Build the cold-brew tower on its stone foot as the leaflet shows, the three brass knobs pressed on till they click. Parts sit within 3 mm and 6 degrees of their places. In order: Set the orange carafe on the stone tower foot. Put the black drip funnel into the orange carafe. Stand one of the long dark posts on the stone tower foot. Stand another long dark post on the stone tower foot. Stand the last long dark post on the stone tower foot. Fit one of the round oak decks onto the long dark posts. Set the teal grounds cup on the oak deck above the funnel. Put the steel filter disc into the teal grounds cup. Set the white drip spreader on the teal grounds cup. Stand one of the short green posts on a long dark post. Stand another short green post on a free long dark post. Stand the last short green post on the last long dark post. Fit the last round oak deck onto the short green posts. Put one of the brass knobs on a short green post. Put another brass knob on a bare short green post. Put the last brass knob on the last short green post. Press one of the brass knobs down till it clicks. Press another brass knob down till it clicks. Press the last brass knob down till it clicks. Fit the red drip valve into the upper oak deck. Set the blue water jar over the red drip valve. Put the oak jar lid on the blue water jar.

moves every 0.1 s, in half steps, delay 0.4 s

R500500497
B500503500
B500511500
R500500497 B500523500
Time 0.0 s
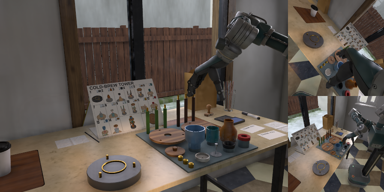C513 R552545442500600500425500566096t515488623i521606624m504606625r487607622l472604602e606487500

B500536500
B500546500
B500554500
B500558500
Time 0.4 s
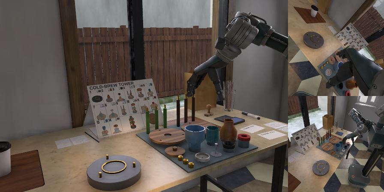C513 R551545441499600499425500566096t515488623i521606624m504606625r487607622l472604602e605487499

B499561500
B499561501
B499559501
B500554500
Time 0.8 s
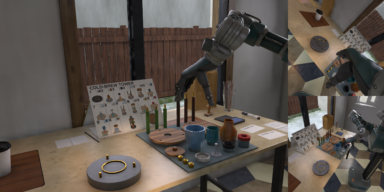C513 R538545425500600500425500566096t515488623i521606624m504606625r487607622l472604602e593487485

B500548500
B500539500
B500529500
B500517500
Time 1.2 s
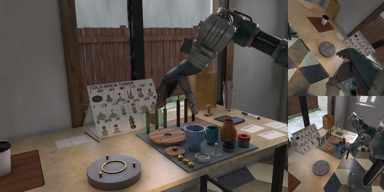C513 R521545406500600500425500566096t515488623i521606624m504606625r487607622l472604602e577487466

hold
hold
hold
hold
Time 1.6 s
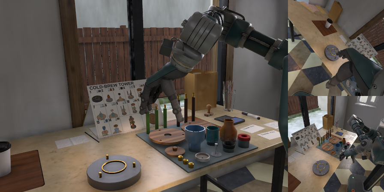C513 R511545394500600500425500566096t515488623i521606624m504606625r487607622l472604602e566487453

hold
B500500500
R502500499
R501498504498500501500
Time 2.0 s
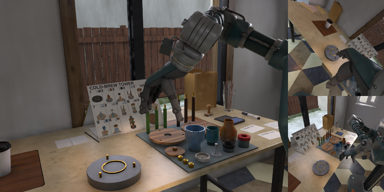C513 R511545395500600499425500566096t515488623i521606624m504606625r487607622l472604602e565487452

R499494513496502501500
R496492522494504502500e512514528
R497490534491504501500e518522539
R497490544490506502500e524528549
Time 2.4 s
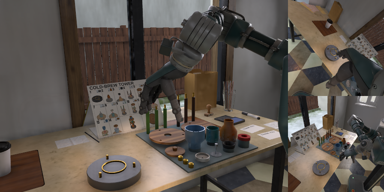C513 R511545394500600500425500566096t515488623i521606624m504606625r487607622l472604602e565487452

R497488556488508504500e532532556
R498490567486510505500e539540563
R499492579485510506500e548546569
R504496590485512506500e557554570
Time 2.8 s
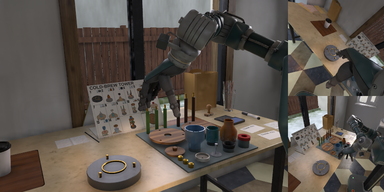C513 R510543400499600494426503568096t515488623i521606624m504606625r487607622l472604602e567489457

R510498601485516506500e568554569
R517504611486518505500e576560566
R525512619486520505500e585566562
R534518625488522504500e596564557
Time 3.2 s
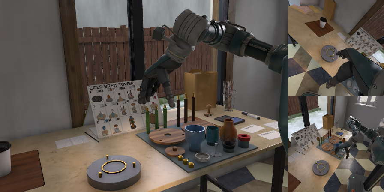C513 R510541415494599484431508572096t515488623i521606624m504606625r487607622l472604602e575497470

R546524632491524504500e605566549
R559530632495524503500e612560538
R570536631496526501500e618560529
R582538631499528498500e620554518
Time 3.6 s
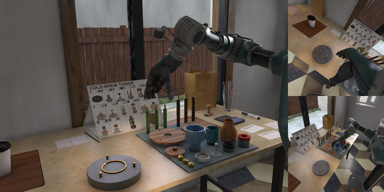C513 R514543439488596475441514580096t515488623i521606624m504606625r487607622l472604602e591509484

R593540625500528497500
R604540617504528495500
R613538609507526493500e622530485
R618534598509526491500e612526478
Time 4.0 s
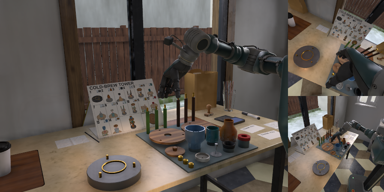C513 R526549467482594473456517588096t515488623i521606624m504606625r487607622l472604602e614522493

R620530587509524489500e607514471
R619524575511522488500e604502466
R616518565511520488500e593490462
R610514552510520486500e584492460
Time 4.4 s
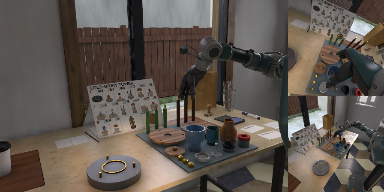C513 R549558492481596479475515596096t515488623i521606624m504606625r487607622l472604602e640529492

R601506544510518486500
R590502534510514486500
R580498527509512489500
R567496519508510490500
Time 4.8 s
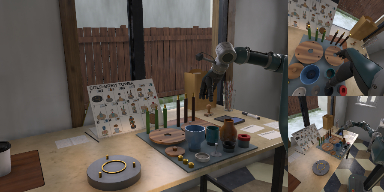C513 R574563508486598489492510599096t515488623i521606624m504606625r487607622l472604602e662530486

R552496512506508491500
R537496508504506492500
R522498504
R508498501
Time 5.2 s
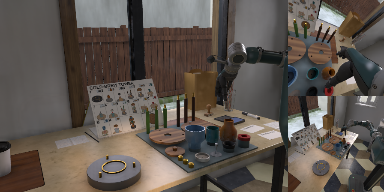C513 R593563516494600496503504600096t515488623i521606624m504606625r487607622l472604602e675527478

R502498499
hold
hold
R499498496502500499500
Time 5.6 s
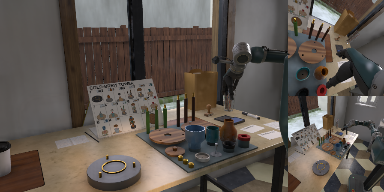C513 R600563518498600498506502600096t515488623i521606624m504606625r487607622l472604602e679525475

E499500
E486492
E459478
E428461
E408451
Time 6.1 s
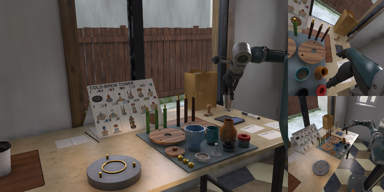C513 R600563518499600499506501600096t515488623i521606624m504606625r487607622l472604602e680525475

E411452
E436466
hold
hold
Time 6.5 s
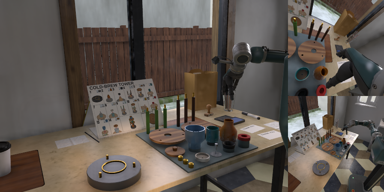C513 R600563518499600499506501600096t515488623i521606624m504606625r487607622l472604602e679525475

hold
hold
hold
hold
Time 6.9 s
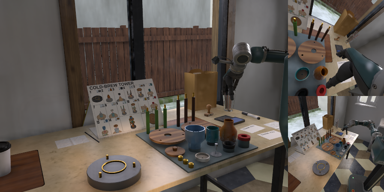C513 R600563518499600499506501600096t515488623i521606624m504606625r487607622l472604602e679525475

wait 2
Ri501500500m501500500r500484501l500495502
Ri502500500r500456492l502471507
Rm502500500r502438465l506442491
Ri502500500r503452448l507441463
Rr503478457l505466455
Rl501492466
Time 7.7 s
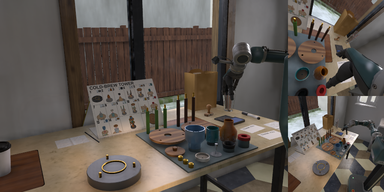C513 R600563518499600499506501600096t515488623i521606624m504606625r487603622l472603603e679525475

Rr500500495l500500489
Rt500501500i500496501m500498500r500500496l500501495
R502502496500502500500t500507501i500490501m500493500
R506510494500504500500t500511501i500486501m500488500r500500497
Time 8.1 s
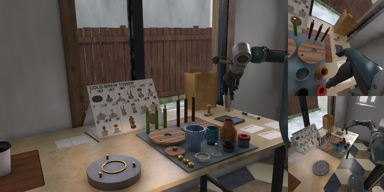C513 R600563518499600499506501600096t515488623i524605624m506606625r490540574l479538574e679525475

R507534492500510500500t500514501i500488500m500488500
R506562494503514499500t500513500i500489500m500488500
R503580495503516499500t500512500i500490500m500488500
R501584494503516499500t500507500i500496500m500489500
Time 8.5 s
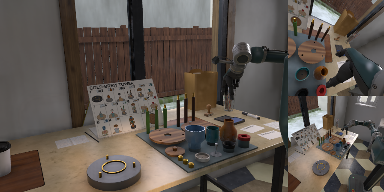C513 R600563518499600499507501600096t515490623i524601625m506604625r490540567l478539560e679525475

R501574494503514499500t500506500i500496500m500495500
R500560496501510498500i500499500
R502536496t501513499i499493499m500496499r500501498l501500498
R501514498t500501500i500500499m500499500r499500500l501500500
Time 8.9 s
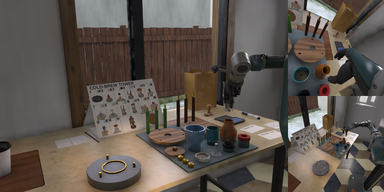C513 R601574517499600500515500599065t515506624i524585626m506588625r490540566l478539560e679526475

Ri500501500
Rr500500501
hold
Ri500499500
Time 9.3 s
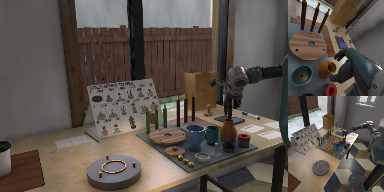C513 R601587517500600501523499597053t515514624i524581625m506582625r490540566l479539559e677528477

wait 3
R500498496
R498498495
R498496495
hold
hold
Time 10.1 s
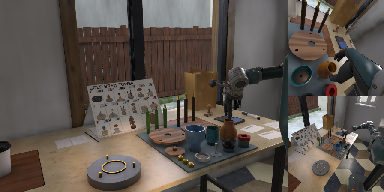C513 R601588517500600501522499597054t515512624i524581625m506582625r490540566l479539560e677528477

hold
R501514498502500501500
R500528500
R498532499
R499524497
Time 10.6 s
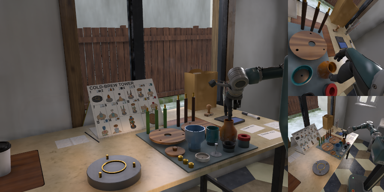C513 R601587516500600501522499597054t515512624i524581625m506582625r490540566l479539560e677528477

R499514497
hold
hold
hold
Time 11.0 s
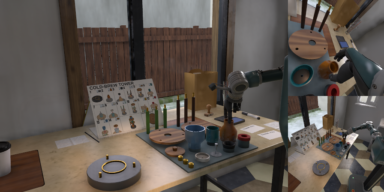C513 R601592517500600501522499597054t515512624i524581625m506582625r490540566l479539560e676529477

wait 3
R501500498t500505500i500495500m500495500
R503500499
Rt500505500i500495500m500495500
Rt500504500i500495500m500495500
R499500497t500504500i500495500m500495500
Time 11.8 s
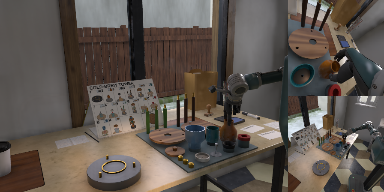C513 R601594517499600501522499597054t515512624i524581625m506582625r490540566l479539560e676530477

Rt500504500i500495500m500495500
Rt500499500i500498500m501500500
Rt500507499i500497500m500497499r500500499l500500499
Rt501516497i499494499m500493498r500500497l500500497
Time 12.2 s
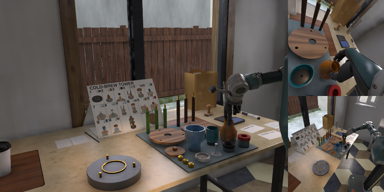C513 R601594517499600501522499597041t515518624i524574625m506575625r490540566l479539560e676530477

Rt502520496i499492498m500491497
Rt501515497i499494498m500493498r500500497
Rt501516497i499492498m500491498r500500497l501501498
Rl501501498
Rr500500497l501501498
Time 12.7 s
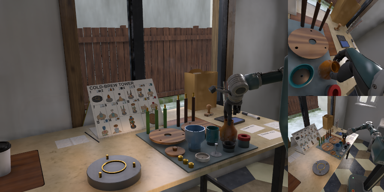C513 R601594517499600501522499597038t515519624i524572626m506573625r490540565l479539559e676530477

R499496497i499493499r500500497l500500498
R500484496
R500466496500498500500r500501497l500500498
R497444496500494500500i499492498l500501498
R494428494500492500500i499493499
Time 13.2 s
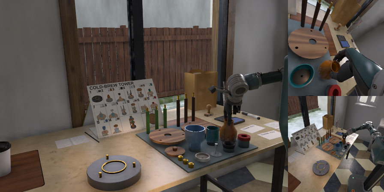C513 R601594517499600501522499597037t515520624i524571625m506573625r490540560l479540555e676530477

R485414490502488501500t502518496i499492498m500491497r499501499l500501499
R475402484502484501500t502520495i499491498m500490496l500501499
R458400477500480500500t502522495i499490498m500489497r499501499
R442408468500478500500m499489497r500501499
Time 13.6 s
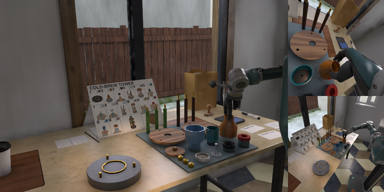C513 R601586517500600501520499598037t515520624i524571625m506573626r490541557l479541552e677528477

R426422459500476500500r500502499
R416436454500474500500
R409452450500474500500
R404466447500472500500
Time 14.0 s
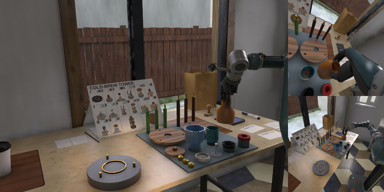C513 R595567513499600501508499600036t515520624i524571625m506572625r490542556l478542551e676527477

R400480445500472500500e408516534
R400488445500470500500e406508526
R401496443500470500500
R401502443500470500500
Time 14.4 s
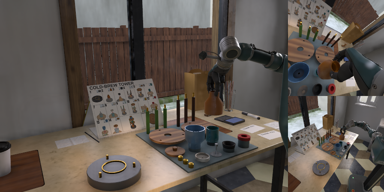C513 R577555504499600501490499599036t516520624i524571625m505572626r490543556l478542551e661532486

R400508445502470501500
R400510445502468501500
R400514445502468501500
R400516445500468500500e419510494
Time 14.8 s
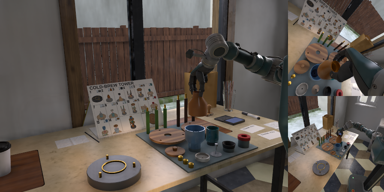C513 R556554493499600501469499595036t516520624i524571625m505572626r490543556l478542551e640535492

R402520446500468500500e423506490
R405522445499470502500
R405526445501470503500
R404530447501470503500
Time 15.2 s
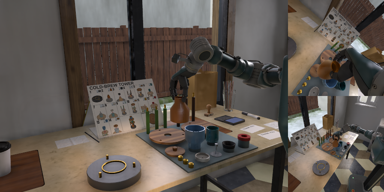C513 R535557483499600501448499585036t516520624i524571625m505572626r490543556l478542551e621538493

R404530447502472501500
R404532447500474500500
R405534448499476502500e432510467
R407538449501476503500e435510464
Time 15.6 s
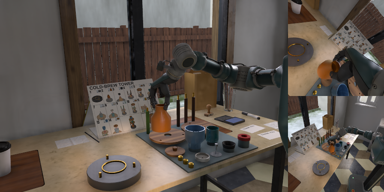C513 R514562472499600501430499572036t516520624i524571625m505572626r490543556l478542551e604540490

R409540450501478503500e435512460
R411542451502480501500
R419544455502482501500
R432544462501486503500
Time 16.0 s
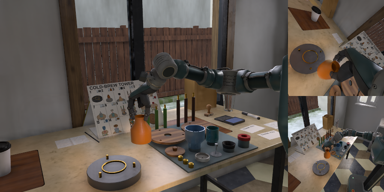C513 R494569461499600501418499557036t516520624i524571625m505572626r490543556l478542551e588543483

R453542474499490502500
R470536484499494502500
R486522492
hold
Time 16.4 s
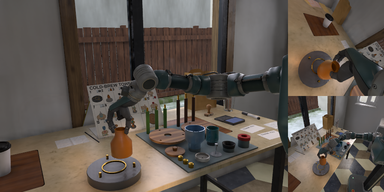C513 R476578452499600501411499545036t516520624i524571625m505572626r490543556l478542551e575545474

hold
Rt500521495m501488496
hold
hold
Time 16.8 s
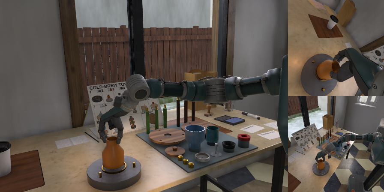C513 R470585449499600501409498542036t516520624i524571625m505572626r490543556l478542551e570548469

hold
R499500497
R499504497501500498500
R499506497
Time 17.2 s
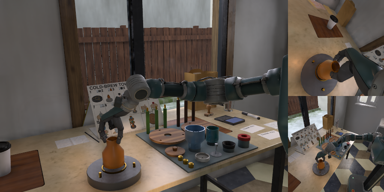C513 R470585449498600501409498542036t515520624i524571625m507573626r490543556l478542551e570549469

R501508498
R501508498
R501508498t502522495
R499508497
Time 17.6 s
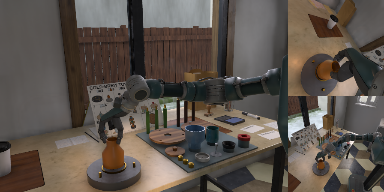C513 R470586449499600501409499542036t515520624i524571625m507573626r490543556l478542551e570549469

R499508497
R501506498
hold
R502500496
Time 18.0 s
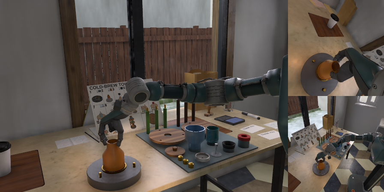C513 R470588450499600501409499542036t515520624i524571625m507573626r490543556l478542551e570550468

hold
hold
Rt503522495m499488496
hold
hold
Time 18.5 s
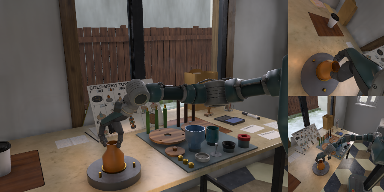C513 R470589449499600501409499542036t515520624i524571625m507573625r490543556l478542551e570550468

Rt501511498i499495499m500494498
Rt499500500i500499500m501500500
Rt499499500i500501500m501501500
Rt499499500i500502500m500502500
Rt500499500i500502500m500502500
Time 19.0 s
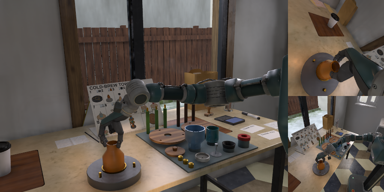C513 R470589449499600501409499542036t516520624i524571625m506572625r490543556l478542551e570551468

Rt500498500i500503500m500503500
Rt500492500i500508500m500507500r500498504l501498502
Rt500488500i500513500m500511500r500499503l500499503
Rt500491500r500498507l501498505
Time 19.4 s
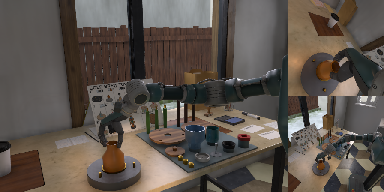C513 R470589449499600501409499542041t515518625i524574626m507575626r490543556l478542551e570551468

Rr500500504l500499504
Rr500500504
Rr500500502l500500502
Rr500500502
Rl500500502
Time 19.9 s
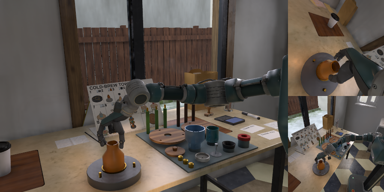C513 R470589449499600501409499542062t515508625i524585626m507585626r490542560l478541554e570551468

Rr500500502
Rr500499501
Rr500499501
Rr500499501l501499501
R499492497
R499480497
R504466500e496476507
R511458506501502498500e501476510
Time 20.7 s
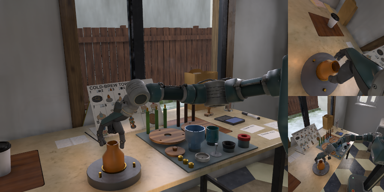C513 R470589449499600501409499542065t515507625i524587626m507587626r490541565l478540559e570551468

R525456521501506498500e513478518
R542460535500510500500
R562464548500516500500
R577470554500520500500
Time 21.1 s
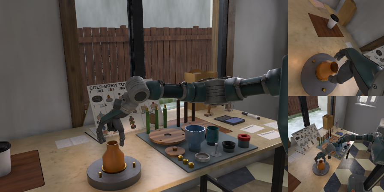C513 R470586449499600501409499542065t515507625i524587626m507587626r490540566l479539560e570548469

R584474555500522500500
R588478556500524500500e570494543
R591480550501526498500e572492540
R595482548501528498500e570492534
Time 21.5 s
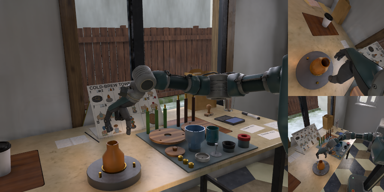C513 R478577456499600501412499548065t515507625i524587626m507587626r490540566l479539560e576545475

R595486543498528499500
R596490542498530499500
R598492538498532499500
R599492536501532498500
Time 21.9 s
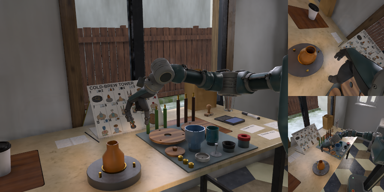C513 R497572468499600502422498562065t515507625i524587626m507587626r490540566l479539560e591544484

R602496534501532498500
R603498529498534499500e578490511
R603502525498534499500
R605506521501534498500
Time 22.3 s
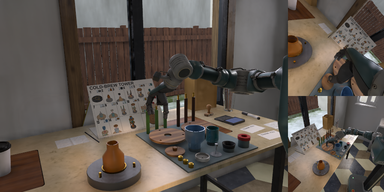C513 R517570477499600501437498578065t515507625i524587626m507587626r490540566l479539560e606544489

R605510517499532497500
R604514514498532499500
R603520511500532500500
R603526509500530500500
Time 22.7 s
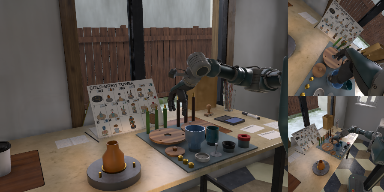C513 R538569484499600501457499590065t515507625i524587626m507587626r490540566l479539560e623543492

R600534505498528499500
R596544500498528499500
R589556497500526500500
R578568495501524498500
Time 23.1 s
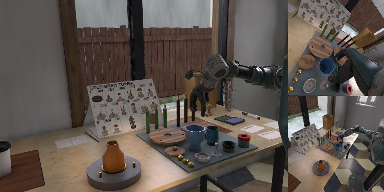C513 R560573488499600501480499598065t515507625i524587626m507587626r490540566l479539560e642542491

R563578494499522497500
R543582492498518499500
R526576494500514500500
R514564496500510500500
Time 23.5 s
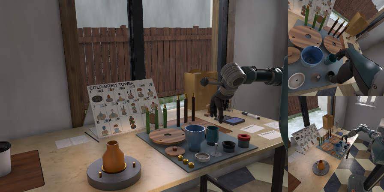C513 R581582489499600501499499600065t515507625i524587626m507587626r490540566l479539560e661539485

R506544497500506500500e496504500
R502520496e500498500
hold
hold
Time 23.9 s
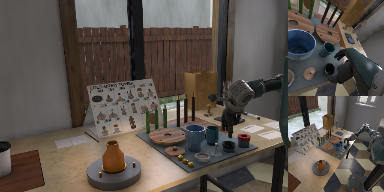C513 R591598488499600501513500599065t515507625i524587626m507587626r490540566l479539560e667540482

hold
hold
hold
hold
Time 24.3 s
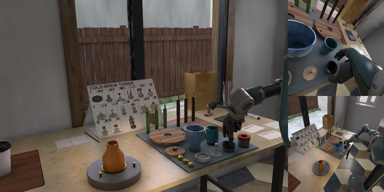C513 R591604488499600500515500599065t515507625i524587626m507587626r490540566l479539560e667541482

R499514497
R498528499502502501500
R500532500
R501526498
hold
R500504496
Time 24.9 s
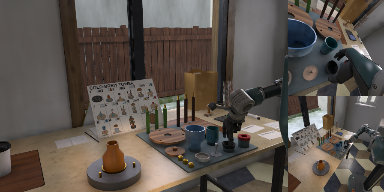C513 R591606488499600501515500599065t515507625i524587626m507587626r490540566l479539560e666541482

hold
hold
hold
hold
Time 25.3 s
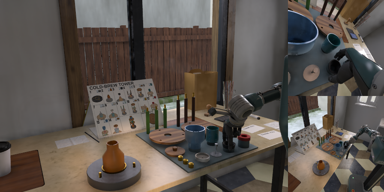C513 R591610488499600501516499599065t515507625i524587626m507587626r490540566l479539560e666544482

hold
Rt500505500i500496500m500495500
hold
Ri500496500m500495500
Rt500504500i500495500m500495500
Rt500504500i500495500m500494500
Rt500504500i500495500m500494500
Rt500504500i500495500m500494500
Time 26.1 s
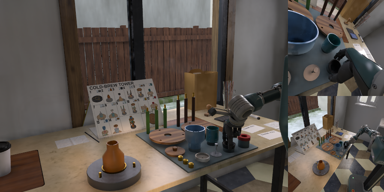C513 R591610488499600501516499599057t515511625i524584626m507582626r490540566l479539560e666544482

Rt500499500i500494500m500500499
Ri500494500
Rt500503500i499498500m500497499
Rt500511499i499497499m500493499r500500498l500501498
Rt501517497i499493498m499490498r500500497l501500497
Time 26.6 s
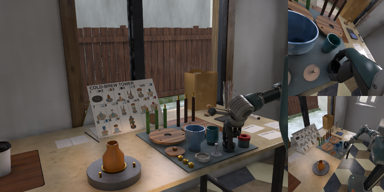C513 R591610488499600501516499599049t515513625i524577626m507577626r490540566l479539560e666544482

Rt501518497i499491498m499490498
Rt501518497i499490498m500489497r500500497l501500497
Rr500500497
Rl500500497
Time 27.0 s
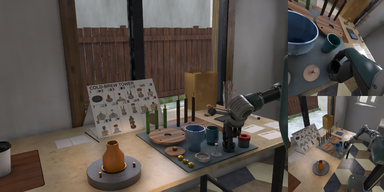C513 R591610488499600501516499599048t515513625i524575626m507577625r490540566l479539559e666544482

Rr500500497l500500498
R499492497
R499482497r500501497l500501498
R499468497500498500500
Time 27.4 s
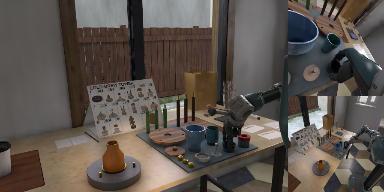C513 R591610488499600501516499599045t515515624i524574625m507576625r490540562l479539556e666544482

R499460497
R496448500500496500500i499491499r499501498l500501499
R490434501500492500500
R477420501500486500500
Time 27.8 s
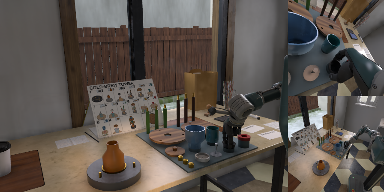C513 R591609488499600501516499599045t515515624i524574625m507576625r490540559l479539553e666543482

R459412500500482500500r500502499l500501499
R440414501500478500500
R424422501500476500500e440504526
R411432499501474498500
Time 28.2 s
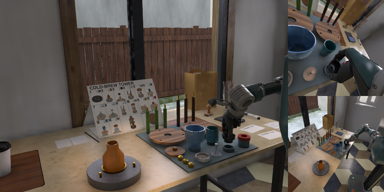C513 R590599488499600501513499599045t515515624i524574625m507576625r490541557l478541552e667540482

R403444497500472500500
R397456491500470500500
R398464487502468501500
R393470482502468501500
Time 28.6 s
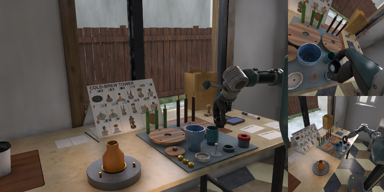C513 R579581489499600500498500600045t515515624i524574625m507576625r490543556l478542551e659540486

R393476479502468501500
R393482475500466500500e416500504
R395486471499466502500e420496499
R395490467501466503500e421496495
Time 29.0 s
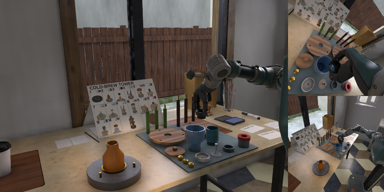C513 R558572488500600500477500597045t515515624i524574625m507576625r490543556l478542551e640542491

R396494465501466503500
R396496461501466503500
R398500457500468500500
R400502454500468500500
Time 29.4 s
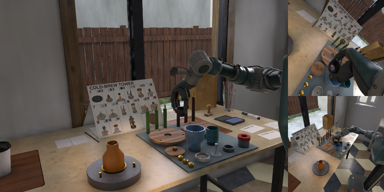C513 R536568484500600500454500589045t515515624i524574625m507576625r490543556l478542551e620543492

R399506451501468503500
R403508449501470503500e430502470
R405510445499472502500e425494466
R408514440499474502500
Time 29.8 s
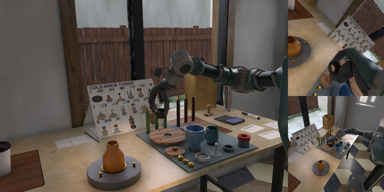C513 R514567476500600499434500575045t515515624i524574625m507576625r490543556l478542551e603543489

R410518436501476503500
R418522438501480503500
R429526442499484502500
R448530453499488502500
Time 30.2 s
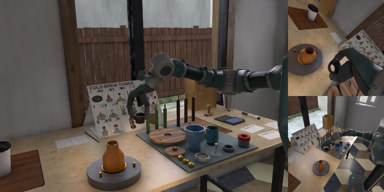C513 R493569466500600499419501559045t515515624i524574625m507576625r490543556l478542551e587542482

R464534466499490502500
R481526480
R493514492502498501500
hold
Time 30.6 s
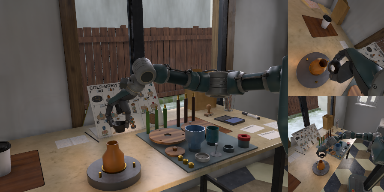C513 R475573454500600499411500546045t515515624i524574625m507576625r490543556l478542551e573543473

hold
hold
hold
hold
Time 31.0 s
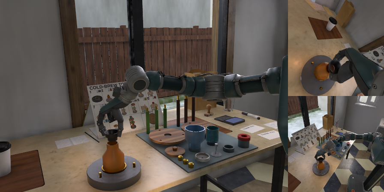C513 R470578450500600499409500542045t515515624i524574625m507576625r490543556l478542551e569545469

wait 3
R499502497
R497506496499500497500
R497510496
R499510497
R501510498t500518497m499489497
R501510498
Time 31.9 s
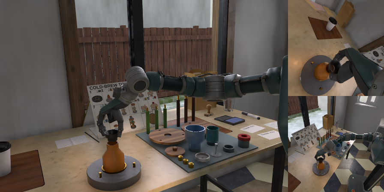C513 R470579450499600499409500542045t515515624i524574625m507576625r490543556l478542551e569546469

R502510496
R500510496
R499510497
R499510497e500498500
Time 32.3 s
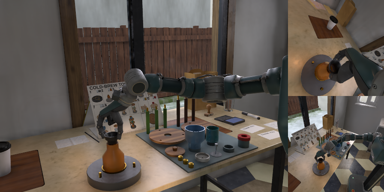C513 R470581450501600499409501541045t515515624i524574625m506576625r490543556l478542551e569546468

R501510498
R501508498
hold
hold
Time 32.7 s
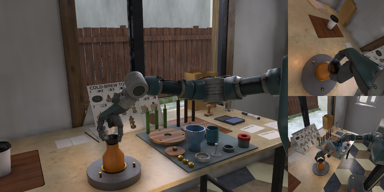C513 R470583449501600499409501542045t515514624i524574625m506576625r490543556l478542551e569548468

hold
hold
hold
hold
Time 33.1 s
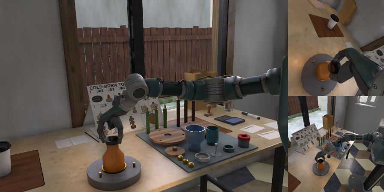C513 R470585450501600499409501542045t515514624i524574625m506576625r490543556l478542551e569548468

hold
Rt500509499i500496499m500494498
Rt500501500i500499500m500499500
Rt500499500i500501500m500501500
Rt500499500i500502500m500502500
Rt500499500i500503500m500503500
Rt500498500i500503500m500503500
Rt500494500i500509500m500507500r500498504l500499503
Rt500496500r500499503
Rt501499500r500498507l501498506
Rl500499503
Ri499500500r500500504l500500503
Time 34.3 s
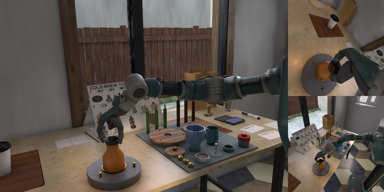C513 R470585449501600499409501542052t514511624i524577625m506579625r490543556l478542551e569548468

Rr500500502l500500502
Rr500500502
hold
Rr500500502l501500501
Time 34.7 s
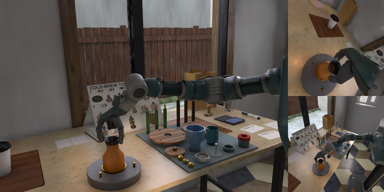C513 R470585449501600499409501542061t515508624i524585625m506585625r490541562l478540556e569548468

Rr500499501
R501492498
R502482496l500499501
R502472496
R499466497
R499470497
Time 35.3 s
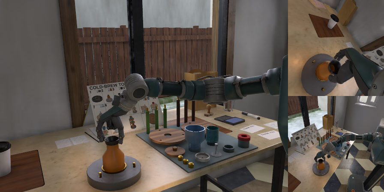C513 R470585449501600499409501542061t515509624i523585625m506585625r490540566l479540559e569548468

hold
R502496496
R501498498
hold
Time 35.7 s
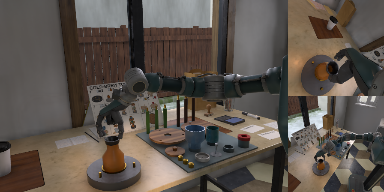C513 R470579449500600499409501542061t515509624i523585625m506585625r490540566l478539559e569545469

R506490506t500506500i500495500m500495500
R515478515500502500500t500512500i500489500m500489500
R529468534500506500500t500512500i500488500m500488500
R543466551500510500500t500511500i500489500m500489500
R555470569500512500500t500503500i500498500m500499500
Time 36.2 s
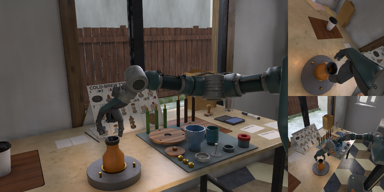C513 R470578450501600499409501541061t515509624i523585625m506585625r490540566l478539560e569545469

R562474578500512500500t500499500i500498500m500499500e559486546
R565478584500514500500t500502500i500498500m500498500
R567480585500516500500t500505499i500496499m500496499l501500499
R567482585501518498500t500502500i500498500m500498500l501500500
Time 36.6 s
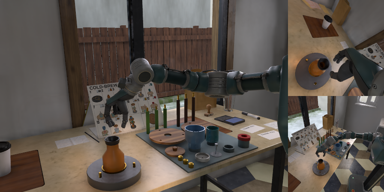C513 R477572458500600499411501546034t515522624i523571626m506571625r490540566l478539560e573543473

R567484585501518498500t500503500i500498500m500499500
R567484585500520500500t500508498i500496499m500496499r500501498l500501499
R567486585500520500500t500502500i500499500m500499500r500501500l500501500
R568488583501520498500t499498500i500502500l500500501e564488521
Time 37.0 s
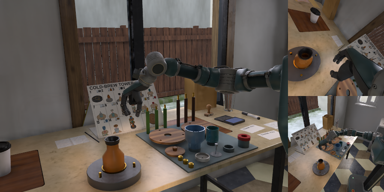C513 R491567476500600499417500555029t515525624i523569625m506569625r490540566l479539559e587541483

R567488585503522499500m500502501r500500501
R567486585502522501500
R567490585500522500500
R569490586500522500500
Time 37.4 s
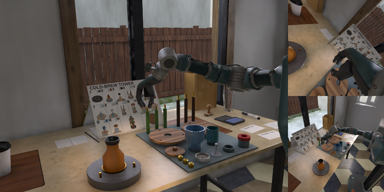C513 R505564494500600499425501566023t515529623i523566625m506567625r490541565l479540559e600540488

R569490586501522498500
R569490586501522498500e547488506
R567492585500522500500e541488504
R567492585502522501500e537492502
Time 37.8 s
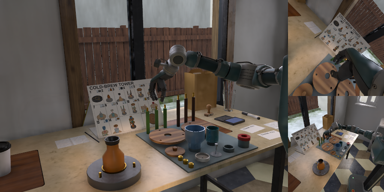C513 R519562513499600499437500577029t515525624i523569625m506569625r490540566l479539560e613539492

R567494585502522501500e534496501
R569494586503522499500e530492500
R569496586501520498500
R567496585500518500500
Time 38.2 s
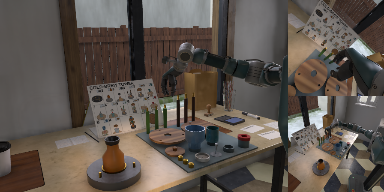C513 R533561531499600499450500586029t515525624i523569625m506569625r490540566l479539560e623537493

R567496585502518501500
R567498585502518501500
R569502586503516499500
R566504582503514499500
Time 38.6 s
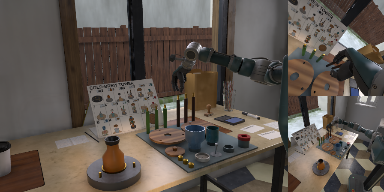C513 R548560550500600499463500593029t515525624i523569625m506569625r490540566l479539560e629535493

R560510577502512501500
R550516562502510501500
R537524545503508499500e488496500
R522522526
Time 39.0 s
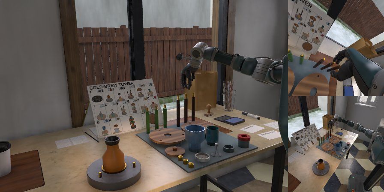C513 R562560568499600500475500597029t515525624i523569625m506569625r490540566l479539560e631534493

hold
R504500497500500500500
hold
hold
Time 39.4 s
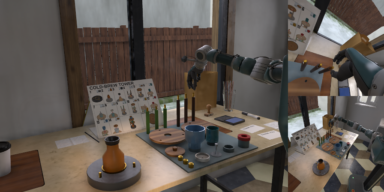C513 R572565581499600500481500598029t515525624i523569625m506569625r490540566l479539560e629533493

R499498497
hold
hold
R500498496
hold
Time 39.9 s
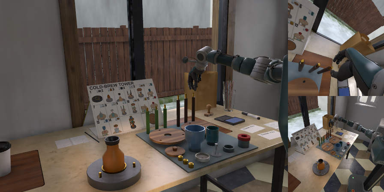C513 R573565582499600500481500598029t515525624i523569625m506569625r490540566l479539560e629533493

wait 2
R502520496
R503542495
R503550495499502502500
R500540496
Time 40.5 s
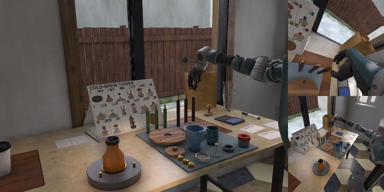C513 R572565582499600500481500598029t515525624i523569625m506569625r490540566l479539560e629533493

R498534495500500500500
R498532495
R499532497
R501532498
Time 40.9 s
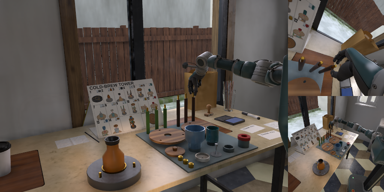C513 R573574582499600500482500598029t515525624i523569625m506569625r490540566l479539560e630536493

R500532496
R500528496
R502518496
hold
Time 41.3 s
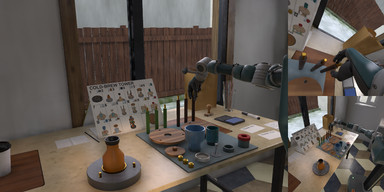C513 R573581582499600500482500598029t515525624i523569625m506569625r490540566l479539560e630539493

hold
hold
hold
hold
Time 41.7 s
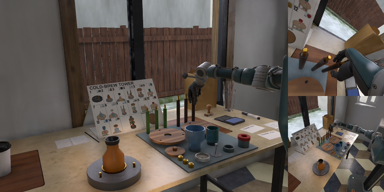C513 R573586582499600500482500598029t515525624i523569625m506569625r490540566l479539560e630542492

hold
hold
R500498496
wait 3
Rt500504500i500496500m500495500
hold
Rt500504500i500496500m500495500
Rt500503500i500496500m500495500
Rt500503500i500496500m500495500
Rt500503500i500496500m500495500
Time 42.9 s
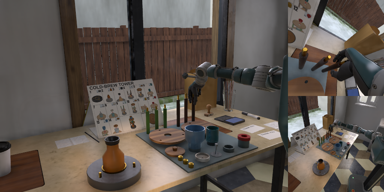C513 R573586582499600500482500598025t515527624i523567625m506567625r490540566l479539560e630542492

Rt500503500i500496500m500495500
Rt500498500i500496500m500500499
Ri500496500
R500498496t500499500i500495500
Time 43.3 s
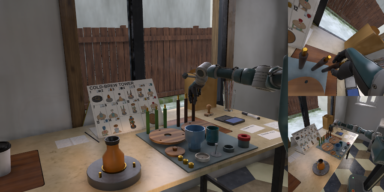C513 R573586582499600500482500598016t515530624i523562625m506561626r490540566l479539560e630542492

Ri500495500
Ri500495500
Rt500502500i500496500
Rt501508498i499497498m500498499r500500499l500500499
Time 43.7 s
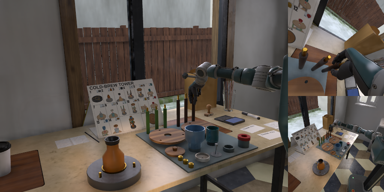C513 R573586582499600500482500598016t515528624i524558625m506560625r490540566l479539560e630542492

Rt501511497i499497498m500496499r500500497l501500497
Rt501511497i499497498m500495498
Rt501511497i499496498m500494498r500500497l501500497
Rt501512497i499495498m500493497r500500497l501500497
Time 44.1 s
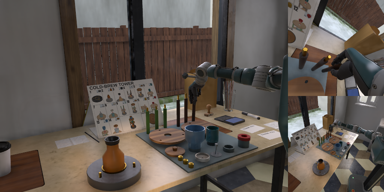C513 R573586582499600500482500598013t515529624i524553626m506560625r490540566l479539560e630542492

hold
Rt500513497m499492497r500500497l500500498
Rt500513496i499495498r500500497l500500498
R500490496m499491497l500500498
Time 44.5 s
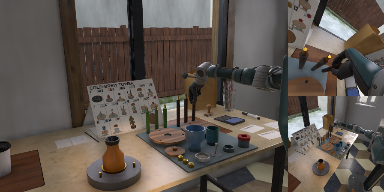C513 R573586582499600500482500598009t515532624i523552624m506560625r490540563l479539557e630542492

R502480496m500490496r500501497l500501498
R502468496
R500460496
R498450487500498500500
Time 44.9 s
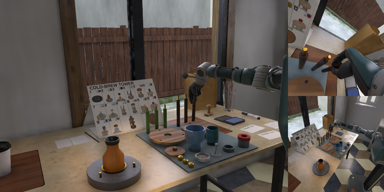C513 R573586582499600500482500598007t515533624i523551624m506561625r490540559l479539554e630542492

R496440477500496500500i499497499r499501499l500501499
R494428460500494500500e524474502
R492424441500494500500
R487424424500492500500t500513496m500489495r500502499l500501500
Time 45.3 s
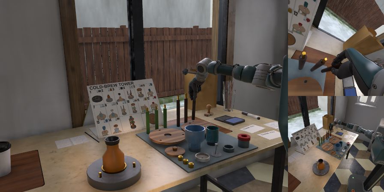C513 R573580581499600500482500598007t515533624i523551624m506560625r491541557l479540552e630540492

R480428416500490500500t500516495i499496499m500488495
R476434411498490499500t500518494i499495499m499487494
R472440407498490499500t500519493i498495498m499486493
R468444405498488499500i498494498m499485493
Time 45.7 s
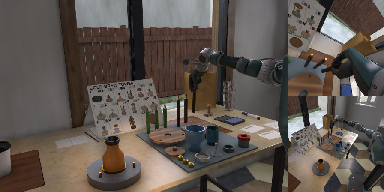C513 R571565572499600500478499597007t515533624i523551624m506560625r490542556l478541551e636535493

R466446404500486500500t501519493
R465450403499486502500
R462454404497488501500e489484503
R457456403498486499500
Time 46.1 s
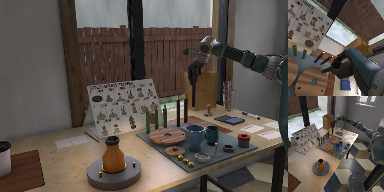C513 R566552554499600501471499596006t515534624i523550624m506561625r490543556l478542551e641532492

R455456404498486499500
R452460405500484500500
R449460406500486500500t501516495i499497499m499486494
R448464405498484499500t500514495i500498499m499487494
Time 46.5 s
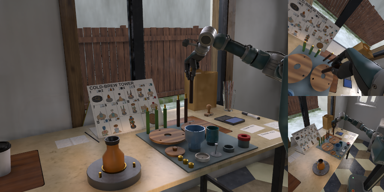C513 R559542535499600500462499593006t515534624i523550625m507560625r490543556l478542551e641530492

R445466406498484499500t500513496i500499499
R443468409500484500500e443482500
R440470410500484500500e437476497
R440472410500484500500e446464495
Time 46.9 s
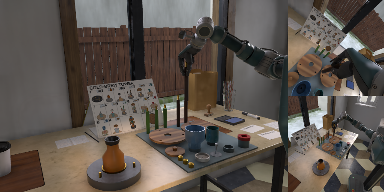C513 R548534516499600500452499588007t515534624i523550625m507560625r490543556l478542551e634528493

R437476411500486500500e448452492
R435476411500486500500t500515496e445452488
R431480414500484500500t500514496e434466484
R427484416500484500500i500499500e427478480
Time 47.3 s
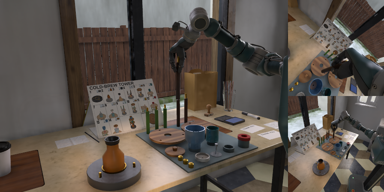C513 R536528497499600500442500582007t515533624i523550624m506560625r490543556l478542551e621523493

R426488415499484502500e422484475
R425492417499484502500e422486471
R423496421500484500500e423488466
R422502422500486500500e423492462
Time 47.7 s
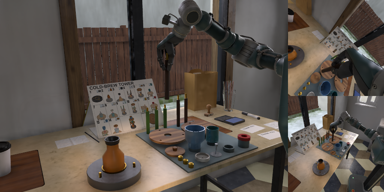C513 R522524480500600500434499575007t515533624i524550624m506560625r490543556l478542551e608514491

R419508423500486500500e426496459
R419514428499486502500e430498457
R417520431499486502500t500515495m499486493
R417530436500486500500t500517494i499498499m499485492
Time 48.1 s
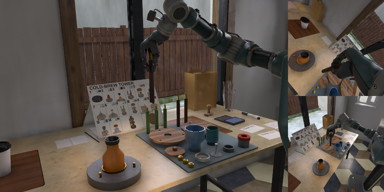C513 R506522464500600500426500567007t515533624i524550625m506560625r490543556l478542551e591511485

R418542438500486500500t501519493i499497499m499484492
R422552443501486503500t501520493
R427562450501488503500m499484492
R435574460501490503500t500519493
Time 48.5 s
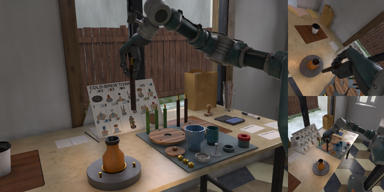C513 R488526449500600499419500559007t515533624i524550625m506560625r490543556l478542551e576510475

R443584466499490502500e470540472
R454594472500490500500
R463598480502490501500
R475598484499490502500
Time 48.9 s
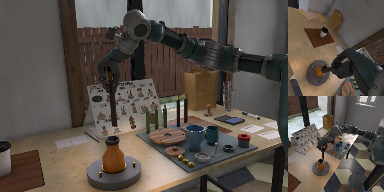C513 R472538439500600499414500551006t516534624i524550625m506560625r490543556l478542551e564514465

R484588491499492502500
R493574496t499515494i499499499
R497558496502496501500t498512496m500486494
R500538496e504516502
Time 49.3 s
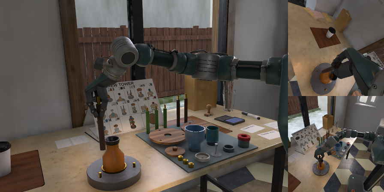C513 R462558434500600500411500545006t516534624i524550625m505560625r490543556l478542551e558524460

Ri500499500
Rm500487493
hold
hold
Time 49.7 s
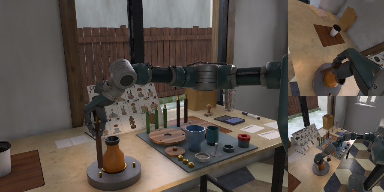C513 R461572433500600500409500542007t515534624i523550624m505560625r490543556l478542551e558533459

hold
hold
hold
R501500498
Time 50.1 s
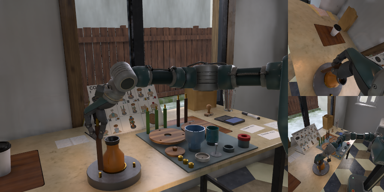C513 R461573433500600500409500541007t515533624i524550625m505559625r490543556l478542551e558533459

hold
R497508496
R494514494498500499500e491498491
R494510494e493496492
R497500496500500500500t497514496e496494495
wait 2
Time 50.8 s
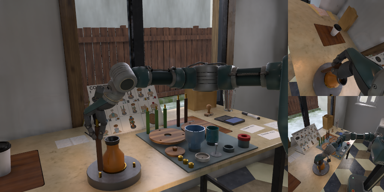C513 R460574433500600499409500542007t515533624i524550625m505559625r490543556l478542551e558534459

hold
hold
hold
hold
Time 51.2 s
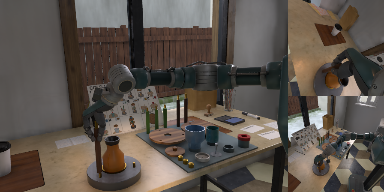C513 R459575432500600499409501542007t514533624i524550625m505560625r490543556l478542551e557533458

R501500498
R503502499
hold
hold
R501498498
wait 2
R501500498498500499500
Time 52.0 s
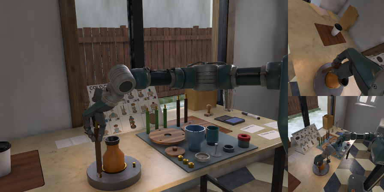C513 R460576433500600499409501542007t514533625i524550625m505560625r490543556l478542551e557533458

R499502497499500497500e497488496
R499504497499500497500e496486495
R501506498e498488499
R503510499
R503508499
R501508498
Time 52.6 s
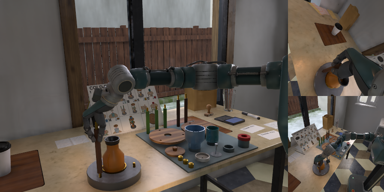C513 R459576433501600499409502542007t514533625i524550625m505560625r490543556l478542551e557532458

R501510498
R501510498
R502508496
R502508496
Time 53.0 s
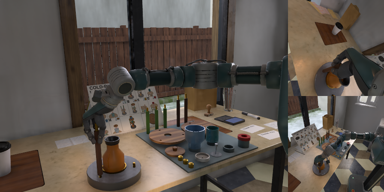C513 R459578433502600498409502542007t514533625i524550625m505560625r490543556l478542551e557531458

R501508498
R501506498
hold
hold
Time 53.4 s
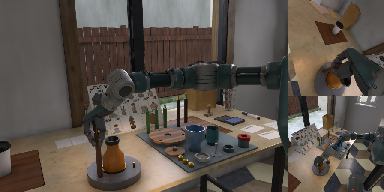C513 R459580432502600498409502542007t514533625i524550625m505560625r490543556l478542551e557532458

hold
Rt498516494
Rt499518493i499498499m500486493
Rt499520493i499497499m500485493
Rt499517494i499498499m500486493
R501500498t498515495i500499500m500487494
Rt499517494m500486493
Rt499514495m500489495
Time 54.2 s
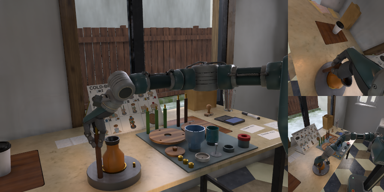C513 R459581432502600498409502542006t514533624i523550625m505560625r490543556l478542551e557533458

Rt500505499m500496499
Rt500499500i500501500m499500500
Rt500499500i500502500m499501500
Rt500498500i500503500m500502500
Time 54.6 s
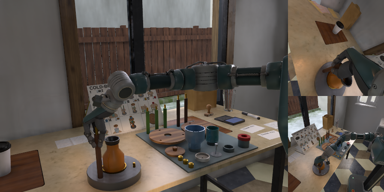C513 R459581432502600498409502542006t514533624i523550625m506560625r490543556l478542551e557533458

Rt500498500i500503500m500502500
Rt500495500i500508500m500506500r500499501l500499501
Rt500493500i500516501m500509500r500499502l500500503
Rt501495500m501506500r500498506l500499504
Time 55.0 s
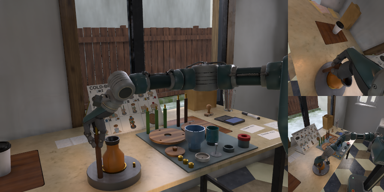C513 R459581432502600498409502542009t514531624i524550625m505561625r490543556l478542551e557533458

Rt501498500m501501500r500499504l501497504
Rr500498506l501498505
Ri500501500m500499500r500499505
hold
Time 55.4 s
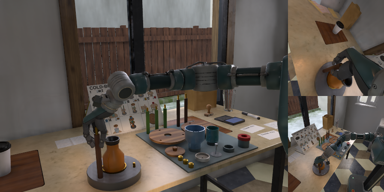C513 R459581432502600498409502542021t514527624i524559625m505567625r490542557l478541552e557533458

Ri500501500l500500502
Rr500500501
hold
hold
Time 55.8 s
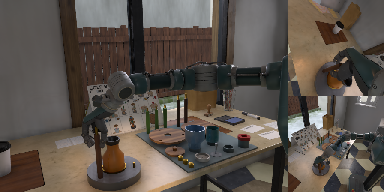C513 R459581432502600498409502542029t515525624i523568626m506569625r490540564l479539558e557533458

hold
R501496498
R501484498
R501472498
R502466496
R502466496
R501464498
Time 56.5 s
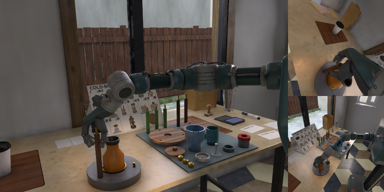C513 R459580433502600498409502542029t515525624i524569626m506569625r490540566l478539560e557533458

R501462498
R501462498e498476499
R503460499e501464498
R508452507e504462505
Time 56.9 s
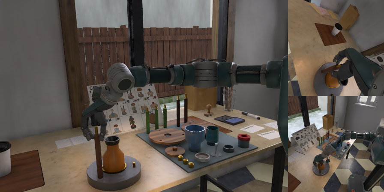C513 R459574432502600498409502542029t515525624i524569626m506569625r490540566l478539560e557530458

R515446518500502500500e511472513
R533452543500506500500e527478533
R550466567500510500500e544486552
R561478584500512500500e559490562
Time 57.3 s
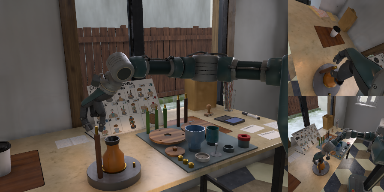C513 R460566433502600498409502542029t515525624i524569626m506569625r490540566l478539560e557524458

R563484588500512500500
R564490588500512500500
R564492588500514500500
R564494588501516498500
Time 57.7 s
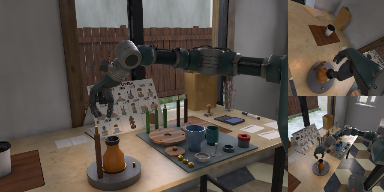C513 R467557443501600498411502546029t515525624i524569626m506569625r490540566l478539560e563519465

R564494588501516498500e566496541
R563496585500516500500
R562496587500516500500
R562500587501518498500
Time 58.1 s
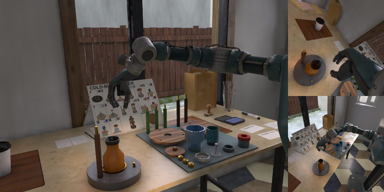C513 R481555462500600498416501554029t515525624i524569626m506569625r490540566l478539560e576519477

R562500587503518499500
R563498585502520501500e561500522
R564498586500520500500
R564498586500520500500
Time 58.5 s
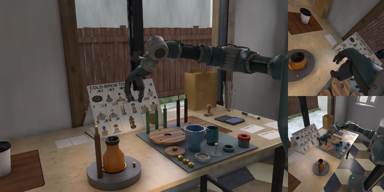C513 R494554481500600498423502564029t515525624i524569626m506569625r490540566l478539560e591519485

R562502587500518500500
R562502587502518501500
R562502587503520499500e551502507
R564502588501520498500e547500506
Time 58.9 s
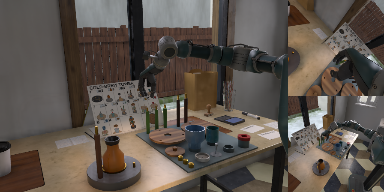C513 R507554499500600498433501574029t515525624i524569626m506569625r490540566l478539560e604520490

R562502587500518500500e541502504
R562504587500518500500e542506503
R564506586502518501500e530506503
R563506585502518501500e531504501
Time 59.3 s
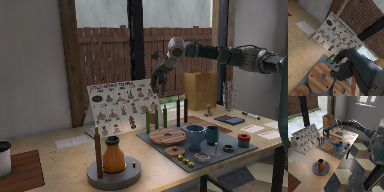C513 R520555518500600499444501583029t515525624i524569626m506569625r490540566l478539560e615521493

R563508585502516501500
R562504587502516501500
R564510588501516498500
R564512588501514498500
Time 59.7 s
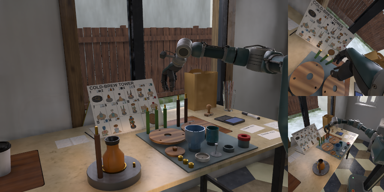C513 R534556537499600499455501589029t515525624i524569626m506569625r490540566l478539560e623521493

R561514584502512501500
R558518578502512501500
R552522567502510501500e493504501
R538526551503506499500
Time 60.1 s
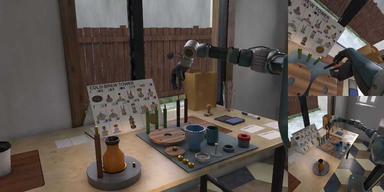C513 R547558556499600499466501594029t515525624i524569626m506569625r490540566l478539560e628523494

R526526535503504499500
R514518517
hold
R500498496
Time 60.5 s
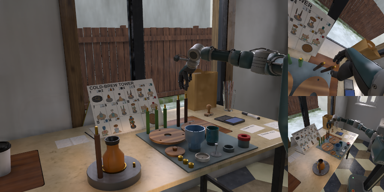C513 R558563572499600499473501596029t515525624i524569626m506569625r490540566l478539560e628524494

hold
hold
hold
hold
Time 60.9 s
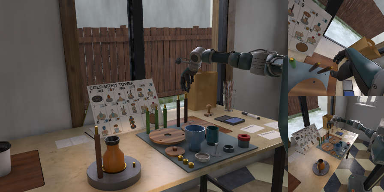C513 R561566576499600500474500596029t515525624i524569626m506569625r490540566l478539560e627525494

hold
hold
R498496495
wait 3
R500520496
R500542496
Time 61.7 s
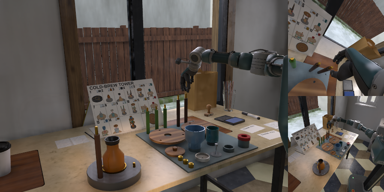C513 R561566575499600500474500597029t515525624i524569626m506569625r490540566l478539560e627525494

R500550496
R500540496
R500534496
R500532496
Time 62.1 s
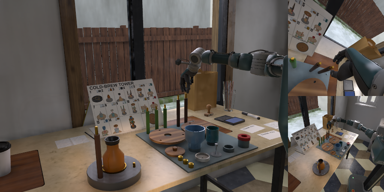C513 R560569575499600500474500597029t515525624i524569626m506569625r490540566l478539560e627526494

R500530496
R500530496
R500532496
R499528497
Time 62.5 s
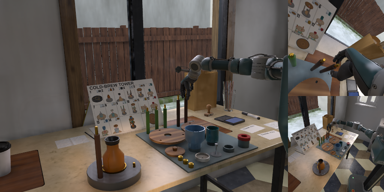C513 R560578575499600500474500597029t515525624i524569626m506569625r490540566l478539560e628530494

R501518498
hold
hold
hold
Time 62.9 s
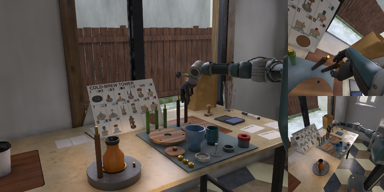C513 R560584575499600500474500596029t515525624i524569626m506569625r490540566l478539560e628533493

hold
hold
R500498496
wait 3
Rt500505500i500494500m500495500
hold
Rt500505500i500494500m500495500
Rt500505500i500494500m500495500
Rt500504500i500494500m500495500
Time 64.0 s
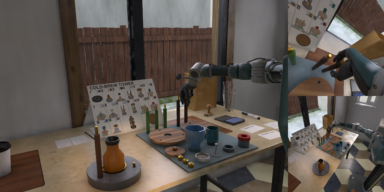C513 R560586575499600500474500597029t515525624i524569626m506569625r490540566l478539560e627534493

Rt500504500i500494500m500495500
Rt500499500i500493500m500500499
Rt500504499i500497499m500498499
Rt501513496i499495497m500494497r500500498l501500498
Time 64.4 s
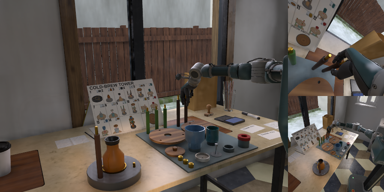C513 R560586575499600500474500597017t515530624i524562626m506563625r490540566l478539560e628534493

Rt502521493i498493496m500491497r500500497
Rt502517494i498494497m500493497l501501497
Rt501515495m499492497r500500497l501500497
Rr500500497
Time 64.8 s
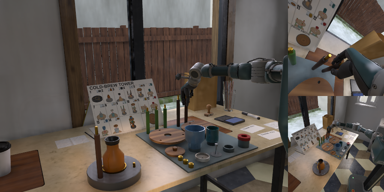C513 R560586575499600500474500597013t515530625i524556626m506561625r490540566l478539560e628534493

Ri499493498r500500497l500500498
Rm500492497r500500497l500500498
R500490496
R500480496r500501497l500501498
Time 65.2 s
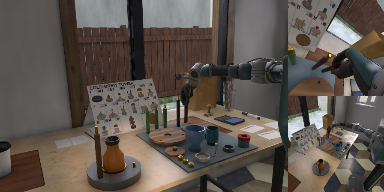C513 R560586575499600500474500597010t516533624i524557625m506560625r490540563l479540557e627534493

R500468496
R500460496e497478501
R500448491500498500500t501515495r499501499l500501498e498474504
R499434486499496502500
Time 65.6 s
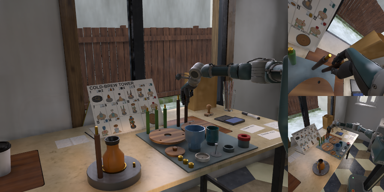C513 R560586575499600500474500597010t515533624i524556625m506560625r490540559l479539554e628534493

R496424470500494500500
R493418450500490500500m500491496r500501499l500501499
R486422430500488500500
R481432414500486500500t501516495i498493497r500502499
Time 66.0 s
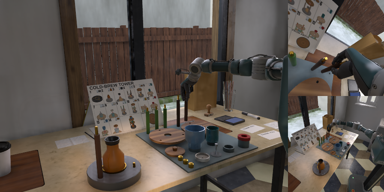C513 R560578575499600500473500596010t516534624i524556625m506560625r490541557l479541552e628530494

R473446405498486499500t501518494i498492497m500490496
R468458400498484499500t501520493i498491496m500489495
R461470396500482500500e510486499
R457478396500482500500
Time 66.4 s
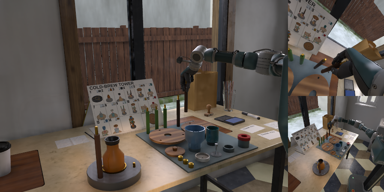C513 R559562566498600500467500595010t516534624i524556625m506560625r490542556l478542551e634525493

R452484396498482499500
R449490399498482499500
R445496401498480499500
R441500404500480500500
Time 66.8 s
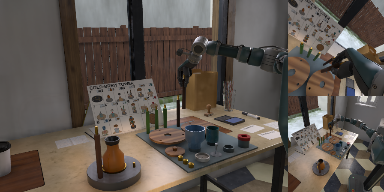C513 R552553546499600500457499590009t516534624i524556625m507560625r490543556l478542550e639522493

R436502405499480502500e460494503
R432506408500480500500
R429508413500480500500
R427512416500480500500
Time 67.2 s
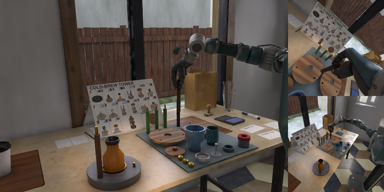C513 R542551526499600500445500584009t515534624i524556625m507560625r490543556l478542550e636522493

R424512419497480501500
R421514420499480502500e430502494
R418516425500480500500e426496489
R416518428500480500500
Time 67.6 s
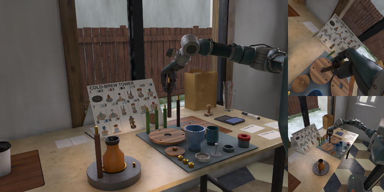C513 R528552507499600500434499575009t515534624i524556625m507560625r490543556l478542550e625521493

R413518434500482500500
R411522437500482500500
R409524441500484500500
R406524443501484503500
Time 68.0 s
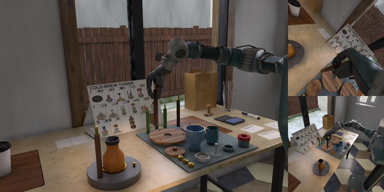C513 R511556491499600499424500565009t515534624i524556625m507560625r490543556l478542550e610521492

R405526448501486503500t502520492i498492497m499488494e414508457
R405530452501486503500
R410530460502488501500
R419532469500490500500
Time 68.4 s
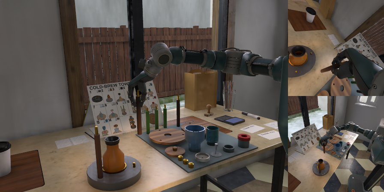C513 R492560479500600499416501554009t515534624i524556625m507560625r490543556l478542550e593523487

R435532478499492502500
R455534486
R474524493501498503500
R491512495
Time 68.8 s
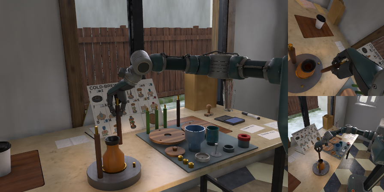C513 R472567469500600499411500546009t516534624i524556625m506560625r490543556l478542550e575525477

R499502497
hold
hold
hold
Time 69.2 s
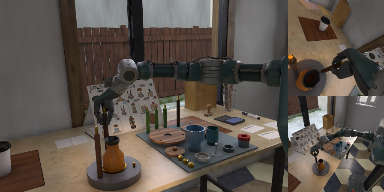C513 R462573466500600498409500542009t516534624i524556625m506560625r490543556l478542550e566529469

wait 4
R501498498
hold
hold
R502506496506500501500
R502512496510500503500
R502510496508500502500
hold
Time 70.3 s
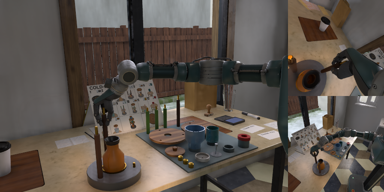C513 R461574466499600498409500542009t516534624i524556625m506560625r490543556l478542550e566530469

R500500496t501519493
hold
hold
hold
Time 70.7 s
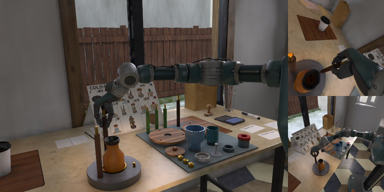C513 R462576466498600503409497542009t516534624i524556625m506560625r490543556l478542550e567530470

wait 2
R500498496502498501500
R500502496
R501506498
R501510498
R501510498
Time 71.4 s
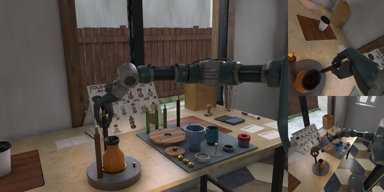C513 R461576466498600503409497542009t516534624i524556625m506560625r490543556l478542550e567530470

R500510496
R500510496
R502510496
R501510498
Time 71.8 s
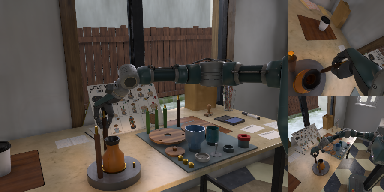C513 R461577466497600504409496541009t516534624i524556625m506560625r490543556l478542550e567531470

R501508498
R499508497e499500497
R500506496e495496497
hold
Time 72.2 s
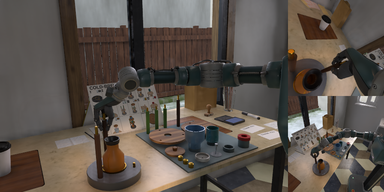C513 R461579466498600504409496541009t516534624i524556625m506560625r490543556l478542550e567532470

hold
R501502498
hold
hold
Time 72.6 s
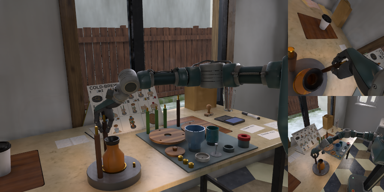C513 R461581466497600504409496541009t516534624i524556625m506560625r490543556l478542550e567532469

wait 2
Rt500510497i499496498m500494497
Rt500501500i500499500m500499500
Rt500499500i500501500m500501500
Rt500498500i500502500m500501500
Rt500498500i500502500m500502500
Rt500498500i500503500m500503500
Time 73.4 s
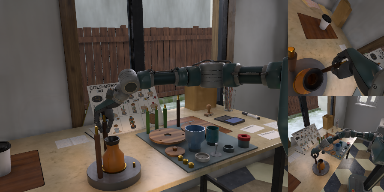C513 R461581466497600504409496541009t516534624i524556625m506560625r490543556l478542550e567532469

Rt500492500i500510500m500508500r500498504l500498503
Rt500494500i499510500m500506500r500499503l500499503
Rr500498507l501498506
Rt499499500r500500504l501499503
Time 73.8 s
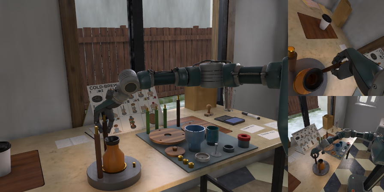C513 R461581466498600504409496541014t516531624i525558625m506562625r490543556l478542550e567532469

Rr500500504l501498503
Rr500500502l501499503
Rr500500502
hold
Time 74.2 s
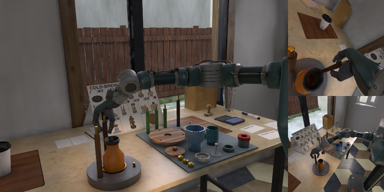C513 R461581466498600504409496541028t516525624i524568625m506569625r490542560l478540554e567532470

R501498498r500499501l500500501
Rr500499501
R502490496
R500476496r500499501
R500466496
R500462496
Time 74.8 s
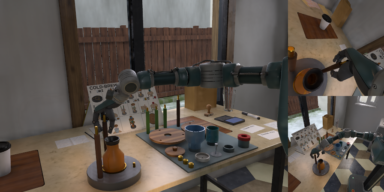C513 R461581466498600504409496541029t515525624i524569625m506569625r490541565l479539559e567532470

R499462497
R501462498
R501462498
R502458496
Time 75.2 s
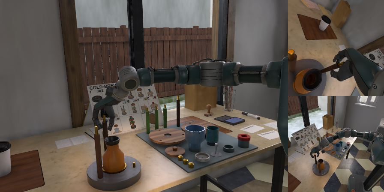C513 R461577466498600504409496541029t515525624i524569625m506569625r490540566l479539559e567530470

R506452501500502500500
R512446511500504500500
R530446533500506500500e523472520
R550460558500510500500e546478537
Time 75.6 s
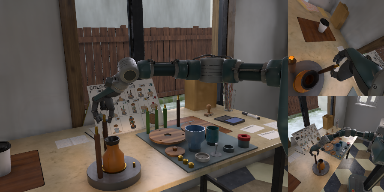C513 R461570466497600504409496541029t515525624i524569625m506569625r490540566l479539559e567527470

R568472576498514499500e559488546
R573484584498516499500e562500546
R573488584498516499500e564498542
R573494584500518500500e564498538
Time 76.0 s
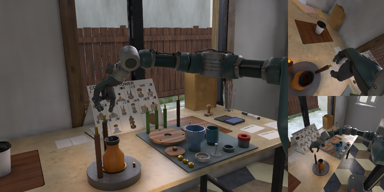C513 R464559469497600504410496543029t515525624i524569625m506569625r490540566l479539559e569522472

R571492583500520500500
R573496584498522499500
R573494584498522499500
R573498584498522499500
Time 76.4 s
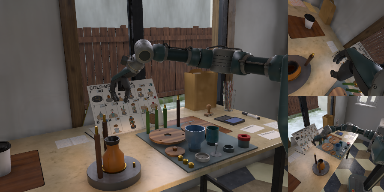C513 R479555486498600503415497553029t515525624i524569625m506569625r490540566l479539559e582520481

R571500583500522500500e554500518
R573502584500524500500e553496516
R573500584498524499500
R573502584498524499500
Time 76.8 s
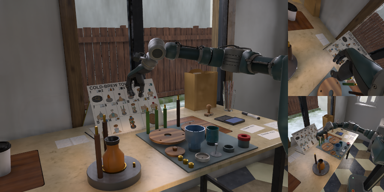C513 R494554504498600502424497565029t515525624i524569625m506569625r490540566l479539559e596520488

R573504584498522499500
R573506584500522500500
R573506584500522500500
R573508584500520500500e529502505
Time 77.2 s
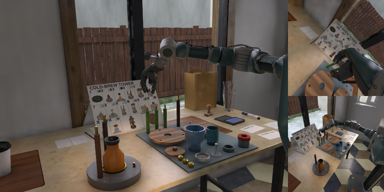C513 R509555522498600501436498577029t515525624i524569625m506569625r490540566l479539559e607520491

R573510584500520500500e529500502
R573512584500518500500
R568518579500516500500
R565522573500514500500
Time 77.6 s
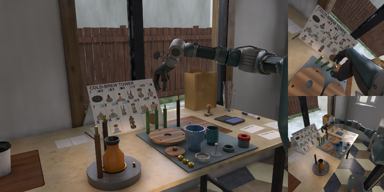C513 R525556540499600500449499586029t515525624i524569625m506569625r490540566l479539559e616522493

R552528559500510500500
R539532542500508500500
R523526524
R510512508
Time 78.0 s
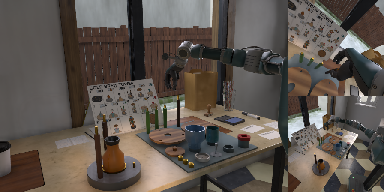C513 R540559558498600500461500592029t515525624i524569625m506569625r490540566l479539559e621523493

R501500498
R500498496
hold
hold
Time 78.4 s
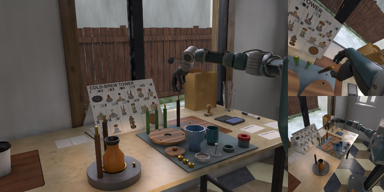C513 R548565568499600499466500594029t515525624i524569625m506569625r490540566l479539559e622526493

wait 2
R500520496501502498500
R500542496
R499550497e499518497
R501540498e498514499
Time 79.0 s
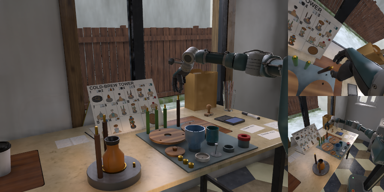C513 R548566569499600499466500594029t515525624i524569625m506569625r490540566l479539559e622526494

R502534496e498512499
R500532496e496512500
R500530496
R499530497
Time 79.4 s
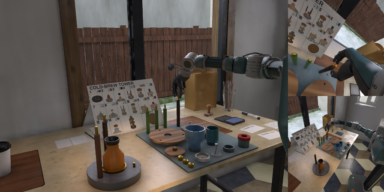C513 R548574569499600500467500594029t515525624i524569625m506569625r490540566l479539559e622529494

R500532496
R500530496
R500518496
hold
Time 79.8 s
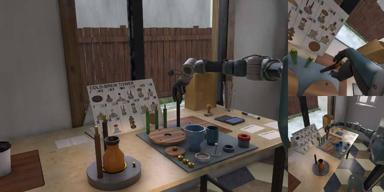C513 R548581569499600500467500594029t515525624i524569625m506569625r490540566l479539559e622531493

hold
R502498496
hold
hold
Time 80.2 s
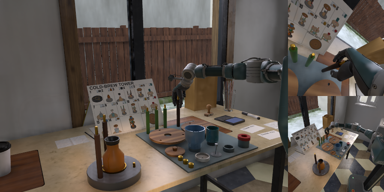C513 R548586569499600500467500594029t515525624i524569625m506569625r490540566l479539559e622533493

hold
Rt500504500i500496500m500495500
hold
Rt500504500i500496500m500495500
Rt500504500i500496500m500495500
Rt500504500i500496500m500495500
Ri500496500m500495500
Rt500504500i500496500m500494500
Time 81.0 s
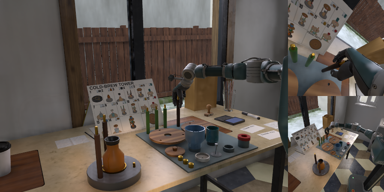C513 R548586569499600500467500594024t515527624i524566625m506566625r490540566l479539559e622533493

Rt500499500i500496500m500500499
Ri500495500
Ri500495500m500501499
Rt500506499i499499500m500497500
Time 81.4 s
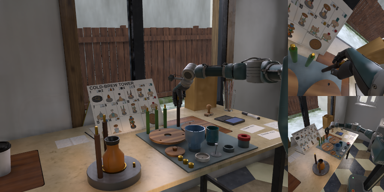C513 R548586569499600500467500594015t515531624i524561625m506561626r490540566l479539559e622533493

Rt501513497i499498499m500494499r500501498l500501498
Ri499498498r500500497l501500497
Rt501512497i499495498m499494497r500500497l501501497
Rt501513496i499494497m499492496r500500497l501501497
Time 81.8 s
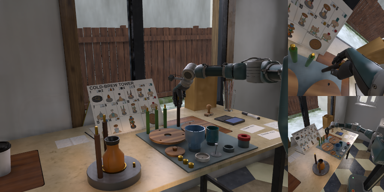C513 R548586569499600500467500594014t515529625i524557626m506560625r490540566l479539559e622533493

Rt501514495i499493497r500500497
Rt501515495m500492496r500500497l500500498
Ri499494498r500500497l500500498
Rl500500498
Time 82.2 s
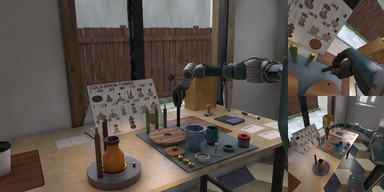C513 R548586569499600500467500594011t515532624i524558625m506560626r490540563l479539557e622533493

R499492497r500501497l500501498
R499480497
R500468496
R499460493500498500500r499501499l500501499
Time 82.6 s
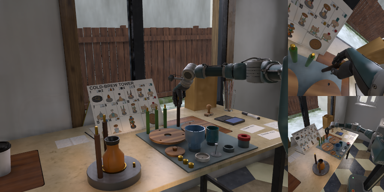C513 R548586569499600500467500594010t515533624i524557625m506559625r490540559l479540553e622533493

R493458480500496500500
R482460458500494500500
R471464436500492500500m499491496r500501499
R461468417500488500500
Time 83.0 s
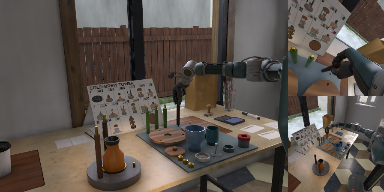C513 R548582569499600500467500594010t515533624i524557625m506559625r490541557l479541552e622532493

R456472405500486500500e509490500
R454478401500484500500e504490500
R453482399500482500500t501516495i498493498m500490496r500501500e497490501
R451486398498480499500t501518494i498492497m500489495
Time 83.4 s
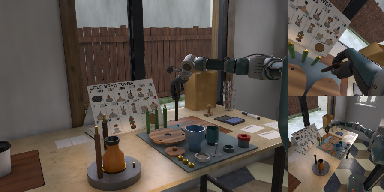C513 R544574559499600500462500593010t515533624i524557625m506559625r490542556l478542551e625530494

R451484398498480499500t501520493i498491497m500488495
R451488398500478500500
R451488398500478500500
R453490399500478500500i498492497e475496500
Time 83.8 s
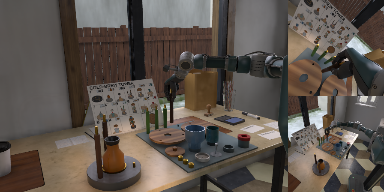C513 R534570539499600500452499587010t515533624i524556625m505559625r490543556l478542551e626527494

R451492398498476499500e469494499
R451494398498476499500e465496497
R451494398500476500500e459498496
R451494398500478500500e456496494
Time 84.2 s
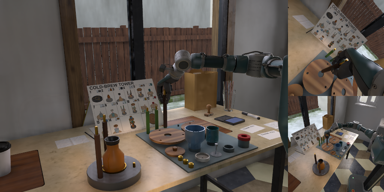C513 R524568519499600500439499579009t515533624i524556625m505559625r490543556l478542551e623527494

R453496399500478500500
R451498398500478500500
R453500399500480500500
R452502396499480502500
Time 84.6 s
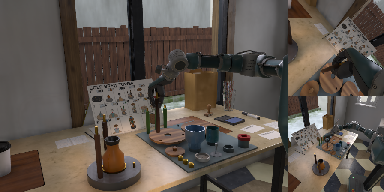C513 R514567498500600500426500567009t515533624i524556625m505559625r490543556l478542551e615526493

R454504397499482502500e437500481
R453506399500484500500e436496476
R456508405500486500500e437500474
R461516414500488500500e441506474
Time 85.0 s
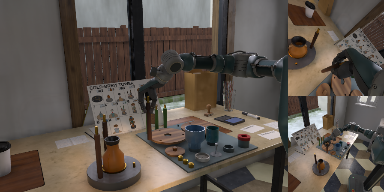C513 R503567477500600500417500556009t515533624i524556625m505559625r490543556l478542551e604526491

R469522432500490500500
R479528452500492500500
R488524473
R495512488
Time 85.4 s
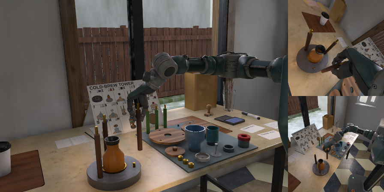C513 R494569457500600500411500546009t515533624i524556625m505559625r490543556l478542551e591526486

Rt500520493m500488494
hold
hold
hold
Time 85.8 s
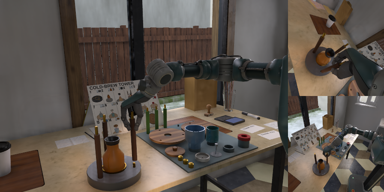C513 R489573449500600500409500542009t515533624i524556625m505559625r490543556l478542551e583528482

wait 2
R499506497
R497510496502500501500
R498510495
hold
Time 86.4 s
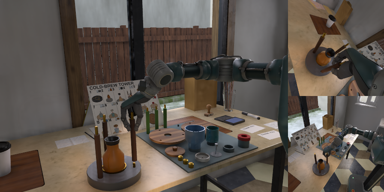C513 R489574449500600500409500542009t515533624i524556625m506559625r490543556l478542551e583529482

hold
hold
R499498497
hold
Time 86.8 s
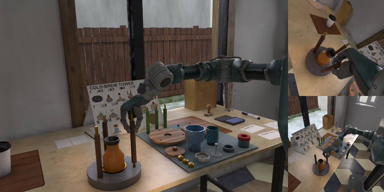C513 R489576449499600500409499542009t515533624i524556625m506559625r490543556l478542551e583530482

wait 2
Rm500487493
R499500497502500501500
R499502497
R501506498
R501508498t500514496i499496499m498490495r500500499
R501510498
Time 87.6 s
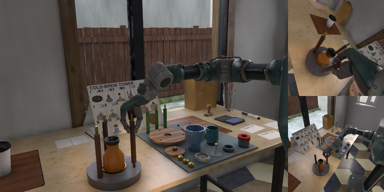C513 R489575449499600500409499542010t515533624i524556625m507559625r490543556l478542551e583530482

R499510497
R500510496i499495498
R502510496
R501510498
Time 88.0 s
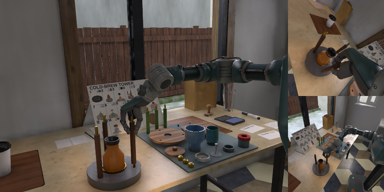C513 R489577449499600501409499542010t514532624i524556625m506559625r490543556l478542551e583530482

R501508498
R499508497
R500506496
R499504497
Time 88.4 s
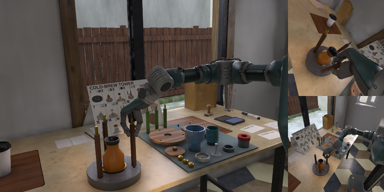C513 R489579449499600501409499542010t514532624i524556625m505559625r490543556l478542551e583531482

hold
R501500498
hold
hold
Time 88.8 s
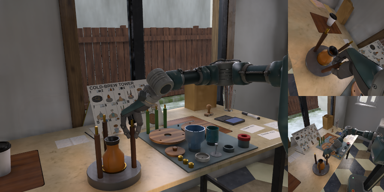C513 R489581449499600501409499542010t514532624i524556625m505559625r490543556l478542551e583533482

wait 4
R499502497
hold
hold
Rt501516495i498495498m500488494
Rt501518494i498494498
Rt501515495i499495498m500490495
Rt500505499i500498500m500497499
Rt500499500i501500500m500501500
Rt500498500i500501500m500501500
Rt500498500i500502500m500502500
Rt500498500i500503500m500502500
Rt500495500i500508500m500506500r500499501l500499501
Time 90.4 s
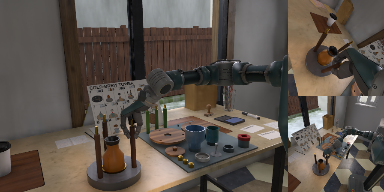C513 R489581449499600501409499542010t515532624i524556625m505559625r490543556l478542551e583533482

Rt500490500i500513500m500511500r500499502
Rt501486500i500517500m500515500r500498506l501498505
Rt501484500i500519500m501517500r500499504l501499504
Rt500483500i500519500m501518500r500499503l501498504
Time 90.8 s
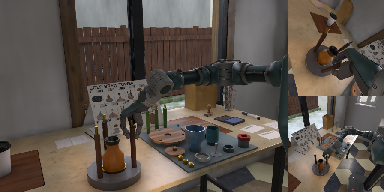C513 R489581449499600501409499542015t514530624i524558625m505561625r490543556l478542551e583533481

Rt500482500i500518500m501518500r500498503l500499504
Rt500484500i500516500m500516500r500498503l500500504
Rr500500502
Rr500500502
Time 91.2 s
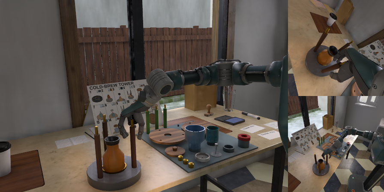C513 R489581449499600501409499542045t515516625i524576625m506577625r490541560l479540555e583533482

hold
Rr500500502
Rt500501500r500501501
hold
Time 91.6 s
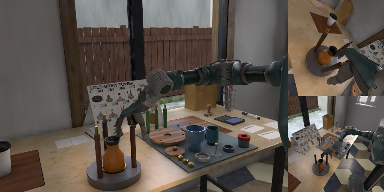C513 R489581449499600501409499542086t515496625i524597625m506597626r490539564l478539559e583533482

R501498498
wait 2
R500496496
R500486496
R500472496
R501464498
R501464498
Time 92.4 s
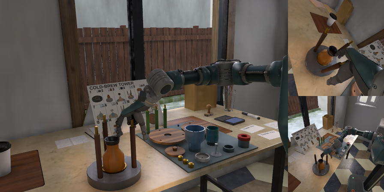C513 R489581449499600501409499542087t515496625i524598625m506598625r490540566l479539559e583533482

R499464497
R499464497e499476502
R499462497
R501460498
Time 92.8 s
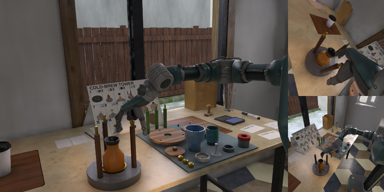C513 R489575449499600501409498542087t515496625i524598625m506598625r490540566l479539559e583531482

R505454503
R513450514500502500500
R530466542500504500500
R547488567500506500500
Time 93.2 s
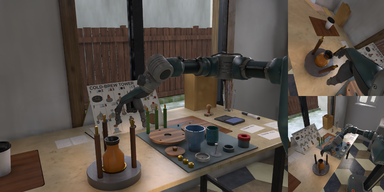C513 R489568449499600501409498542087t515496625i524598625m506598625r490540566l479539559e582526482

R559508583500508500500e576508535
R561516584500510500500e578510532
R561522584500512500500e581512527
R559526583500512500500e577514522
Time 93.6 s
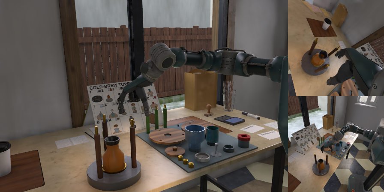C513 R493560455499600501410498543087t515496625i524598625m506598625r490540566l479539559e586522483

R561528584500512500500
R559524583500514500500
R559532583500514500500
R558530585500514500500
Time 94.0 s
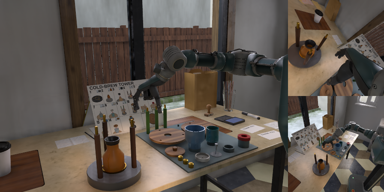C513 R506564473498600501413498550087t515496625i524598625m506598625r490540566l479539559e603524490

R559532583500514500500
R559532583501516498500e564504501
R559534583501516498500
R559532583500516500500
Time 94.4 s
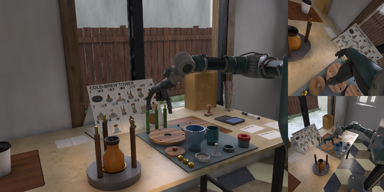C513 R518570491498600501419498558088t515496625i524598625m506598625r490540566l479539559e618528493

R557534582500514500500
R557536582500514500500
R557538582500514500500
R558538580500514500500e533506493
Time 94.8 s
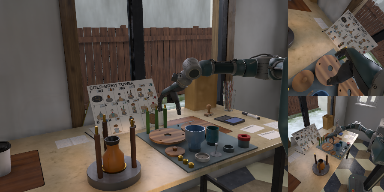C513 R531577509499600501425499567088t515496625i524598625m506598625r490540566l479539559e631530493

R558540580500514500500e526506494
R557540579502514501500e518506496
R557544579502512501500
R554544576502510501500
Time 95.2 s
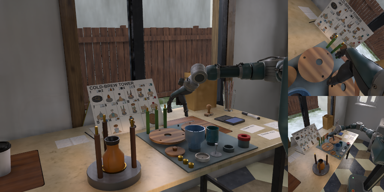C513 R543585527499600500433499574088t515496625i524598625m506598625r490540566l479539559e641533492

R551546569500510500500
R544546561500508500500
R532544545503506499500
R521540528503504499500
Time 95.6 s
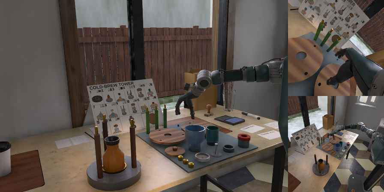C513 R555594544499600500440499580088t515496625i524598625m506598625r490540566l479539559e646534491

R510524510
R504508502
hold
hold
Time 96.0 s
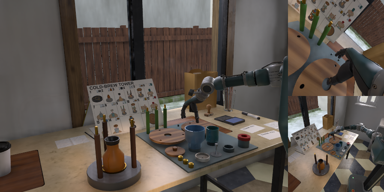C513 R563604556499600500444499583088t515496625i524598625m506598625r490540566l479539559e646537491

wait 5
R500496496
hold
hold
hold
R500508496
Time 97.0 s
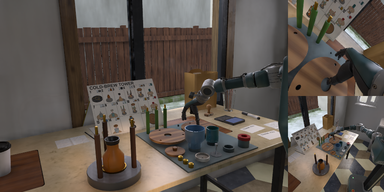C513 R564606557499600501444499583088t515496625i524598625m506598625r490540566l479539559e645538491

R500520496497500501500
R500526496
R500520496500502500500
R500510496
R500502496
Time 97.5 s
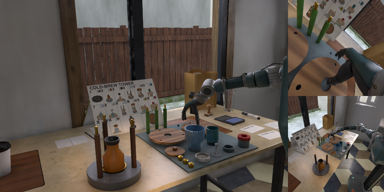C513 R564606557499600501444499583088t515496625i524598625m506598625r490540566l479539559e645539491

hold
hold
hold
hold
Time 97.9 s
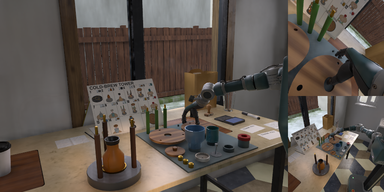C513 R564611556499600500445500583088t515496625i524598625m506598625r490540566l479539559e644540491

hold
R501500498t500504500i500495500m500495500
R502502501
Ri500495500m500495500
Rt500504500i500495500m500495500
Rt500504500i500495500m500495500
Rt500505500i500495500m500495500
Rt500505500i500495500m500495500
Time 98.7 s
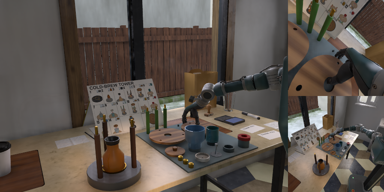C513 R564611557499600500445500583081t515498625i524593625m506594625r490540566l479539559e644540491

Rt500505500i500495500m500495500
Rt500510501i499496500
Rt501531499i499487500m500487498r500500498l500500498
Rt503551491i498478498m500478495r500500497
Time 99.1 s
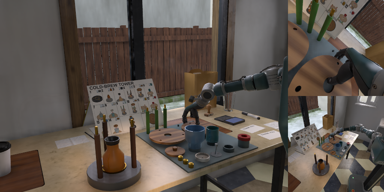C513 R564611557499600499445500583073t515500624i524588625m506588625r490540566l479539559e644540491

Rt504556487i498474496m500475493l501500497
Rt504556486i498473496m499474493r500500497
Ri498472495r500500497l501501498
R499498497l501500498
R499486497r500500497l500500498
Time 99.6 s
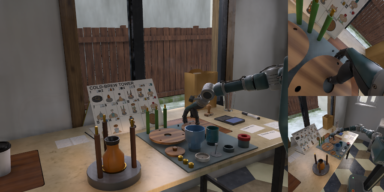C513 R564611557499600499445500583068t515503625i524586626m506587625r490540564l478539558e644540491

R497470496
R491450488r500501497l500500498e504480502
R482438479e501478503
R467430465l500501498e499478502
R454428454r499501499e488484505
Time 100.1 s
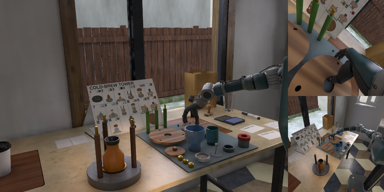C513 R564611557499600499445500583067t515504625i524586625m506587625r491540560l479540555e644540491

R444428444e484482505
R438430438e473480508
R434434434t505554485r500501499l500501499
R432440433
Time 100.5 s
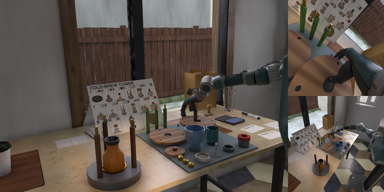C513 R561599553499600500445499583067t515504625i524586625m506587625r491541557l479540553e645536491

R430444432
R429448431
R428452428
R428454428
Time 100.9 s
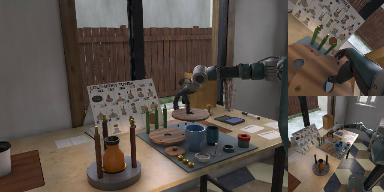C513 R548585541499600500445499583067t515504625i524586625m506587625r490542557l478541552e640532492

R426456427498498499500e431478501
R426458427
R426460427498500499500
R425464424
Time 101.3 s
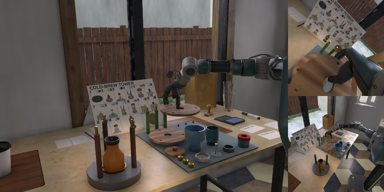C513 R533575528499600500445499584067t515504625i524586625m506587625r490542556l478542551e630530493

R423466423
R423468423e416480479
R423470423e414480473
R424474423e417480468
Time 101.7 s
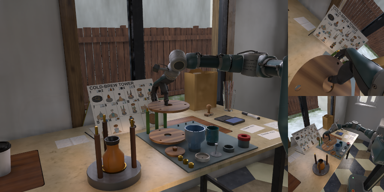C513 R518567513499600499444500583067t515504625i524586625m506587625r490542556l478542551e615526493

R423478423
R423478425
R422482422
R422486422
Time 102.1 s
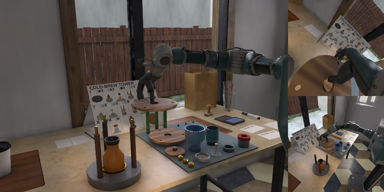C513 R501560498499600499445500583067t515504625i524586625m506587625r490542556l478542551e598522489

R422492422e420488438
R424496423
R431504430
R442512440
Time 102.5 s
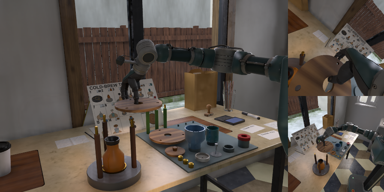C513 R485556482499600499445501583067t515504625i524586625m506587625r490542556l478542551e580519480

R458520456
R473524471
R489518487
hold
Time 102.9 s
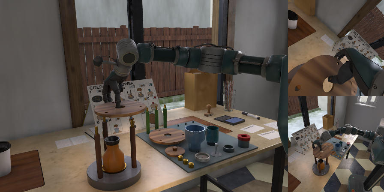C513 R469556467499600499444501583067t515504625i524586625m506587625r490542556l478542551e564518466

hold
hold
hold
hold
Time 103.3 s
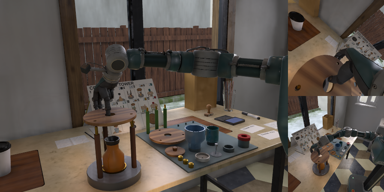C513 R462561461499600499445501583067t515504625i524586625m506587625r490542556l478542551e558520459

hold
hold
hold
R504498497
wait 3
R502506501498498499500
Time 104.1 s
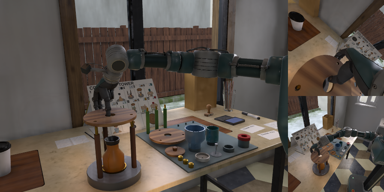C513 R462561461499600499445500583067t515504625i524586625m506587625r490542556l478542551e558520459

R501510503
R501508503
hold
R502498496
hold
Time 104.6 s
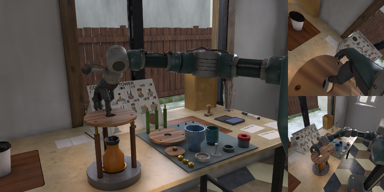C513 R462562461499600498444501583067t515504625i524586625m506587625r490542556l478542551e558521460

hold
hold
hold
hold
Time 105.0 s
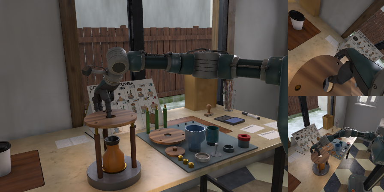C513 R462563462499600498444501583067t515504625i524586625m506587625r490542556l478542551e558521460

R501498498497500501500
R501502498
R501506498
R500508496
R500508496
R502508496
R502508496
R503510499
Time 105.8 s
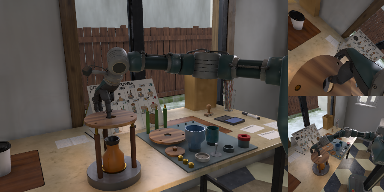C513 R462563462499600497444502583067t515504625i524586625m506587625r490542556l478542551e559522460

R501510498
R501508498
R502508496
R502508496
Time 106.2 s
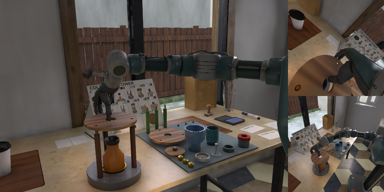C513 R462565462499600497444502583067t515504625i524586625m506587625r490542556l478542551e559523460

R501508498
R501508498
R502508496e501498498
R502506496
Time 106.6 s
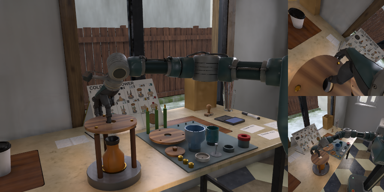C513 R462568462499600497444502583067t515504625i524586625m506587625r490542556l478542551e559525460

hold
hold
hold
hold
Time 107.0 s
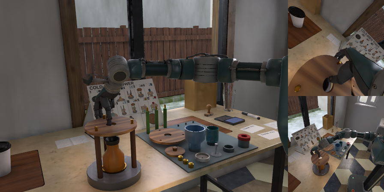C513 R462570462499600497444502583067t515504625i524586625m506587625r490542556l478542551e559525461

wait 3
R501502498t502529498i498485499m501486498
Rt500499500i500499500m500499500
Ri500501500m500501500
R502500496t500499500i500502500m499502500
R502500496i500502500m500502500
Rt500499500i500503500m500503500
Rt500493499i500508500m500508500r500500503l501498502
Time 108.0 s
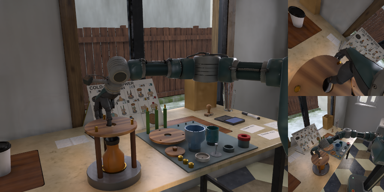C513 R462570462499600497444502583071t515501624i524586625m506587625r490542556l478542551e559525461

Rt500495500i500508500m500508500r500499504l501497503
Rt500498500i500504500m501504500r500497505l500498505
Rt500502500m501499500r500499506
R501498498502500501500t500503500i500499500l500500503
Rm500499500r500501503
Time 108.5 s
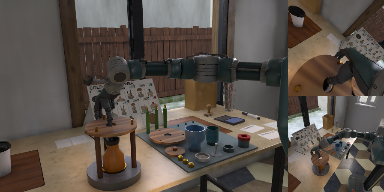C513 R462571462499600497444502583078t515499624i524591626m506592625r490542557l478541551e559525461

Rr500500502l501500502
Rr500500502
Rl500500502
hold
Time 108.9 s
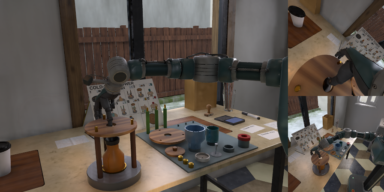C513 R462571462499600497444502583083t515498624i524596626m506595625r490540563l478539556e559525461

Rl500500501
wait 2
R502498496
R502490496
R501480498
R501470498
R499464497
R500468496
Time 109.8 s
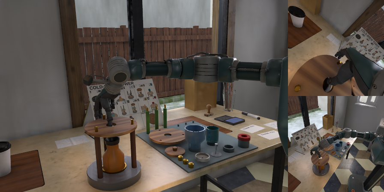C513 R462570462499600498444501583082t515498624i524595626m506595625r490541566l479539559e559525461

R502482496
hold
hold
hold
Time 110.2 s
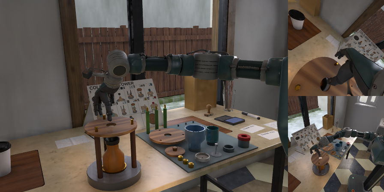C513 R462564462499600497444501583082t515498624i524595626m506595625r490541566l479539559e559522460

R514488508t500506500i500496500m500495500
R532478517500502500500
R553478532500506500500t500506500i500496500m500495500
R569490540500508500500i500496500m500497500
R583500548500510500500t500510500i499496500m500496499r500500499l500500499e565500564
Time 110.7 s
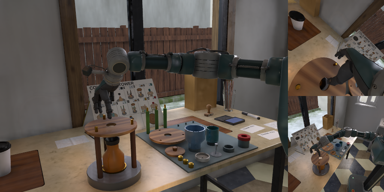C513 R462563462499600497444501583082t515498624i524595626m506595625r490541566l479539559e559521460

R594508550501512498500t500501500i500499500m500499500r500499500l501500500e573500563
R598512550501514498500i500499500e579504560
R597516547498516499500l500500501
R597518544499518497500
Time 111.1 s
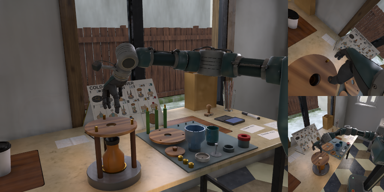C513 R472559468498600498447501585070t515504624i524590626m506589625r490541566l479539559e566520469

R598520543501518498500r500501500
R597522540501516498500
R600522539499518497500e587508532
R601524537499518497500
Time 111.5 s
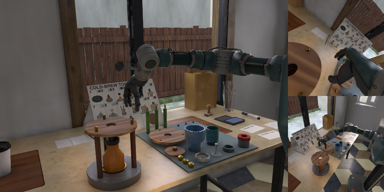C513 R492562479498600498455501589067t515506624i524588625m506588625r490540566l479539559e583521482

R599524536501518498500
R600526535501518498500
R599526532501518498500
R600528530501518498500
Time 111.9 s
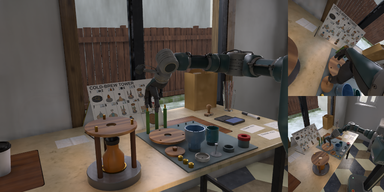C513 R512567488498600498467501594067t515506624i524588625m506588625r490540566l478539560e600524490

R601530528501518498500e595510502
R602530527500516500500e594506495
R600532526500516500500e594504490
R599534523501514498500
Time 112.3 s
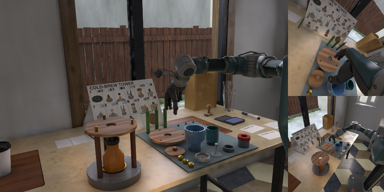C513 R533572495499600499480501598067t515506624i524588625m506588625r490541566l478539560e619527493

R597538519501514498500
R590538515500512500500
R580542512500510500500
R560542508501506498500
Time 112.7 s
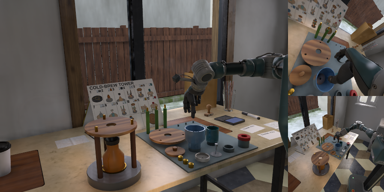C513 R554579502498600500492500600067t515506624i524588625m506588625r490541566l478539560e639529493

R539540503501504498500
R518524501
R507508499500502500500
hold
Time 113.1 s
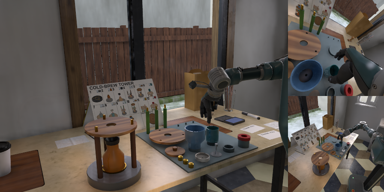C513 R573587506499600500500500600067t515506624i524588625m506588625r490541566l478539560e656531488

hold
hold
hold
R499500497
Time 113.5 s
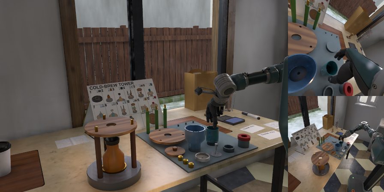C513 R579593506499600500502500600067t515506624i524588625m506588625r490541566l478539560e660532486

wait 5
R497498496
hold
hold
hold
R499516497
R499532497
R499536497
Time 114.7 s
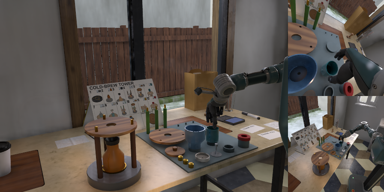C513 R578593506499600500503500600067t515506624i524588625m506588625r490541566l478539560e660532486

R499528497
R500518496
hold
hold
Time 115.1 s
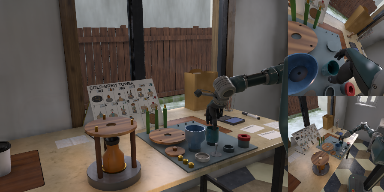C513 R578596506499600500503500600067t515506624i524588625m506588625r490541566l478539560e659533487

R501498498
hold
hold
hold
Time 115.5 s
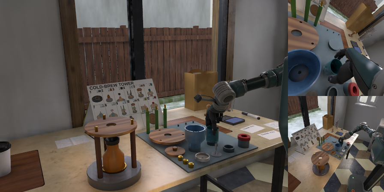C513 R578600506499600500503500600067t515506624i524588625m506588625r490541566l478539560e659534487

R501498498t500506500i500495500m500495500
R503498499
Rt500506500i500495500m500495500
R501498498t500505500i500495500m500495500
Rt500504500i500495500m500495500
Rt500499500i500495500m500495500
Rt499500500i499500500m500499500
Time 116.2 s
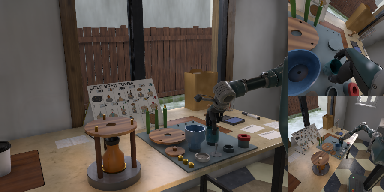C513 R579600506499600500503500600060t515510624i524584625m506585625r490541566l478539560e659534487

Rt500507500i500498500m500497499r500500499l501500499
Rt501516499i499496500m500495499r500500497l501500497
Rt501520498i500492499m500493498
Rt501518498r500500497l501500497
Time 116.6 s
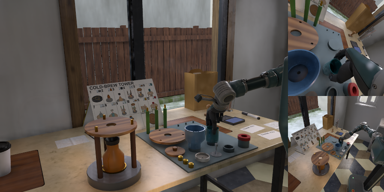C513 R579600507499600500503500600053t515512624i524580626m506581626r490541566l478539560e659534487

Rt501518497i499490498m500490498r500500497l501500497
R499496497
R499486497r500500497l500500498
R499474497i499491499r499500497l500500498
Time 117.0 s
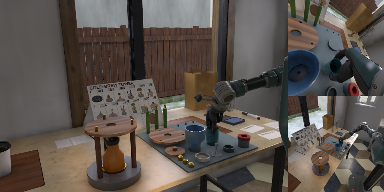C513 R579600506499600500503500600051t515514625i524579626m506581625r490540564l479539557e659534487

R499460497502498501500e511484497
R497450496502496501500r500501497l500501498e511480497
R491436495500492500500
R483424493500490500500
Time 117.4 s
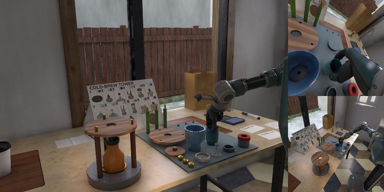C513 R579599506499600500503500600051t515514624i524578625m506580625r491540560l479539554e659534487

R471410491500486500500
R456404485500482500500r499501499l500501499
R441408479500478500500
R431416476500478500500
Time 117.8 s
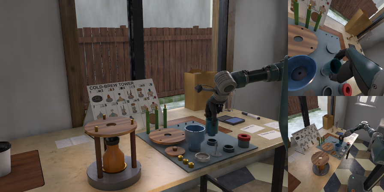C513 R577588506499600500499500600051t515514624i524579625m506580625r490541557l479540552e661530486

R422424471500476500500e435474519
R415432467500474500500r500501499l500501500e429470518
R413440463500472500500
R410446460500472500500
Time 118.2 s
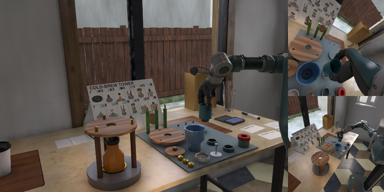C513 R568569503499600500485500599051t515514624i524579625m506580625r490542556l478541551e655527488

R410450457500470500500
R406456455502470501500
R405462452502470501500
R406466450499470502500e423480494
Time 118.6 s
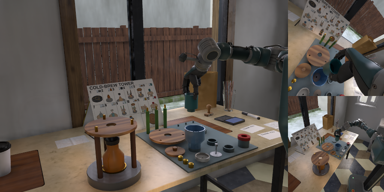C513 R550556497499600500467500594051t515514624i524579625m506580625r490542556l478542551e640522492

R405468449499470502500
R405472448502470501500
R406476443502470501500
R407478442501472503500
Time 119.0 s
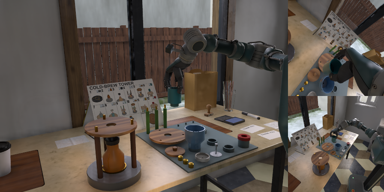C513 R530547488499600500447500585051t515514624i524579625m506580625r490543556l478542551e622518493

R407482442499472502500e421488473
R408486440499474502500e422490468
R410492436502474501500e420494463
R411498435502476501500e420500458
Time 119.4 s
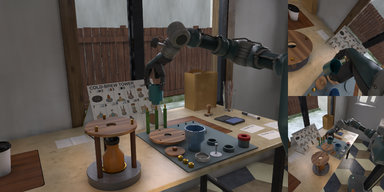C513 R510542477499600499430500572051t515514624i524579625m506580625r490543556l478542551e605514490

R411504435501478503500e427498455
R415510435499480502500
R428522440500482500500
R442532447502486501500
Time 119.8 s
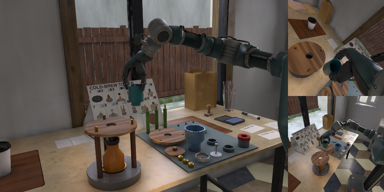C513 R491540465500600499418500557051t515514624i524579625m506580625r490543556l478542551e588512483

R464540466501490503500
R481540480499494502500
R495526493
hold
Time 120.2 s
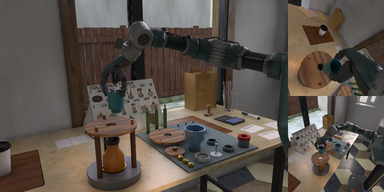C513 R474543453500600499411501545051t515514624i524579625m506580625r490543556l478542551e573512473

hold
hold
hold
hold
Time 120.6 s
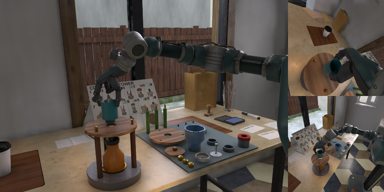C513 R470550449499600499409500542051t515514624i524579625m506580625r490543556l478542551e568517470

hold
R502500496
R502504496503500499500
R502508496504500497500
R500510496
R500510496
R500510496
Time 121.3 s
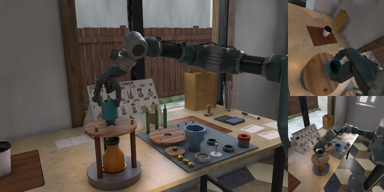C513 R470550449499600499409500542051t515514624i524579625m506580625r490543556l478542551e569517471

R502508496
R501508498
R501510498
R499510497
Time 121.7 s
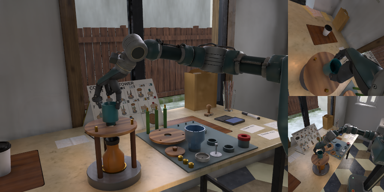C513 R470553449500600500409500542051t515514624i524579625m506580625r490543556l478542551e568518470

R500510496
R500508496
R501506498
R501502498
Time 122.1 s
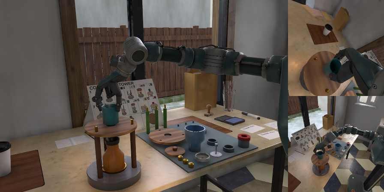C513 R470555449500600500409500542051t515514624i524579625m506580625r490543556l478542551e568519471

hold
hold
hold
hold
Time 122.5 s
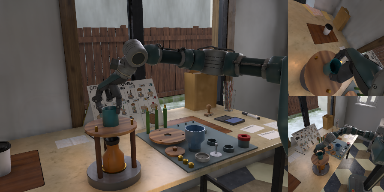C513 R470557449500600500409500542051t515514624i524579625m506580625r490543556l478542551e568520471

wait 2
Rt500509499i499495500m500495499
Rt500501500i500499500m500499500
Rt500499500i500501500m500501500
Rt500499500i500502500m500502500
Rt500499500i500503500m500503500
Rt500498500i500503500m500503500
Rt500495500i500506500m500505500r500500503l501498502
Rm500503500r500499503l500499503
Rt500497500i500503500m500502500r500498507l501498506
Rr500499504l500499504
hold
Rr500500502l500500502
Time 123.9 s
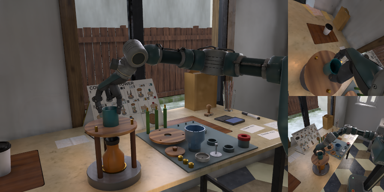C513 R470557449500600500409500542059t515510624i524583625m506585625r490542556l478542551e568520471

hold
Rr500500502
Rr500500502l501500501
hold
R499492497
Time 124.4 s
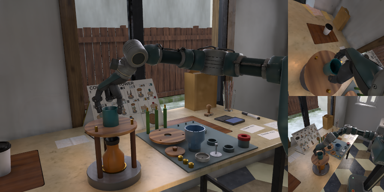C513 R470557449500600500409500542065t515507624i524586625m506586625r490541563l478540557e568520471

R499480497r500499501l500499501
R500466496e498476495
R502460496
R502466496
R499482497
R499496497
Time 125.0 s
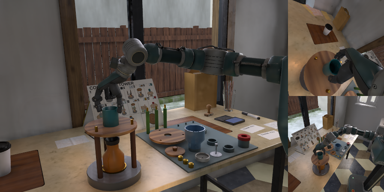C513 R470555450500600500409500542065t515507624i524586625m506586625r490541565l479539559e568519471

hold
hold
hold
hold
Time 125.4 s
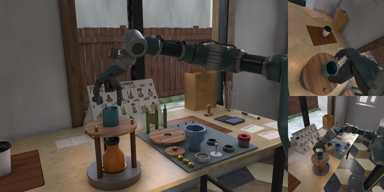C513 R470549449500600500409500542065t515507624i524586625m506586625r490540566l478539560e568515470

Rt500498500i499503500m499495499
Rt500492501i497509501m499478490
Rt500486500i494515500m499464472
Rt500484498i493515498m500465460
Rm502480461
hold
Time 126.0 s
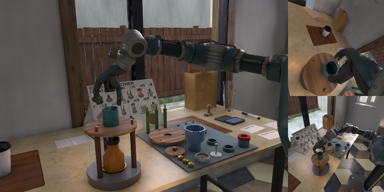C513 R470549449500600500409500542065t515506624i523588626m506584625r490540566l478539560e568515470

Ri499502499m500499491
Rm500499497
hold
hold
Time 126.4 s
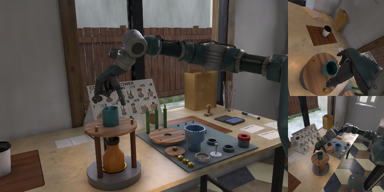C513 R470549449500600500409500542070t515489623i516604624m506544580r490540566l478539560e568515470

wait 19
R515484506500502500500t500508502i500497501
R531472515500506500500t500514502i500492501
R555472528500510500500t500516501i500488500
R574484536500514500500t500512500i500491500
R590494543500518500500t500510500i500495499
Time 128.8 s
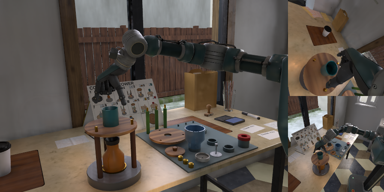C513 R470549449500600500409500542070t515488623i515603624m506543575r490540566l478539560e568515470

R600500542500522500500t500512500i500494499e579498551
R604508539500524500500t500513500i500490500
R605512537501526498500t500511500i500490500
R603520536499528497500t500509500i500488500
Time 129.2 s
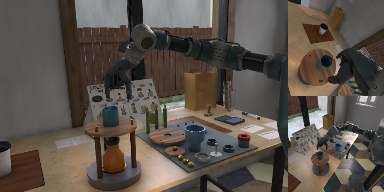C513 R480544455500600500412500548048t515504625i515591626m506543575r490540566l478539560e576514476

R602520534498530499500t500508500i500488500
R604524530500530500500t500508500i500488500e582510525
R606526527501530498500t500501499i500497499m500500499e582512520
R606532524501532498500t501508498i501491498m500500498r500501498l501501498e584514517
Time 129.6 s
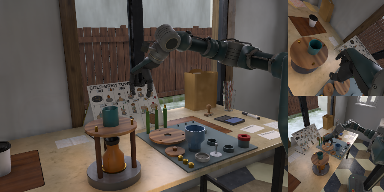C513 R502546464499600500421499562029t515518625i516582626m506543575r490540566l478539560e593514486

R604538523499532497500t500499500i500498500m500501500r500501500l500501500e583516511
R600540521499532497500t500505499i500493499m500500499r500500499l500500499
R599544518500532500500t501509498i501490498m500500497r500500498l500500498
R597552515500532500500t500499500i499500500m500500501r500500501l500500501
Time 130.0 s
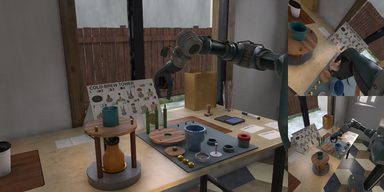C513 R523550471499600500436499577015t515526625i516569626m506543574r490540566l478539560e611517492

R596558512501530498500t500504499i500497499m500500501r499500500l501500500
R589566508501528498500t499495502i499506502m500500502r500500502l500500502
R583574507500526500500m500500501
R571584503498526499500i499504501l500500501
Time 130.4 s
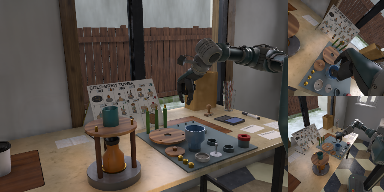C513 R545559476499600500456499590006t516531623i516562624m506543572r490540564l478539558e628521493

R561590502500524500500
R544592499501520498500e525526491
R530590499501516498500
R517576498500512500500
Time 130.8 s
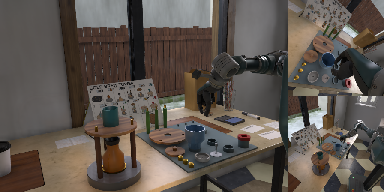C513 R564573478498600501475499597009t515530624i516564625m506543574r490540566l478539559e644527492

R509560496500508500500
R504534497
R501512498500502500500
hold
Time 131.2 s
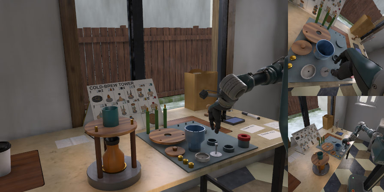C513 R574592479499600501490499599011t515529625i515565625m506543574r490540566l478539560e650534490

hold
R499498497
hold
hold
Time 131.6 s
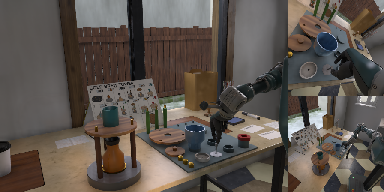C513 R575600479499600501494499600011t515529625i515565625m506543574r490540566l478539560e649537490

R499510497
R500520496
R500524496
R499520497
R499512497
hold
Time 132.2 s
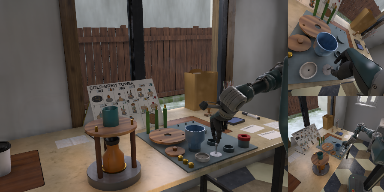C513 R575601479499600500494500600011t515529625i515565625m506543574r490540566l478539560e649537490

hold
hold
hold
hold
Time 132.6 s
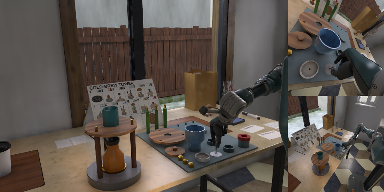C513 R575605479499600500494499600011t515529625i515565625m506543574r490540566l478539560e648539490

hold
Rt500506500i500496500
hold
Rt500506500i500496500
Rt500505500i501495500
Rt500505500
Rt500505500i501495500
Rt500504499i500497499
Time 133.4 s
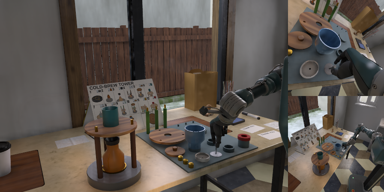C513 R575605479499600500494500600005t515532625i515563625m506543574r490540566l478539560e648539490

Rt501507497i501493497m500500498r500500498l501500498
Rt501511495i501489495m500500497r500500497
Rm500500497l501500497
Rt501512496m500500497r500500497l501500497
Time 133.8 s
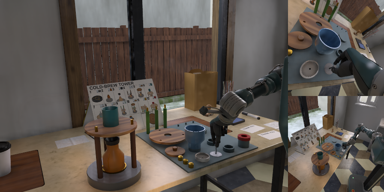C513 R575605479499600500494499600000t515536625i516560626m506543574r490540566l478539560e648539490

Rm500500497r500500497
Rm500500497r500500497l500500498
Ri502490497m500500497r500500497l500500498
hold
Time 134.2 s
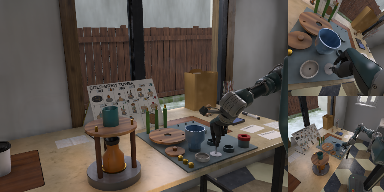C513 R575605479499600500494500600000t515537624i516558625m506544572r490540563l479539558e648539490

R499492497m500500497r500501497l500501498
R496478495
R489466487500498500500t501510497m500500497l500501498
R477458476502494501500
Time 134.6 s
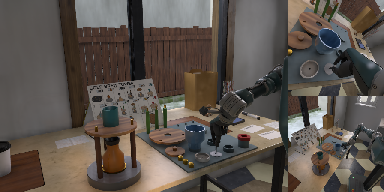C513 R575605479499600500494500600000t515537624i516559625m506544568r490540560l479539555e648539490

R465450465500490500500t502510497m500501498r499501499l500501499e457484511
R453440458500486500500
R442434452500484500500
R437432449500482500500m500500499r500501499l500501499
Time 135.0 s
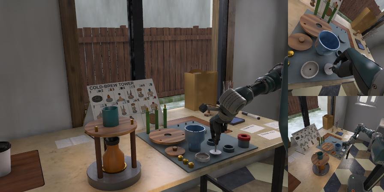C513 R574602478499600500494500600000t515538624i516559625m507544565r490541557l479540552e647538490

R433430452500478500500e421468507
R429430454500476500500e420440504
R427430458500476500500
R426430459500474500500e432428490
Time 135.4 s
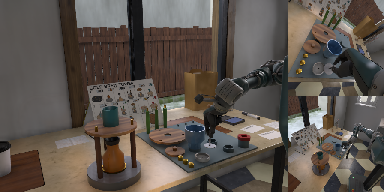C513 R564590470498600500485499599000t515537624i516559625m507545563r490542557l478541551e635535493

R427432462500472500500e444438490
R424430465500472500500e446450486
R423434466500472500500e449466485
R421434470500472500500e451466482
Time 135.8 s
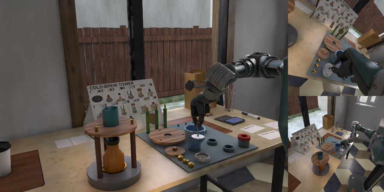C513 R550576461499600500469499595000t515537624i516559625m507545563r490542556l478542551e618526493

R419434473499470502500
R416434474499470502500
R416436479502472501500
R415438480502472501500
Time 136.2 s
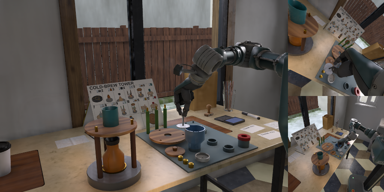C513 R534562454499600500450500587000t515537624i516559625m507545563r490543556l478542551e605515490

R413442484499472502500
R411442487499474502500
R407446490501476503500e452476467
R405450493501476503500
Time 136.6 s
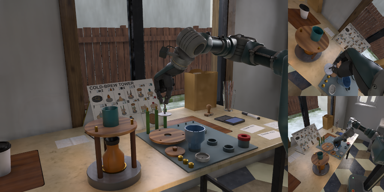C513 R516548449500600500433500574000t515537624i516559625m507545563r490543556l478542551e595509486

R402458499501478503500
R400472504499480502500
R407494508501482503500
R424522509502486501500
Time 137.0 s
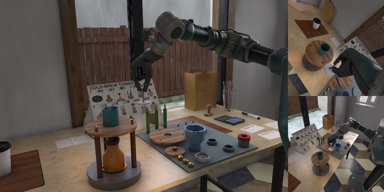C513 R498536447500600499420500560000t515537624i516559625m507545563r490543556l478542551e584504479

R450540509502490501500
R475548504501492503500
R492536502
R500518500500498500500
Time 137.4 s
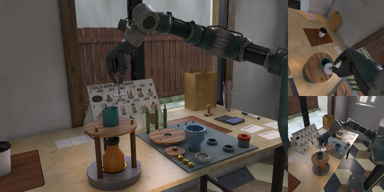C513 R477530448499600499412500547000t515538624i516559625m507545563r490543556l478542551e572503470

R502504496500500500500
R500500496
hold
hold
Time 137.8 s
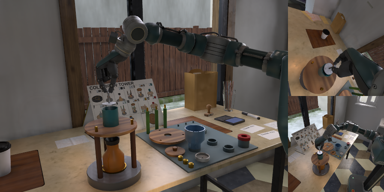C513 R470539450499600499409499542000t515538624i516559625m507545563r490543556l478542551e569509469

hold
hold
R500502496504500497500
R498506495505500496500
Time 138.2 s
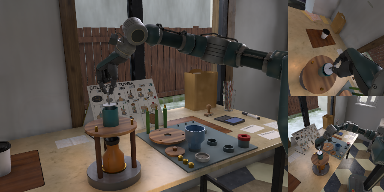C513 R470539450499600499409499542000t515538624i516559625m507545563r490543556l478542551e569509469

R498510495
R499514497
R501522498e501506503
R502530496
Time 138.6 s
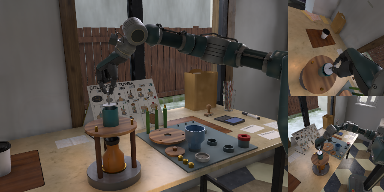C513 R470539450500600500409500542000t515538624i516559625m507545563r490543556l478542551e568509469

R502536496
R501538498501500498500
R501538498t503511497r500501500
R502536496
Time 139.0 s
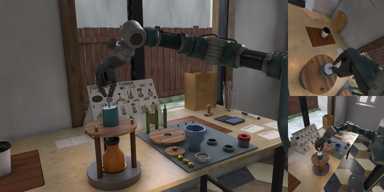C513 R470543449501600501409500542000t515538624i516559625m507545563r490543556l478542551e568510468

R502532496
R502524496
R500516496
hold
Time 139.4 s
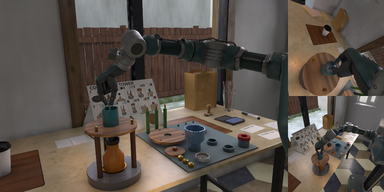C513 R470550450502600501409501542000t516538624i516559625m507545563r490543556l478542551e568513469

hold
hold
Rt500505498i500494498
Rt499500500i500499500
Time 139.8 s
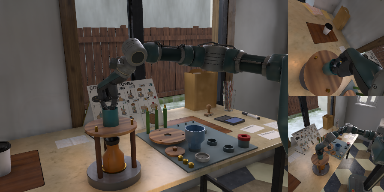C513 R470556449502600501409501542000t517538625i516559625m507545563r490543556l478542551e568516470

Rt500499500i500501500
Rt500499500i500502500
Rt501498500i500503500
hold
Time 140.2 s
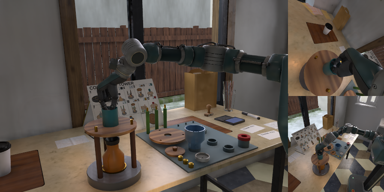C513 R470556449502600501409501542000t517537625i516559625m507545563r490543556l478542551e568516470

hold
Rt500498500i500503500
hold
Rt500497500i500504500
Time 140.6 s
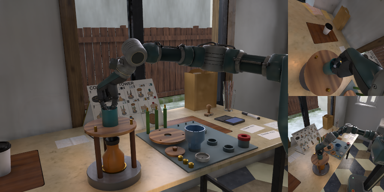C513 R470556449502600501409501542002t517535625i516561625m507545563r490543556l478542551e568516470

hold
Ri499504501
Rt499496501i499504501
Rt498496500m500499512r500497510l501497509
R501492498t498501500i499499500m500499511
R499480497t499505498i500495498m500500506r500498505l501499505
R499468497t500509497i501491497m500500497r500500497l500501498
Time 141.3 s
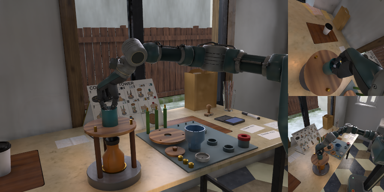C513 R470556449501600501409501542002t517536624i517561624m507545563r490543556l478542551e568516470

R500462496t500496501i500501501m499500502r500500501l500500501
R502470496t499492502i499504502m499500502r500500502l500500502
R501484498m500500503r500500502l500499503
Rm500500502r500500502
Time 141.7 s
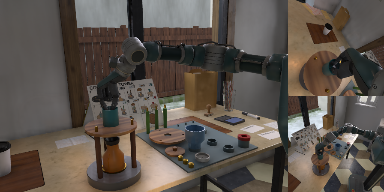C513 R470554450502600501409501542001t516536624i516561624m507543573r490540565l479539558e568516470

Rt500499500i500501500
hold
Rt500499501i500503501
Rt500490502i500512502m500500510
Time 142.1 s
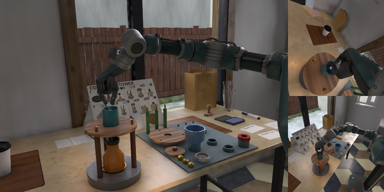C513 R470549449502600501409501542004t515533624i516561625m506543573r490540565l479539559e568513469

Rt500478503i501521503m499515535
Rt500465500i504531501m498537547
Rt501469498i505526499m500559538
Rt500477496i506521497m501550517
Rt500488497i505512497
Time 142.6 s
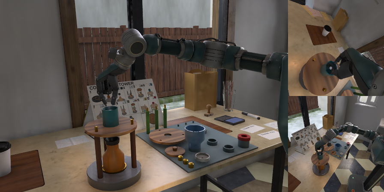C513 R470549450502600501409501542010t515529625i516565626m506543577r490540566l478539560e568513469

Rm501511499
hold
R507488492500502500500t500506501i500494500m501494499e503488499
R514472487500508500500t500511501i500488501m500488500
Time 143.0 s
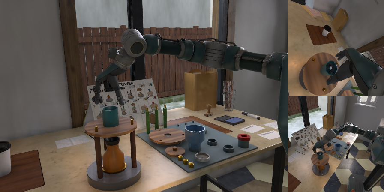C513 R470549450502600501409501542089t515494625i521599626m505596626r490540566l478539560e568513469

R534464475502514501500t500513501i500487500m500488500
R558476461502522501500t500512500i500490500m500488500
R577494456500528500500t500505501i500498500m500497500r500500499
R588512457500534500500t500502500i500498500m500499500r499500500e522486514
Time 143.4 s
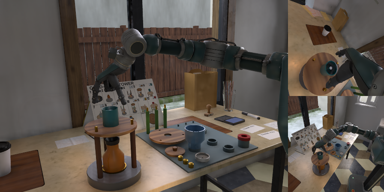C513 R470548449502600501409501542096t515489623i524603625m506605625r490540566l478539560e568512469

R590524465500538500500t500502500m500499500r499500500
R588532473498538499500t500507500i500497500m500496500r500500499
R581534481499538497500t499500500i500499500m500498500r501500500
R577538485499538497500t500501500i500498500m500499500e508502507
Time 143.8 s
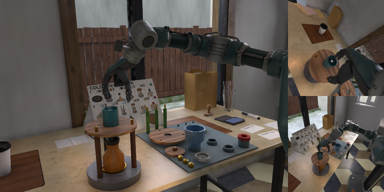C513 R481543443501600502416500555071t515504625i523590625m506590625r490540566l478539560e572508471

R572540490501540498500t500498500i501500500m500499500e511482504
R570540498501540498500i501500500e515468502
R567540503501538498500i500501500e517458498
R565540506500538500500e516456495
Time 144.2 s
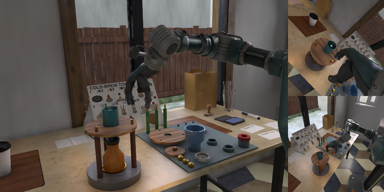C513 R499549437500600501434500575066t515508625i523588625m506589625r490540565l478539560e576507474

R563540510500538500500e516458493
R561542513500538500500e514460492
R559542517500540500500e511478497
R557542520500540500500e511498506
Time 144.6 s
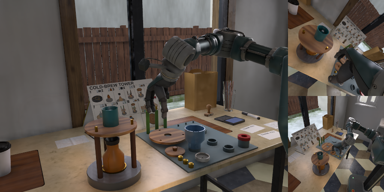C513 R513557437501600501457500590067t515506625i524588625m506588625r491540566l478539560e579502475

R555544524499538497500e512516516
R555546528501538498500e512506511
R554548530500538500500e515500510
R552546533500538500500e517510514
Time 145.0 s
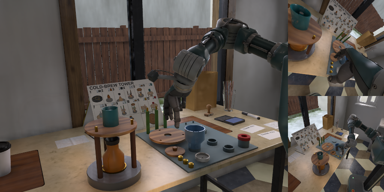C513 R526566440500600501484499599067t515506625i524588625m506588625r491540566l478539560e582494473

R552550538500538500500
R552554542500538500500
R549558548502538501500
R549562552502538501500
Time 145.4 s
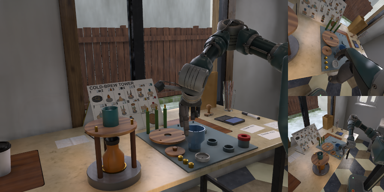C513 R538576446500600500512500599067t515506625i524588625m506588625r491540566l478539560e584495476

R544568552500536500500e537556532
R538572551500532500500
R530570542500526500500e530564524
R518560526502518501500e530578524
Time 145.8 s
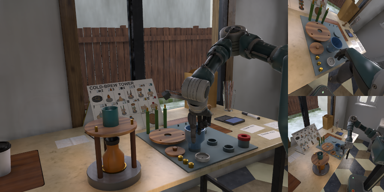C513 R548587455499600500538500592067t515506625i524588625m506588625r491540566l478539560e590502481

R509542512502512501500e524576515
R504520505
hold
hold
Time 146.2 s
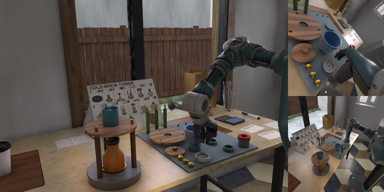C513 R557602466499600500559501581067t515506625i524588625m506588625r491540566l478539560e597514487

hold
hold
R499500497
hold
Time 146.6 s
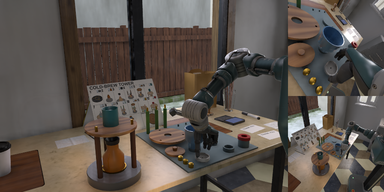C513 R558608468499600500563500578067t515506625i524588625m506588625r491540566l478539560e600523489

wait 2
R499512497
R498526499e499526502
R498530499e500528500
R501524498e504522502
R499514497e498512499
Re500504500
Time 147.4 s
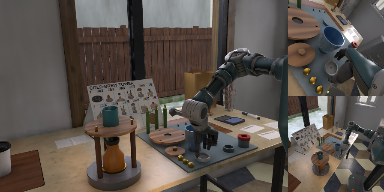C513 R558609468499600500563500578067t515506625i524588625m506588625r491540566l478539560e600524489

hold
R502500496
hold
hold
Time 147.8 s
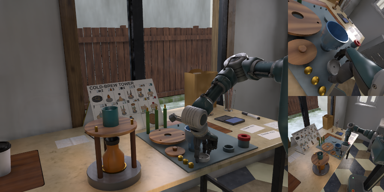C513 R557614468499600500563500578067t515506625i524588625m506588625r491540566l478539560e599528489

hold
Rt500503500i500495500m500495500
R503498499
Ri500495500m500495500
Rt500503500i500495500m500495500
Rt500503500i500495500m500495500
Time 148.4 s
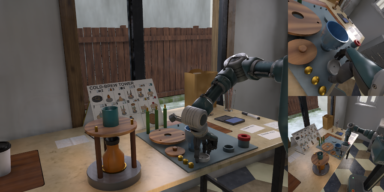C513 R557614468499600500563500578067t515506625i524588625m506588625r491540566l478539560e599528489

Ri500495500m500495500
Rt500503500i500495500m500498500
Rt500499500i500495500m500501500
R499500497t500502500i500499500m500498500
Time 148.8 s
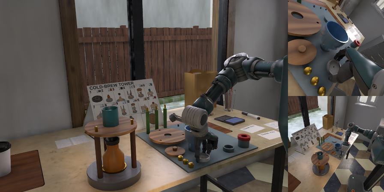C513 R558614468499600500563500578057t515509625i524581625m506581625r491540566l478539560e600528489

Rt501510499i499497500m500495499r499500498l501501498
Rt501518498i499494499m500491498r500500497
Rt501518498i499493499l501500497
Rt501519498i499490499m500489498r500500497l500500497
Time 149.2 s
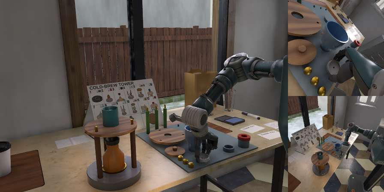C513 R558614468499600500563500578055t515509625i524577625m506579625r491540566l478539560e600528489

Rr500500497
R501496498r500500497l500500498
R499484497500498500500r500500497l501501498
R497470496500496500500
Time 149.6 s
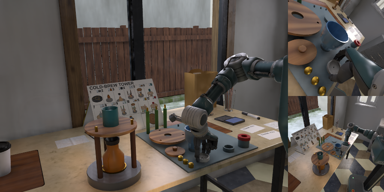C513 R558614468499600500563500578051t515511624i523577625m506578625r490540563l479539557e599528489

R492452489500490500500r500501497l500501498
R485440482500484500500
R471428470500476500500
R460424462500470500500r499501499l500501498
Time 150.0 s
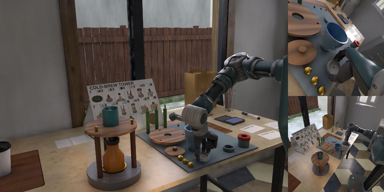C513 R557612468499600500562500578051t515511625i523577626m506577626r491540559l479540554e600528489

R451426457500466500500e463448480
R448430458500464500500e460428473
R448436462500462500500t500519497r500501499e465430472
R449440465500462500500e474448477
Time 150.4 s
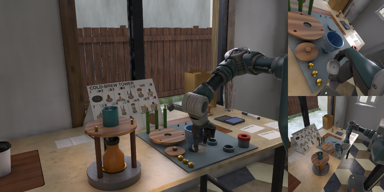C513 R553599464499600500551501586051t515511625i523577626m506577626r491541557l479541552e599522489

R449446467500464500500e479464479
R449448472500464500500
R448452474500462500500
R448452474500462500500
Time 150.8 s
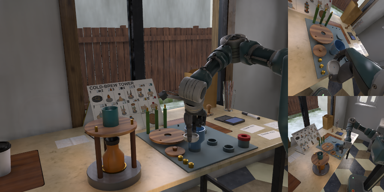C513 R542585456499600500527500596051t515511624i523577626m506577626r490542556l478542551e591508484

R447454475502462501500
R445454479502464501500
R446456482499464502500
R445456483499462502500e499480490
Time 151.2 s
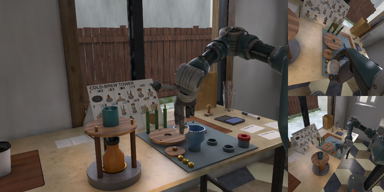C513 R532574451500600500500500600051t515511624i523577626m506577626r490542556l478542551e587501480

R444458485500462500500e499480490
R442456484500462500500e495490493
R440458485499464502500e494504499
R440460489499464502500e492506498
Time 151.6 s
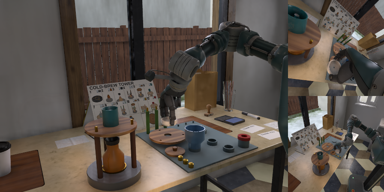C513 R520565447499600499474500596051t515511624i523577626m506577626r490542556l478542551e586497477

R436460492500462500500
R432458495502462501500
R429460497501462503500
R425462500499462502500
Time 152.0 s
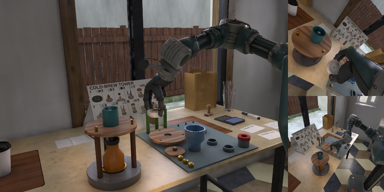C513 R508556445499600499449500586051t515511624i523577626m506577626r490542556l478542551e584495476

R418462507499464502500t502519498i500491498r500501500
R412466511501464503500e465514481
R413484516501468503500e461518479
R421502518502472501500e461524479
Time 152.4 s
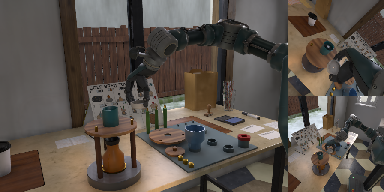C513 R494548444500600499427500569051t515511624i523577626m506577626r490542556l478542551e582495474

R447520514500480500500
R471532507499486502500
R492526502
hold
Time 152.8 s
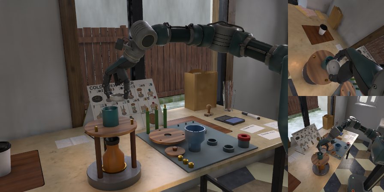C513 R476543448500600499413500549051t515511624i524576625m506577626r490543556l478542551e575498470

R501500498502500501500
hold
hold
hold
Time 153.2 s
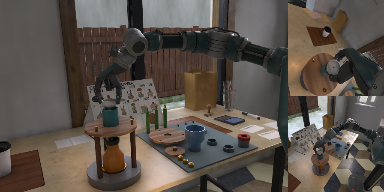C513 R470548450499600499409500541051t515511624i524576625m506577626r490543556l478542551e571503469

hold
R497506496503500499500
R496512495505500498500
hold
R499502497
hold
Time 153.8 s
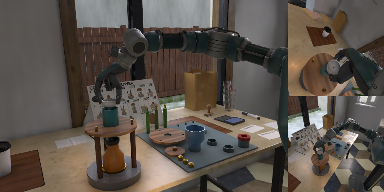C513 R470548450499600499409499541051t515511624i524576625m506577626r490543556l478542551e571503469

hold
hold
hold
hold
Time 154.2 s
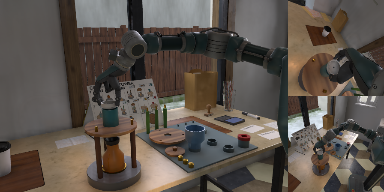C513 R469549450500600502409499541051t515511624i524576625m506577626r490543556l478542551e570503468

hold
R502500496
R502502496
R502506496
R500508496
R500508496
R500506496
R501506498
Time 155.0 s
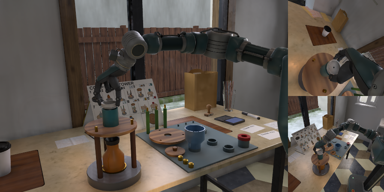C513 R469550450500600502409499541051t515511624i524576625m506577626r490543556l478542551e570503468

R501506498
hold
hold
Rt503519498i498491499m499490497
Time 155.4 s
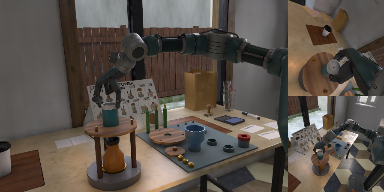C513 R469552450500600502409499541051t515511624i524576625m506577626r490543556l478542551e570504468

hold
hold
hold
Rt500519498
hold
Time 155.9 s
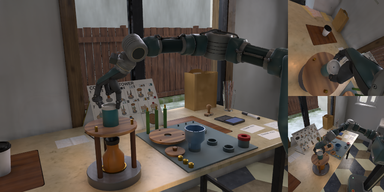C513 R469552450500600502409499541051t516511624i524576625m506577626r490543556l478542551e570504469

hold
Rt500510500i500495500m500495499
Rt501500500i500500501m500499500
Rt500499500i500501500m500501500
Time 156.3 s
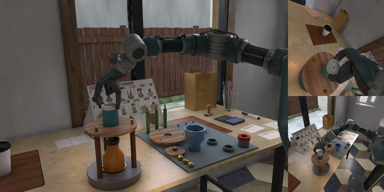C513 R469552450500600502409499541051t517511624i523577625m505577625r490543556l478542551e570504469

Rt500499500i500502500m500502500
Rt500499500i500502499m500502500
Rt500498500i500503500m500503500
Rt500496500i500507500m500507500r500499502l500499503
Rt499498500r500498506
Rt499500500i500505500m501505500r500499505l501498506
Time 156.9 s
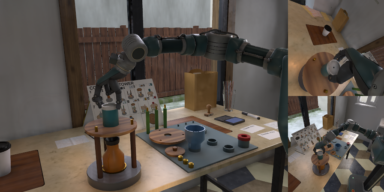C513 R469552450500600502409499541055t517508624i523578626m505578625r490543556l478542551e570504469

Rt499502500r500499503l500499503
Rt499502500r500500502
Rr500500502l500500502
Rr500500502
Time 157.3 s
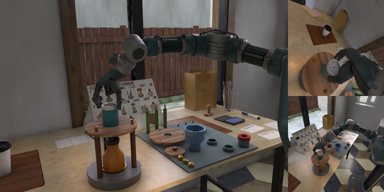C513 R469552450500600502409499541064t516505624i523585626m506585625r490541560l478541553e570505469

Rr500500502
R500498496r500500502l500500502
hold
R502492496
R501482498r500499501
R501474498
R500468496
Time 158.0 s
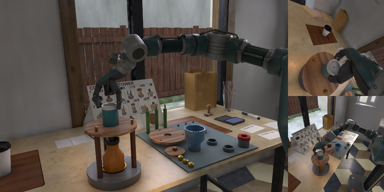C513 R469552450500600502409499541064t515507624i523586626m506586625r490541564l478540558e570504469

R500474496
R499486497
hold
hold
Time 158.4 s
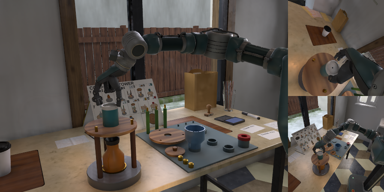C513 R470549450500600502409499541064t515507624i523586626m506586625r490540566l478540559e570503468

hold
hold
hold
R502500496
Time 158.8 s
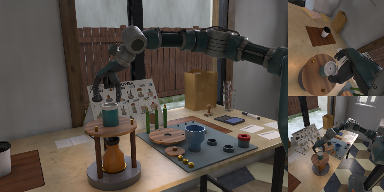C513 R469546450500600502409499541064t515507624i523586626m506586625r490540566l478540559e570502468

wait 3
R508488511500502500500t500505500i500496500m500494500
R517476528500504500500t500511500i500490500m500489500e518486510
R529478550500508500500t500512500i500489500m500488500
R540490568500510500500t500511500i500489500m500488500
R546502582498512499500t500509500i500494500m500495500
R549508589500512500500t499502500i500494500m500496500e553510541
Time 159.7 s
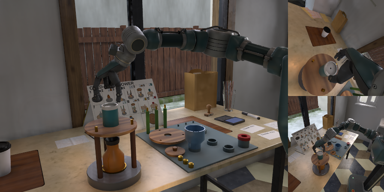C513 R470545450500600502409499542062t515508624i523586626m506585625r490540566l478540559e571502468

R552514593500514500500t499503500m500498500e554510539
R553516591500516500500t500503499i500496499m500496499e553514536
R551520590500518500500t500502500i500499500m500499500e549516532
R549522589500518500500e545516527
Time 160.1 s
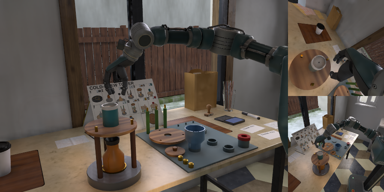C513 R477543464500600501412499548035t516522625i523572626m506571626r490540566l478540559e579501475

R549522589500520500500e546514523
R551522590500520500500
R551524590500520500500
R550524592500520500500
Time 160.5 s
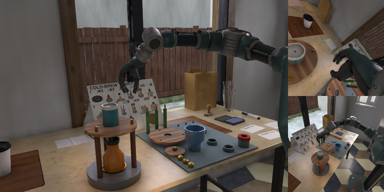C513 R488546484500600501418499557028t515525624i523568625m506568625r490540566l478540559e591503482

R551526590500520500500
R549526589500520500500e533514511
R550528587500520500500
R549528589500518500500
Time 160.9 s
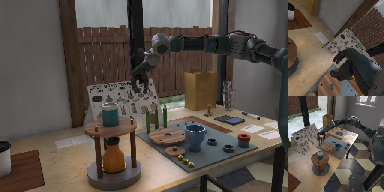C513 R499551503499600500427500568029t515524625i523569626m506569625r490540566l478540559e600506487

R550532587500518500500
R549532589500518500500
R548536586500516500500e509522505
R548538583502514501500e507520504
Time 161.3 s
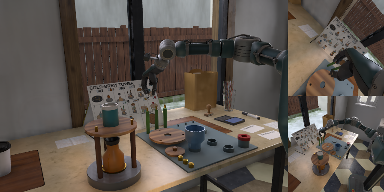C513 R509557522499600500438500578029t515524625i523569626m506569625r490540566l478540559e607510490

R544540577502512501500e500526504
R538540567502510501500e496526503
R528542548500508500500
R519538531500506500500
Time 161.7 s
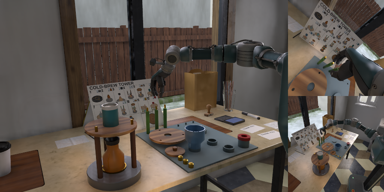C513 R520564541499600499448501585029t515524625i523569626m506569625r490540566l478540559e611515491

R509524512
R504506502
hold
hold
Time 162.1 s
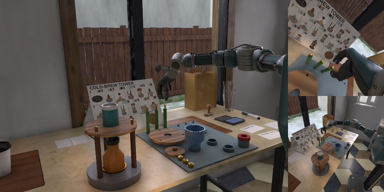C513 R528573556499600499454501589029t515524625i523569626m506569625r490540566l478540559e611519492

hold
hold
hold
hold
hold
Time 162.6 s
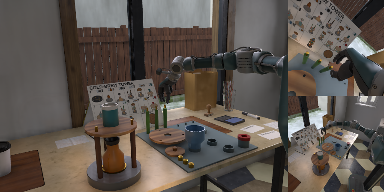C513 R529577558499600499455501589029t515524625i523569626m506569625r490540566l478540559e611521492

R498496495
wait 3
R499520497
R497542496
R499550497
R500540496502500501500
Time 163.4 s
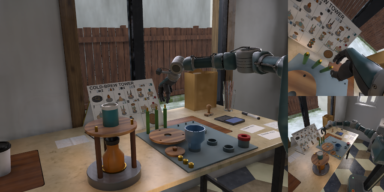C513 R529576558499600499455501589029t515524625i523569626m506569625r490540566l478540559e611521492

R500534496
R500532496
R500532496
R502530496
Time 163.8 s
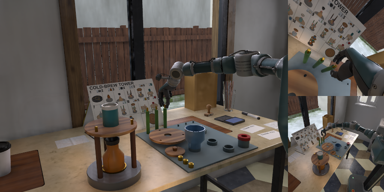C513 R528584558499600499455501590029t515524625i523569626m506569625r490540566l478540559e610524492

R502520496
hold
hold
hold
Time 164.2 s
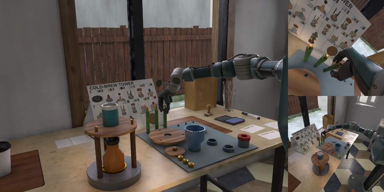C513 R528592558499600499455500590029t515524625i523569626m506569625r490540566l478540559e609528492

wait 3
R501498498t500505500i500494500m500495500
R503498499
Rt500505500i500493500m500494500
Rt500505500i500493500m500494500
Rt500505500i500494500m500494500
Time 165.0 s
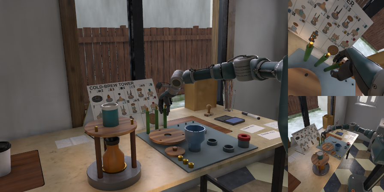C513 R528593558499600499455500590029t515525625i523569626m506569625r490540566l478540559e609529492

Rt500505500i500493500m500494500
Rt500504499i500497499m500498499
Rt501513496i499494497m499495497r500500498l501500499
Rt502521492i498491496m499492495r500500497l501500497
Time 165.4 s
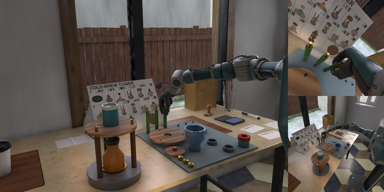C513 R529593558499600499456500590015t515531625i524560626m506561626r490540566l478540559e609529492

Rt502523491i498490496m499490495
Ri498488496m500489495r500500497
Rt502520493r500500497l501500498
Rl501501498
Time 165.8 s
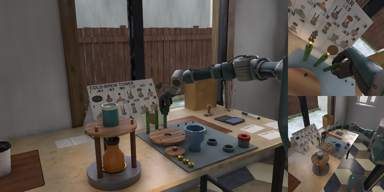C513 R529593558499600499456500590011t515532625i524558626m506559625r490540565l479540559e609529492

Rr500500497l500501498
R500496496
R500486496t502521492r500501497l500500498
R500474496e498484499
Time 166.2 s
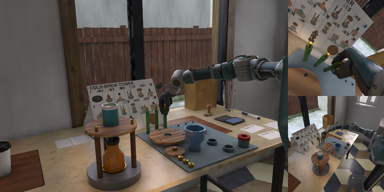C513 R529594558499600499455500590009t515534624i525556625m506560625r490540561l479540556e609529492

R500462496l500501498
R499454493500498500500t503521492r499501498l500501498
R498444478
R496434461500496500500
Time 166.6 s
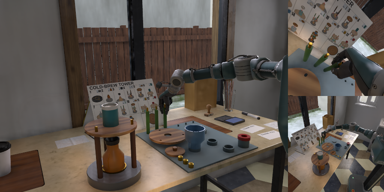C513 R528592558499600499455500590009t515534624i525556625m507560625r491540558l479541553e609529492

R494426440501492498500r500502499
R491424426500490500500
R485424416500490500500e522462498
R480428409500490500500e514462496
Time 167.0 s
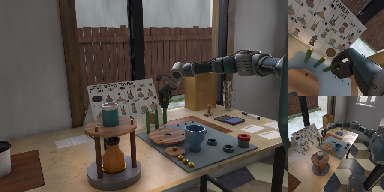C513 R528582556499600499454500589009t515534624i525556626m507560625r490541556l478541551e611524492

R477432405498488499500e507464495
R474434406498488499500
R472436407500486500500
R470440406500486500500
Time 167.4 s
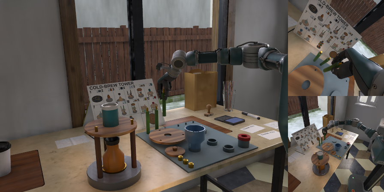C513 R525567541499600500449499586009t515534624i525556626m507560625r490543556l478542551e617517493

R468442405498486499500
R464442404498486499500e472468489
R461444405500484500500e467466486
R459444404500484500500e463468484
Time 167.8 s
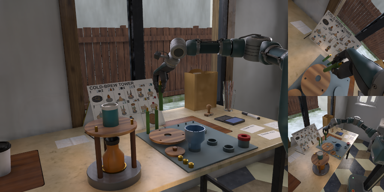C513 R520554522499600500441499581009t515534624i525556626m507560625r490543556l478542551e618509492

R456448405500484500500e457472483
R454448406500484500500e452472480
R451450407500484500500e447472475
R450452408500484500500e445472472
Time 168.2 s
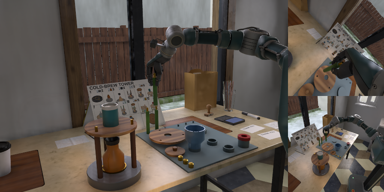C513 R512542502499600500433500574009t515534624i525556626m507560625r490543556l478542551e613503489

R446456408498486499500t504521492i496489495e440474467
R443458409500486500500e438476463
R439462407499486502500e434480459
R438466409499486502500e433484456
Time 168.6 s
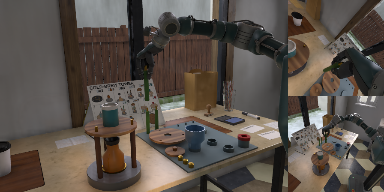C513 R502531483499600499425500566009t515534624i525556626m507560625r490543556l478542551e603497485

R435472411500486500500e428486449
R430478411500486500500e427488441
R428488412500486500500t502520492e426494436
R426500415501488503500
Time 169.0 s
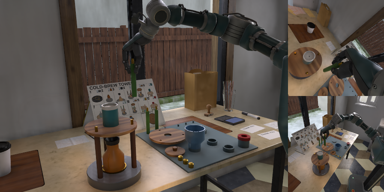C513 R490523465499600499418500558010t516534624i524557625m506559625r490543556l478542551e590491477

R424520422501490503500
R430542429500490500500
R447560448500492500500
R466570467499494502500e469536485
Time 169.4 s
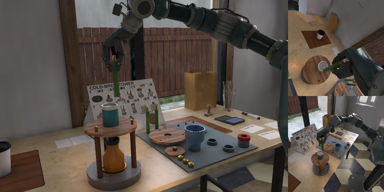C513 R475519447500600499413501549010t516534624i524557625m506559625r490543556l478542551e575488465

R485564485501496503500e486528501
R497552494501496503500e493522508
R502530496
R501510498
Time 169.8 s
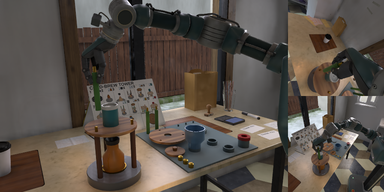C513 R462529434500600498410501544010t516534624i524557625m506559625r490543556l478542551e562493454

R501498498500500500500
Rt501520493
hold
hold
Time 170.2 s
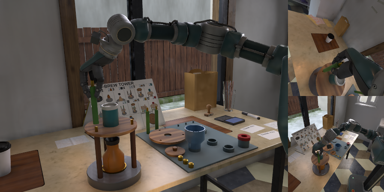C513 R460538433499600499409499542010t516534624i524557625m506559625r490543556l478542551e561498455

hold
hold
hold
R503500499
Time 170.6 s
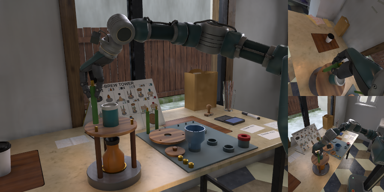C513 R460538433499600499409500541010t516533624i524557625m506559625r490543556l478542551e561498455

hold
hold
R501500498
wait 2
R502506496503500499500
R501512494504500500500
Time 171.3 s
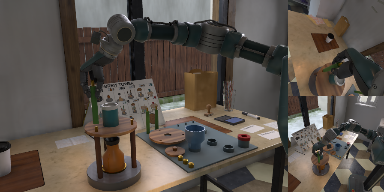C513 R460538434499600499409500542010t515533624i524557625m506559625r490543556l478542551e561498455

R501510494
R502502496502500501500
hold
hold
hold
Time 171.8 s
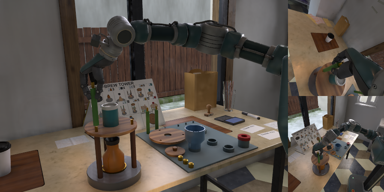C513 R460540433499600500409499542010t515533624i524557625m506559625r490543556l478542551e560498455

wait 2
R501500498
hold
R500504496502500501500e495516502
R500506496e494522503
R502510496e495520504
R503510499
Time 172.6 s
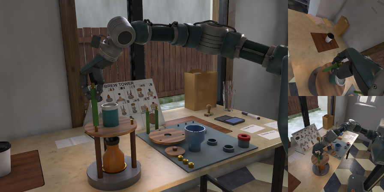C513 R460540433499600501409499542010t515533624i524557625m506559625r490543556l478542551e560498455

R503510499
R501508498
R501508498
R502510496
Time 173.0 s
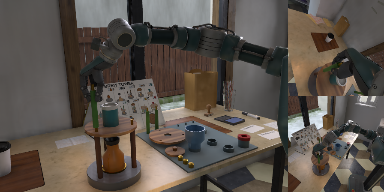C513 R460542433498600501409498542010t515533624i524557625m506559625r490543556l478542551e560501455

R502510496
R501510498
R501506498
hold
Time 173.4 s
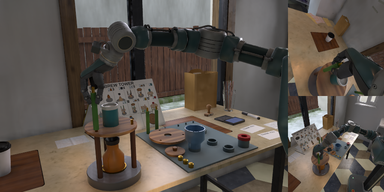C513 R460544433498600501409498542010t515533624i524557625m506559625r490543556l478542551e560502456

hold
R501500498
hold
Rt500521493i498489496
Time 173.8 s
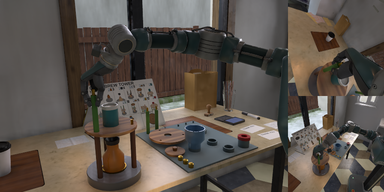C513 R460545433498600501409498542010t515533624i524557625m506559625r490543556l478542551e560503456

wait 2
Rt501511497i498495499m500494498
Rt501500500i500501500m500499500
Rt501499500i500501500m500501500
Rt500499499i500502499m500502499
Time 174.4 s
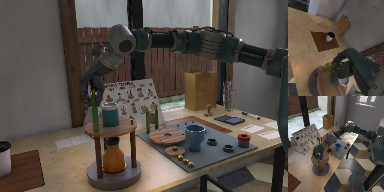C513 R460545433498600501409498542009t515533624i524556625m506559625r490543556l478542551e560503456

Rt500499499i499502499m500502499
Rt500498500i499503500m500503500
Rt500492500i500510500m500508500r500498504l500500502
Rt500493500m500507500l500499503
Rt500496500i500506500r500498507l501498506
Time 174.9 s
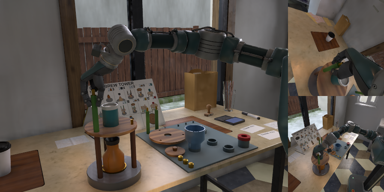C513 R460546433498600501409498542014t515531624i524559625m506561625r490543556l478542551e560503456

Rm500501500r500499505
Rr500500504l500500503
Rr500500502l500500502
Rr500500502l500500502
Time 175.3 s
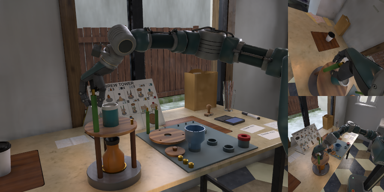C513 R460546433498600501409498542029t515524624i524568625m506569625r490541559l478541553e560503456

Rr500500502
hold
Rr500500501
R502490496
R502478496
R502468496
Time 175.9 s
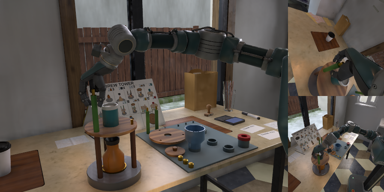C513 R460546433498600501409498542029t515525624i524569625m506569625r490541565l479540559e560503456

R501464498
R501462498
R501462498
R503460499
R503452504
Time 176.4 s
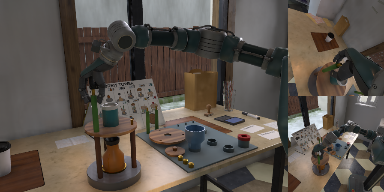C513 R460542433498600501409498542029t515525624i524569625m506569625r490541566l479540559e560502456

R512454520500502500500e511478501
R527472551500506500500e526484528
R541494580500508500500e540498552
R546512594500510500500e548508561
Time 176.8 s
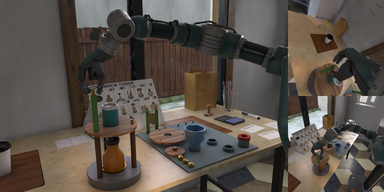C513 R460534433498600501409498542029t515525624i524569625m506569625r490541566l479540559e560499454

R547520597500510500500
R547524597500512500500
R546528594498514499500
R546532594498514499500
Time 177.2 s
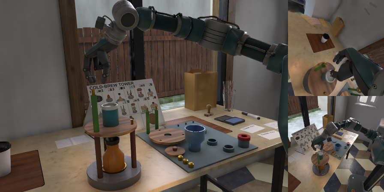C513 R465528443498600502411498545029t515525624i524569625m506569625r490541566l479540559e565495459

R545532591500514500500e547518542
R545532591500516500500e546516537
R544532590500516500500l500499501e543518533
R543534592500516500500
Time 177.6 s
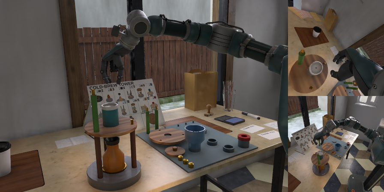C513 R475533464498600501415498552029t515525624i524569625m506569625r490541566l479540559e576499472

R543534592500516500500
R544538593500518500500
R545538591500518500500
R544538590501516498500e534520517
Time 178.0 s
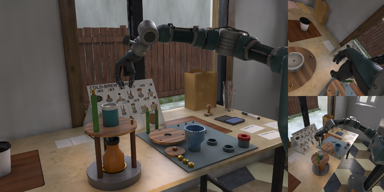C513 R484540483498600500421499561029t515525624i524569625m506569625r490541566l479539559e586503480

R542538589500516500500e529518514
R542538589500516500500
R545540589500516500500
R545542589500514500500
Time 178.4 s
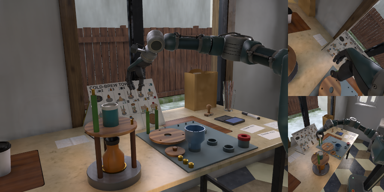C513 R493548503498600500429499571029t515525624i524569625m506569625r490540566l478539560e595509486

R543544588500514500500
R543548588500512500500e508528507
R540548581500510500500e503524504
R536548575502510501500
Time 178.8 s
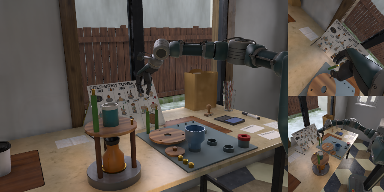C513 R502557523499600500438500578029t515525624i524569625m506569625r490540566l478539560e601513489

R529548559503508499500
R522546542501506498500
R513534521
R506516506
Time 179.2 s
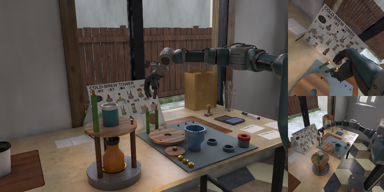C513 R511567541499600499445500583029t515525624i524569625m506569625r490540566l478539560e603518490

R501502498502500501500
hold
R500498496
hold
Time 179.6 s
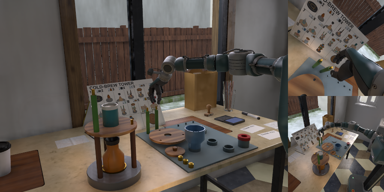C513 R516576552500600499448501586029t515525624i524569625m506569625r490540566l478539560e602524490

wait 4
R500496496
hold
hold
R500498496
hold
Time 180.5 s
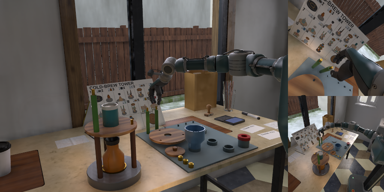C513 R516577552499600499448500586029t515525624i524569625m506569625r490540566l478539560e602524490

R500502496
R502522496
R502542496
R502546496
R500538496
R500534496
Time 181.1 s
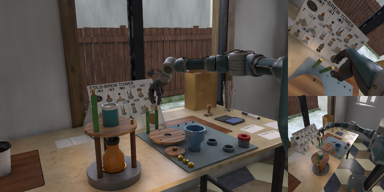C513 R516577552499600500448500586029t515525624i524569625m506569625r490540566l478539560e602524490

R500534496
R502534496e490512497
R502532496
R501518498
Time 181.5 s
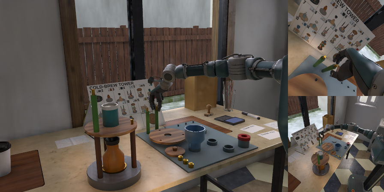C513 R516586552499600499448500586029t515525624i524569625m506569625r490540566l478539560e602528490

hold
hold
hold
hold
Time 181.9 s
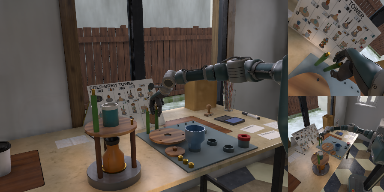C513 R516593551499600499448500586029t515525624i524569625m506569625r490540566l478539560e601531490

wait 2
Rt500504500i500495500m500495500
hold
Rt500504500i500495500m500495500
Rt500504500i500495500m500495500
Ri500495500m500495500
Rt500503500i500495500m500495500
Rt500504500i500495500m500498500
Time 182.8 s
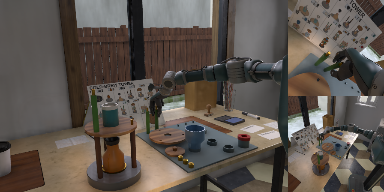C513 R516594552499600500448500586023t515527624i524565625m506565625r490540566l478539560e601531490

Rt500499500i500495500m500501500
R500498496t500502500i500499500m500498500
Rt501509497i499496498m499494498r500500499l501501499
Rt502517495i498494497m499492497r500500497l501500497
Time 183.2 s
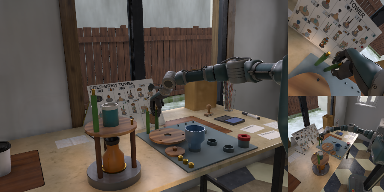C513 R516594552499600500448500586015t515530624i524559625m507560625r490540566l478539560e601531490

hold
Ri499494498m500492497r500500497l501500497
Rt501515496r500500497l501500497
hold
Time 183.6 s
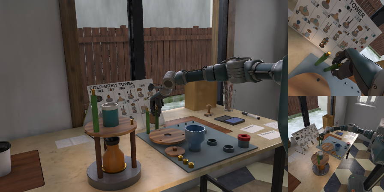C513 R516594552499600500448500586013t515530625i524557626m506560626r490540566l479539560e601531490

Rm500492496r500500497l500500498
Rt500514495r500500497l500500498
R502492496
R502480496r500501497l500501498
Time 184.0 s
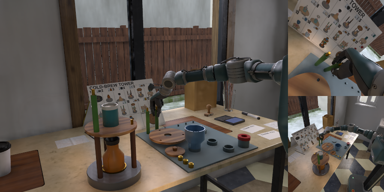C513 R516594552499600500448500586011t516532624i524557625m506559626r490540562l480539556e601531490

R500468496
R500460496
R498452492500498500500
R499440486500496500500r499501499l500501499
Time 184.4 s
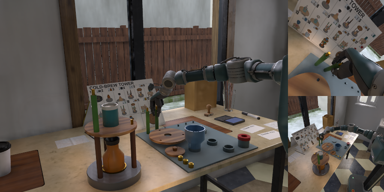C513 R516593552499600500448500586011t516533624i524557625m507560625r491540559l479539553e601531490

R494424474500492500500
R489416457500490500500
R480414441500488500500e507458499
R473418428500486500500
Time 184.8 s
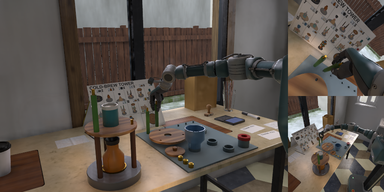C513 R516585551499600499448500585010t516532624i524557625m507560625r491541557l479540552e602528490

R469426419500486500500
R467434415500484500500
R462440412500482500500
R458446411498482499500m499491496r500501499l500501500e476474489
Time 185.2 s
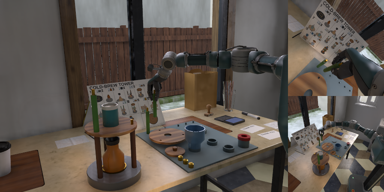C513 R513568542499600500442500581010t516533624i524557625m507560625r490542556l478541551e605520491

R455450409500482500500e473474487
R452454409500482500500e468476484
R449458410500482500500t500514496r500501500e460480482
R446460411500482500500e453478478
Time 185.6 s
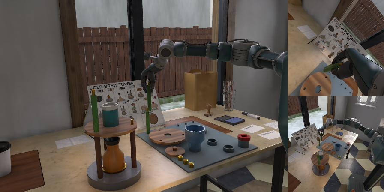C513 R505554525499600500432499573010t516533624i524557625m507560625r490542556l478541551e605514490

R445462410500480500500
R442466411499480502500
R439468412499482502500
R436472412500484500500
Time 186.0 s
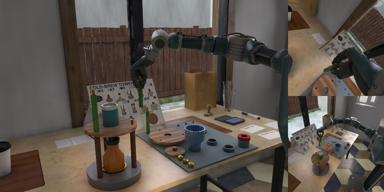C513 R495545507499600500423500564010t515533624i524556625m506560625r490543556l478542551e598508487

R434474413500486500500e434484454
R431480414500486500500e431486448
R433486422500488500500e436494446
R438496431500490500500e436504446
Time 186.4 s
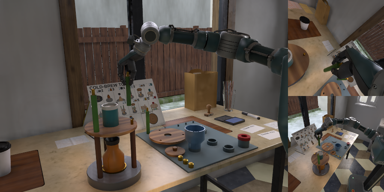C513 R483538489499600499415499553010t515533624i524556625m506560625r490543556l478542551e587505481

R449506447502492501500e449508456
R464518462
R479520479499498502500
R491512491499498502500
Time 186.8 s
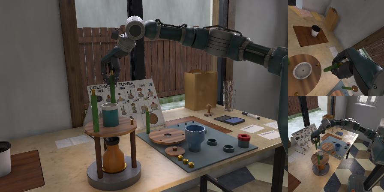C513 R468535472499600499411500545010t515533624i524556625m506560625r490543556l478542551e574502471

hold
hold
hold
hold
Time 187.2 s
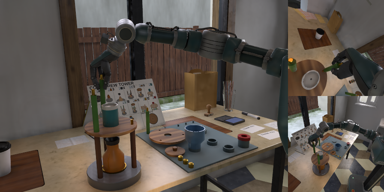C513 R461538466499600499409500542010t515533624i524556625m506560625r490543556l478542551e566504464

Rt499514496
hold
hold
hold
R502500496
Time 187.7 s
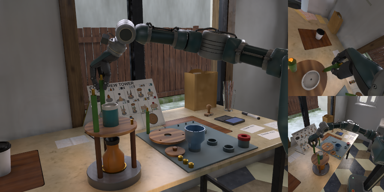C513 R461538466499600499409499542010t515533624i524556625m506560625r490543556l478542551e566504464

Rt500515495i498494498m500490496
hold
hold
R502508496501500498500
R502514496
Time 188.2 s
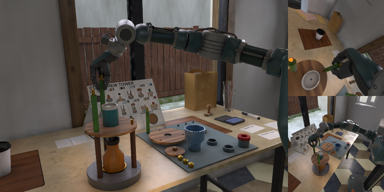C513 R461538466499600499409499542010t515532624i524556625m506560625r490543556l478542551e566504464

R500512496501500498500
hold
hold
hold
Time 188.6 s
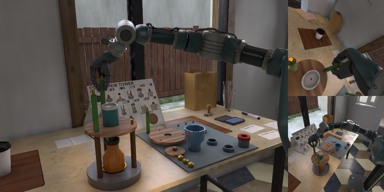C513 R461539466499600499409500542010t514533624i523556625m506560626r490543556l478542551e566504465

R501498498
hold
hold
hold
hold
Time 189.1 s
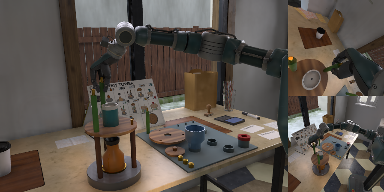C513 R461540466500600499409500542010t514533624i523556625m506560626r490543556l478542551e566505464

hold
R499502497
R499506497
R502510496
R502510496
R502508496
R502508496
R501508498
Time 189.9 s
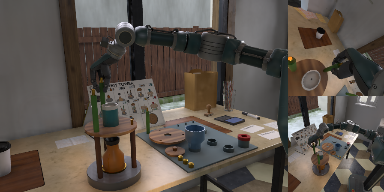C513 R461541466500600499409500542010t514533624i523556625m506560626r490543556l478542551e565506464

R499508497
R500508496
R500510496
R502508496
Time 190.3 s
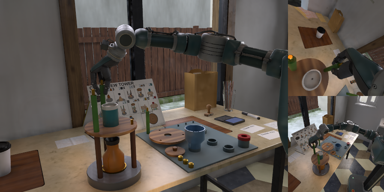C513 R461543466500600499409500542010t514533624i523556625m506560626r490543556l478542551e566507465

hold
hold
hold
hold
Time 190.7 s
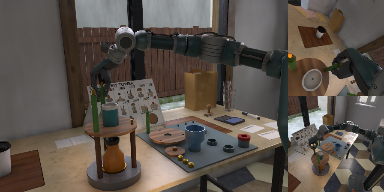C513 R461545466500600499409500542010t514533624i523556625m506560626r490543556l478542551e566508465

hold
hold
Rt501514495i499495498m500490495
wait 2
Rt500507498i500498499m499495498
Rt500501500i500501500m499500500
Rt500499500m500501500
Rt500499500i500502500m500502500
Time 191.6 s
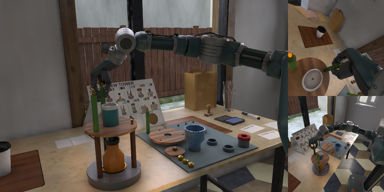C513 R461546466500600499409500542011t515532624i523556625m507559625r490543556l478542551e566508466

Rt500498500i500502500m500502500
Rt500498500i500503500m500503500
Rt500493500i500510500m500508500r500498504l501498502
Rt500495500m500507500r500499503l500499503
Rm500504500r500498507l501498506
Rl500500504
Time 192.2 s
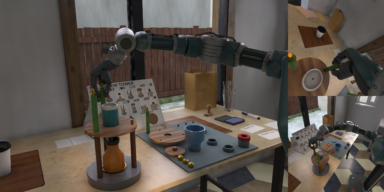C513 R461546466500600499409500542015t515530624i524558625m506562626r490543556l478542551e566508466

Rr500500504l500500502
Rr500500502l500500502
Rr500500502
hold
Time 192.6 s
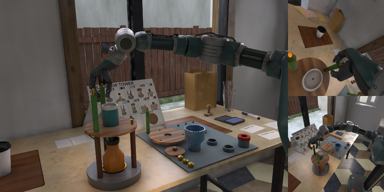C513 R461546466500600499409500542029t514525624i524568625m506569626r490542560l478540554e566508466

Rr500500502l500500501
Rr500499501
R501490498
R501478498l501499501
R500468496
R500464496
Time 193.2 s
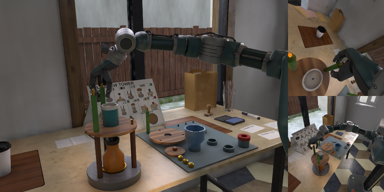C513 R461546466500600499409500542029t514524624i524568625m506569626r490541566l478540559e566508466

R500462496
R501464498
R501460498e493480484
R503452499e492474482
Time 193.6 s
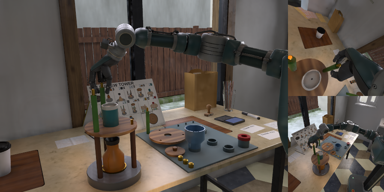C513 R461541466500600499409500542029t514524624i524568625m506569626r490540566l479539560e566506465

R510456515500502500500
R527474542500506500500
R542500573500510500500
R548520586500512500500
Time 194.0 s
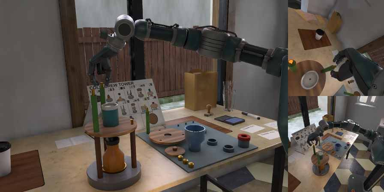C513 R461533466500600499409500542029t514524624i524568625m506569626r490540566l479539560e565503463

R549534589500514500500e545518548
R548538586500516500500e545518543
R549542584500518500500e542522539
R548546583500518500500e538526535
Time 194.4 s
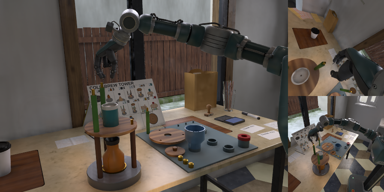C513 R467530477500600499411500546029t514524624i524568625m506569626r490540566l479539560e569500466

R548548583500518500500e533526532
R546548582500518500500e533526527
R547550581501520498500
R547550581501520498500
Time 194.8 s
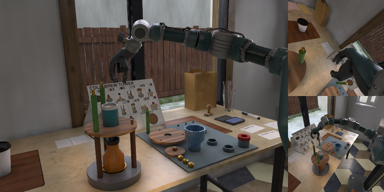C513 R477538496499600499417500556029t514524624i524568625m506569626r490540566l479539560e578504475

R547554581500518500500
R545554580502518501500
R545556580502518501500
R543558576500516500500e511530509
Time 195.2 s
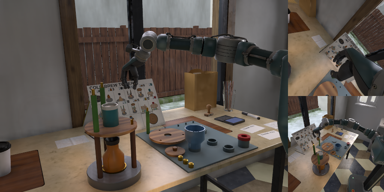C513 R487548513500600499426501567029t514524624i524568625m506569626r490540566l479539560e586509482

R541562571500514500500e508528507
R538560564500512500500
R529556550502510501500
R521552532502506501500
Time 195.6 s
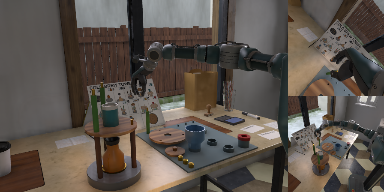C513 R496560531499600499435500576029t514524624i524568625m506569626r490540566l479539560e591516485

R512538516503504499500
hold
R500502496
R500498496500500500500
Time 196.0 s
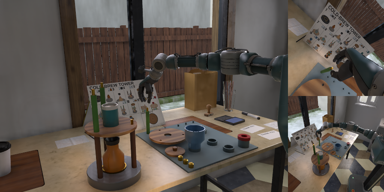C513 R503573544499600499441500581029t514524624i524568625m506569626r490540566l479539560e593522487

hold
hold
hold
hold
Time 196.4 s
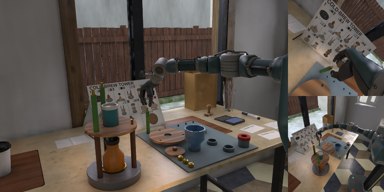C513 R504577545500600499442500582029t514524624i524568625m506569626r490540566l479539560e593524487

hold
hold
R500496496
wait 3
R500520496
R500542496
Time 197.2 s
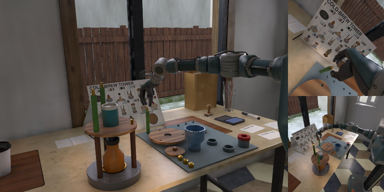C513 R504577545500600499442500582029t514524624i524568625m506569626r490540566l479539560e593524487

R502550496
R502540496
R502534496
R500532496
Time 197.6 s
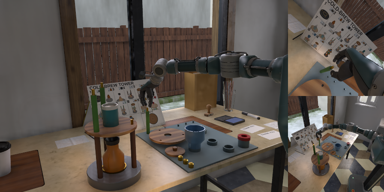C513 R504579545500600499442500582029t514524624i524568625m506569626r490540566l479539560e593525487

R500532496
R502530496
R504520497
hold
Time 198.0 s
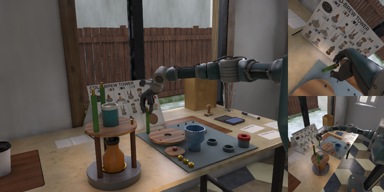C513 R504588545500600499442501582029t514524624i524568625m506569626r490540566l479539560e592530486

hold
hold
hold
hold
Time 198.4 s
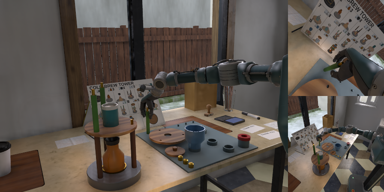C513 R504594545500600499442500582029t514524624i524568625m506569626r490540566l479539560e591533486

hold
Rt501505500i500496500m500494499
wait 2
Rt500504500i500496500m500496500
Rt500504500i500496500m500496500
Ri500496500m500496500
Rt500504500i500496500m500498500
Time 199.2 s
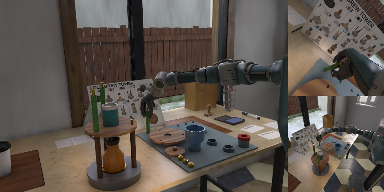C513 R504594545500600499442500582021t515528624i524565625m506564625r490540566l479539560e591533486

Rt500499500i500496500m500501500
Ri500496500
Rt500506498i500499499m500497499
Rt501515496i499497499m500493498r500501498l500500498
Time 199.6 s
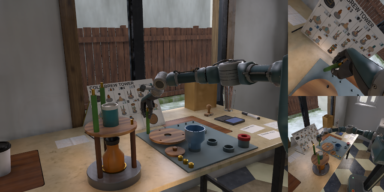C513 R504594545500600499442500582014t515531624i524561625m506561625r490540566l479539560e591533486

Rr500500497
R500498496t501514496i499495498m499493497l501500497
Rt501514495i499493497m499492496r500500497
Rm499491496r500500497l501501497
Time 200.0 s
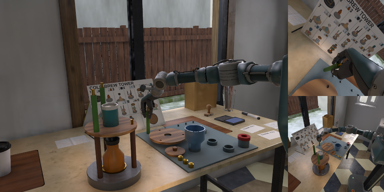C513 R504594545500600499442500582013t515532624i524559625m506561625r490540566l479539560e591533486

Rt501515495r500500497
Rr500500497l500500498
R502492496r500500497l500500498
R502480496t501516495m500491496l500500498
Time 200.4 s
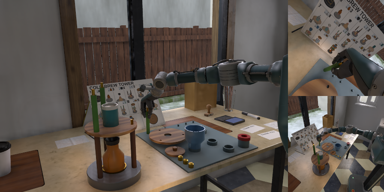C513 R504594545500600499442500582010t516534624i524558625m506560625r490540562l479539556e591533486

R500468496r500501498l500501498e498482499
R501460494i498493498
R500454484500498500500t501517494m500490496r499501499l500501499
R495448468499496502500r499501499l500501499
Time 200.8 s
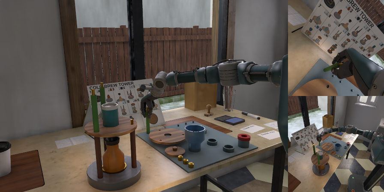C513 R504593545500600499442500582010t516534624i524558625m506560625r491540559l479540553e591533486

R492440448499492502500i499492497
R491436429500490500500t501518494r500501499l500501499
R490436415501488498500m500489495r500501499e522462505
R487436408500486500500t501519493i498492497r500502499e514462503
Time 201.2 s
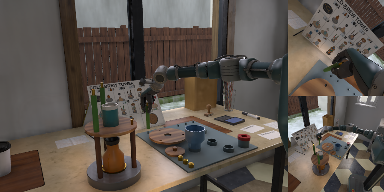C513 R504585543499600499442500581010t516534624i523558625m506560625r490541557l479541552e593529487

R486438405498486499500e507464499
R487442404498484499500
R485444403500482500500
R487446404500482500500
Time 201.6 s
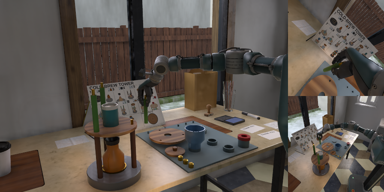C513 R502572529499600500436500577010t516534624i524558625m506560625r490542556l478542551e598522489

R486446401500482500500
R485448398500482500500e487470491
R485450398498482499500
R487450399498482499500
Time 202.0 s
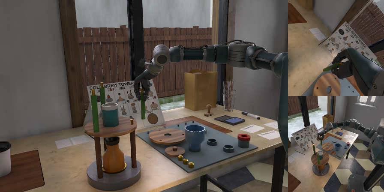C513 R499560509499600499427500568010t516534624i524558625m506560625r490543556l478542551e600515489

R485452398500482500500
R485454398500484500500
R485456398500484500500e470470479
R486460396500486500500e468468475
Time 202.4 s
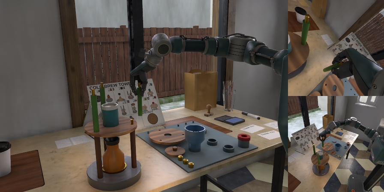C513 R496549489499600499419500559010t516534624i524558625m506560625r490543556l478542551e599509487

R486466401500488500500e466472474
R487476408498490499500
R489490425498492499500
R493508443500494500500
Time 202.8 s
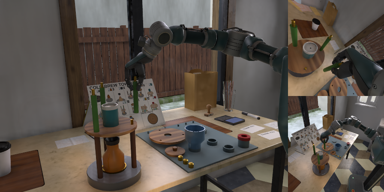C513 R492540468499600499413499548010t516534624i524558625m506560625r490543556l478542551e594503484

R496514466
R500510484
hold
hold
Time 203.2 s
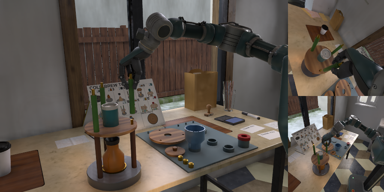C513 R490536451499600499410500543010t516534624i524558625m506560625r490543556l478542551e587499479

hold
hold
hold
hold
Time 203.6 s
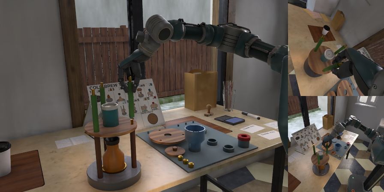C513 R490538448499600499409500542010t516534624i524558625m506560625r490543556l478542551e585499478

hold
hold
R501500498t500519493m499488494
hold
hold
R499500497
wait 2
R500502496
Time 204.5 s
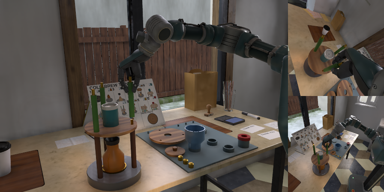C513 R490538449499600499409500542010t515534624i523558625m506560625r490543556l478542551e585499478

R501506494503500499500
R501510494
R501510494
R502510496
R501510498
R499512497
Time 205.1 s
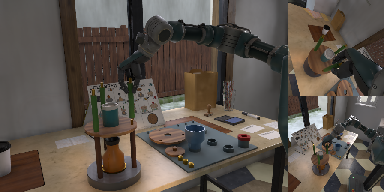C513 R489539448500600500409500542010t515534624i523558625m506560625r490543556l478542551e585499478

R500512496
R500510496
R501510498
R501510498
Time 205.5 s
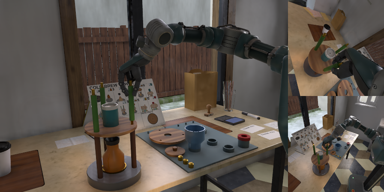C513 R490542448500600500409500542010t515534624i523558625m506560625r490543556l478542551e585500478

R500510496
R500506496
hold
hold
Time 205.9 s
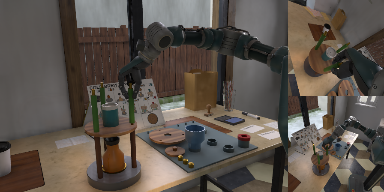C513 R490544448500600500409500542010t515534624i523558625m506560625r490543556l478542551e585502479

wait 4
Rt500509497i499496498m500494497
Rt500501500i500499500m500499500
Rt500499500i500501500m500501500
Rt500499500i500502500m500502500
Rt500499500i500503500m500502500
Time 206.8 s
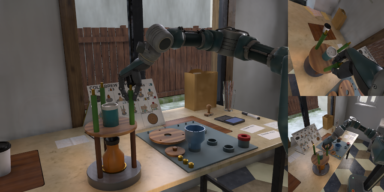C513 R490545448499600500409500542010t515534624i523558625m506560625r490543556l478542551e585502479

Rt500498500i500503500m500503500
Rt500492500i500509500m500509500r500498504l500499503
Rt500486500i500514500m500513500r500499503
Rt500483500i500518501m500517500r500498507l501498506
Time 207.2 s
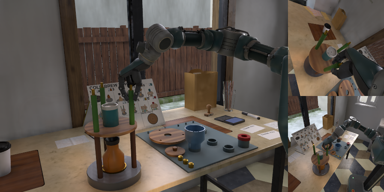C513 R490545448499600500409500542014t515532624i524559625m506562625r490543556l478542551e585502479

Rt500482500i500519501m500517500r500500504l500499503
Rt500482500i500518500m500518500r500500504l500500503
Rt500481500i500518500m500517500r500500502l500500502
Rr500500502
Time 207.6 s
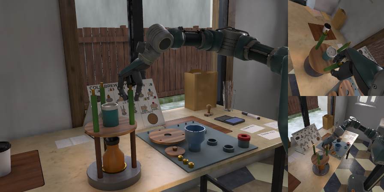C513 R490545448500600500409500542029t515525624i524568625m506570625r490542559l478541553e585502479

Rr500500502
Rr500500502l501500501
Rr500499501
Rr500499501
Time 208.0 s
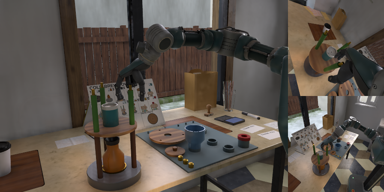C513 R490545448500600500409500542075t515502625i524592626m506592626r490541563l478540557e585502479

Rl500499501
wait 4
R499490497
R499478497
R499466497e503482495
R502464496
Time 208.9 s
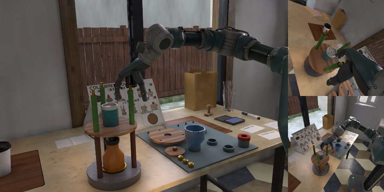C513 R490545448500600500409500542088t515495625i524599626m506598625r490540566l478539559e585502479

R502462496
R500462496
R500458500
R501452503
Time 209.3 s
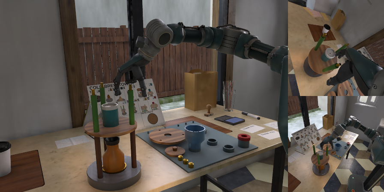C513 R489541448499600500409500542088t515495625i524599626m506598625r490540566l478539559e585500478

R509462521500502500500
R519494552500504500500e532504520
R528526577500506500500e548520533
R531546588500506500500e550532537
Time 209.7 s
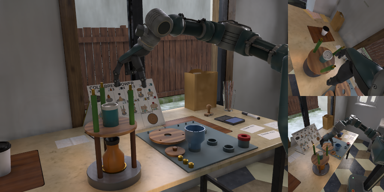C513 R490532449499600500409500542088t515495625i524599626m506598625r490540566l478539559e585497477

R531556588500508500500
R530562585500510500500
R530564583500510500500
R528564582500510500500
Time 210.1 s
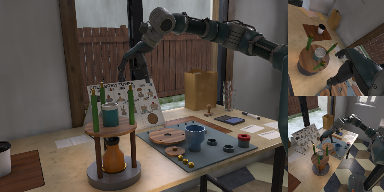C513 R494533461499600500411500545088t515495625i524599626m506598625r490540566l478539559e591497480

R528566582502512501500e539534520
R529570580502512501500
R527570579500512500500
R527570579500512500500
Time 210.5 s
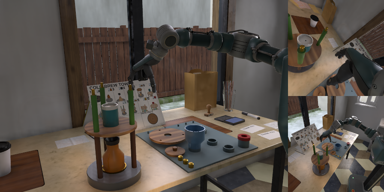C513 R500545479499600499414500551088t515495625i524599626m506598625r490540566l478539559e601506487

R527572579500512500500
R526574576500512500500
R526576574500510500500e518530505
R527578572502510501500
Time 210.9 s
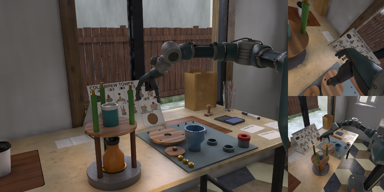C513 R506560497499600499418500558088t515495625i524599626m506598625r490540566l478539559e608513491

R526580569502510501500
R525584566500510500500
R522584560500510500500
R519582549502508501500
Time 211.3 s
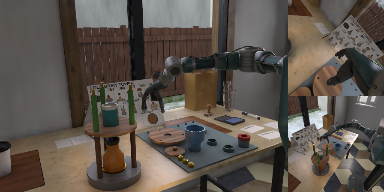C513 R512576513499600499423500564088t515495625i524599626m506598625r490540566l478539559e613521492

R513574535502506501500e493532496
R508564518e486526497
R503544506500502500500
hold
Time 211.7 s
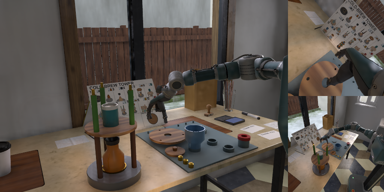C513 R516594527499600499428500569088t515495625i524599626m506598625r490540566l478539559e614529493

R501502498
hold
hold
hold
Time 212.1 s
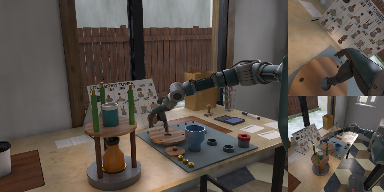C513 R518606531499600499429500571088t515495625i524599626m506598625r490540566l478539559e613534492

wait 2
R499510497
R499522497
R500526496
R502520496
R501510498
R501504498
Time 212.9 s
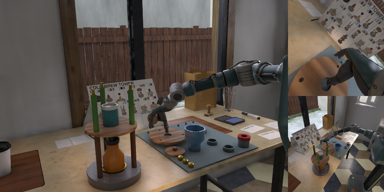C513 R518607531499600499429500571088t515495625i524599626m506598625r490540566l478539559e612535492

hold
hold
Rt500501500
hold
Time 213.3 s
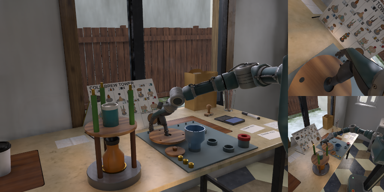C513 R518611531499600499429500571088t515495625i524599626m506598625r490540566l478539559e612537492

hold
Rt500505500i500497500m500495500
hold
Rt500505500i500497500m500495500
Rt500505500i500497500m500495500
Rt500505500i500497500m500495500
Rt500506500i500497500m500495500
Rt500506500i500497499m501499500
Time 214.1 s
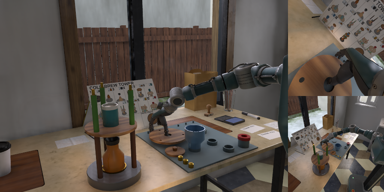C513 R518611531499600499429500571083t515498624i524596626m506595625r490540566l478539559e612537492

Rt500501500i500497500m501501500
Ri500496500
Ri500495500
hold
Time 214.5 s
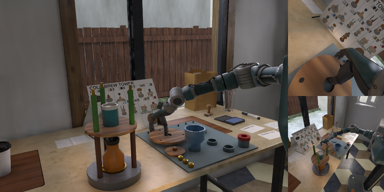C513 R518611531499600499429500571073t515502624i524591626m506589625r490540566l478539559e612537492

Rt500512500i500497500m500495499r500500499
Rt502534497i499488500m499485498r500500497l500501498
Rt504552489i498478498m499476495l501500497
Rt505555486i498474498m499475495r500500497l501501497
Rt505555484i498471496m500472494r500500497l501501498
Rr500500497l501501498
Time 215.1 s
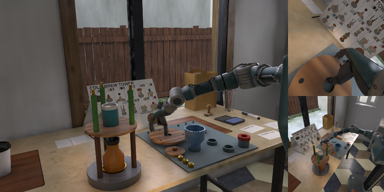C513 R518611531499600499429501571071t515503624i524588625m507589625r490540566l478539559e611537492

Rr500500497l500500498
Rr500500497l500500498
R499492497
R499478497r500501497l500501498
R499458497
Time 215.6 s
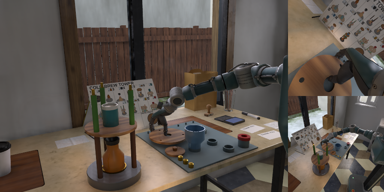C513 R518611531500600499429501571067t515506625i524588626m507588625r490540561l479540555e611537492

R497440496
R493422492r499501499l500501498
R486410488e499460502
R477400483e491454500
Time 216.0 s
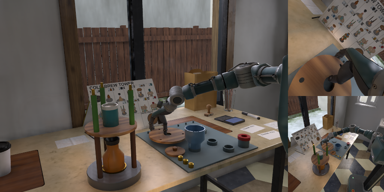C513 R518609531499600499429500571067t515506625i524588626m507589625r490541558l479541553e612537492

R471396477r500502499e479456497
R465396472e473456494
R463400468
R460402464
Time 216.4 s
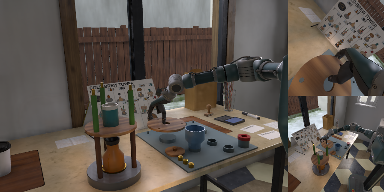C513 R516593530499600499430500571067t515506625i524588626m507589625r490542556l478542551e613531493

R457404458
R453408453
R449412451
R449416447e443458475
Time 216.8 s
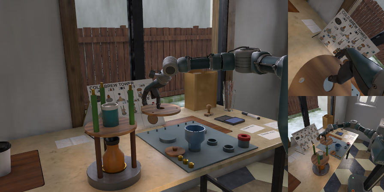C513 R509572525499600499429500571067t515506625i524588626m507589625r490543556l478542551e609521492

R449418444e443456471
R449422440e440460467
R446426436e439464462
R446430432
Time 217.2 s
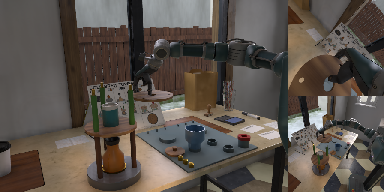C513 R499554516499600499429500571067t515506625i524588626m507589625r490543556l478542551e600514489

R446434429
R446438424498500499500
R446444420
R446450415
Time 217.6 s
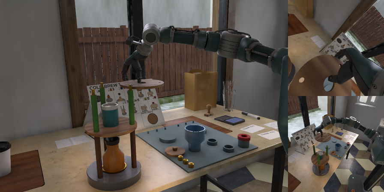C513 R487538504499600499429500571067t515506625i524588626m507589625r490543556l478542551e589505482

R445456413e436476430
R447468409e439478428
R450480404e444486428
R456498410
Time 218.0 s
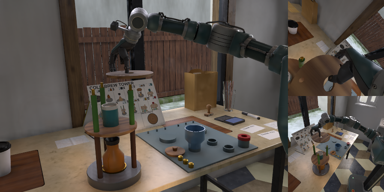C513 R476526488499600498429501571067t515506625i524588626m507589625r490543556l478542551e576498471

R466516422
R479532443
R490542465
R497534485
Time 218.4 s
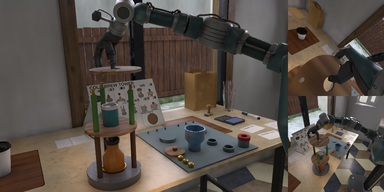C513 R465521469499600498429501571067t515506625i524588626m507589625r490543556l478542551e564494457

R501516494
hold
R504498497
hold
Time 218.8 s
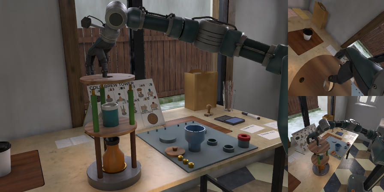C513 R460528459499600498429501571067t515506625i524588626m507589625r490543556l478542551e559496452

hold
hold
hold
R502504496499502497500
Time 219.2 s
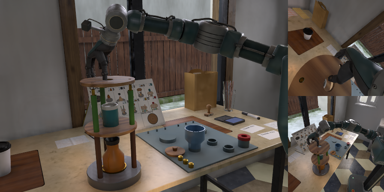C513 R460529459499600498429501571067t515506625i524588626m507589625r490543556l478542551e559497453

R502510496
R502510496
hold
hold
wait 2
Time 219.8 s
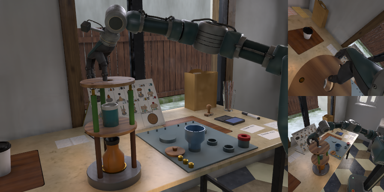C513 R460530459500600498430502571067t515506625i524588626m507589625r490543556l478542551e559498452

hold
hold
hold
hold
R504498497
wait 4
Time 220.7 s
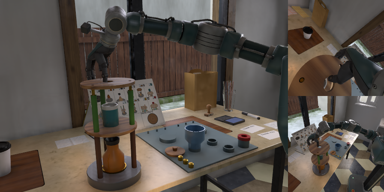C513 R460531459500600498430502571067t515506625i524588626m507589625r490543556l478542551e559498453

hold
R504500497
R504504497498500499500
R504508497
R502510496
R502508496
R501508498
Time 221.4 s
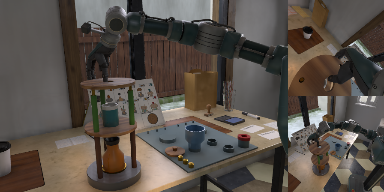C513 R460531459500600498430502571067t515506625i524588626m507589625r490543556l478542551e559498453

R501508498
R501510498
R502510496
R504510497
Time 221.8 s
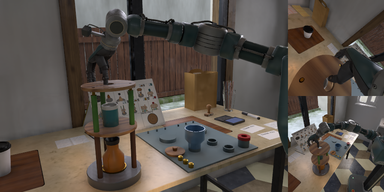C513 R461533459501600497430502571067t515506625i524588626m507589625r490543556l478542551e559499454

R504508497
hold
hold
hold
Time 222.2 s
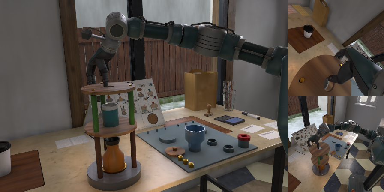C513 R460535459500600497430502571067t515506625i524588626m507589625r490543556l478542551e559500455

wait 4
R501500498t502529496i498485499m500485498
Rt499500500i500499500m500499500
Rt500499500i500501500m500501500
Rt500499500i500502500m500502500
Rt501500500i500502500m500502500
Rt500499500i500503500m500503500
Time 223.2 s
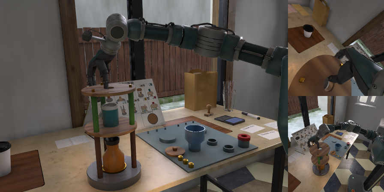C513 R460536459500600497430502571068t515505625i524588626m507589625r490543556l478542551e560501455

Rt500492499i500509500m500508500r500498504l500499503
Ri500510500m500509500r500499503
Rt500496500i500506500m500505500r500498507l501498506
Rt500501501i500499500m499500500r500500504l500499503
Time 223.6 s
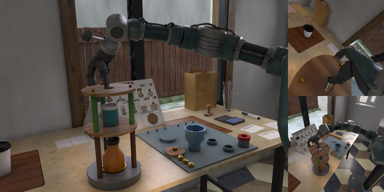C513 R460536459501600497430503571074t515502624i524591625m507591625r490543556l478542551e560501455

Rt500503501i500496500m499497500r500500504l501498503
R502498496502500501500i500496500m500496500r500500502l501499503
Ri500497500m500497500r500500502
Rr500500502
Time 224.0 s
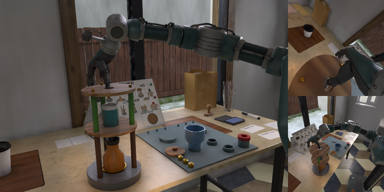C513 R461536459501600497430503571089t515496624i524600626m507599625r490541561l478540555e560501455

Rr500499501l500500501
Rr500499501l500500501
Rr500499501
hold
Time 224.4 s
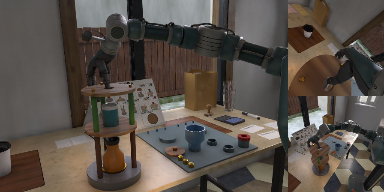C513 R461536459500600498430502571082t515498625i524595626m506595625r490541565l479539559e560501455

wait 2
R501492498
R501480498e495488488
R502468496
R502462496
R502468496
hold
R501496498
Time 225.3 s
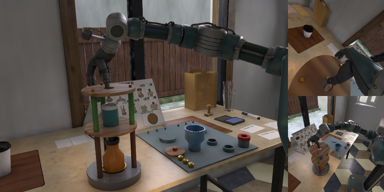C513 R460535459500600497430502571082t515498625i524595626m506595625r490540566l479539560e560500454

hold
hold
Ri499501500m500499500
Rt500498500i497504500m499486498
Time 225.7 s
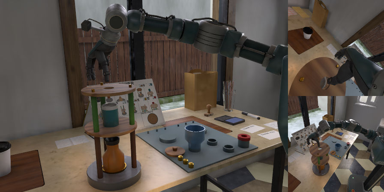C513 R461529459500600497430502571082t515498625i524595626m506595625r490540566l479539560e559497452

Rt500494499i494507499m499461482
Rt500491499i493509499m499455463
Rt500492498i494507498m500465458
Rt500495499i497504499m501486471
hold
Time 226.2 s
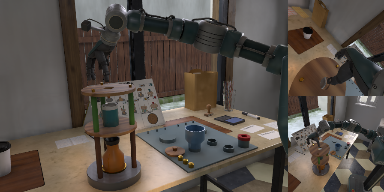C513 R461529459500600497430502571081t515498625i523596626m506592625r490540566l479539560e559497452

Rm501498493
Rm500499495
R508490498500502500500t500510502i499495502m500500496
R520474502500504500500t500512502i499489502
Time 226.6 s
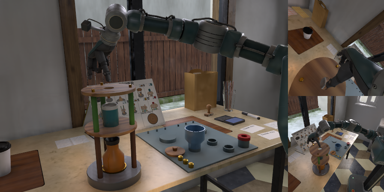C513 R461529459500600498430502571071t515489623i516606624m505544582r490540566l479539560e559497452

R542464507500508500500t500511501i499489501
R566470513500512500500t500510500i500488500
R587486516500518500500t500509500i500490500e559476558
R600504514500522500500t500510500i500488500e571480562
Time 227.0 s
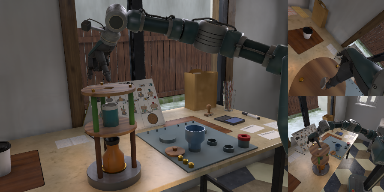C513 R461528459500600497430502572069t515490624i515605624m506543575r490540566l479539560e560497453

R605524508499524497500t500510500i500488500e572490560
R603538504499526497500t500509500i500489500
R598550500499530497500t500509500i500488500
R593558497501532498500t500509500i500495500
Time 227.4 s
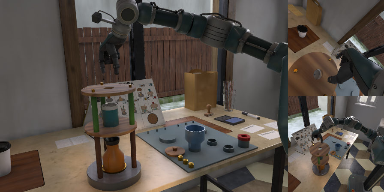C513 R473523462500600498437502577047t515504625i515589625m506544574r490540566l479539560e569492461

R591566493501532498500t500509500i500494500
R585570490499534497500t501510498i502487497m500500499r500500499l500500499e535518528
R581576490499534497500t500501500i500497500m500500501r500500501l500501500e527518522
R576580487499534497500t501507499i501493499m500499500r499500500
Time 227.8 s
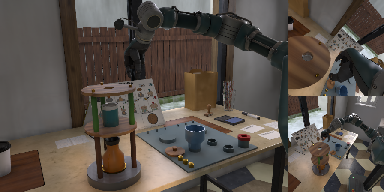C513 R494530464499600498453502588029t515515625i515575626m506544574r490540566l479539560e583491473

R572584485501534498500t500498500i499505501m500500501r500500501l500500501e511516513
R568586485501534498500t500499500e506506506
R563588485501534498500e500510504
R559592485501534498500e491508500
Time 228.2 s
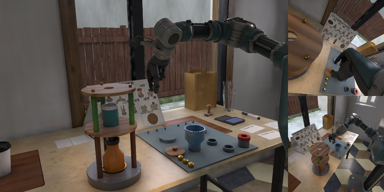C513 R512544463499600498475501597013t515526624i516564624m506544574r490540566l479539559e591494479

R556594485501532498500e486518501
R552594485500530500500e482536504
R546598482500528500500
R541600484500526500500
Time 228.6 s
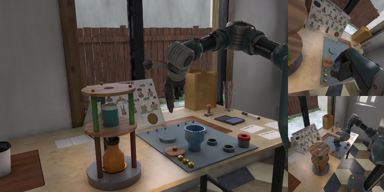C513 R526562460499600499499501600016t515525624i515568625m506543575r490540566l478539560e593497481

R534598484500524500500
R527592488500520500500e474558497
R519582490500516500500e480558498
R511566492502510501500e488560500
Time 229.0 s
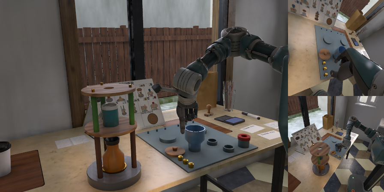C513 R537582457499600499521501598017t515524624i515569625m506544575r490540566l478539560e589503482

R505546496502506501500
R502520496500504500500
hold
hold
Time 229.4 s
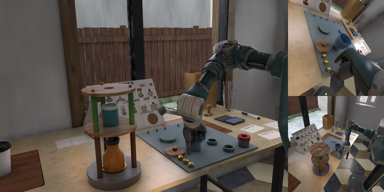C513 R543602455499600500535501594017t515524624i515569625m506544575r490540566l478539560e585516482

hold
hold
hold
hold
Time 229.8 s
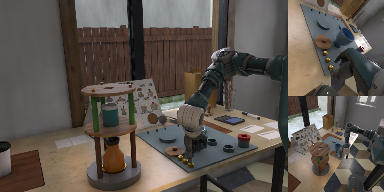C513 R544608455499600500538501592017t515524624i515569625m506544575r490540566l478539560e584522482

hold
hold
R498500499
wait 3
R498514499
R496530498
R496534498
R499528497502498501500
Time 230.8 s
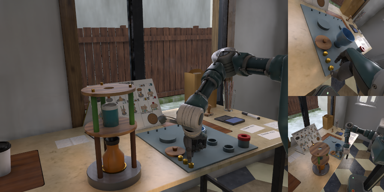C513 R543608455499600500538501592017t515524624i515569625m506544575r490540566l478539560e584522482

R501516498
hold
hold
hold
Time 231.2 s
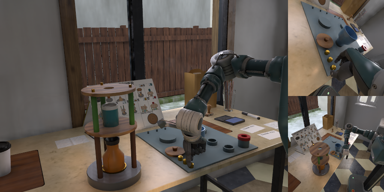C513 R543613455499600500538501592017t515524624i515569625m506544575r490540566l478539560e583525482

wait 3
Rt500505500i500496500
R502500496
Rt500505500i500496500
Rt500504500i500496500
Rt500504500i500496500
Ri500496500
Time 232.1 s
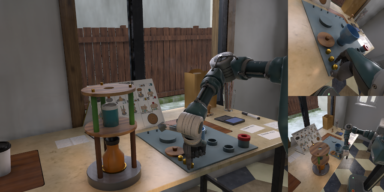C513 R543615455498600500537500593016t515525624i515568625m506544575r490540566l478539560e582527482

Rt499499500
Rt500504499i501496499m500500499r500500499l501500499
Rt500508497i501492497m500500497r500500497l501500497
Rt501509498
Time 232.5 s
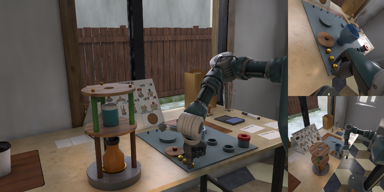C513 R543615455498600500537500593007t515531625i515563625m506543575r490540566l478539560e582527482

Rt501510498i501493498m500500497r500500497l501500497
Ri501493498m500500497r500500497l501500497
Ri501492498m500500497r500500497
Rm500500497r500500497l500500498
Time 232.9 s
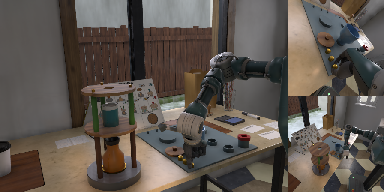C513 R543615455498600500537500593006t515531624i516561625m506544573r490540565l479539558e582527482

R499498497t501509497m500500497r500500497l500500498
R499486497i501491497m500500497l500500498
R499472497t501510497m500500497r500501497l500501498
R500456496500496500500i502490497m500500497e504468500
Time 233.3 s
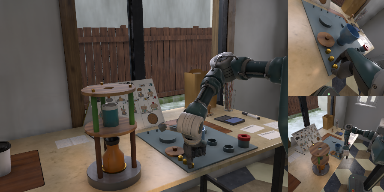C513 R543615455498600500537500593005t515532624i515562625m506544569r490540561l480539555e582527482

R498442492501490498500m500500497l500501499
R490424485501484498500m500501498r499501499l500501499
R482410479500480500500m500501498
R474402472500476500500t501511497i501490497r499501499l500501499
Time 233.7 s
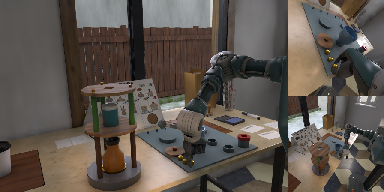C513 R543611455498600500537500593005t515532624i515561625m507544566r491540558l479540552e583525482

R470400467500470500500r500502499e499434486
R466400463500466500500e497430480
R461402463500464500500e500420475
R457406462501464498500e500418468
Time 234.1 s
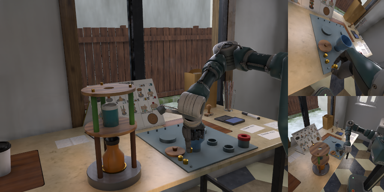C513 R540595452499600500525500597006t515532624i516561625m507545563r490541557l478541551e584515482

R454408463500464500500e503430470
R451414464498464499500e505450478
R450418466498462499500e505464482
R447422468500462500500e501470482
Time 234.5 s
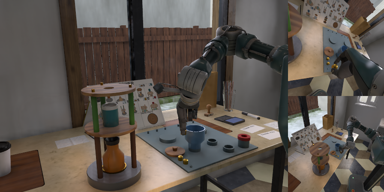C513 R533574445499600500501500600006t515533624i516562625m507545562r490543556l478541551e584500478

R444426469500462500500e500474484
R441428470499462502500
R438430472499462502500
R432432474501462503500
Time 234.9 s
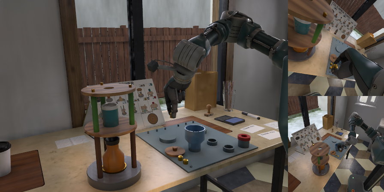C513 R523556438500600499475501597006t515533624i516562625m507545562r490543556l478541551e584488472

R427434475502462501500
R421436477500462500500
R414440482499462502500
R407448487499464502500
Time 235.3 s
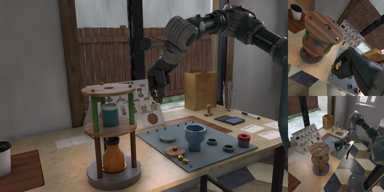C513 R510542433500600499449501586006t515533624i516562625m507545562r490543556l478541551e583484468

R401454493501464503500
R395466499501466503500
R394478505501470503500
R403496510499474502500
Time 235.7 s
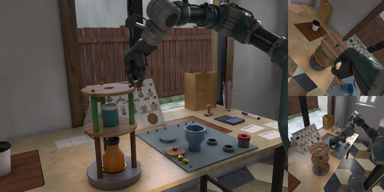C513 R493528429500600499428501569006t515533624i516562625m507545562r490543556l478541551e578483464

R416512515501480503500
R441526515501486503500
R465532510502490501500
R486524504
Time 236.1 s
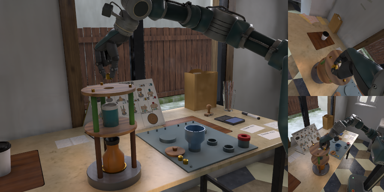C513 R471522430500600499414501551006t515533624i516562625m507545562r490543556l478541551e568487456

hold
R503500499499500502500
hold
hold
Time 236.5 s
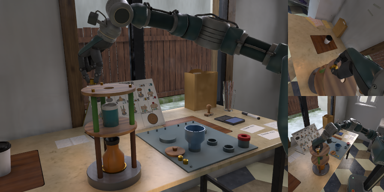C513 R460527433500600499409500542005t515533624i516562625m507545562r490543556l478541551e560494451

hold
hold
Rt502511497
hold
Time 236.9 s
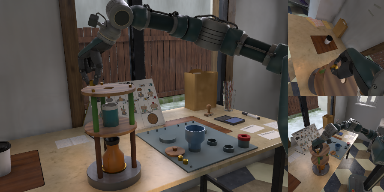C513 R460528433499600498409500542005t515533624i516562625m507545562r490543556l478541551e560495452

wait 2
R502502496503500499500
R503506495
R503508495505500498500
R502508496503500499500
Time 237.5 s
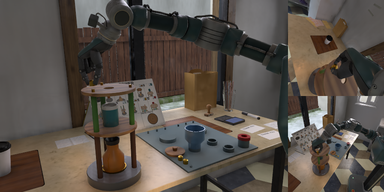C513 R460528433499600498409500542005t516533624i516562625m507545562r490543556l478541551e560495452

R502508496e499498497
R501510498
R503508499
R501508498
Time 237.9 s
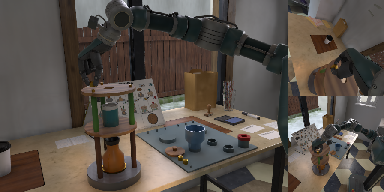C513 R460529433500600500409500542005t516533624i516562625m507545562r490543556l478541551e560495451

R501508498
R502510496
R504508497
hold
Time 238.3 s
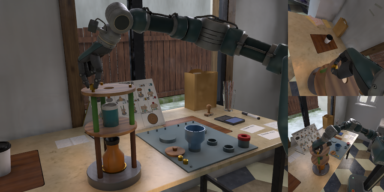C513 R460531433500600501409500542005t516533624i516562625m507545562r490543556l478541551e560495451

hold
hold
hold
hold
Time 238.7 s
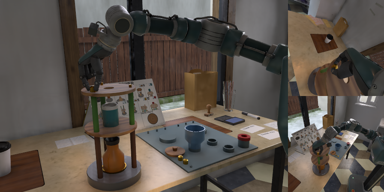C513 R460533433500600501409500542005t516533624i516562625m507545562r490543556l478541551e560496452

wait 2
Rt501505499i501494499
Rt500499500i500499500
Ri500501500
Rt500498500i500502500
Rt500498500i500502500
Rt500497500i500503500
R501498498t500494500i500505500m500499504r500499504l500500502
Rm500499506l500499503
Rt499496500m500500507r500498507l501498506
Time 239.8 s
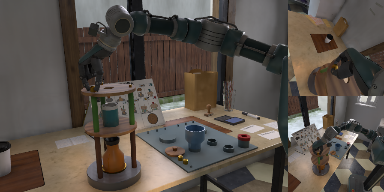C513 R460533433500600501409500542008t516531624i515564626m507545562r490543556l478541551e560496452

Rm500500506
Rm500500502r500500503l500500503
Rm500500502r500500502l500500502
Rm500500502r500500502l500500502
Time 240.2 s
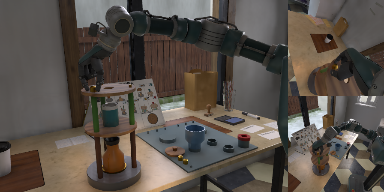C513 R460533433500600501409500542015t516526624i516568626m507544566r490542559l478541552e560496452

hold
Rm499500502
Rr500499501l500500501
R501492498m500500502
R501478498i499500500
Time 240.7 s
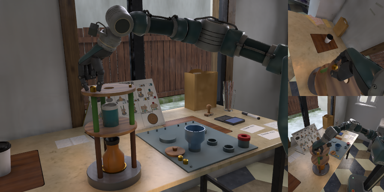C513 R460533433500600501409500542017t515524624i516569626m507544572r490541565l478540558e560496452

R506464497
R511456497
R530456499500498500500
R558462502
R582474509500498500500
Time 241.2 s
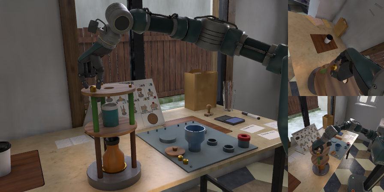C513 R460530433500600501409500542017t515524624i515570626m506544574r490540566l478539559e560495452

R600488514500496500500e571480569
R607506518e580490574
R606518522500496500500e582500571
R601528524498494499500e581514568
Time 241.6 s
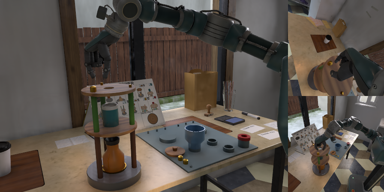C513 R468522433500600501409500541017t515524624i515570626m507544574r490540566l478539560e564491455

R597538526499494497500e582522563
R594546529499494497500e580528558
R588554531499494497500e583534553
R584560530498494499500
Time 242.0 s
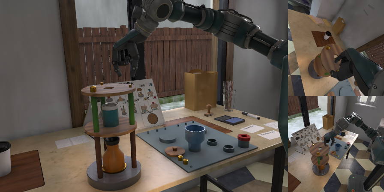C513 R490523437499600501408498538017t515524624i515570626m507544574r490540566l478539560e580488469

R578568532500494500500
R571572532500494500500
R565578531501494498500
R560584528501494498500
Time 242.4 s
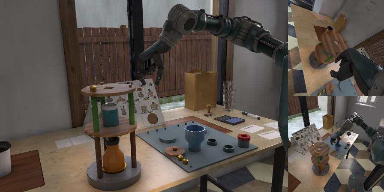C513 R509533444499600500406499535017t515524624i515570626m507544574r490540566l478539560e598493482

R555588528500494500500e570552518
R549592527500494500500e566552513
R543594526500494500500e557554509
R535598524500494500500e552552506
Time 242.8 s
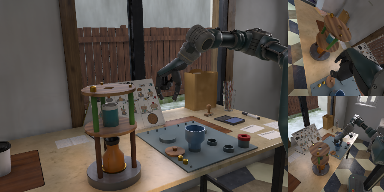C513 R524549451499600501405499531017t515524624i515570626m507544574r490540566l478539560e614504490

R530600521500496500500
R525604516500496500500
R520606513500496500500
R515602510500496500500
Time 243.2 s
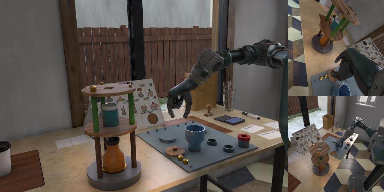C513 R533568457499600500404499526017t515524624i515570626m507544574r490540566l478539560e627515493

R511594506500496500500e505536498
R507582504
R503568499502498501500
R501546498
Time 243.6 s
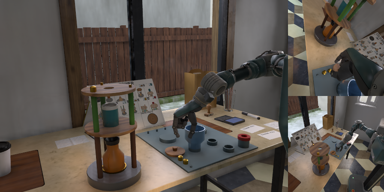C513 R538590461499600500403499523017t515524624i515570626m507544574r490540566l478539560e634526493

R501520498
hold
hold
hold
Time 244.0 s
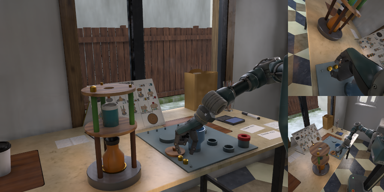C513 R540607462499600501402499521017t515524624i515570626m507544574r490540566l478539560e634533493

R499498497
hold
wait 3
R497498496
hold
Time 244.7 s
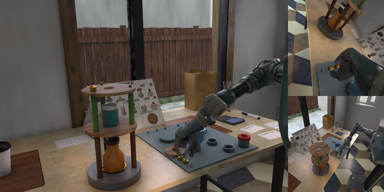C513 R540608463499600501402499522017t515524624i515570626m507544574r490540566l478539560e634535493

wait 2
R501516498
R502530496
R502536496
R500528496
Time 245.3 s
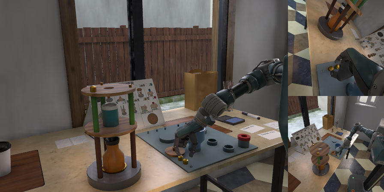C513 R539608462499600501402499521017t515524624i515570626m507544574r490540566l478539560e634535493

R500516496
hold
R501500498
hold
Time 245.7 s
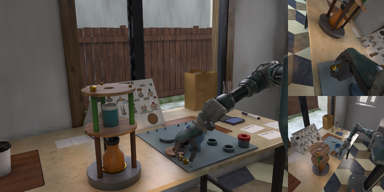C513 R539614462499600501402499521017t515524624i515570626m507544574r490540566l478539560e633537493

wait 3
Rt500505500i500494500
R501500498
Rt500505500i501493500
Rt500504500i501493500
Rt500504500i501494500
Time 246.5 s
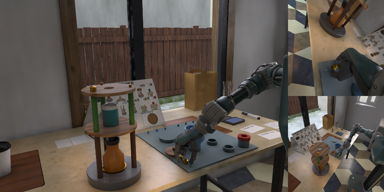C513 R539615462499600501402499521017t515524624i515570626m507544574r490540566l478539560e633539492

Rt499500500i500498500
Rt500504499i500495498m500500499r500500499
Rt501509497i501491496m500500497r500500497l501500498
Rt502512497i502488496
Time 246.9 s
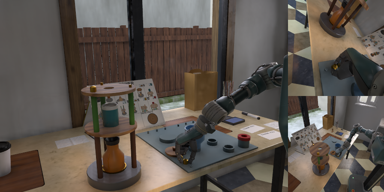C513 R540615462499600501402499521008t515529625i516562626m507544574r490540566l478539560e633539492

Rt502512497m500500497r500500497l501500497
Rm500500497r500500497
Rm500500497r500500497l501500498
Rm500500497r500500497l500500498
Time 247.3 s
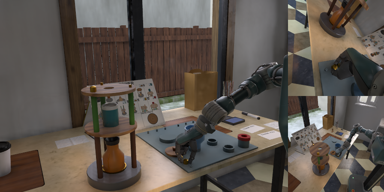C513 R540615462499600501402499522007t515530624i516560625m507544573r490540564l479540559e633539492

hold
R499496497m500500497r500501497l500500498
R499486497
R499472497m500500497r500501498l500501498
R498456499
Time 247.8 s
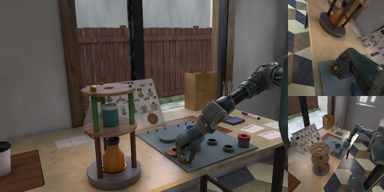C513 R540615462499600501402499522006t515531624i516560625m507544569r490540561l479540555e633539492

R495444502m500500497r499501499l500501498e507468504
R489428503498502499500e503460504
R481414505498504499500e498456504
R473402508500504500500m500501499r500501499l500501499e491452504
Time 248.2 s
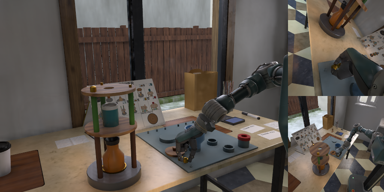C513 R539613462499600501402499521007t515531624i516560625m507544566r491541558l479540553e634538493

R466396508500504500500
R460396510500504500500
R455396512500506500500e469450499
R451402510500506500500e461452497
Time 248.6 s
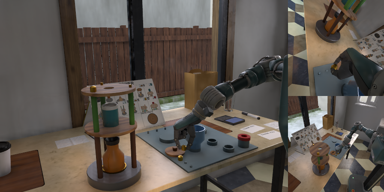C513 R537598463499600500403499523007t515531624i516560625m507544563r490541557l478541551e634530493

R449402510500506500500e456454494
R444404510500506500500e454458493
R441406511500506500500e449458490
R436410508500506500500e441458486
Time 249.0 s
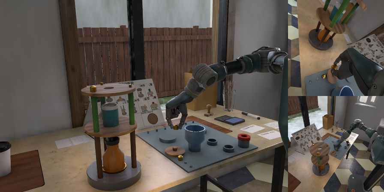C513 R529577466499600500403499526007t515531624i516560625m507545562r490542556l478542551e629520493

R433414506500506500500e439458482
R429418504502506501500
R427418503502508501500
R421424502
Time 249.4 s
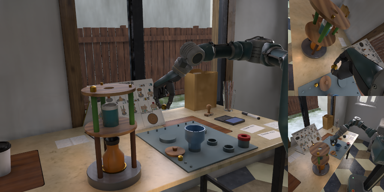C513 R518557469499600499405499530007t515531624i516560625m507545562r490542556l478542551e619511492

R416430499500506500500
R411436496500506500500
R406442492502506501500e410472443
R404456488502506501500e405480436
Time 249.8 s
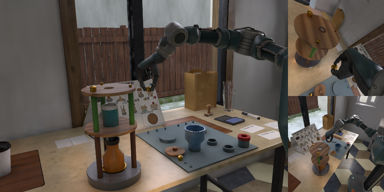C513 R503540470499600499406499535007t515531624i516560625m507545562r490542556l478542551e605502487

R401470484e403490428
R408488481501504503500
R419508481
R444524485502502501500
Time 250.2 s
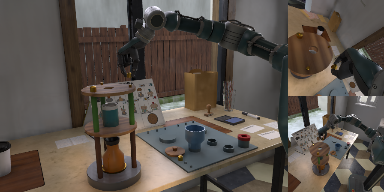C513 R485526470500600499408500538007t515531624i516560625m507545562r490542556l478542551e587496478

R467532489502502501500
R487522495
hold
hold
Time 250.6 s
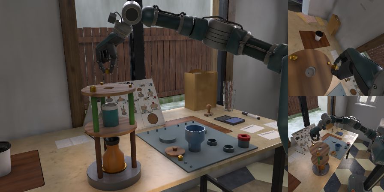C513 R466523467499600498409500540007t515531624i516560625m507545562r490542556l478542551e569495463

hold
hold
hold
hold
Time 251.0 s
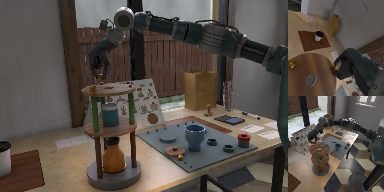C513 R461528466499600499409500541007t515531624i516560625m507545562r490542556l478542551e565498460

hold
hold
R503500495
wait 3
R502500496
R502504496503500499500
R502508496504500497500
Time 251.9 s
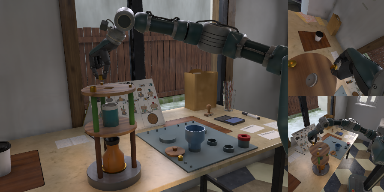C513 R461528466499600499409499541007t515531624i516560625m507545562r490542556l478542551e565498461

R500510496
R500510496
R501510498
R501510498
R501510498
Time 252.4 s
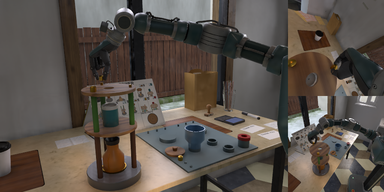C513 R461529466500600500409500541007t515531624i516560625m507545562r490542556l478542551e565498461

R502510496
R502510496
hold
R500504496
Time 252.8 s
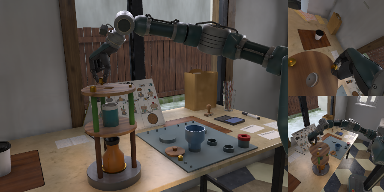C513 R461531466500600501409500541007t515531624i516560625m507545562r490542556l478542551e565499461

hold
hold
hold
hold
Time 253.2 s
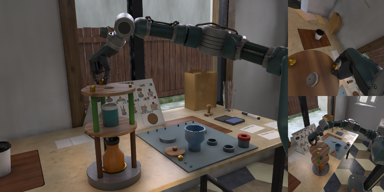C513 R461533466500600501409500541007t515531624i516560625m507545562r490542556l478542551e565500462

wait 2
Rt501506498i501495498
Rt500499500i500499500
Ri500501500
Rt500498500i500501500
Rt500498500i500502500
Rt500497500i499503500
Rt500495500i499509500m500499504r500500503l500499503
Rt500497500i499509500r500499504
Ri500506500m499499508r500497505l501498506
Ri500501500r500499506l500499503
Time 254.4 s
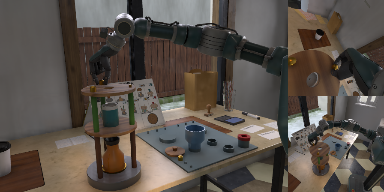C513 R461533466500600501409500541011t515528624i516562626m507545562r490542556l478542551e565500462

Ri500499500m500500506l500500503
Ri500498500m500499503r500501503l500500502
R502498496m500500502r500500502
Rm500500502
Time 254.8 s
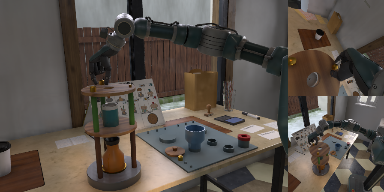C513 R461533466500600501409500541018t515524624i515571626m506544569r490540561l478540555e565500462

Rl501500501
Rr500500501
R501490498
R501478498l500499501
R504464497
R512456500e505476491
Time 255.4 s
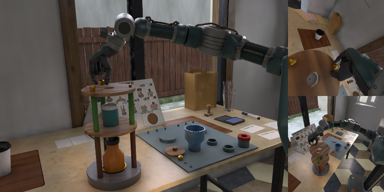C513 R461533466500600501409500541017t515524624i515569626m506543574r490540565l478540558e565500462

R534458509
R562472520500498500500
R586498527500496500500
R599522527500496500500
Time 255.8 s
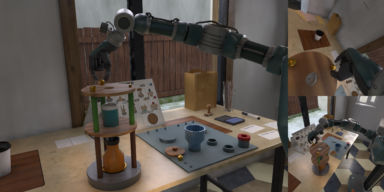C513 R462528466500600500409500541017t515524624i515569626m506543574r490540566l478539559e565499461

R600542521500494500500
R595556514498494499500e592528565
R589568508498494499500e587528553
R585574503498492499500
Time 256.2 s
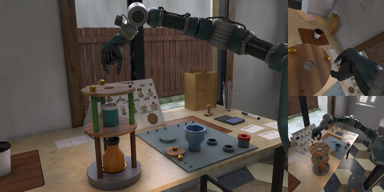C513 R475525471500600501408499540017t515524624i515569626m506543574r490540566l478539560e575495469

R580578501498492499500
R576582499498492499500
R573586497500492500500
R569588495500492500500e565542520
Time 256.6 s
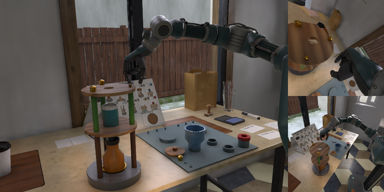C513 R495537474499600501407499536017t515524624i515569626m506543574r490540566l478539560e596500483

R566590493500494500500e560542515
R562592491498494499500e558542511
R559596489498492499500e551544507
R554598489500492500500
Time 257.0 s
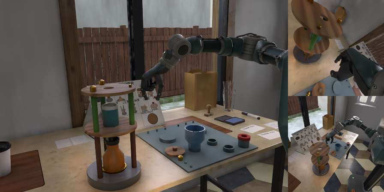C513 R510555474499600500405499531017t515524624i515569626m506543574r490540566l478539560e612509490

R551600487500494500500
R549602486500494500500
R542600487500494500500
R536596488e520540497
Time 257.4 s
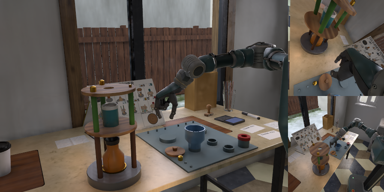C513 R523574473499600500403499526017t515524624i515569626m506543574r490540566l478539560e624517493

R526584489500496500500e513530498
R517570494
R509546496
R503522495
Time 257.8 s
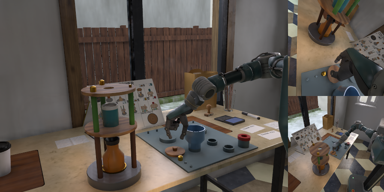C513 R532595471499600500402499522017t515524624i515569626m506543574r490540566l478539560e632528493

hold
R499498497
hold
hold
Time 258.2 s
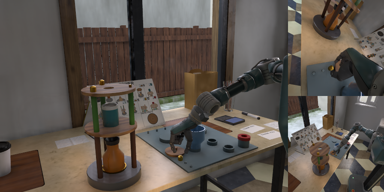C513 R536608470499600500402499520017t515524624i515569626m506543574r490540566l478539560e634534493

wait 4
R498498499
hold
hold
hold
R501514498
R501530498
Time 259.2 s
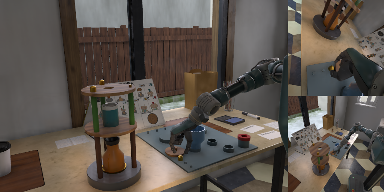C513 R536608470499600500402499520017t515524624i515569626m506543574r490540566l478539560e633534493

R502536496
R501528498
R500514496
R499504497
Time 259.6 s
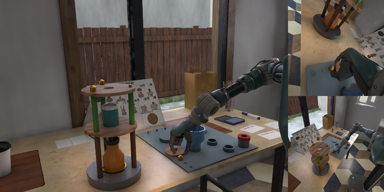C513 R535610470499600500402499520017t515524624i515569626m506543574r490540566l478539560e633534493

hold
hold
hold
hold
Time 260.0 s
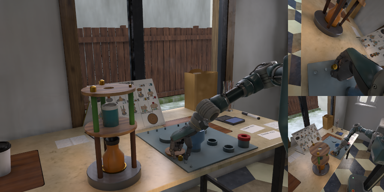C513 R536615470499600500402499520017t515524624i515569626m506543574r490540566l478539560e632538493

hold
R502498496t500505500i500494500
hold
Rt500505500i500494500
Rt500504500i500494500
Rt500504500i501494500
Rt500501500i500498500
Rt501504499i501495498r500500499
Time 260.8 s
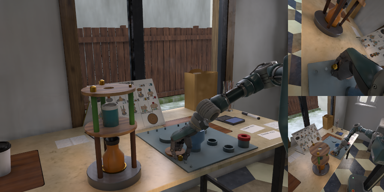C513 R536615470499600500402499520011t515528624i515564626m506543574r490540566l478539560e633538493

Rt501508497i501491496m500500497r500500497l501501498
Rt501512497i502488496
Rt501511497m500500497r500500497l501501497
Rt501511497m500500497r500500497
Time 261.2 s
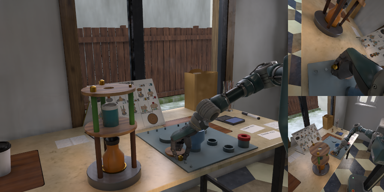C513 R536615470499600500402499520008t515530625i515562626m506543574r490540566l478539560e633538493

Rt501509497i501491497m500500497r500500497l500500498
Rt501505498i501494498m500500497r500500497l500500498
Rt501504499i501495499m500500497r500500497l500500498
Rm500500497r500501498l500501498
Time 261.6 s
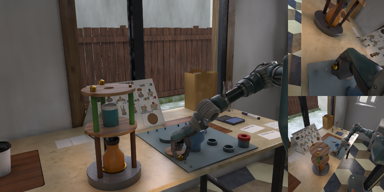C513 R536615470499600500402499520006t515531624i516561625m507544571r490540563l479540557e633538493

hold
hold
hold
R500486496
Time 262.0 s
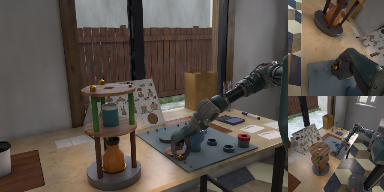C513 R536615470499600500402499520007t515530624i516561626m507544567r490540559l479540554e633538493

R500472496
R500456496
R498444495501502498500
R493426492e503462504
R487412486500504500500e498458504
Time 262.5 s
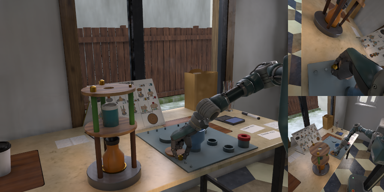C513 R536613470499600500402499520007t515530624i516561626m507544566r490541559l479541553e633537493

R484402480500506500500e491456504
R481398473500506500500
R474394472500506500500
R471396470500506500500e463452498
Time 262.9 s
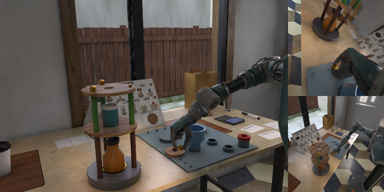C513 R535600469499600500402499521007t515530624i516561626m507544566r490541559l479541553e633532493

R467398468500508500500e459444496
R464400466500508500500t501506499i500494498m500500501
R461400467499508497500t502508498i501493497m500501500r499501500
R457402467499508497500t501505499i500495499
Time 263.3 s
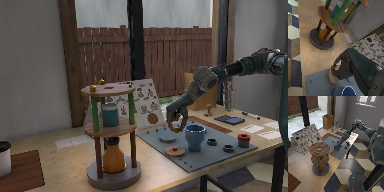C513 R530579464498600500403499526007t515530624i516561626m507544566r490541559l479541553e630523493

R451404468500508500500
R448408469500508500500m500500501
R443410471500508500500i501495498e439446473
R438414472500508500500e436446467
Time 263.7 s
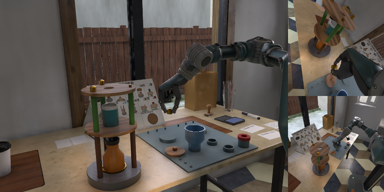C513 R523558458499600499405500531007t516530624i516560625m507544566r490541559l479541553e620512492

R431418476502506501500e433454463
R427428480500506500500e431464460
R424444485
R428462490499504502500
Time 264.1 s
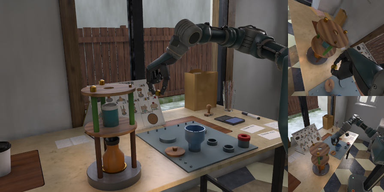C513 R511539452499600499407500537008t516530624i516561626m507545567r490542559l478541553e607501487

R446492495t501506499
R464516499502502501500t501507498i501494498m500500499
R482518499t501505499i501495499
R494506499i500495499
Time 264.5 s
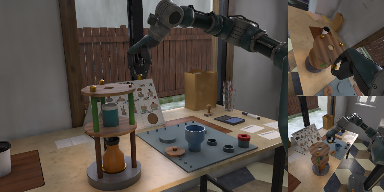C513 R496526449500600498408501540008t516530624i516561625m507545567r490542559l478541553e592493479

Rm500499500
hold
hold
hold
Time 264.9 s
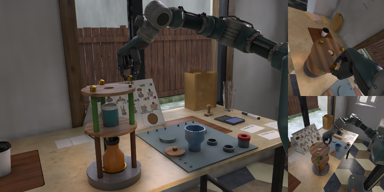C513 R489528449500600499409500541007t516530624i516561625m507545566r490542559l478541553e585493475

hold
R500502496
R500504496503500499500
R500508496505500498500
R500508496
R501510498
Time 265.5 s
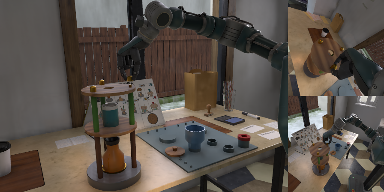C513 R489528449499600499409500541007t516530624i515561626m507544566r490542559l478541553e585493476

R501510498
R501510498
R499510497
R499510497
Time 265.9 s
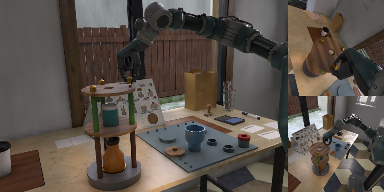C513 R489529448500600501409500541007t516530624i515561626m507544566r490542559l478541553e585493475

R500510496
R502506496t500505499r500500501l500500501
hold
hold
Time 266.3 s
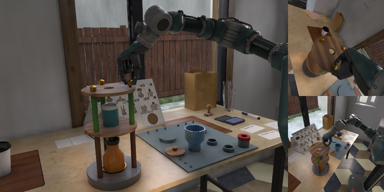C513 R489532449500600501409500541007t516530624i515561626m507544566r490542559l478541553e585495476

hold
hold
hold
hold
hold
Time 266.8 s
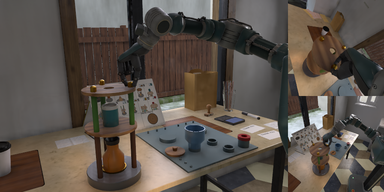C513 R489533449500600501409499541007t516530624i515561626m507544566r490542560l478541554e585495476

hold
R500502496
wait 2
Rt499506498
Rt499507498i501493498r500500499l501500499
Rt500508498i501492498m500501499r500501498l501500498
Rt501506499i501494499l500500499
Rt500502500i500498500m500500499r500500501
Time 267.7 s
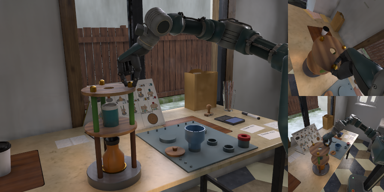C513 R489533449500600501409499541007t516530624i515561626m507544566r490542560l478541554e585495476

Rt500499500i500501500m500499501l500500501
Rt501498500i500501500
Rt501498500i500502500l500500501
Rt500497500i499503500
Rt500494500i500508499m500500501r500500501l500500501
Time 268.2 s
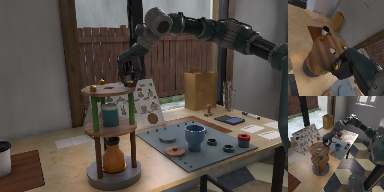C513 R489533449500600501409499541007t515531624i515561626m507545565r490542558l478541553e585495476

Rt500496500i500508499m500499503r500499503l501499503
Ri500505500m499500505r500498503l501498503
Ri500501500m499500506r500498503l501499503
Rr500499503l501499502
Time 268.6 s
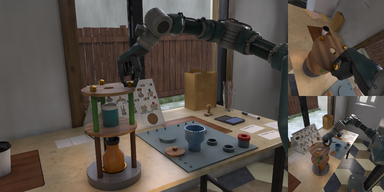C513 R489533449500600501409500541010t515528624i515563626m507544567r490542560l478541554e585495476

Rl500500502
hold
Rr500501501l500500501
hold
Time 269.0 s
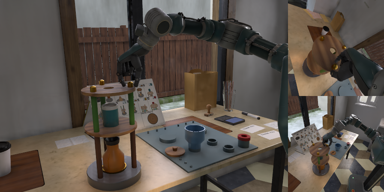C513 R489533449500600501409500541018t515524624i515571626m506543571r490540563l478539557e585495476

Rm500500501
R500496496
R500486496
R500474496
R502466496e502480492
R502466496
R501476498
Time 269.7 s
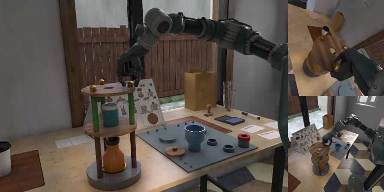C513 R489533449500600501409500541017t515524624i515570625m506543574r490540566l478539559e585495476

hold
hold
hold
R500500496
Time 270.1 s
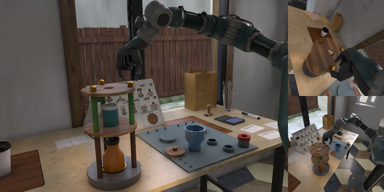C513 R489527449500600501409499541017t515524624i515570625m506543574r490540566l478539559e585492475

Rt515505500i500509501m500502504r500499501
Rt540525492i501532498m499511532r500498515l501498505
Rt550545477i505558484m497554551r497523547l497507528
Rt536559461i507557476m497598529r492575548l487542544
Rt502560455i508538478m500598495r493604513l477575525
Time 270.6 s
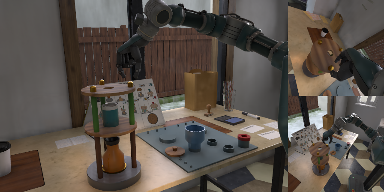C513 R489526449500600501409500541017t515524624i515570625m506543574r490540566l478539559e585492474

Rt490539469i507516487l483572501
Rt494516485i504506493m501512492r500530486l493538489
Rt499500501i499493507m500493506r500503498l499513491
Rt498484511i492464524m499453521r501478514l500496503
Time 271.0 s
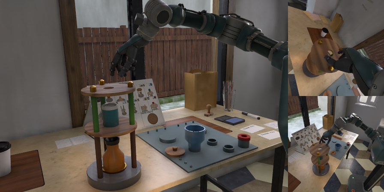C513 R489526449500600501409500541029t568564605i519624614m504593627r487561613l476546589e585492474

Rt487471515i491430527m500412500r504429510l507464512
Rt474459508i494425516m502411468r507407475l516430495
Rt466457495i499444501m503443453r506428451l518432466
Rt476471493r504471454l506461458
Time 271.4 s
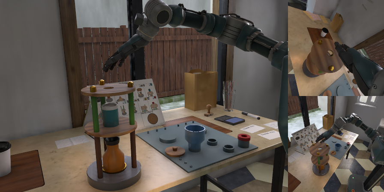C513 R489526449500600501409500541027t562601575i525639601m504646609r483638604l458614593e585492474

Rt486484495i500495499l505490474
Rt495496497i500497499m500499493r500500493l504500493
R501500498499500502500t498498499l502500496
R504502497501502514500t498498499
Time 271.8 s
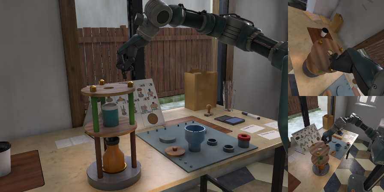C513 R489526449500600501409500541000t536562587i517557627m506548590r489544588l472548589e585492474

R509506496503502524500t499499499i500499500
R512506495503500531500t498500498l500500499
R510506494503500531500
R508508493503500531500
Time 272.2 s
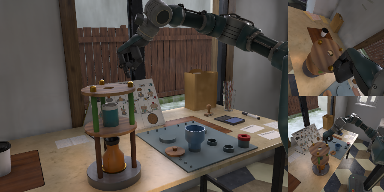C513 R489526449499600501409499541000t523545583i517549625m506544575r490540566l478538562e585492475

R508510493504500530500
R505506496503500520500
hold
R500500496499500502500
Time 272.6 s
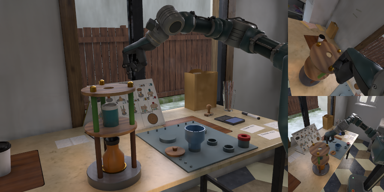C513 R490527449479598503411480542000t521544581i517547624m506544574r490540566l478539560e593495480

R500500496
hold
hold
hold
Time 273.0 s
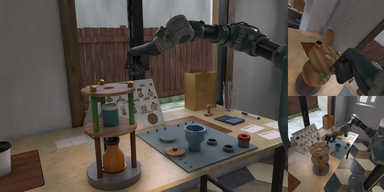C513 R491528448465594505415467542000t521544581i517547624m506544574r490540566l478538560e596498483

R499502497
R499508497
R501514498
R502518496
R503522495
R502528496e501506503
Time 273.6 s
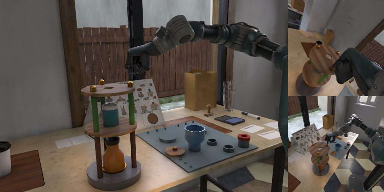C513 R491528448465594504415467542000t521544581i517547624m506544574r490540566l478538560e597498483

R501536498
R498540499
R498540499
Ri501496499
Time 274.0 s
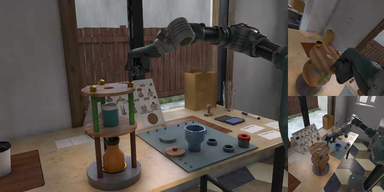C513 R491529448464593505416465541000t521544581i517549625m506544574r490540566l478538560e597499484

R497540501
R497540501498500492500i501495498
hold
Ri501493498
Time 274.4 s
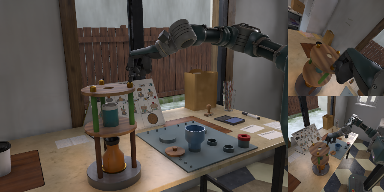C513 R492530448462592505416464541000t521544581i517551625m506544574r490540566l478538560e597499484

R496536500i501490497
R495508502
R488478500
R468468487i501493497
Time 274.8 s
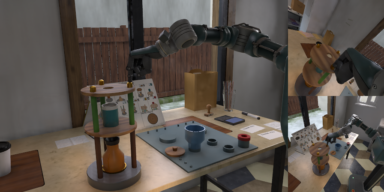C513 R492530448462592505416464541000t521544581i516554626m506544574r490540566l478538560e597499484

R451468468i500499499e453478469
R432482453i500503501e434482459
R418492450i499505502e421492452
R415502451e421500449
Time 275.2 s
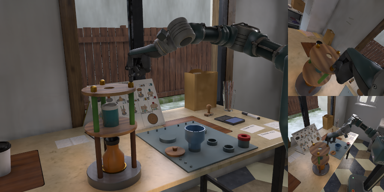C513 R491529448465594504415467542000t521544581i518546624m506544574r490540566l478538560e596498483

R420510454i500501500e428504449
R436516462
R452516471
R475512484i500501501
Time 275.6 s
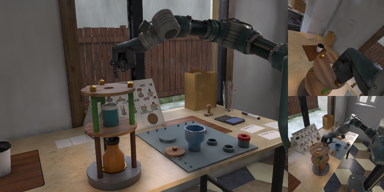C513 R477524441466594504415468541000t521544581i518547624m506544574r490540566l478538560e583495475

R490504492
hold
hold
hold
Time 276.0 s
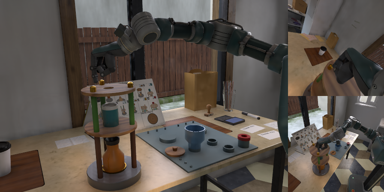C513 R463527433466594504415468542000t521544581i518547624m506544574r490540566l478538560e571496466

hold
hold
R502504496
R501508498
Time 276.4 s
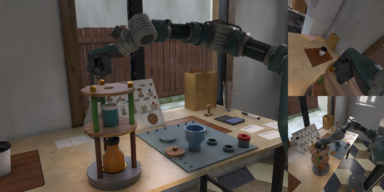C513 R462528433466594504415467542000t521544581i518548625m506544574r490540566l478538560e570497465

R501514498
R502518496
R505522496
R502528496501500498500
R499536497i500497499
R499540497
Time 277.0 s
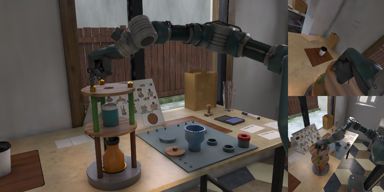C513 R462529433465594504415467542000t521544581i518548625m506544574r490540566l478538560e570498465

R499540497i500494498
R497540501
hold
R497540501i501491497
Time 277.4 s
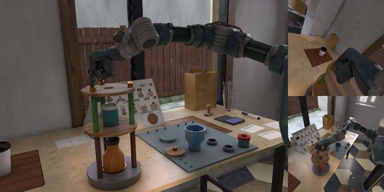C513 R462530433464593505416465541000t521544581i517552626m506544574r490540566l478538560e570498466

R497534501
R495508502i501490497
R494478506e500482491
R496468528i501491497e511482501
R503466552i500498499e523492517
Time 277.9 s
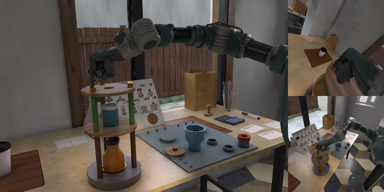C513 R462530432463593505416464541000t521544581i516553626m506544574r490540566l478538560e570499466

R508480577i500502501e529506530
R506492592i500502501e530512533
R504504596
R502512588i499502501
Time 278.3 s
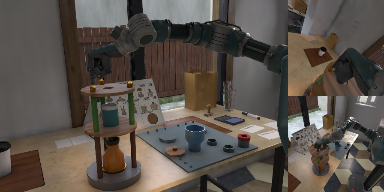C513 R461527435466594505415467541000t521544581i518544623m506544574r490540566l478538560e570497466

R502516570
R503516552
R503512527
R501504507
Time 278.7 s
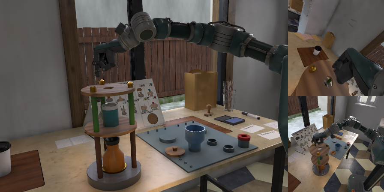C513 R462525454466594504415467541000t521544581i518546624m506544574r490540566l478538560e577498472

hold
hold
hold
hold
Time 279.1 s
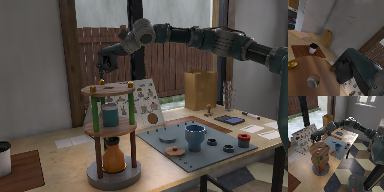C513 R463528466466594504415467541000t521544581i517547624m506544574r490540566l478538560e580502476

hold
R499504497
R499510497
R501516498
R502518496
R502522496
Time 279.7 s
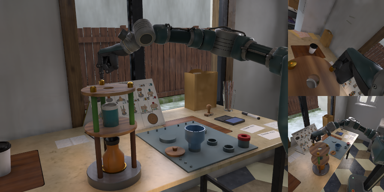C513 R463528466466594504415467541000t521544581i517547624m506544574r490540566l478538560e580502476

R499530497i500501500
R499538497i500501500
R501542498i500501501
Ri500501500
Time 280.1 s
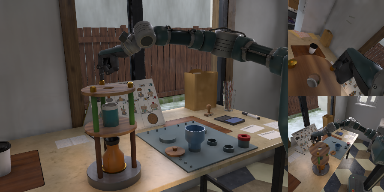C513 R463529466465594505415466541000t521544581i517548624m506544574r490540566l478538560e580503476

R498542499i500499500
Ri500497499
R495542502i501494498
Ri501493498
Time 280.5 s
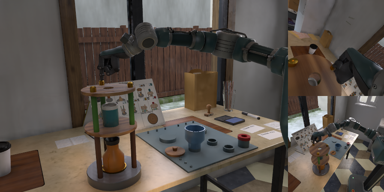C513 R464530465463593505416464541000t521544581i517552626m506544574r490540566l478538560e580505477

R497534501i501493498e496502498
R495506502i501494498
R492476502
R494460499i501496499
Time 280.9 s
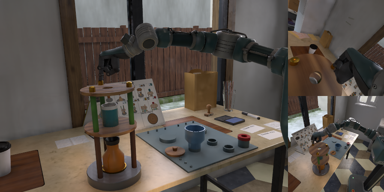C513 R463530465463593505416464541000t521544581i516553626m506544574r490540566l478538560e580505477

R503456495
R507472492i500501500
Ri499502501
Ri499503501
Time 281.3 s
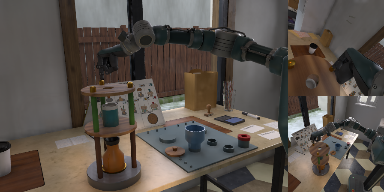C513 R462528467466594504415467542000t521544580i518545623m506544574r490540566l478538560e579503476

hold
hold
hold
hold
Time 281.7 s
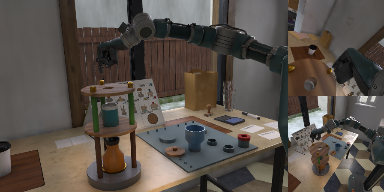C513 R463523466466594504415467541000t521544581i518546624m506544574r490540566l478538560e579500475

hold
Rt500500503i500504501m500500501
Rt499497519i499520504m499501513
Rt497479539i501537504m498517537
Rt495456540i503549500m499540547
Rt495448523i505537496m501553535l501501500
Rt498465506i506523495m502543514
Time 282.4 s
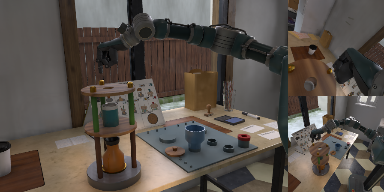C513 R463523466466594504415467541000t521544582i517549625m506544575r490540566l478538560e579500475

Rt499482498m502528502
Rt500493498
Rm500506500
Rt500501500i501502499m500499500
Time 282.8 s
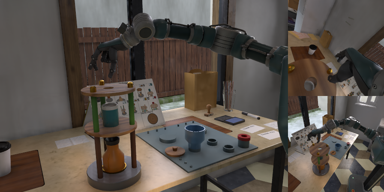C513 R463523466466594504415467541078t516499625i520598627m505587625r490540566l478539560e579501475

R511494501t500508501i501497500m500493500
R527486508500504500500t500513501i500491500m500488500
R550490516498508499500t500515501m500488500e539488521
R568502522496512498500t500512500i500496498m500488500e554494530
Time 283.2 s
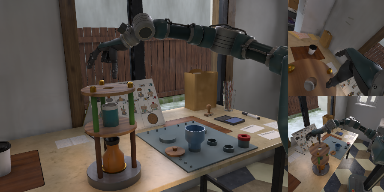C513 R463523466466594504415467541096t515488623i523601626m507606625r490540566l479539560e579501475

R583516528497516496500t500506500i500495499m500495500e566498534
R591526530496520495500t500503500i500497500m500495500
R595532530496522495500i500496500m500497500
R596536528496524495500t500503500i500501500m500499500
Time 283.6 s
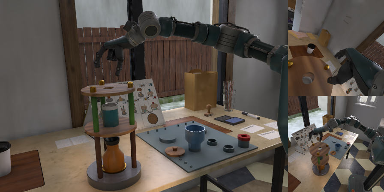C513 R470522469466594505417468545075t515503624i523592626m507593625r490540566l479539560e584499477

R596538525496526495500t500508500i500498500m500498500r500500499l500500498e573508525
R595538523494528494500t499500500i500501500m500499500r500500501l500499500
R595538523494528494500t500504500i500497500m500496500r500500499l500500499
R595540523494530494500t500496500m500499500r500500501l500500501
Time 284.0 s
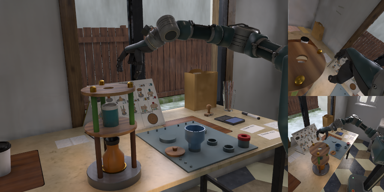C513 R489527476469595507424471557065t515507624i523588626m507587625r490540566l479539560e599500485

R595542523492532493500
R596542521492532493500m500502500e558516507
R594544520493532492500m500501500e561514506
R594544520495532493500e560516503
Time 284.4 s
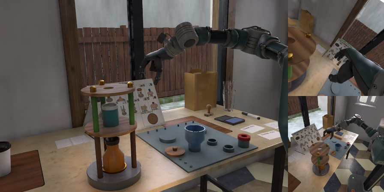C513 R509536481473596509436475573060t515511624i523587626m506585625r490540566l478539559e613502489

R594544520495534493500
R595544518494534494500
R594546516492534493500
R594548516492534493500
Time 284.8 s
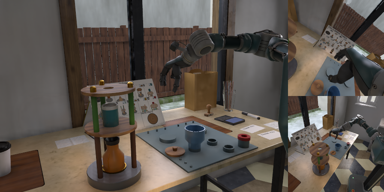C513 R529545486479597509454482587063t515508624i523586626m506586625r490540566l478539560e626506491

R592548515492532493500
R592548515494532494500
R593548513495532493500e565524486
R593550513495532493500e567524482
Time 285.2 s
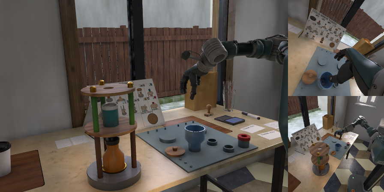C513 R549554490485598509476487596063t515508624i523586626m506586625r490540566l478539560e639511491

R592550512494530494500e565530477
R591554509494530494500e569530474
R590556506494528494500
R590556506496526495500
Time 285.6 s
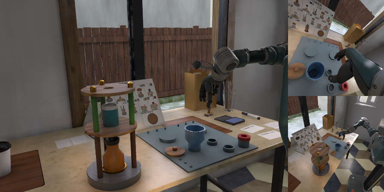C513 R569565494490599507498493600063t515508624i523586626m506586625r490540566l478539560e652517489

R588560505496524495500
R587562504495524497500
R577564501495520497500
R566566500496516498500
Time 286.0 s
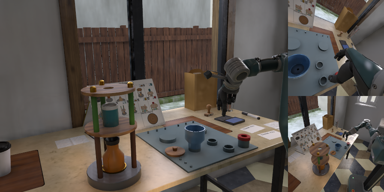C513 R588576496495600504519497598063t515508624i523586626m506586625r490540566l478539560e665523484

R548562499499514497500
R530554499499510497500
R514538499498506499500
R505518498
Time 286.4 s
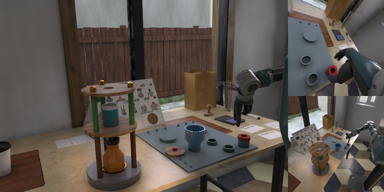C513 R606590497497600501534500594063t515508624i523586626m506586625r490540566l478539560e679528475

hold
hold
hold
hold
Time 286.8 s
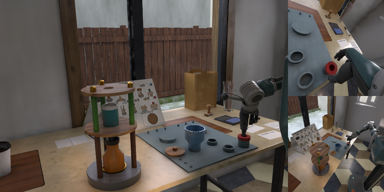C513 R612600497498600500540500592063t515508624i523586626m506586625r490540566l478539560e682529473

hold
hold
hold
R498498499
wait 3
R499510497
R499524497501500498500
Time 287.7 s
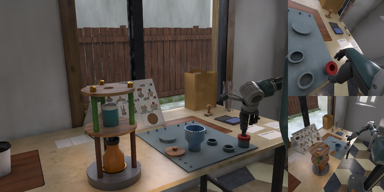C513 R612600497498600500540500592063t515508624i523586626m506586625r490540566l478539560e682529473

R499528497
R499524497
R501514498
hold
hold
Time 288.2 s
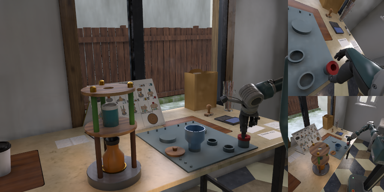C513 R612603497499600501540500592063t515508624i523586626m506586625r490540566l478539560e681529474

R499498497
hold
hold
hold
Rt500505500i500496500m500495500
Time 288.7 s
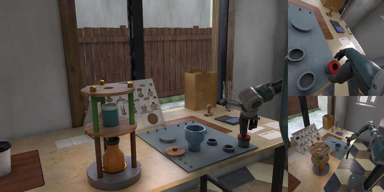C513 R612606497499600501540500592063t515508624i523586626m506586625r490540566l478539560e679529475

R500498496
Rt500505500i500496500m500495500
Rt500504500i500496500m500495500
Rt500504500i500495500m500495500
Rt500504500i500495500m500499500
Rt500499500i500495500m500501500
Rt500501500i500499500m500498500
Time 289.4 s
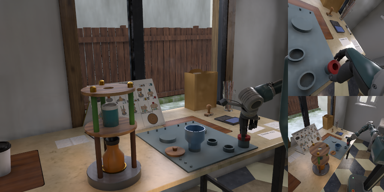C513 R612606497499600501540500592053t515513624i523581626m506581625r490540566l478539560e679529475

R499500497t500509499i500496499m500494499r500500498l501500499
Rt501518498i499493499m500491498r500500497l501500497
Rt501522496i499490498m500490497
Rr500500497l501500497
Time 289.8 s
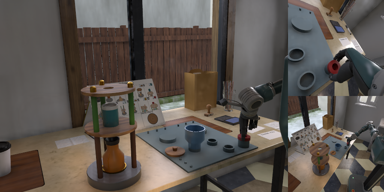C513 R612606497499600501540500592051t515513625i524577626m506580626r490540566l478539560e679529475

Rt501521496i499489498m500489497r500500497l501500498
Rl501500498
R501496498r500500497l500500498
R501486498
R499476497t502521496r500500497l500500498
R499468497
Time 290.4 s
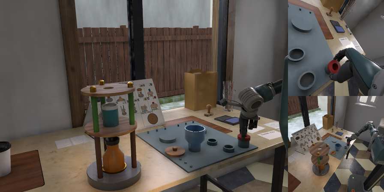C513 R611606497499600501540500592047t515515624i524576625m506578625r490540562l479539556e679529475

R499466497
R499460497r500501498l500501499
R495450497500498500500
R480436496500492500500
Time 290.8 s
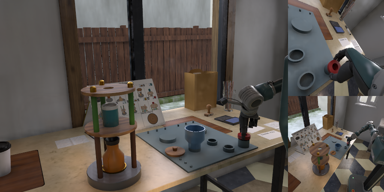C513 R612603497499600501540500592047t515515624i524576625m507578625r490540559l479539554e680529474

R463426493500488500500t501521496r499502499l500501499
R442418489500484500500
R430416486500480500500
R420418483500476500500
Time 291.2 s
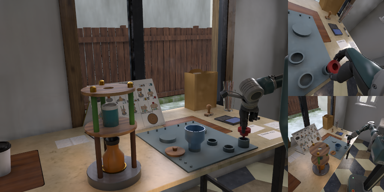C513 R611595497499600501539500592047t516515624i524576625m507578625r491540557l479540552e682529472

R417422481500474500500e436466538
R413426479500472500500e430458536
R414426478502472501500e431454530
R413430475500470500500
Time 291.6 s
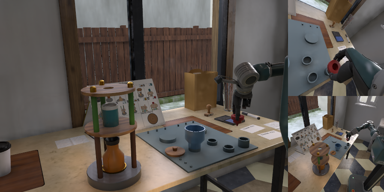C513 R601579495499600500529500596047t516515624i524576625m507578625r490542556l478541551e676526477

R411432476500470500500
R407436474500468500500
R406438471499466502500
R407438469499466502500
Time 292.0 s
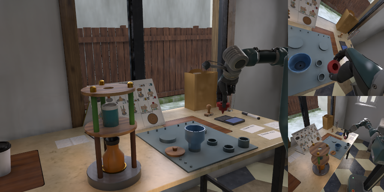C513 R583563492499600500510500600047t516515624i524576625m507578625r490542556l478541551e661518486

R407440469502466501500e430460502
R406442467502464501500e432462499
R405444466499464502500e434466495
R405446466499466502500e433470493
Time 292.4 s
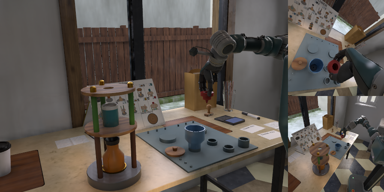C513 R564550487499600500486500599047t516515624i524576625m507578625r490542556l478541551e645509490

R406450464499466502500e428474490
R405452461502466501500e429476488
R403454460502466501500e429476484
R401454459501466503500
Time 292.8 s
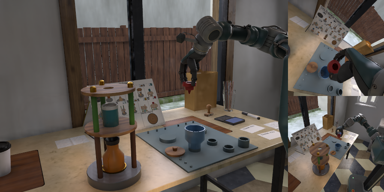C513 R544538481499600499462500592047t516515624i524576625m507578625r490542556l478541551e629501490

R402456457499468502500
R403462456499470502500
R402464455501470503500
R401468452501472503500e421488461
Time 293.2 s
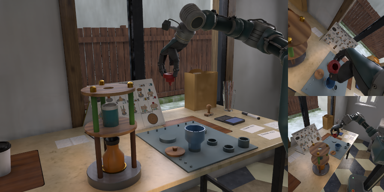C513 R524528474500600499440500580047t516515624i524576625m507578625r490542556l478541551e613495487

R401472452502474501500e419488453
R400480449502476501500e416496449
R401488448499478502500e416504445
R411504451499480502500e426510448
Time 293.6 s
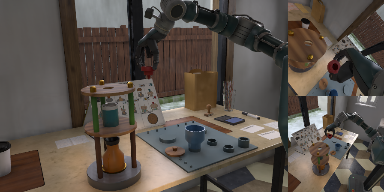C513 R503520465499600499424500565047t516515624i524576625m507578625r490542556l478541551e596492481

R426520457502484501500
R452534471502490501500
R476542482501494503500
R493542492
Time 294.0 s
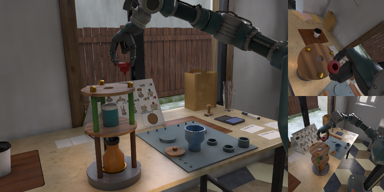C513 R482515456500600498413500550047t516515624i524576625m507578625r490542556l478541551e579491470

R499534497
R501520498500500500500
hold
hold
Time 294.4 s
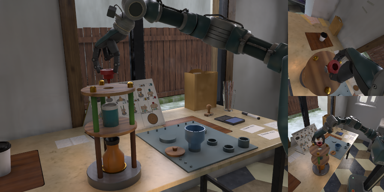C513 R470522449500600499409500542047t516515624i524576625m507578625r490542556l478541551e570494464

hold
hold
hold
hold
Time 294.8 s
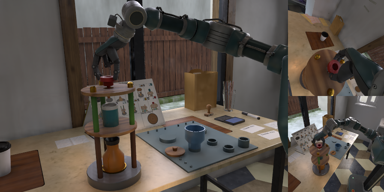C513 R470526449499600499409500542047t516515624i524576625m507578625r490542556l478541551e570497465

hold
hold
R502498496
hold
hold
R502500496
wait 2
R500502496
R499506497
R499510497
R499510497
R500510496
R500510496
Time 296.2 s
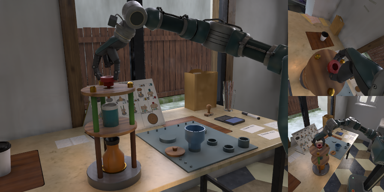C513 R470527449499600499409500542047t516515624i524576625m507578625r490542556l478541551e570497465

R502510496
R501508498
R501508498
R502510496
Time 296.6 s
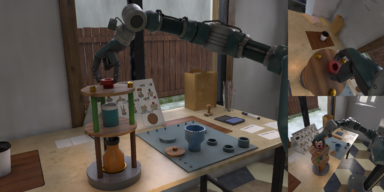C513 R470529449499600499409500542047t516515624i524576625m507578625r490542556l478541551e570498466

R502510496
R499510497
hold
hold
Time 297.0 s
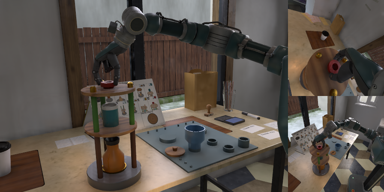C513 R470531449499600499409500542047t516515624i524576625m507578625r490542556l478541551e570499466

R502500496
hold
hold
hold
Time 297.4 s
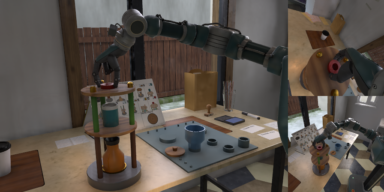C513 R470533449499600499409500542047t516515624i524576625m507578625r490542556l478541551e570500467

hold
Rt500511498i499494499m500495499
Rt500501500i500499500m500499500
Rt500499500i500501500m500501500
Rt500499500i500502500m500502500
Rt500499500i500503500m500502500
Rt500498500i500503500m500503500
Rt500492500i500509500m500508500r500500503l500500502
Rt500488500i500513500m500513500r500499504l500499503
Rt500484500i500517500m500516500r500497505l501498504
Rt500483499i500517500m500517500r500499506l501498505
Ri500512499m500513500l500500503
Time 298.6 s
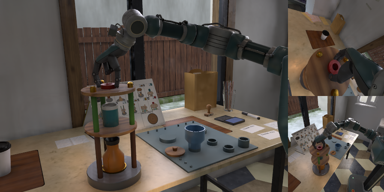C513 R470533449499600499409500542054t515512624i524580625m507581625r490542556l478541551e570500467

Ri500506499m500507500r500501503l500500503
Rr500500502
Rt500499500
Rl501500501
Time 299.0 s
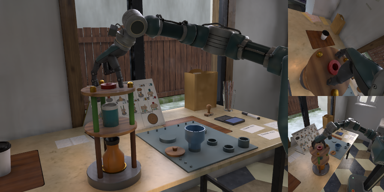C513 R470533449499600499409500542094t515492624i524601625m507601626r490540563l479539557e570500467

Rr500500501
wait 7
R500498496
R500490496
R500476496e498486492
R507462499e502478492
R516450504500504500500e507474495
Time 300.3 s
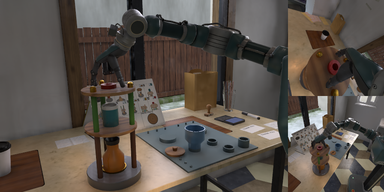C513 R470533449499600499409500542096t515489623i524605625m507605626r490540566l479539559e570500467

R537454516500508500500
R563470530500512500500
R585496540498516499500
R596514546498520499500e577500554
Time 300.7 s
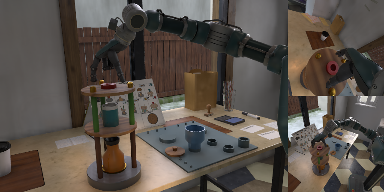C513 R471528449499600499409500542096t515489623i524605625m507605626r490540566l479539559e570497466

R597528547501522498500
R597534544501524498500
R591542541501526498500
R590546543501528498500
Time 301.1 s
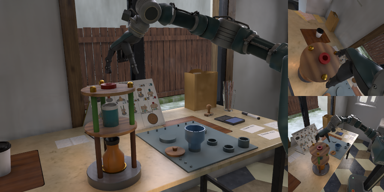C513 R485523456499600498414500551096t515489623i524605625m507605626r490540566l479539559e580494472

R589550542500528500500e576520533
R589550542500528500500e576520528
R587554541499528497500e572524524
R585558540499528497500e569530520
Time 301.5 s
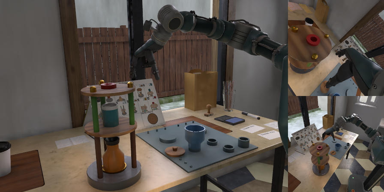C513 R504531466499600499424500565096t515489623i524605625m507605626r490540566l479539559e597497483

R582562538501528498500e568534517
R579564539501528498500e566536513
R575568537500528500500e565540511
R575574534500526500500e567538507
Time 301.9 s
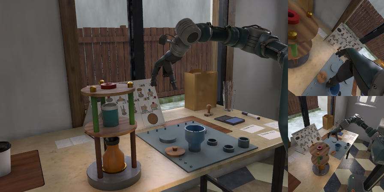C513 R523542476499600499439500579096t515489623i524605625m507605626r490540566l479539559e613501489

R571580532501524498500
R564584529501522498500
R553588525501520498500
R542588519500518500500
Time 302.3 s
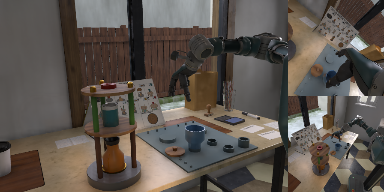C513 R539556484498600499456500590096t515489623i524605625m507605626r490540566l479539559e627508492

R528580511500514500500
R516568504500510500500e506522501
R506546501
R501520498
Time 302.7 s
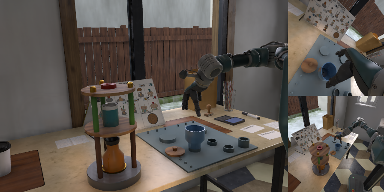C513 R552574490499600500471500596096t515489623i524605625m507605626r490540566l479539559e638517492

hold
hold
hold
hold
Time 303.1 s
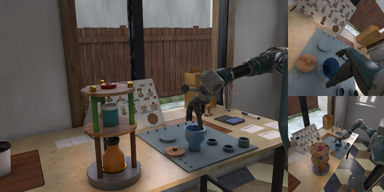C513 R555587492498600500477500597096t515489623i524605625m507605626r490540566l479539559e639522492

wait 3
R499512497502502501500
R498526499
R500530500
R501524498
R502514496
hold
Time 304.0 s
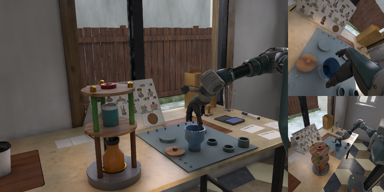C513 R555588492498600500477500597096t515489623i524605625m507605626r490540566l479539559e639523493

hold
hold
hold
hold
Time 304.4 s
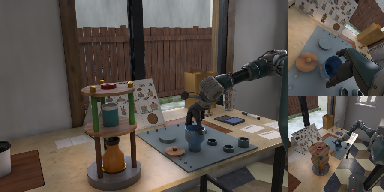C513 R555593492498600500477499597096t515489623i524605625m507605626r490540566l479539559e638525493

hold
R499498497t500504501i500492501m500496500
R497498496
Rt500505501m500496500
Rt500506500i500496500m500496500
Ri500496500m500496500
Rt499505500i500501500m500496500
Rt500499500m500495500
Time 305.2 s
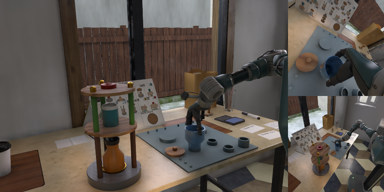C513 R555593492498600500477499597092t515492624i524597626m507602626r490540566l479539559e638525493

Rt500499500i500501500m500495500
Rt500507501i500497500m500498500
Rt500519501i499492501m500495500r500500498l500500498
Rt501529500i499488501m500490500r500500497
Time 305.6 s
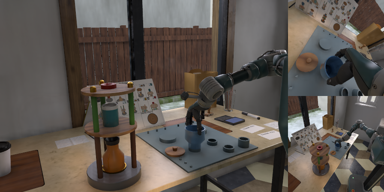C513 R555593492498600500477499597085t515497624i524596625m507597625r490540566l479539559e638525493

Rt501529499i499487501m500487499l501500497
Ri499485501m500485499r500500497
Rr500500497l501501498
R501496498l500500498
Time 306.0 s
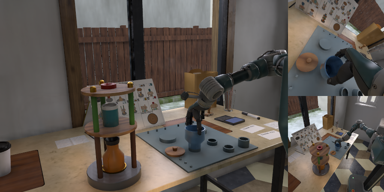C513 R555593492498600500477499597082t515499624i524595626m506597625r490540565l479539558e638525493

R501486498r500500497l500500498
R499474497
R497460496500498500500r500501497l500501498
R494448494501496498500
R487432491501494498500e498468499
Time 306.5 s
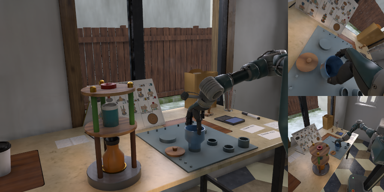C513 R555593492498600500477499597080t515500624i524595626m507596625r490540561l479540555e638525493

R475420486500490500500r500501498l500501498
R467410482500486500500
R460406478500484500500
R453402474500482500500t500527499r499501499
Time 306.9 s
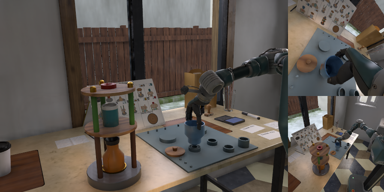C513 R554586492498600500476499597080t515500624i524595626m507596625r490541558l479540553e638523493

R450404470500480500500e468454496
R448406469500478500500
R446408470500478500500
R442412468500476500500
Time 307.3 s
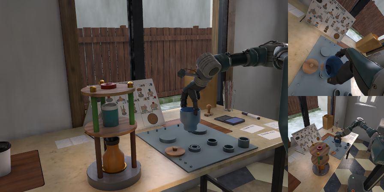C513 R548568489499600500468500595080t515500624i524595626m507596625r490542556l478541551e635515492

R440414467500476500500
R438416463500476500500e453460486
R436418462501474503500e451460482
R433422461501474503500e447464480
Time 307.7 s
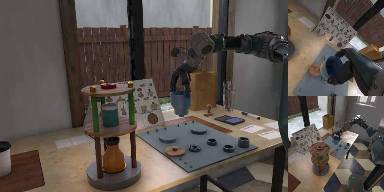C513 R537549483499600499453500589080t515500624i524595626m507596625r490542556l478541551e626506491

R432424462500474500500e442468477
R427426462500476500500e438470472
R425430458501476503500e435472469
R424434456501476503500e433474465
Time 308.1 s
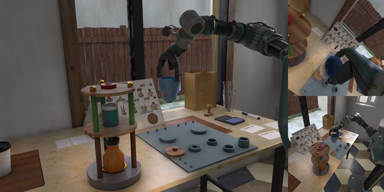C513 R524532476499600499438500579080t515500624i524595626m507596625r490542556l478541551e616498488

R421438456501476503500e430476461
R418444455500478500500e425478454
R416450454500480500500e423480446
R412460452502482501500
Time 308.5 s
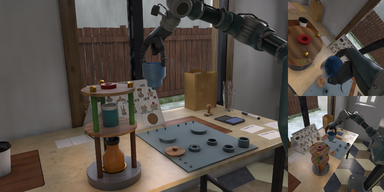C513 R509517469499600499425500566080t515500624i524595626m507596625r490542556l478541551e602491482

R412470452501484503500
R418486455501486503500
R428500460501488503500t502527500m499486500r500501500
R449518472500492500500
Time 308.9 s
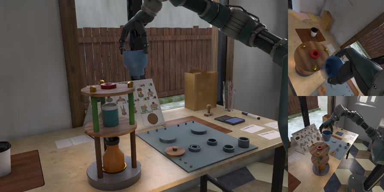C513 R492505460500600498415501553080t515500624i524595626m507596625r490542556l478541551e587486472

R469526481500496500500
R487518491
R497506496501498503500
hold
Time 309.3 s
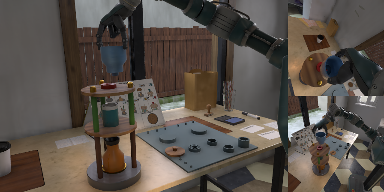C513 R474502451499600498410500544080t515500624i524595626m506596625r490542556l478541551e572485459

hold
hold
hold
hold
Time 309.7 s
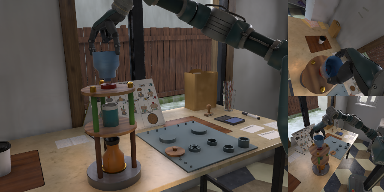C513 R470506449499600498409500541081t515500625i524595626m506596626r490543556l478541551e568488457

R502500496
R502504496501500498500
R504506497
R502508496
R502508496
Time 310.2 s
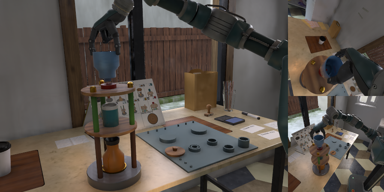C513 R470506449499600498409499541081t515500625i524595626m506596626r490543556l478541551e568488458

R502508496
R501508498e500498500
R501508498t500527499m500486499
R500508496
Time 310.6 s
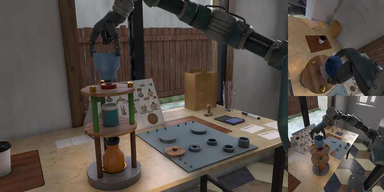C513 R470507449499600499409500541081t515500625i524595626m506596626r490543556l478541551e569488458

R500508496
R502508496
R502508496
R501506498
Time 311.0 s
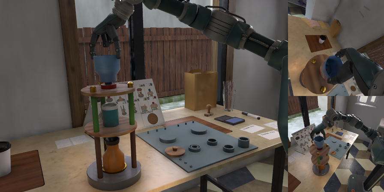C513 R470509449499600499409500541081t515500625i524595626m506596626r490543556l478541551e569488459

hold
hold
hold
hold
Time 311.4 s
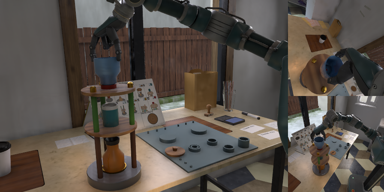C513 R470511449499600499409500541080t515500625i524595626m506596626r490543556l478541551e569489460

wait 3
R502500496t500514501i500493501m500493500
Rt500501500i500499500m500499500
Rt500499500i500501500m500501500
Rt500499500i500502500m500502500
Rt500499500i500502500m500502500
Rt500498500i500503500m500503500
Rt500494500i500505500m500505500r500498503l500500502
Rm500504500r500497504l500499503
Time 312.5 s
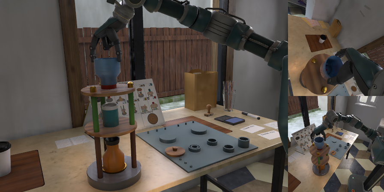C513 R470511449499600499409500541084t515497624i524596625m506597625r490543556l478541551e569489460

Rm500502500r500498507l501498506
hold
Rr500500504l500500503
Rl500500502
Rr500500502l500500502
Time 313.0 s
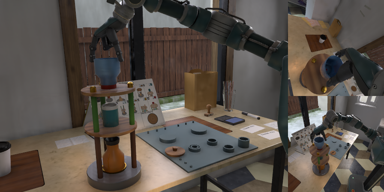C513 R471511449499600499409500541096t515491624i524603625m506603626r490541559l478541553e569490460

Rr500500502
hold
Rl501500501
R500492496
R500482496
R500474496
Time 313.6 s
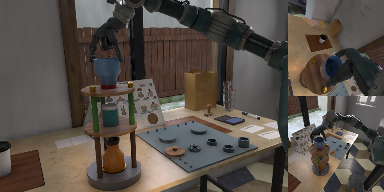C513 R470511449499600499409500541096t515491624i524603625m506603626r490540566l478539559e569489460

R502468496
R502472496
hold
hold
hold
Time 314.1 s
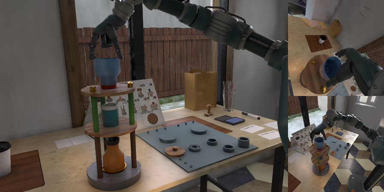C513 R470509449499600499409500541096t515491624i524603625m506603626r490540566l479539560e569488459

hold
R510482503502502501500t500503501i500498500m500498500
R524468511500504500500t500509500i500492500m500492500
R546470523500506500500t500512500i500489500m500489500
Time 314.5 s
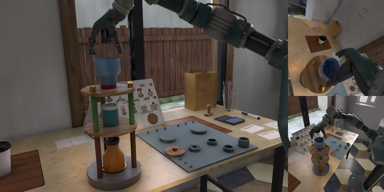C513 R470505449499600499409500541096t515491624i524603625m506603626r490540566l479539560e569487457

R566488534500508500500t500510500i500489500m500489500
R579512544500510500500t500509500i500489500m500488500e568502563
R582534545500512500500t500512500i500489500m500488500e577510568
R581552545501514498500t500511500i500489500m500488500
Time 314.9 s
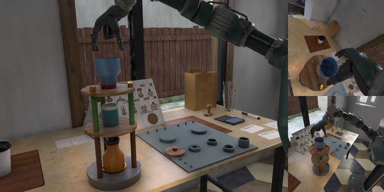C513 R473501451499600499410500543085t515497625i524597626m506598626r490540566l479539560e570486458

R576562540501514498500t500510500i500489500m500488500
R569570536499514497500t500509500i500489500m500489500
R564574533498516499500t500509500i500494500m500494500
R560580531500516500500t500500499m500498499
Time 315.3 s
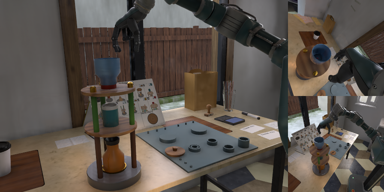C513 R490505461499600499413499550057t515510625i524582626m506583626r490540566l479539560e584486470

R557584529500516500500t501509498i499493499m500494498r500500498l500500499e557536534
R553586527501518498500t500500499i500498500m500499500r501500500l500499500e551536528
R550588525501518498500t501510499i499495499m500496500r500500499l500500499e546540525
R546592525500518500500t500499501i500502500m500502501r500500501l500500501e543540521
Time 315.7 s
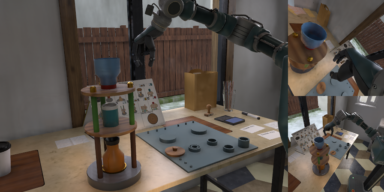C513 R504520469499600499419500559035t515521625i524571626m506571626r490540566l479539560e598493481

R544594524500518500500
R543594521500518500500
R539596520501516498500
R534598517501516498500
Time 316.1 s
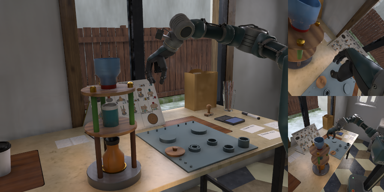C513 R515538475499600500427499569026t515526623i523567625m506568625r490540565l479539559e609501488

R532600516500516500500e520542509
R529602514500516500500e518538508
R527602513500516500500
R522604510500514500500
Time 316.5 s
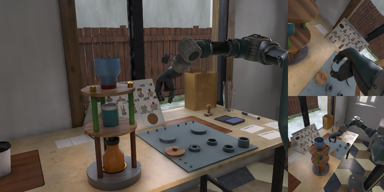C513 R524559480499600500437499577030t515524624i523569625m506570625r490540566l479539560e617510491

R520602509500512500500
R517598507501510498500e496544503
R511588504500510500500
R506574501
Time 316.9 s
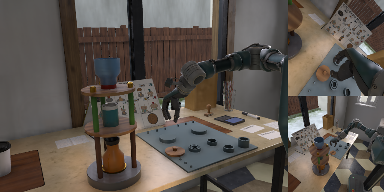C513 R529580483499600500446500584031t515524624i523569625m506570625r490540566l479539560e620518493

R503556499500504500500
R502532496
hold
hold
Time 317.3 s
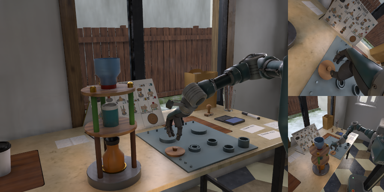C513 R532600485499600499452500588031t515524624i523569625m506570625r490540566l479539560e619528493

hold
hold
hold
hold
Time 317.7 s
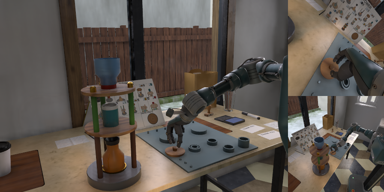C513 R533606485499600499453500588031t515524624i523569625m506570625r490540566l479539560e618532493

hold
hold
R498498499
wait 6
R499510497502502501500
R499522497e496506500
R501528498e492510498
R501522498e498510499
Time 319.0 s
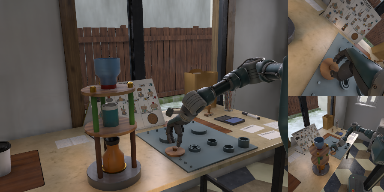C513 R532606485499600500453500588031t515524624i523569625m506570625r490540566l479539560e618532493

R502512496e498506499
hold
R499498497
hold
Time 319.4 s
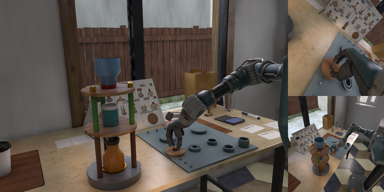C513 R532610486499600500454499589031t515524624i523569625m506570625r490540566l479539560e617533493

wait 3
Rt500505500i500496500m500495500
hold
Rt500505500i500496500m500495500
Rt500505500i500495500m500495500
Rt500504500m500495500
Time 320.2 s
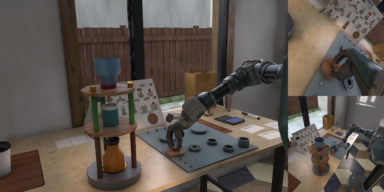C513 R532611485499600500454499589031t515524624i523569625m506570625r490540566l479539560e617534493

Rt500504500i500495500m500495500
Rt500499500i500495500m500500499
Rt500503499i500499500m500498499
Rt501511497i500497499m500495498r500500498l500500498
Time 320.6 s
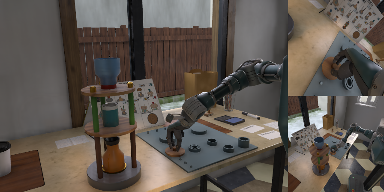C513 R532611485499600500454499589020t515530624i523564625m506564625r490540566l479539560e617534493

Rt501518495i499495498m500493498r500500497l501500497
Rt501513496i499495498m500494498
Rt501513496i499494498m500493497r500500497l501501497
Rr500500497
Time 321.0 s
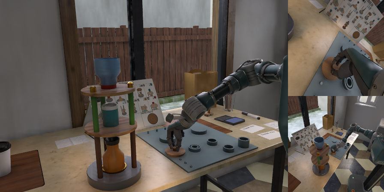C513 R532611485499600500454499589017t515529625i524560626m506562625r490540566l479539560e617534493

Rl500500498
Rr500500497l500500498
R501492498t501514496l500500498
R499478497500498500500m499492497r500501497l500501498
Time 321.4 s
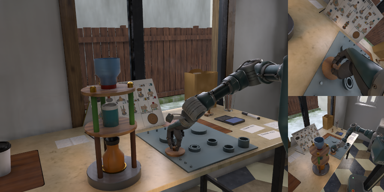C513 R532611485499600500454499589014t515532624i524561625m506561625r490540562l479540556e617534493

R499458497i499493498r500501497l500501498
R499440497500496500500l500501498
R497422496500494500500t501515495m500492497r500501498
R494406494500492500500l500501499
R490396490500490500500r499501499
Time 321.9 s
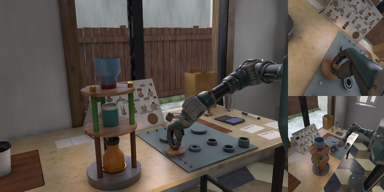C513 R532610485499600500453499589014t515532624i524561625m506561625r490540559l479540553e617533493

R488390489500488500500e510442499
R483388489500486500500e500442496
R480388487501486498500e500444496
R477390483501486498500t501516495i498492497m500491496r500501500
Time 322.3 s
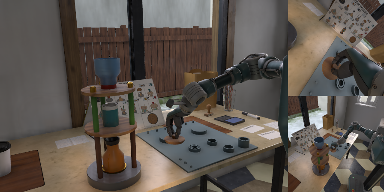C513 R532594485499600500450499587013t515532624i524560625m506561625r490542556l478541551e620527493

R474390481500484500500
R469390481500484500500
R468392480500484500500e479456488
R463394475500482500500e474452485
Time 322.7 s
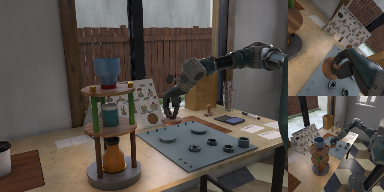C513 R529571483499600500442499582013t515532624i524560625m506561625r490542556l478542551e621516493

R462396474500482500500e468454483
R458398472500482500500e462460481
R455400470500482500500e458458477
R449402467500484500500
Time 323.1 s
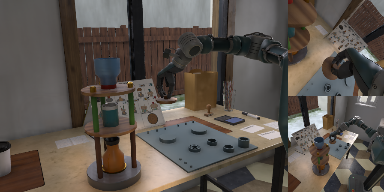C513 R523549480499600500433500574013t515532624i524560625m506561625r490543556l478542551e617506491

R444406465500484500500
R439412462501484503500
R437416461501484503500
R432422458500484500500
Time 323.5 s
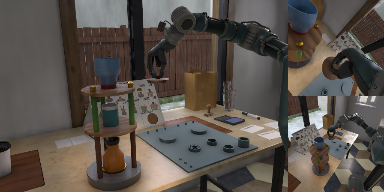C513 R514528475499600499424500565013t515532624i524560625m506561625r490543556l478542551e609497486

R426428452500486500500e425464441
R419440448502486501500e423468432
R414452445501488503500e418478425
R414476448501490503500e419492428
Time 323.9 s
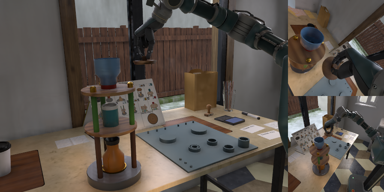C513 R501509468499600499417500556013t515532624i524560625m506561625r490543556l478542551e596489479

R421500452502492501500e428504435
R440520464502494501500e449512456
R463534475499496502500
R483530489499496502500
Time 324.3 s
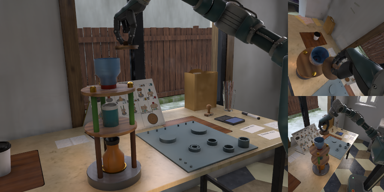C513 R485496458500600499412500547013t515532624i524560625m506561625r490543556l478542551e580482465

R496516495t502517494
hold
hold
hold
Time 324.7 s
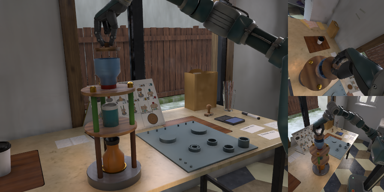C513 R471499450500600499409500542013t515532624i524560625m506561625r490543556l478542551e569484455

hold
hold
hold
hold
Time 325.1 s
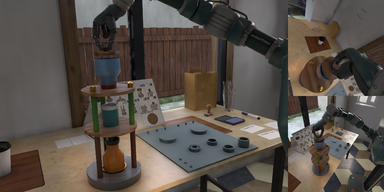C513 R471501450499600499409500541013t516533624i524560625m506561625r490543556l478542551e569485456

hold
hold
R503500495
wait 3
R500500496503502499500
R501504494504502500500
R501508494506500501500
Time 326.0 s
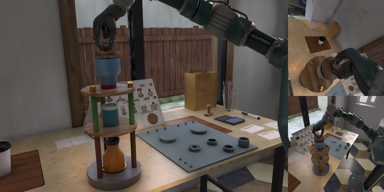C513 R471501450499600499409500541013t516533624i524560625m506561625r490543556l478542551e569485456

R502512496
R502512496
R501510498
R501510498
R502510496
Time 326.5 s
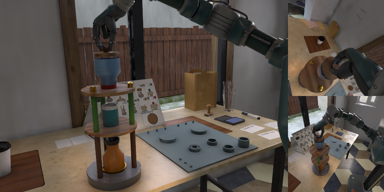C513 R471502449499600501409498542013t516533624i524560625m506561625r490543556l478542551e569485456

R500508496
R500504496
hold
hold
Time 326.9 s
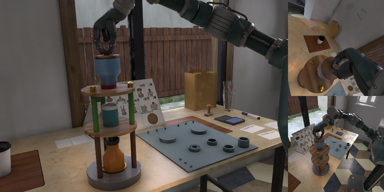C513 R471505450499600502409498542013t516533624i524560625m506561625r490543556l478542551e569486458

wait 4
Rt501508498i499496499m500496499
Rt500499500i500499500m500499500
Ri500501500m500501500
Rt500499500i500502500m500502500
Rt500499500i500503500m500502500
Rt500498500i500503500m500503500
Rt500492500i500508500m500509500r500499502l501498502
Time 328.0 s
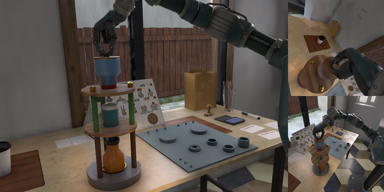C513 R471506449499600502409498542015t516531624i524561625m506562626r490543556l478542551e570486458

Rt500488500i500512500m500512500r500498506l500499503
Ri500511500r500499505l501498506
Rr500499503l500500504
Rt499497500r500500502l500500502
Rr500500502l500500502
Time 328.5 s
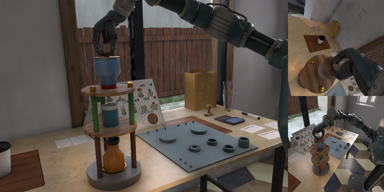C513 R471506449499600502409498542027t516526624i524568625m506569626r490542557l478541552e570486458

Rr500501503
Rr500500502
Rr500500502l500500501
hold
Rr500499501
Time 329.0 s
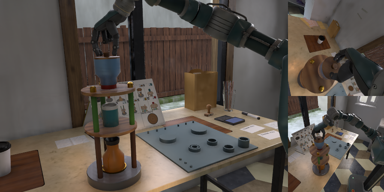C513 R471506449499600502409498542044t515517624i524576625m506576626r490541562l478540557e570486458

Rr500499501l501499501
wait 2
R502492496
R502480496
R505468496
R507460495
R524458490
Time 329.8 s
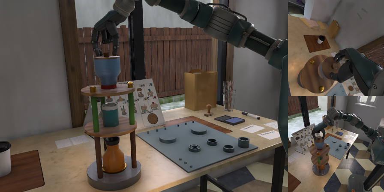C513 R471506449499600502409498542044t515517624i524576625m506576626r490540566l479539560e570486458

R545460484
R570466481e548476529
R586476477e561478538
R594484474e564484542
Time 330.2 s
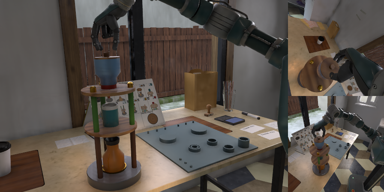C513 R472500449499600502409498541044t515517624i524576625m506576626r490540566l479539560e569484456

R593490472e562490541
R589494471e559492535
R583498473e554494530
R573498476
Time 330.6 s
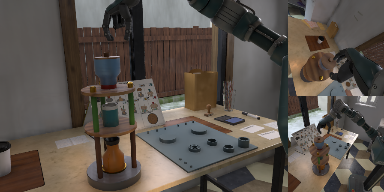C513 R484493446498600502409497542044t515517624i524576625m506576626r490540566l479539560e579479461

R559500480
R539502487
R516500491
R503498495
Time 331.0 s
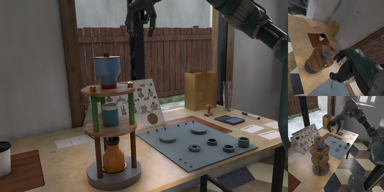C513 R503492441498600502409497542044t515517624i524576625m506576626r490540566l479539560e592477469

hold
hold
hold
hold
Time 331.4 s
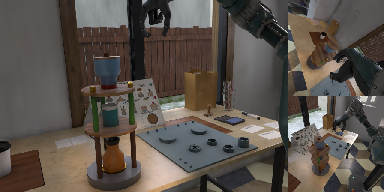C513 R512492439498600502409497542044t515517624i524576625m506576626r490540566l479539560e597477472

hold
hold
hold
hold
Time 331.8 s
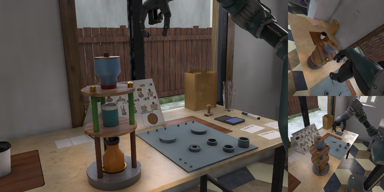C513 R512492438498600502409498541044t515517624i524576625m506576626r490540566l479539560e597477471

hold
hold
hold
hold
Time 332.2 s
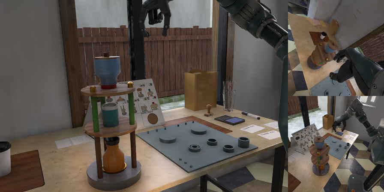C513 R512492438498600502409498541044t515517624i524576625m506576626r490540566l479539560e597477471

done
